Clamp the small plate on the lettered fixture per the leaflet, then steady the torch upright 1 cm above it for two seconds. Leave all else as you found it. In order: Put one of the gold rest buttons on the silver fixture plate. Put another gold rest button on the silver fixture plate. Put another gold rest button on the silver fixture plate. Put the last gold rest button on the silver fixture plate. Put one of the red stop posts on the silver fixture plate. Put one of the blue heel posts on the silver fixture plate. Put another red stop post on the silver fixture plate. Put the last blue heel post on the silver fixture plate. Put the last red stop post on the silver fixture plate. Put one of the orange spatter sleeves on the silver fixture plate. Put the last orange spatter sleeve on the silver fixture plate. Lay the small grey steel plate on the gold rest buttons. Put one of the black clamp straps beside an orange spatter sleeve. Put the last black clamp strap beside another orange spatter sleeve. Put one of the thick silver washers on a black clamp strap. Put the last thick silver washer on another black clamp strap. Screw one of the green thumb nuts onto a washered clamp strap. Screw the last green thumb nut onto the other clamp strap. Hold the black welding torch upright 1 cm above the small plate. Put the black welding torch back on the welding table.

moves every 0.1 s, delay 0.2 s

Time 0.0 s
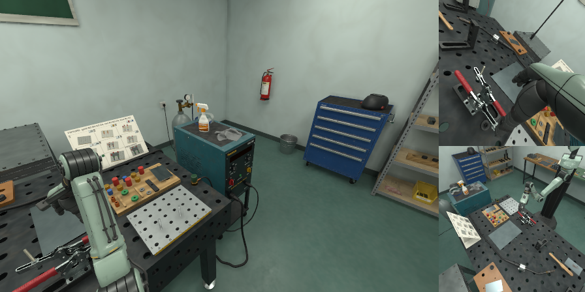C529 R380625351500600500408500539115t519487648i527625649m505626650r484626645e440635300 E433529

hold
R500499500
R500495500e500495500
R500490500e500490500
R500485499e500486499
R500482499e500482500
R500478500e499479501
R500475500e499477502
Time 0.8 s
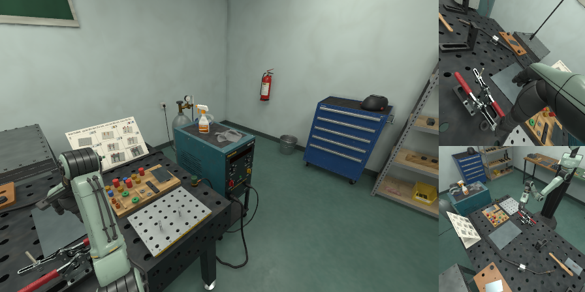C529 R380625351500600500408500539115t519487648i527625649m505626650r484626645e440634300 E433529

R500476500e499478501
R500479500e500480500
R500481500e500480500
R500480500e500480500
R500481500e500481500
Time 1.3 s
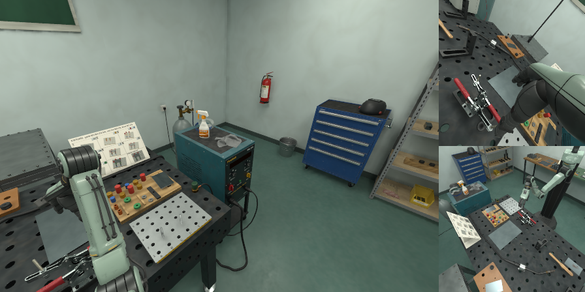C529 R380623351500600500408500539115t519487648i527625649m505626650r484626645e440633300 E433529

R500482500e500482500
R500482500e500482500
R500481500e500482500
R500482500e500482500
R500482499e500482499
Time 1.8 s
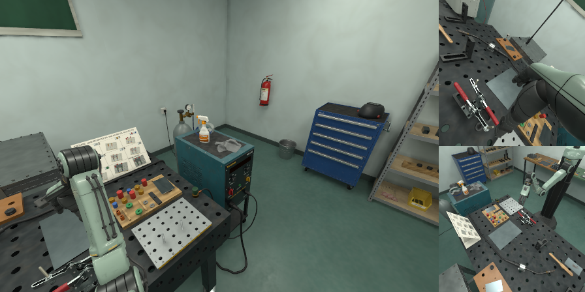C529 R380623351500600500408500539115t519487648i527625649m505626650r484626645e440633300 E433529

R500480499e500480500
R500480500e500480500
R500480500e500480500
R500480500e500480500
R500480500e500480500
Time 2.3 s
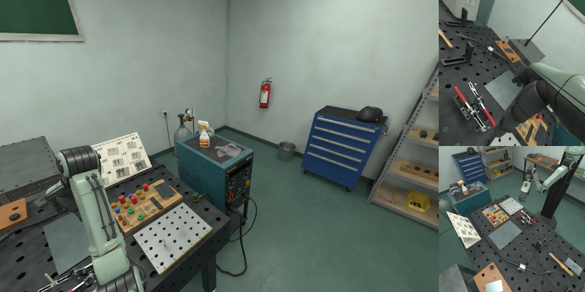C529 R380623351500600500408500539115t519487648i527625649m505626650r484626645e440633300 E433529

R500481500e500481500
R500482500e500482500
R500483500e500483499
R500481500e500481500
R500480500e500480500
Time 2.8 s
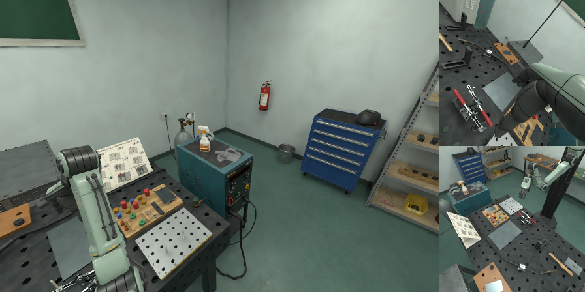C529 R380623351500600500408500539115t519487648i527625649m505626650r484626645e440633300 E433529

R500481499e500481499
R500484499e501483498
R500488500e502486498
R500493500e501492499
hold
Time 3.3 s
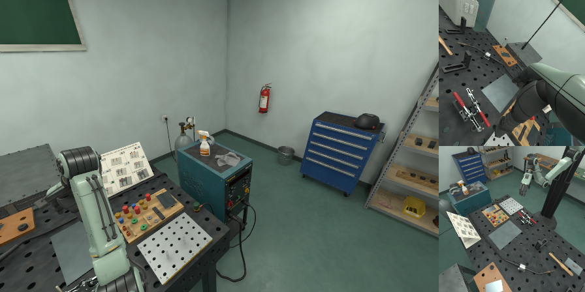C529 R380624351500600500408500539115t519487648i527625649m505626650r484626645e440633300 E433529

hold
hold
hold
hold
B502500496
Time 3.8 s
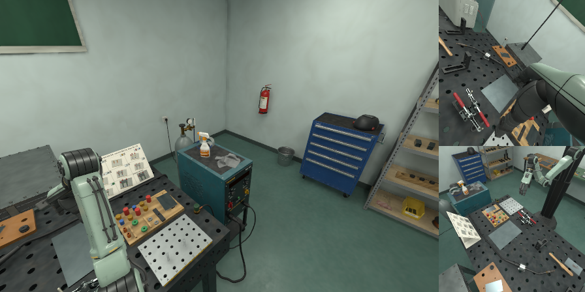C529 R380625351500600500408500539115t519487648i527625649m505626650r484626645e440635299 E433529

B508500487
B515500476
R499501503 B522499465
B528499456
B533499450
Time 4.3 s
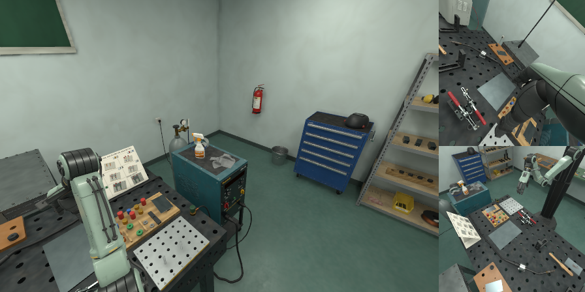C529 R380624351500600500408500539115t519487648i527625649m505626650r484626645e440635299 E433529

R500501501 B536498444
B537498439
R501500501 B538498440
B537498442
B535498445
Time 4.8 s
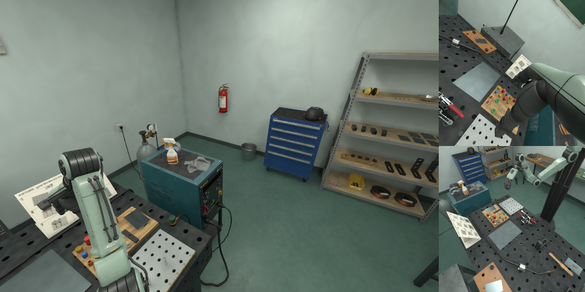C529 R381625351500600500408500539115t519487648i527625649m505626650r484626645e441635298 E433529

B532498450
B527499458
B521499468
R501498498 B515499477
R501498497 B507500488
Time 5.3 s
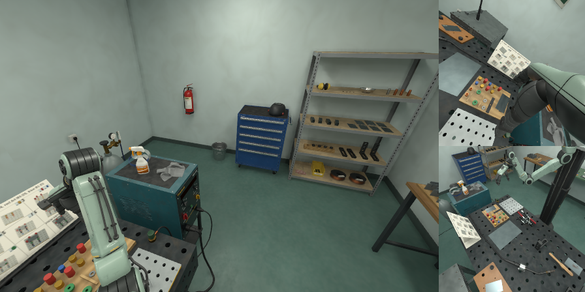C530 R381625351500600500408500539115t519487648i527625649m505626650r484626645e441634298 E433529

R500499497 B505500499
B510500507
B520500513
B530500519
B540501524
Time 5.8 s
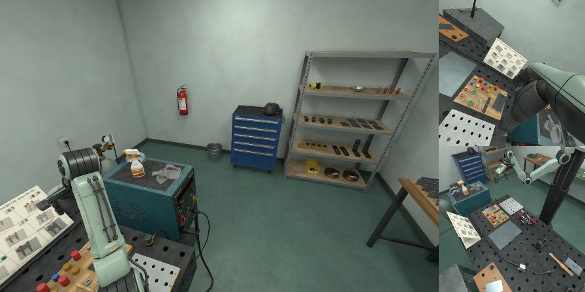C529 R380624351500600500408500539115t519487648i527625649m505626650r484626645e439635300 E433529

R494502501 B547501529
B552501531
B555501533
B557502535
B557502535
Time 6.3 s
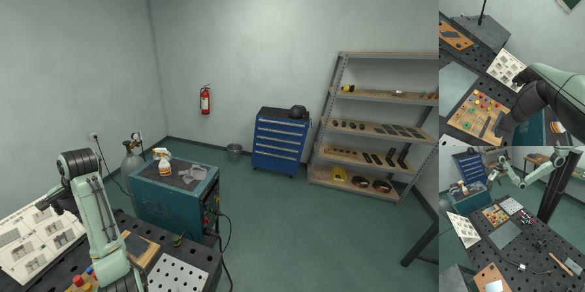C529 R380625351500600500408500539115t519487648i527625649m505626650r484626645e440635299 E433529

B555501531
B550501528
B544501527
B537501522
B528501516
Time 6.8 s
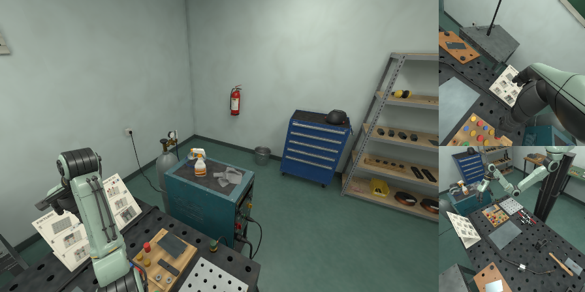C530 R381625351500600500408500539115t519487648i527625649m505626650r484626645e441634299 E433529

R503499500 B518500510
hold
hold
hold
hold
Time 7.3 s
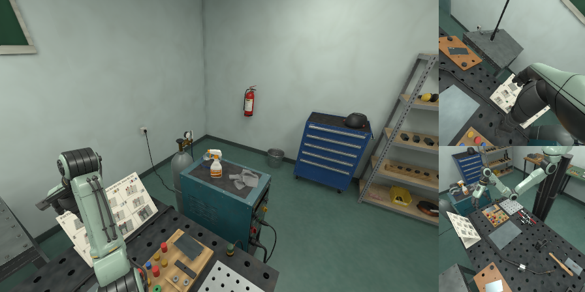C529 R381625351501600500408501539115t519487648i527625649m505626650r484626645e441634299 E433529

hold
hold
E507503
E530511
E562523
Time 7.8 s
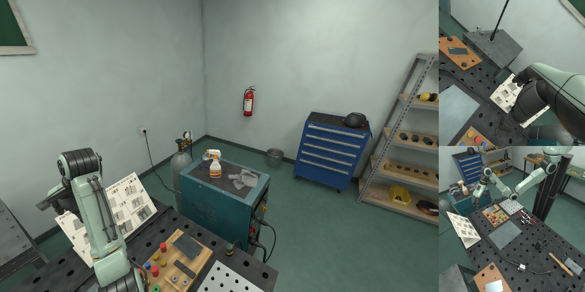C529 R381625351500600500408500539115t519487648i527625649m505626650r484626645e441635300 E433529

E591534
E607540
E603539
E579530
hold
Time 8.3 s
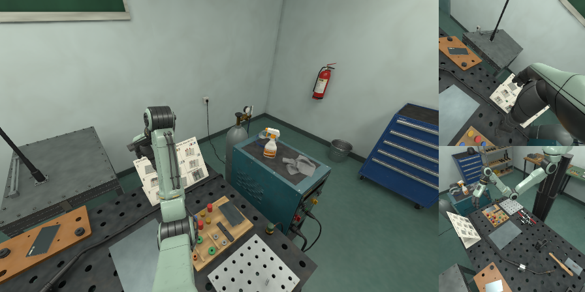C538 R438621388500600500431500572115t519487648i527625649m505626650r484626645e474631317 E456538

hold
hold
hold
hold
hold
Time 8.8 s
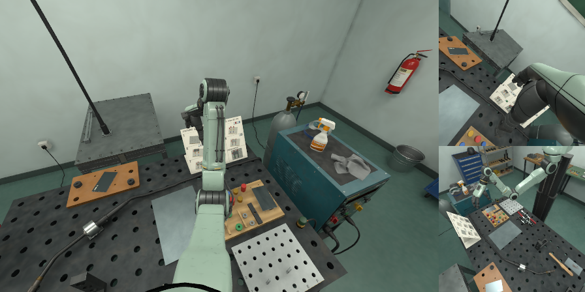C543 R474619398500600500447500585115t519487648i527625649m505626650r484626645e493629321 E469542

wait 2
Ri498500500m500485500r500494501
Ri495500500m500453488r500468498
Ri494500499m502434460r501431472
Ri495500499m503450444r503434442
Rm503478457r505466444
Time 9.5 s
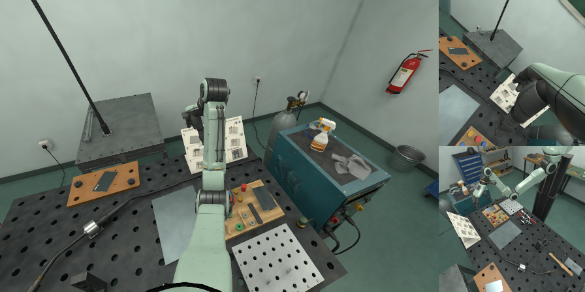C543 R474619398500600500447500585100t519487648i524625649m505589643r483601645e493629321 E469542

Rr502492469
Rm500499495r500498490
Rr500500495
hold
hold
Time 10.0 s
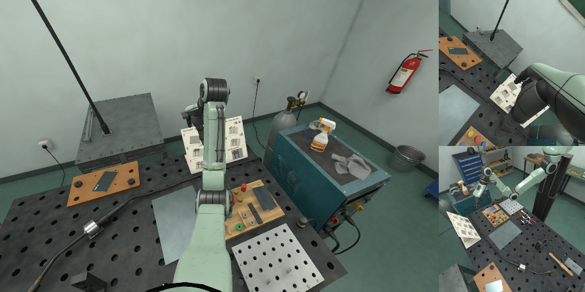C543 R474619398500600500447500585083t520487647i520625648m508552590r487547583e493629321 E469542

R502510498500503500500t500502501i500492502r500500499
R504523497500507500500t500505501i500488502
R505535496500510500500t500508501i500487501
R506543494500512500500t500510501i500489500
R507547493500513500500t500509500i500490500
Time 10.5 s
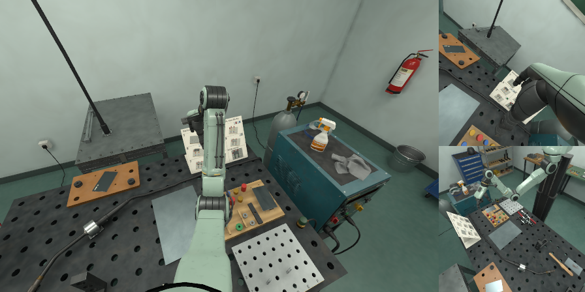C543 R475626397500600500454500589075t520490648i520615650m508552590r487549580e493633318 E469542

R507548494500513500500t500506500i500490500
R507548494500513499500t500504498i500490500
R507548494500514499500t500504499i500489500
R507548494501514500500t500507500i500489500
R507549493501514500500t500509500i500495500
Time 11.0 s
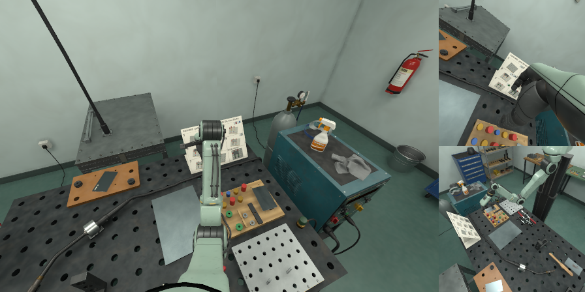C543 R479652394500600499477501597054t520502649i520597650m508552590r487548580e492649302 E469542

R507549493500513499500t500510500i500496500
R507548494500513499500t500511500
R506548495501514500500t500511500
R506549495501514500500t499500500
R506548494500514500500t500507499i501489498m500500498r500500499
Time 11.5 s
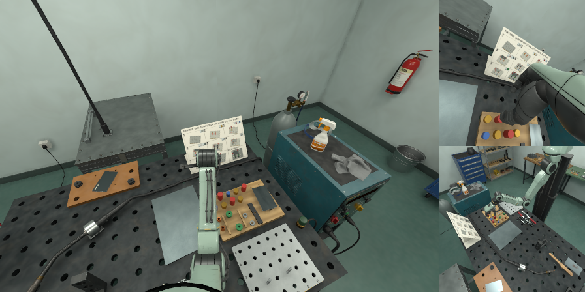C543 R483680390500600499504501600035t520517649i520588650m508552590r487548580e490660285 E469542

R505548495500513500500t500501500i499499500m500500499r499500500
R505548496501510499500t500505500
R505546496501507499500t500507499i500497500
R503539497t501519496i502482496m500500497r501500497
R501532498500501500500t500501500i500502500m500500501r501500500
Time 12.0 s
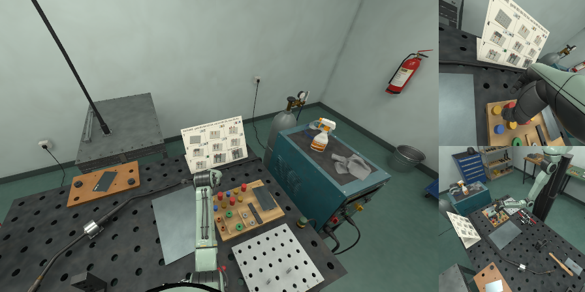C543 R487707388500600500526500596027t519523649i520586650m508552589r486548580e489665274 E469542

R501523499
R500515499
R500507500
hold
Rt500499500
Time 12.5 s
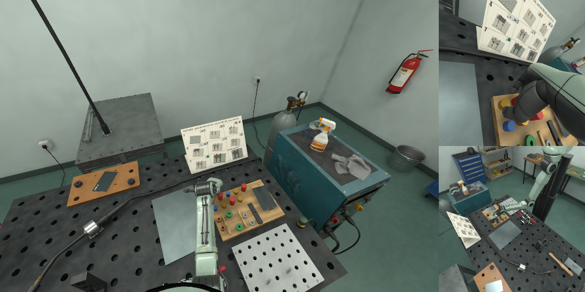C543 R487720387500600499528501596024t519526648i520586650m508552590r487548579e490666271 E469542

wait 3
R500511499
R500520498
R501519498
R501513499501500500500
R500507499
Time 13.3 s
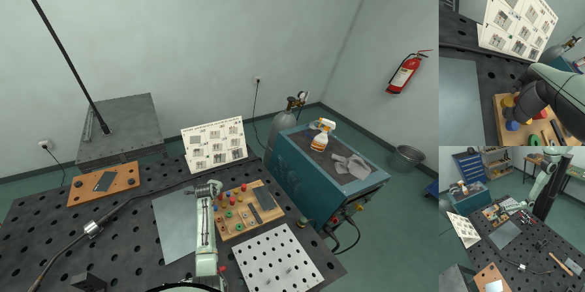C543 R487724387500600499528501596025t519525648i520587650m508552590r487548579e490666271 E469542

hold
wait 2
Rt500501500i499499500
Rt500505500i500496500
hold
Rt500504500i500496500
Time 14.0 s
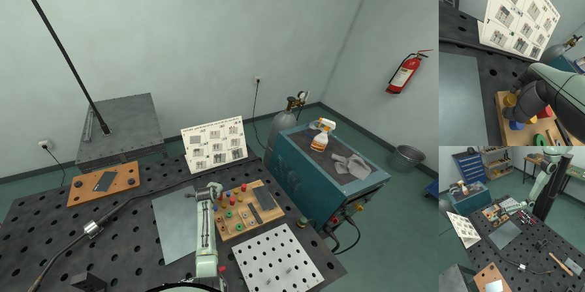C543 R487729386500600500528500596025t519525648i520587650m508552590r487548579e490667270 E469542

Rt500503500i500496500
Rt500503500i500496500
Rt500503500i500495500
Rt500504500i500495500
Rt500499500i501495500
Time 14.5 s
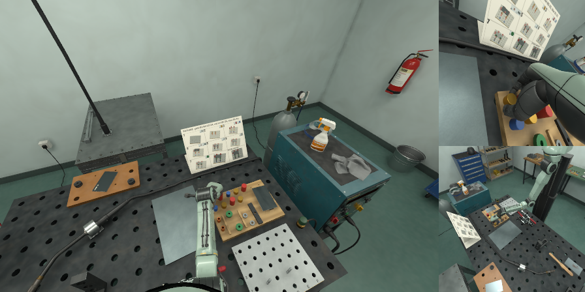C543 R487729386500600500528500596016t519531649i520581650m508552590r487548579e490667270 E469542

Rt501505499i501494499m500500499r500500499
Rt501512497i502489497m500500496r500500497
Rt502519495i503484495r500500496
R500499500i502485495m500500496r500500496
R500489500t502519495i502483495m500500496r500500497
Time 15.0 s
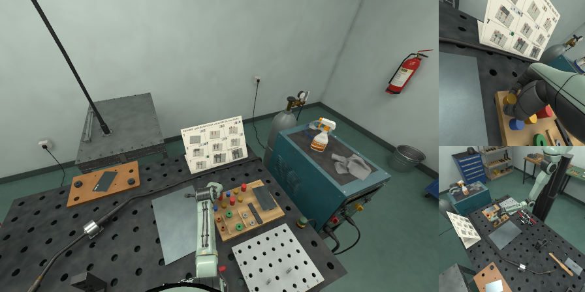C543 R487729386500600500528500596013t520533648i521577650m508552587r487549577e490667270 E469542

R501478499m500500496r500500497
R506469492m500500496r500500497
R512468482m500500496r500501497
R519477471m500500496r500501497
R525488463
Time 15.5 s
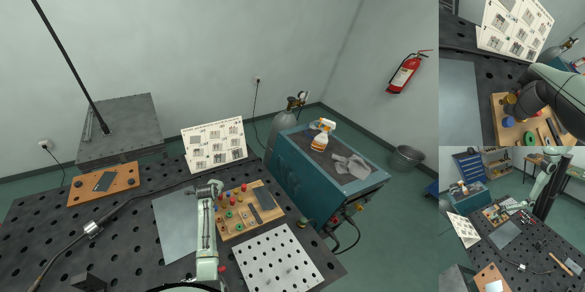C543 R489719383500600500528500596012t520534648i521577650m508552581r487549572e490667268 E469542

R528494459m500501497r500501498
R528497459
R528499458r499501498
R528500458
R528500459499501500500
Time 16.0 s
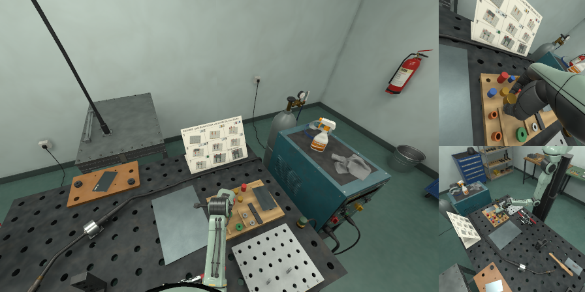C543 R503713363500600501528499596012t520534648i521577650m508553576r487550569e493671250 E469542

R528500459
R528500459
R528500459
R528500458
R527501458
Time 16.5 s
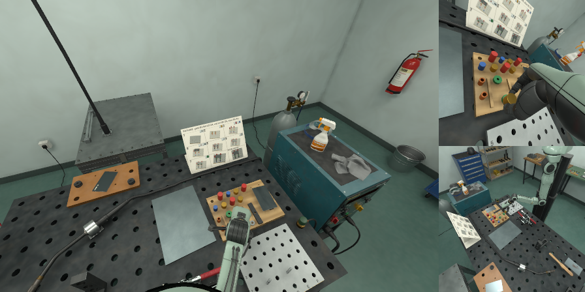C543 R519713340499600501529500596012t520534648i521577650m508553576r486551567e490671230 E469542

R527502460
R526503461
R525506462
R525508464
R521512469
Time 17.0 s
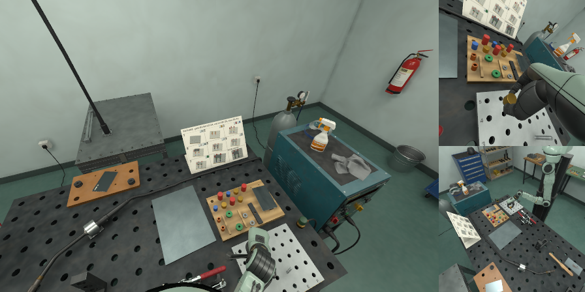C543 R532714320499600501529499596012t520534648i521577650m508553576r486551567e479669220 E469542

R516516476
R511516485
R506514493
R502509497
hold
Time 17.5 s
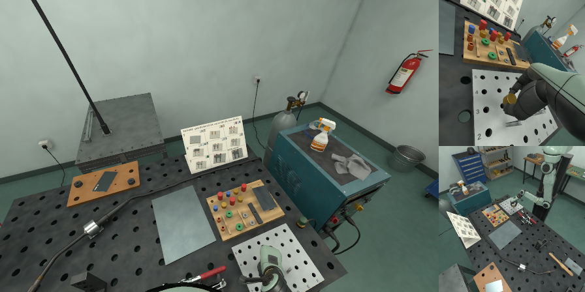C543 R543721304499600501529500596012t519534648i521577650m508553576r486551567e471668222 E469542

hold
hold
R500501500
R501503501
R501505500
R500505500
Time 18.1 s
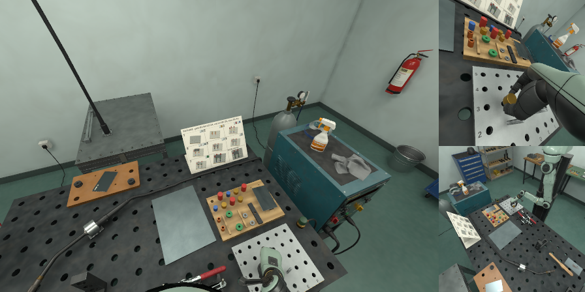C543 R543723304500600500529500596012t519534648i521577650m508553576r486551567e470668222 E469542

R500504500
R500504500
R500505500
R500506500
R500505500
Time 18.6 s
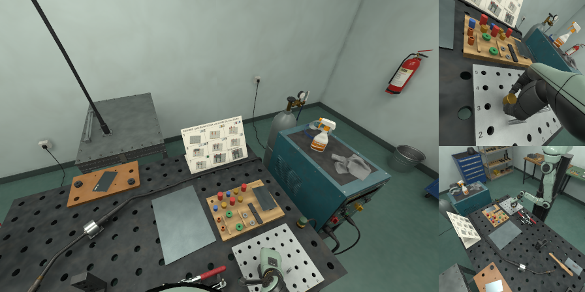C543 R543726304500600500529500596012t519534648i521577650m508553576r486551567e471668222 E469542

R500505500
R500504500
hold
hold
R500501501t502513497i502488496r500501500
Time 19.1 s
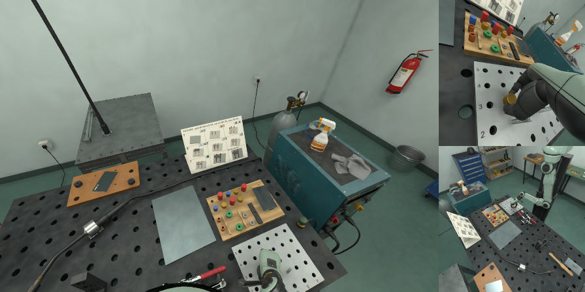C543 R543729304500600500529500596012t520534648i521577650m508553576r486551567e471668222 E469542

Rt500504499i500496499r500501500
Rt500500499i500501500r500499500
Rt500499500r500499500
Ri500501500
Ri500501500
Rt500498500i499504500
Rt500494500i499508500m500499505r500499504
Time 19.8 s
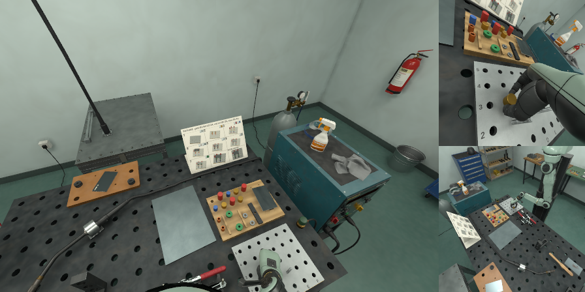C543 R543729304500600500529500596016t519531649i521578650m508553576r486551567e471668222 E469542

Rt500492500i499508500m500500507r500499506
Rt500496500m500500507r500500508
Rm500500507r501499507
Rt500501500m500500503r501499505
Rm500500503r500499503
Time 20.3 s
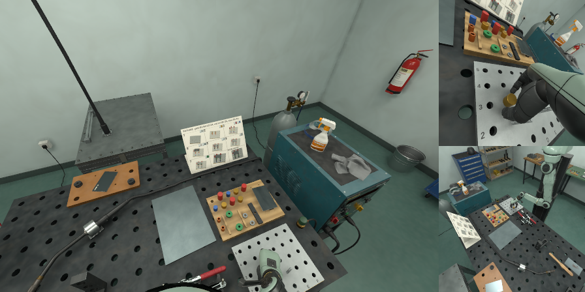C543 R543729304500600500529500596027t519524649i519587650m508553583r486550575e471668222 E469542

Ri500499500m500500503
R500497500r500500501
R500488499
R500479503
R497476518
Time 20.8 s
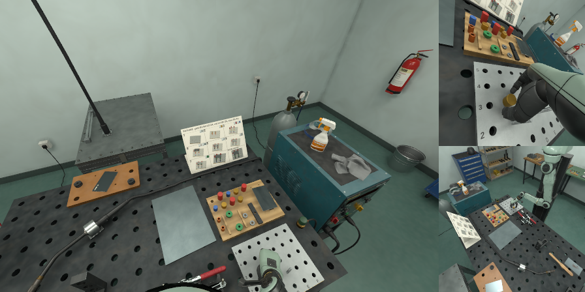C543 R543728304500600500529500596026t519525649i520587650m508552589r487548579e471668222 E469542

R494479533
R492486543
R492493549
R491497550m499500501
R491498549
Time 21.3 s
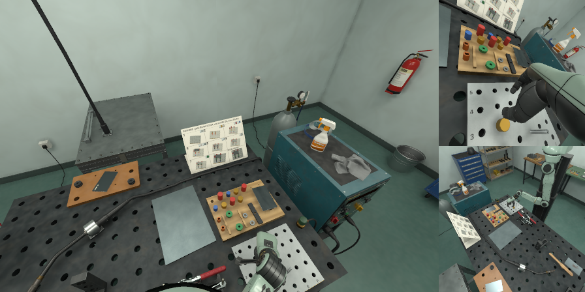C543 R540718320500600499529500596026t519525649i520587650m508553589r487549579e479670224 E469542

R491499549501499500500
R491500550
R491500550
R491500550
R492500550501499500500
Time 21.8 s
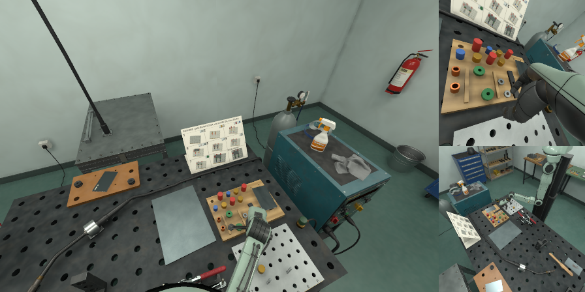C543 R535717347500600499529501596026t519525649i520587650m508552590r487549579e493672239 E469542

R492501549
R492502547
R492502545
R493503539
R495504532501499500500
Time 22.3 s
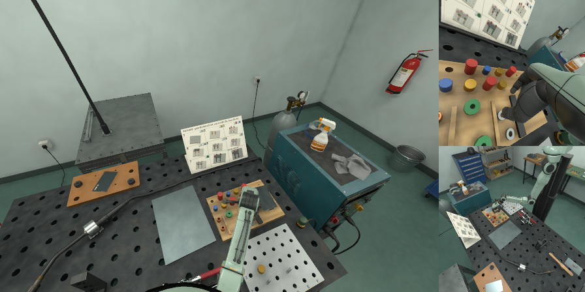C543 R530718372500600499528501596026t519525649i520587650m508552590r487549579e500669261 E469542

R497505521
R499505512
R500504505
hold
hold
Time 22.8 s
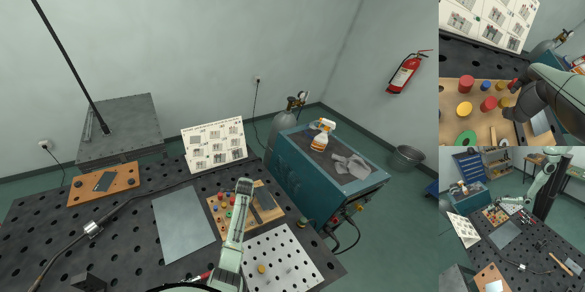C543 R527720388500600499527500596026t519525649i520587650m508552590r487549579e502665274 E469542

R500501499
R500507500
R500514500
R500515500
R500514499
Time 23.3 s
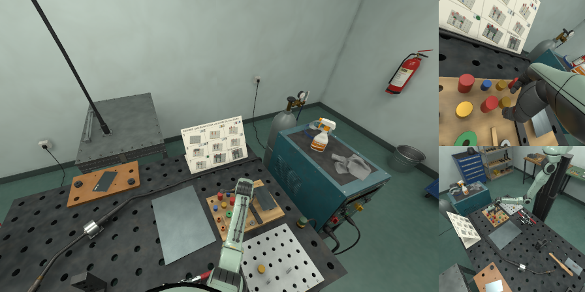C543 R528722388500600500527500596026t519525649i520587650m508552590r487549579e502665275 E469542

R500511499
R500507499
R500503500
R500501500
hold
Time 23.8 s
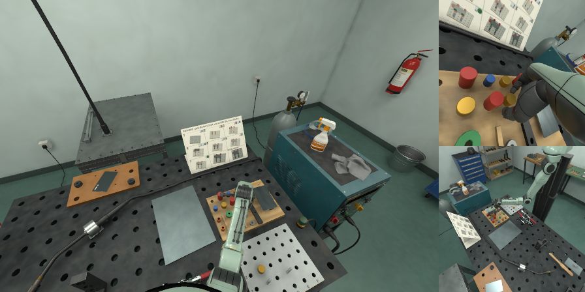C543 R528728388500600500527500596026t519525649i520587650m508552590r487549579e502665275 E469542

hold
Rt500503500i500496500
Rt500505500i500494500
Ri500494500
Rt500504500i501494500
Rt500504500i501494500
Rt500504500i501494500
Rt500504500i500499500
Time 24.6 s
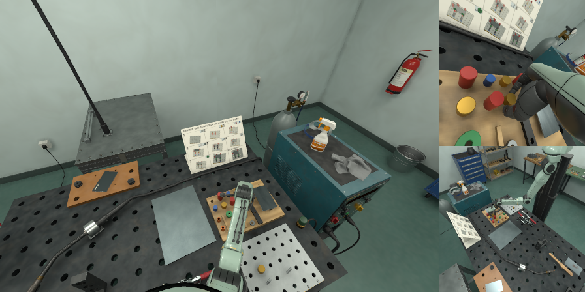C543 R528729388500600500527500596018t519530649i520581650m508552590r487549579e502665275 E469542

Rt500503499i500495498
Rt501510497i501488496m500500497r500500498
Rt501516496i502482495m501500496r500500496
R500494500t502518495i503482495
R500483500m500500496r500500497
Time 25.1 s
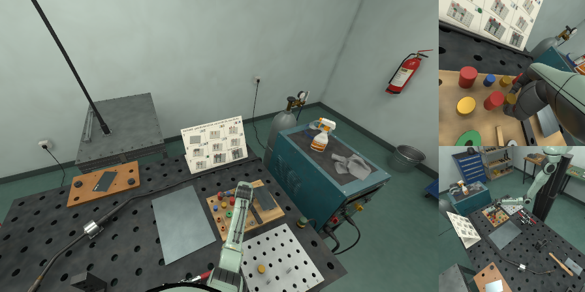C543 R528729388500600500527500596013t520533648i521577650m508553588r487549578e502665275 E469542

R505479491m500500496r500500497
R513483474m500500496r500500497
R519489462m500500496r500501497
R522494457500501500500m500500496r500501497
R523497456
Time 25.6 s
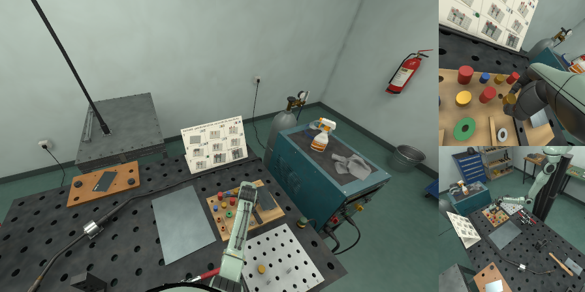C543 R531721380500600500527500596012t519533648i521576650m508553582r487549573e502666269 E469542

R523499456m500500497r500501497
R522500457
R522500457499501500500m500501498r500501498
R522500457
R523500456
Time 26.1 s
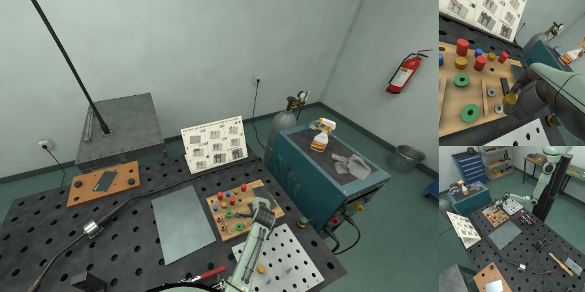C543 R544720356500600501528499596013t519533648i521576650m508553577r487550568e499671252 E469542

R523500456
R523500457499501500500
R522502457
R522502458
R520502462
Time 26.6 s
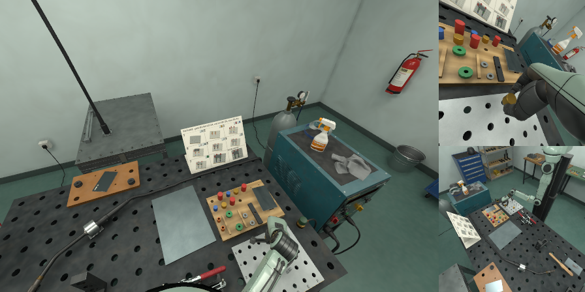C543 R555720334500600501529499596013t519533648i521576650m508554576r487551568e494672240 E469542

R516504468499501500500
R513505476
R509505484
R505504492
R501502497
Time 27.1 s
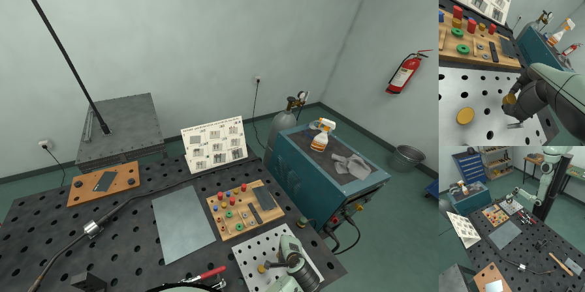C543 R566722315500600501530500595013t519533648i521576650m508554576r487551568e490672237 E469542

hold
hold
hold
R501501500
R502503501
R502504501
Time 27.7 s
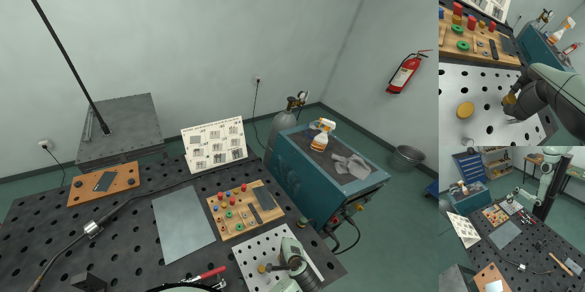C543 R566723313500600500530500595013t519533648i521576650m508554576r487551568e490672237 E469542

R501504501
R500504501
R500504500
R500505500
R500506500
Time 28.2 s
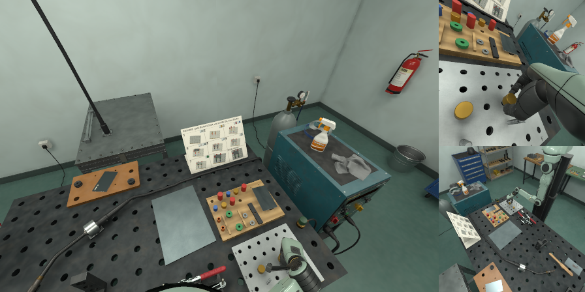C543 R567725314500600500530500595013t519533648i521576650m508554576r487551568e490672237 E469542

R500505500
R500504500
R500505500
R500504500
hold
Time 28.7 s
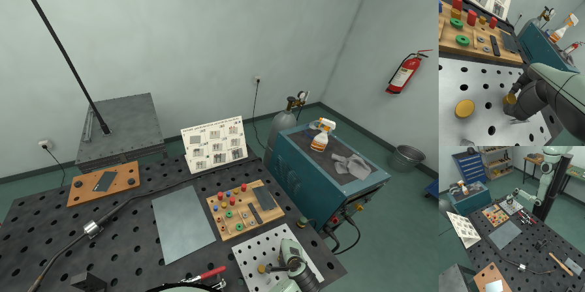C543 R567728314500600500530500595013t519533648i521576650m508554576r487551568e490672237 E469542

hold
R500501500t501512497i501488496r500501500
Rt500504499i500496499r500501500
Rt500499500i500501500r500499500
Rr500499500
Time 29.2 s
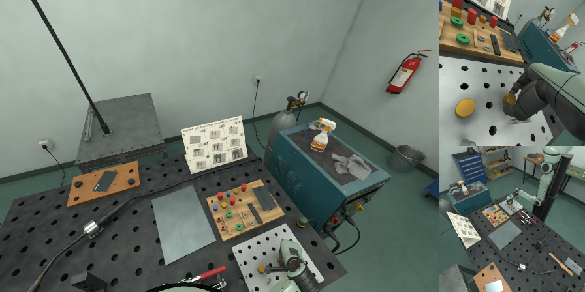C543 R567729314500600500530500595014t519532648i521576650m508554576r487551568e490672237 E469542

Ri500501500
Rt500499500i500501500
Rt500497500i500503500
Rt500493500i499509500m500500502r500499504
Ri498511500m500500507r500499506
Rt500497500i498510499r500498508
Ri499506499m500500507r500499507
Rt500501500i501500500m500499506r500499505
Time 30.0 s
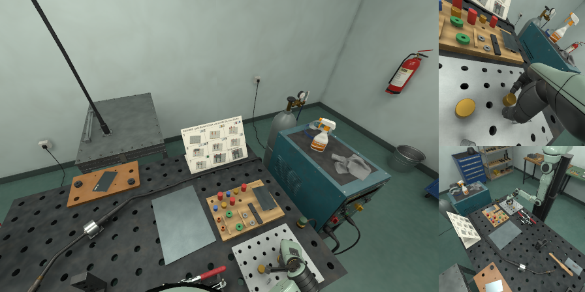C543 R567729314500600500530500595027t519525648i519588650m508554581r487549573e490672237 E469542

Ri500497500m500499506r500500503
hold
R500497500i500498500
R500487501
R497478503
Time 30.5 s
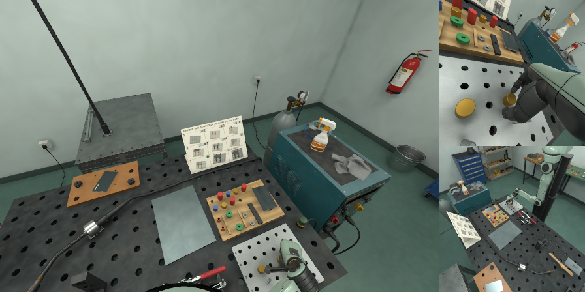C543 R567729314500600500530500595026t519525648i519589649m508552589r487548579e490672237 E469542

R488473512
R479472522
R472479530
R468487534
R466492535
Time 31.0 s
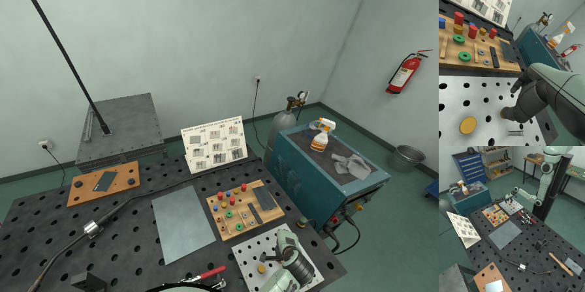C543 R562718319500600500530500595026t519525648i520588650m508552589r487548579e490672237 E469542

R466496535501501500500
R466498536
R466499536
R466500536501500501500
R466501536
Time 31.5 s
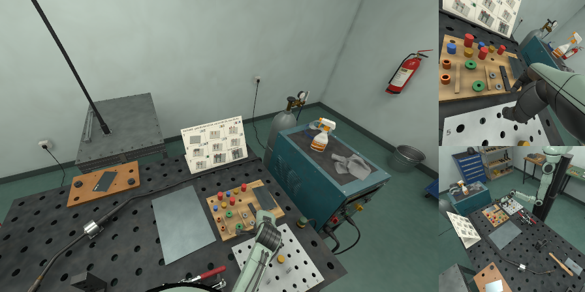C543 R541713340501600499531500595026t519525648i520588650m508552589r487548579e492672238 E469542

R467500536
R466500535
R466500535
R466501535
R467502535500501500500
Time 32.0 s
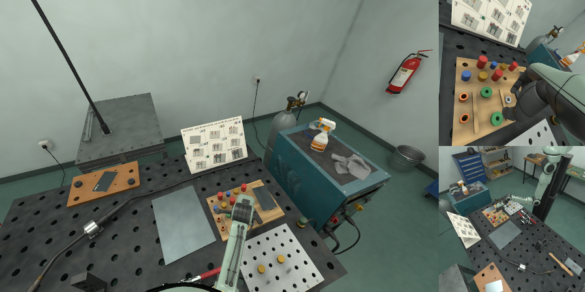C543 R522714360501600500531500595026t519525648i520588650m508552589r487548579e495671247 E469542

R470503532
R475507526501500501500
R482510518
R491512509
R498512502
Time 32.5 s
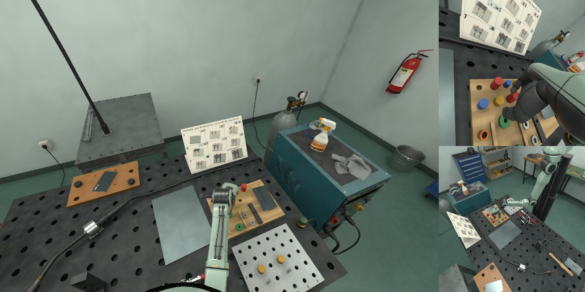C543 R506716377500600499532500595026t519525648i520588650m508552589r487548579e494669261 E469542

R501507499
R501502499
hold
hold
R500507500
R500514500
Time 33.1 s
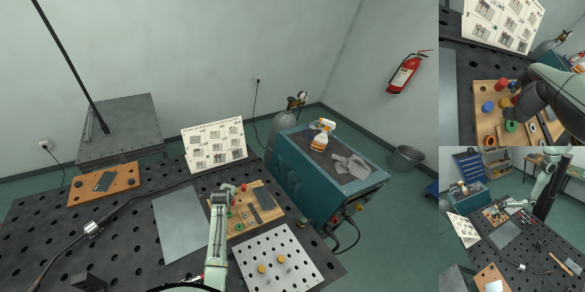C543 R504720378500600500532500595026t519525648i520588650m508552589r487548579e494669262 E469542

R500515499
R500513500
R500511500
R500507500
hold
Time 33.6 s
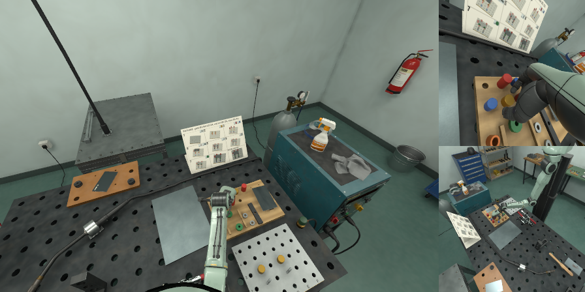C543 R504727378500600500532500595026t519525648i520588650m508552589r487548579e494669262 E469542

R500501500
Rm499500500
hold
Rt500501500
Rt500504500i500497500
hold
Rt500504500i500497500
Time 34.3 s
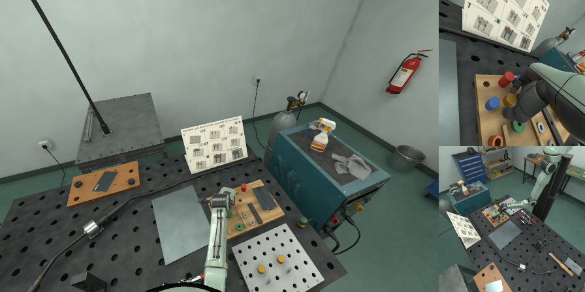C543 R504729378500600500532500595026t519525648i520588650m508552589r487548579e494669262 E469542

Rt500503500i500497500
Rt500503500i500497500
Rt500503500i500497500
Rt500503500i500496500
Rt500504500
Rt500498500i500496500
Ri500496500
Rt499500500i500501500
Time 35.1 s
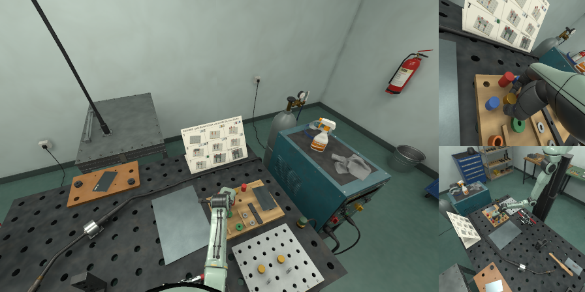C543 R504729378500600500532500595015t520533649i520581650m508552589r487548579e494669262 E469542

Rt500507499i500496499m500500499r500500499
Rt501514497i501490497m500500496r500500497
R500498500t501513497i501489497r500500496
R500488500m500500496r500500496
R502476497m500500496r500500497
R508470485t502513497i502488497r500500497
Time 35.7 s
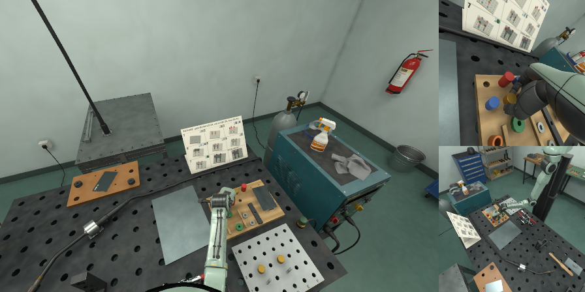C543 R504728378500600500532500595012t519535648i520579649m508553586r487548576e494669262 E469542

R515470472t502514497i502487497m500500496r500501497
R520478462t502516496i502485496m500500496r500501497
R523487456499501500500i502484495r500501497
R524494454m501500497r500501497
R524497454m500501497
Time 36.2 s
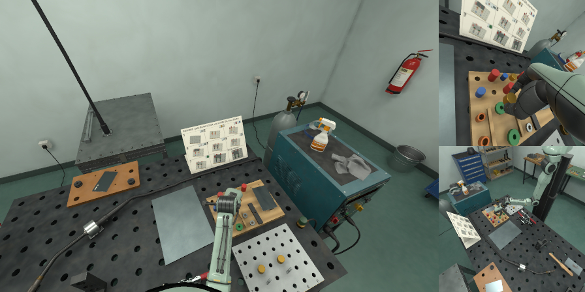C543 R512714365500600501532499595011t519535648i520579650m508553579r487549571e494671253 E469542

R525499453r500501498
R525500453
R525501453
R525503453
R524505454
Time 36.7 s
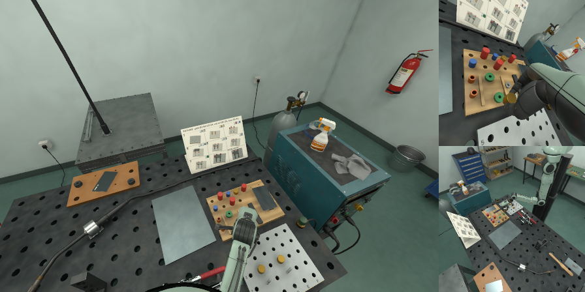C543 R525712339500600500533500594012t519535648i520578649m508554576r487551568e490672232 E469542

R522508457499501499500
R518513465
R513518475
R507518487
R503515497
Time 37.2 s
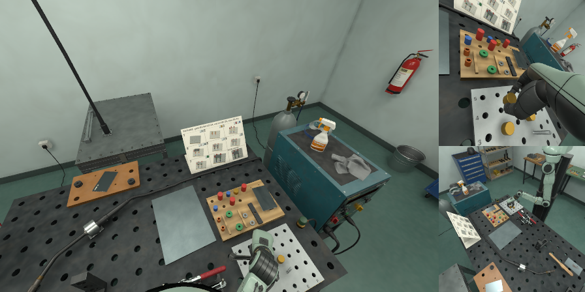C543 R537717317500600500534500594012t519535648i520578649m508554576r487551567e478669221 E469542

R501509500
R500502500500500500500
hold
hold
R500500500
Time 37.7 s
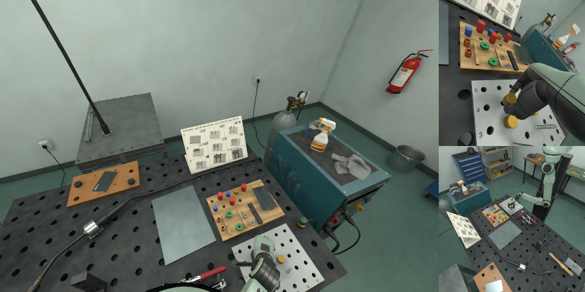C543 R538723315500600500533500594012t519535648i520578649m508554576r487551567e476669220 E469542

R500502500
R500504500
R500505500
R500504500
R500504500
R500505500
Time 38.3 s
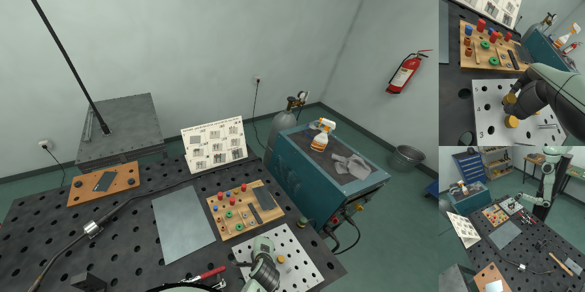C543 R538724315500600500534500594012t519535648i520578649m508554576r487551567e476669220 E469542

R500505500
R500505500
R500505500
R500505500
R500504500
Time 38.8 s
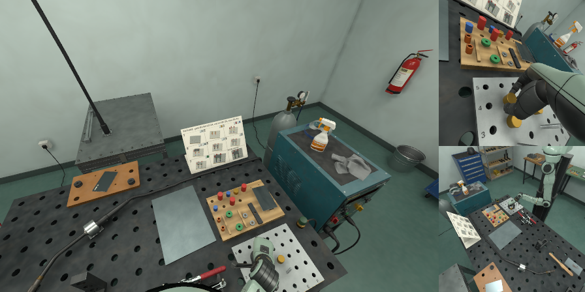C543 R538727315500600500534500594012t519535648i520578649m508554576r487551567e476669220 E469542

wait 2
Rt501513496i502488497r500501500
Rt501505499i501495499
Rt500499500i500501500r500499500
Rr500499500
hold
Rt500499500i500501500
Rt500498500i499502500
Rt500492500i499507500m500499503r500499503
Rm500500507r500499506
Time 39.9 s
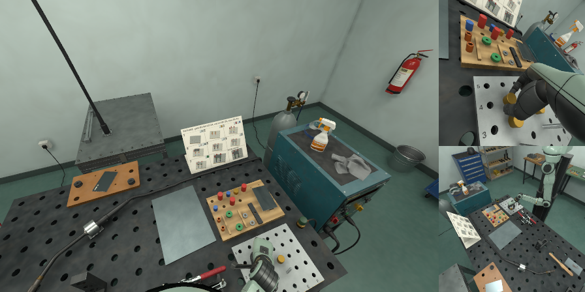C543 R539729315500600500534500594016t519533649i520581650m508554576r487551567e476669220 E469542

Rm500500507r500499508
Ri500501500m500500507r500499507
Rm500499506r500499505
Rr500499503
Rm500500503r500500502
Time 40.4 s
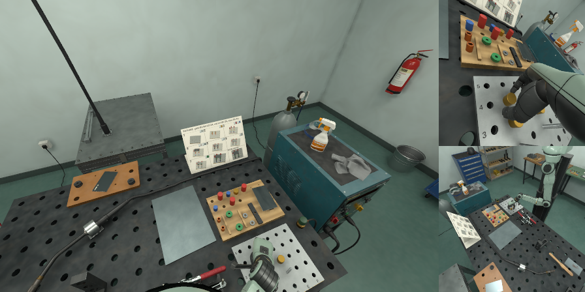C543 R539729315500600500534500594026t519525649i520588650m508553584r487549576e476669220 E469542

R500499500
R500490501
R500479503
R497472516
R494472532
R492479543
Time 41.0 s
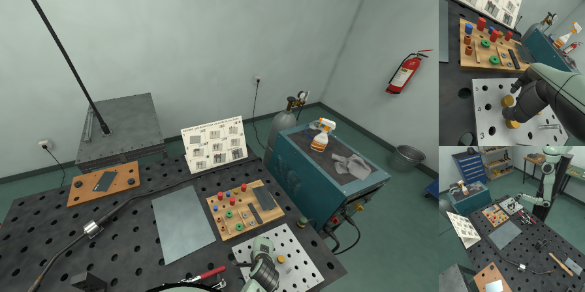C543 R539724316500600500534500594026t519525649i520588650m508552589r487549579e477669220 E469542

R491487549
R491493551
R491496551
R490498550
R491499550
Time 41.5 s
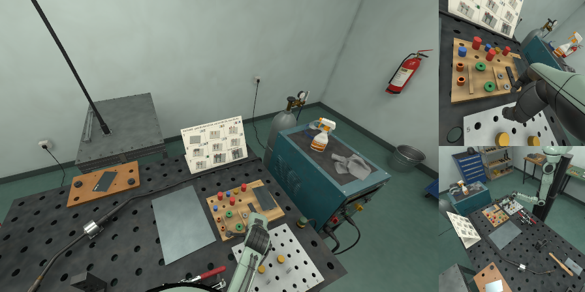C543 R534714339500600499534501594026t519525649i520588650m508552589r487549579e490672234 E469542

R491500550
R491500551
R491500551
R491501550
R491503549
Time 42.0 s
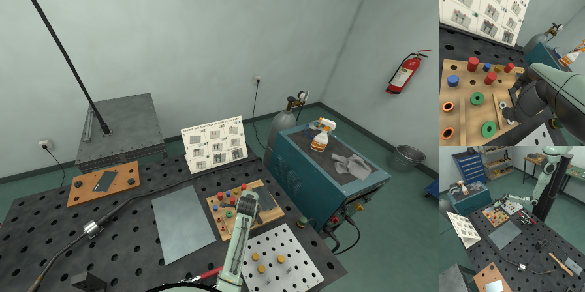C543 R529714364500600499534501594026t519525649i520588650m508552589r487549579e498670256 E469542

R491505548
R493507542
R495509533
R496510521
R499510511
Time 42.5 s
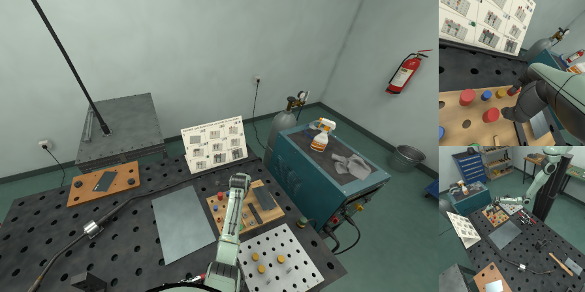C543 R523716394500600499534501594026t519525649i520588650m508552589r487549579e501662280 E469542

R500508504
hold
hold
hold
R501507500
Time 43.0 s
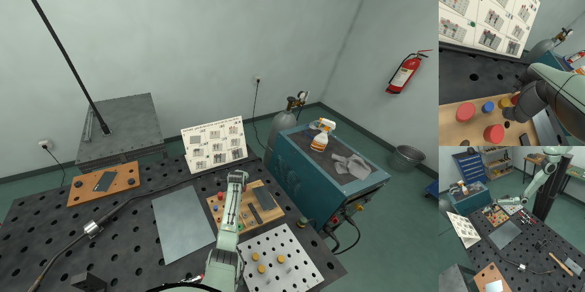C543 R522720401500600500534500594026t519525649i520588650m508552589r487549579e501659286 E469542

R501514500
R500516499
R500514499
R500511500
R500507500
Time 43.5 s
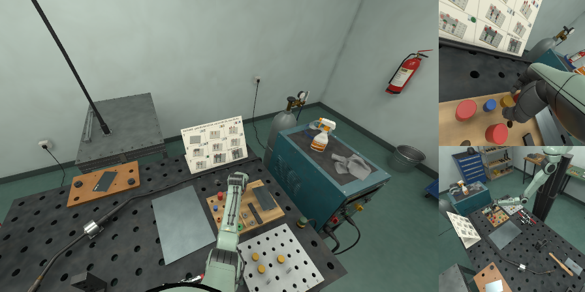C543 R522725400500600500534500594026t519525649i520588650m508552589r487549579e501659286 E469542

hold
Rm500500501
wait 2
Rt501503500i500498500
Rt500505500i500496500
Rt500505500
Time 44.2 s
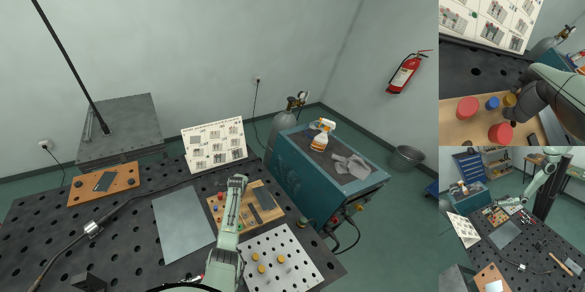C543 R522728400500600500533500594026t519525649i520588650m508552590r487549579e501659287 E469542

Rt500504500i500496500
Rt500504500i500496500
Rt500504500i500496500
Rt500504500i500496500
Rt500499500i500496500
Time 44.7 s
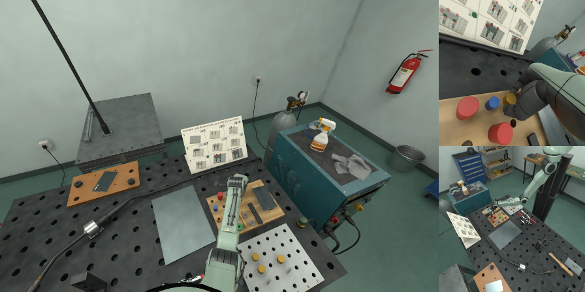C543 R522728400500600500533500594016t519532649i520582650m508552590r487549579e501659287 E469542

Ri500496500
Rt501506499i501495499m500500499
Rt501514497i502489497m500500496r500500497
Rt502519495i503484495
R500494500m500500496r500500496
R500482500t502518495i502484495m500500496r500500497
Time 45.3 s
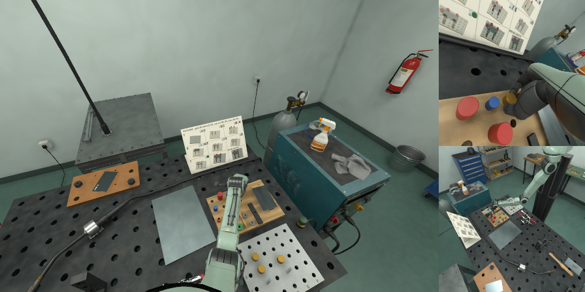C543 R522728400500600500533500594012t519534649i521578650m508552587r487549578e501659287 E469542

R505471492m500500496r500500497
R512467478t502516496i502485496m500500496r500500497
R518473465500501500500t501517495i502484495m500500496r500501497
R521483457m500500496r500501497
R524491453t502518495m500500497r500501497
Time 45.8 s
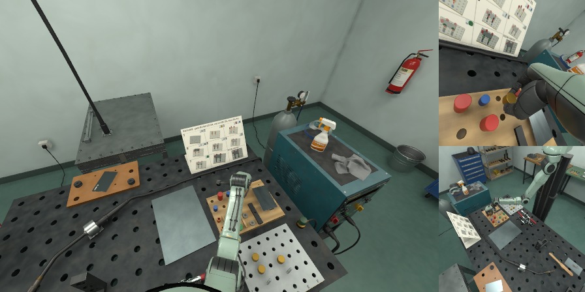C543 R525718396500600500534500594011t520535648i521578650m508553582r487549573e501662281 E469542

R524496453m500501497r500501497
R524498453
R525499452r499501498
R525500452
R525500452
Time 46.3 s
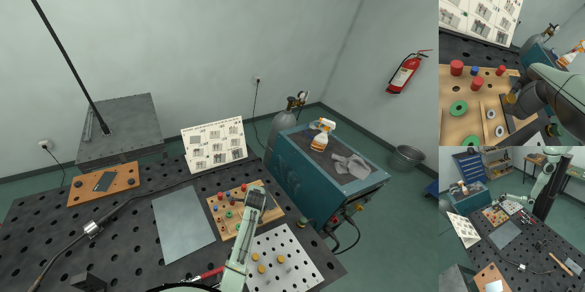C543 R539712368500600501534499594012t519535648i520578650m508554576r487551568e501669261 E469542

R525501452499501500500
R525502452
R524503452
R524506453
R521510459
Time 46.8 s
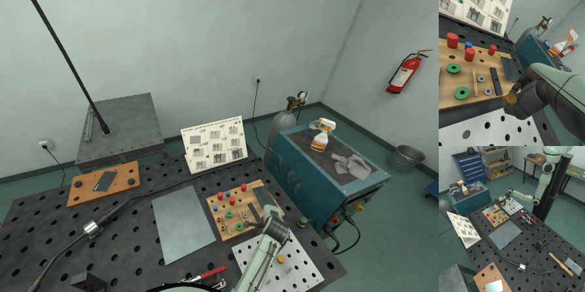C543 R553713342500600501535499594012t519535648i520578650m508554576r486551567e497671245 E469542

R517515468
R511518480
R504518492
R501513499
R500505500
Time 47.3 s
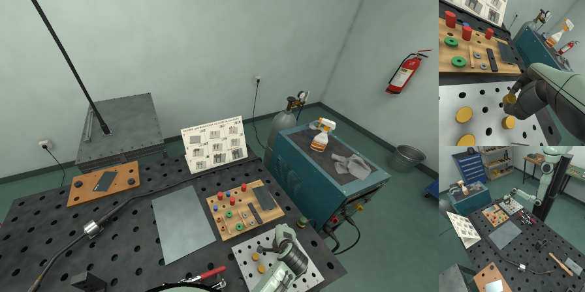C543 R562720325500600500535500594012t519535648i520578650m508554576r486551567e492672238 E469542

hold
hold
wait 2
R500502500
R501504500
R501504500
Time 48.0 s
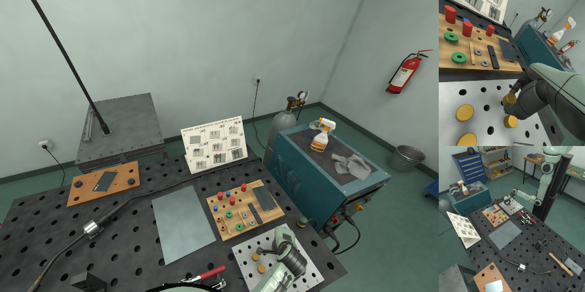C543 R562723325500600500535500594012t519535648i520578650m508554576r486551567e491672238 E469542

R500504500
R500505500
R500505500
R500504500
R500505500
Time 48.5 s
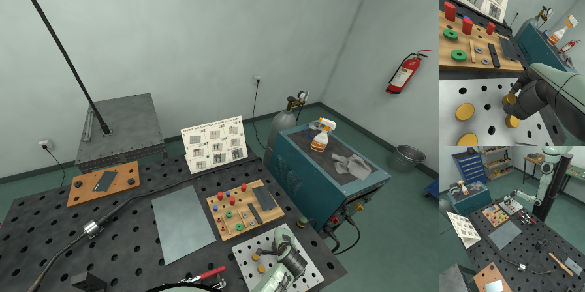C543 R562726325500600500535500594012t519535648i520578650m508554576r486551567e491672238 E469542

R500505500
R500505500
R500504500
hold
hold
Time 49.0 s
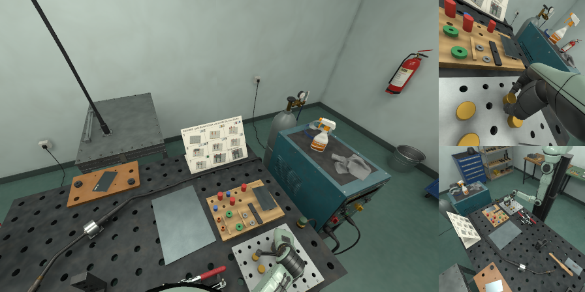C543 R562729325500600500535500594012t519535648i520578650m508554576r486551567e491672238 E469542

Rt502514496i502487496
Rt501505499i501495499
Rt500499500i500501500
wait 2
Rt500499500i500501500
Rt500498500i500502500
Rt500493500i499507500m500499503r500499503
Rt500493500m500500507r500499506
Rm500500507r501499506
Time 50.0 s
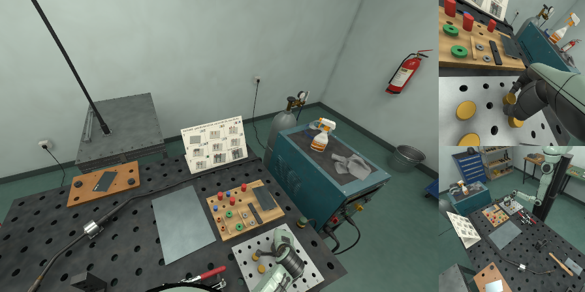C543 R562729325500600500535500594017t519531649i520581650m508554576r486551567e491672238 E469542

Rm500500507r501499507
Rm500499506r500499506
Rr500499505
Rm500500503
R500499500
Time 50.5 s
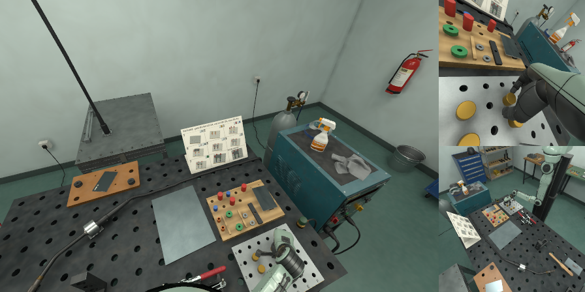C543 R562729325500600500535500594025t519525649i520587650m508552587r486549578e491672238 E469542

R499490500
R498479502
R491471512
R483469523
R476475531
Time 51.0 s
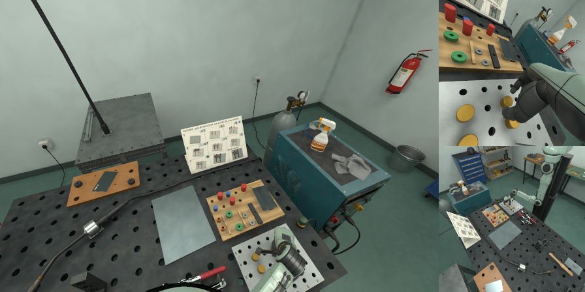C543 R561723326500600500535500594026t519525649i520587650m508552589r487548579e491672238 E469542

R472484536500499501500
R470490540
R469495540500499500500
R468498540
R468499540501499501500
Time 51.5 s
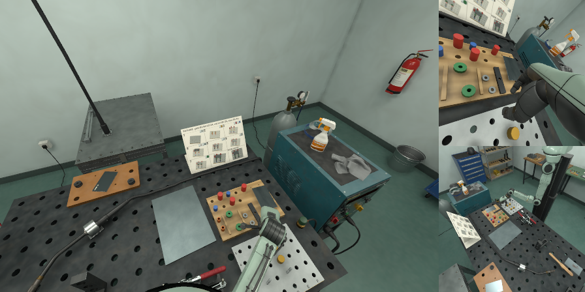C543 R546712345500600499534500594026t519525649i520587650m508552589r487548579e495672242 E469542

R469500541
R469501540501499500500
R469501539
R470501538
R474502533501499501500
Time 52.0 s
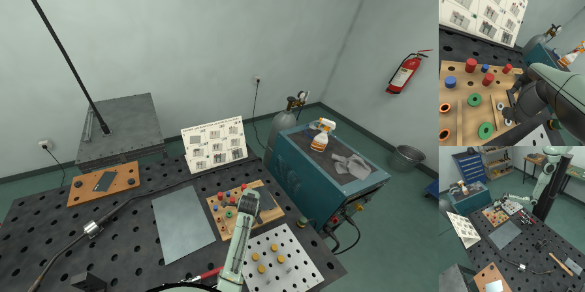C543 R530712365500600499533500594026t519525649i520587650m508552589r487548579e498670255 E469542

R479504527
R486505519
R491505512
R495504505
hold
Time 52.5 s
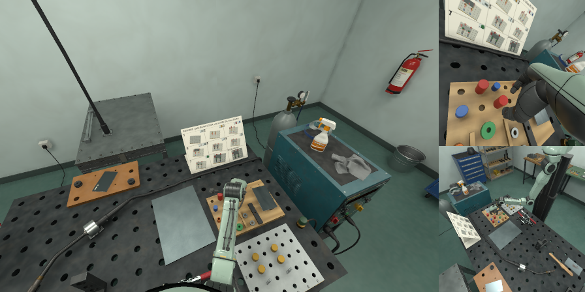C543 R517714381500600500532500595026t519525649i520587650m508552589r487548579e497667267 E469542

R500500500500500500500
hold
R501501500
R501507500
R500514499
R500517499
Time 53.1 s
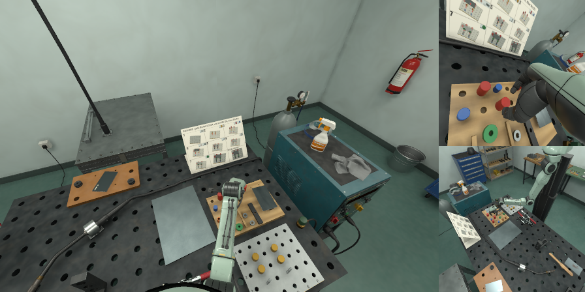C543 R516715383500600500532500595026t519525649i520587650m508552589r487548579e497667268 E469542

R500517500
R500513500
R500508500
R500504500
hold
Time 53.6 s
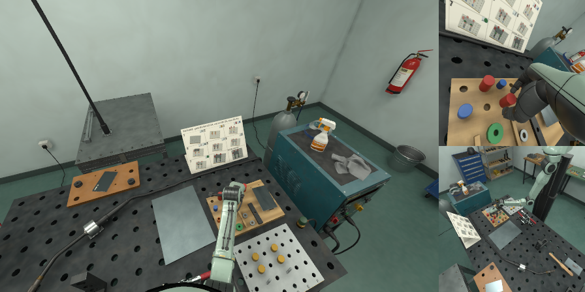C543 R516723383500600500532500595026t519525649i520587650m508552589r487548579e497667268 E469542

hold
R500500500
hold
Rt500503500i500497500
Rt500505500i500495500
Rt500505500
Rt500504500i500495500
Rt500504500i501495500
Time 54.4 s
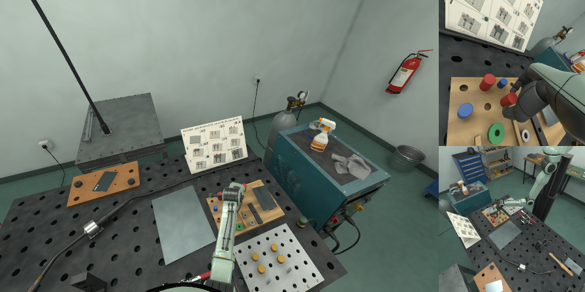C543 R516725383500600500532500595022t519528649i520585650m508552589r487548579e497667268 E469542

Rt500504500i501495500
Rt500504500i501495500
Rt500502500i500498500
Rt501508498i501492498m500500498r500500498
Rt501515496i502485496m500500496r500500496
R500495500t501517495i502483495
R500484500t501518495i502482495m500500496r500500497
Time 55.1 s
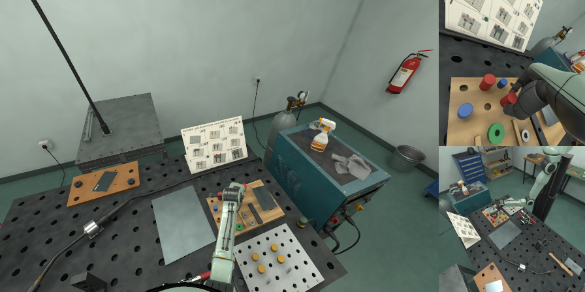C543 R516724383500600500532500595014t520533649i521579650m508552589r487548579e497667268 E469542

R502476493m500500496r500500497
R507474478t502518495m500500496r500500497
R511479464m500500496r500501497
R513487457i503482494m500500496r500501497
R514494454
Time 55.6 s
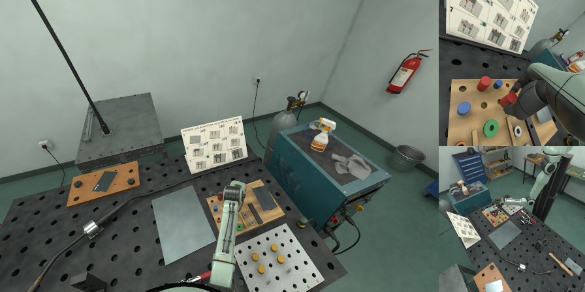C543 R517717380500600500532500595012t519534648i520577650m508553583r487549574e497668264 E469542

R514498453m500501497r500501497
R514500453
R514500453499499500500
R514501453m500501499r500501499
R514504455
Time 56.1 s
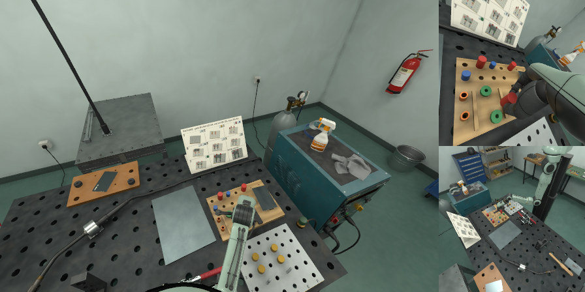C543 R525712354500600501532499595012t519534649i521577650m509554577r487550568e494672243 E469542

R513506460
R510508467
R507510476
R504511485
R502509493
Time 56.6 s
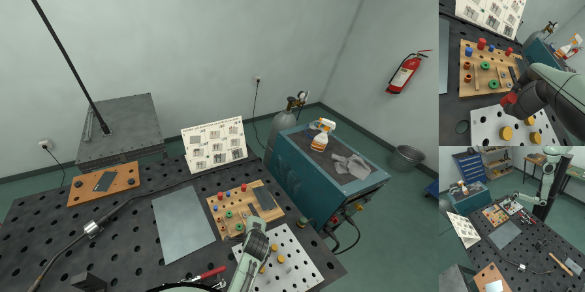C543 R532715331500600501531500595013t519534649i521577650m509554576r487551568e485671227 E469542

R501504497
hold
R500499500
hold
R500500501
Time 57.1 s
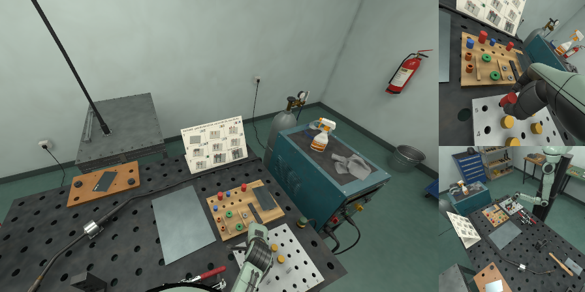C543 R534719326500600500531500595013t519534649i521577650m509554576r487551568e483670224 E469542

R500502501
R501504501
R501504500
R500504500
R499504500
R500504500
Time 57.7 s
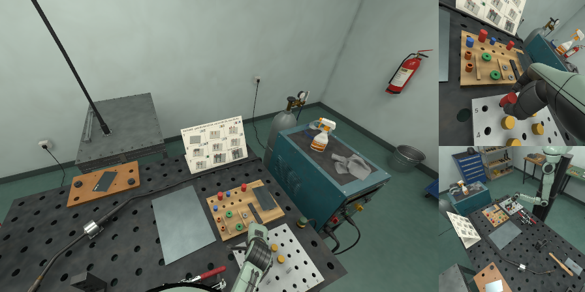C543 R534721327500600500531500595013t519534649i521577650m509554576r487551568e483670224 E469542

R500505500
R500505500
R500505500
R500504500
R500503500
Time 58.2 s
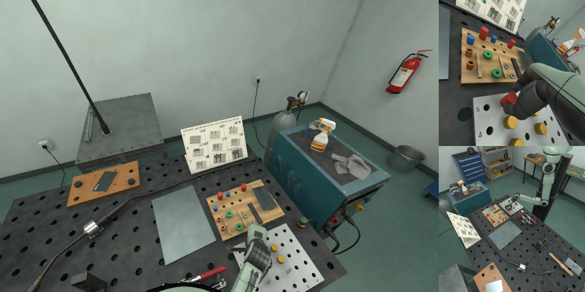C543 R534724327500600500531500595013t519534649i521577650m509554576r487551568e483670224 E469542

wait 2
Rt502512497i501489497
Rt500503499i500497499
Rt500499500i500501500
hold
Ri500501500
Rt500499500
Rt500497500i499503500
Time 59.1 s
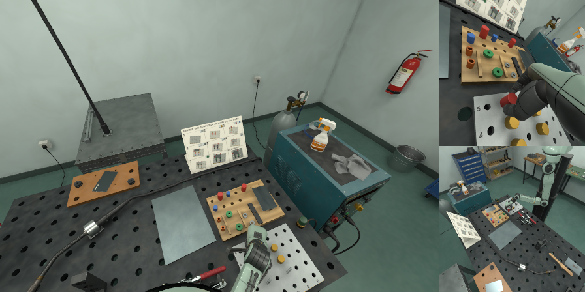C543 R534725327500600500531500595016t519531649i520579650m509554576r487551568e483670224 E469542

Rt500494500i499506500m500499505r500498504
Rm500498509r500497507
Rt501498500m500498509r500497508
Ri500501500m500498505r500499507
Rm499499504
Rm499500503r500501503
hold
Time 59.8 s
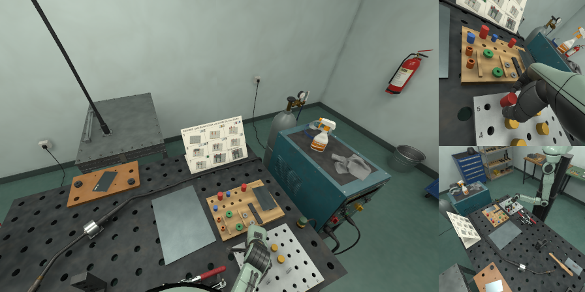C543 R534725327500600500531500595023t519526649i520585650m509552585r487548576e483670224 E469542

R500497500m500501502
R500486500
R497477503
R487475514
R477478526
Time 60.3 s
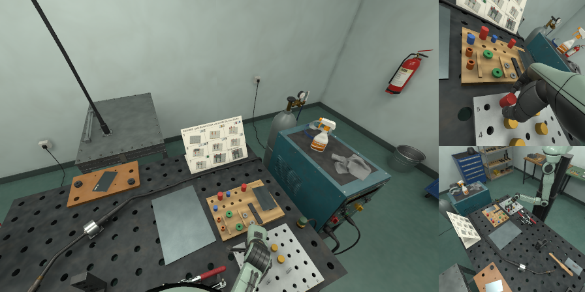C543 R534722327500600500531500595023t520526649i520586650m508552589r487549579e483670224 E469542

R471485535500499500500
R468492539
R466497539
R466499538500499501500
R466500538
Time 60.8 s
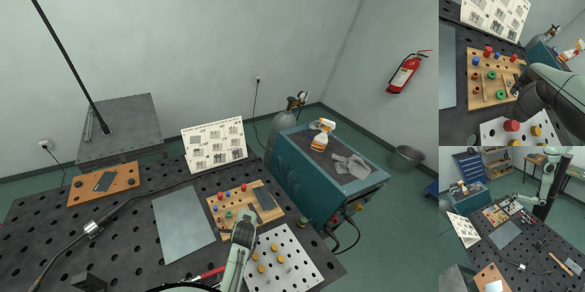C543 R521713342501600500531500595023t520526649i520586650m508552589r487549580e490671231 E469542

R467501538501499500500
R468503538501498500500
R469506535
R474509529
R481511522
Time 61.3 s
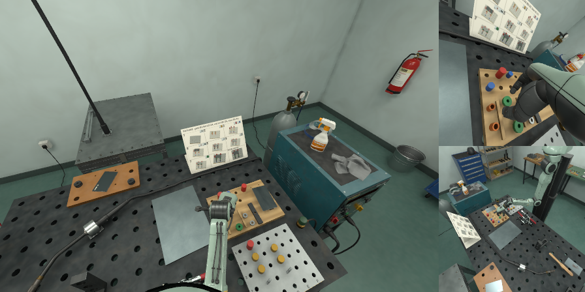C543 R502713363501600499529500596023t520526649i520586650m508552589r487549580e493671248 E469542

R489511514
R495510506
R499506501
R500502500
hold
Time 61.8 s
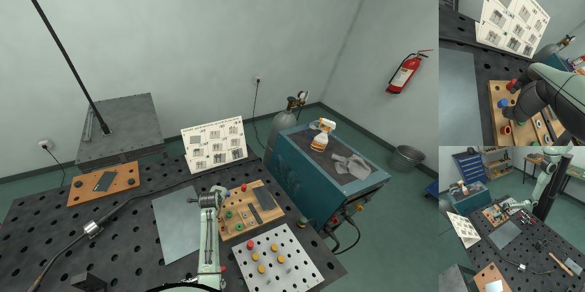C543 R493718373501600499529500596023t520526649i520586650m508552589r487549580e492670258 E469542

hold
R500507500t500501500i500499500
R500514499t500505499i500495499m500501499r500500499
R500516499t500501500i500499500m500501500r500499500
R500514500
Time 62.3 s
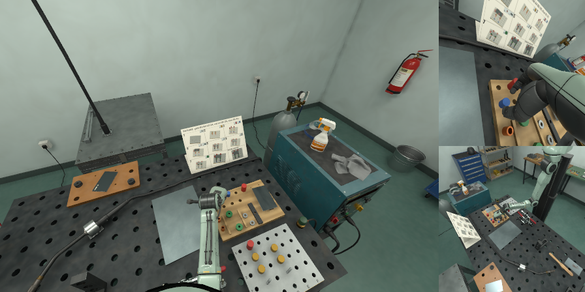C543 R493722374500600500529500596023t520527649i520585650m508552589r487549579e491670258 E469542

R500511500i500501500m500500501r500500501
R500507500
R500504499
hold
hold
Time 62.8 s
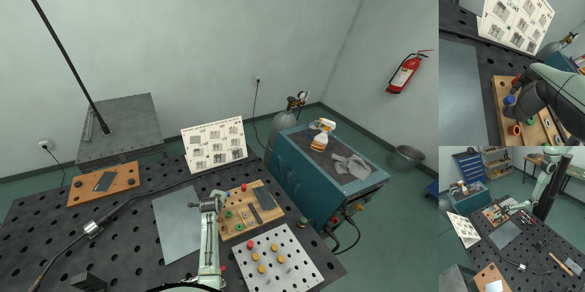C543 R493727374500600500529500596022t520528649i520584650m508552589r487548580e491670257 E469542

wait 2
Rt500502500
Rt500505500i500496500
Rt500505500
Rt500505500i500496500
Rt500504500i500496500
Rt500504500i501496500
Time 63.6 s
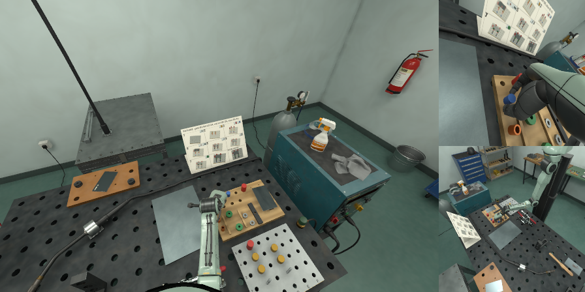C543 R493728373500600500529500596015t520533649i520581650m508552589r487548580e491670257 E469542

Rt500504500i501496500
Rt499500500i500496500
Rt500501500i499500500
Rt500506498i500495498m500500499r500500499
Rt501513497i502490497m500500496r500500496
Rt501516495i502486496
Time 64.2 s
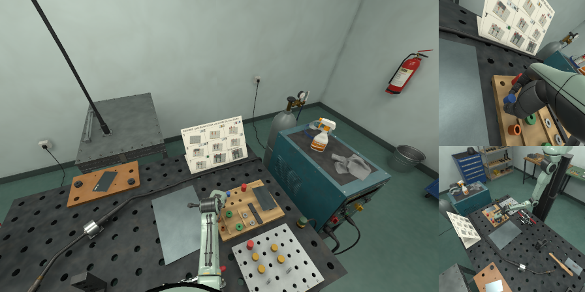C543 R493728373500600500529500596010t519536649i521577650m508552589r487548580e491670257 E469542

R500498500m500500496r500500496
R500488500t502514496m500500496r500500497
R500476499i502486496m500500496r500500497
R503465495m500500496r500500497
R508459488m500500496r500501497
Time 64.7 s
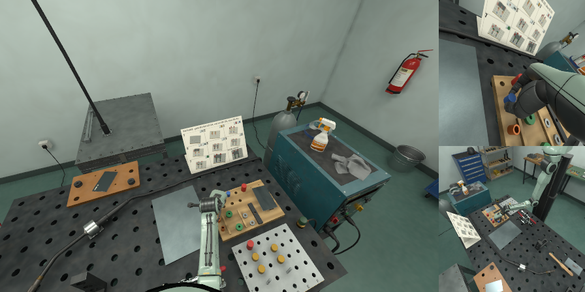C543 R493726373500600500529500596007t519539648i521576650m508553584r487548575e491670257 E469542

R515463477
R521471468m500500497r500501497
R524480462
R526487459m500501498r500501498
R527494457
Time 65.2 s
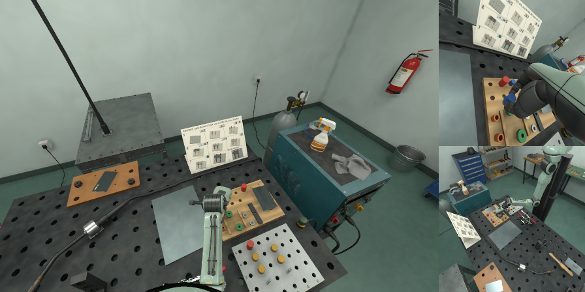C543 R499707364500600501529499596007t519538648i521576650m508553578r487550570e492671250 E469542

R527498457499499500500r500502499
R527499457
R527500458
R528501458
R528500457
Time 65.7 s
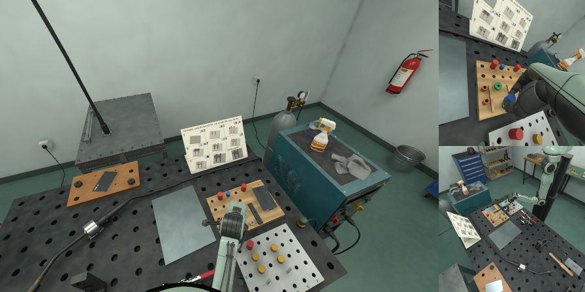C543 R514703341500600501528499596007t519538648i521576650m508554576r487552568e490671230 E469542

R526500459
R525500461
R524500463
R522500465
R521501466
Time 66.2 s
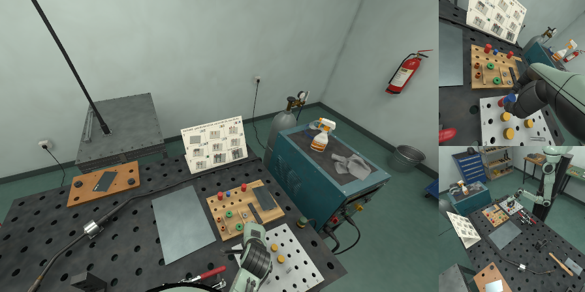C543 R527703320500600501528499596007t519538648i521576650m508554576r487552568e479669219 E469542

R521501467
R521502467
R522504467
R522506468
R521509468
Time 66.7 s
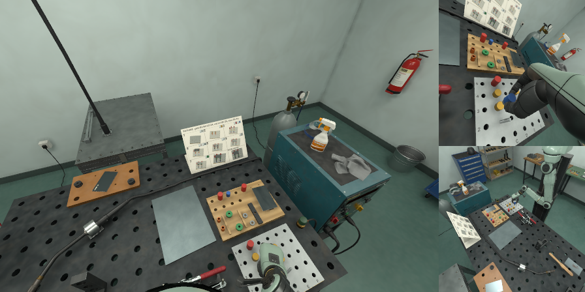C543 R541704299500600501528499596007t519538648i521576650m508554576r487552568e468667222 E469542

R520517468
R518524472
R511529483
R504530494
R501524499
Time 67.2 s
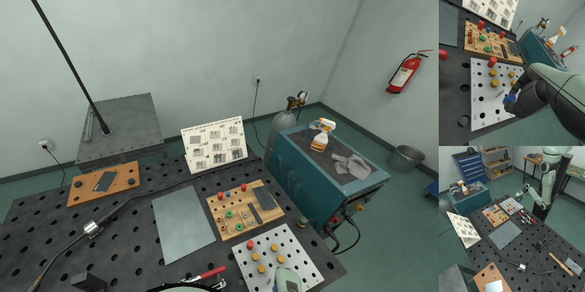C543 R551710283500600501528499596007t519538648i521576650m508554576r487552568e465668232 E469542

R500515500
R500507500
hold
hold
hold
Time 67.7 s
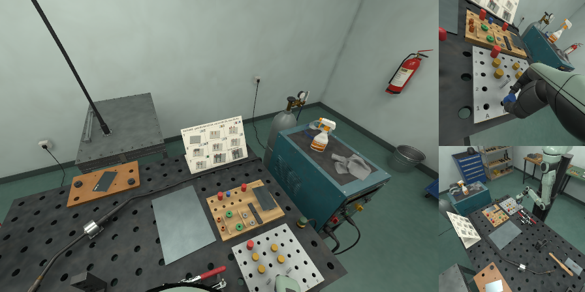C543 R553722280500600500528500596007t519538648i521576650m508554576r487552568e465668233 E469542

R500501500
R500503500
R500504500
R500504500
R500505500
R500505500
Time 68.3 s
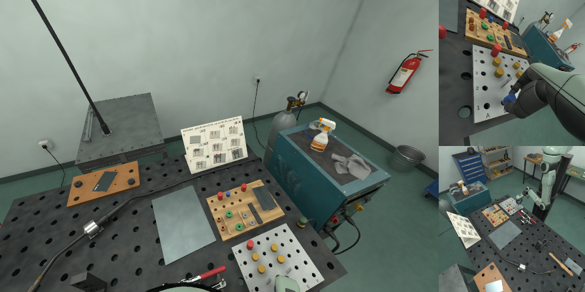C543 R553723280500600500528500596007t519538648i521576650m508554576r487552568e465668233 E469542

R500505500
R500505500
R500505500
R500505500
R500504500
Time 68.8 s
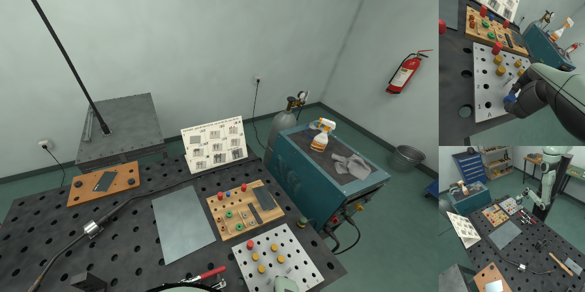C543 R553727280500600500528500596007t519538648i521576650m508554576r487552568e465668233 E469542

R500502500
hold
R500500500
hold
Rt502510497i502489497
Rt501503499i501496499
Rt500499500i500501500
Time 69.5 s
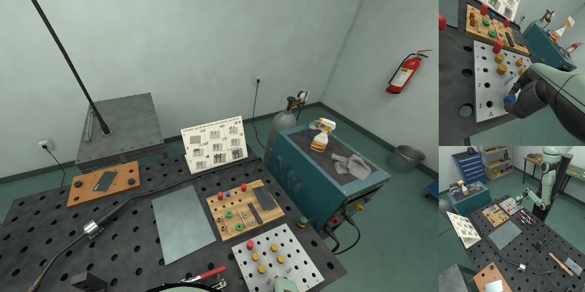C543 R553728280500600500528500596007t519538648i521576650m508554576r487552568e465668233 E469542

hold
hold
Rt500499500i500501500
Rt500497500i499503500
Rt500492500i499508500m500499503r500499503
Rt500490500i499509500m500499508r500499506
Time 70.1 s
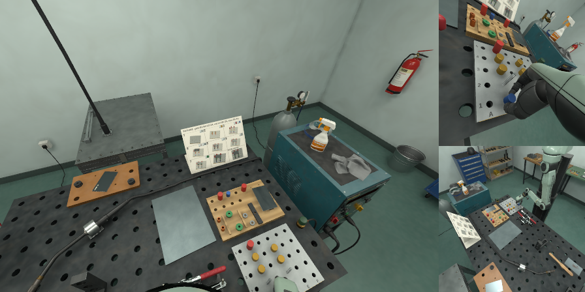C543 R553728280500600500528500596011t519536648i521578650m508554576r487552568e465668233 E469542

Ri499506500m500498509r500499506
Rm500500507r500499506
Rm500500505r500498505
Rr500498505
Rm499500503
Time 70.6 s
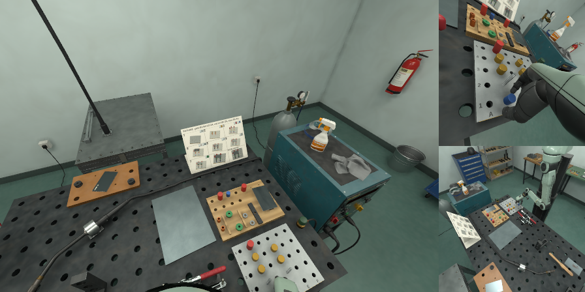C543 R553728280500600500528500596025t519526648i519587650m508552586r487550576e465668233 E469542

R500498500
R500489500
R500478503
R498469512
R496465523
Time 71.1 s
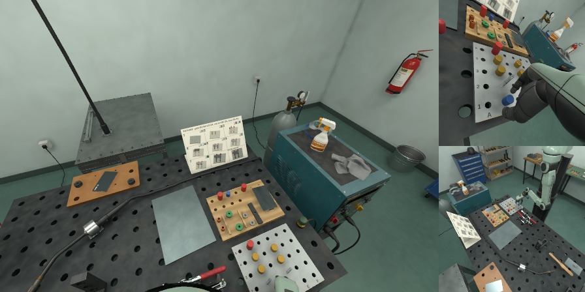C543 R553725281500600500528500596026t519525648i519588650m508552589r487548580e465668233 E469542

R495472533
R495481541
R494488545
R493492547
R493496548
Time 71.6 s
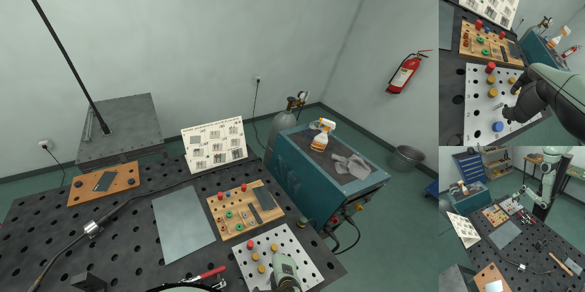C543 R551711295500600499528501596026t519525648i519588650m508552589r487548580e471669228 E469542

R493499549
R493500550
R493500550
R493500550
R493501550
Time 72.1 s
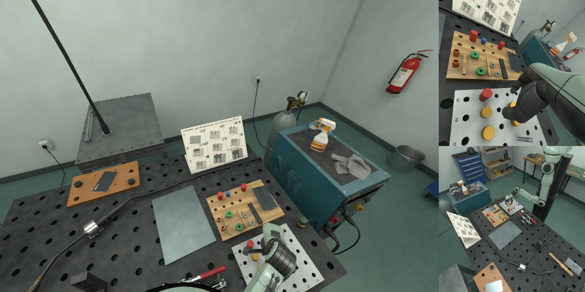C543 R546709324500600499528501596026t519525648i519588650m508552589r487548580e485671231 E469542

R493501550
R493500550
R493500550
R493500550
R493500550
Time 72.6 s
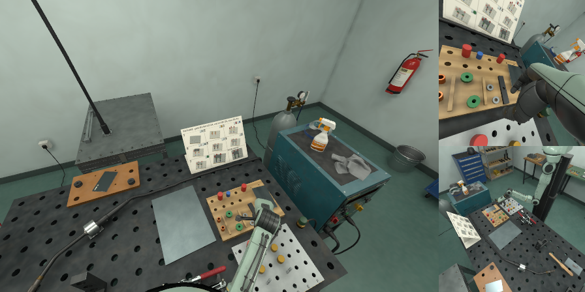C543 R542709352500600499528501596026t519525648i519588650m508552589r487548580e497671247 E469542

R493501550
R493501550
R494501549
R494503549
R494505548
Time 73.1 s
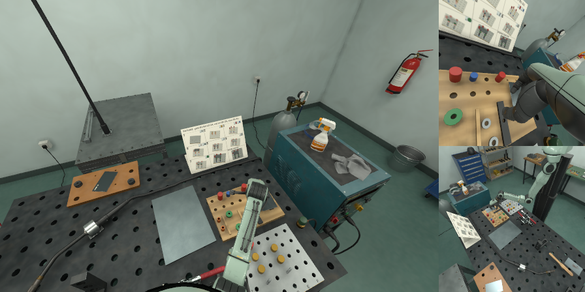C543 R537709380500600499528501596026t519525648i519588650m508552589r487548580e504666268 E469542

R495507542
R496509534
R497510523
R499511512
R501509504
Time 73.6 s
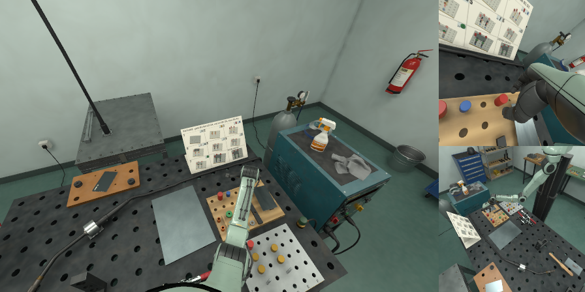C543 R534712401500600499528501596026t519525648i519588650m508552590r487548580e507657289 E469542

R501504501
hold
hold
R500508500
R500516500
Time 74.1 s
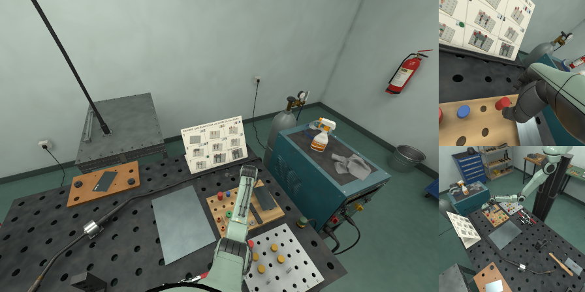C543 R534715405500600500528500596026t519525648i519588650m508552590r487548580e507655292 E469542

R500518499
R501515500
R501512500
R500508500
R499504499
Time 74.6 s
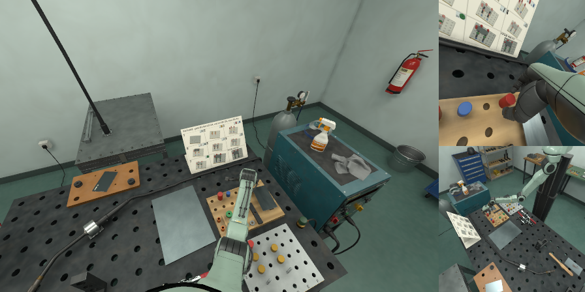C543 R534723405500600500528500596026t519525648i519588650m508552590r487548580e507655293 E469542

hold
R500500500
hold
Rt500501500i500499500
Rt500505500i500495500
hold
Rt500504500i500495500
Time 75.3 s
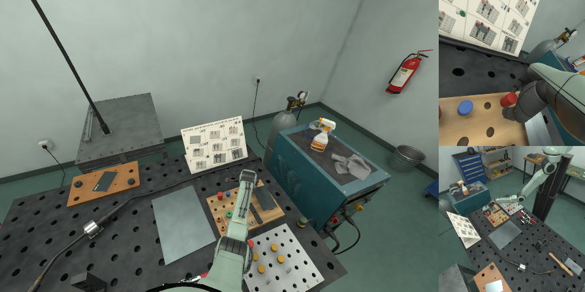C543 R534725405500600500528500596025t519525648i519588650m508552589r487548580e507655293 E469542

Rt500503500i500495500
Rt500503500i500495500
Rt500503500i501495500
Rt500504500i501495500
Rt501500500i500498500
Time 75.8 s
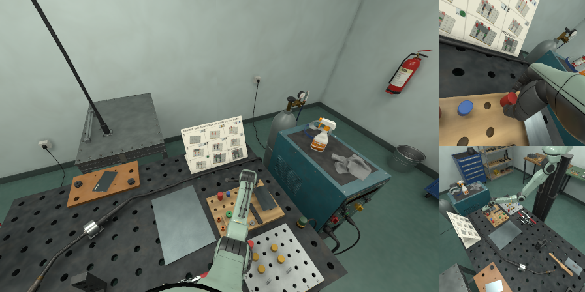C543 R534724405500600500528500596016t519532649i520580650m508552590r487548580e507655293 E469542

Rt501506499i501493498m500501498r500500498
Rt501513497i502486496m501500496r500500496
Rt501517495i502483494
R500498500i502484495m500500496r500500496
R500488500t502518495i503483495m500500496r500500497
R500477498m500500496r500500497
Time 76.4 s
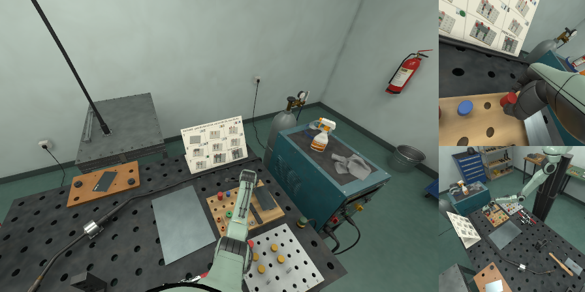C543 R534725405500600500528500596012t520534648i521577650m508552586r487548576e507655293 E469542

R499470489m500500496r500501497
R498467478m500500496r500501497
R497473466
R497482457m500501497r500501497
R496490452
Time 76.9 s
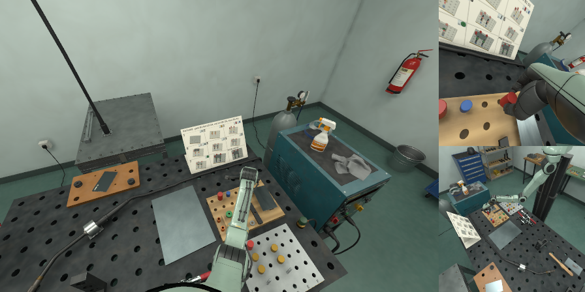C543 R533713400500600500528500596012t519534648i521577650m508552580r487549571e506658286 E469542

R496494450
R496497450m500501499r500502499
R496499450
R496500449499501501500
R496501450
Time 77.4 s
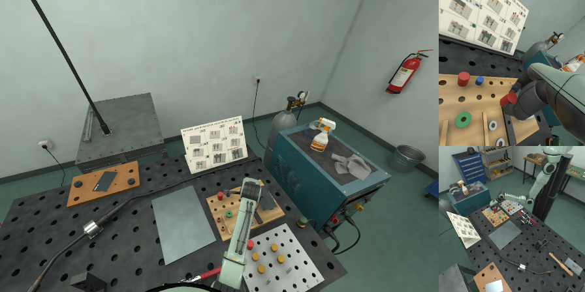C543 R532707375501600501528499596012t519534648i521577650m508554577r487551568e501668264 E469542

R497501450
R496500450
R496500450
R496501450
R496501449
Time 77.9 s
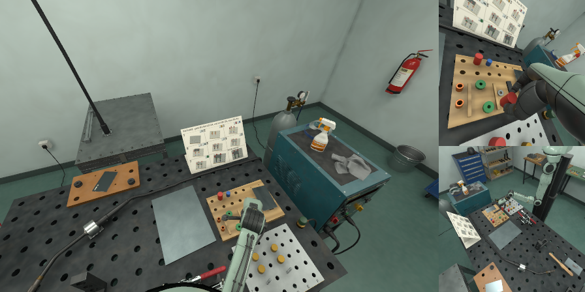C543 R530707350500600501529499596013t519534648i521577650m508554576r487552568e493672240 E469542

R496502449
R496504451
R496507454
R498515468
R499523486
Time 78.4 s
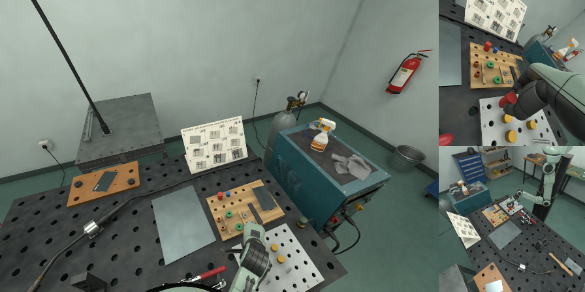C543 R527708319500600501529499596013t519534648i521577650m508554576r487552568e479669217 E469542

R500523497
R501517500
R500509500
hold
R500499499
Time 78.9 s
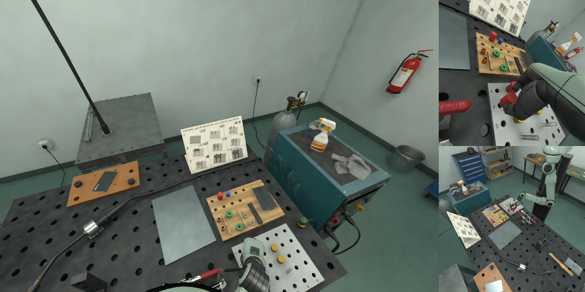C543 R527718310500600500529500596013t519534648i521577650m508554576r487552568e472666211 E469542

hold
Rt504518495i502483495
R501501501
R501503500
R501504500
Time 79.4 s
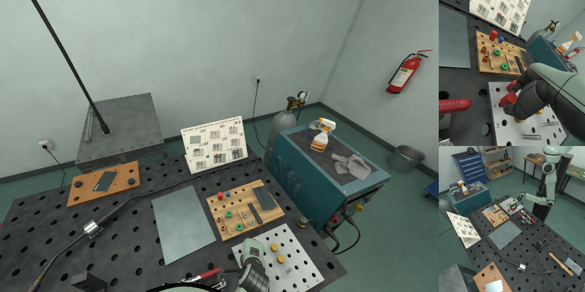C543 R527719310500600500529500596013t520534648i521577650m508554576r487552568e472666211 E469542

R501504500
R501504500t501517495
R500504500
R500504500
R500504500
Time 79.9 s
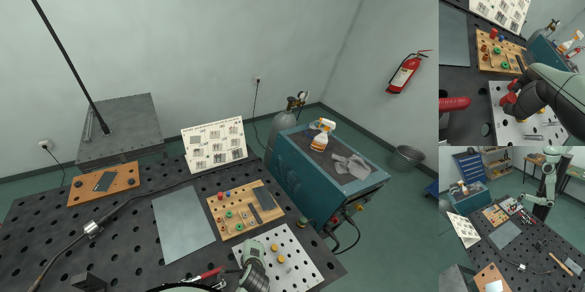C543 R528721311500600500529500596013t521534648i521577650m508554576r487552568e472666212 E469542

R500505500
R500505500
R500504500
R500502500
hold
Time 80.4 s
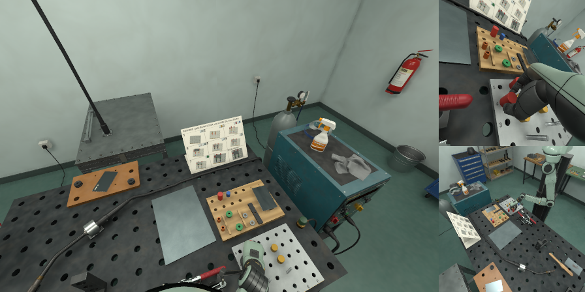C543 R528724310500600500529500596013t521534648i521577650m508554576r487552568e472666212 E469542

hold
R500501500t500510498i501490498
Rt500501500i500499500
Rt500499500i500501500
hold
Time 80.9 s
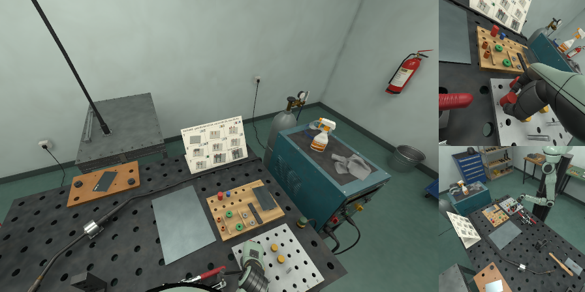C543 R527725311500600500529500596013t521533648i520577650m508554576r487552568e472666212 E469542

Rt500500499i500501500
Rt500499500
Rt500496500i499504500
Rt499494500i499506499m500498504r500498505
Rt499496500i499505500m500500507r500497508
Rm500500507r500497508
Rm500500507r500499506
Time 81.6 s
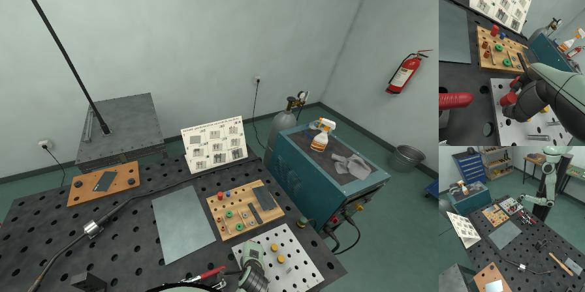C543 R528725311500600500529500596022t520527648i520584650m508553579r487551571e472666212 E469542

Rm500500503r500500504
R500494500m499500503
R500483500m499500503
R499475508
R496475523m500500502
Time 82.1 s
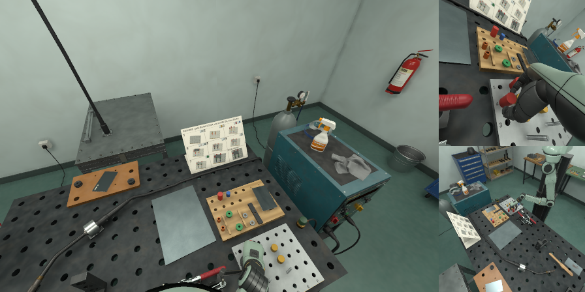C543 R527723310500600500529500596024t520526648i519586650m508553587r487549579e472666212 E469542

R493480538
R491488547m500500501
R491494551
R490497552
R490498551
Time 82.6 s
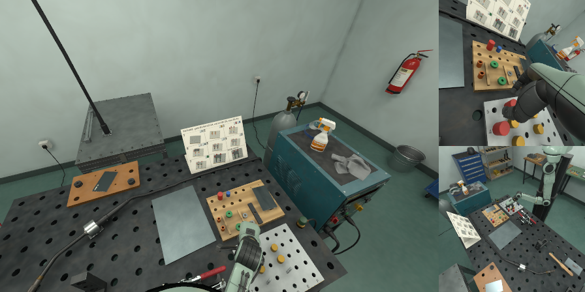C543 R524713328500600500529500596024t520526648i519586650m508552589r487549579e482669219 E469542

R490498550501499500500
R490499551
R491500551
R491500551
R490501551
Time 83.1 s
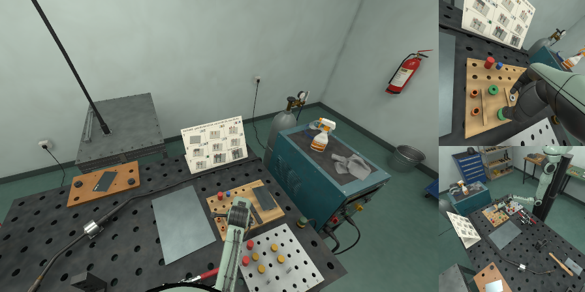C543 R518712357500600499528500596024t520526648i519586650m508552589r487549579e493672243 E469542

R491502550
R491504549
R492506545
R494509538
R495511527
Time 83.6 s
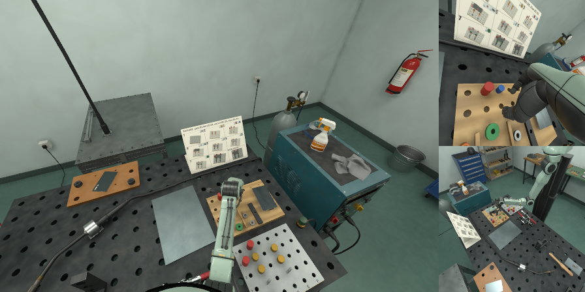C543 R513714385500600499528501596024t520526648i519586650m508552589r487549579e497667268 E469542

R498513515
R500511506
R500505501
hold
hold
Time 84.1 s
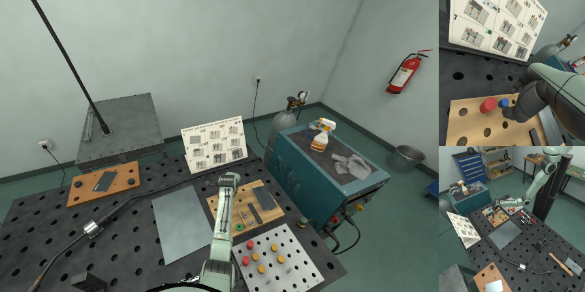C543 R511719396500600500528500596024t520526648i519586650m508552589r487549579e497663280 E469542

R501508500i500498499
R501515500t500502500i501496499
R500516500t500507499i501492499m500500498r500500499
R500514499t499500500i500501500m500500501r500499501
R500511499t500505499i500496499m500500499r500500499
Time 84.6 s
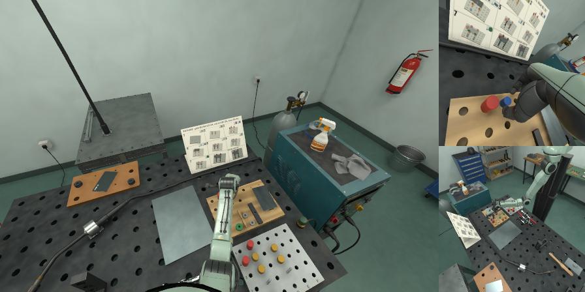C543 R511723396500600500528500596021t520528648i520583649m508552589r487549579e497663280 E469542

R500507500t500498501i499503501m500500501r500500501
R500504500m500500501
R500501500500499500500
Ri500501500
hold
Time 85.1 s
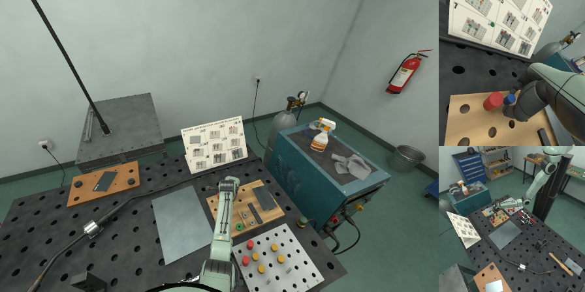C543 R511728396500600500528500596020t520529649i520583650m508552589r487549580e497663280 E469542

Rt500503500i500497500
Rt500506500i500494500
Rt500506500
Rt500505500i501494500
Rt500505500i501494500
Rt500505500i501494500
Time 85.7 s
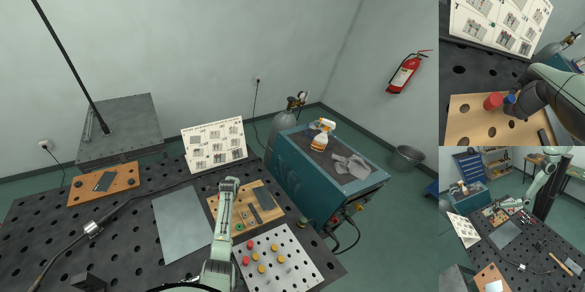C543 R511728396500600500527500596013t520534649i520579650m508552590r487549580e497663280 E469542

Rt500501499i500498499
Rt500507498i501493498m500500499r500500499
Rt501512496i502487496m500499496r500500496
Rt501516495i502484495
R500498500m500500496r500500496
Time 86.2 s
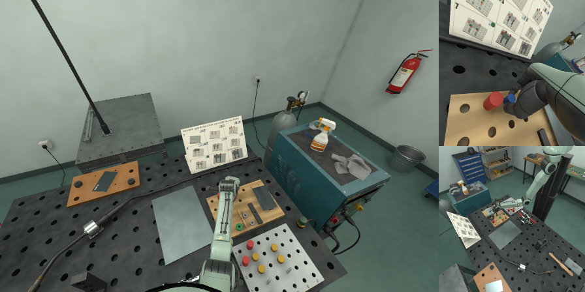C543 R511728396500600500527500596009t520536649i521575650m508552589r487549579e497663280 E469542

R500488500m500500496r500500497
R501476499t502515496m500500496r500500497
R504465494m500500496r500500497
R508459486m500500496r500501497
R514463475
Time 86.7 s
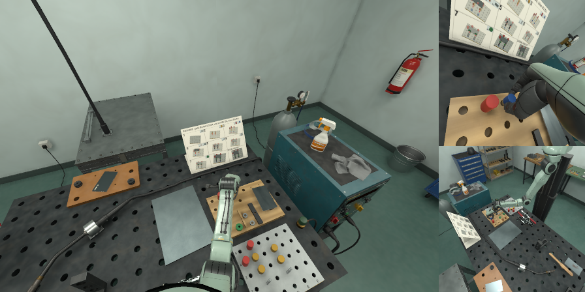C543 R511721395500600500527500596007t519537648i521574650m508552582r487549573e497663279 E469542

R520471466499501500500m500500497r500501497
R524481461
R526488458m500501498r500501498
R526494456
R526498456m500502498r500502499
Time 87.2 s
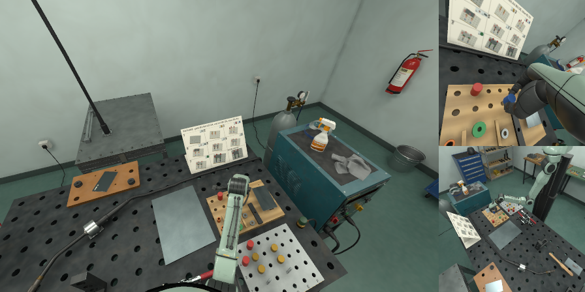C543 R521704379500600501528499596007t519537648i521574650m508552577r487550569e498667268 E469542

R527500456
R527501456
R527501456
R527501456
R527501455499501500500
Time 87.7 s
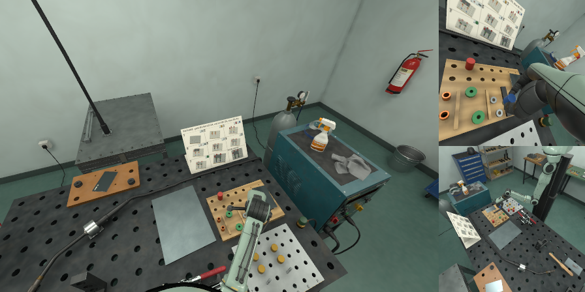C543 R535703357500600501528499596008t519537648i521574650m508554575r487552567e498671251 E469542

R527500455
R527500456
R526501456
R526501456
R527500456
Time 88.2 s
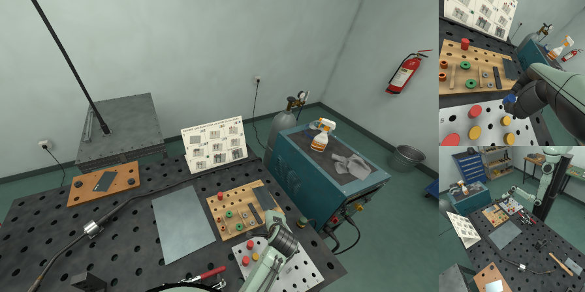C543 R551703330500600501529499596008t519537648i521574650m508554575r487552567e493672239 E469542

R527501457
R527503456
R527505456499501500500
R526509457
R524517461
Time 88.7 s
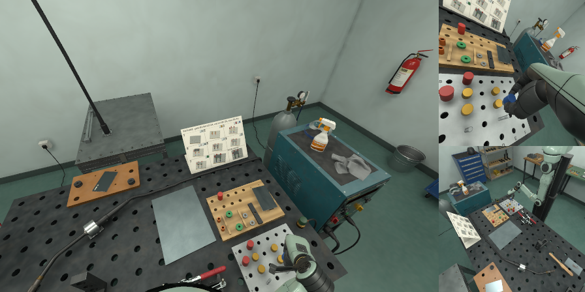C543 R566704306500600501529499596008t519537648i521574650m508554575r487552567e489672237 E469542

R520524467
R512529480
R504531493
R500525499
R500517500
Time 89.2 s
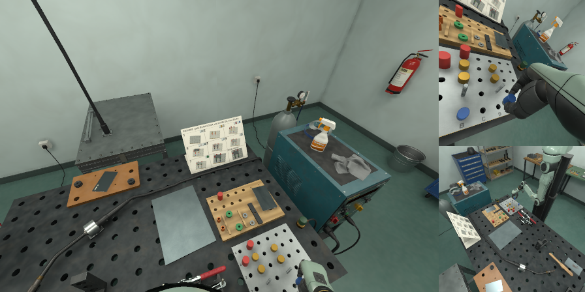C543 R576714290500600501529499596008t519537648i521574650m508554575r487552567e490672238 E469542

R500508500
hold
hold
R500500500
R500502500
R501504501
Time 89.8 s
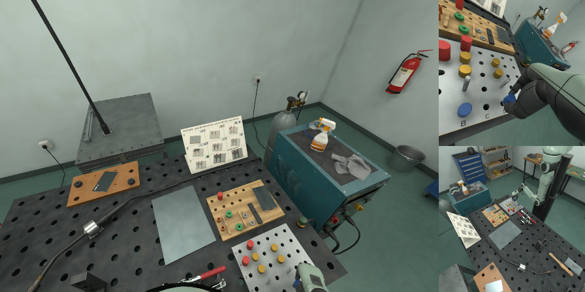C543 R576722290500600500529500596008t519537648i521574650m508554575r487552567e489672238 E469542

R501505501
R500504500t503515496
R500504500
R500505500
R500505500
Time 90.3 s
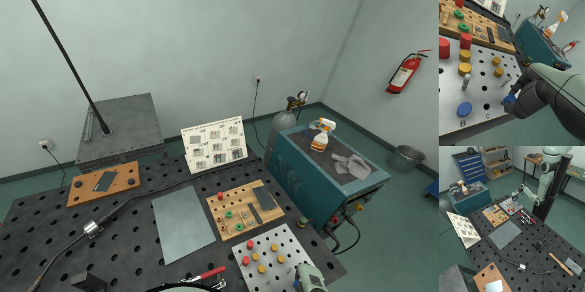C543 R576724290500600500529500596008t519537648i521574650m508554575r487552567e489672238 E469542

R500505500
R500505500
R500505500
R500504500
R500502500
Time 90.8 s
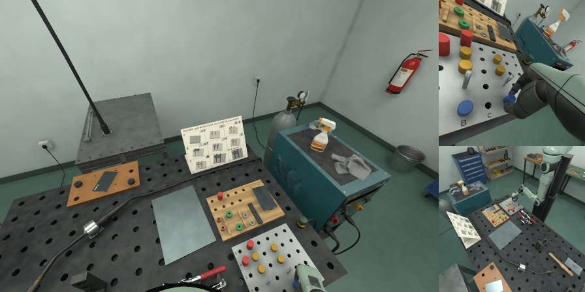C543 R576727290500600500529500596008t520537648i521574650m508554575r487552567e489672238 E469542

hold
hold
R500501500t501510497i501490497
Rt500502500i500498500
Rt500499500i500501500
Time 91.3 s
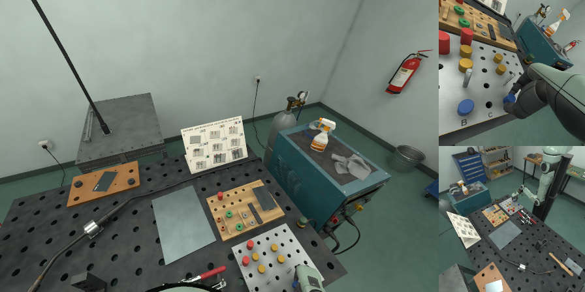C543 R576728290500600500529500596009t520537648i521574650m508554575r487552567e489672238 E469542

hold
Ri500501500
Rt500499500i500501500
Rt500497500i499504500
Rt500492500i499507500m500499505r500498504
Rt500490500i499510500m500500506r500497508
Rt500494500m500499509r500497508
Rm500501505r500499506
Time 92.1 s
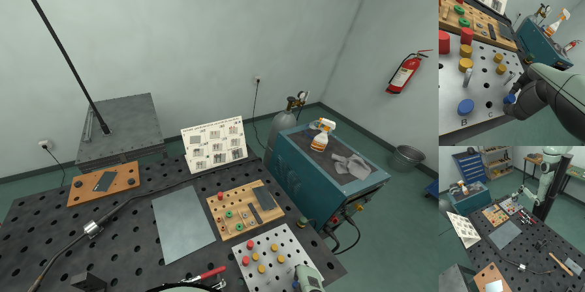C543 R576729290500600500529500596015t520533649i520579650m508554576r487552568e489672238 E469542

Rm500500503r500500504
Rm500500503r500500503
Rm500500503
R500496500
R500485500m500500502
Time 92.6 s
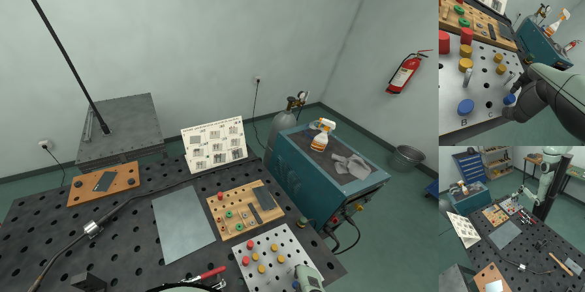C543 R576729290500600500529500596027t520525649i520588650m508554585r487549578e489672238 E469542

R499473502
R494463508
R487459516m499499501
R479466527
R473477536
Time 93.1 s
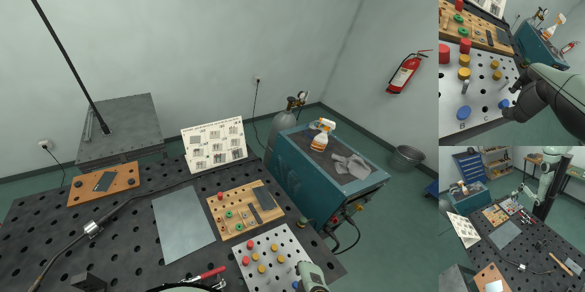C543 R576720291500600500529500596026t520525649i520588650m508553588r487549579e489672237 E469542

R470486540
R469491542
R468496543
R468499542
R468500542
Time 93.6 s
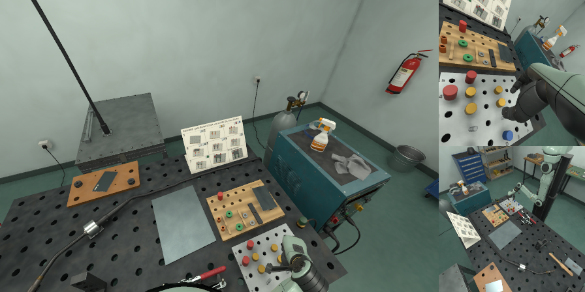C543 R562706308500600499530501596026t520525649i520588650m507552589r487549579e487672235 E469542

R468500543
R468500543
R468501543501499500500
R468501543
R468500543
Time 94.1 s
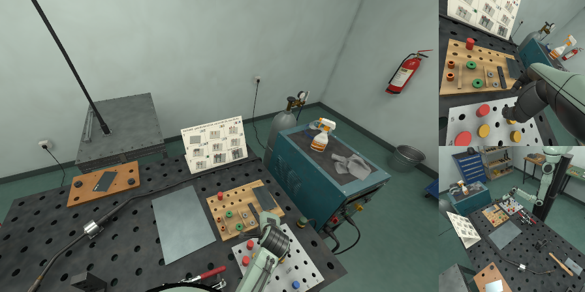C543 R543705334500600499530501596026t520525649i520588650m507552589r487549579e491672237 E469542

R468500543
R468500543
R468500543
R468501543
R468501543
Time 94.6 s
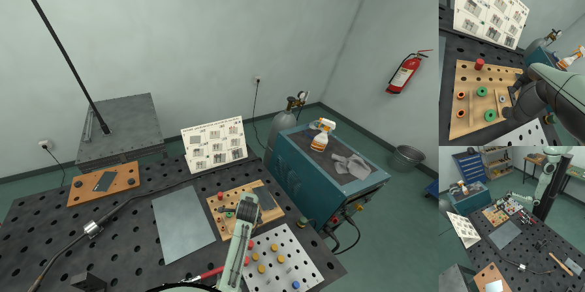C543 R526705355501600499529501596026t520525649i520588650m507552589r487549579e495671249 E469542

R468502542
R469505541
R472508539
R477513531
R485517521
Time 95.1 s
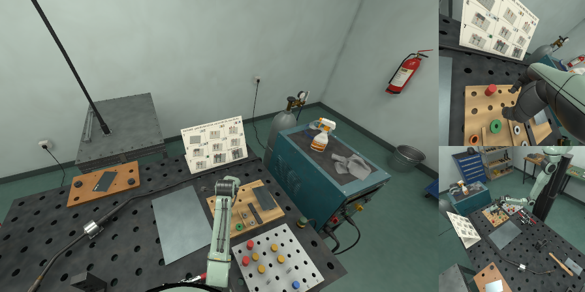C543 R507706381501600499529501596026t520525649i520588650m507552589r487549579e495667268 E469542

R493518509
R499515502
hold
R501502499
hold
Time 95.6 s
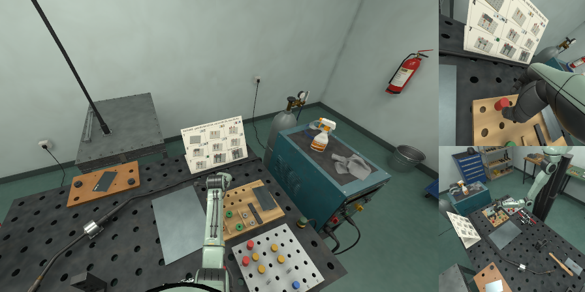C543 R499715391500600499529500596026t520525649i520588650m507552589r487549579e493665275 E469542

hold
R500508500
R500516500
R500518500
R500516500
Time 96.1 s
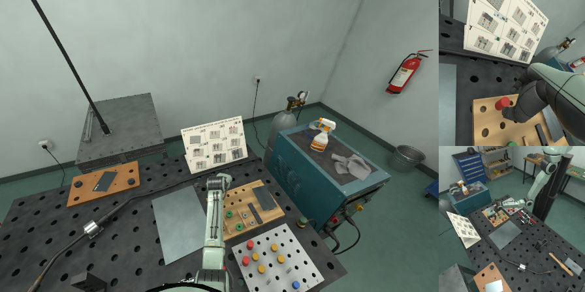C543 R499716391500600500529500596026t520525649i520588650m507552589r487549579e493665275 E469542

R500512500
R500508500
R500504499
hold
hold
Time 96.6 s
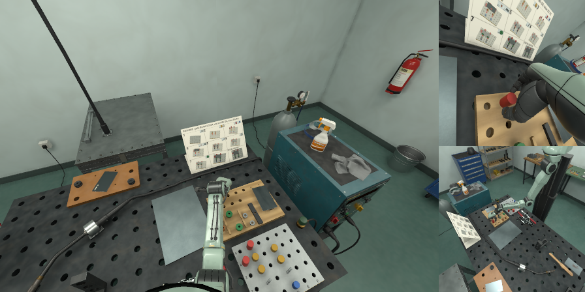C543 R499724391500600500529500596026t520525649i520588650m507552589r487549579e493665275 E469542

hold
R500500500500499500500
hold
Rt500503500i500495500
Rt500505500i500494500
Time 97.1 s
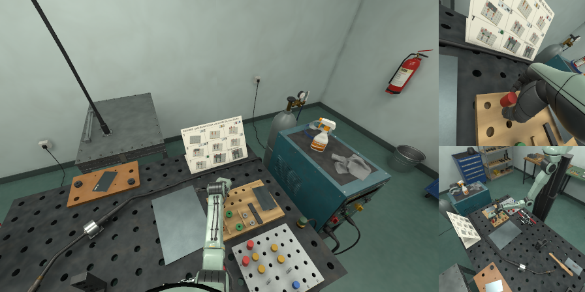C543 R499725391500600500528500596026t520525649i520588650m507552589r487549579e493665274 E469542

Ri500494500
Rt500504500i501493500
Rt500504500i501493500
Rt500504500i501493500
Rt500504500i500499499
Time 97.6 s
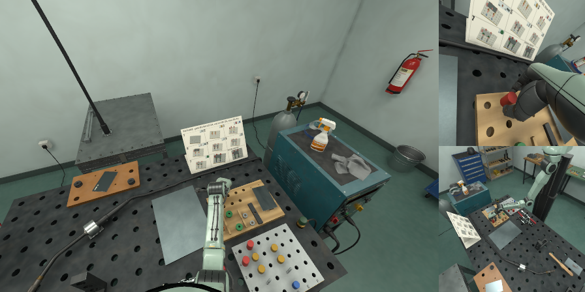C543 R499725391500600500528500596017t520530649i520581650m507552589r487549579e493665274 E469542

Rt500503499i501494498
Rt500510497i501487496m501500497r500500497
Rt501516495i503481494m501500496
R500493500t502517495i503481494m500500496r500500496
R500481500m500500496r500500497
R508474492m500500496r500500497
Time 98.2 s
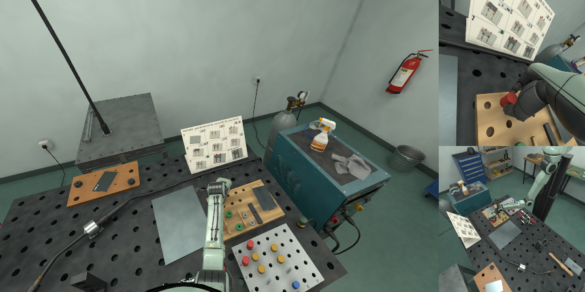C543 R499725391500600500528500596013t520533648i521576650m508553587r487549577e493665274 E469542

R522475479i502482495m500500496r500500497
R533481468m500500496r500501497
R537488464500501501500m500500496r500501497
R539495463
R539498463m500501497r500501497
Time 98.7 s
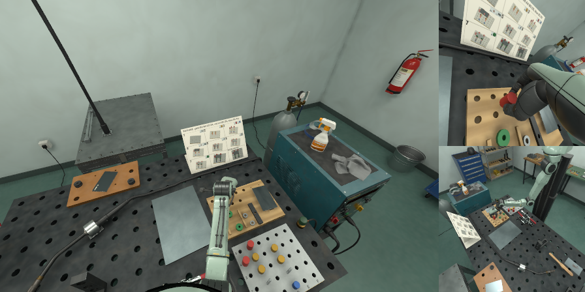C543 R508714383500600500528500596012t520533648i521576650m508553580r487549572e495667267 E469542

R538499463
R538500463
R539500463r499501499
R539500463
R538501463499501499500
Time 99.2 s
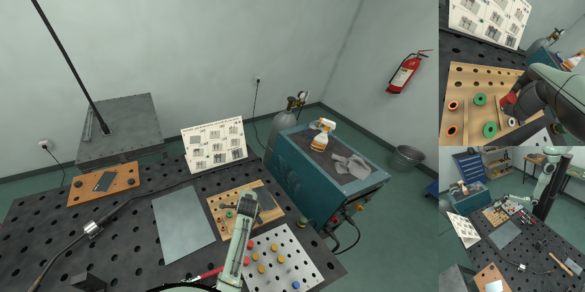C543 R527713364499600501529499596013t520533648i521576650m508554576r487551568e497671251 E469542

R538503464
R534506467
R529508473
R521510480
R513511488
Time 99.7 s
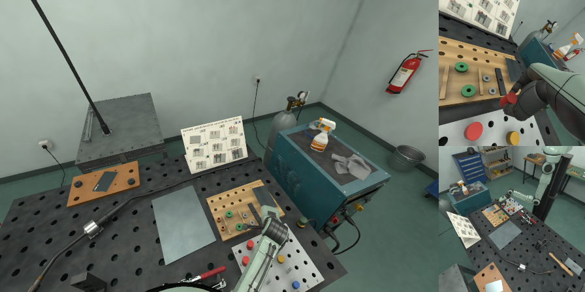C543 R550714342500600501529499596013t520533648i521576650m508554576r486551567e496672243 E469542

R506508494
R502503498
hold
hold
hold
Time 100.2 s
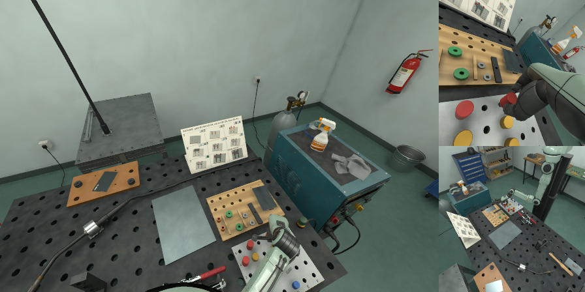C543 R557719336500600500529500596013t520533648i521576650m508554576r486551567e496672242 E469542

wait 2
R501501501
R501503501
R501504501
R501504501
R501503500
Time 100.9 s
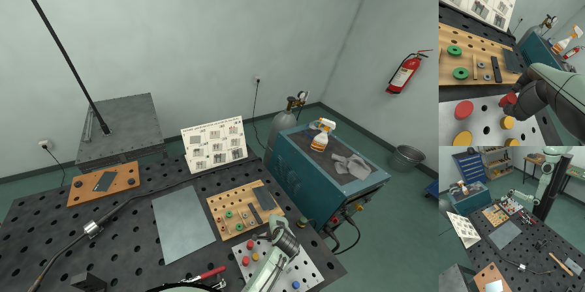C543 R557720336500600500529500596013t520533648i521576650m508554576r486551567e496672242 E469542

R500504500
R499506500
R500499500
hold
R500500500
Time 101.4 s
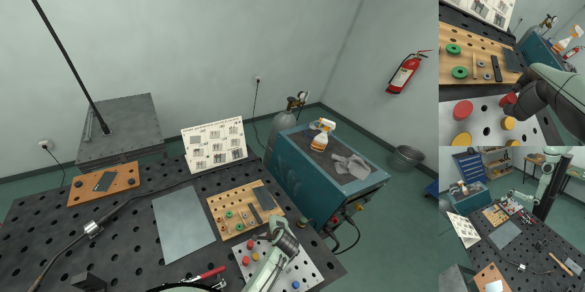C543 R558722337500600500529500596013t520533648i521575650m508554576r486551567e496672243 E469542

hold
hold
hold
hold
R499498501
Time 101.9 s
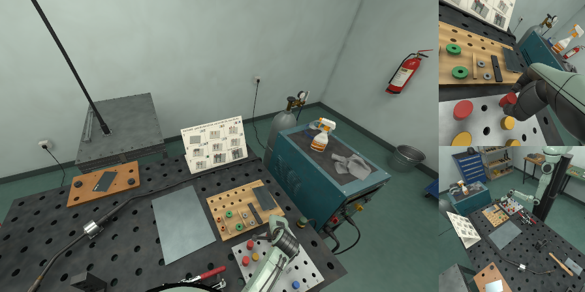C543 R558721337500600500529500596013t520533648i521576650m508554576r486551567e496672243 E469542

R499496500
R499498499
R499501499
R500503500
R500504501
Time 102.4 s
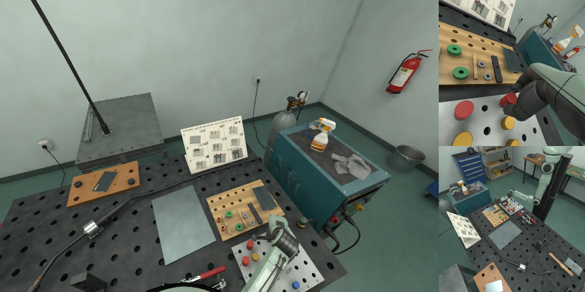C543 R557721337500600500529500596013t520533648i521576650m508554576r486551567e496672242 E469542

R500505500
R500505500
R500504500
R500504500
R500503499
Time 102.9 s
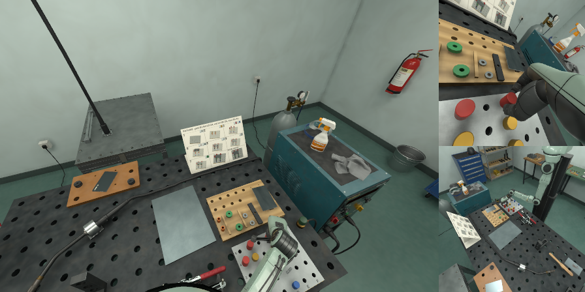C543 R557724337500600500529500596013t520533648i521576650m508554576r486551567e496672242 E469542

hold
hold
Rt501517496i503484495
R500501500t500508499i501492498
Rt500499500i499500500
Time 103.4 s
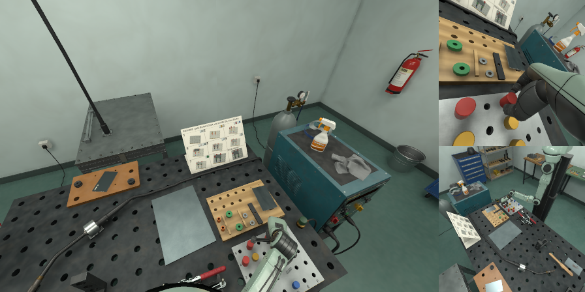C543 R557725337500600500529500596013t520533648i521576650m508554576r486551567e496672242 E469542

Ri499501500
Ri500501500
Rt501500500
Rt500499500i500501500
Rt500495500i499506500m500500501r500499501
Rt500492500i499509499m500499506r500498506
Rt500495500i499506499m500499505
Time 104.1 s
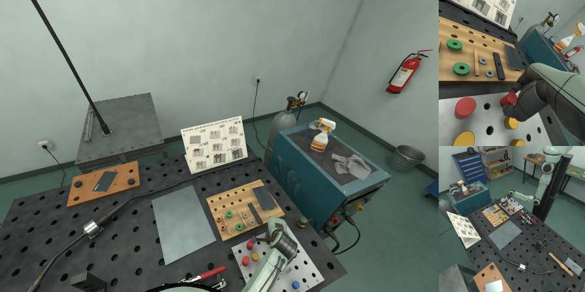C543 R557725337500600500529500596017t520530648i520578651m508554576r486551567e496672242 E469542

Rt500499500m500499509r501499507
Rt500502500m500500507r501499506
R499499500t500503500m500500506r500499505
R498492501t500502500
R497483501m499500502
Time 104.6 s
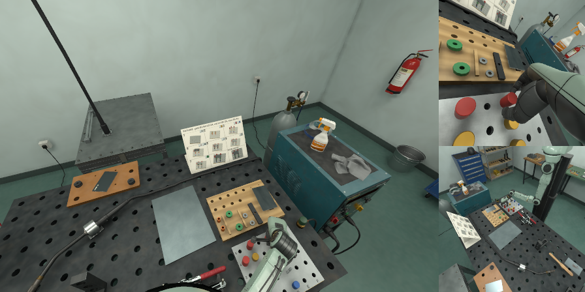C543 R557725337500600500529500596025t520525648i520586650m508552586r487549576e496672242 E469542

R487478504500499500500r500500501
R471479510500497500500
R459484515500495500500
R454490516500495501500
R452495517500495501500
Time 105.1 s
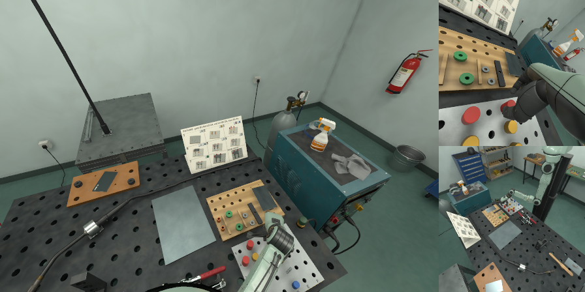C543 R553718338501600500528500596023t520527648i520586650m508552589r486548579e494672241 E469542

R453498517500495501500
R453500517500495501500
R453501517500495501500
R453502516501495501500
R454504516501495501500
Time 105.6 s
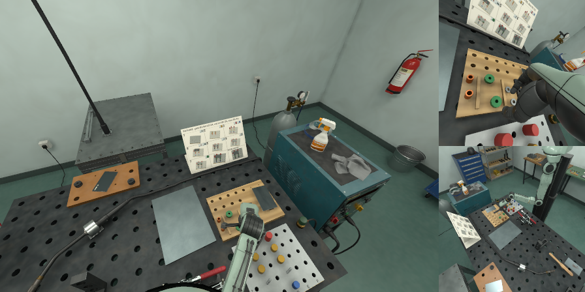C543 R524714348501600500518500598023t520527648i520586650m508552589r486548580e492672239 E469542

R460507514500495501500
R467508512500496501500
R477510509
R487511505501499501500
R494508502
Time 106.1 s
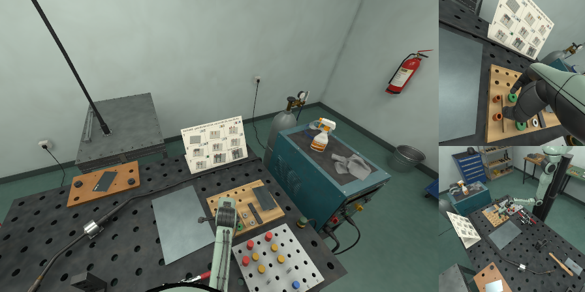C543 R501717356500600500510500600023t520527648i520586650m508552589r486548580e493672241 E469542

hold
R500501499
hold
R500500500t500499500i500501500
R500506500t499503500i500498500
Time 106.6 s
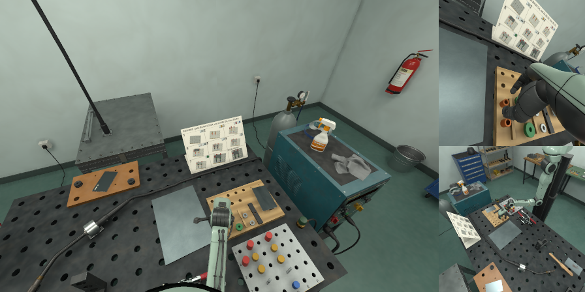C543 R497720358500600500509500600023t520527648i520586650m508552589r486548580e492672242 E469542

R500515500t499504500i500496500
R500518499t500504500
R500514500t501500500i500499500
R500509500t501505499i501495499m500500499r500500499
Rt500500501i500499500m500500501r501500500
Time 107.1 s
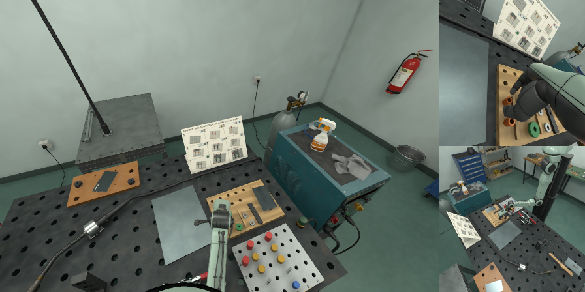C543 R497725357499600500509500600019t519530648i520584650m508552589r486548580e492672241 E469542

Rt500502500i500498500m500501500
Rt500508498i500492498m500501498r500500498
Rt499500500i500501500m500500501r499500500
Rt500501501i500500501r500500501
Rt500500501i500501501m500500502
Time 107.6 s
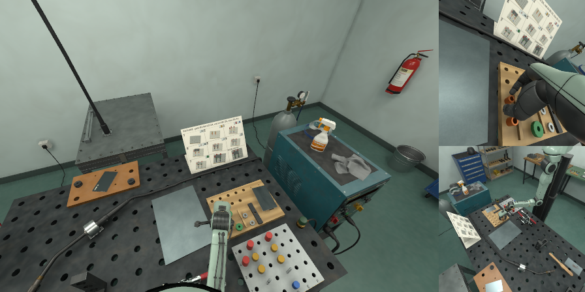C543 R497728357499600500509500600013t520534648i520579649m508553588r487548579e492672241 E469542

Rt500504500i500497500
Rt500505500i500496500
Rt500504500
Rt500504500i500496500
Rt500504500i500496500
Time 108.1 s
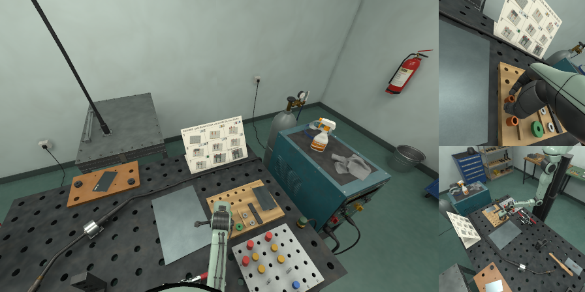C543 R497728357499600500509500600009t520538649i521578650m508552590r487548580e492672241 E469542

Rt500499500i501496500
Rt500502499i500498499m500500499r500500499
Rt501507498i501494498m500500497r500500497
Rt501511497i501492498m500499496r500500496
Ri501492498m500500496r500500496
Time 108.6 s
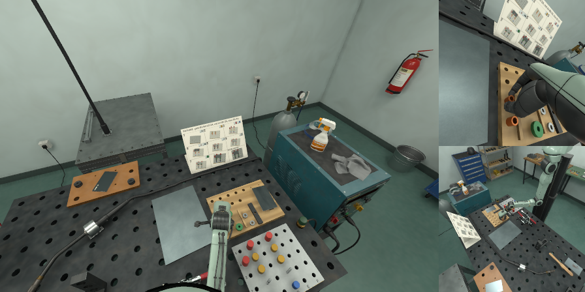C543 R497728357499600500509500600005t520539649i521575650m508552589r487548579e492672241 E469542

R501493499t501510497m500500496r500500496
R501482499i501491497m500500496r500500497
R507472495m500500496r500500497
R515465489499501499500m500500496r500501497
R524467481499502500500
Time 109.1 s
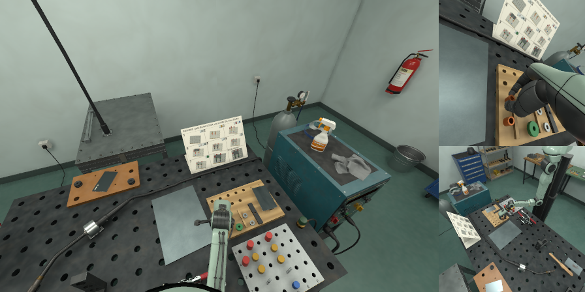C543 R497724357499600501509499600003t520541648i521574650m508552583r487548573e492672241 E469542

R532474476500502500500m500500496r500501497
R537483472499502500500
R539490470499502500500m500501497r499501498
R540495469499502500500
R540498470499502499500m500501499r500502499
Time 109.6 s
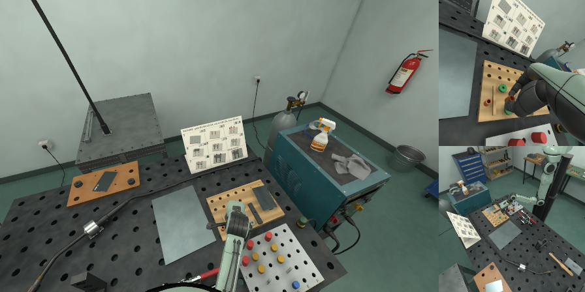C543 R512709347500600501512499599003t520541648i521574650m508553577r487550569e491672235 E469542

R540500469499502499500
R541500469499502499500
R541501469499502499500
R540501470499502500500
R540501469499502500500
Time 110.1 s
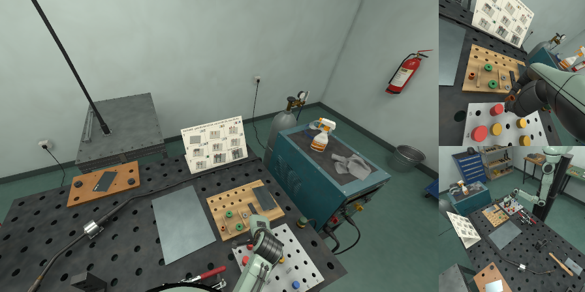C543 R536707328500600501515499599004t520541648i521574650m508554576r487552567e487671231 E469542

R540501469499502499500
R540502470499503499500
R539502471
R535503474499502500500
R530504478
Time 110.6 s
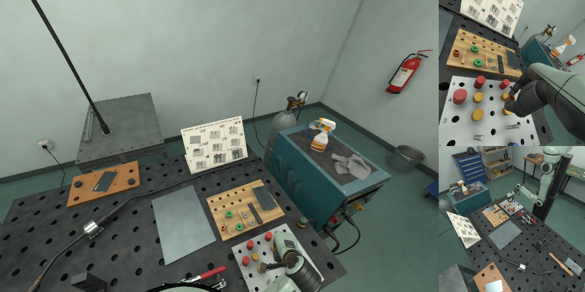C543 R556707313500600501519499598004t520541648i521574650m508554576r487552567e487672235 E469542

R522505483499501499500
R514505489
R508504494
R503502498t501506499i501494499
Rt500503499i500497499m500500502r500499501
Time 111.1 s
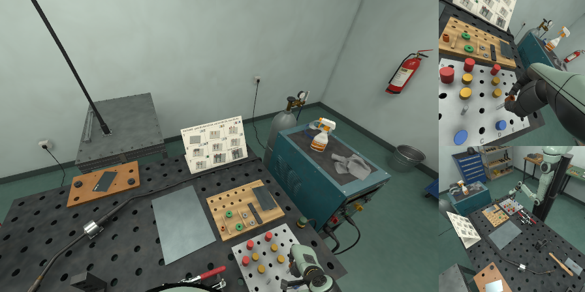C543 R571710302500600501521499598004t520541648i521574650m508554576r487552567e492672238 E469542

Rm500499503r500499502
Rm500499503r500499503
R500501499t501504499m500500503
R499502499
R499503500
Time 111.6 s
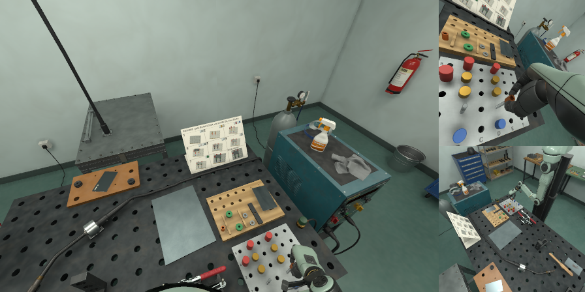C543 R571710302500600500521500598004t520541648i521575650m508553579r487551570e492672238 E469542

R499504500
R500504500
R500504500
R500503500r500499501
hold
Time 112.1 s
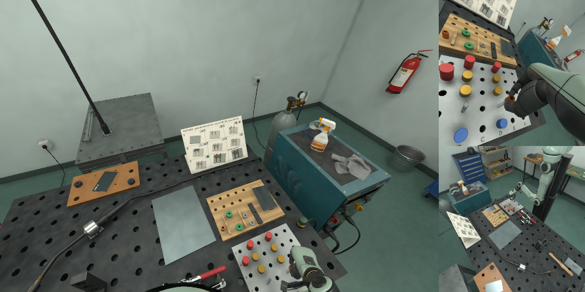C543 R571712301500600500521500598004t520541648i521575650m508553580r487551571e492672238 E469542

hold
R500501500
R500509500
R500517500
R500521500
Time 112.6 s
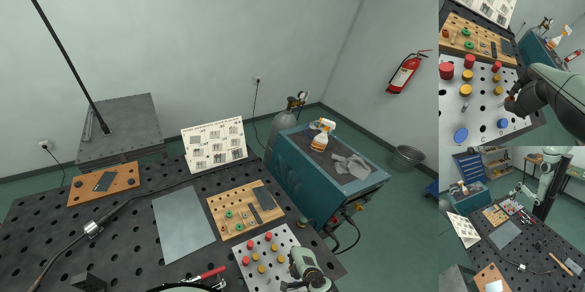C543 R571714302500600500521500598004t520541648i521575650m508553580r487550571e491672238 E469542

R500522500i500495499
R500519500t500505499
R500515500t500506499i501494499m500500499r500501499
R500511500t501507498i501493498m500500498r500501498
R500508500m500500498
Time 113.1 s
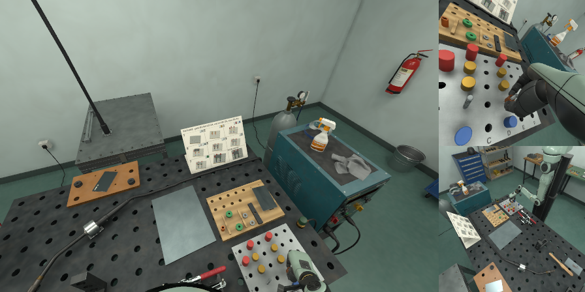C543 R571725301500600500521500598004t520541648i521575650m508553580r487550571e490672238 E469542

Rm500500498r500501498
Rt500509498m500500499
Ri501493498r500501498
R499502499t500511497i501492498m500500499
R500500500
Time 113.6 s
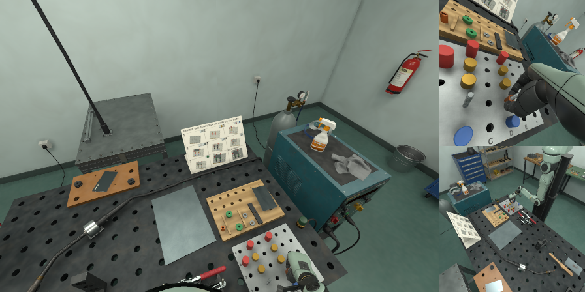C543 R571727302500600500521500598005t520540649i521574649m508554576r487551569e490672238 E469542

hold
hold
hold
Rt500509497i501493498
R500500500t500504499i500497499
R499501500t500499500i500501500
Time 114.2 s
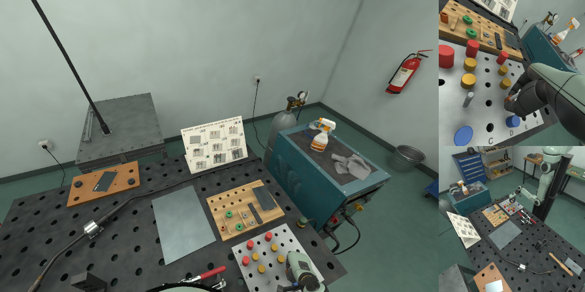C543 R571727302500600500521500598004t520541649i521574650m508554576r487552567e490672238 E469542

R499502500
Ri500501500
Rt500499500i500501500
R499501499t500498500i500502500
Rt500492500i499506500m500500503r500499502
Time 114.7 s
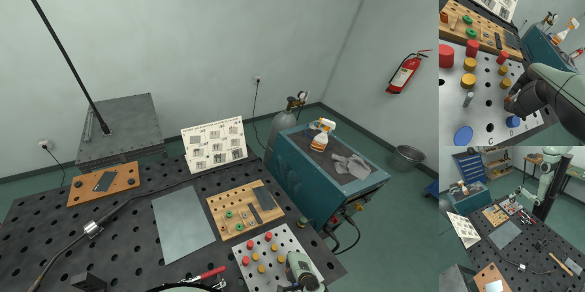C543 R571727302500600500521500598007t520539649i521575650m508554575r487552567e490672238 E469542

Ri499506500m500496506r500498506
Ri499503500m500499509r500499506
Ri500501500m500500514r500499507
Rm500501512r500499506
Rm499501509r500498505
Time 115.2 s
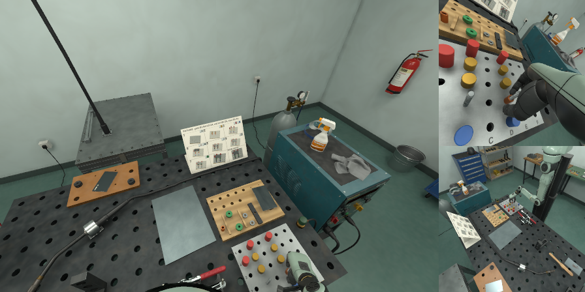C543 R571728301500600500521500598017t520531649i520581650m508552583r487550573e490672238 E469542

Rm499502506
R499499500
R499491501m500501503
R497481502m500501502
R487475508500498500500
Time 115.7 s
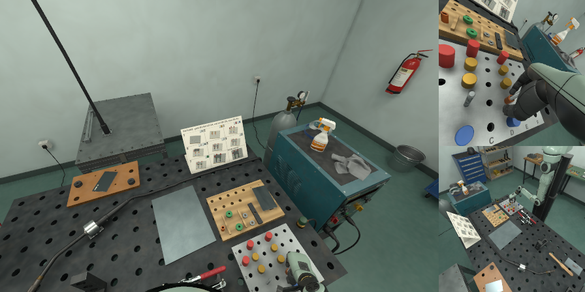C543 R571727301500600500521500598018t520531649i521582650m507554596r487548579e490672238 E469542

R476475516500496500500m500500498
R467480522499495500500m500499497
R462487525500495500500m500499497
R460493527501495501500m500499497
R459497527501495501500m500499497
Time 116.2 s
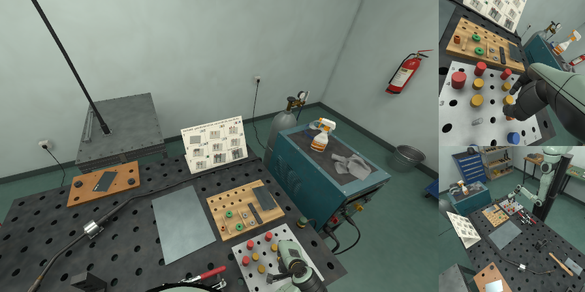C543 R559715309501600499515501599018t520531649i521581650m508554595r487548579e487672235 E469542

R459499527500494501500m500499497
R459500527501494501500m500499497
R459500528501494501500
R460500528501495500500
R459501527501495500500
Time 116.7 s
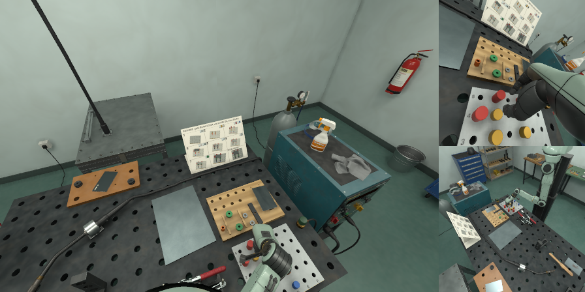C543 R536714324500600499505501600017t520531649i521581650m508552590r487548579e484671230 E469542

R459502527501494501500
R460503527501494501500
R462505527501495501500
R467507523501496501500
R473509518501496501500
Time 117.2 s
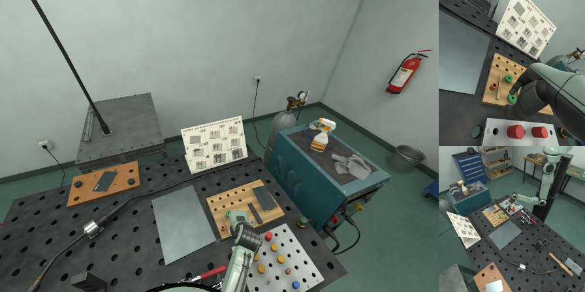C543 R513715339501600499494501600017t520531649i521581650m508552590r487548579e489671230 E469542

R482510512
R491510507501499501500
R496507503
R499503501
hold
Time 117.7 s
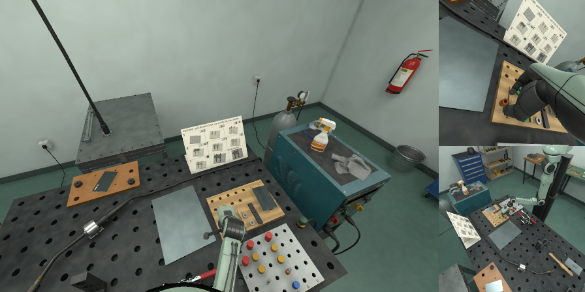C543 R503720346500600499490501599017t520531649i521581650m508552590r487548579e491672234 E469542

hold
R500509500
R500518500
R500518500
R500513500
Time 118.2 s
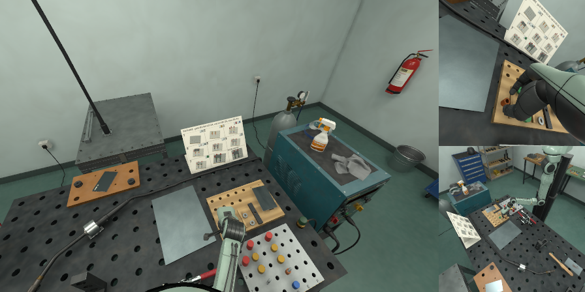C543 R502723346500600500490500599017t520531649i521581650m508552590r487548579e491672233 E469542

R500506500
R500501500
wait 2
Rt500504500i500498500
Rt500505500i500496500
Rt500505500
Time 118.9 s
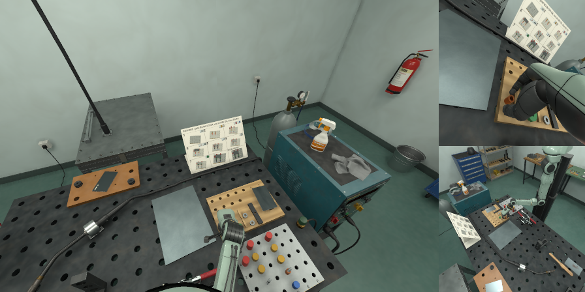C543 R502728346500600500490500599017t520531649i521581650m508552590r487548579e491672233 E469542

Rt499504500i500496500
Rt499504500i500496500
Rt499504500i500496500
Rt500504500i500496500
Rt500502500i500496500
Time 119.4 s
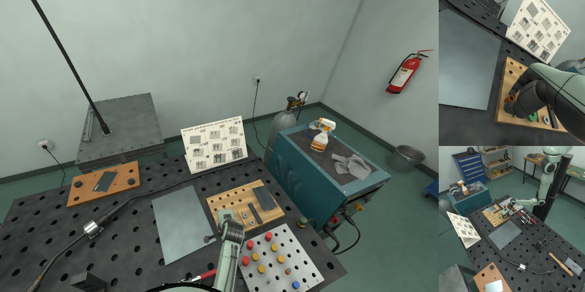C543 R502727346500600500490500599007t519538649i521576650m508552589r487548579e491672233 E469542

Rt501503499i501498499
Rt501507498i501494498m500500497r500501498
Rt501511497i501491497m500500496r500500496
Rt501510497m500500496
R501494500i502490497m500500496r500500497
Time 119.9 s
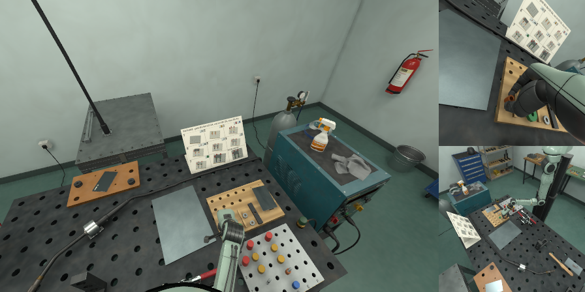C543 R502728346500600500490500599004t520540649i521574650m508552588r487549578e491672233 E469542

R501483499m500500496r500500497
R505472494500502500500m500500496r500500497
R511465486500504500500m500500496r500501497
R519466477500505500500m500500496r500501497
R526474469499506500500
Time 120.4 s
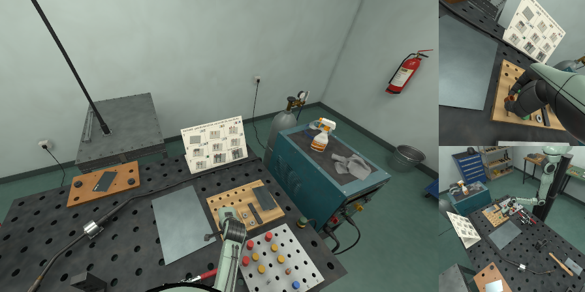C543 R504719344500600500492500600003t520541648i522573650m508553581r487548573e491671232 E469542

R529483464499506500500m500501497r500501497
R531490462499506500500
R532495462499506500500
R533498461499506499500r500502499
R532500461499506499500
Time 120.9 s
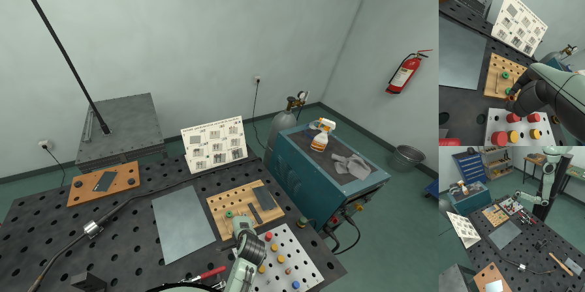C543 R519707326499600501503499600003t520541648i522573650m508554576r487550568e484670223 E469542

R531501463499506500500
R530501464499506500500
R530502465499506499500
R528503466498505499500
R525504469498504499500
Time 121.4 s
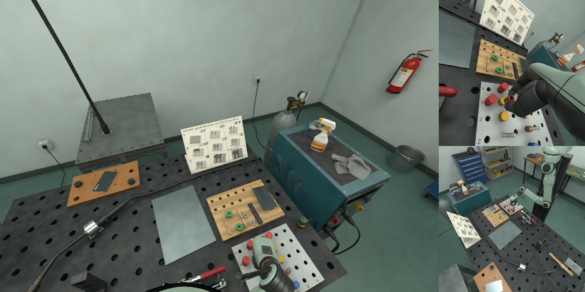C543 R536707306499600501514499599003t520541648i522573650m508554576r487552567e473668222 E469542

R520505475499504500500
R514506483
R509506490
R504504496
hold
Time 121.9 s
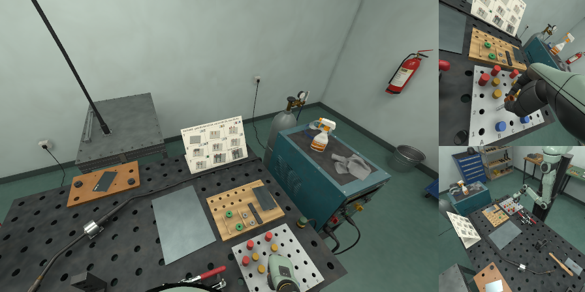C543 R547709293499600501520499598003t520541648i522573650m508554576r487552567e469669228 E469542

R500500500499500499500
hold
hold
R500502499502501499500
R500503498503501498500
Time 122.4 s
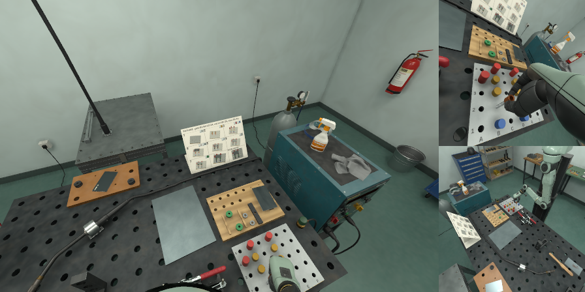C543 R548710292500600500520500598003t520541648i522573650m508554576r487552567e469669229 E469542

R499504498502500499500
R500504499
R500504500
R500504501
hold
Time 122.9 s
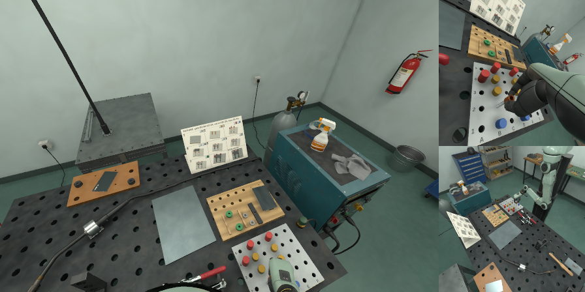C543 R548712292502600503521497598003t520541648i522573650m508554576r487552567e467668228 E469542

hold
hold
R500509499
R501518499
R500522500
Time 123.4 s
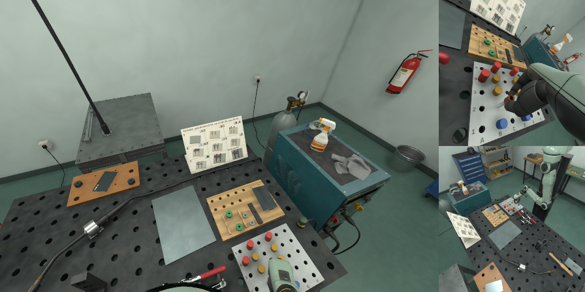C543 R548713292502600503521497598003t520541648i522573650m508554576r487552567e467668228 E469542

R500522501
R500519500
R500515500
R499511500
R500508500
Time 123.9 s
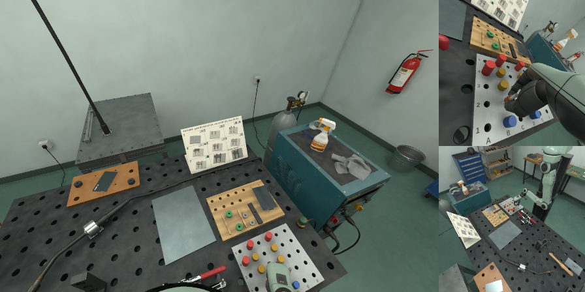C543 R548724292502600503521497598003t520541648i522573650m508554576r487552567e466668228 E469542

hold
hold
R499501500t501506498i500494498
hold
Rt501505499i500495499
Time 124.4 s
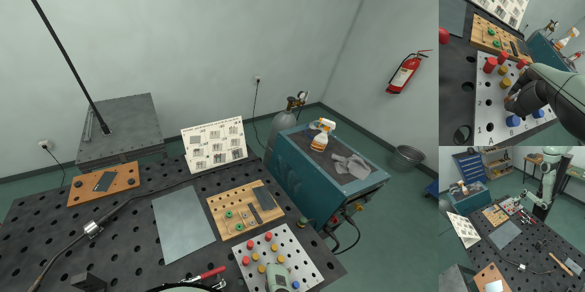C543 R548728292502600503521497598004t520541648i522573650m508554576r487552567e466668228 E469542

Rt500502500i501498500
Rt499500500i501500500
Ri501500500
Rt500499500i500501500
hold
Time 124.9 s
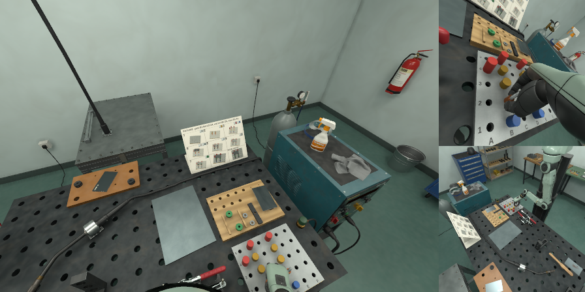C543 R548728292501600503521497598006t520539649i522575650m508554576r487552567e466668228 E469542

Rt500497500i499503500
Rt500492500i499507500m500499504r500498503
Rt500492500i499507500m500500507r500497507
Rt500494500i499504500m500497509r500497508
Rm500500511r500499507
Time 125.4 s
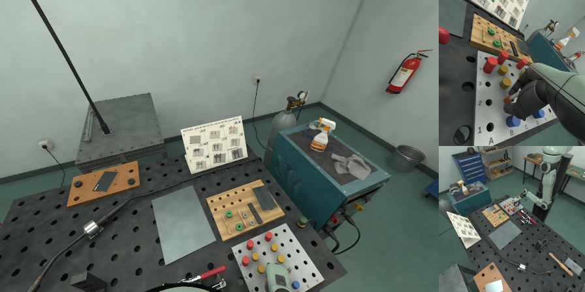C543 R548728292501600503521497598014t520534649i521580650m508553578r487551569e466668228 E469542

Rm500501511r500500505
Rm500502509r500500503
Rm500502506
R500497500r500500501
R500487500
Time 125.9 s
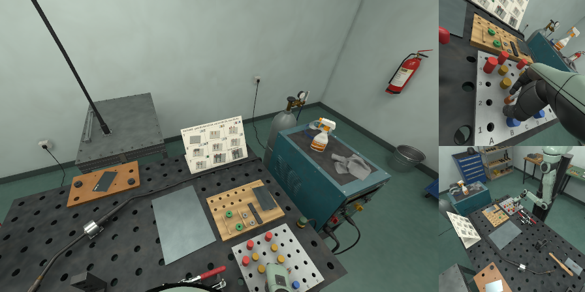C543 R548728292501600503521497598019t519530649i520583650m508553593r487549579e466668228 E469542

R500476500m499501500
R500465503m500501498
R501460508m500500496
R504472521500505500500m500499497
R506488535500510501500m500499498
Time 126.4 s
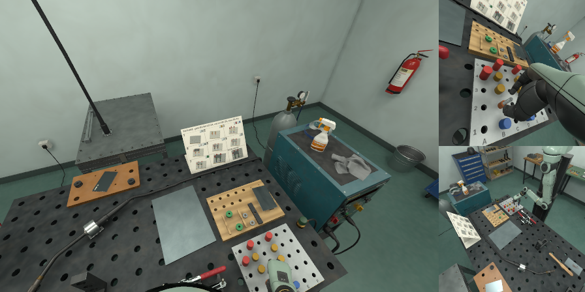C543 R548718292502600503521497598020t519530649i520583650m508554595r487549580e466668228 E469542

R507495542500512501500m500499498
R507497544500513500500m500499498
R506499546500514500500
R507499550501515500500
R507499552501516500500
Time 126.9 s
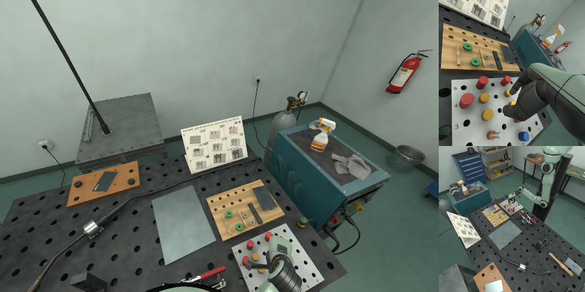C543 R551710310502600501537498593019t519530649i520582650m508553591r487549580e478670227 E469542

R507500553501516500500
R508500553501516500500
R508500553501516500500
R507500552501516500500
R507500552500516500500
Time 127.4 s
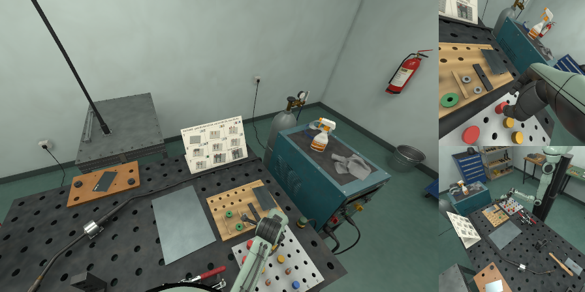C543 R555709341501600501566499575019t519530649i520582650m508553590r487549580e494672241 E469542

R508500552500516500500
R508501552500516500500
R507503550500515500500
R506505545501514500500
R506507540501513500500
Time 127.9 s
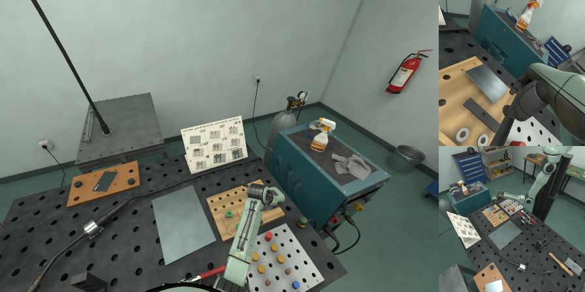C543 R559710370500600500586500551019t519530649i520582650m508553590r487549580e504666268 E469542

R505511535500511500500
R504516529500510500500
R503518520500508499500
R502516510
R501511503501501500500
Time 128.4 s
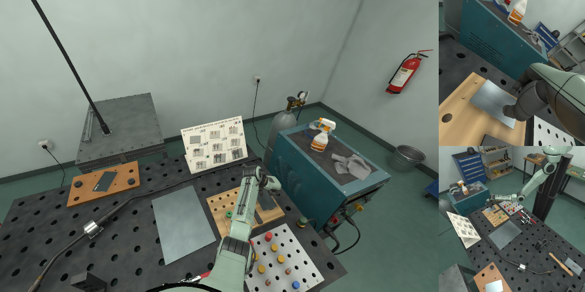C543 R561716390500600499595501531019t519530649i520582650m508553590r487549580e509654293 E469542

hold
hold
hold
hold
Rt500498500i499503500
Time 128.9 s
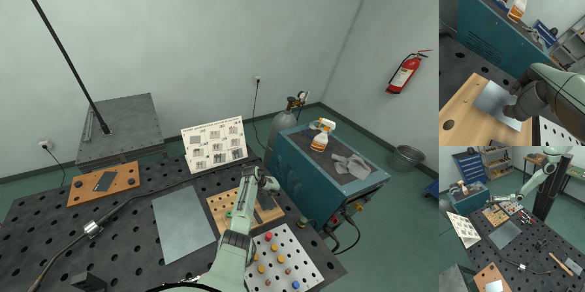C543 R562720392500600500596500529019t519530649i520582650m508553590r487549580e510652297 E469542

Rt500488502i499514502
Rt500474502i499528501
Rt500465499i500531499
Rt500471497i500527496
Rt500483497
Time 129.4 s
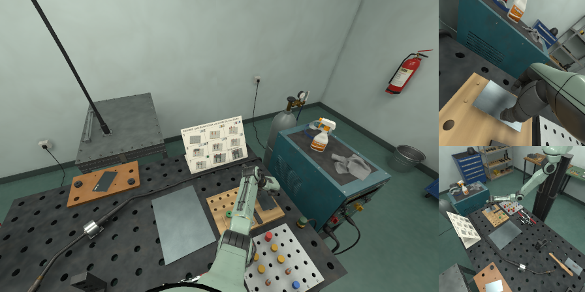C543 R562720391500600500596500529049t519510651i519605652m508553590r487549580e510652297 E469542

hold
hold
R499501500i500497501
R499507501t500503501i500491502
R499512503t500507501i500488501
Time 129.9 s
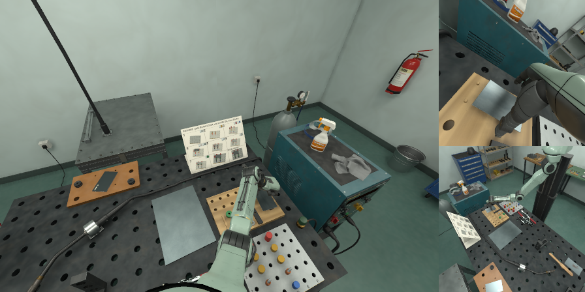C543 R562720391500600500596500529083t519487648i519625648m508553590r487549580e510652297 E469542

R498513503501500500500t500510501i500488500
R499512502t500510500i500496500
R500510500i500497500
R500506500t500502500i500494500m500500499r500500499
Rt500501500i500499500r500499500
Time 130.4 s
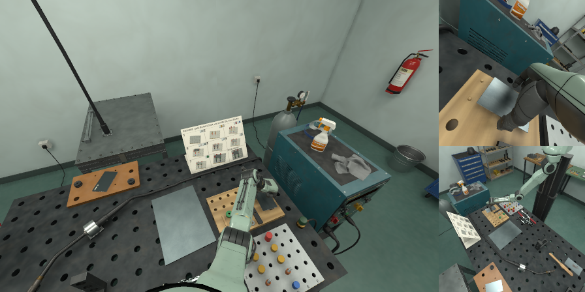C543 R561726392500600501596500529063t519499649i519611650m508553590r487549580e510650298 E469542

Rt500501500i500501500
Rt500503500r500500501
Rm500500501
Rt500501500i500498500
Rt500504500i500495500
Rt500505500i500495500
Rt500501500i500499500
R500501500t500506500i500493500m500500498r500500498
Rm500500497r500500497
Rt500507500i501492500m500500496r500500497
R500501499t500508500r500501497
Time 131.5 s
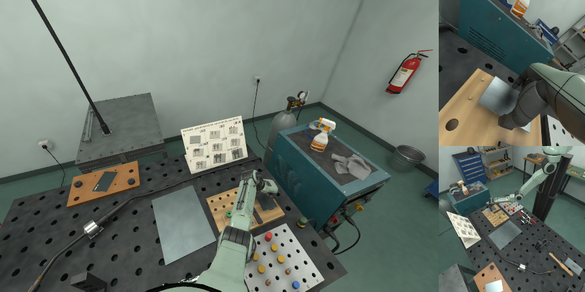C543 R561727393500600501596500529056t519505649i519606650m508553590r487548580e510650299 E469542

Rm500500498
R500502500
hold
hold
hold
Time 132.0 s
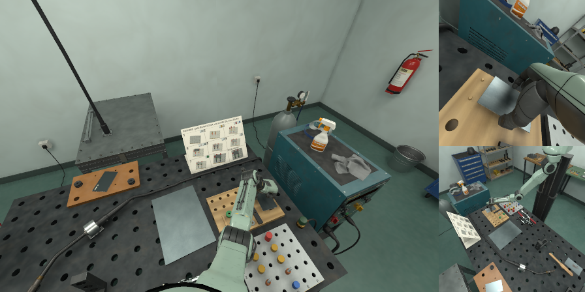C543 R561728393500600501596500529055t519505648i519605650m508553585r487549575e510650299 E469542

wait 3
R500500500
hold
hold
R499500499
hold
hold
R500501500
hold
hold
Rt501506501
R500500500
hold
R500500500
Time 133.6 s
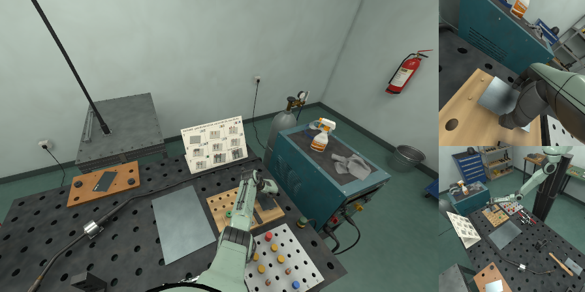C543 R561727393500600501596500529054t519506648i520605650m508553585r487549575e510650299 E469542

hold
hold
R499501500
Rt500503500
hold
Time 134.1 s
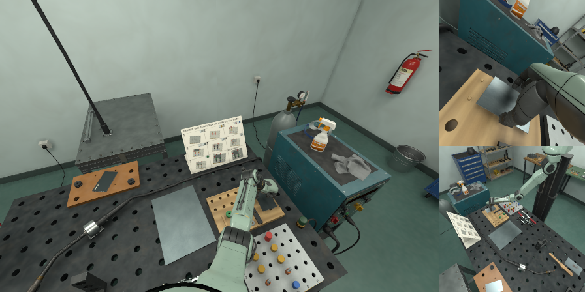C543 R561727393500600501596500529050t520509649i520604650m508553585r487549575e510650299 E469542

Rt500505499i500493500
R499500500t500506499i500492499m500500499r500500499
Rt500508500i500490498
R500499500t501509500m500500498r500500498
R500499500t501511500i501490498
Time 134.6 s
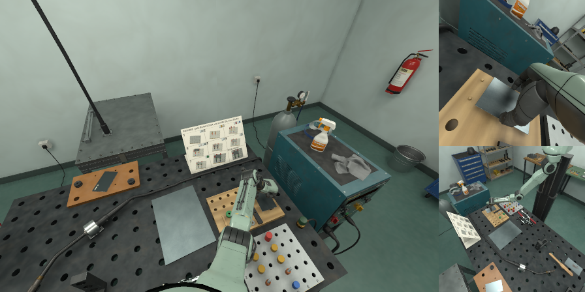C543 R561727393500600501596500529047t520511649i520601650m508553585r487549575e510650299 E469542

Rt501513499i502490497m500500498
Ri501492497r500500499
Rt500512499i501490498m500500498r500501498
Rt500513499i501489498
R500501500t500514499i501488498m500500498
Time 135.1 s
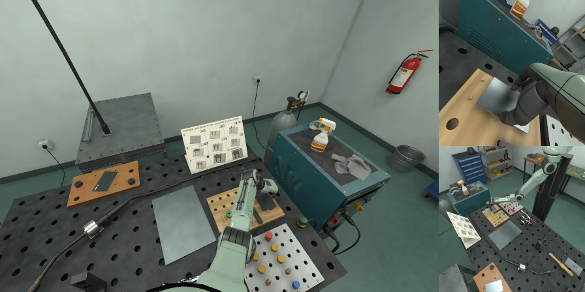C543 R561726393500600501596500529042t520513649i520596647m508553582r487549573e510650299 E469542

Rt500516499i501487498r500500499
hold
R500502500t501518498i502485497m500500499r500500498
hold
Rt502520498i502484497m500501498r500501499
Rt501521498i501483497r500501499
Rt501522497i502482496m500500498
R500500500
hold
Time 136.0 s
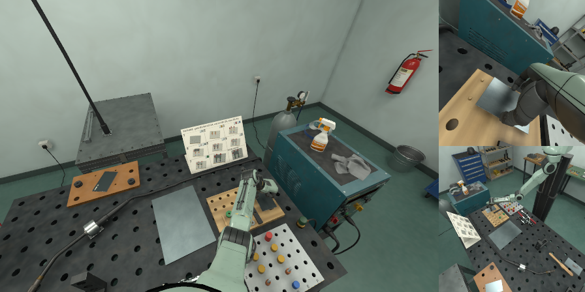C543 R561727393500600501596500529043t519513649i520595646m508554577r487551569e510650299 E469542

Rt501523497i502481496m500501499r499500499
R500498500
R500497500
R500495500500499499500
R500493500
R500489500500500500500
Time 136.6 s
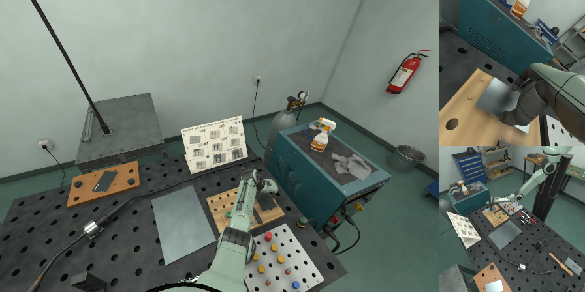C543 R561726392500600501596500529043t520513649i520595646m508554576r486551568e510650298 E469542

R500485499
R500482495500498500500
R498481490500494500500
R497485485500491500500
R497489482500489501500
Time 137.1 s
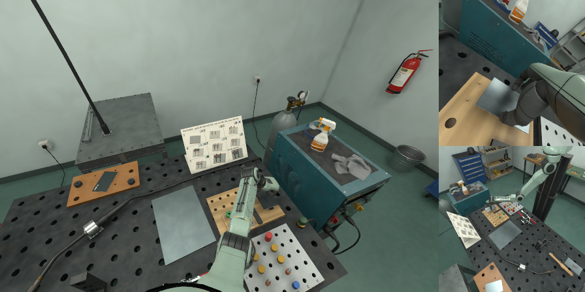C543 R561719391500600501595499532043t520513649i520595646m508554576r486551568e509652295 E469542

R497492481500487501500
R497493480500487500500
R497495480500487500500
R497496480500487501500
R497497480500488501500
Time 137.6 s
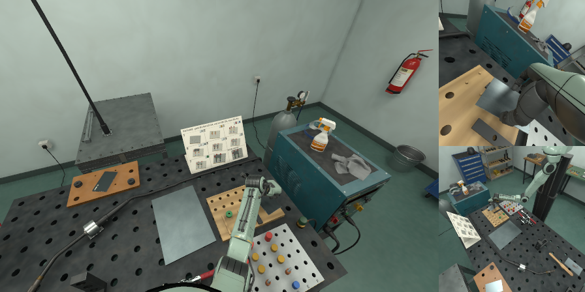C543 R559715381500600501585500553043t520513649i520595646m508554576r486551568e507661281 E469542

R497497480500488500500
R497497480500487500500
R496498480500487501500
R497498480500487501500
R497498480500488501500
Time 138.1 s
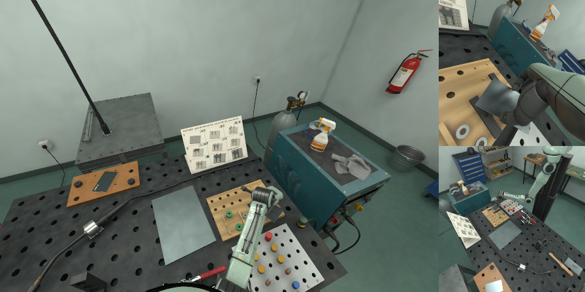C543 R557713370499600501569500572043t520513649i520595646m508554576r486551568e505667267 E469542

R497499479500488501500
R497499479500487501500
R497499480500487500500
R497499480500488500500
R497499480500488501500
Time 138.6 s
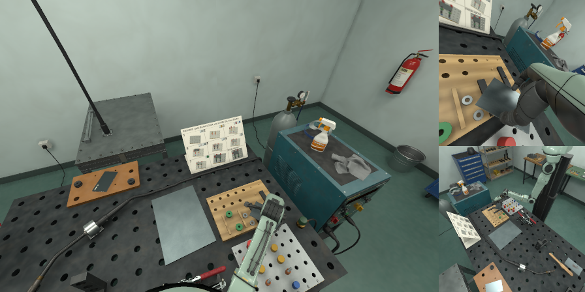C543 R556713358498600501549500587043t520513649i520595646m508554576r486551568e503669257 E469542

R497499480500487501500
R497498480500487500500
R497499480499487500500
R497499480499487501500
R497499480500488501500
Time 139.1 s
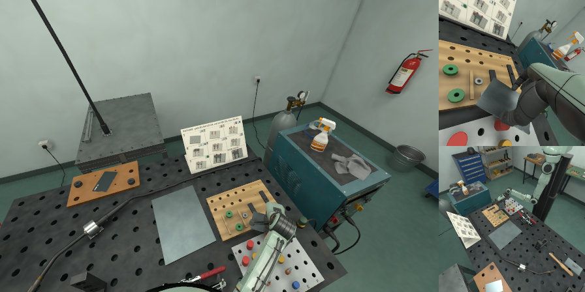C543 R554713347497600501526499596043t520513649i520595646m508554576r486551568e500671249 E469542

R497499480500488501500
R496500479499487501500
R497500480499487500500
R497500480500488500500
R497499480500488501500
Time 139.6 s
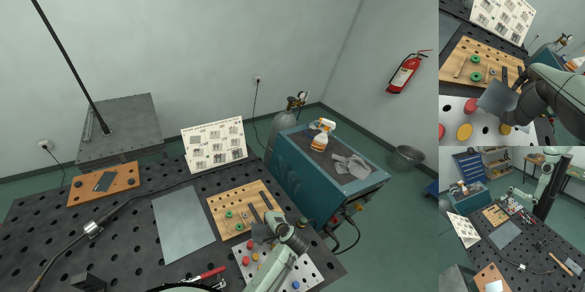C543 R552714336496600500501500600043t520513649i520595646m508554576r486551568e499671246 E469542

R496500480499487501500
R497500480499487501500
R497501480499487501500
R497501480500487500500
R497502481500488500500
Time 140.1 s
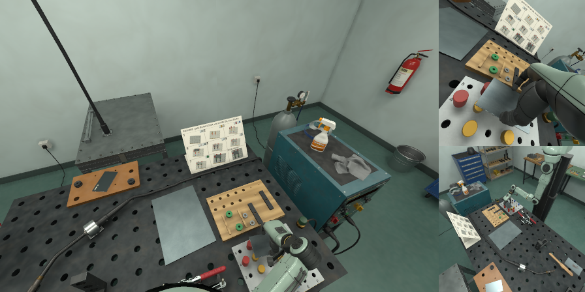C543 R551714325496600500477499597043t520513649i520595646m508554576r486551568e499671244 E469542

R498506484499492501500
R499510488499496500500
R499511494
R499509499499500500500
R499504500
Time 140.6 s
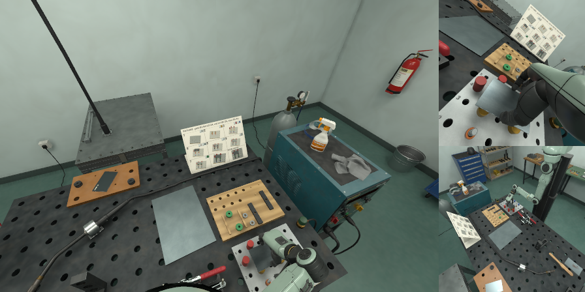C543 R549718316496600500462499592043t520513649i520595646m508554576r486551568e498671242 E469542

hold
hold
R498502501498500499500
R496505503496500499500
R496505503497500499500
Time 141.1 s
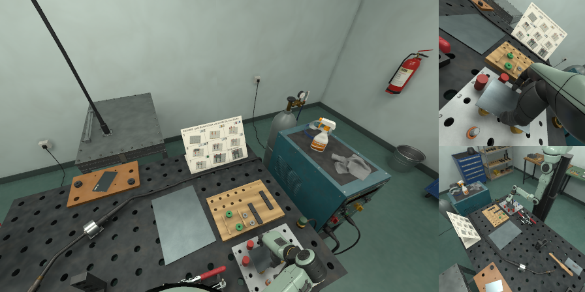C543 R549720316496600498462500593043t520513649i520595646m508554576r486551568e498671242 E469542

R498504501
R499502500
R499501500t502523497i502482497
R498500501
R496500501
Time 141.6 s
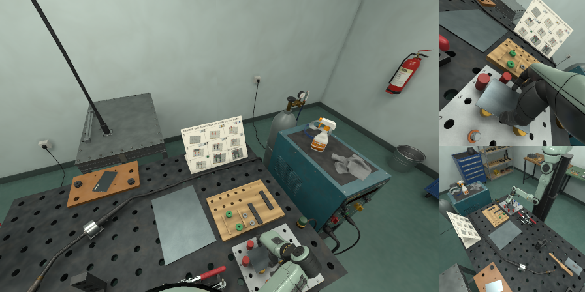C543 R548723317497600495462503592043t520513649i520595646m508554576r486551568e498671242 E469542

R495500501
R496500501
R498499501
hold
hold
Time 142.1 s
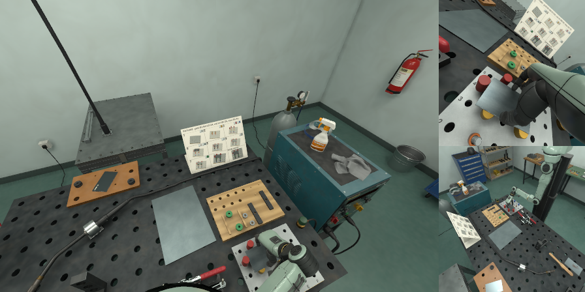C543 R546723318497600494462504592043t520513649i520596646m508554576r486551568e497672242 E469542

R499501500t501511499i501491499
R500501500t499500500i500501500
R500500500t502499500i500501501
Ri500501503
Rt501499501i500502504
Rt500498501i500502503
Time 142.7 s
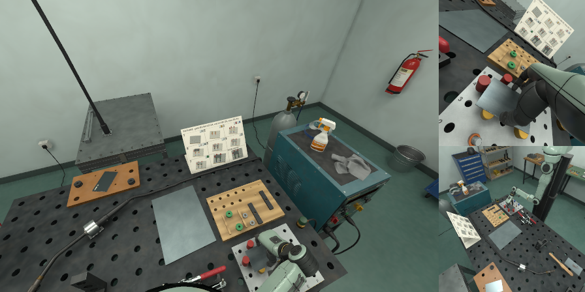C543 R546723318497600495462504592044t520512649i520596646m508554576r486551568e497672242 E469542

R500500499t498495500i500507502m500500501r500500501
R500498500t499491500i500515501m500499506r500498505
R500492500t499489499i500520499m500500507r501499506
R500486500t500493500i500511499m500500507r501499507
R500483500i500502499m500499506r500499506
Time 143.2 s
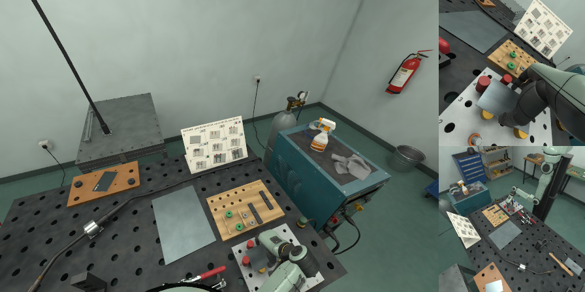C543 R546722318497600495462503592054t520506649i520604651m508554578r486550570e497672242 E469542

R500482500t500499500m500499505r500499505
R500488500m500499504
hold
hold
hold
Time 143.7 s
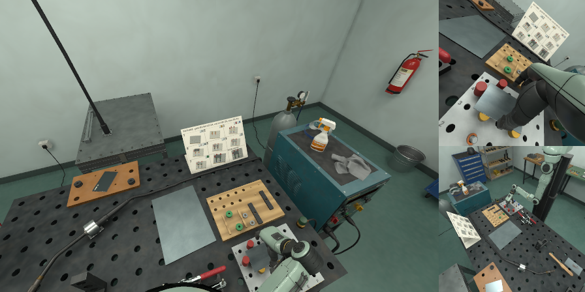C543 R546714318497600495462503592065t520499649i520613650m508553588r487549579e498671243 E469542

R502495508500502500500t500501500i500497500
R505491517500505500500t500504500i500493500
R507492523500510500500t500507500i500491500
R507495527500515500500t500510500i500490497
R507497528500518499500t500509497i500490491
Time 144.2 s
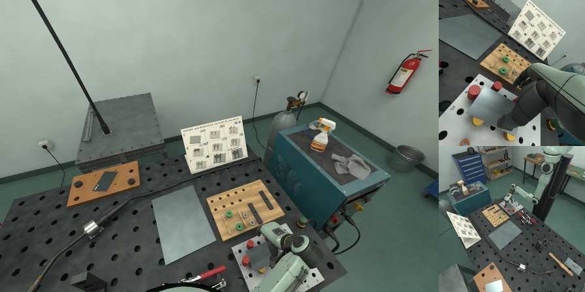C543 R548712323496600495467504594059t520502649i520608650m508552589r487549579e500671244 E469542

R507498528501518499500t500510490i501490486
R507499528501518499500t501510485i502491485
R507499529501518498500t502509483i502491490
R507499529501518498500t502508490i501496496
R507500528501518499500i500497499
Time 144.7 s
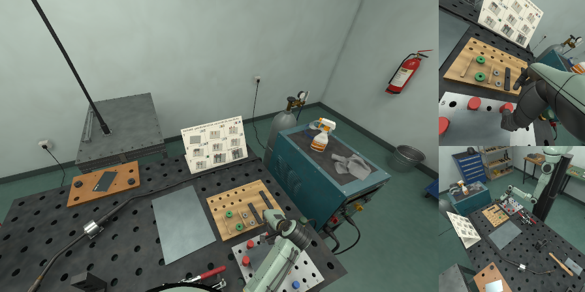C543 R551711337496600496497504600035t521518639i521591635m508552589r487549579e502671249 E469542

R507500528501519499500t500503499i500496500
R507500529501519498500
R507500528501518498500
R508500528501518498500t500504500
R508501529501518498500t500503499i500497499
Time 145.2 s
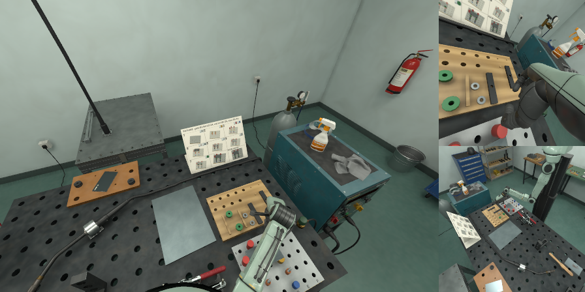C543 R555711353496600497532504595023t522526629i523584630m508552589r487549579e504670255 E469542

R507502529501518499500t500500499i500500499
R507503528501518499500t500499500i500499500
R507505528500518498500t500501501i500501501
R506507527500518498500
R506509526501518498500t500501500i500501500
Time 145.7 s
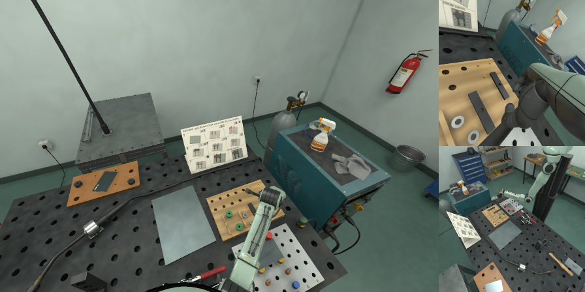C543 R560712370497600499565502576020t522528629i523582630m508552589r487549579e507666267 E469542

R506513525501518499500
R506516523500518499500
R505520519500518498500
R503523514500517498500
R501521508500512499500
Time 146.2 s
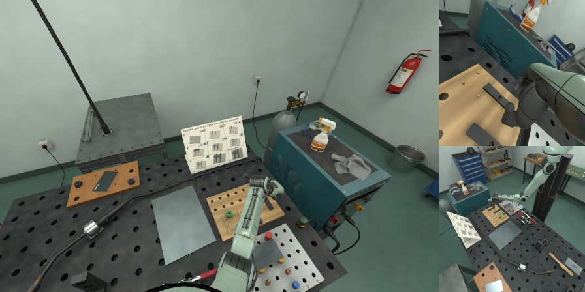C543 R563719384499600500587501549019t522529629i523583630m508552589r487549579e509660283 E469542

R501515503501506499500
R500508500
hold
R500500499
hold
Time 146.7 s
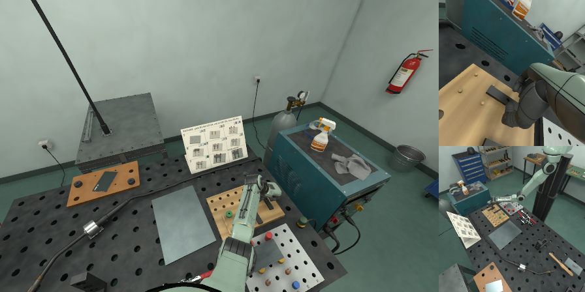C543 R564727388500600500593500536019t522529629i523583630m508552589r487549579e510655292 E469542

R500501500
R501505500t500503499i500498499
R501509499t500501500i500499500
R500513499t500502499i500498499
R500514500t500499500i500500501
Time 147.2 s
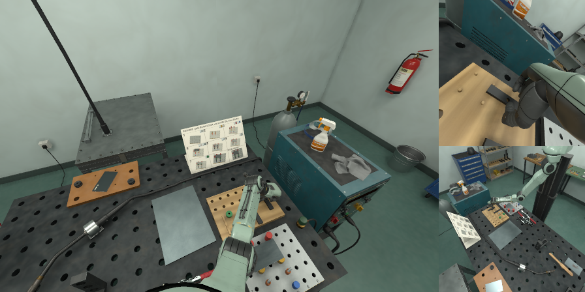C543 R564729387500600501593499536018t522531628i523582630m508552589r487549579e510654292 E469542

R500511500
R500507500t500499501
R500503500500500500500
R499502500
Ri500501500
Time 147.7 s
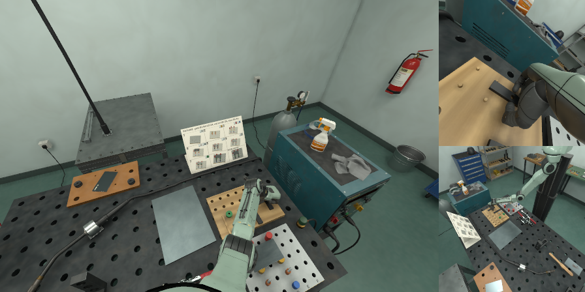C543 R565734387500600501593499536018t522530629i523581630m508552589r487549579e511653294 E469542

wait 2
Rt500504500i500497501
Rt500505500i500496501
Ri500495501
Ri500495500
Rt500497499i500495500
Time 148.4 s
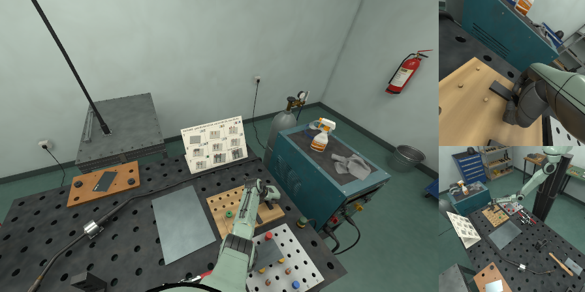C543 R564734388501600501593499536013t522534629i523579630m508552589r487549579e511653294 E469542

Ri500495500
Rt500500499i500499499
Rt501505499i501497499m500500498r500500498
Rt501509498i501495497m500500496r500500496
Ri501494498
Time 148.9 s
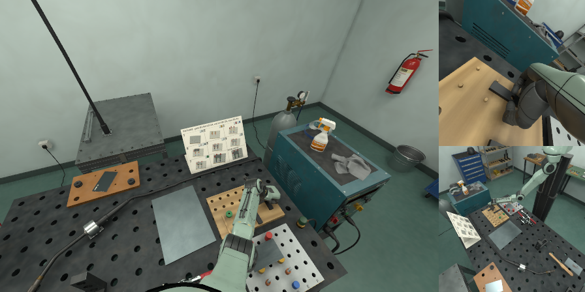C543 R564735388500600501593499536011t522533628i524574630m508552589r487549579e511653294 E469542

R500499500t501508497i501492497m500500496r500500497
R500497500m500500496r500500497
R500490499i501491497m500500496r500500497
R500479498m500500496r500501497
R501472493m500500496r500501497
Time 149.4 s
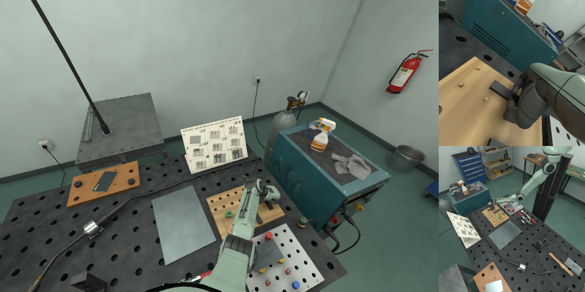C543 R564734387500600500593500536008t523536628i524574630m508553582r487549573e511653293 E469542

R502469484
R502469477m500501497r500501497
R503475467
R504481458499499500500
R504487451r500501499
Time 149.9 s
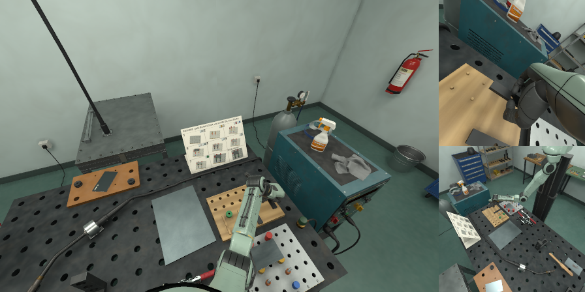C543 R565718379501600501593499536009t523536628i524574631m508553577r487550569e509659284 E469542

R505492448
R504497447
R505499448
R505500448499499501500
R505500447
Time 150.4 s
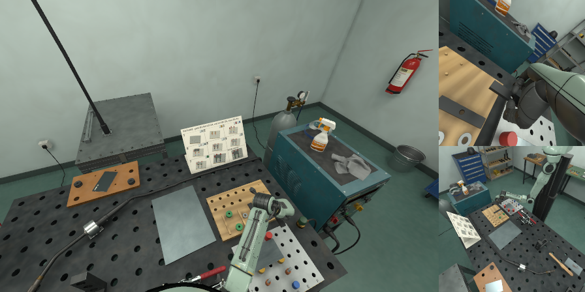C543 R567713355501600501593499537009t523536628i524574631m508554576r487552568e503668262 E469542

R504500447
R504501448
R505501449
R504502450
R503503456500499500500
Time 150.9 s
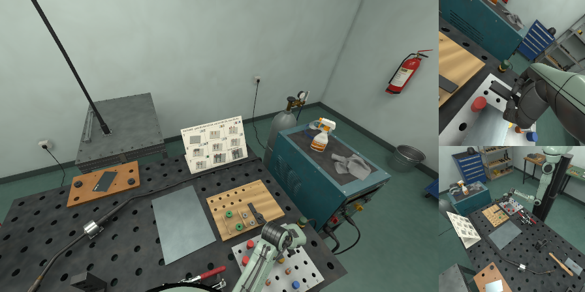C543 R570714323500600500593500538009t523536628i524574631m508554576r487552568e494672241 E469542

R503503463
R503504473499500499500
R501506483
R501504492t500507497i502491495
hold
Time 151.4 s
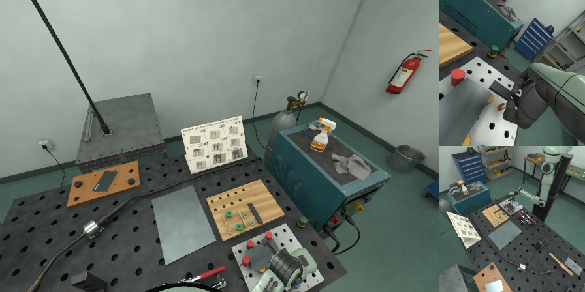C543 R572716303500600500592500539009t523536628i524574631m508554576r487552568e483671230 E469542

hold
R499501499502499500500
R499503498505498501500
R499504499
R500503500
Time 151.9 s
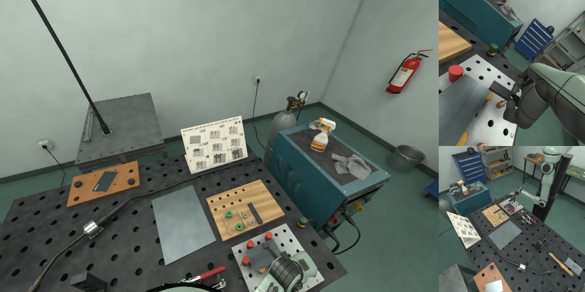C543 R572717301500600502592499540009t522536628i524574631m508554576r487552568e481671229 E469542

R500504500
R500504500
hold
hold
hold
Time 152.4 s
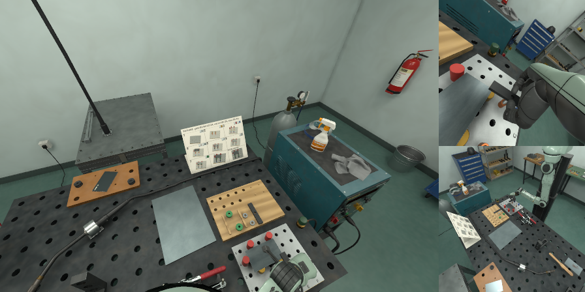C543 R572720301499600504592499540009t522536629i524574630m508554576r487552568e480670228 E469542

R500506500
R500513500
R500515500
R500513500
R500509500501500499500
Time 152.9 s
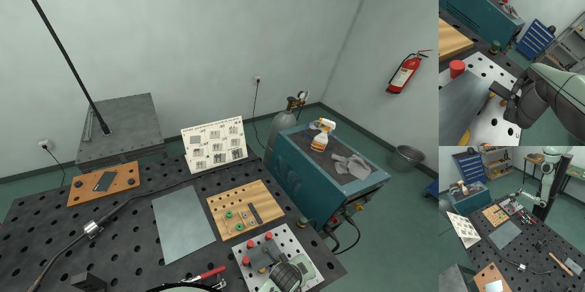C543 R572723301499600504592499540009t522536629i524574630m508554576r487552567e480670228 E469542

R500506500
R500503499500500500500
hold
R500500500
hold
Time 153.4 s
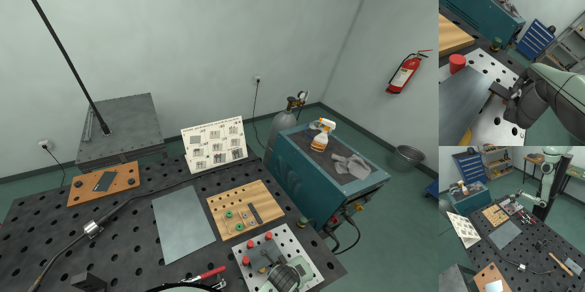C543 R572728301500600505592498540009t522536629i524574630m508554576r487552567e479670228 E469542

Rt500505498i501493497
Rt500502499i500498499
Rt500499500i500501500
hold
Rt500499500
Rt500499500i500501500
Rt500496500i500503499
Rt500493500i499508499m500499504r500499503
Ri499507500m500499508r500499506
Rt500499500m500498509r500499506
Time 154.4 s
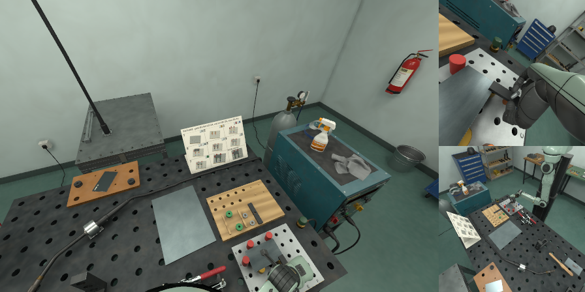C543 R572728301500600505592498540015t522532629i524578630m508554576r487552568e479670228 E469542

Rm500500507r500499507
Rm500500505r500499506
R500499500m500501503r500499504
R499490502r500499502
R497482507m500500501
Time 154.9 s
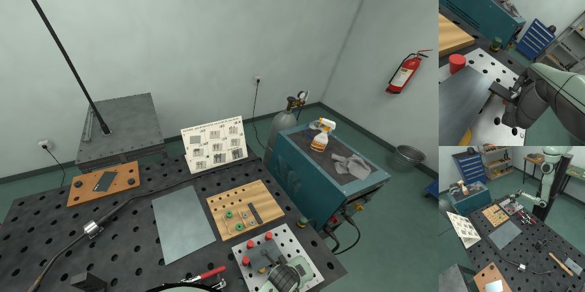C543 R572728301500600505592498540020t522529629i523583630m508552587r487549577e479670228 E469542

R492481521
R487486535499500500500
R484491543
R483495546
R483497546499500501500
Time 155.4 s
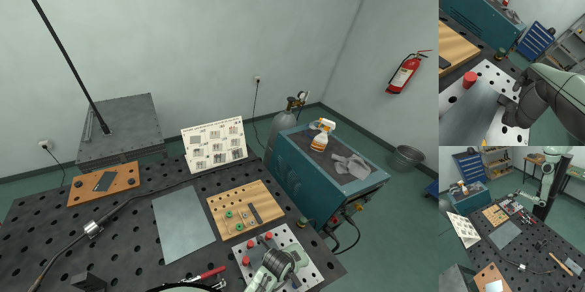C543 R569720310500600504592498540019t522529629i523583630m508552589r487548579e483671229 E469542

R482498546
R482499546500500500500
R483500546500501500500
R483501545
R482502545499500501500
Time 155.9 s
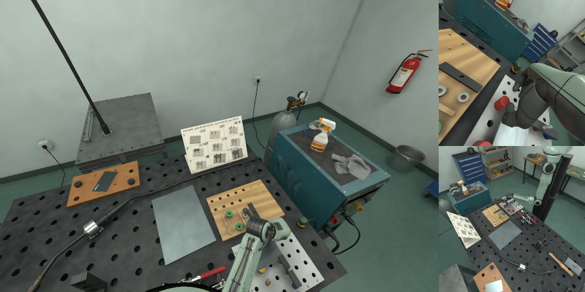C543 R558719335501600502592499540019t522529629i523583630m508552589r487548579e494672241 E469542

R483505544
R484507542500500500500
R487511533500500500500
R490513525
R494513515
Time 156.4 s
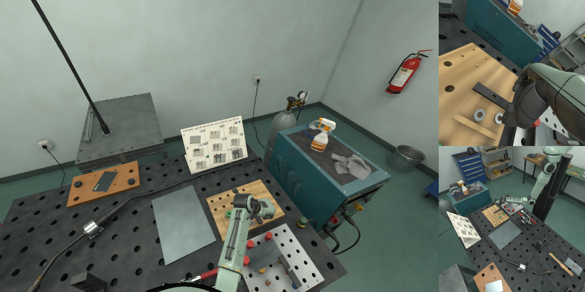C543 R548722362500600500592500538019t522529629i523583630m508552589r487548579e499669261 E469542

R497511506
R499507501
R500502500
R500500500500500500500
hold
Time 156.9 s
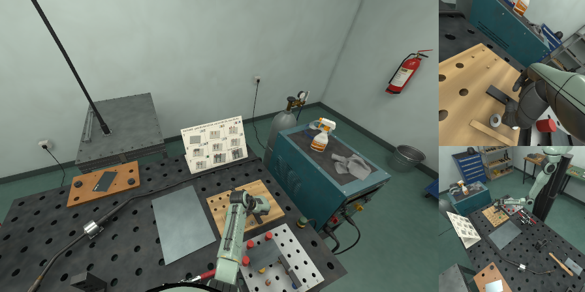C543 R546727367500600500592500539019t522529629i523583630m508552589r487548579e499667268 E469542

R500501500t500501500i500499500
R500505500t500502499i500498499
R501509500t500501500i500499500
R501512500t500502499i500498499m500500499
R500514500t500500501i500500501m500501500
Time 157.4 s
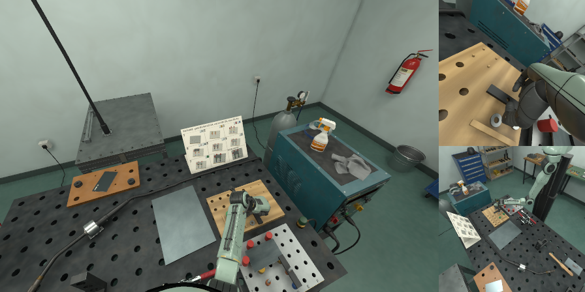C543 R546729367500600500592500538018t522531628i523582630m508552589r487548579e499667268 E469542

R500511500
R500506500m500500501
R500503499t500499500
R499504499
hold
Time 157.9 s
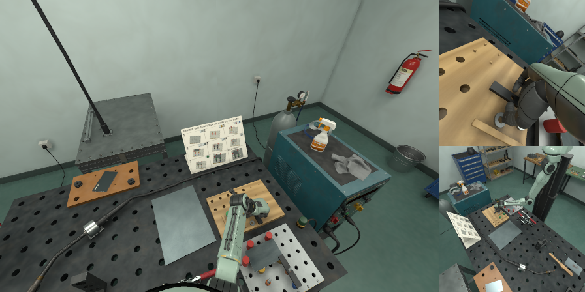C543 R546734368500600500592500539018t522531629i523582631m508553589r487548579e500667269 E469542

hold
hold
Rt500503500i500496500
Rt500505500i500495500
Ri500495500
R500503499i501495500
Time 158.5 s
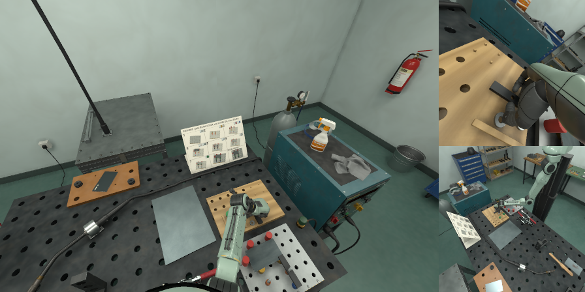C543 R546734368499600500592501539017t522531628i523581631m508552590r487548579e500667269 E469542

Rt501502500i501495500
Rt501497500i500498500
Rt501501499i500498498m500500499
Rt501505498i501495497m500500496r500500497
Rt501508497i501493496r500500496
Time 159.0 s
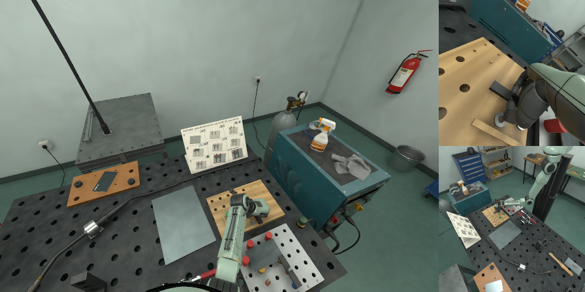C543 R546734368500600500592500538010t522534629i524575631m508552590r487548579e500667269 E469542

Ri501493497m500500496
R500500500t501508498i502491497m500500496r500500497
R500498500m500500496r500500497
R500491499m500500496r500500497
R500479498m500500496r500501497
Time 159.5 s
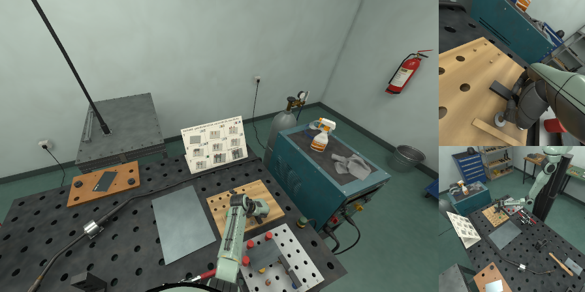C543 R546734368500600500592500539008t522536628i524574630m508553585r487549575e500667269 E469542

R500469491
R500462479t501507497i501493496m500500497r500501497
R501465467i501492496m500501497r500501497
R502474457
R502484450r500501498
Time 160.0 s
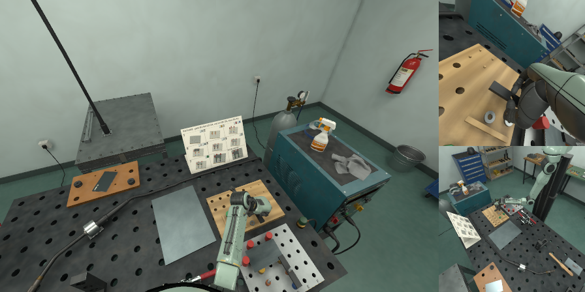C543 R546724364500600500592500539008t522536629i525574631m508553579r487550571e498668263 E469542

R502491448r500501499
R502495447
R502498446
R502500446
R502500447
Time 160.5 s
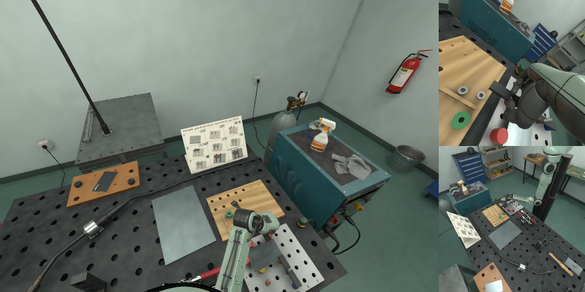C543 R547713336500600501592500539009t523536629i524574631m508554576r487551567e493672240 E469542

R502500448
R502501448
R501503452
R501504460
R501504470
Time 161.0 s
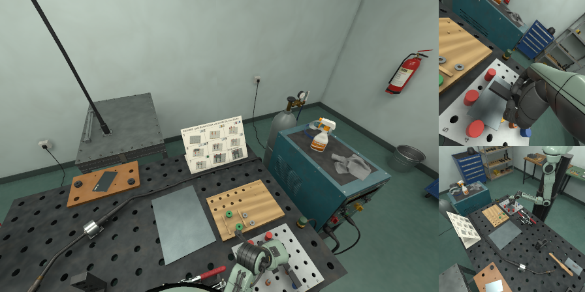C543 R548713307500600501592500539009t523536629i524574631m508554576r487551567e480669217 E469542

R501505480
R501505489
R500502496
hold
hold
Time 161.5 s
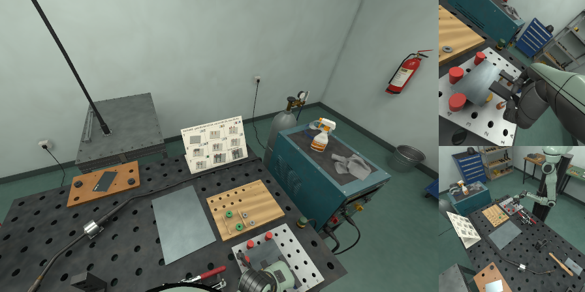C543 R549716292500600500592500539009t523536629i524574631m508554576r487551567e468665210 E469542

R500502499500500502500
R500504498501499503500
R500504498501499502500
R500503500501499501500
R500503500
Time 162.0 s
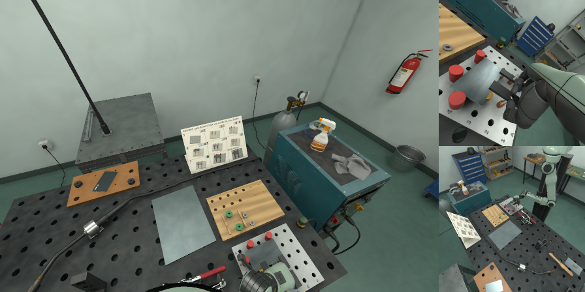C543 R549717291498600501592502539009t523536629i524574631m508554576r487551567e467665210 E469542

R500503500
R500503500
hold
hold
hold
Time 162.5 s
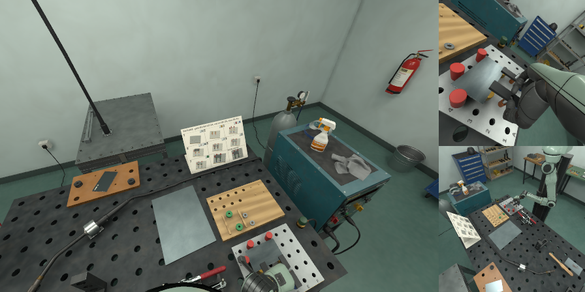C543 R549719291497600502592502540009t523536629i524574631m508554576r487551567e467665211 E469542

R500506500
R500513500
R500515500
R500512500
R500509500
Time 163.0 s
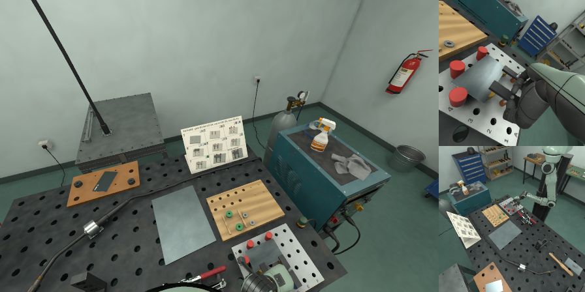C543 R549722291497600501592502540009t523536629i524574631m508554576r487551567e467665211 E469542

R500506500
R500503500
hold
hold
Rt500504498i500496498
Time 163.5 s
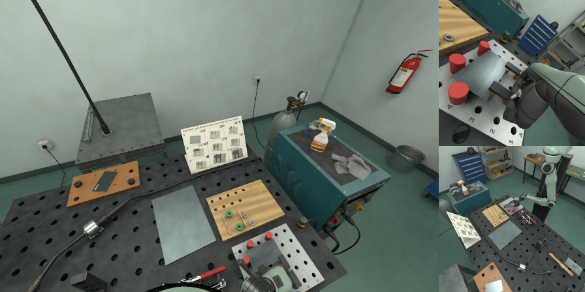C543 R549727291497600502592502540009t523536629i524574631m508554576r487551567e467665211 E469542

Rt500499500i500499500
Ri500501500
Rt500499500
Rt500499500i500501500
Rt500499500i500501500
Rt500495500i500505499m500500501r500500501
Rt500492499i499508499m500499506r500498506
Rt500495500m500500507r500499506
Rt500499500m500500507r500499507
Rt500502500m500500507r500499506
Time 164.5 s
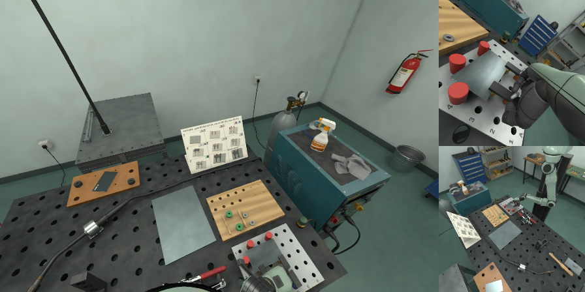C543 R549727291497600502592502540016t523531629i524579630m508553577r487551568e467665211 E469542

Rm500499506r500499505
R500496502r500499503
R499488506
R498485517500497500500r500500501
R497489533500491500500
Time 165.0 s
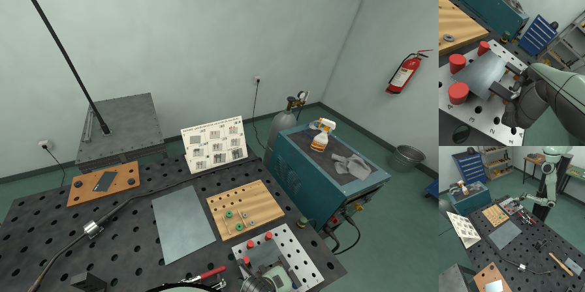C543 R549727292497600502592502540020t522529628i523584630m508552589r487549579e467665211 E469542

R495494545500487499500
R494498549500485499500
R494499549500484500500
R494499549500484500500
R494499549500484499500
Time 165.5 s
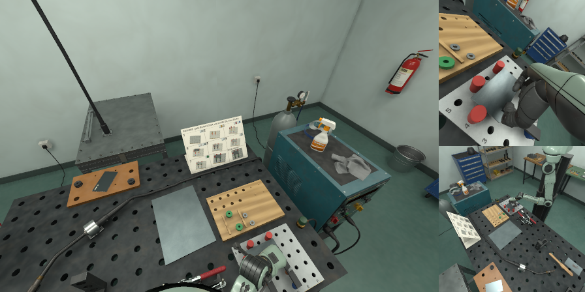C543 R546722310498600501583501555020t522529628i523584630m508552589r487549580e478668217 E469542

R494500549501484500500
R495502548501485500500
R495504546501485500500
R495506541501486500500
R496508534501488499500
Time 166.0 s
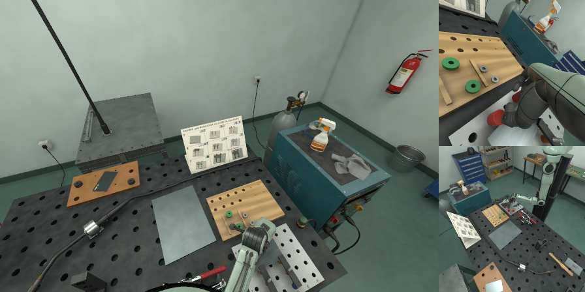C543 R543722337499600499563501578020t522529628i523584630m508552589r487549580e490672234 E469542

R498510524501492500500
R499511514501496500500
R499509506
hold
hold
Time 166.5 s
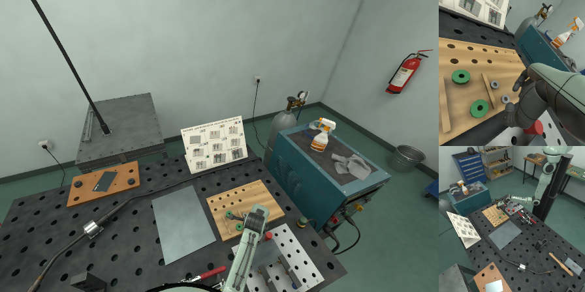C543 R541727354500600499547501588020t522529628i523584630m508552589r487549580e496671246 E469542

hold
R501505500
R501510501
R501512501
R500512500
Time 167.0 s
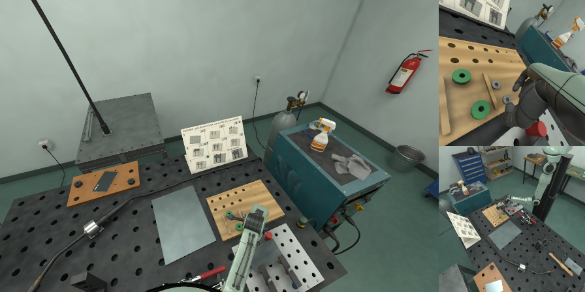C543 R541729354500600500547500588020t522529628i523584630m508552589r487549580e496671247 E469542

R500510500
R500506500
R500503500
R500502499
hold
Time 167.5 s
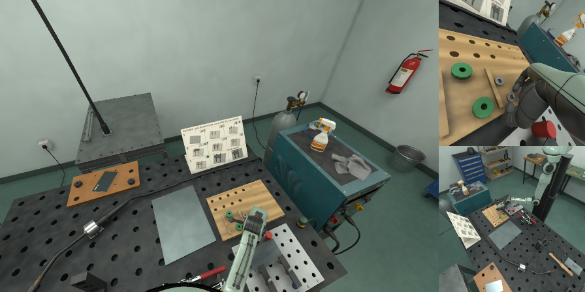C543 R541734354500600500547500588020t522529628i523584630m508552589r487549580e496671247 E469542

hold
Ri499500501
hold
Rt500501500i500499501
Rt500505500i501496500
Ri501495500
Ri500495500
Ri500499500
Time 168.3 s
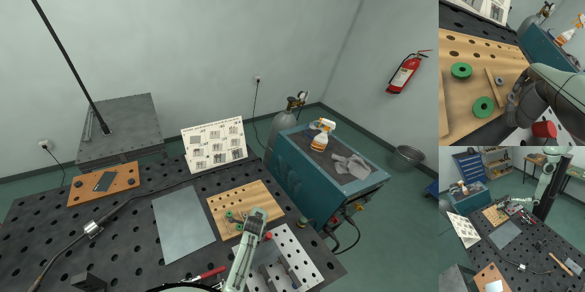C543 R541734354500600500547499588017t523531628i523582630m508552589r487549580e496671247 E469542

Rt500501500i500501500
Rt500502500
Rt500503500
Rt500503500
Rt500503500
hold
Rt500497500
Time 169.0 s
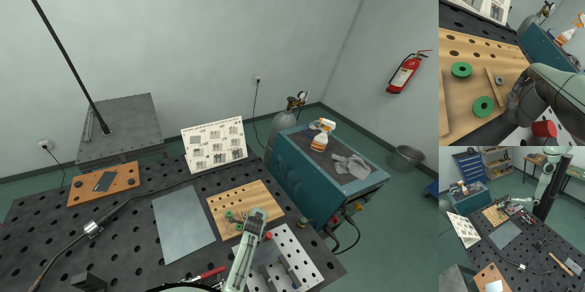C543 R541734354500600500547500588010t523537629i523580630m508552589r487549580e496671247 E469542

Rt500499499i500498500m500500499r500500499
Rt500501498i500496499m500500496r500500496
hold
R499498500t500503499m500500496r500500496
R500494500m500500496r500500497
R501485500i500498500m500500496r500500497
R502475498m500500496r500501497
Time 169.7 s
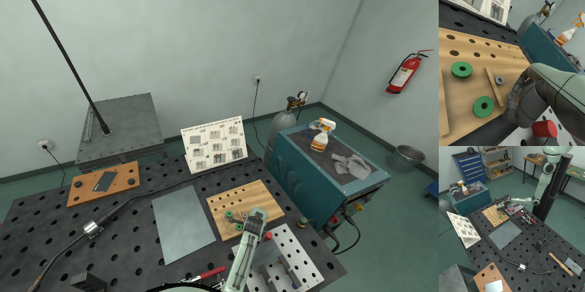C543 R541734354500600500547500588009t522537627i523578629m508552585r487549575e496671247 E469542

R507467489499500501500t500502500i500498500m500500496r500501497
R512464479498500501500m500500496r500501497
R518469469498500501500t500503499i500497499m500501497r500501497
R523478462498500501500m500501498
R526487458498500501500m500501498r500501498
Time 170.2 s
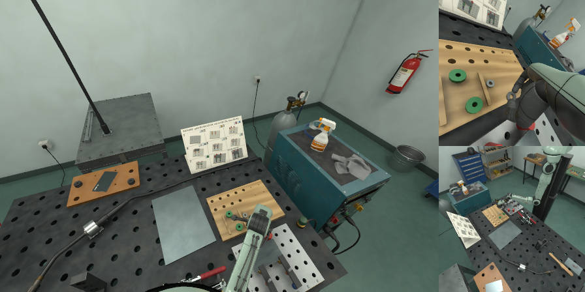C543 R544720349500600499547501588008t522538628i523577630m508552578r487550570e495671244 E469542

R526493456497500501500m500501499r500501499
R526498455497500501500
R527500455497500501500
R526502456497500501500
R525503458
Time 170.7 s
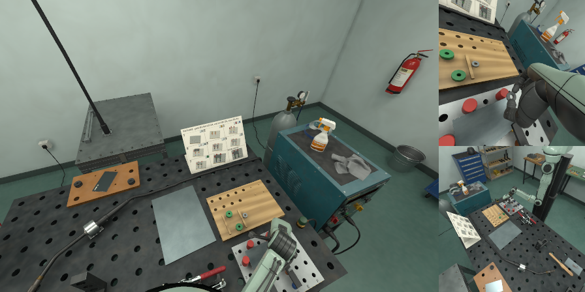C543 R557713326498600496547504588008t522538628i523577630m508554576r487551568e492672238 E469542

R522503463498500501500
R518504470
R513506479498501500500
R508506487
R504504494
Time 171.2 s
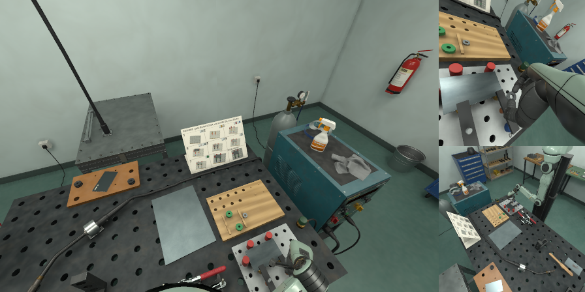C543 R570714305495600494547507588008t522538628i523577630m508554576r487551568e490672237 E469542

hold
hold
hold
R500500500497500502500
R500501500495500505500
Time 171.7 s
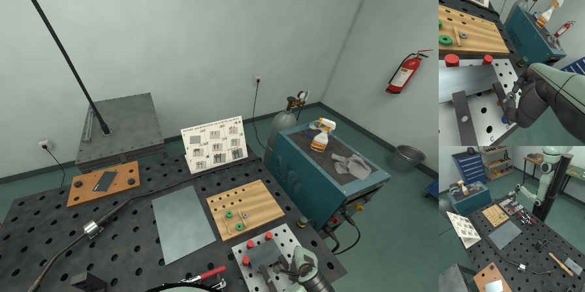C543 R572716301496600493548509588008t522538628i523577630m508554576r487551568e490672237 E469542

R501503500494500506500
R501504499495500505500
R501503499497500503500
R499503499
R499504500
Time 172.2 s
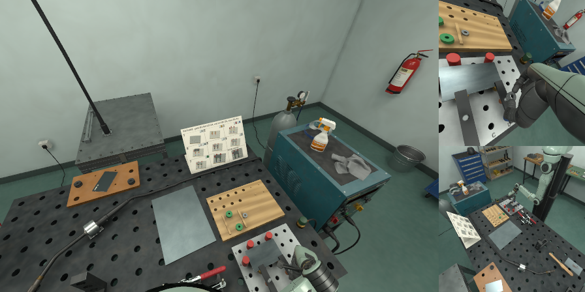C543 R572717301488598485547519586008t522538628i523577630m508554576r487551568e495672240 E469542

R500504500
Rt501504499i500498500
hold
R500500500
Rt501504498i500497499
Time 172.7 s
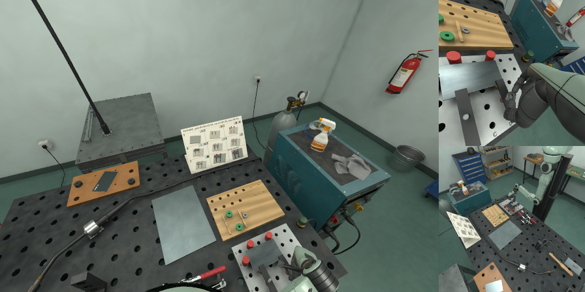C543 R572719301487598484546520586008t522538628i523577630m508554576r487551568e496672240 E469542

R500501500
R500507500
R500513500
R500513500
R500509500
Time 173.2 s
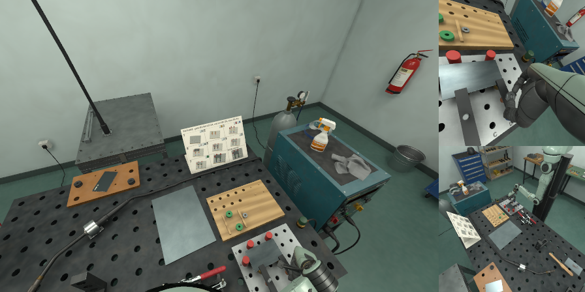C543 R572720301487598484546520586008t523538628i523577630m508554576r487551568e495672240 E469542

hold
hold
Rt500503499i500498500
R500501500t500501500i500499500
Rt500499500i500501500
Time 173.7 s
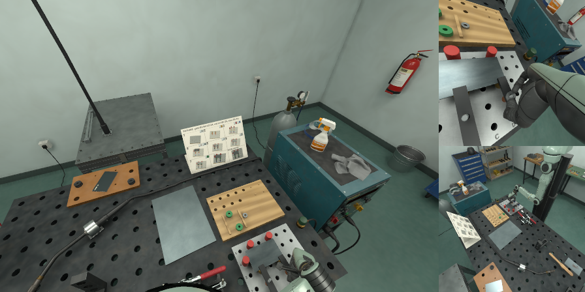C543 R572724301487598484546520586008t523538628i524577630m508554576r487551568e495672240 E469542

hold
Rt500499500i500502500
Rt500498500
Rt500496500i499504501
Rt500493500i499508501m500499504r500499503
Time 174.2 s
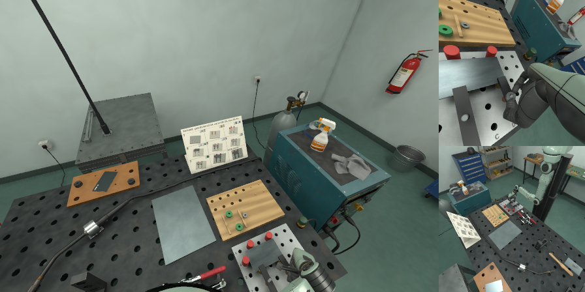C543 R572724301487598484546520586009t523537629i524577629m508554576r487551568e495672240 E469542

Ri499509501m500499507r500498507
Ri499508501m500500507r500497508
Ri499501501m500500507r500499507
Ri500498500m500500506r500500505
R499499501t499499500i500497500m500499505r500500503
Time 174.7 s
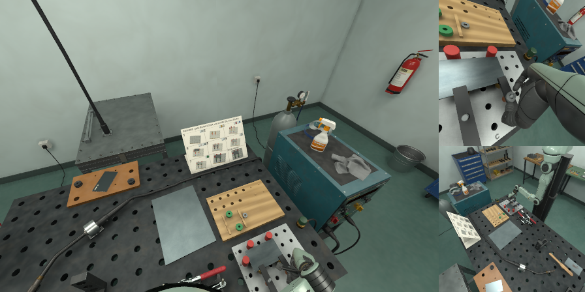C543 R572725301487598484546520586020t523530629i523585630m508553581r487549573e495672240 E469542

R497492504
R494485509500499500500i500499500
R487486523502493499500m500500501
R479492535503488499500
R474496541504486499500
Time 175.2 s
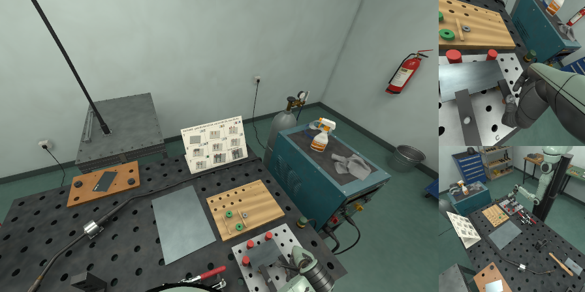C543 R571721303488598484546520587020t522529629i523584630m508552589r487548579e495672240 E469542

R473498543504485500500
R474499543505484500500
R475499542505484499500
R474500542505485499500
R473500543505485499500
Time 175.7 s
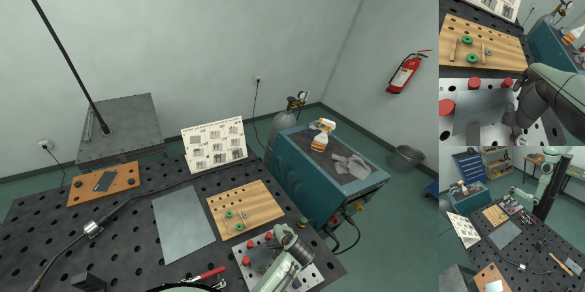C543 R559719322493599487524515596020t522529629i523584630m508552590r487548579e498671243 E469542

R473501543505484500500
R474502543505484500500
R476505541505485499500
R477508539505486499500
R480512532505488500500
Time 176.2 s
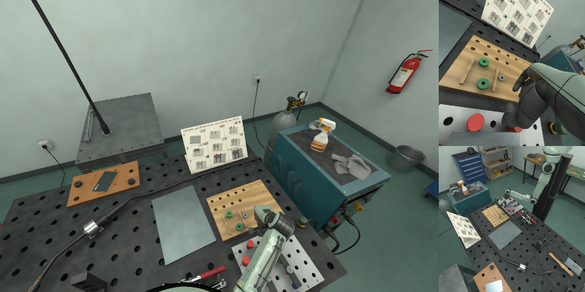C543 R543719348498600493492506599020t522529629i523584630m508552590r487548579e502670253 E469542

R485514525504490500500
R491514515503494500500
R496512507
R499507502501499500500
R500502500
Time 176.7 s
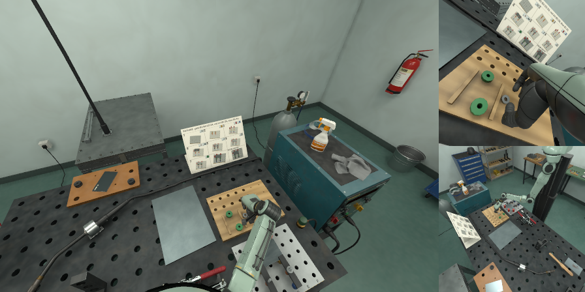C543 R533726364500600499472501596020t522529629i523584630m508552590r487548579e505668262 E469542

hold
hold
R500505501
R500510501
R500512501
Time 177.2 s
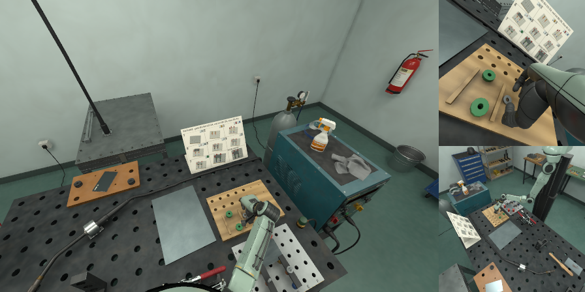C543 R533728365500600500471500596020t522529629i523584630m508552590r487548579e505668262 E469542

R500512500
R500509500
R500506500
R500504500
hold
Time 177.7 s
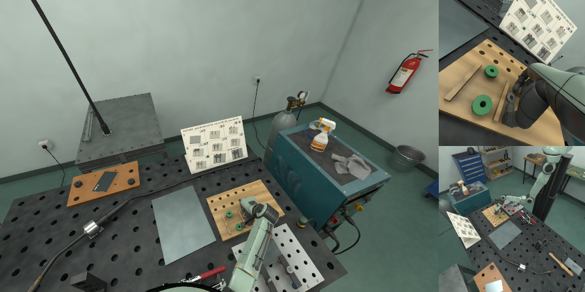C543 R533734365500600500471500596020t522529629i523584630m508552590r487548579e505668263 E469542

R500502499
hold
Ri500500501
hold
Rt500502500i500499501
Rt500505500i500496501
hold
Ri500495500
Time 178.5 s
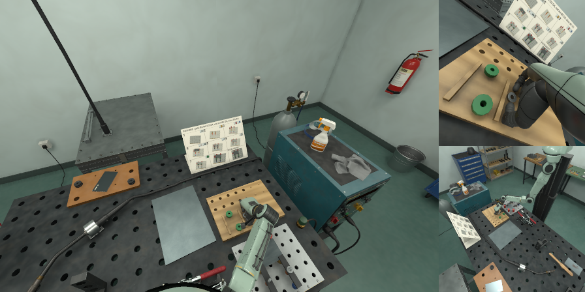C543 R533734365500600500471500596019t522530629i523583630m508552590r487548579e506668263 E469542

Ri500495500
Rt500501500
Rt500502500i500496501
Rt500503500i500501501
Rt500500499i500499500
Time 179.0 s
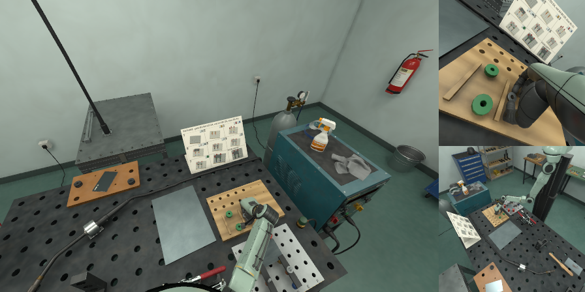C543 R533734365500600500471500596011t522534629i524576630m508552590r487548579e506668263 E469542

Rt501502499i501498499m500500497r500500498
R500501500t501502499i501496499m500499496r500500496
R500499500t500503499m500500496
R500495499t500504499i500496499m500500496r500500497
R500485498i500496499m500500496r500500497
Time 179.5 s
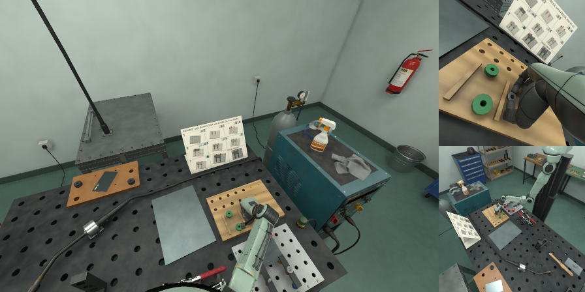C543 R533734365500600500471500596009t522535628i524575630m508552586r487548576e506668263 E469542

R501475496m500500496r500500497
R503467487499501500500m500500496r500501497
R505463476t501505498i501496498m500500496r500501497
R507470464498500500500
R510479455497500500500m500501497r500501497
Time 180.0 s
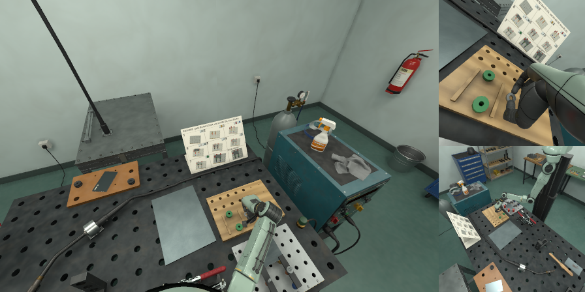C543 R534724362500600500471500596008t522536629i524574630m508552581r487549572e504669260 E469542

R510488451497500500500
R510494450
R511498450497500499500i500496499m500501499r500502499
R511499449
R511500449497500500500
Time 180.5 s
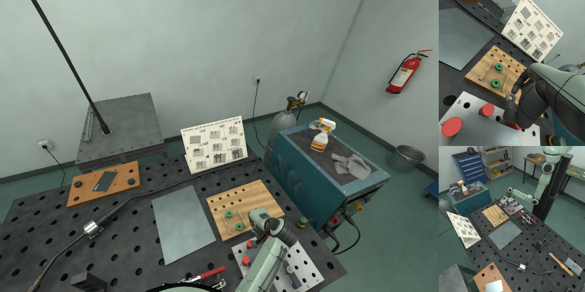C543 R539713335501600497472503596009t523536629i524574630m508553576r487550568e498671246 E469542

R511502449497500500500
R511503450497500500500
R510503452497500499500
R509503458497501499500
R507504466497500500500
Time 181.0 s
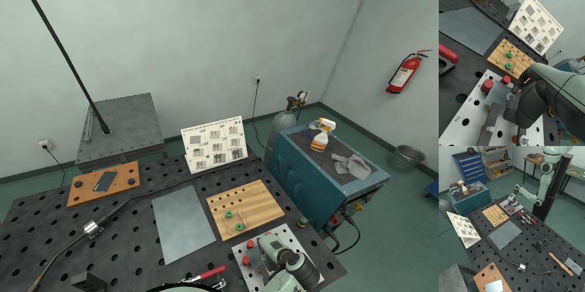C543 R546713307502600495472506596009t523536629i524574631m508554576r487552567e489672236 E469542

R505506476
R504507485498500500500
R502505493
hold
R500500500
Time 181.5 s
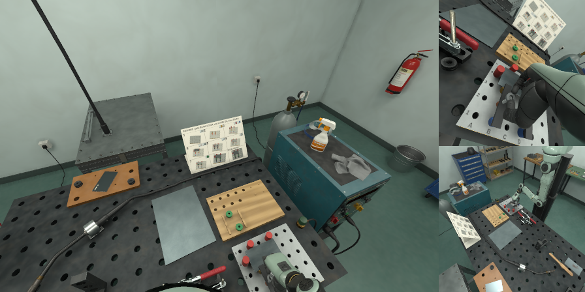C543 R549716293502600492473508596009t523536629i524574631m508554576r487552567e484671235 E469542

hold
R500500500499500500500
R500501500497500503500
R501502500495500505500t500504499i501495498
R501503500
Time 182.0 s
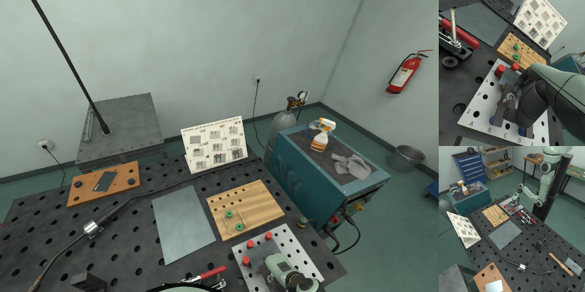C543 R549716293502600490473510596009t523536629i524574631m508554576r487552567e484671235 E469542

R500503500
R500504500500500501500
R499504500
R500502500
hold
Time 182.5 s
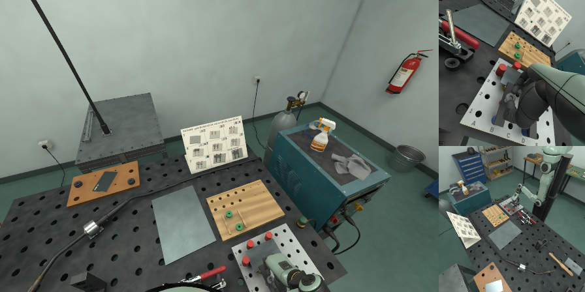C543 R549718293497599486472512595009t522536629i524574631m508554576r487552567e488672236 E469542

hold
hold
R500507500
R500513500
R500513500
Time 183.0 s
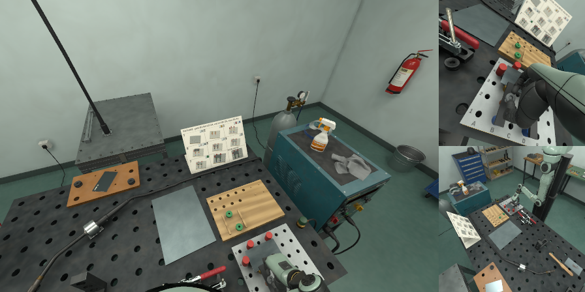C543 R549719293497599487472512595009t522536629i524574631m508554576r487552567e488672236 E469542

R500509500
R500505500
hold
hold
Rt500503498i501497498
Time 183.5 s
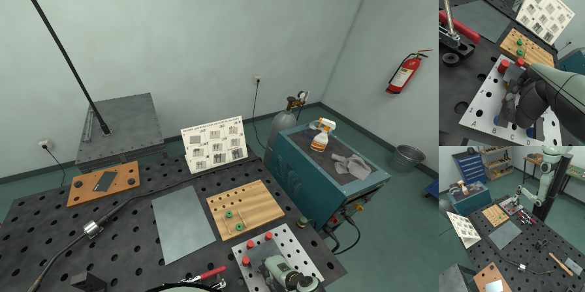C543 R549724293497599486472512595009t522536629i524574631m508554576r487552567e487672236 E469542

Rt500501499i500499499
Rt500499500i500501500
hold
Rt500498500i500501500
Ri500502500
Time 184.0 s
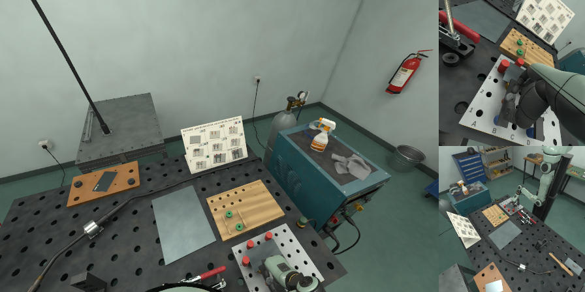C543 R549724293497599486472512595010t522535629i524574630m508554576r487552567e487672236 E469542

Rt500497500i499505500m500499502r500499502
Rt500494500i499508500m500499507r500498506
Rt500493501i499508500m500498509r500499506
Rt500496500m500499509r500499507
Rm500500506r500499506
Rm500501504r500498505
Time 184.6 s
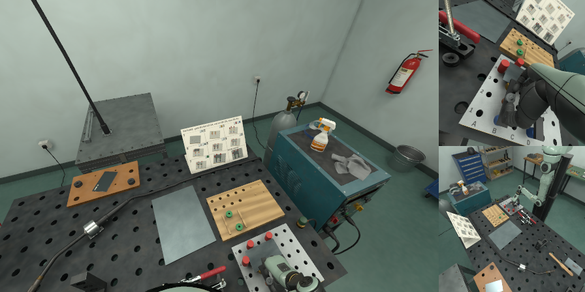C543 R549724293497599486472512595020t522528629i523583630m508552582r487550573e487672236 E469542

hold
hold
R500498500
R500488500
R499477501501502499500
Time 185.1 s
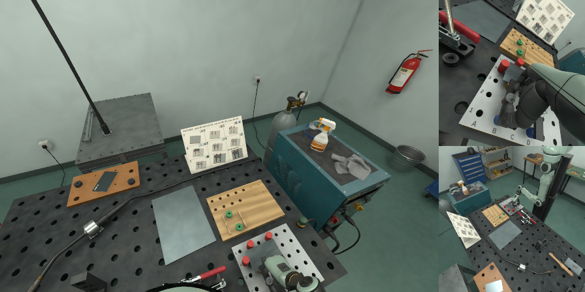C543 R549724293497599486472512595023t522527629i523585630m508553589r487548579e487672236 E469542

R496467507504507498500
R492464514506512498500
R488475523507515498500
R485490531507514498500
R486503528505510499500
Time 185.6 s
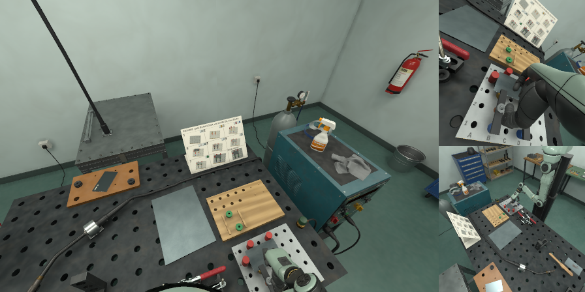C543 R547711296499600492482508598023t522527629i523585630m508553589r487548579e484671234 E469542

R490509519503506499500
R496507510502503499500
hold
hold
hold
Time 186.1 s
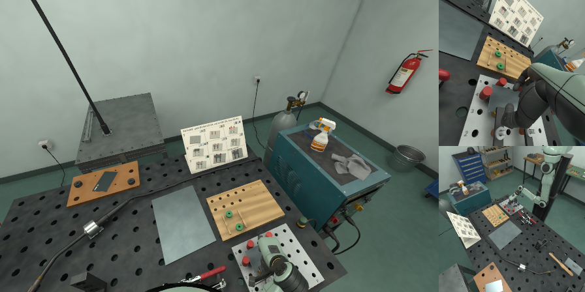C543 R542710308500600499499501600023t522527629i523585630m508553589r487548579e479670229 E469542

hold
Rt500498504i498504506
Rt500488514i497516516
Rt502473519i497530518
Rt498467513i499532509
Rt498474504
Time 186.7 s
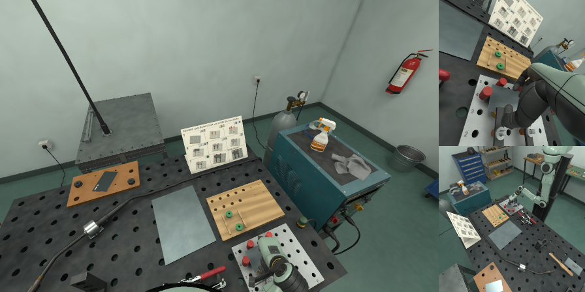C543 R542710308500600500499500600031t522523636i520592640m508553589r487548579e479670229 E469542

Rt497488499
Rt498495499i500502500
hold
R499499501t499502501i500498501
R496495507t500506501i500495501
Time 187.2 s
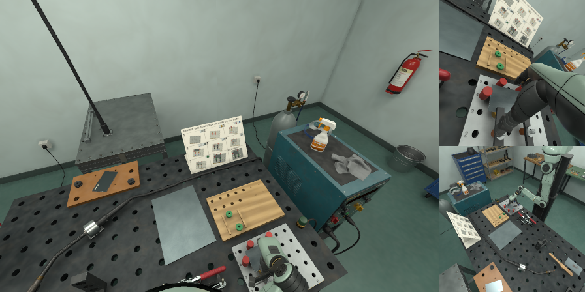C543 R542710308500600500499500600082t520488648i519625649m508553589r487548579e479670229 E469542

R493492515t500509501i500492501
R488493526t500511501i500491501
R484495536i500491500
R482497541t500506500i500491500
R481499542t500503498i500490500
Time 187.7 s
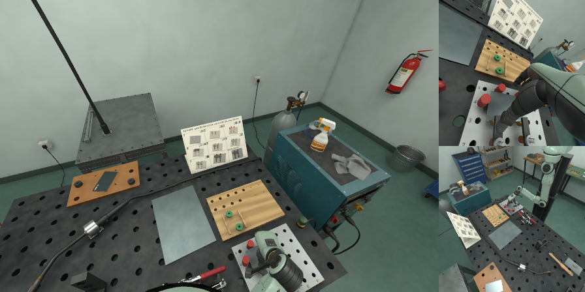C543 R538708315501600499499501600069t519496649i519615650m508553589r487548579e482671229 E469542

R481502542t500503498i500490500
R481506541t500506500i500489500
R483514537t500508500i500490500
R485520531t500510500i500495500
R490523521t500510500i500495500
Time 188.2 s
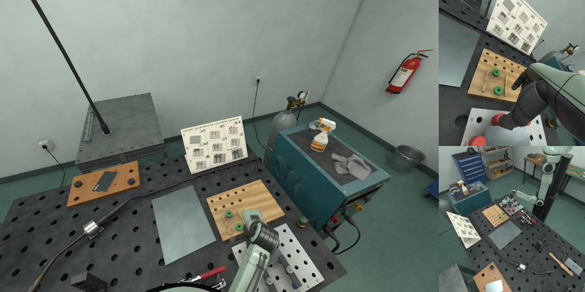C543 R528709338501600499499501600051t520505649i519598650m508553589r487548579e491672236 E469542

R495524512t500511500
R498520505t500501500i500496500
R499514501t500504499i501492499m500500497r500500497
R500508500t500501500i500499500m500500501r500500501
R500502500501500500500t500501500r500500501
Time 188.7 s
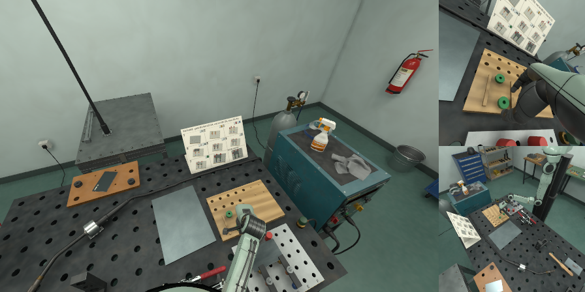C543 R523720348500600499499501600033t520519649i520590650m508553589r487548579e493672241 E469542

Rt500502500
hold
R500502500
R500509500t500501500
R500515500
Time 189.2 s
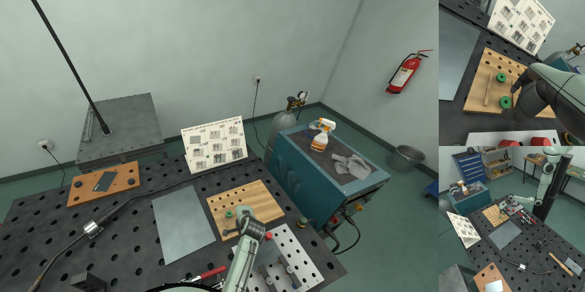C543 R523722349500600500499500600031t520521648i520589650m508553590r487548580e493672240 E469542

R500515500
R500511500
R500506500
hold
hold
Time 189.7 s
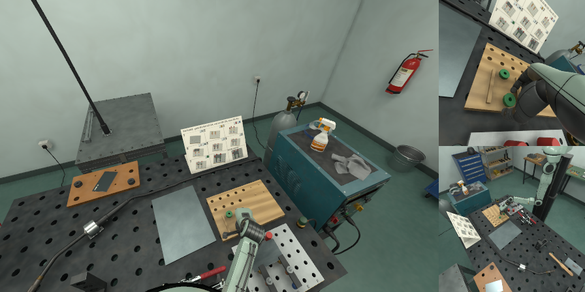C543 R523728348500600500499500600030t520522648i520589650m508553590r487548580e493672240 E469542

Rt500501500i500498500
Rt500505500i500494500
hold
Ri500494500
Rt500503500i501494500
Rt500503500i501494500
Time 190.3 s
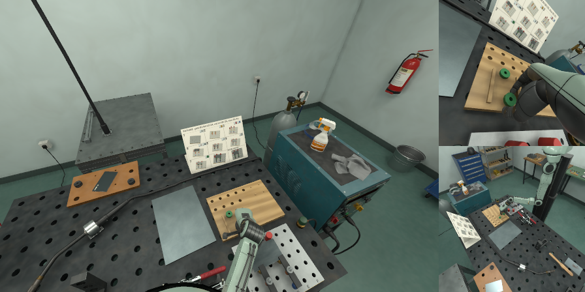C543 R523729349500600500499500600024t520526648i520585650m508553590r487548580e493672240 E469542

Rt500504500i500499499
Rt499500500i500497499
Rt500505499i501492498m500500498r500500499
Rt501509498i502487498m500499496r500500496
R500498500t501513497i502487497
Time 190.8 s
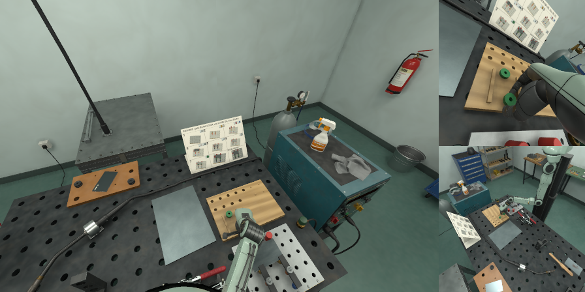C543 R523729349500600500499500600020t520528649i520581650m508553590r487548580e493672240 E469542

R501489499500501500500m500500496r500500496
R503478498500502500500i501487497m500500496r500500497
R508469492500506500500t502513498m500500496r500500497
R515465485500511500500m500500496r500501497
R523470477500513500500
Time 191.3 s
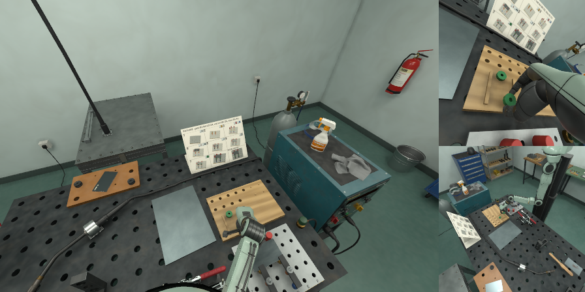C543 R524722348500600500502500600017t519529648i520578650m508552583r487548574e493672239 E469542

R530477471499513500500t502513497m500500496r500501497
R533485468499514500500
R534492466499514500500m500501497r500501497
R535496465499514500500
R535499465499514500500
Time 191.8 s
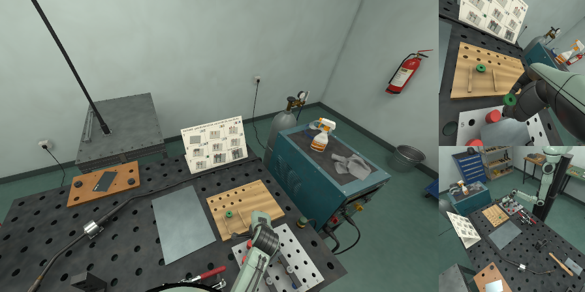C543 R539709333500600501527499596017t520529649i520578650m508552578r487550569e489672234 E469542

R535500465499514499500m500501499r499501499
R535501466499513499500
R534502467499513499500
R532503468499513499500
R528503472499511499500
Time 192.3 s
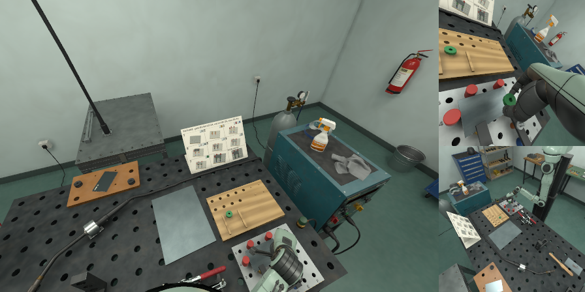C543 R558708315500600501550499586018t520529649i520578650m508554576r486551567e484671231 E469542

R523504478499509500500
R516506485499506500500
R510506490
R505504495
hold
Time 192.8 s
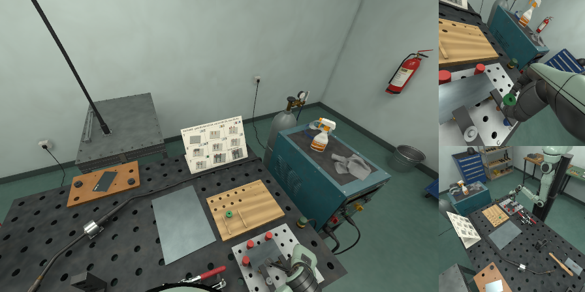C543 R570711302499600500564500577018t520529649i520578650m508554576r486551567e483671233 E469542

hold
hold
R501500500
R502502501
R502503502
R501503501
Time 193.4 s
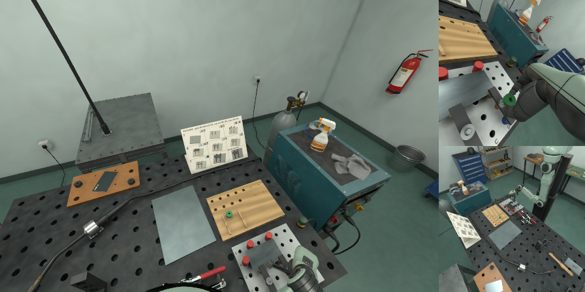C543 R571712302500600500564500577018t520529649i520578650m508554576r486551567e483671233 E469542

R500504500
R499505500
R499505500
R500506500
R501505500
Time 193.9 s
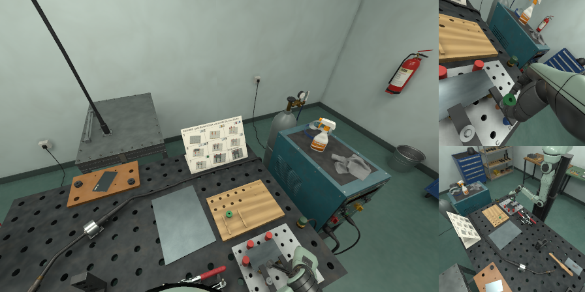C543 R572714302500600500564500577018t520529648i520578650m508554576r486551567e483671233 E469542

R500504500
R500502500
hold
R501501500
hold
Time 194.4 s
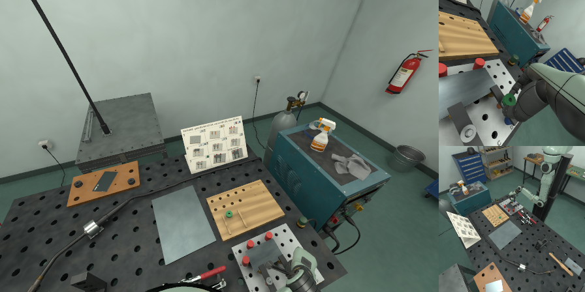C543 R572716302500600500564500577018t520529649i520578650m508554576r486551567e483671233 E469542

hold
R499500498t501507499i501494499
R497500496t499500500i500499500
R496500495t500499500i500500499
R495499494t500498500i500499499
R494499493t500498500i500498499
R495499492t500497500
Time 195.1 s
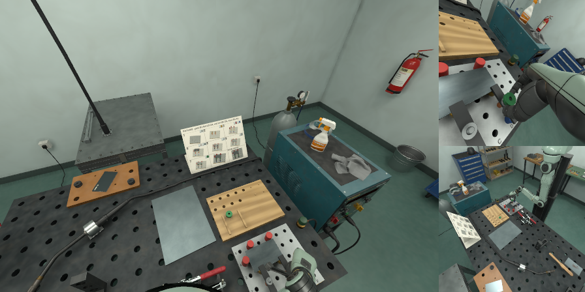C543 R571716301500600500564500577020t520529649i520582651m508554576r486551567e481671232 E469542

R500499485t500495500i500496499m500500501r500500501
R503499476t500494500i500498498m500499506r500498506
R495500474t500497500m500498509r501497508
R484500478t499500500i501494498m500498509r501498508
R476501489t500502500i501493499m499500507r500499506
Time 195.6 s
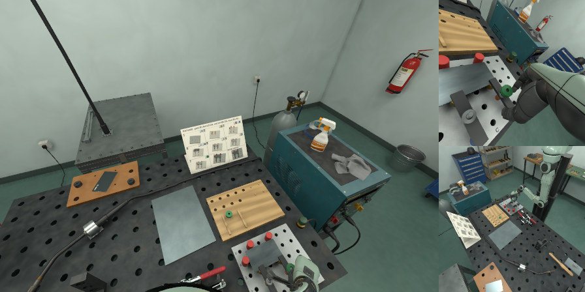C543 R571715293500600500564500577031t520522648i519592650m508553580r486550571e478671231 E469542

R474501501i501493499r500500504
R479501514i501496500
R488501523i500500501m500500502
R502501523500500500500i500503501
R514500519i499503501
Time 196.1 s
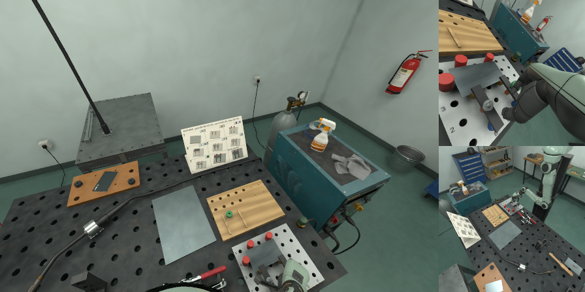C543 R561715293500600500564500577025t519524648i520584649m508552588r487548579e470668227 E469542

R523499510i498507501
R528499499i497510501
R526499484i496511501
R518500472i497504500
R501500471i498497500
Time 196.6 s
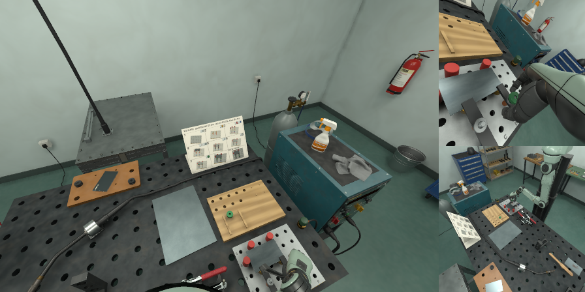C543 R567716300500600500563500578028t520524648i522589650m508552590r487548579e480670229 E469542

R485500478i499495500
R476500490i500495499
R474501502i501494499
R480501515i501495499
R490501523
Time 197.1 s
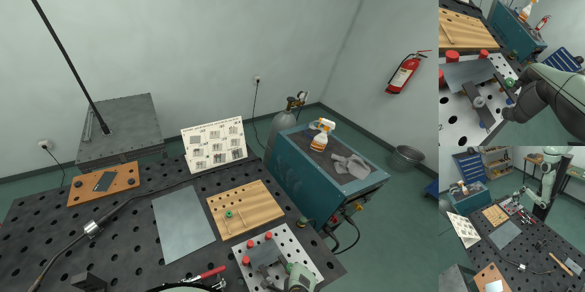C543 R565715289501600500565499576028t519524648i519589650m508552590r487548579e472669230 E469542

R503500524
R514500521i499504501
R523500512i499507502
R528500499i497512502
R526500485i496515502
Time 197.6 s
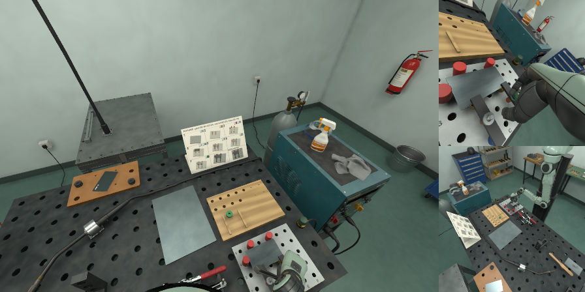C543 R562716299500600500564500577022t519524648i521578648m508552590r487548579e475670227 E469542

R524500472i495518502
R507501468i496501500
R488500475i497495500
R476500489i499494500
R473500503i501493499
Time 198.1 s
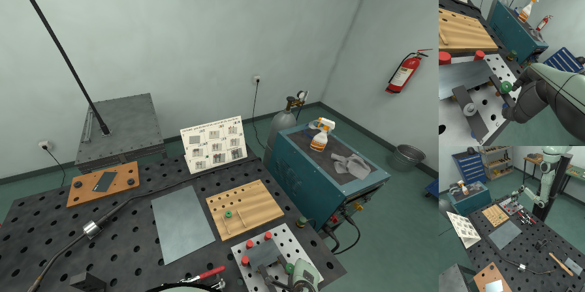C543 R568716291500600501564500577031t520524648i518596651m508552590r487548579e474670232 E469542

R479501516i501494499
R490501524i500498499
R504501524
R515501520
R523499510i499507501
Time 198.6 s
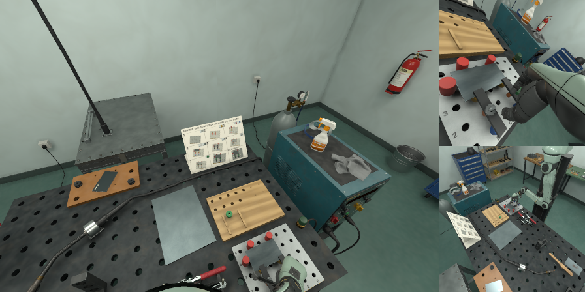C543 R560716294501600500564500576025t520524648i520585649m508552590r487548579e470668225 E469542

R528499499i498511502
R527499486i496515503
R525499474i495521504
R518499467i493524503
R512500466i489522501
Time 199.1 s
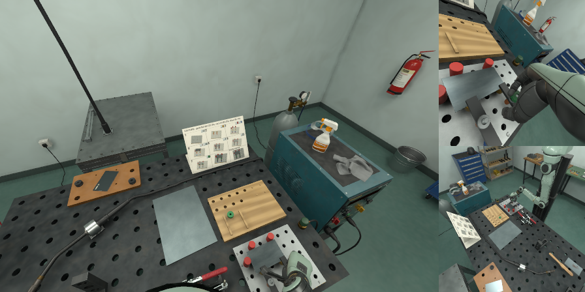C543 R567716297498600501562501579020t520524648i526575648m508552590r487548579e480670229 E469542

R505501476i485515499
R499501490i481506499
R497501507i480504498
R495501522i489507498
R502501527i491508499
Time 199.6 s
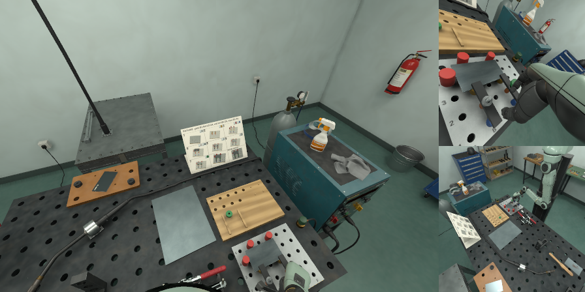C543 R562716290500600501561499579028t520524648i521590651m508552590r487548579e470669229 E469542

R514501525
R526500514i490513500
R531500501
R521500494
R506499496i498494499
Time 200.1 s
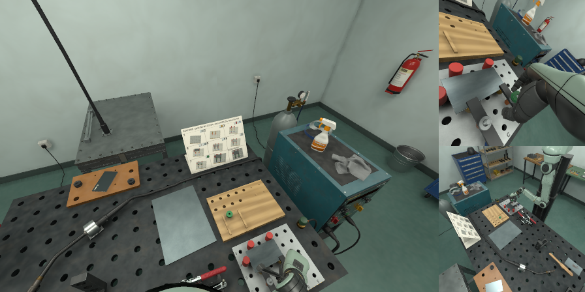C543 R566716300500600500564500577032t520524648i518597651m508552590r487548579e477670228 E469542

R499499499i501490499
Ri501491499
Ri501492499
Ri501491499
hold
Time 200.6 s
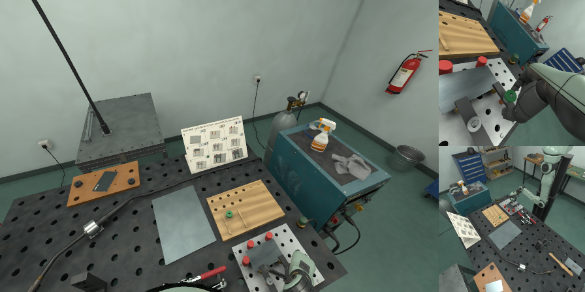C543 R570716299500600500564500577030t520524648i518594650m508552590r487548579e480671231 E469542

R500499493i501492499
R504500483i502491499
R501500476i502490499
R491501475i502488499
R481501483i502488499
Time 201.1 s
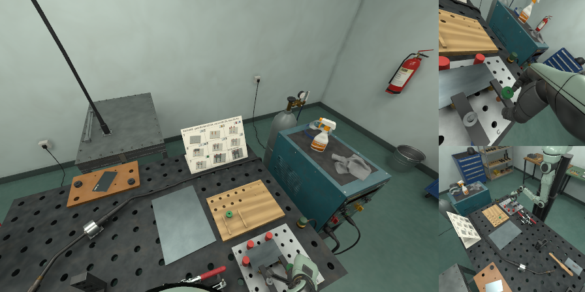C543 R571716295501600500564499577030t520524648i519593650m508552590r487548579e479671231 E469542

R474500495i501490499
R475500508i500498500
R484501518i499505501
R497500523i499507501
R510500522
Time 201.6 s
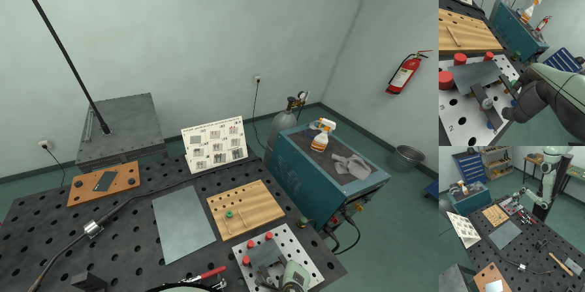C543 R562716291501600500564499577024t520524649i521581649m508552590r487548579e470668227 E469542

R519500515
R526500505i498509501
R527500492i497511501
R524499478i496512501
R510500470i496501500
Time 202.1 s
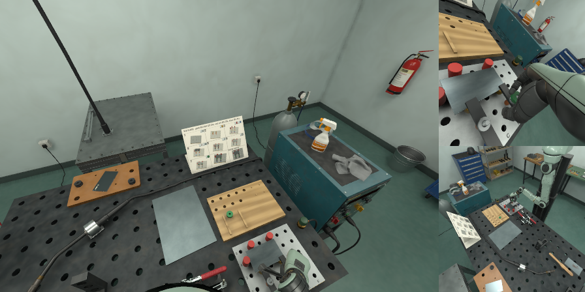C543 R567716300500600500563500578027t520524648i523588650m508552590r487548579e479670228 E469542

R493500472i498496500
R480500484i499495500
R475500497i500494499
R477501509i501494499
R483502521
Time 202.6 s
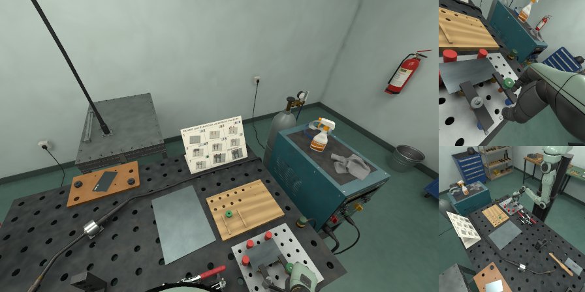C543 R566716289501600500565499576029t520524648i519592650m508552590r487548579e473669231 E469542

R496501524
R509500523
R519500516i499505501
R527500506i498509502
R528500492i497512502
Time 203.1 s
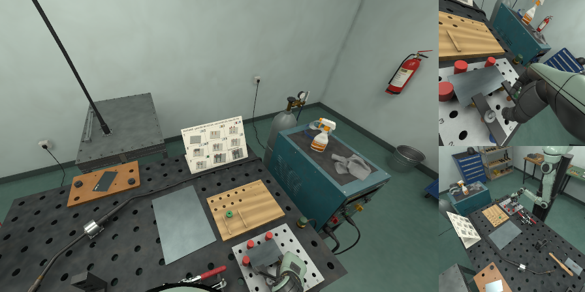C543 R562716299500600500564500577023t520524648i521580648m508552590r487548579e474669227 E469542

R526500478i496517502
R515501469i495506500
R496501471i497497499
R480500482i498496500
R473500497i501494500
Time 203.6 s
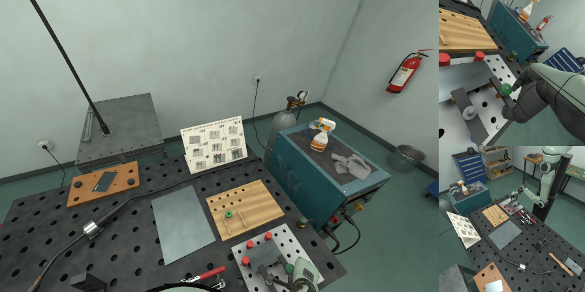C543 R569716292500600501564500577031t520524648i519596650m508552590r487548579e476670232 E469542

R477500510i501494500
R484502521i501497499
R497501525i500499500
R509500523i500502500
R519500516i499505501
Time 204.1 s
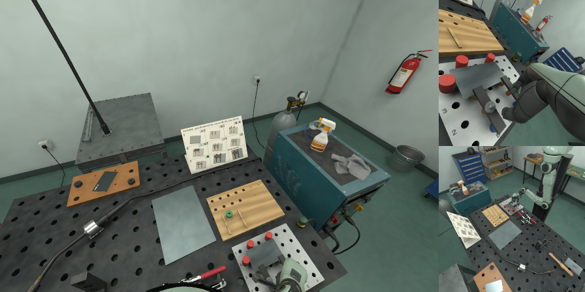C543 R560716295500600500564500576026t520524648i520585649m508552590r487548579e469668226 E469542

R526500505i498509501
R528499492i497511501
R526499478i495515502
R514501470i495503500
R495501472i497496500
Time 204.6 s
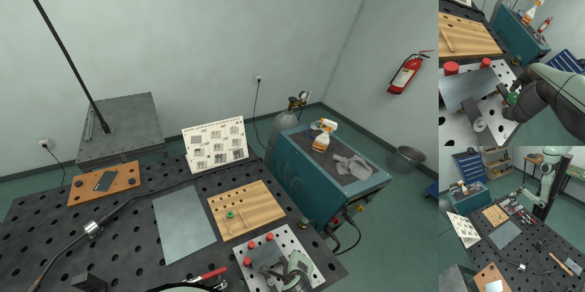C543 R570716297500600500563500578030t520524648i521595650m508552590r487548579e480670229 E469542

R480499483i499495499
R474499496i500495499
R477501509i501494499
R485502520
R497501524
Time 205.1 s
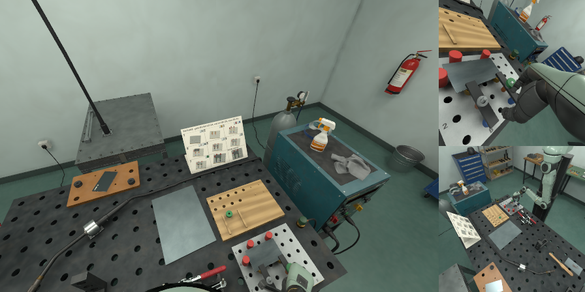C543 R563716290501600500565499576028t520524648i519589650m508552590r487548579e471669229 E469542

R510500523i500501501
R519500516i499505501
R526500506i498510502
R528500494i496517503
R528499481i495526504
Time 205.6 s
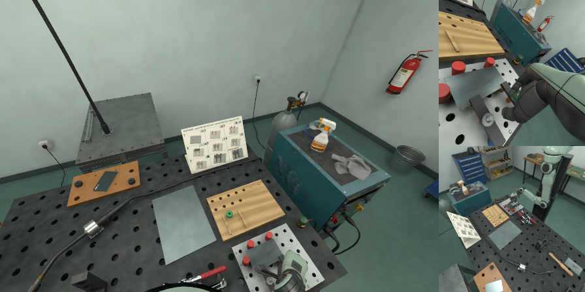C543 R564717300499600500564501577019t520524648i523572647m508552590r487548579e476670228 E469542

R525499469i494532505
R520499461i492537504
R500503474i491541504
R475503496i495515499
R465500514i501490500
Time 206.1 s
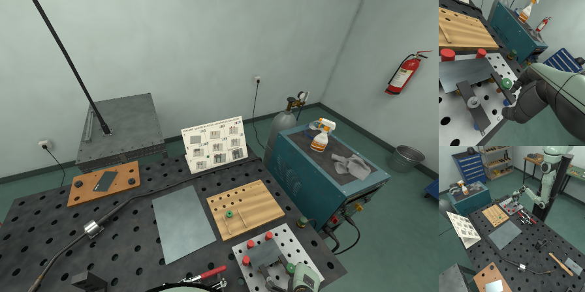C543 R568716289500600501564499577032t520524648i519597651m508552590r487548579e473670233 E469542

R471499527i502483500
R487501537i501491499
R512502534i501494499
R528501521i501498500
R534499503
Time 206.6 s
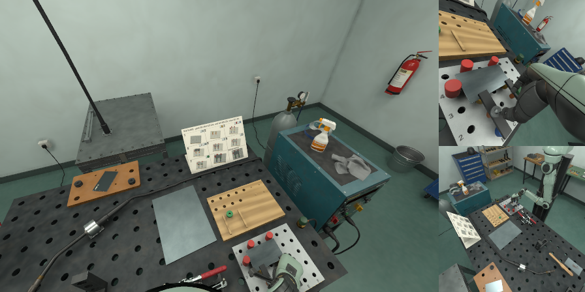C543 R559717299501600500565500576027t520524648i519588650m508552590r487548579e471668224 E469542

R527498493
R512499494i499500500
R502500498
hold
hold
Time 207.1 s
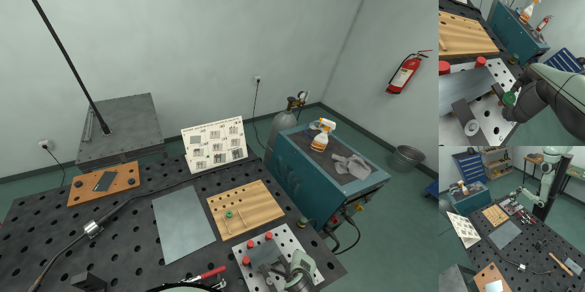C543 R571717300500600500564500577027t520524648i520588650m508552590r487548579e481671232 E469542

R501501502
R501501503
R502502503
R502502502500498500500
R501501501500488500500
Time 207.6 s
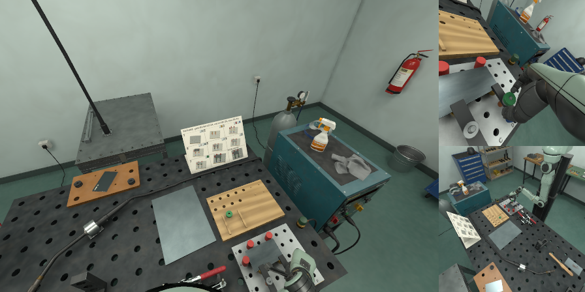C543 R571717301500600500564500577027t520524648i519589650m508552590r487548579e481671232 E469542

R501500501500477500500
R501500500500471500500
R500500500500467500500
R500500500500473500500
R501500500500487501500
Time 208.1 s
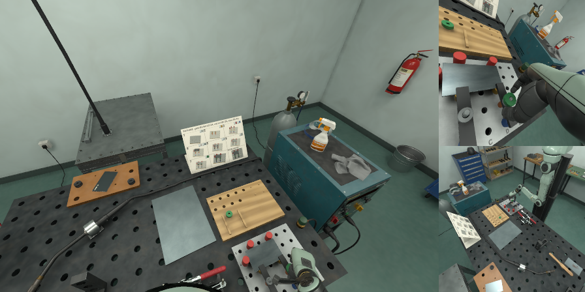C543 R571718302501600500532500595027t520524648i519589650m508552590r487548579e487672236 E469542

hold
hold
hold
hold
Rt500503500i500496500
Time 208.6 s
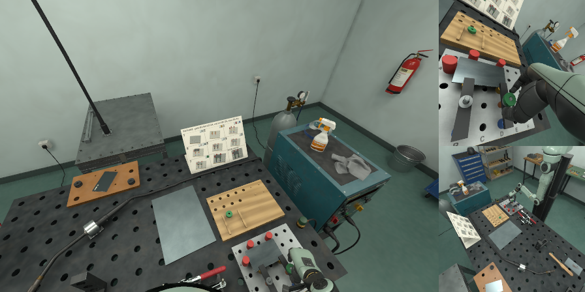C543 R571718302500600500514500599027t520524648i519589650m508552590r487548579e493672239 E469542

Rt500504500i501495500
Rt500504500i501494500
Rt500504500i501495500
Rt500503500i500495500
Rt500503500i500495500
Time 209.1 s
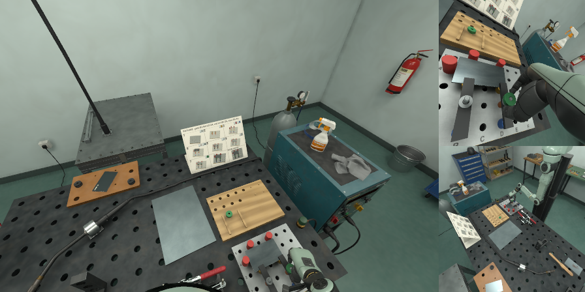C543 R571718302500600500515500599021t520528649i520583650m508552590r487548579e493672239 E469542

Rt500504500i499500500
Rt500505499i501493498
Rt501518495i503480494m500500497r500500498
Rt503530490i506468489m500499496r500500496
Rt503534488i506464486m500500496
Rt504535487m500500496r500500497
Rm500500496r500500497
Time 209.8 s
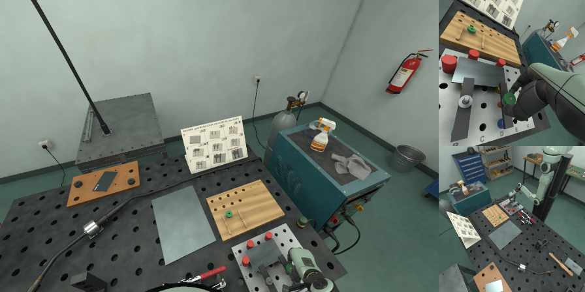C543 R571718302500600500515500599014t519532648i524579650m508552586r487549576e493672239 E469542

R499499499m500500496r500500497
Rt506535487m500500496r500501497
R500500500500506500500t507534487m500500496r500501497
R500500500500516500500
R499499500500523500500m500501497r500501497
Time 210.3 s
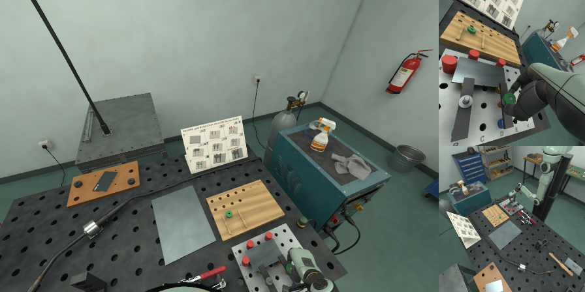C543 R571718302500600500516500599014t518533648i523579650m508552580r487549572e493672238 E469542

R499500500500526500500
R499500500500526499500
R499499500500526499500t508534487m500501499r500502499
R500499500500526500500
R500499500500526500500
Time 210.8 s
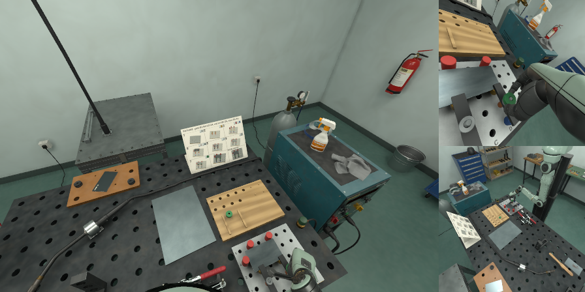C543 R571718301500600500557500582014t518533648i523579650m508553576r487550568e484671234 E469542

R500499501500526499500t509535487
R500499501499526499500
R500499501500526500500
R500500501500527500500
R500499501500527500500
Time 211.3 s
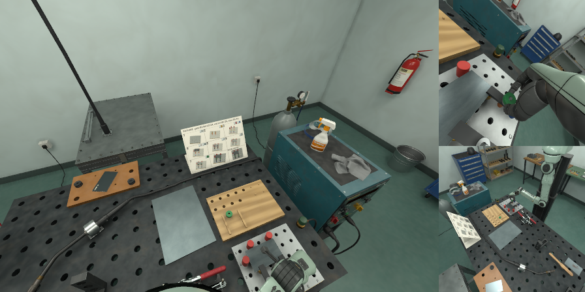C543 R571718301500600500587500549015t518533648i524579650m508554576r487552567e481671229 E469542

R500499501500526500500t511535487
R500499501499520500500
R501499501499510500500
hold
Rt514535487
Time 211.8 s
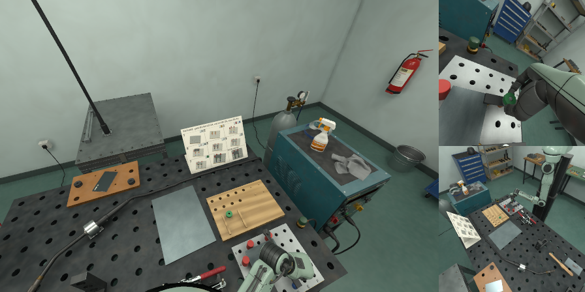C543 R571718301500600500600500505014t517533648i524579650m508554576r487552567e485671230 E469542

R500500500500500500500
hold
hold
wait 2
R500500500500505500500t514536486
R500500500500509500500
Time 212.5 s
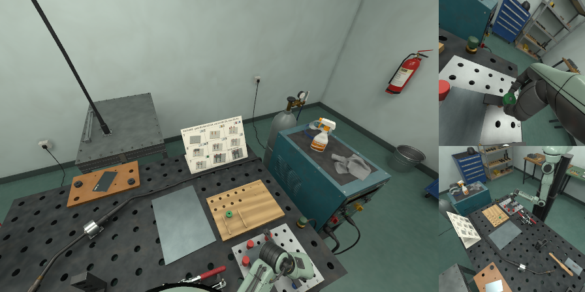C543 R571718301501600500600499504015t518533648i524579650m508554576r487552567e485671230 E469542

R500500501500510500500
R500500501500509500500
R500500501500506500500
hold
Rt515536486
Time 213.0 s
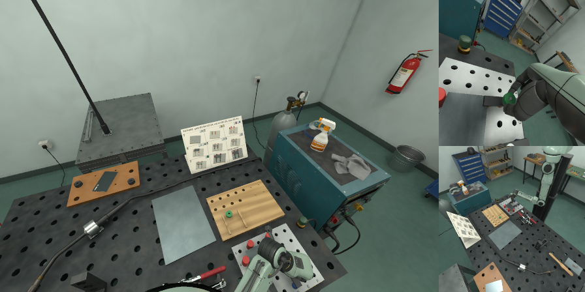C543 R571718301501600500600499492015t519532648i524579650m508554576r487552567e487671232 E469542

hold
R500500501500502500500
R500500501500506500500
R500500501500509500500
R500500501500507500500
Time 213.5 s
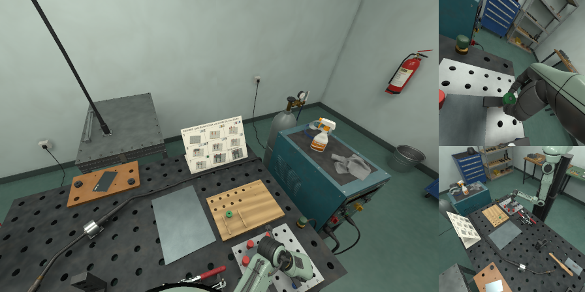C543 R571718301501600500600499490015t519533648i524579650m508554576r487552567e488671233 E469542

Rt516536486
hold
hold
Rt508519495i500481494
Rt499500500i500499500
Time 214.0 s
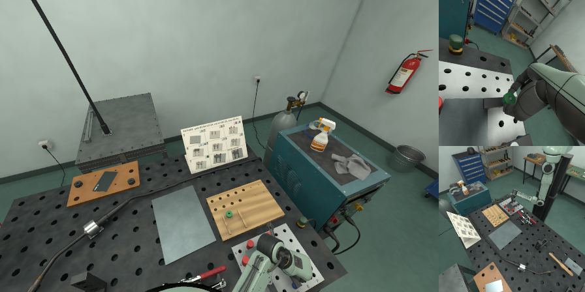C543 R571718301501600500598499483015t520532648i524579650m508554576r487552567e489672234 E469542

Ri500501500
Rt501500500
R500500500t501500500i500500499
Rt501499500i500501500
Rt502496500i500504500m500500501r500500501
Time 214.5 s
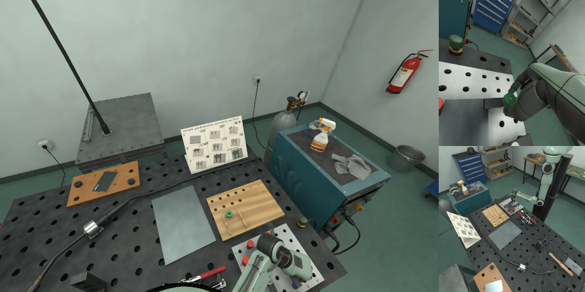C543 R571718301501600500598499482019t518530649i524581650m508554576r487552567e489672234 E469542

Rt502492500i498509500m500499506r500498505
Rt501492500i497508500m500498509r500499506
Rt500496500i497504500m500498509r500499506
Ri498501500m500500507r500499506
Rt500501500r500498505
Ri499500500m500501502r500498504
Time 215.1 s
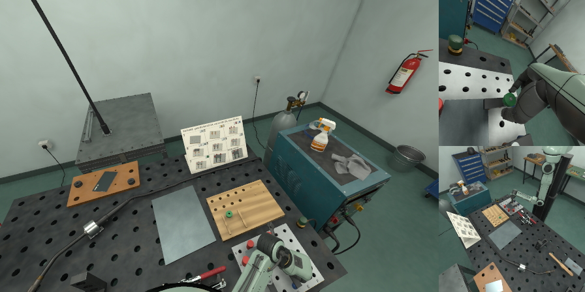C543 R571718301501600500598499481030t520522649i521590650m508552585r487551574e489672234 E469542

Rm500500501
R500493500m500500501
R500482500
R495478506500497500500
R485482516500492501500
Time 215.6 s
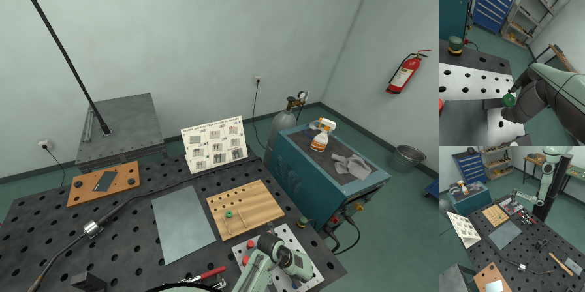C543 R571715301501600500598499481030t520523649i520590650m508552589r487548579e489672234 E469542

R479489523499487501500
R477495525499483500500
R476498526500482500500
R476499525501482501500
R477499525501481501500
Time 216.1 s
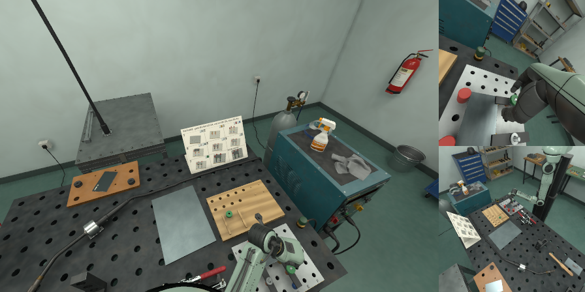C543 R562708311501600499600499503030t520523649i520590650m508552589r487548580e490672234 E469542

R477500525501481501500
R477500525500482501500
R477500525500482500500
R477500525501481500500
R477500525501481501500
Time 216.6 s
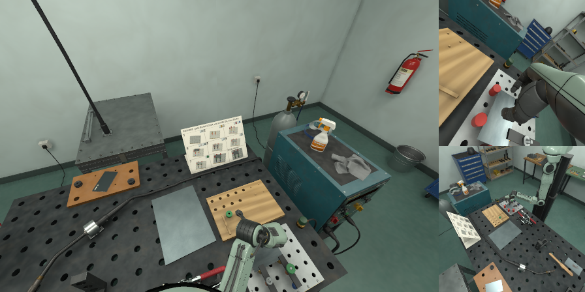C543 R549708326501600499593500537030t520523649i520590650m508552589r487548580e490672233 E469542

R476500525501481501500
R476501526501481501500
R477501526500482501500
R477501525500482501500
R477501525501481501500
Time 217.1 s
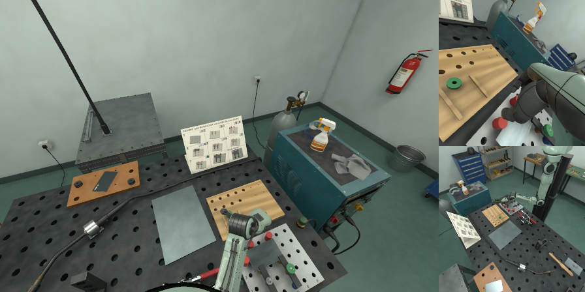C543 R535708340501600499573500568030t520523649i520590650m508552589r487548580e491672236 E469542

R477502525501481501500
R477503525500482501500
R477505525500482501500
R477508524501482501500
R478511524501481501500
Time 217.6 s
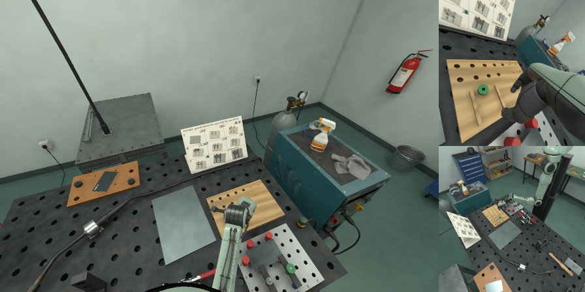C543 R522709354501600499545501589030t520523649i520590650m508552589r487548580e493672243 E469542

R481516521501482501500
R484521517501483501500
R489522512500486501500
R495519506500492501500
R499513502501497500500
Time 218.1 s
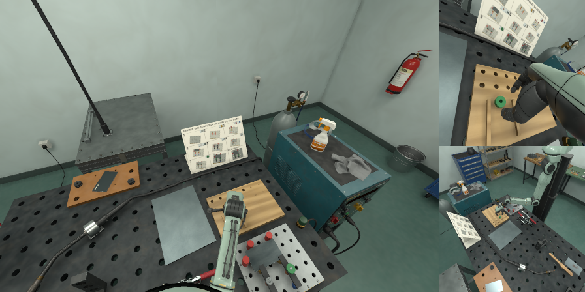C543 R512717365501600499513501599030t520523649i520590650m508552589r487548580e495671250 E469542

R500505500501499500500
hold
hold
hold
R500509500
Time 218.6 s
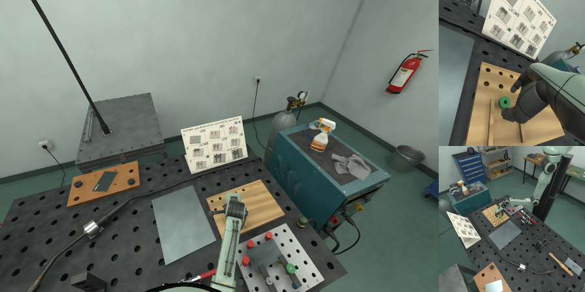C543 R511722366500600500508500600030t520523649i520590650m508552589r487548580e495671252 E469542

R500517499
R500516499
R500511500
R500506500
hold
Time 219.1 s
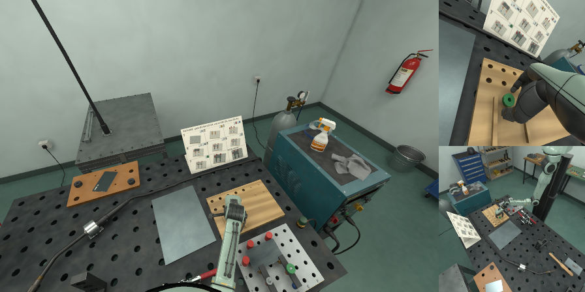C543 R511728366500600500508500600030t520523649i520590650m508552589r487548580e495671251 E469542

hold
hold
Rt500504500i500495500
Rt500505500i500494500
Ri500494500
Rt499504500i500493500
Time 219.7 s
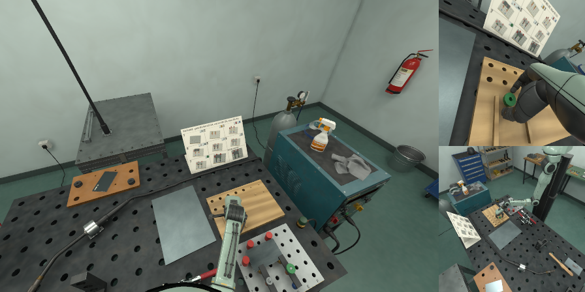C543 R511729366500600500508500600028t520523649i520589650m508552589r487548580e495671251 E469542

Rt500504500i501493500
Rt500504500i501493500
Rt500501500i500496499
Rt501506499i501493498m500500499r500500499
Rt501511498i502489497m500500496r500500496
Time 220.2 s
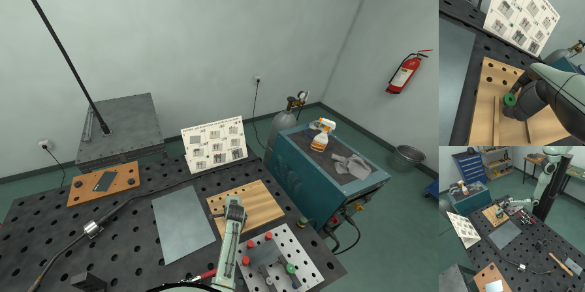C543 R511729366500600500508500600019t519529649i520581651m508552589r487548580e495671251 E469542

Rt501514497i502487497
R500494499m500500496r500500496
R501483499t501514497i501486497m500500496r500500497
R504472493500501500500m500500496r500500497
R508464484500502500500t502514497i502486496m500500496r500501497
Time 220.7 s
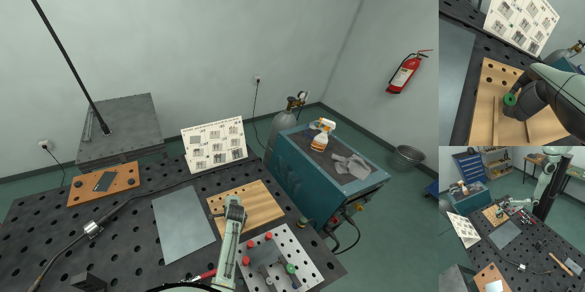C543 R511727365500600500508500600017t519530649i521579650m508552584r487548575e495671251 E469542

R513466473500503500500
R517473464500504500500m500500496r500501497
R520482458499504500500
R522489456499504500500t502514497m500501497r500501497
R523495456499504500500
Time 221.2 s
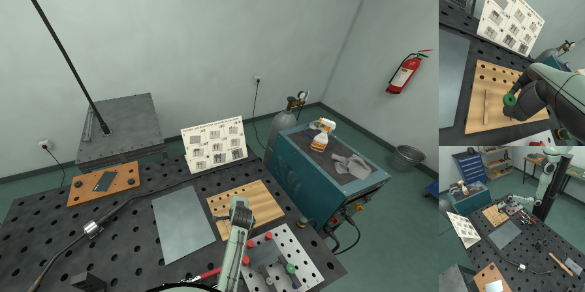C543 R518710352500600501513499599017t519530649i521579650m508553578r487549570e493672243 E469542

R523499455499504500500
R523500454499504500500r500502499
R523500454499504500500
R522500455499504500500
R522501456499504499500
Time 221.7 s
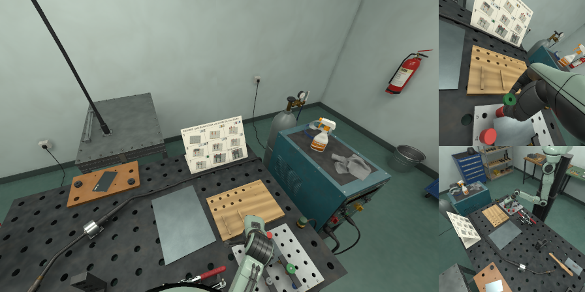C543 R530708327500600501521499598018t519529649i521579650m508554576r487552567e485671227 E469542

R522502457499504499500
R521502459499504500500
R519503462499504500500
R517504466
R514504472498502499500
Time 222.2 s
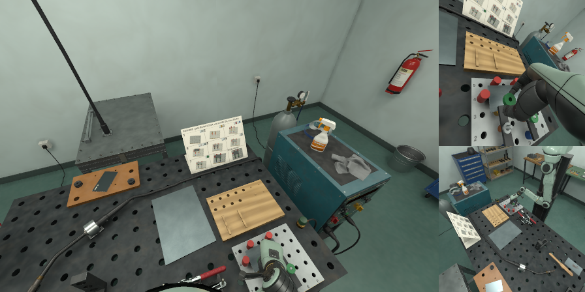C543 R541708306499600501527499596018t519529649i521579650m508554576r487552567e472668222 E469542

R510506480
R506506488499501500500
R503503494
hold
R500500500
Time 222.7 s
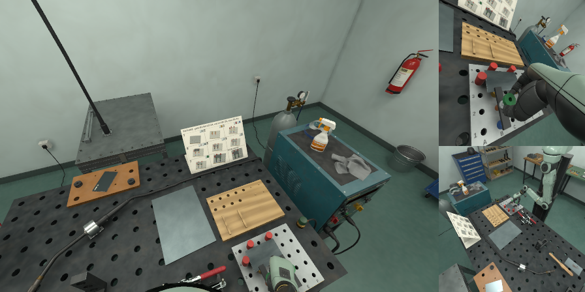C543 R548711292500600501531500595018t519529649i521579650m508554576r487552567e466668227 E469542

hold
R500500501499500500500
R501502502497500500500t503514497i501487497
R502503502497500500500
R502504501498500500500
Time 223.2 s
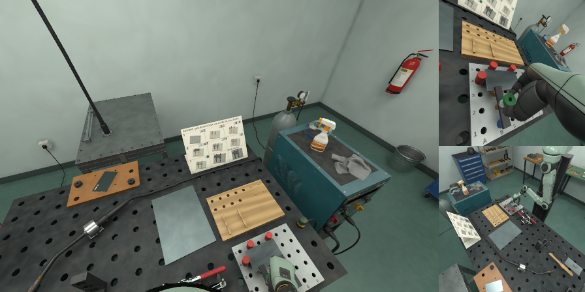C543 R548711292500600499531501595018t519529649i521579650m508554576r487552567e467668227 E469542

R501504501
R500504500
R500505500
R500506500
R500505500
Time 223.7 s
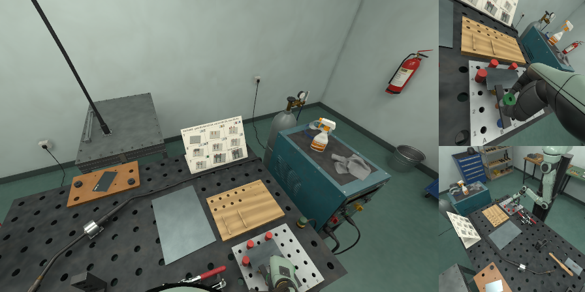C543 R549714293500600496531504595018t520530649i520579651m508553576r487552567e469668227 E469542

R500504500
R500503500
hold
hold
R499501498502500500500t500509498i501492498
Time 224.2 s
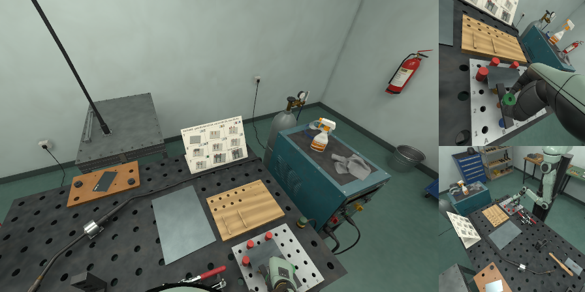C543 R549716293500600496531504595018t521529649i520578650m508553576r487552567e468668226 E469542

R498500495504500500500t500502500i500498500
R498499494t500499500i500499500
R497499493t500498500i500499499
R497500493t500497500i500498499
R499500492
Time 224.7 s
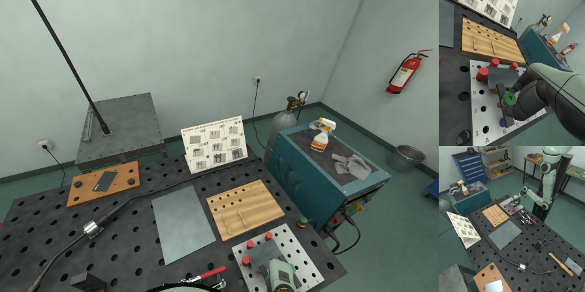C543 R548716291500600500530500595020t520530649i520584651m508553576r487552567e465667226 E469542

R506499486t501496500i501496499
R511500479t500493500i501498498m500499505r500498504
R505501475t499495500m500498508r500497508
R494500474t499499500i501493498m500498509r500497508
R482500481i501492499m500500507r500499507
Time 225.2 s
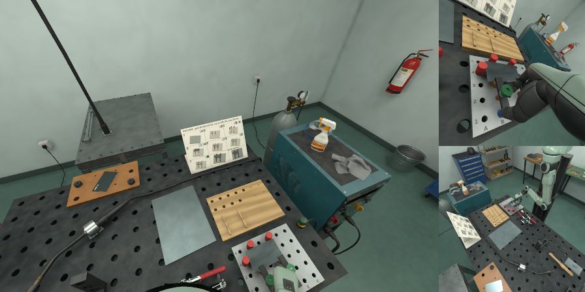C543 R551716284500600501531499595031t521523649i519593650m508553579r487551570e464667229 E469542

R474500492m500501505r500500505
R475501505i501498500r500500503
R482501516i500501501
R494500522i500503501
R506500523i499504501m500500501
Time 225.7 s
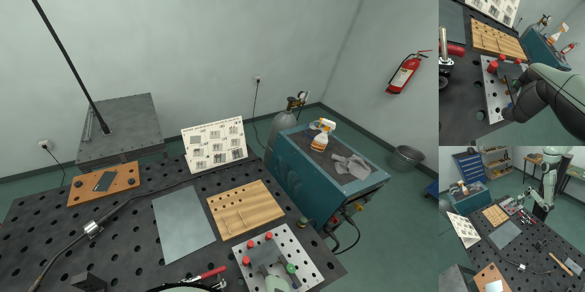C543 R541716280500600500531500595026t520523649i520585649m508552589r487549579e455664230 E469542

R518500518i499506501
R526500510i498509501
R530499496i496511501
R528499482i496504500
R512501474i497496499
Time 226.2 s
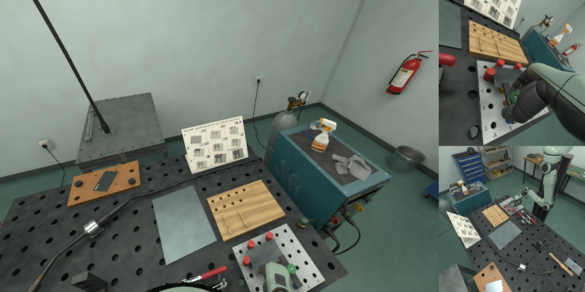C543 R547716289500600500529500596030t520523649i521593651m508552590r487549579e463666225 E469542

R495500473i499494499
R481499481i499495499
R475500493i500495500
R475502507i499497500
R481502517t500501500
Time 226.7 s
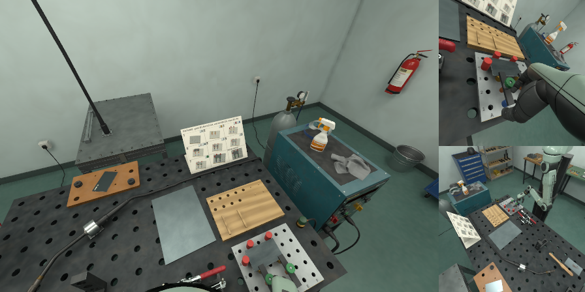C543 R547715278500600501531499595028t520523649i519588650m508552589r487549579e459666233 E469542

R493501522
R505501524i498504500
R517500519i498507501
R527500510i497512502
R531500496i496514502
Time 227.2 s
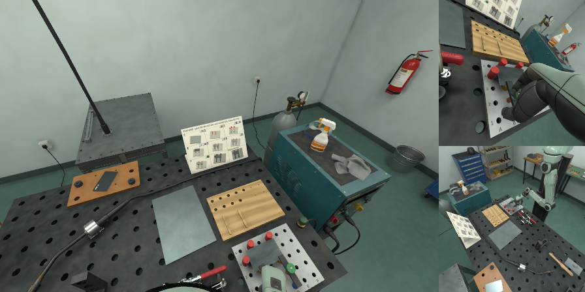C543 R541716288499600500530500595023t520524649i521580649m508552589r487549579e458664225 E469542

R532499483i495515501
R516500473i497499499
R498500472i499495499
R481500482i500494500
R474500494i501494500
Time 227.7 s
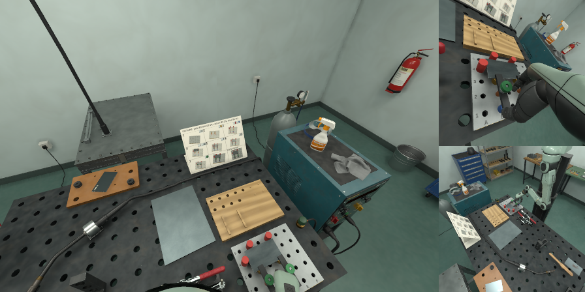C543 R550716283499600500530500595031t520524649i518596650m508552590r487549579e462667231 E469542

R474501507i501495500
R481502517
R493501523
R505501524i500504500
R517500518i499507501
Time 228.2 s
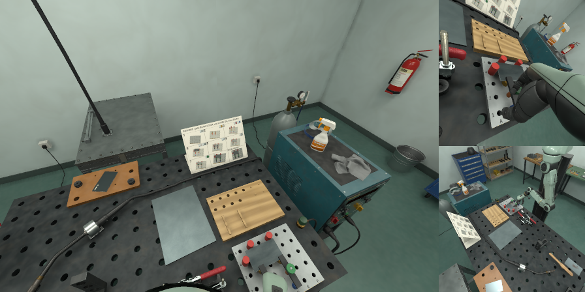C543 R540716282500600500531500595025t520524649i520583650m508552589r487549579e453663227 E469542

R526500510i498510501
R530499496i496512501
R529499482i496506500
R512501474i497496500
R496500473i499494500
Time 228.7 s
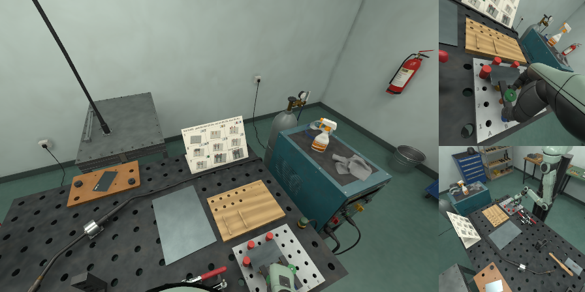C543 R549716286500600500530500595031t520524649i519597650m508552590r487549579e464667227 E469542

R482499482i500494500
R475500493i500494499
R475502506i500496499
R481502517
R493500523
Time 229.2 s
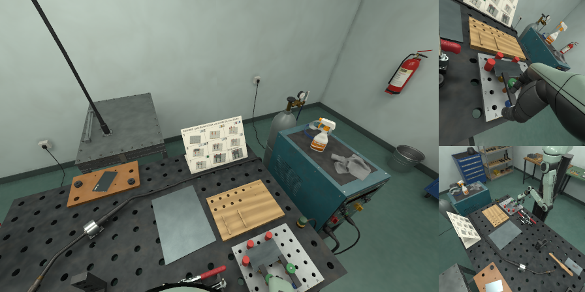C543 R544716278500600500531500595026t520524649i519587650m508552589r487549579e456665232 E469542

R505500524i499504501
R518500518i499506501
R526500511i498510502
R523499504i496513502
Ri496511501
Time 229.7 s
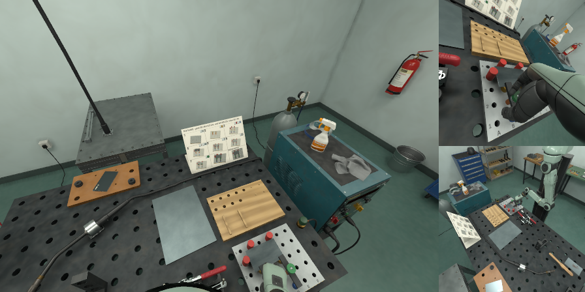C543 R543716289498600500529501596022t520524649i523578649m508552590r487549579e461665225 E469542

Ri497502499
R501500498i498499499
R499500498i500496500
R507500491i500494500
R515501482i500493500
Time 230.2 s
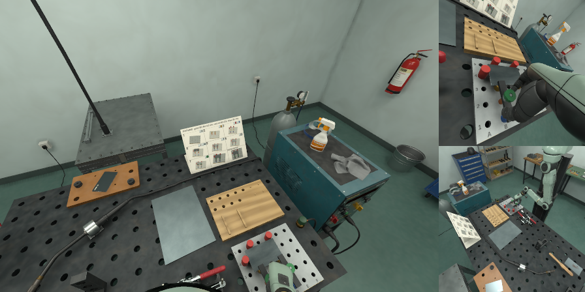C543 R547716289500600500530500595030t520524649i518594650m508552590r487549579e463667227 E469542

R509501476i501490499
R496500474i501490499
R483500481i501493499
R476500493i500498500
R477500506i500502500
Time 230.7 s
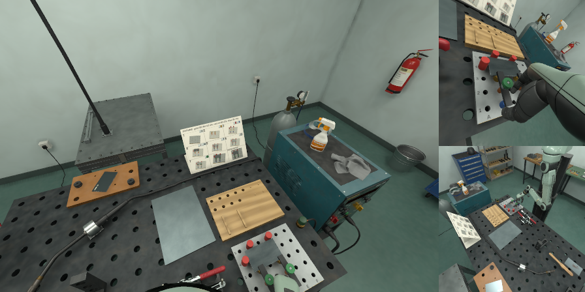C543 R549716279500600501531499595026t520524649i519586650m508552589r487549579e461667233 E469542

R483500516i500503500
R494501522
R506500524i499504501
R518500519i498508501
R528500510i497513502
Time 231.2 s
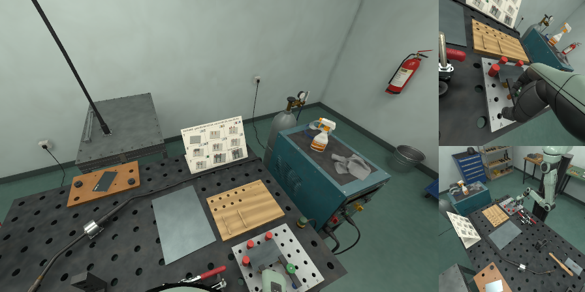C543 R540716285499600500530501595023t520524649i521580649m508552589r487549579e455664226 E469542

R532500497i496517502
R535499485i495523503
R531499476i492526503
R525500472i489524502
R515500479i485517500
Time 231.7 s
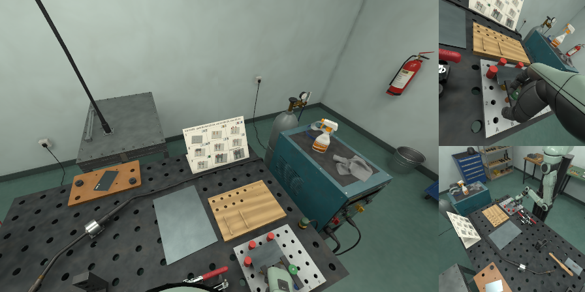C543 R547716284497600501526500597023t520524649i529582649m508552590r487549579e466667229 E469542

R504500490i481508498
R496500504i481507498
R487501517i489509498
R491502525
R504502528
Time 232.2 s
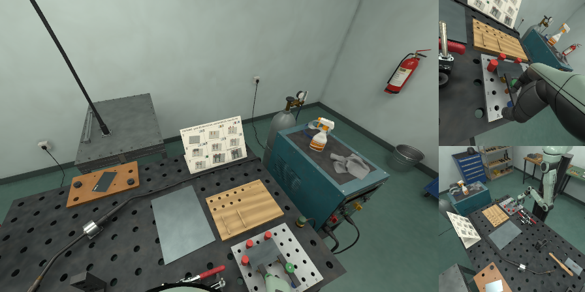C543 R542716279499600501528500596027t520524649i519589650m508552590r487549579e454664232 E469542

R520501521
R531500510
R530499494i492501498
R520499482i499492499
R505499477i501489500
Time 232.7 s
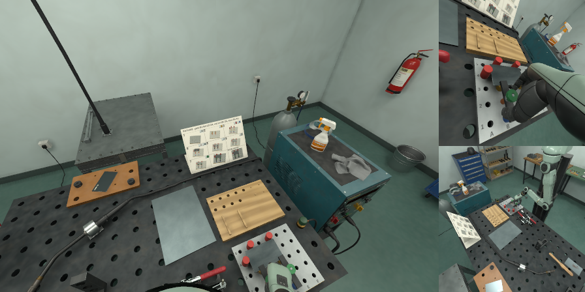C543 R547717288500600500530500595033t520524649i517601650m508552590r487549579e462667226 E469542

R492500476i501490500
R482501480i501494500
R475501487i501495500
R473501502
R475500517i500499500
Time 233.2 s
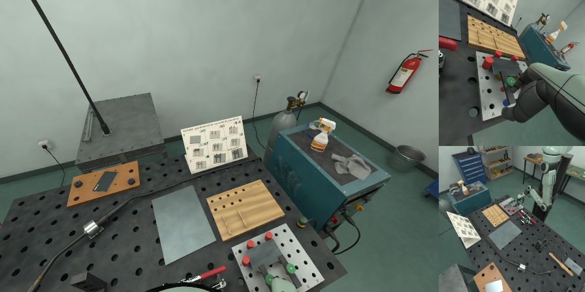C543 R546717277500600501531499595027t520524649i519589650m508552589r487549579e458666233 E469542

R488500528
R504500532i500501500
R521500524
R532499512
R525499505
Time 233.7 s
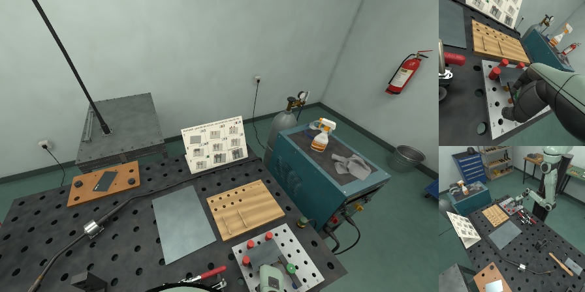C543 R540717288500600499530501595027t520524649i520588650m508552590r487549579e456664223 E469542

R511500500
hold
hold
R505499489i500499500
R510499479
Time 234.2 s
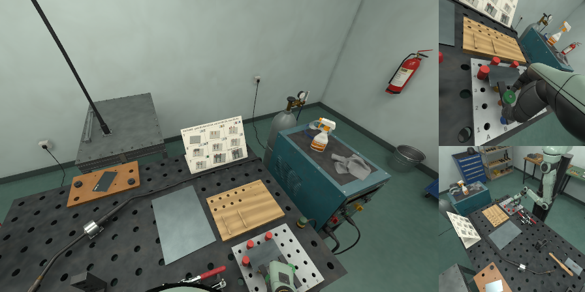C543 R548717290500600500531500595027t520524649i520589650m508552590r487549579e465667227 E469542

R505499474i500495499
R495500473i500492499
R482500481i501491499
R474500492i501493499
R475501505
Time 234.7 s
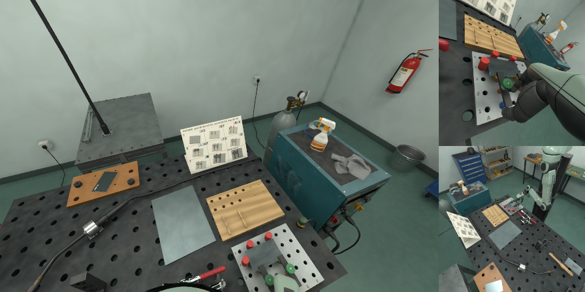C543 R549716279500600501531499595027t520524649i519589650m508552590r487549579e461667232 E469542

R482501516i500501500
R494500522i500503501
R506500523
R517500518i499506501
R526499510i498509501
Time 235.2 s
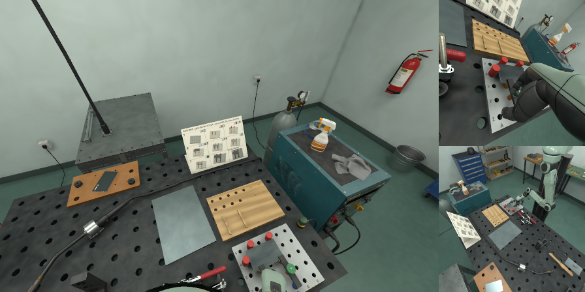C543 R540716285500600499530501595023t520524649i521582649m508552589r487549579e455664225 E469542

R530499496i497512501
R529500482i495506500
R513501474i497496500
R496500473i498493500
R481499481i499494500
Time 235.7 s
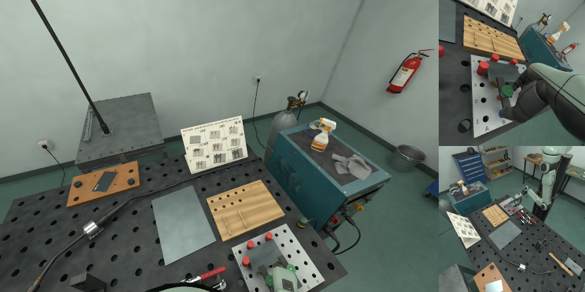C543 R550717284500600500530500595030t520524649i519596650m508552590r487549579e463667229 E469542

R475500493i500495499
R476501506i499497499
R482501517i499499499
R493501522
R505501523
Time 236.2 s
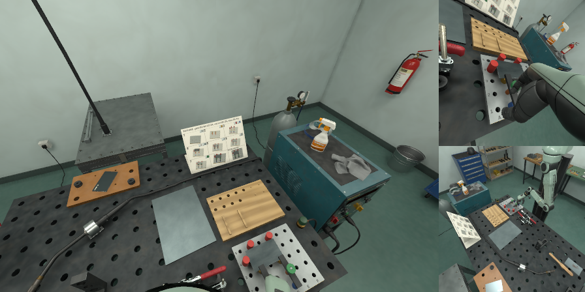C543 R543716279500600500531500595026t520524649i519587650m508552589r487549579e454664230 E469542

R517500518i498507501
R527500510i497512502
R531500496i496513502
R533500483i495515502
R517501473i496498500
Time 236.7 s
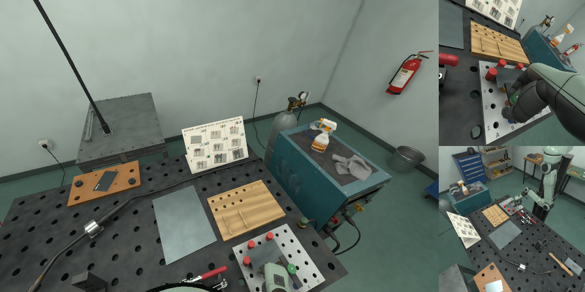C543 R546716288499600500529500596027t520524649i522589650m508552590r487549579e463666225 E469542

R498500472i499495500
R481499482i500494500
R473499493i501494499
R474501506i501496499
R480502517
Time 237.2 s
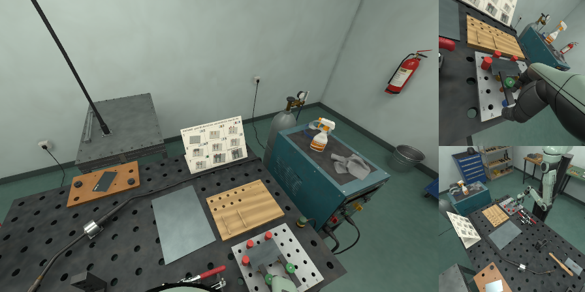C543 R547716278501600500531499595028t520524649i519591651m508552589r487549579e459666233 E469542

R493501522i500501500
R506500524
R519500521i499505501
R527499517i498512502
R525499511i495523504
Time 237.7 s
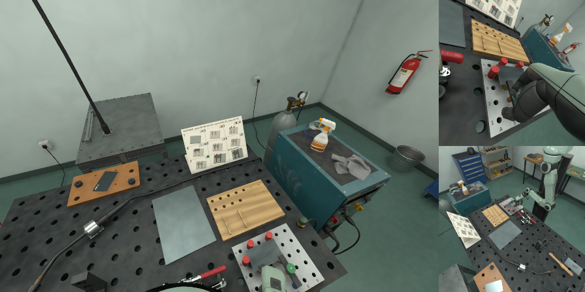C543 R541717288499600499530501595020t520524649i522574647m508552589r487549579e458664225 E469542

Ri495532506
R521498503i493539506
Ri493544505
Ri489548504
Ri488552502
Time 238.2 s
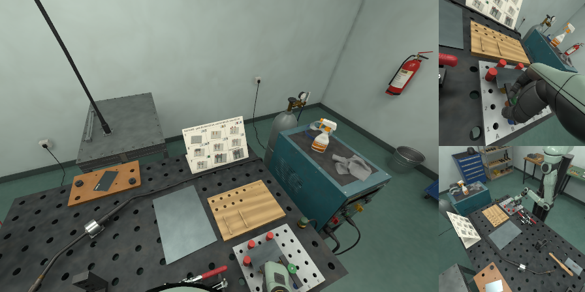C543 R545717290498600500529501596015t520524649i525564645m508552590r487549579e465667226 E469542

Ri487552500
Ri487549498
R521500504i488550498
Ri487549498
Ri486546498
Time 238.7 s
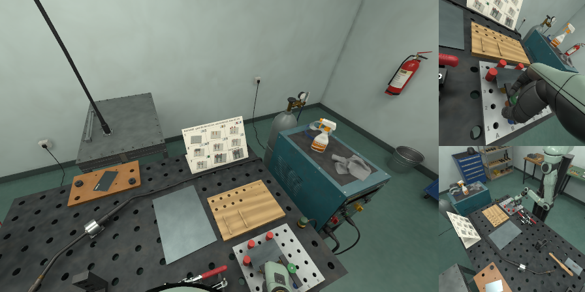C543 R545717290497600500528501596020t520524649i523575648m508552590r487549579e465667227 E469542

Ri488527496
R504502501i501478502
R497500500i504469503
R496500501i503475501
R500502504
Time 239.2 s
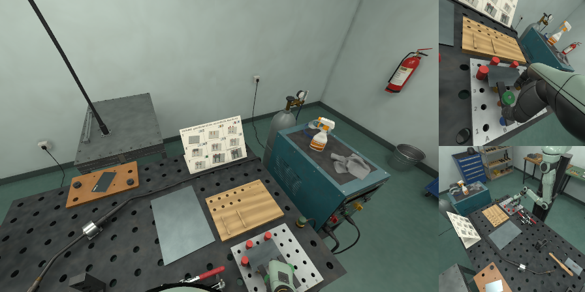C543 R547717290499600500530500595040t520524649i516614649m508552590r487549579e463667226 E469542

R504503505500497500500i501496500
R503501503500484500500
R500500499500472500500i500499500
R500499499500466500500
R500500500500467500500
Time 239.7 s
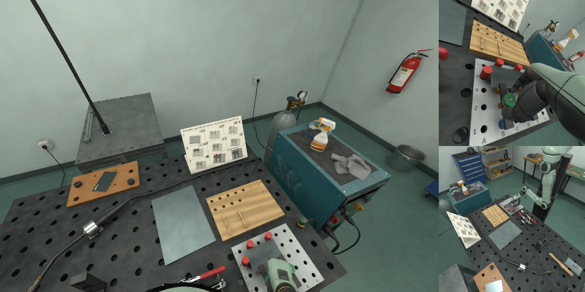C543 R548718292500600500514500599027t520524649i520589650m508552590r487549579e467668228 E469542

R501500500500479501500
hold
hold
hold
hold
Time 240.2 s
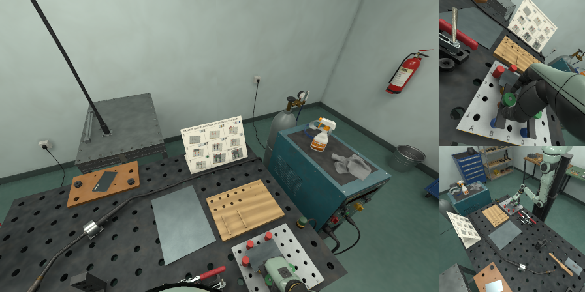C543 R548718292500600500476500597027t520524649i519588650m508552590r487549579e480671234 E469542

hold
Rt499503500i500496500
Rt499505500i500495500
Rt500505500i501495500
Rt500505500i500494500
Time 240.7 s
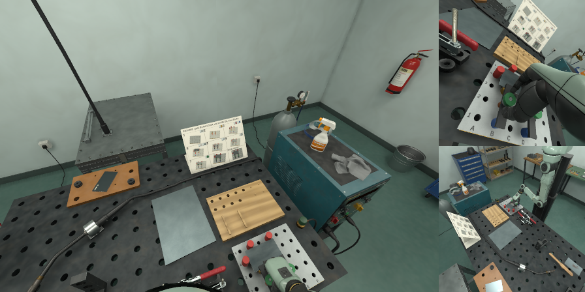C543 R548718292500600500476500597026t520525649i519588650m508552590r487549579e480671234 E469542

Rt500504500i500495500
Rt500505500i500495500
Rt501512497i502487497m500500498r500500499
Rt502525492i504475492m500500496r500500496
Rt504536486i507465485
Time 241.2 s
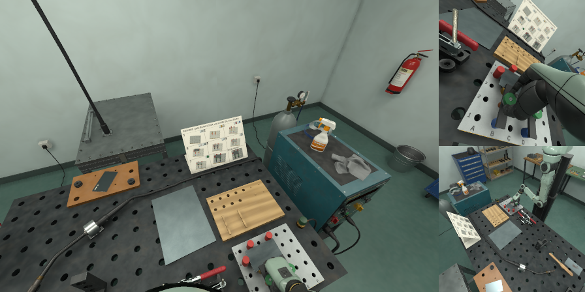C543 R548717292500600500476500597017t519531649i520581651m508552589r487549579e480671234 E469542

Rt504535487i506466486m500500496r500500496
Rt504536487i506465486m500500496r500500497
Ri506465486m500500496r500500497
Rm500500496r500501497
hold
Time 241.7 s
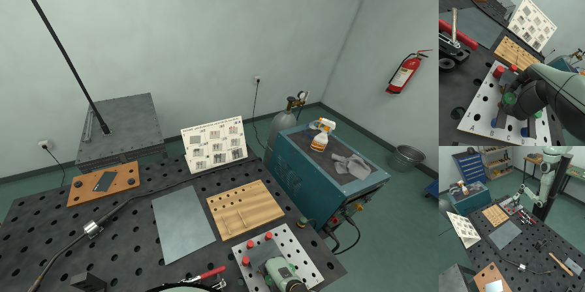C543 R548718292500600500477500597014t520533649i528579650m508552583r487549573e480671234 E469542

Rt506536486m500500496r500501497
R502499501500506500500
R502500501500517500500t508536486m500501497r500501497
R502500500500524499500
R502499500500526499500
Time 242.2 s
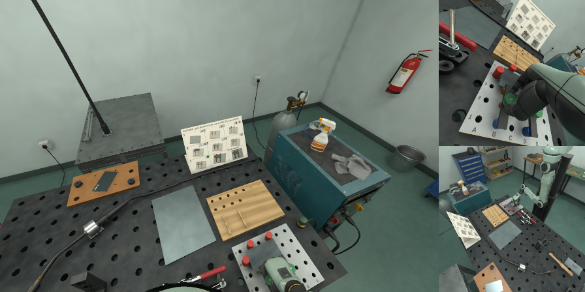C543 R547718292499600500483500599014t516533648i522579650m508552577r487550569e479671234 E469542

R503499501500527499500t514536487m500501499r500501500
R504499500500528499500
R504499499500524498500t521537486
R501500500500492500500
Rt524537486
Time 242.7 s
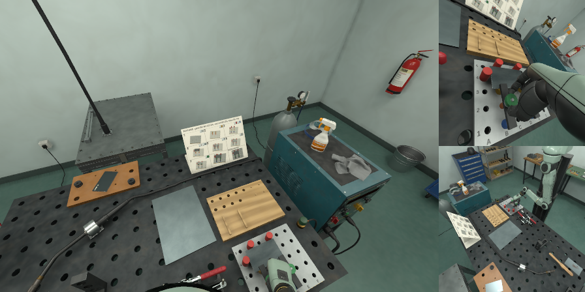C543 R547718292498600500526501597013t507533647i524578650m508554575r487551568e467668227 E469542

Rt512536486i504468487
hold
hold
R503500499500505499500
R504500499500509500500
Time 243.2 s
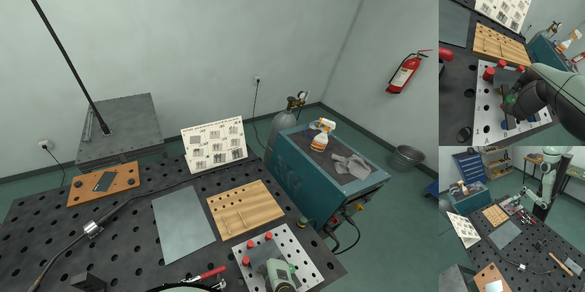C543 R547718292498600500518501598013t522534648i521578650m508554575r487552568e469668228 E469542

R504500499500510500500
R503500499500509499500
R503500499500506499500
Rt505533487i504467486
Rt497526490i505467486
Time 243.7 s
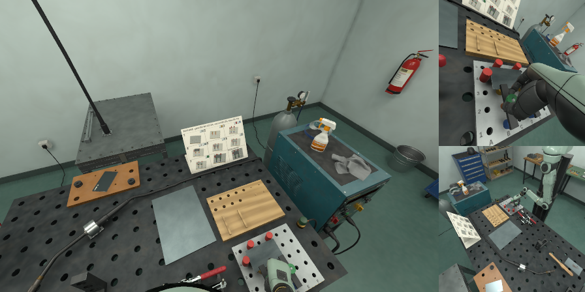C543 R546718292498600500530500596006t528540647i522577650m508554575r487552568e466668226 E469542

R506499498
R506499498499503499500
R506499498499508499500t496528488i506468486
R506500497500513499500
R507500497500515499500
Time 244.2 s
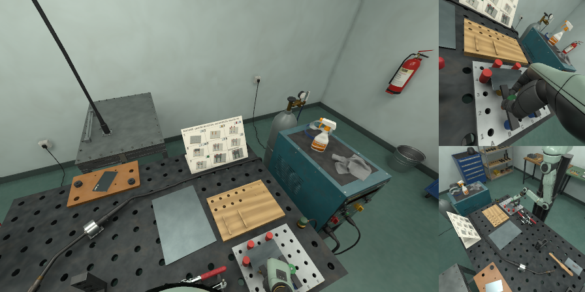C543 R546718292498600500533501595006t528540647i521576649m508554575r487552568e466667225 E469542

R507499497500514499500
R507499497500509498500
hold
R507499495499502499500t494519492i504472488
hold
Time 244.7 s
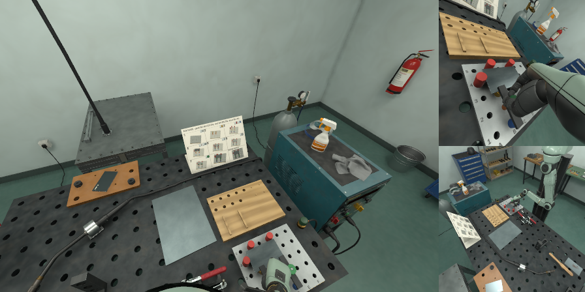C543 R546718293498600501550500586000t530548645i523572648m508554575r487552568e463666220 E469542

R508498493
R501500497500500501500t493508496
hold
Rt494511496i505473488
Ri505473488
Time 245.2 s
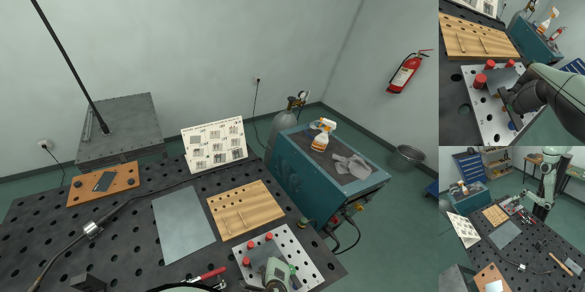C543 R546718294497600501550501586000t529559640i522568647m508554575r487552568e463666219 E469542

R501499495t495511496i505473488
Rt495512494i505472486
Ri505472486
R501500498500500500500
Rt495511493i505473487
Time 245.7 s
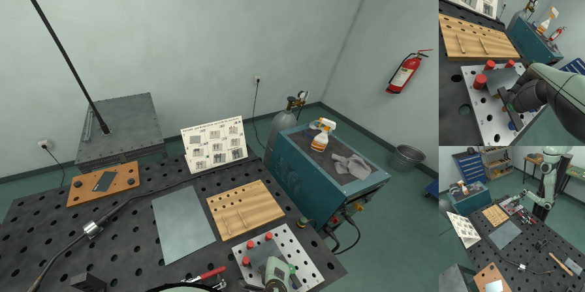C543 R545718294497600501551500586000t529561641i522566648m508554575r487552568e463666220 E469542

hold
Rt496510492i505474487
Rt496508493i504477489m500500501
Rt494495499i501492496m500500502r500499503
Rt492475504i497515503m500498508r500499506
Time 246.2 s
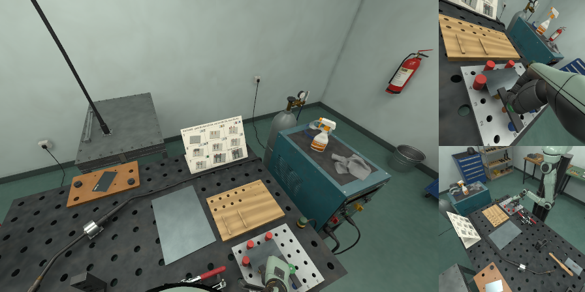C543 R546718295497600501550500586000t530559640i523565648m508554575r487552568e463666220 E469542

Rt491461506i495528505m499498512r500497510
Rt491460507i495530505r500497508
Rt489466506i498515502m500500506r500499505
Rt496491502r500500502
Rt500503501
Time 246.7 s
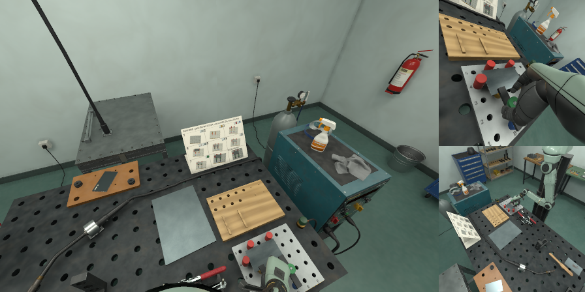C543 R546718295497600501551500586033t521521646i518593653m508552588r487548578e463666221 E469542

Rt501507500
Rt501506500
R500499500i499500500
Rt500502501
R500500500
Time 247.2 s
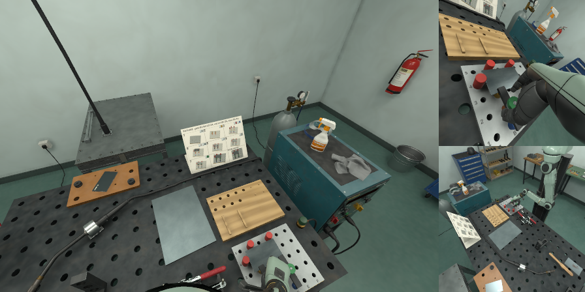C543 R546718295497600501551500586033t520521647i518595653m508552589r487548579e463666220 E469542

Ri500501500
Rt500501500
hold
hold
hold
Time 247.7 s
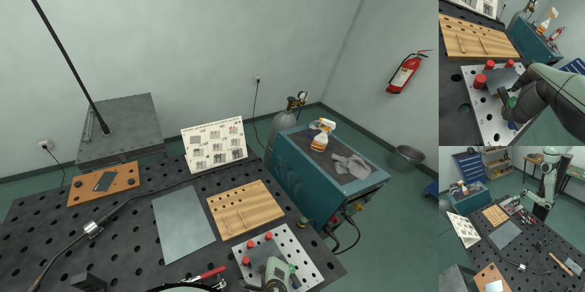C543 R546718295497600501551500586032t520523648i518596653m508552589r487548579e463666220 E469542

hold
hold
hold
hold
hold
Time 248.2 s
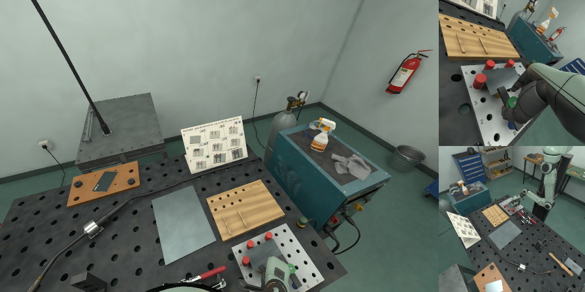C543 R545718295497600501551500586032t520523648i518596653m508552589r487548579e463666220 E469542

hold
hold
hold
hold
hold
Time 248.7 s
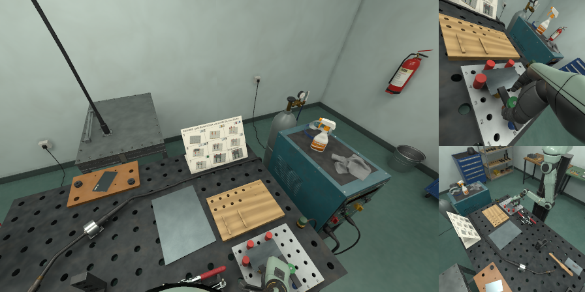C543 R545718295497600501551500586032t520523648i518596653m508552589r487548579e463666220 E469542

hold
hold
hold
hold
hold
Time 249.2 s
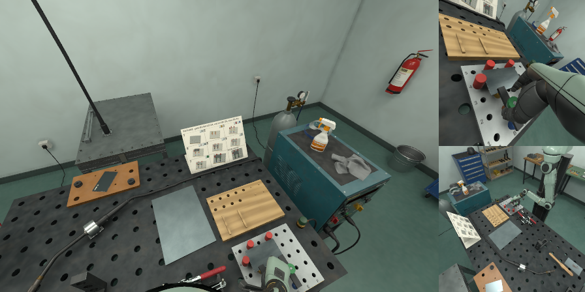C543 R545718295497600501551500586032t520523648i518596653m508552589r487548579e463666220 E469542

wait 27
R504500494498496497500
R509500488498490496500
R508500490499486498500
R506500494499484499500
R504500496500483499500
R503500497500483500500
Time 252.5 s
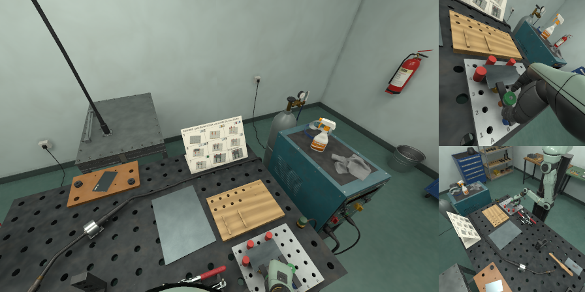C543 R548718291501600499539500592032t520523648i518596653m508552589r487548579e463667225 E469542

R501500499500483501500
R500500500500483501500
R500500500499483501500
R501499500499485500500
R500500500500491500500
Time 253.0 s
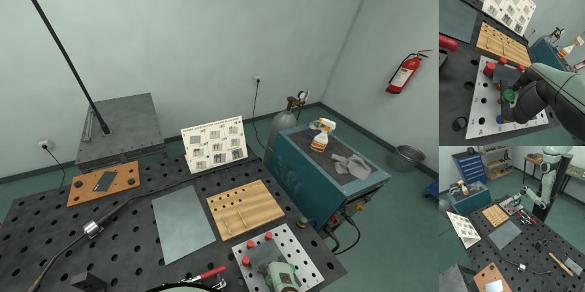C543 R549718290502600500507500600032t520523648i518596653m508552589r487548579e471669231 E469542

hold
hold
hold
hold
hold
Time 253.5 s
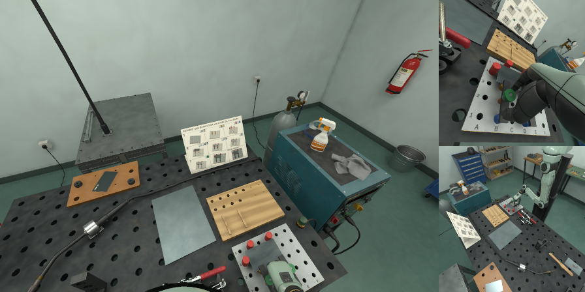C543 R549718290502600500492500600032t520523648i518596653m508552589r487548579e475670233 E469542

hold
hold
hold
hold
hold
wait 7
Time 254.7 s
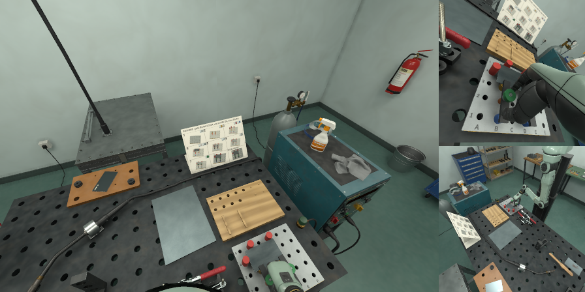C543 R549718290502600500492500600032t520523648i518596653m508552589r487548579e475670233 E469542

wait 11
R499500502500499501500i500525496
R498500504499499502500t499502501i500522497
R498500505499499502500i500512498
R498500505t500502500i501496501
R498500503
Ri500496501
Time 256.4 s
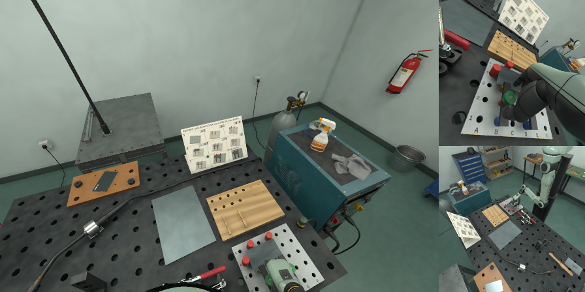C543 R549718291500600499490501600040t519525649i518616651m508552589r487548579e477670233 E469542

Ri500497500
hold
Ri501499499
Rt500501500i501505499
Ri501504499
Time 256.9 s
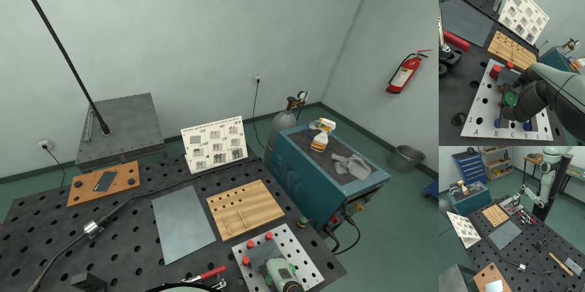C543 R548718292500600499491501600036t520526648i519609652m508552589r487548579e477670233 E469542

Rt500496500i500501499
hold
Ri500497499
Rt500497500i500496500
Ri500495500
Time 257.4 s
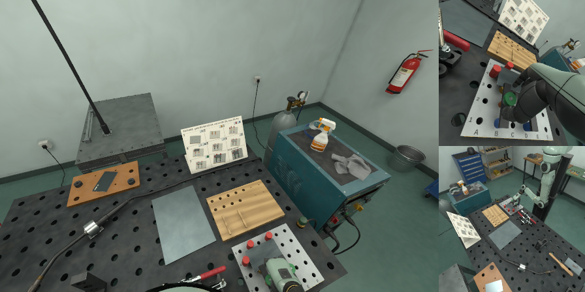C543 R548718292500600499491501600039t520523648i519611650m508552589r487548579e477670233 E469542

Rt500498500i500494500
Rt500498500
Ri500495500
Rt500498500i500495500
Ri500495500
Ri500495500
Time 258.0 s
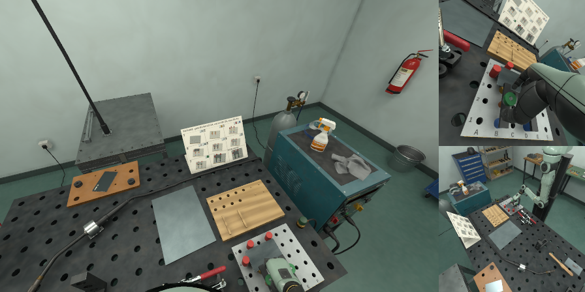C543 R548718292500600499491501600039t520520648i520603650m508552589r487548579e477670233 E469542

Rt500499500i500495500
Ri500495500
Ri500495500
Rt500499500i500495500
Ri500495500
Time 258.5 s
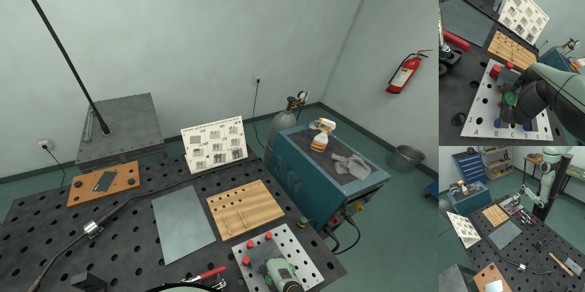C543 R548718292500600499491501600036t520518648i520594650m508552589r487548579e477670232 E469542

Ri500495500
Ri500495500
Ri500495500
Ri500495500
Ri501495500
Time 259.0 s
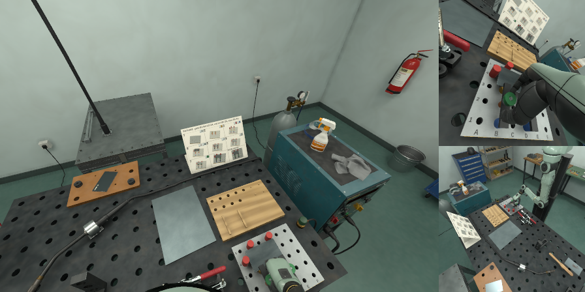C543 R548718292500600499491501600033t520517648i520586650m508552589r487548579e477670232 E469542

Ri500498500
Rt500509499i501493498m500500499r500500499
Rt501522497i502481495m500500497r500500497
Rt502533493i505470490m500500496r500500496
Rt503529492i506467488m500500496r500500496
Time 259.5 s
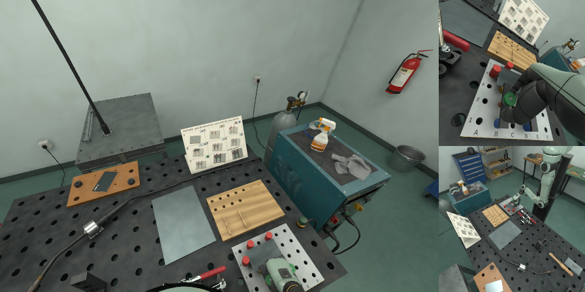C543 R548718292500600499491501600029t520519648i520582650m508552589r487548579e477670232 E469542

Rt503529491i506465486m500500496r500500497
Rt503529491i505464486m500500496r500500497
Rm500500496r500501497
R499500498500500500500m500500496r500501497
Rm500500496r500501497
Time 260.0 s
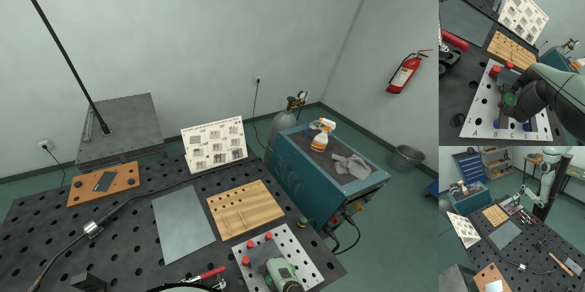C543 R548718292500600499491501600015t520531647i522578650m508552582r487548573e477670232 E469542

R500500498500501500500
R500500498500508500500t504530490m500501498r500501498
R500500498500515500500
R500500498500519500500t506530490m500502499r500501498
R501500498500520500500
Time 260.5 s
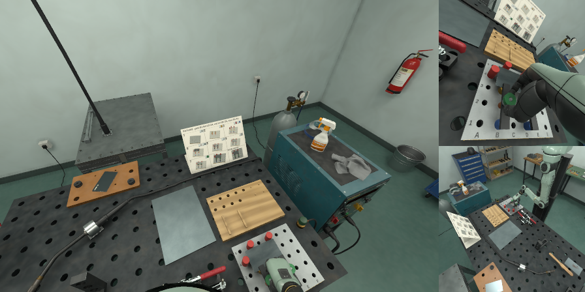C543 R548718292499600500499500600016t518531647i522578650m508553577r487550569e475670232 E469542

R502500498500520499500t511530490r500501499
R502500498500520499500
R500500498500513500500
Rt513530490i505466486
hold
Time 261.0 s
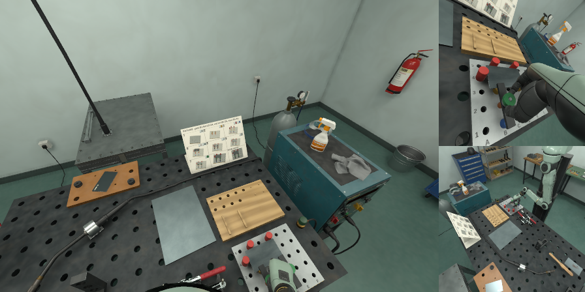C543 R548718292499600500532500595016t515531647i522578650m508554576r487551567e466668227 E469542

hold
R498500499499507500500
R498500499499513500500
R498500498500514500500t514531490i506467487
R499500498500513500500
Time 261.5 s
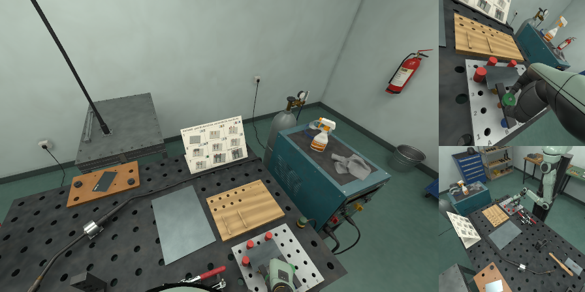C543 R548718292499600500540501592016t516531647i520577650m508554576r487551567e465667225 E469542

R499500498500509500500
hold
hold
R499500500500500500500t514531489i503467485
hold
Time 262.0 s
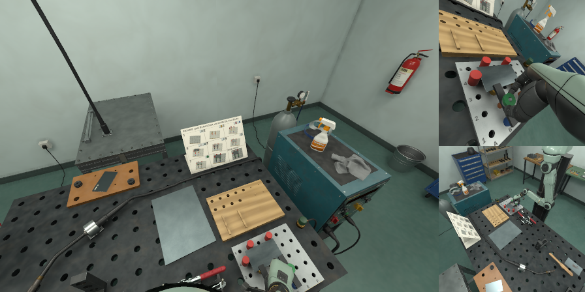C543 R548718292499600500552500585016t516531647i523577650m508554576r487551567e462666222 E469542

hold
Rt515532489i502467486
hold
Rt510522494i502477492
R499500498t503506499i503493498
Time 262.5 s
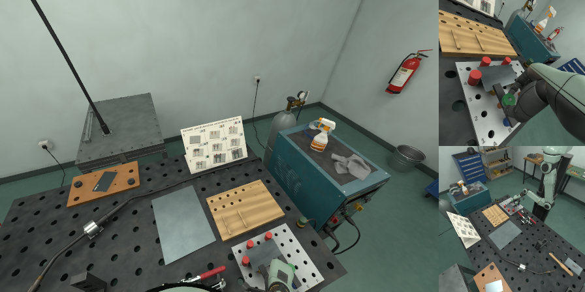C543 R548718293500600501551500586016t517530648i520577650m508554576r487551567e462666222 E469542

R499501497499502500500t500501500i504500500
R498501498t500499500
Ri501499500
R499501499500501501500i501499500
Rt500496500i501502500
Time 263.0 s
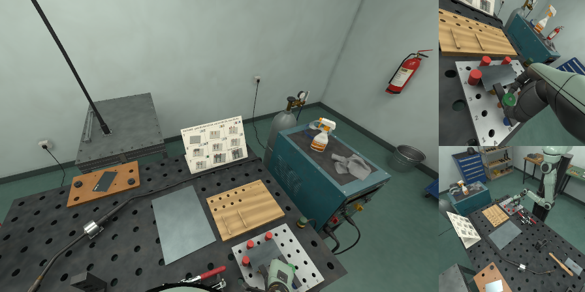C543 R548718292500600500552500585019t517529648i524580650m508554576r487551567e462666221 E469542

Rt501493500i499508499m500499505r500498504
R499500500t502492500i498512499m500500507r500499506
Rt502496501i496509500m500500507r500499506
Ri496503500m499500507r500499507
Rm499499505r500499506
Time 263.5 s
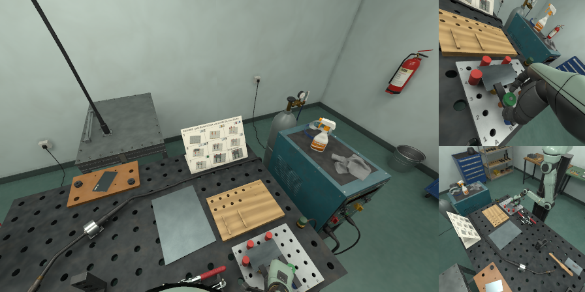C543 R548718292499600500553501585029t518523648i524588650m508554581r487550571e462666221 E469542

Rm500499504
Rr500500502
R500496501
R500487503m500500501
R500479509
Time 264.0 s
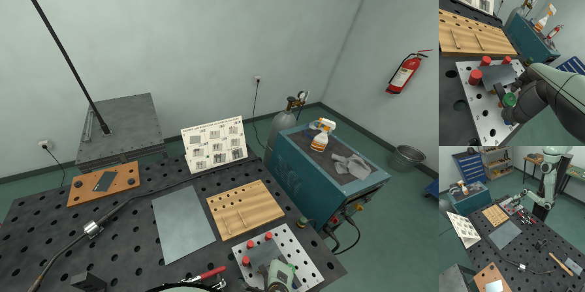C543 R548718292499600500553501585032t519521649i520591650m508553589r487549579e462666221 E469542

R499478525500499500500
R499481539
R499486546500499500500
R498490550500498500500
R496490551501498500500
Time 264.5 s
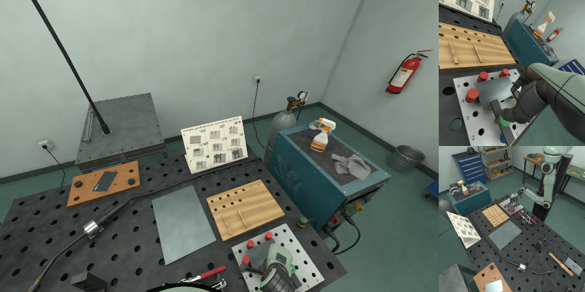C543 R548708305500600499552501585032t519521649i520591650m508553589r487549579e471668221 E469542

R494490550501498500500
R491489549501498500500
R489489549501498500500
R488490548501498500500
R486490548501497500500
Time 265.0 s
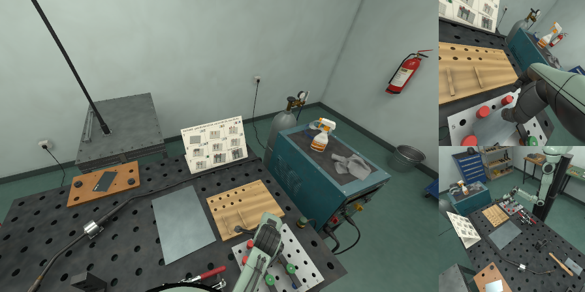C543 R544702333500600499549501587032t519521649i520591650m508553590r487549579e489672234 E469542

R485489548501494500500
R484488547501491501500
R483489546500489501500
R482489546501489500500
R482489546501489500500
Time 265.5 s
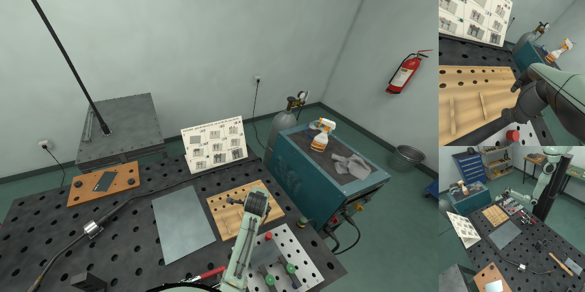C543 R536696360500600499539501592032t519521649i520591650m508553590r487549579e498670253 E469542

R482488546501489500500
R481488546501489500500
R481489546501489501500
R481489546501489501500
R481488545501490500500
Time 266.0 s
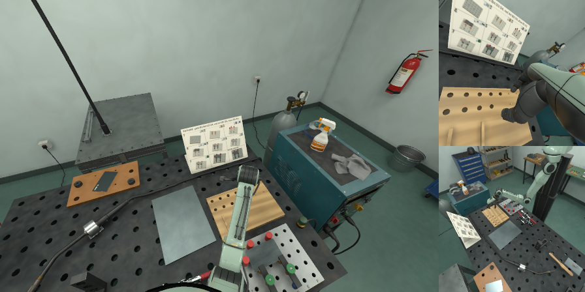C543 R525690385500600499519501598032t519521649i520591650m508553590r487549579e503664276 E469542

R480489544501490500500
R481489543501490500500
R483490539501491500500
R486492532502492500500
R490494524502494500500
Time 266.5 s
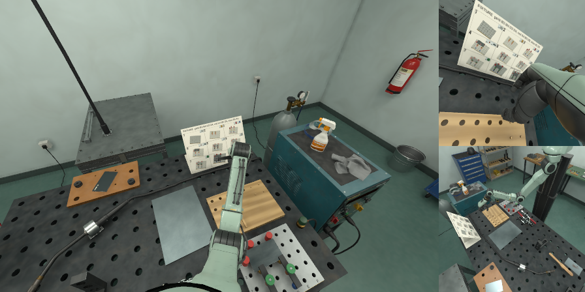C543 R514684410500600499499501600032t519521649i520591650m508553590r487549579e504652298 E469542

R494496516501496501500
R498498507
hold
hold
hold
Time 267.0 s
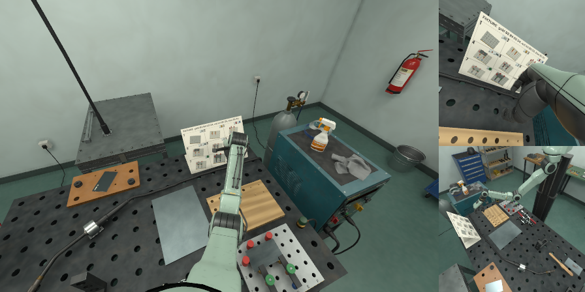C543 R509682420500600499491501600032t519521649i520591650m508553590r487549579e504643308 E469542

R500500500
Rt500499500i500502500m500500501
Rt500491501i502511502m499502516
Rt500479501i505519502m498520543
Rt500472500i508526500m499547554
Rt500476497i507522497m501560538
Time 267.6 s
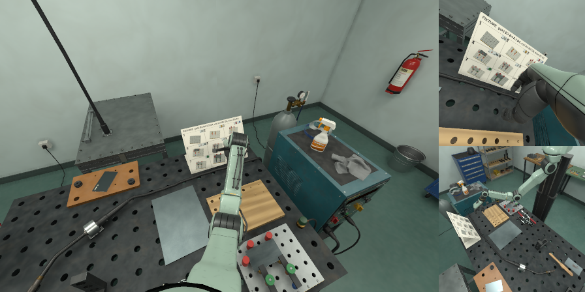C543 R509682420500600500491500600033t519521649i520593650m508552591r487549579e504644308 E469542

Ri506512497m502544515
Rm502527502
Rm501514500
hold
hold
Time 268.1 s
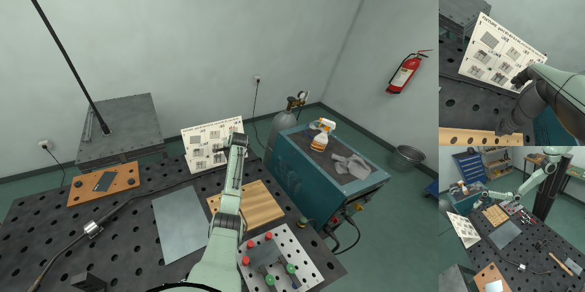C543 R509682420500600500491500600112t519488647i530620651m508618651r487549579e504644308 E469542

B499500502
B498500508
B496500516
B494500525
R498499499 B491500533
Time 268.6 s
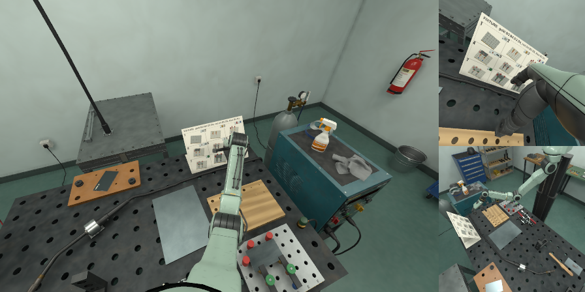C543 R509682420499600500491500600115t519487647i530620651m508626650r487549579e504644307 E469542

B489500540
R499500499 B488499547
B487499553
R499500500 B485499556
B484499559
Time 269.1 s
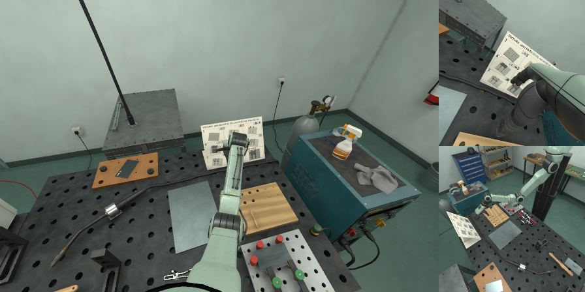C543 R509682420500600500491500600115t519487647i530620651m508626650r487549579e502644307 E469542

B484499562
B484499563
B484499564
B484499563
B484499560
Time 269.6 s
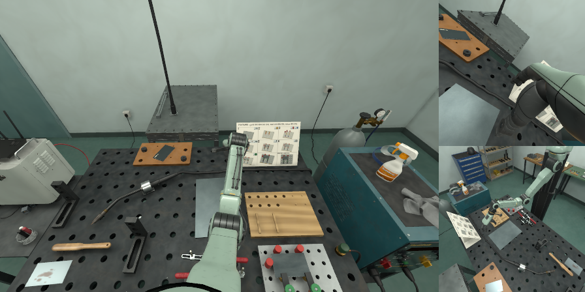C543 R509682420500600500491500600115t519487647i530620651m508626650r487549579e503644308 E469542

B485499557
B487499553
B488499547
B489499540
B491499533
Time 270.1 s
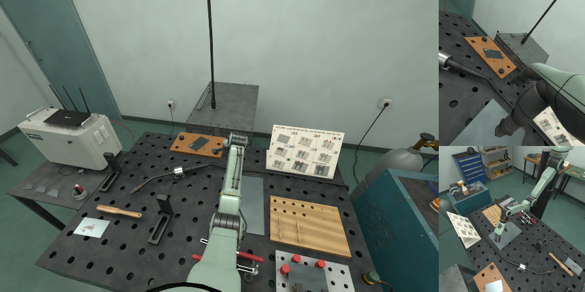C543 R509681420500600500491500600115t519487647i530620651m508626650r487549579e503644308 E469542

R501500500 B494500526
B496500518
R502500501 B498500509
B504500504
R501500500 B515500506
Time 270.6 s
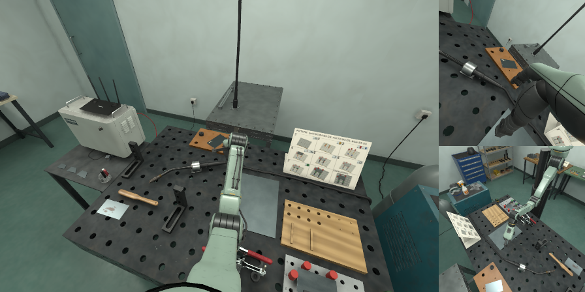C543 R509682420500600500491500600115t519487647i530620651m508626650r487549579e503644308 E469542

B528500512
B539500517
B547501520
B550501521
R498500500 B548501518
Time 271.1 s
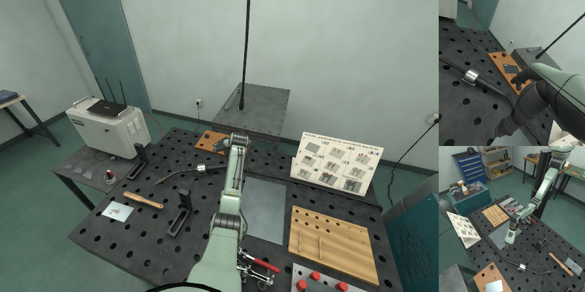C543 R509681420499600500491500600115t519487647i530620651m508626650r487549579e501644311 E469542

R501499498 B541501515
B532500512
B519500507
R502498498
hold
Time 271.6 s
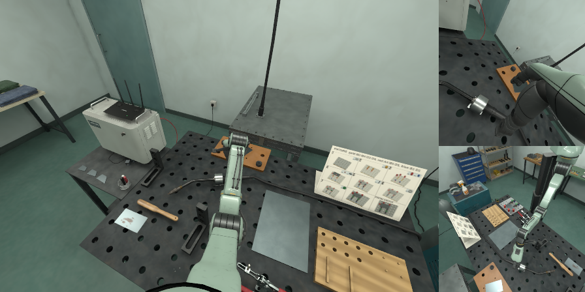C543 R510682419500600499491501600115t519487647i530620651m508626650r487549579e504644307 E469542

hold
hold
hold
hold
hold
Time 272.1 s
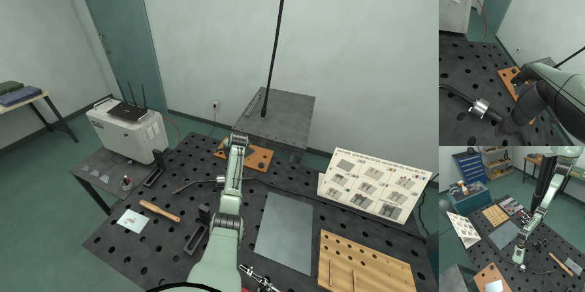C543 R509681420500600500491500600115t519487647i530620651m508626650r487549579e503644308 E469542

hold
hold
hold
R499503501
R499509500e500508500
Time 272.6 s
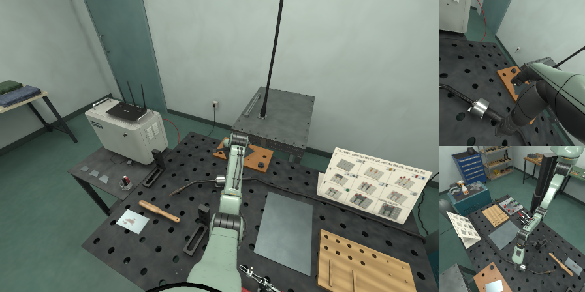C543 R509681420500600500491500600115t519487647i530620651m508626650r487549579e503644308 E469542

R500515499e500517500
R501521499e500521500
R501524500e500521499
R500524500e500520499
R499520500e500519500
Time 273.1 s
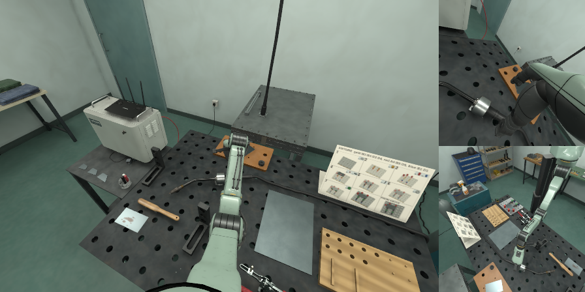C543 R509682420500600500491500600115t519487647i530620651m508626650r487549579e504645308 E469542

R499518500e500519500
R500519500e500520500
R500519500e500520500
R500519500e500520500
R500520500e500520500
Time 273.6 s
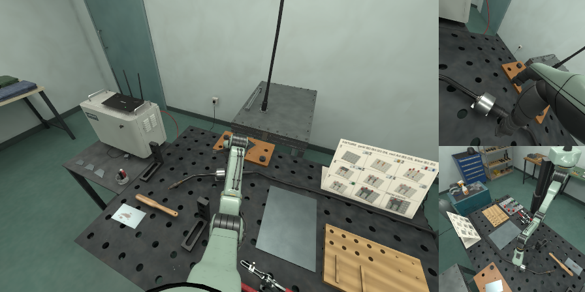C543 R509683420500600500491500600115t519487647i530620651m508626650r487549579e504644307 E469542

R500520500e500520500
R500519500e500520500
R500519500e500520500
R500517500e500520500
R500511500e500517501
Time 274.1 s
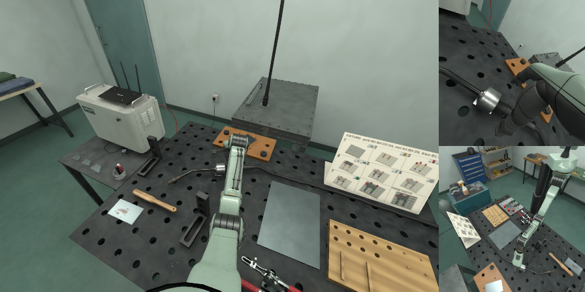C543 R509683420500600500491500600115t519487647i530620651m508626650r487549579e504644307 E469542

R500504500
hold
hold
hold
hold
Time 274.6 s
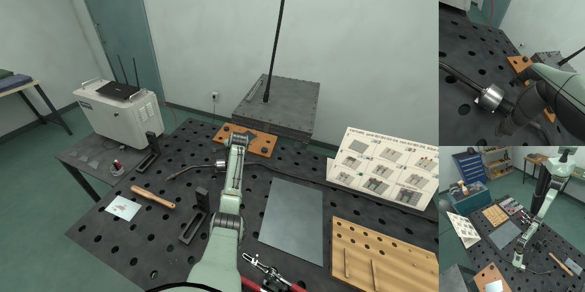C543 R509681420500600500491500600115t519487647i530620651m508626650r487549579e504644308 E469542

hold
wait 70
R503510500t500509502i500501499m500497500
R507521500t500512502i500498499m500494500
R508525500t500514501i500495499m500491500
R506524501t500512500i500493498m500490499
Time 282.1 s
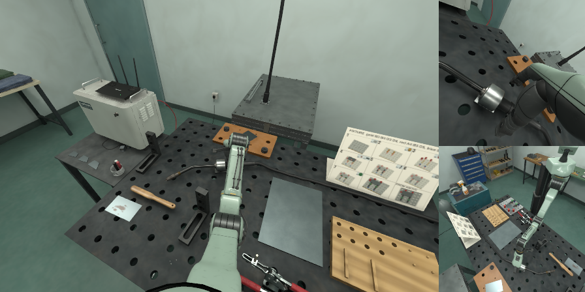C543 R510683420500600500491500600114t519489648i530619651m508625650r487549579e504644308 E469542

R504521501t500510500i500492499m500490500
R502517500t500510500i500492500m500490500
R500512500t500510500i500491500m500489500
R500508499t500504500i500490500m500489500
R500504500t500502500i500490500m500489500
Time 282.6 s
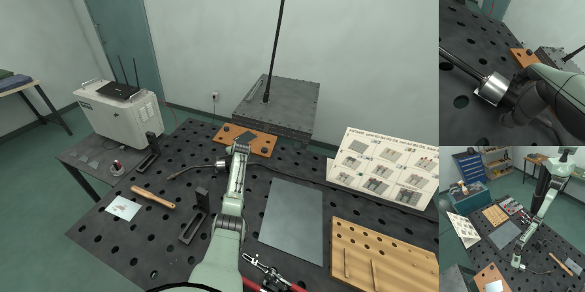C543 R513696420500600499491501600080t519509649i530608650m508609650r487549579e505644307 E469542

Rt500502500i500495500m500495500
Rt500503500i500497500m500496500
Rt500501500
Rt501512499i500493500m500493499r500500498
Rt500501500i501499500m500499500r500499500
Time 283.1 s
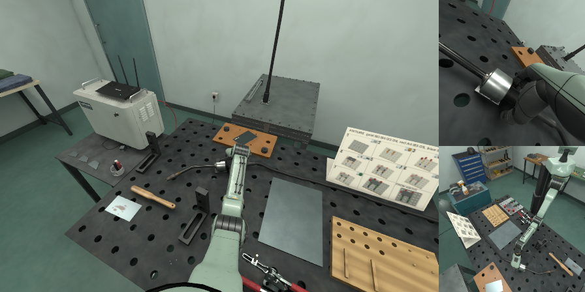C543 R513698420500600500491500600060t519516649i530595650m508595650r487549579e505645306 E469542

Rt501509499i500495499m500495499r500500499
Rt500499500i500498500m500498500r500500501
Rt500503500i500496500m500496500r500500501
Rt499503501i500496501m500496501
Ri500496500m500496500
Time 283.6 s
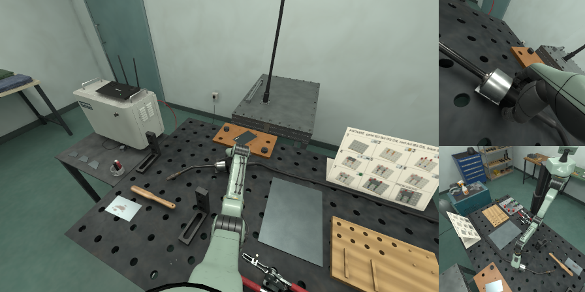C543 R513698420500600500491500600047t520523648i530590650m508589649r487549579e505645306 E469542

Rt500504500i500495500m500495500
Rt500505500i500494500m500495500
Rt500505500m500495500
Rt500505500i500495500m500495500
Rt500505500i500494500m500495500
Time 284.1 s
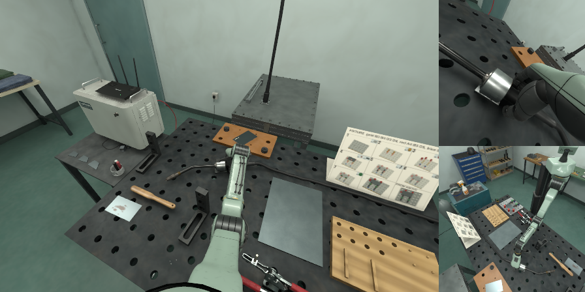C543 R513698420500600500491500600035t520528649i531583650m508583650r487548579e505645306 E469542

Rt500505500i500494500m500495500
Rt500505500i500494500m500495500
Rt500505500i500494500m500495500
Rt500501500i500497500m500495500
Ri500499499m500495500
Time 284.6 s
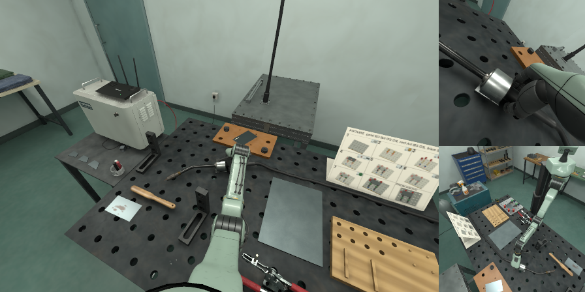C543 R513698420500600500491500600019t520536649i531574650m508574650r487548579e505645306 E469542

Rt500500499m500495500
Rm500495499
Rt501516496i499492498m499495497r500500499
Rt503530490i498485495m499490494r500500496
Rt505540483i497480493m499485491
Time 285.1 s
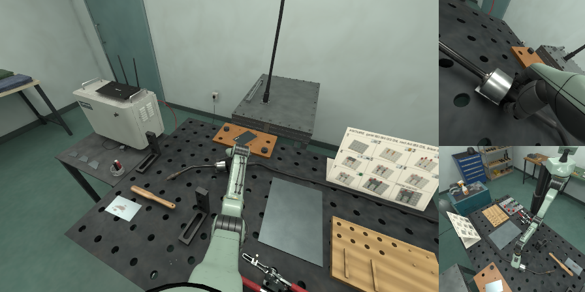C543 R513698420500600500491500600015t520536649i531573650m508568650r487548579e505645306 E469542

R500492500t504536484m499485491r500500496
R500481501t504533485i496481492r500500497
R499469501t504532486i496480492m498487493r500500497
R498458501501500500500r500501497
R498448501
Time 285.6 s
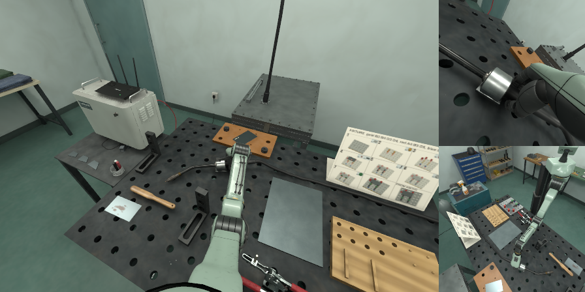C543 R513697419500600499492501600006t520543647i531571649m508565648r487549573e505645305 E469542

R498446501t502533485m500489494r500501497
R496447502
R496450502r500501498
R495448502
R495449501r500502498
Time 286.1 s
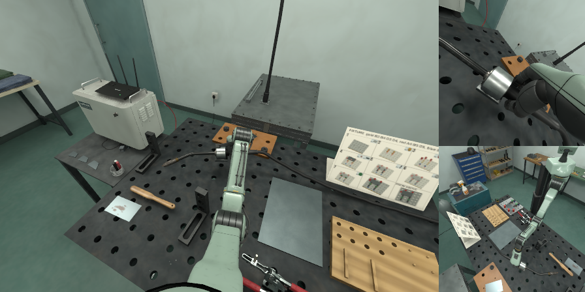C543 R513672419500600500494500600006t521543647i531571649m507564648r487550569e505642308 E469542

R495450501t503534485i497482494m500488493
R495454501
R494459502
R493464502
R492470502
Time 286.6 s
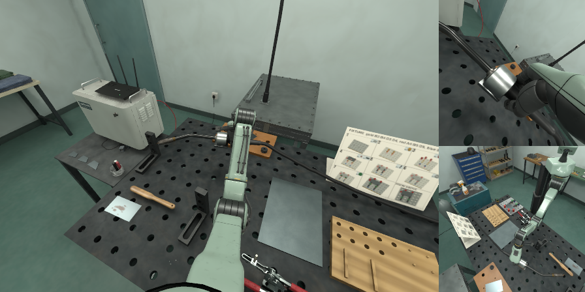C543 R514651419499600500494500600005t522543647i530571649m509564648r487552567e506635315 E469542

R492475502
R491480501
hold
R490488502
hold
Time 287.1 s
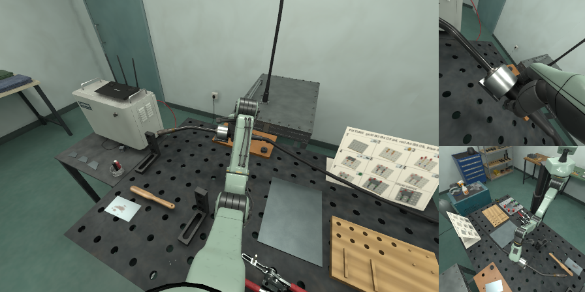C543 R514643419498600499495501600006t523543647i530571649m509564648r487552567e507631318 E469542

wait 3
R491488502
B495500500
B488500500
B482500500
R493487499 B476500499
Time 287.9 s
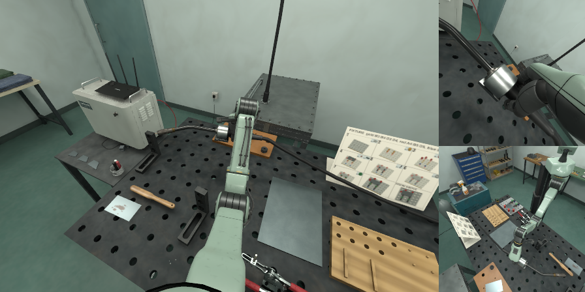C543 R514643419498600499495501600006t523543647i530571649m509564648r487552567e507631318 E469542

B469500498
B463500498
B458500498
B453500498
B449500498
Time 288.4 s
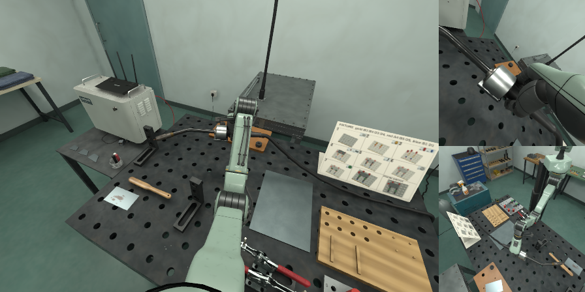C543 R513643420500600499493501600005t521544647i531571649m509564648r487552567e506630320 E469542

Rt505531486i497480492 B445500499
B442500499
B440500499
B438500499
B437500500
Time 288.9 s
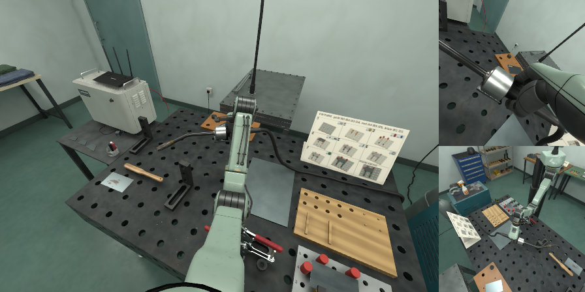C543 R513642420501600500492500600002t520545646i532570649m509563647r487553567e505630321 E469542

B437500500
R500496498500500502500t507531486 B437500500
B438500500
B440500500
B443500500
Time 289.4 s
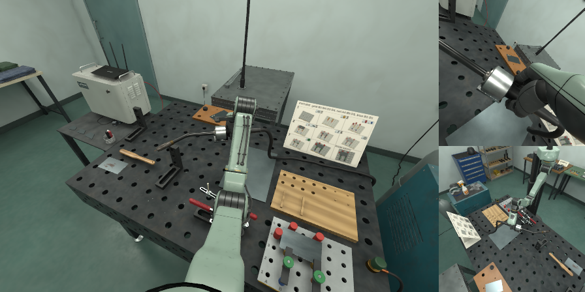C543 R513642420501600500492500600002t520545646i532570649m509563647r487553567e507630319 E469542

B446500500
B450500500
B455500500
B460500500
Rt507531486i495481493 B465500500
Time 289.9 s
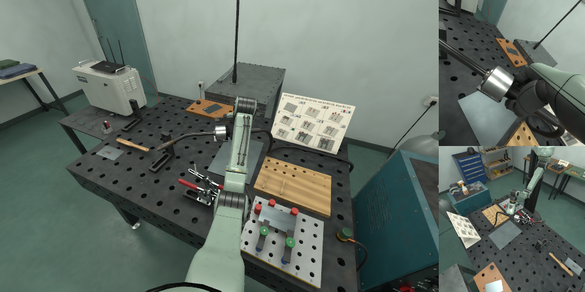C543 R513642420500600500492500600002t521545647i532570649m509563647r487552567e506630321 E469542

B471500500
R499495500 B477500500
B483500500
B490500500
Rt507531486m498491495
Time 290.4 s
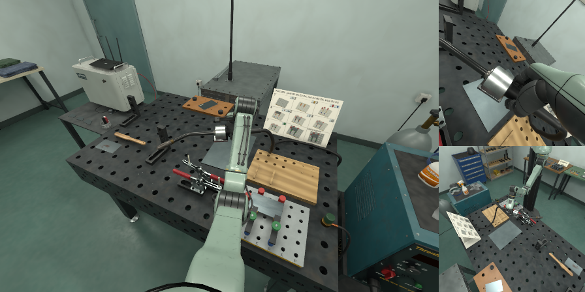C543 R513641420500600500492500600002t522545646i530571649m509562647r487552566e506630320 E469542

hold
hold
hold
hold
hold
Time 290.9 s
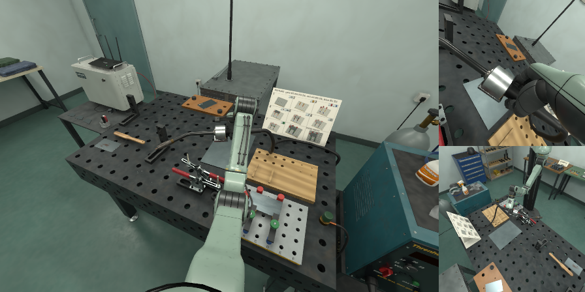C543 R513642420500600500492500600002t522545647i530571649m508562647r487552566e507630318 E469542

hold
hold
hold
hold
hold
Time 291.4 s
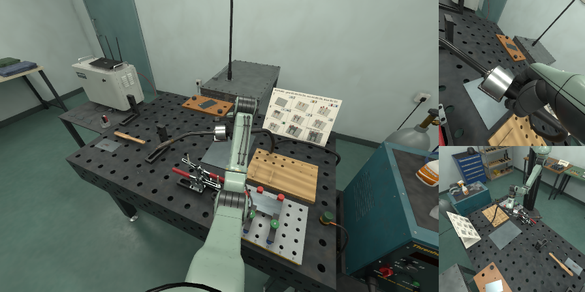C543 R513642420500600500491500600002t522545647i530571649m508562647r487552566e507630319 E469542

hold
R505491498503499500500
R511485498507498498500
R517480497511497496500
R520477497513496496500
R522476496513496496500
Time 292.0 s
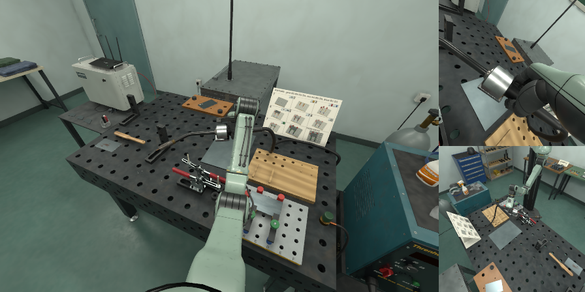C543 R515640420502600505490495599002t522545647i530571649m508562647r487552566e508631317 E469542

R522475496514496495500
R521476496514496495500
R521476496514496495500
R521475495514496495500t506531486i497479492m499492496
R521475494514496495500
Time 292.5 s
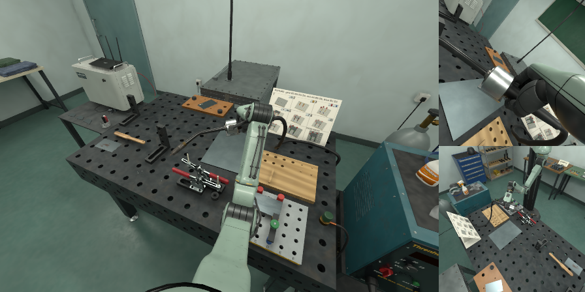C543 R527629421511594531480471594002t522545647i530571649m508562647r487552566e514637311 E469542

R520474494513495495500
R519475494512493495500
R519474493512492494500
R519475492512492494500
R518474492512492494500
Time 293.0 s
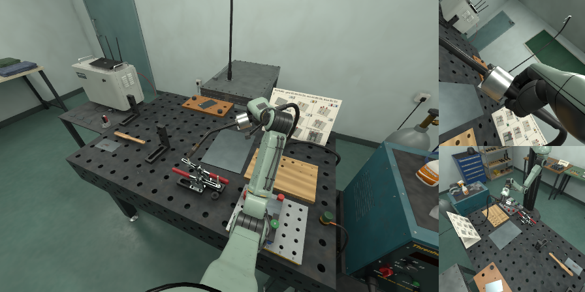C543 R539617420516581556466451580002t522545647i530571649m509562647r487552567e520641305 E469542

R518474491511492494500
R517473490511492494500
R516473490512492494500
R515473489512492493500
R514474488511493493500
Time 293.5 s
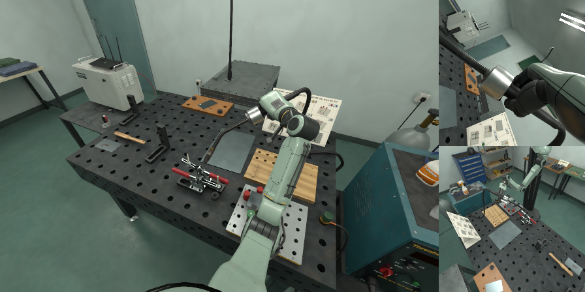C543 R549604417515564576447440561001t524546646i530570649m509561647r487552567e529640301 E469542

R513472486511492493500t498531486i498482494m498492495
R510472484511491492500
R510470483512491490500
R511474483511491490500
R511478484508491489500t492532486i499482493
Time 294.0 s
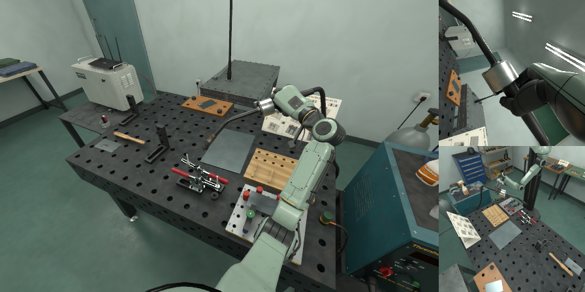C543 R558591412508544590433435537002t535544647i529570649m507560646r487552567e537638298 E469542

R509480484507490487500
R508482482506490487500
R507483480506490487500
R506485478506489486500
R506487478506489486500
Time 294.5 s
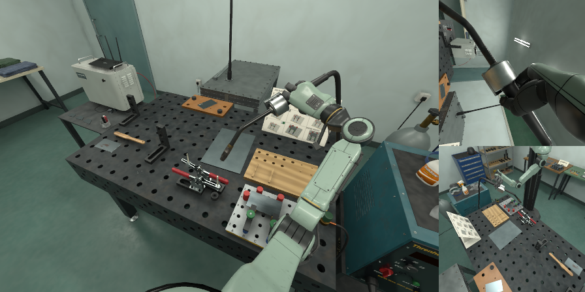C543 R565581405498527596418444514001t536544646i529570649m507559645r487552567e547631297 E469542

R506491477506490486500
R505495477506490486500
R505498477506489486500
R504499476506489485500
R505504472505491485500
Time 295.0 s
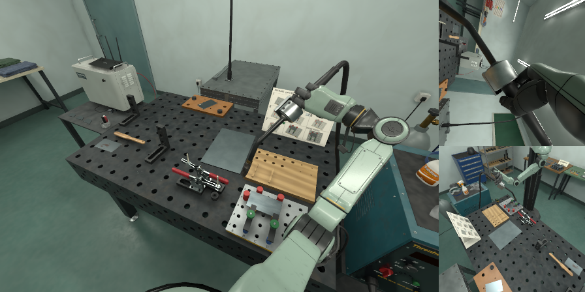C543 R569577394485515598408461492001t537544646i530570649m507558645r487552567e556625295 E469542

R505508469504493485500
R504509472503495486500
R502508477503496487500
R500506483502496489500
R499505488501497492500
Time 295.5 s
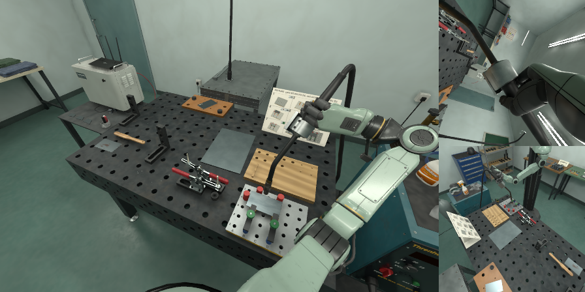C543 R573581380474510596404483476000t538545646i530571649m507558645r487552567e561623290 E469542

R498501493
R498498496500499496500
hold
hold
hold
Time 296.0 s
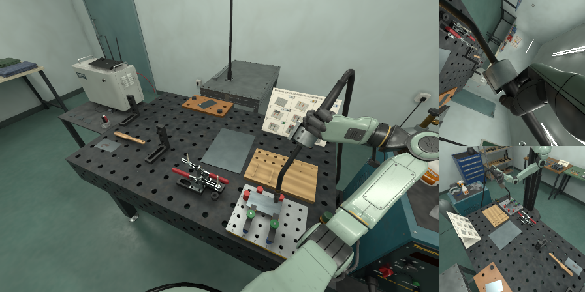C543 R574585375471510595404492472000t538546645i530571649m507558645r487552567e562624288 E469542

hold
hold
hold
hold
hold
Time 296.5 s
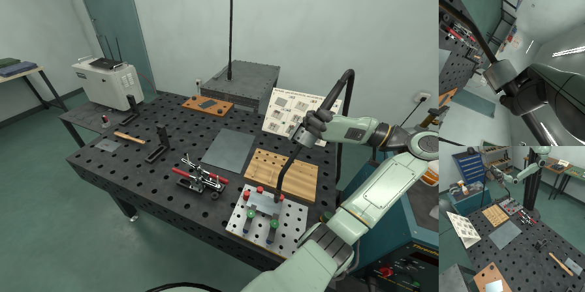C543 R574585375471510595404492472000t538546645i530571649m507558645r487552567e562624288 E469542

hold
hold
hold
R496500499504500499500
R495505501507500501500
R494509502507500501500
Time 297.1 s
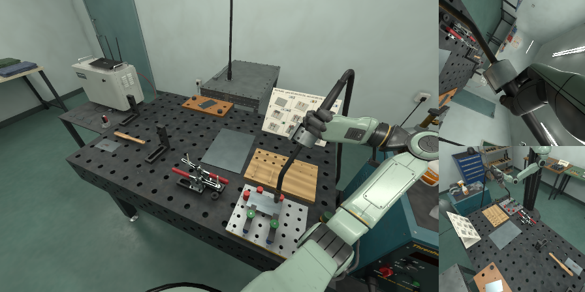C543 R574585375471510595404492472000t538546645i530571649m507558645r487552567e562624288 E469542

R495512501505500500500
R497515499503500499500
R498516498
R498514498
R498511498
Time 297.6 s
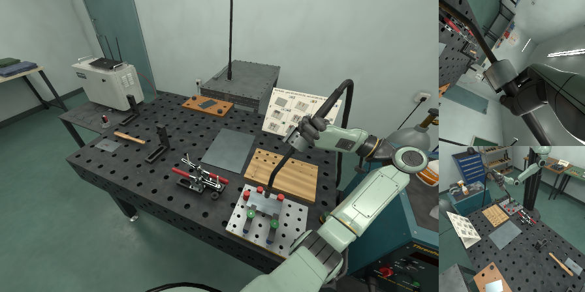C543 R572592377472499596405489472000t538546645i530572649m507558645r487552567e557631286 E469542

R497507498
R498503498
R498499498
hold
hold
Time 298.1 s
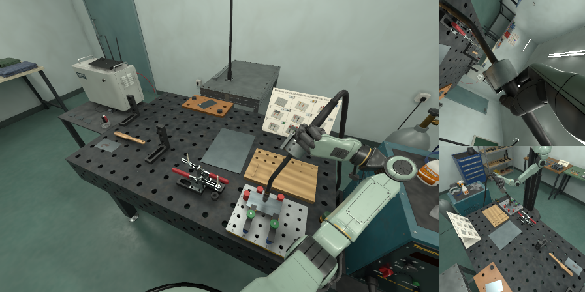C543 R572600377472499596405489472000t538546645i530572649m507558645r487552567e555634284 E469542

hold
hold
hold
hold
hold
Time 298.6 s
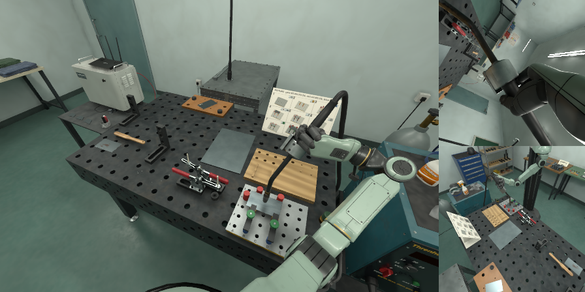C543 R572600377472499596405489472000t538546645i530572649m507557645r487552567e555634284 E469542

hold
hold
hold
hold
hold
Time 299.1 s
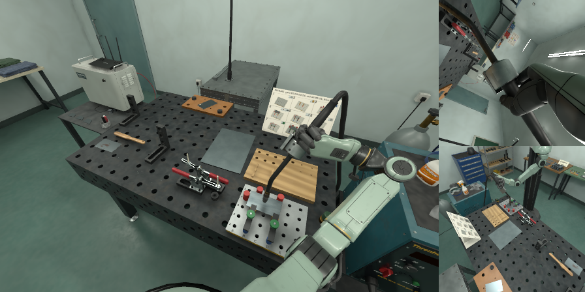C543 R572600377472499596405489472000t538546645i530572649m507557645r487552567e555634284 E469542

hold
hold
hold
hold
hold
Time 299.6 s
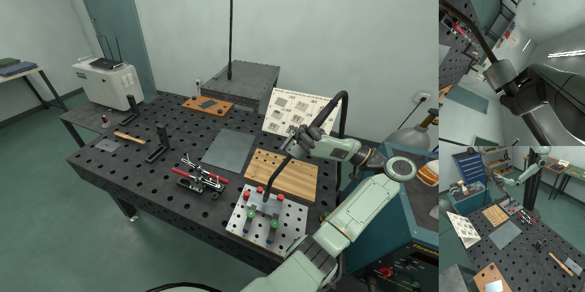C543 R572600377472499596405489472000t538546645i530572649m507557645r487552567e555634284 E469542

hold
hold
hold
hold
hold
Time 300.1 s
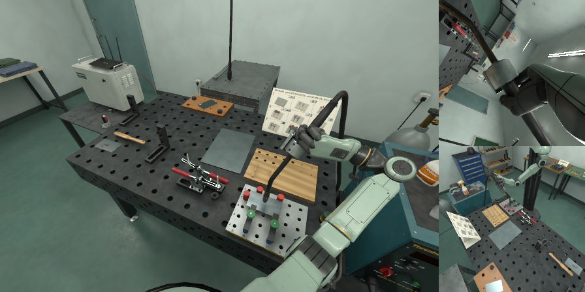C543 R572600377472499596405489472000t538546645i530572649m507557645r487552567e555634284 E469542

hold
hold
hold
hold
hold
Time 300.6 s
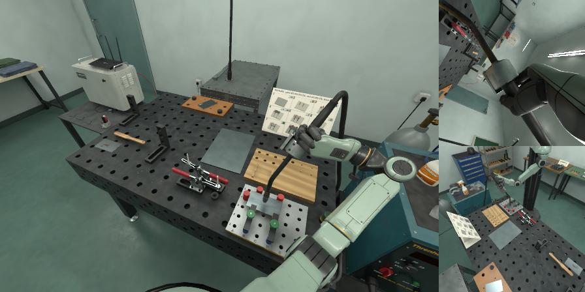C543 R572600377472499596405489472000t538546645i530572649m507557645r487552567e555634284 E469542

hold
hold
hold
hold
hold
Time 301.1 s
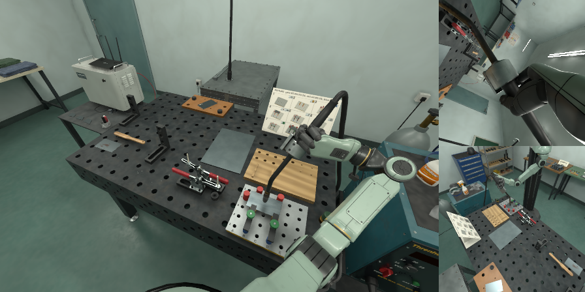C543 R572600377472499596405489472000t538546645i530572649m507557645r487552567e555634284 E469542

hold
hold
R498496498
R498497498
R498498498
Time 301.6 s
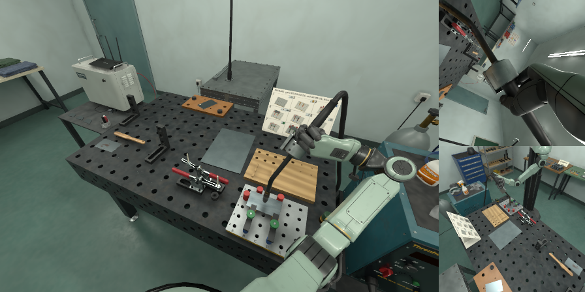C543 R572600377472499596405489472000t538546645i530572649m507557645r487552567e555634284 E469542

hold
hold
hold
hold
hold
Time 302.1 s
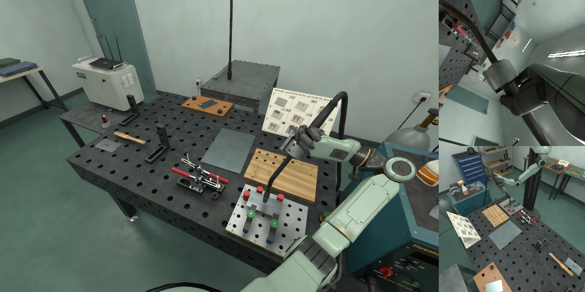C543 R572601377472499596405489472000t538546645i530572649m507557645r487552567e555635284 E469542

hold
hold
hold
hold
hold
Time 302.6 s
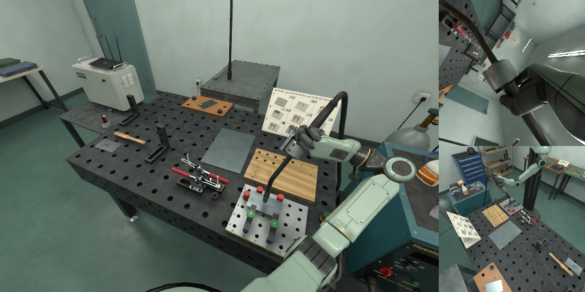C543 R572601377472499596405489472000t538546645i530572649m507557645r487552567e555635284 E469542

hold
hold
hold
hold
hold
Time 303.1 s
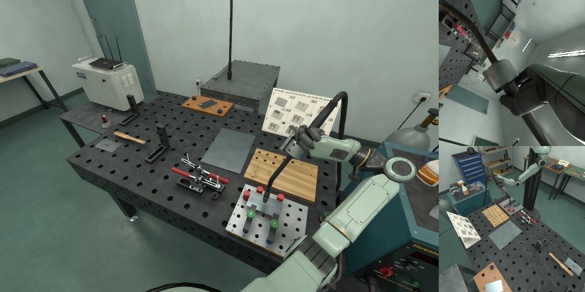C543 R572601377472499596405489472000t538546645i530572649m507557645r487552567e555635284 E469542

hold
hold
hold
hold
hold
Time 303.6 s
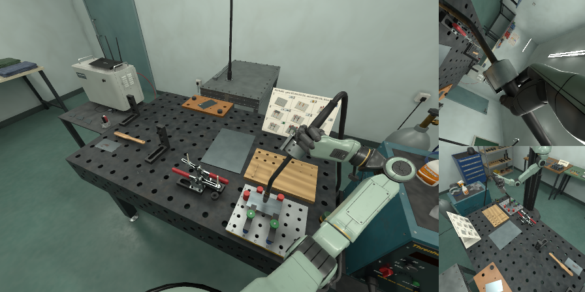C543 R572601377472499596405489472000t538546645i530572649m507557645r487552567e555635284 E469542

hold
hold
hold
hold
hold
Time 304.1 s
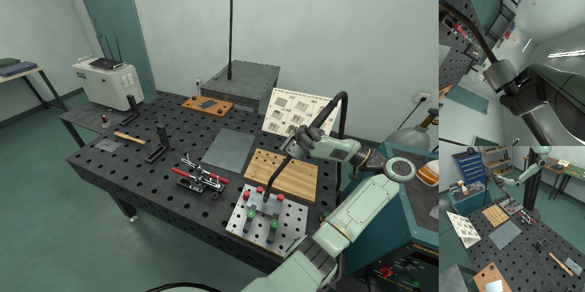C543 R572601377472499596405489472000t538546645i530572649m507557645r487552567e555635284 E469542

hold
hold
hold
R498488498
R498479499
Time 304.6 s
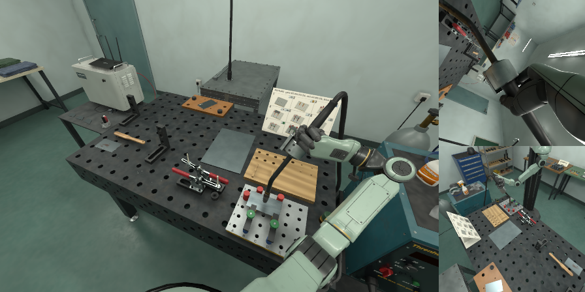C543 R572601377472499596405489472000t538546645i530572649m507557645r487552567e555635284 E469542

R497469501
R496462504500500497500
R494458513498502501500
R492458522496505505500
R490464530494507507500
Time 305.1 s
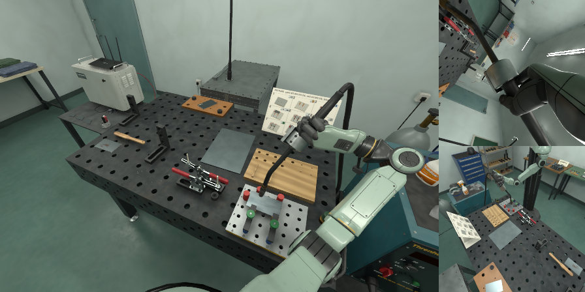C543 R572590378472499596405488472000t540546645i530572649m507556644r487552567e557630287 E469542

R489472533493508508500
R488482529492509507500
R489490523491509506500
R490496520490510505500
R489499519489510505500
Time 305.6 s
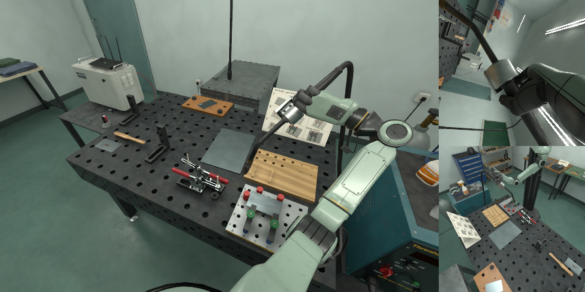C543 R569576394484507598406468487000t539546645i530572649m507556644r487552567e555625295 E469542

R488504519489510506500
R488507518489510506500
R488509515488510506500
R487509512488509506500
R486512511488508505500
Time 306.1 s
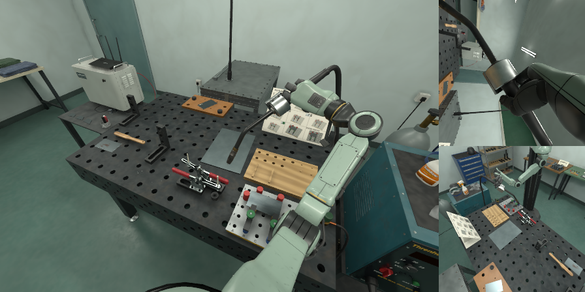C543 R564580407500526597412454512000t538546645i530572649m507557644r487552567e548628299 E469542

R485515511487508504500
R484517511485508503500
R483518509484507503500
R484518507485506503500
R485518506485506503500
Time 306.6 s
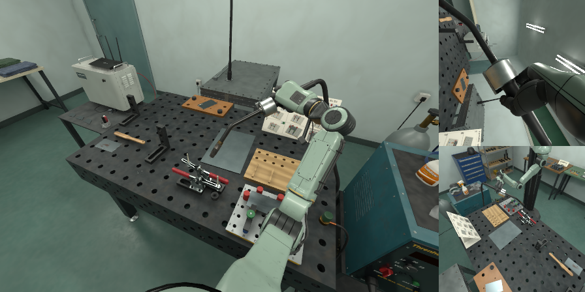C543 R558589414510546588421449535000t537546645i530571649m507557644r487552567e540631303 E469542

R484519505484507504500
R483519504484507504500
R482518504485507503500
R481518503485506503500
R480518502484506504500
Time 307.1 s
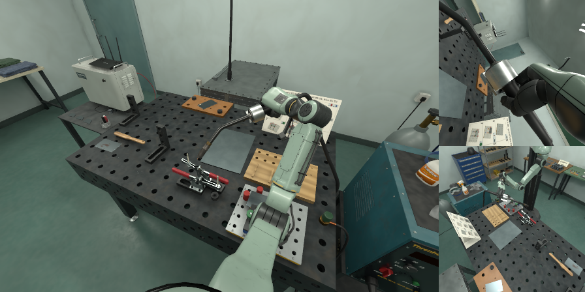C543 R550605418515572568433457561000t535546645i530571649m507558645r487552567e533632308 E469542

R481517501484506504500
R480516501485506504500t492529487i497481493
R480516500485506504500
R480516499484505504500
R480514499484504505500
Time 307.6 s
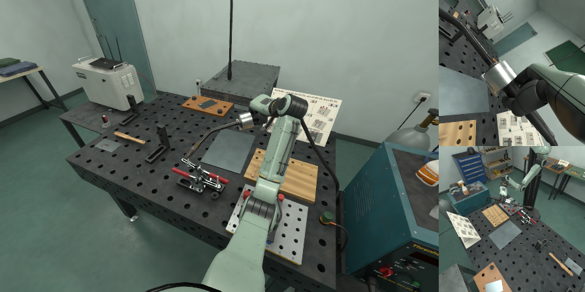C543 R540618420515589543446471579000t531547645i531571649m507558645r487552567e525630313 E469542

R480514500484504505500t498528487
R481514500484504505500
R480515499484503505500
R480514499484503505500
R480514498484504505500t501528488
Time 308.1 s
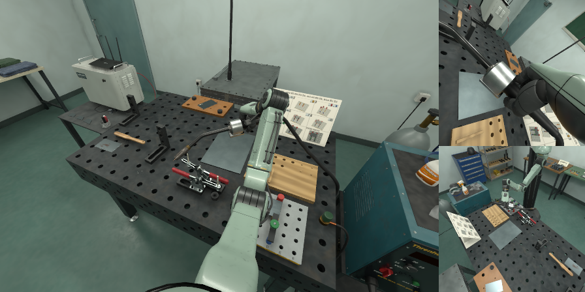C543 R530630419509599514456491589000t527548645i530571649m507558645r487552567e520625319 E469542

R481514498485504505500
R481514498486503505500
R483512498486503505500
R486508499489502504500t502528488i497480493
R490504499493501503500
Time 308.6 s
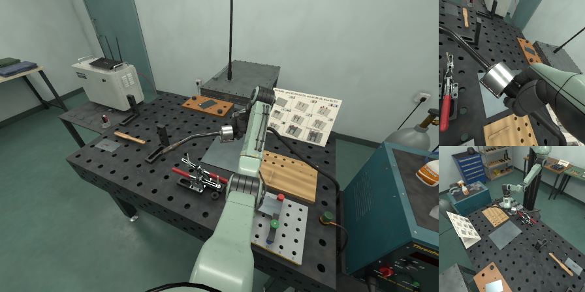C543 R521640418500599487463512592000t527548645i530572649m507558645r487552567e516617325 E469542

R494499498497501502500t503528487
hold
hold
hold
Rt504527487i497478492
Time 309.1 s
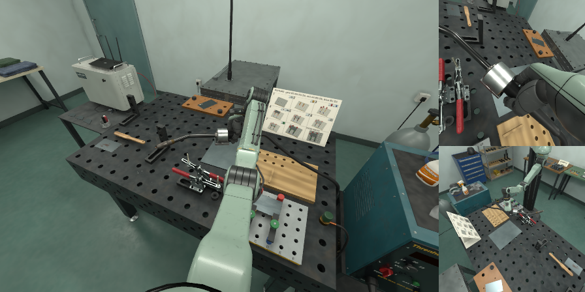C543 R515646417494596472466524591000t528548645i530572649m507558645r487552567e514612328 E469542

hold
hold
hold
hold
hold
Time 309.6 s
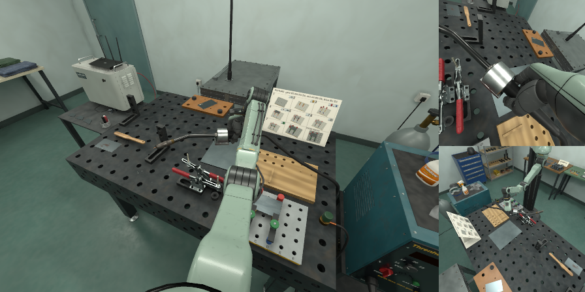C543 R515646417494596472466524591000t529548645i531572649m507558645r487552567e514613328 E469542

B501500500
Rt504528487m500496497 B506500500
B513500500
B520500500
B527500500
Rt494528488i496480493m500495497 B533500500
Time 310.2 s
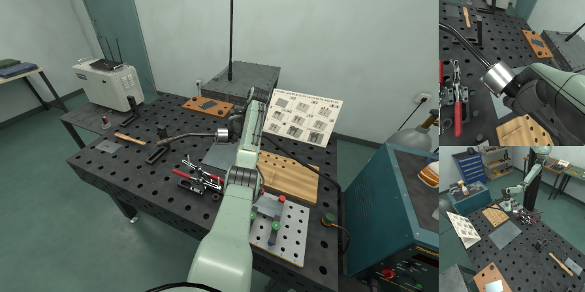C543 R515646417493596473466524591000t530548645i531572649m507558645r487552567e514613327 E469542

B538500500
B543500500
B548500500
B552500500
B556500499
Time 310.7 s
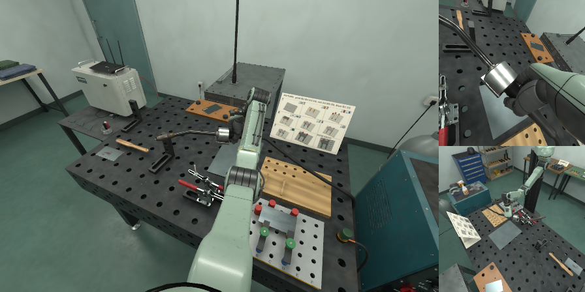C543 R515646417493596472467524591000t526548646i529572649m507559645r487552567e514613328 E469542

B559500499
B561500500
B562500500
B563500499
B563500499
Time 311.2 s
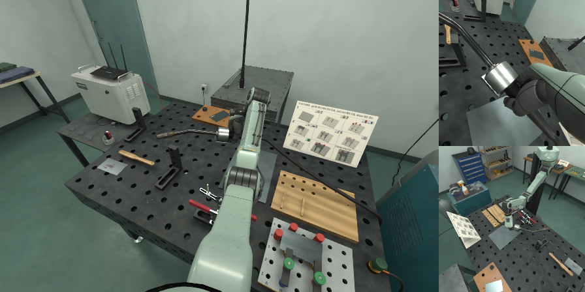C543 R516646417493596472468524591000t527548646i529573649m507559645r487552567e516613325 E469542

B562500500
B561500500
B558500499
B555500499
B552500499
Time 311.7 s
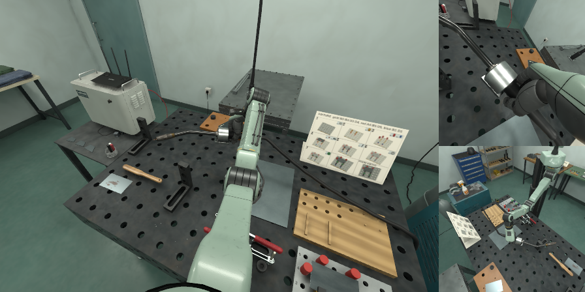C543 R515646417493596472467524591000t527548646i529573649m507558645r487552567e516613325 E469542

B548500499
B542500500
B537500500
B531500500
B525500500
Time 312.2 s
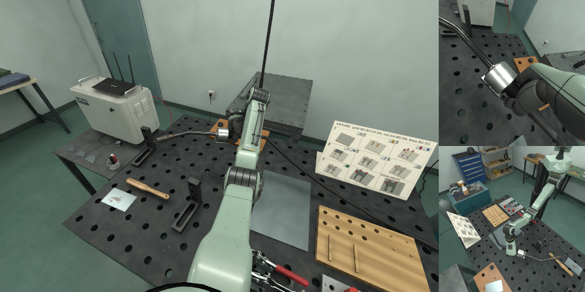C543 R515646417493596472467524591000t527548646i529573649m507558645r487552567e516613325 E469542

B519500500
B513500500
hold
hold
hold
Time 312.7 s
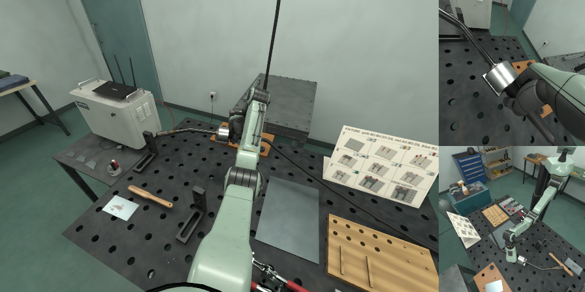C543 R516646417493596472468524592000t528547646i528573649m507558645r487552567e515613327 E469542

hold
hold
hold
hold
hold
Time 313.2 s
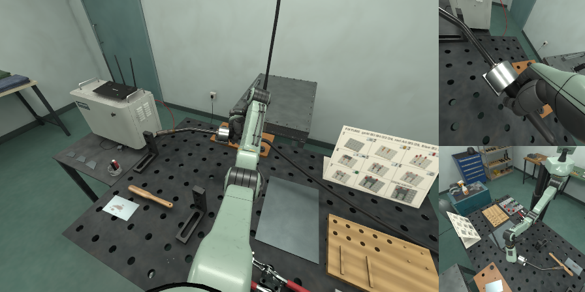C543 R516646417492596472468524592000t528547646i528573649m507558645r487552567e514613328 E469542

R499495499500500501500
hold
R497495500
hold
hold
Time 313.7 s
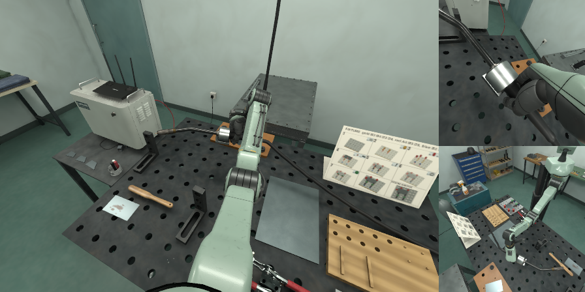C543 R516647416490595472471525592000t528548646i528573649m507558645r487552567e515614327 E469542

hold
hold
hold
hold
hold
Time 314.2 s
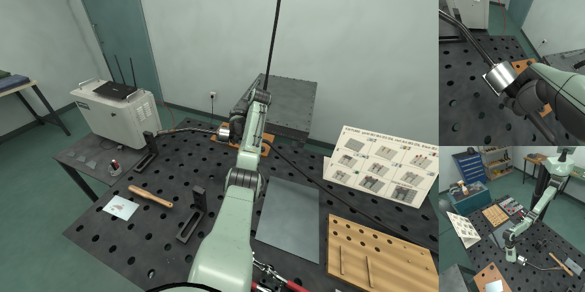C543 R516647416491595472471525592000t528548646i528573649m507558645r487552567e515614327 E469542

hold
hold
hold
hold
hold
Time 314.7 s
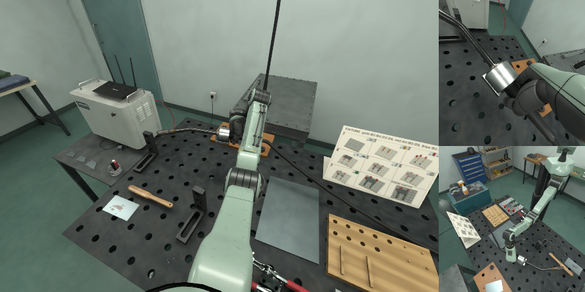C543 R516647416491595472470525592000t528548646i528573649m507558645r487552567e515614327 E469542

hold
hold
hold
hold
hold
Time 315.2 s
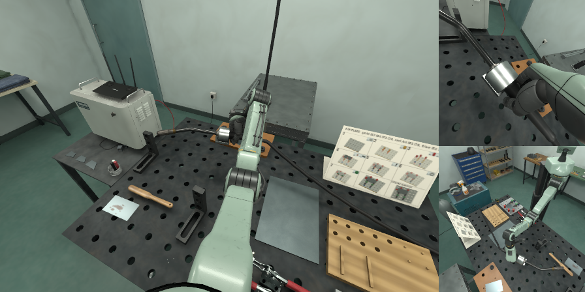C543 R516647416491595472470525592000t528548646i528573649m507558645r487552567e515614327 E469542

hold
hold
hold
hold
hold
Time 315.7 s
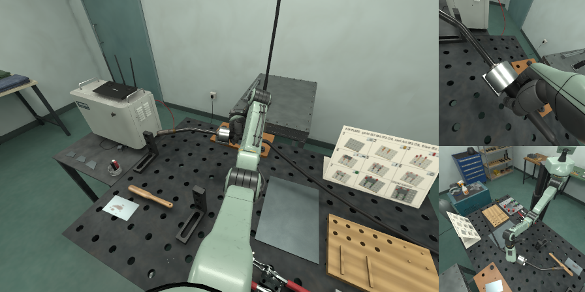C543 R516647416491595472470525592000t528548646i528573649m507558645r487552567e515614327 E469542

hold
R495501501501497498500
R494509502501497497500
R492519502501497496500
R491525503501496496500
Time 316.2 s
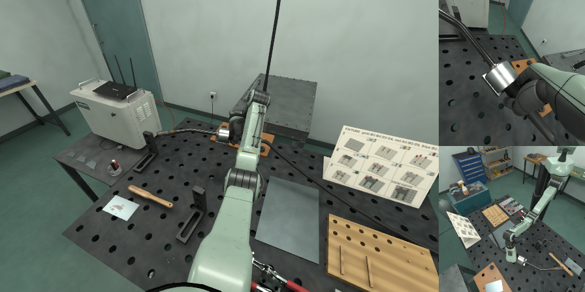C543 R516648417492596472471525592000t528548646i528573649m507558645r487552567e514614327 E469542

R490531502501496495500
R490532503501496494500
R490533503501496494500
R490532503502496495500
R491532502502496496500
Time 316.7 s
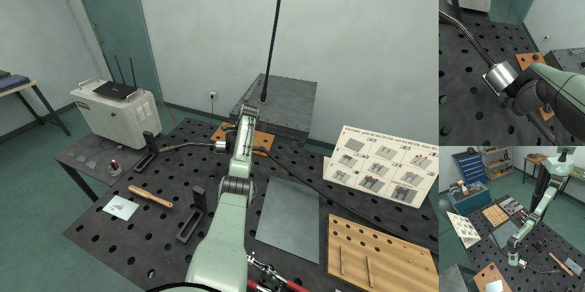C543 R514665417500596471472528592000t528548646i529573649m507558645r487552567e510620325 E469542

R492531502501497497500
R492528503501497498500
R493524503
R494520502
R495516502
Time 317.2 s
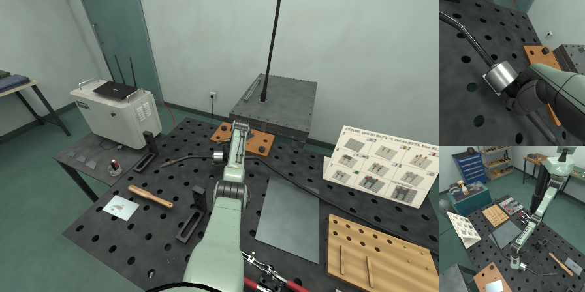C543 R511687419507596472473529592000t528548646i528573650m507558645r487552567e506624323 E469542

R496513501
R497510501
R497506501
R497502501
hold
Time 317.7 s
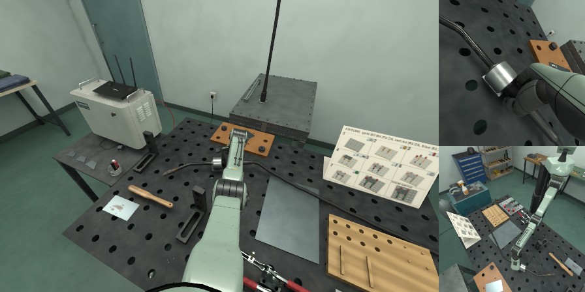C543 R510698419507596472473529592000t528548646i528573650m507558645r487552567e505623324 E469542

R498497500
hold
hold
R498497500500497499500t497522491i499484495m500496498
R498495500t499508497i500495498m500499499
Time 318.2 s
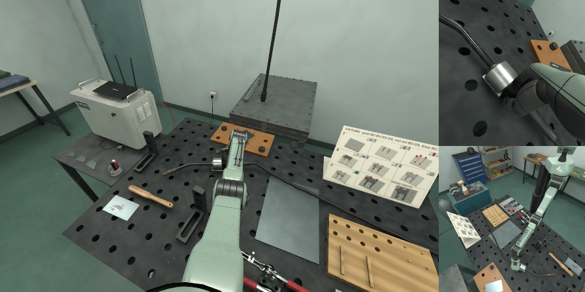C543 R510699419507596473472528592000t528548646i529573649m507558645r487552567e506623324 E469542

R498494499501498500500t500499500i500501500m500500499
R498494499502498501500m500501500
R498496499503498501500
R499497499503498501500t498502499i501500500m500500499
R500497499503498502500t498500499i500502500m500502499
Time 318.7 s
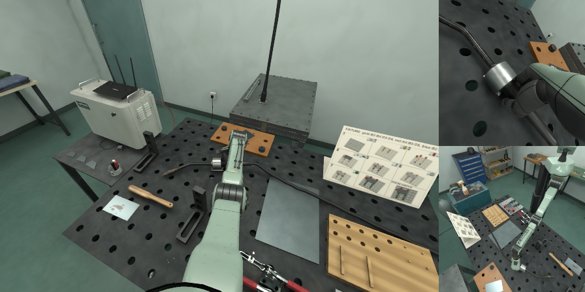C543 R510698419508597475471526592006t529543647i528575650m507560646r487552567e505625322 E469542

R500497499503499502500t495494500i501506500m500511501r500498504
R500498498503499501500t492487501i502511500m500520502r500498506
R500499498503499500500t490482501i503515499m501524501r500499506
R499499498502500501500t493482501i503517499m501526500r500499507
R499499498502500501500t498487501i502518499m501517501r500499506
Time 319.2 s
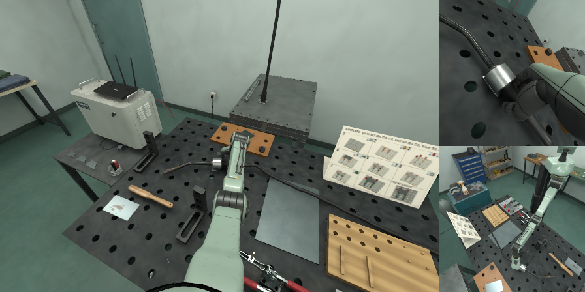C543 R510697420506598482470519593029t523533648i529585650m507578648r487550572e506630319 E469542

R499499497502499501500i502518499m501506501r500498505
R498499497502499501500i502515499m500499501
R499496498i501503501m500498501
R500491498500500500500i500495502
R501484499i499492502
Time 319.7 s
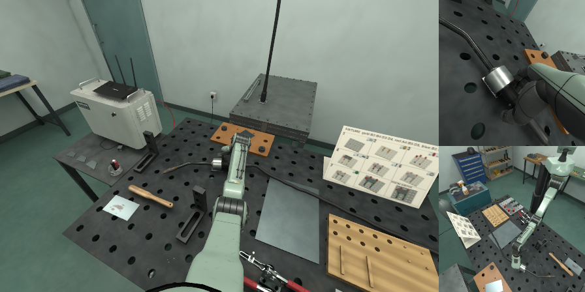C543 R510695420504599486469514594067t519517649i532608648m508597649r487548579e506634316 E469542

R500478498i499492501
R500472499i500494500
R500470500
R500471500i500498500
R500474500i500498500
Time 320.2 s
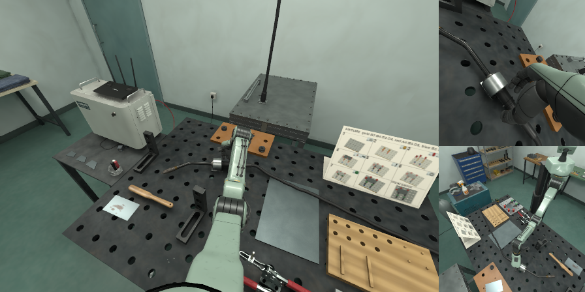C543 R510683419504599487469514594061t519516649i531598650m508596650r487548579e506634316 E469542

R500479500
R500484500
R500492500
hold
hold
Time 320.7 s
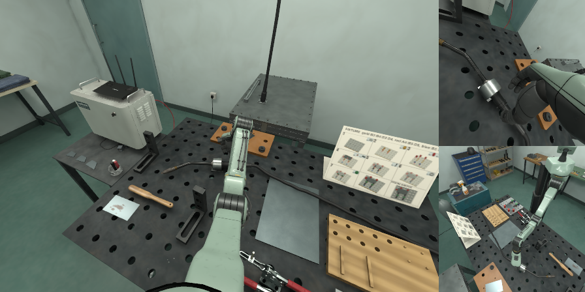C543 R510671419504599487469514594060t519517649i531596650m508596650r487548579e507632318 E469542

hold
hold
hold
hold
hold
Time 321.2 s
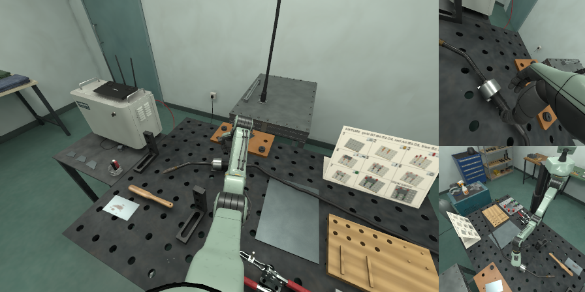C543 R510671419504599486469514594060t519517649i531596650m508596650r487548579e507631318 E469542

hold
hold
hold
hold
hold
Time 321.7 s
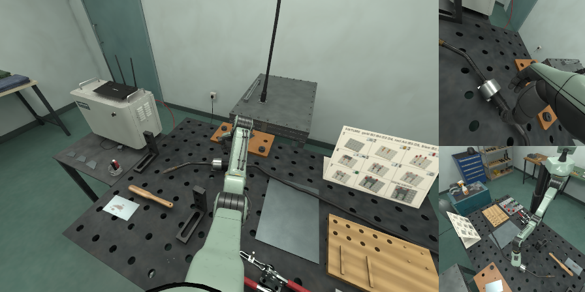C543 R510671419504599486469514594060t519517649i531596650m508596650r487548579e507631318 E469542

hold
hold
hold
hold
hold
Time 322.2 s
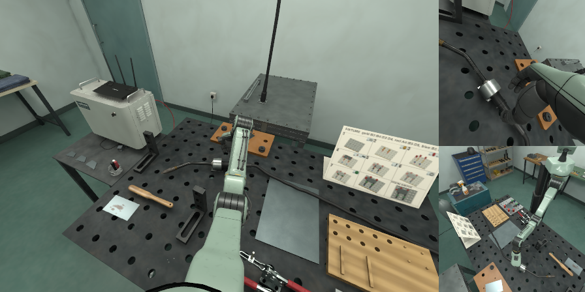C543 R510671419504599486469514594060t519517649i531596650m508596650r487548579e507631318 E469542

done
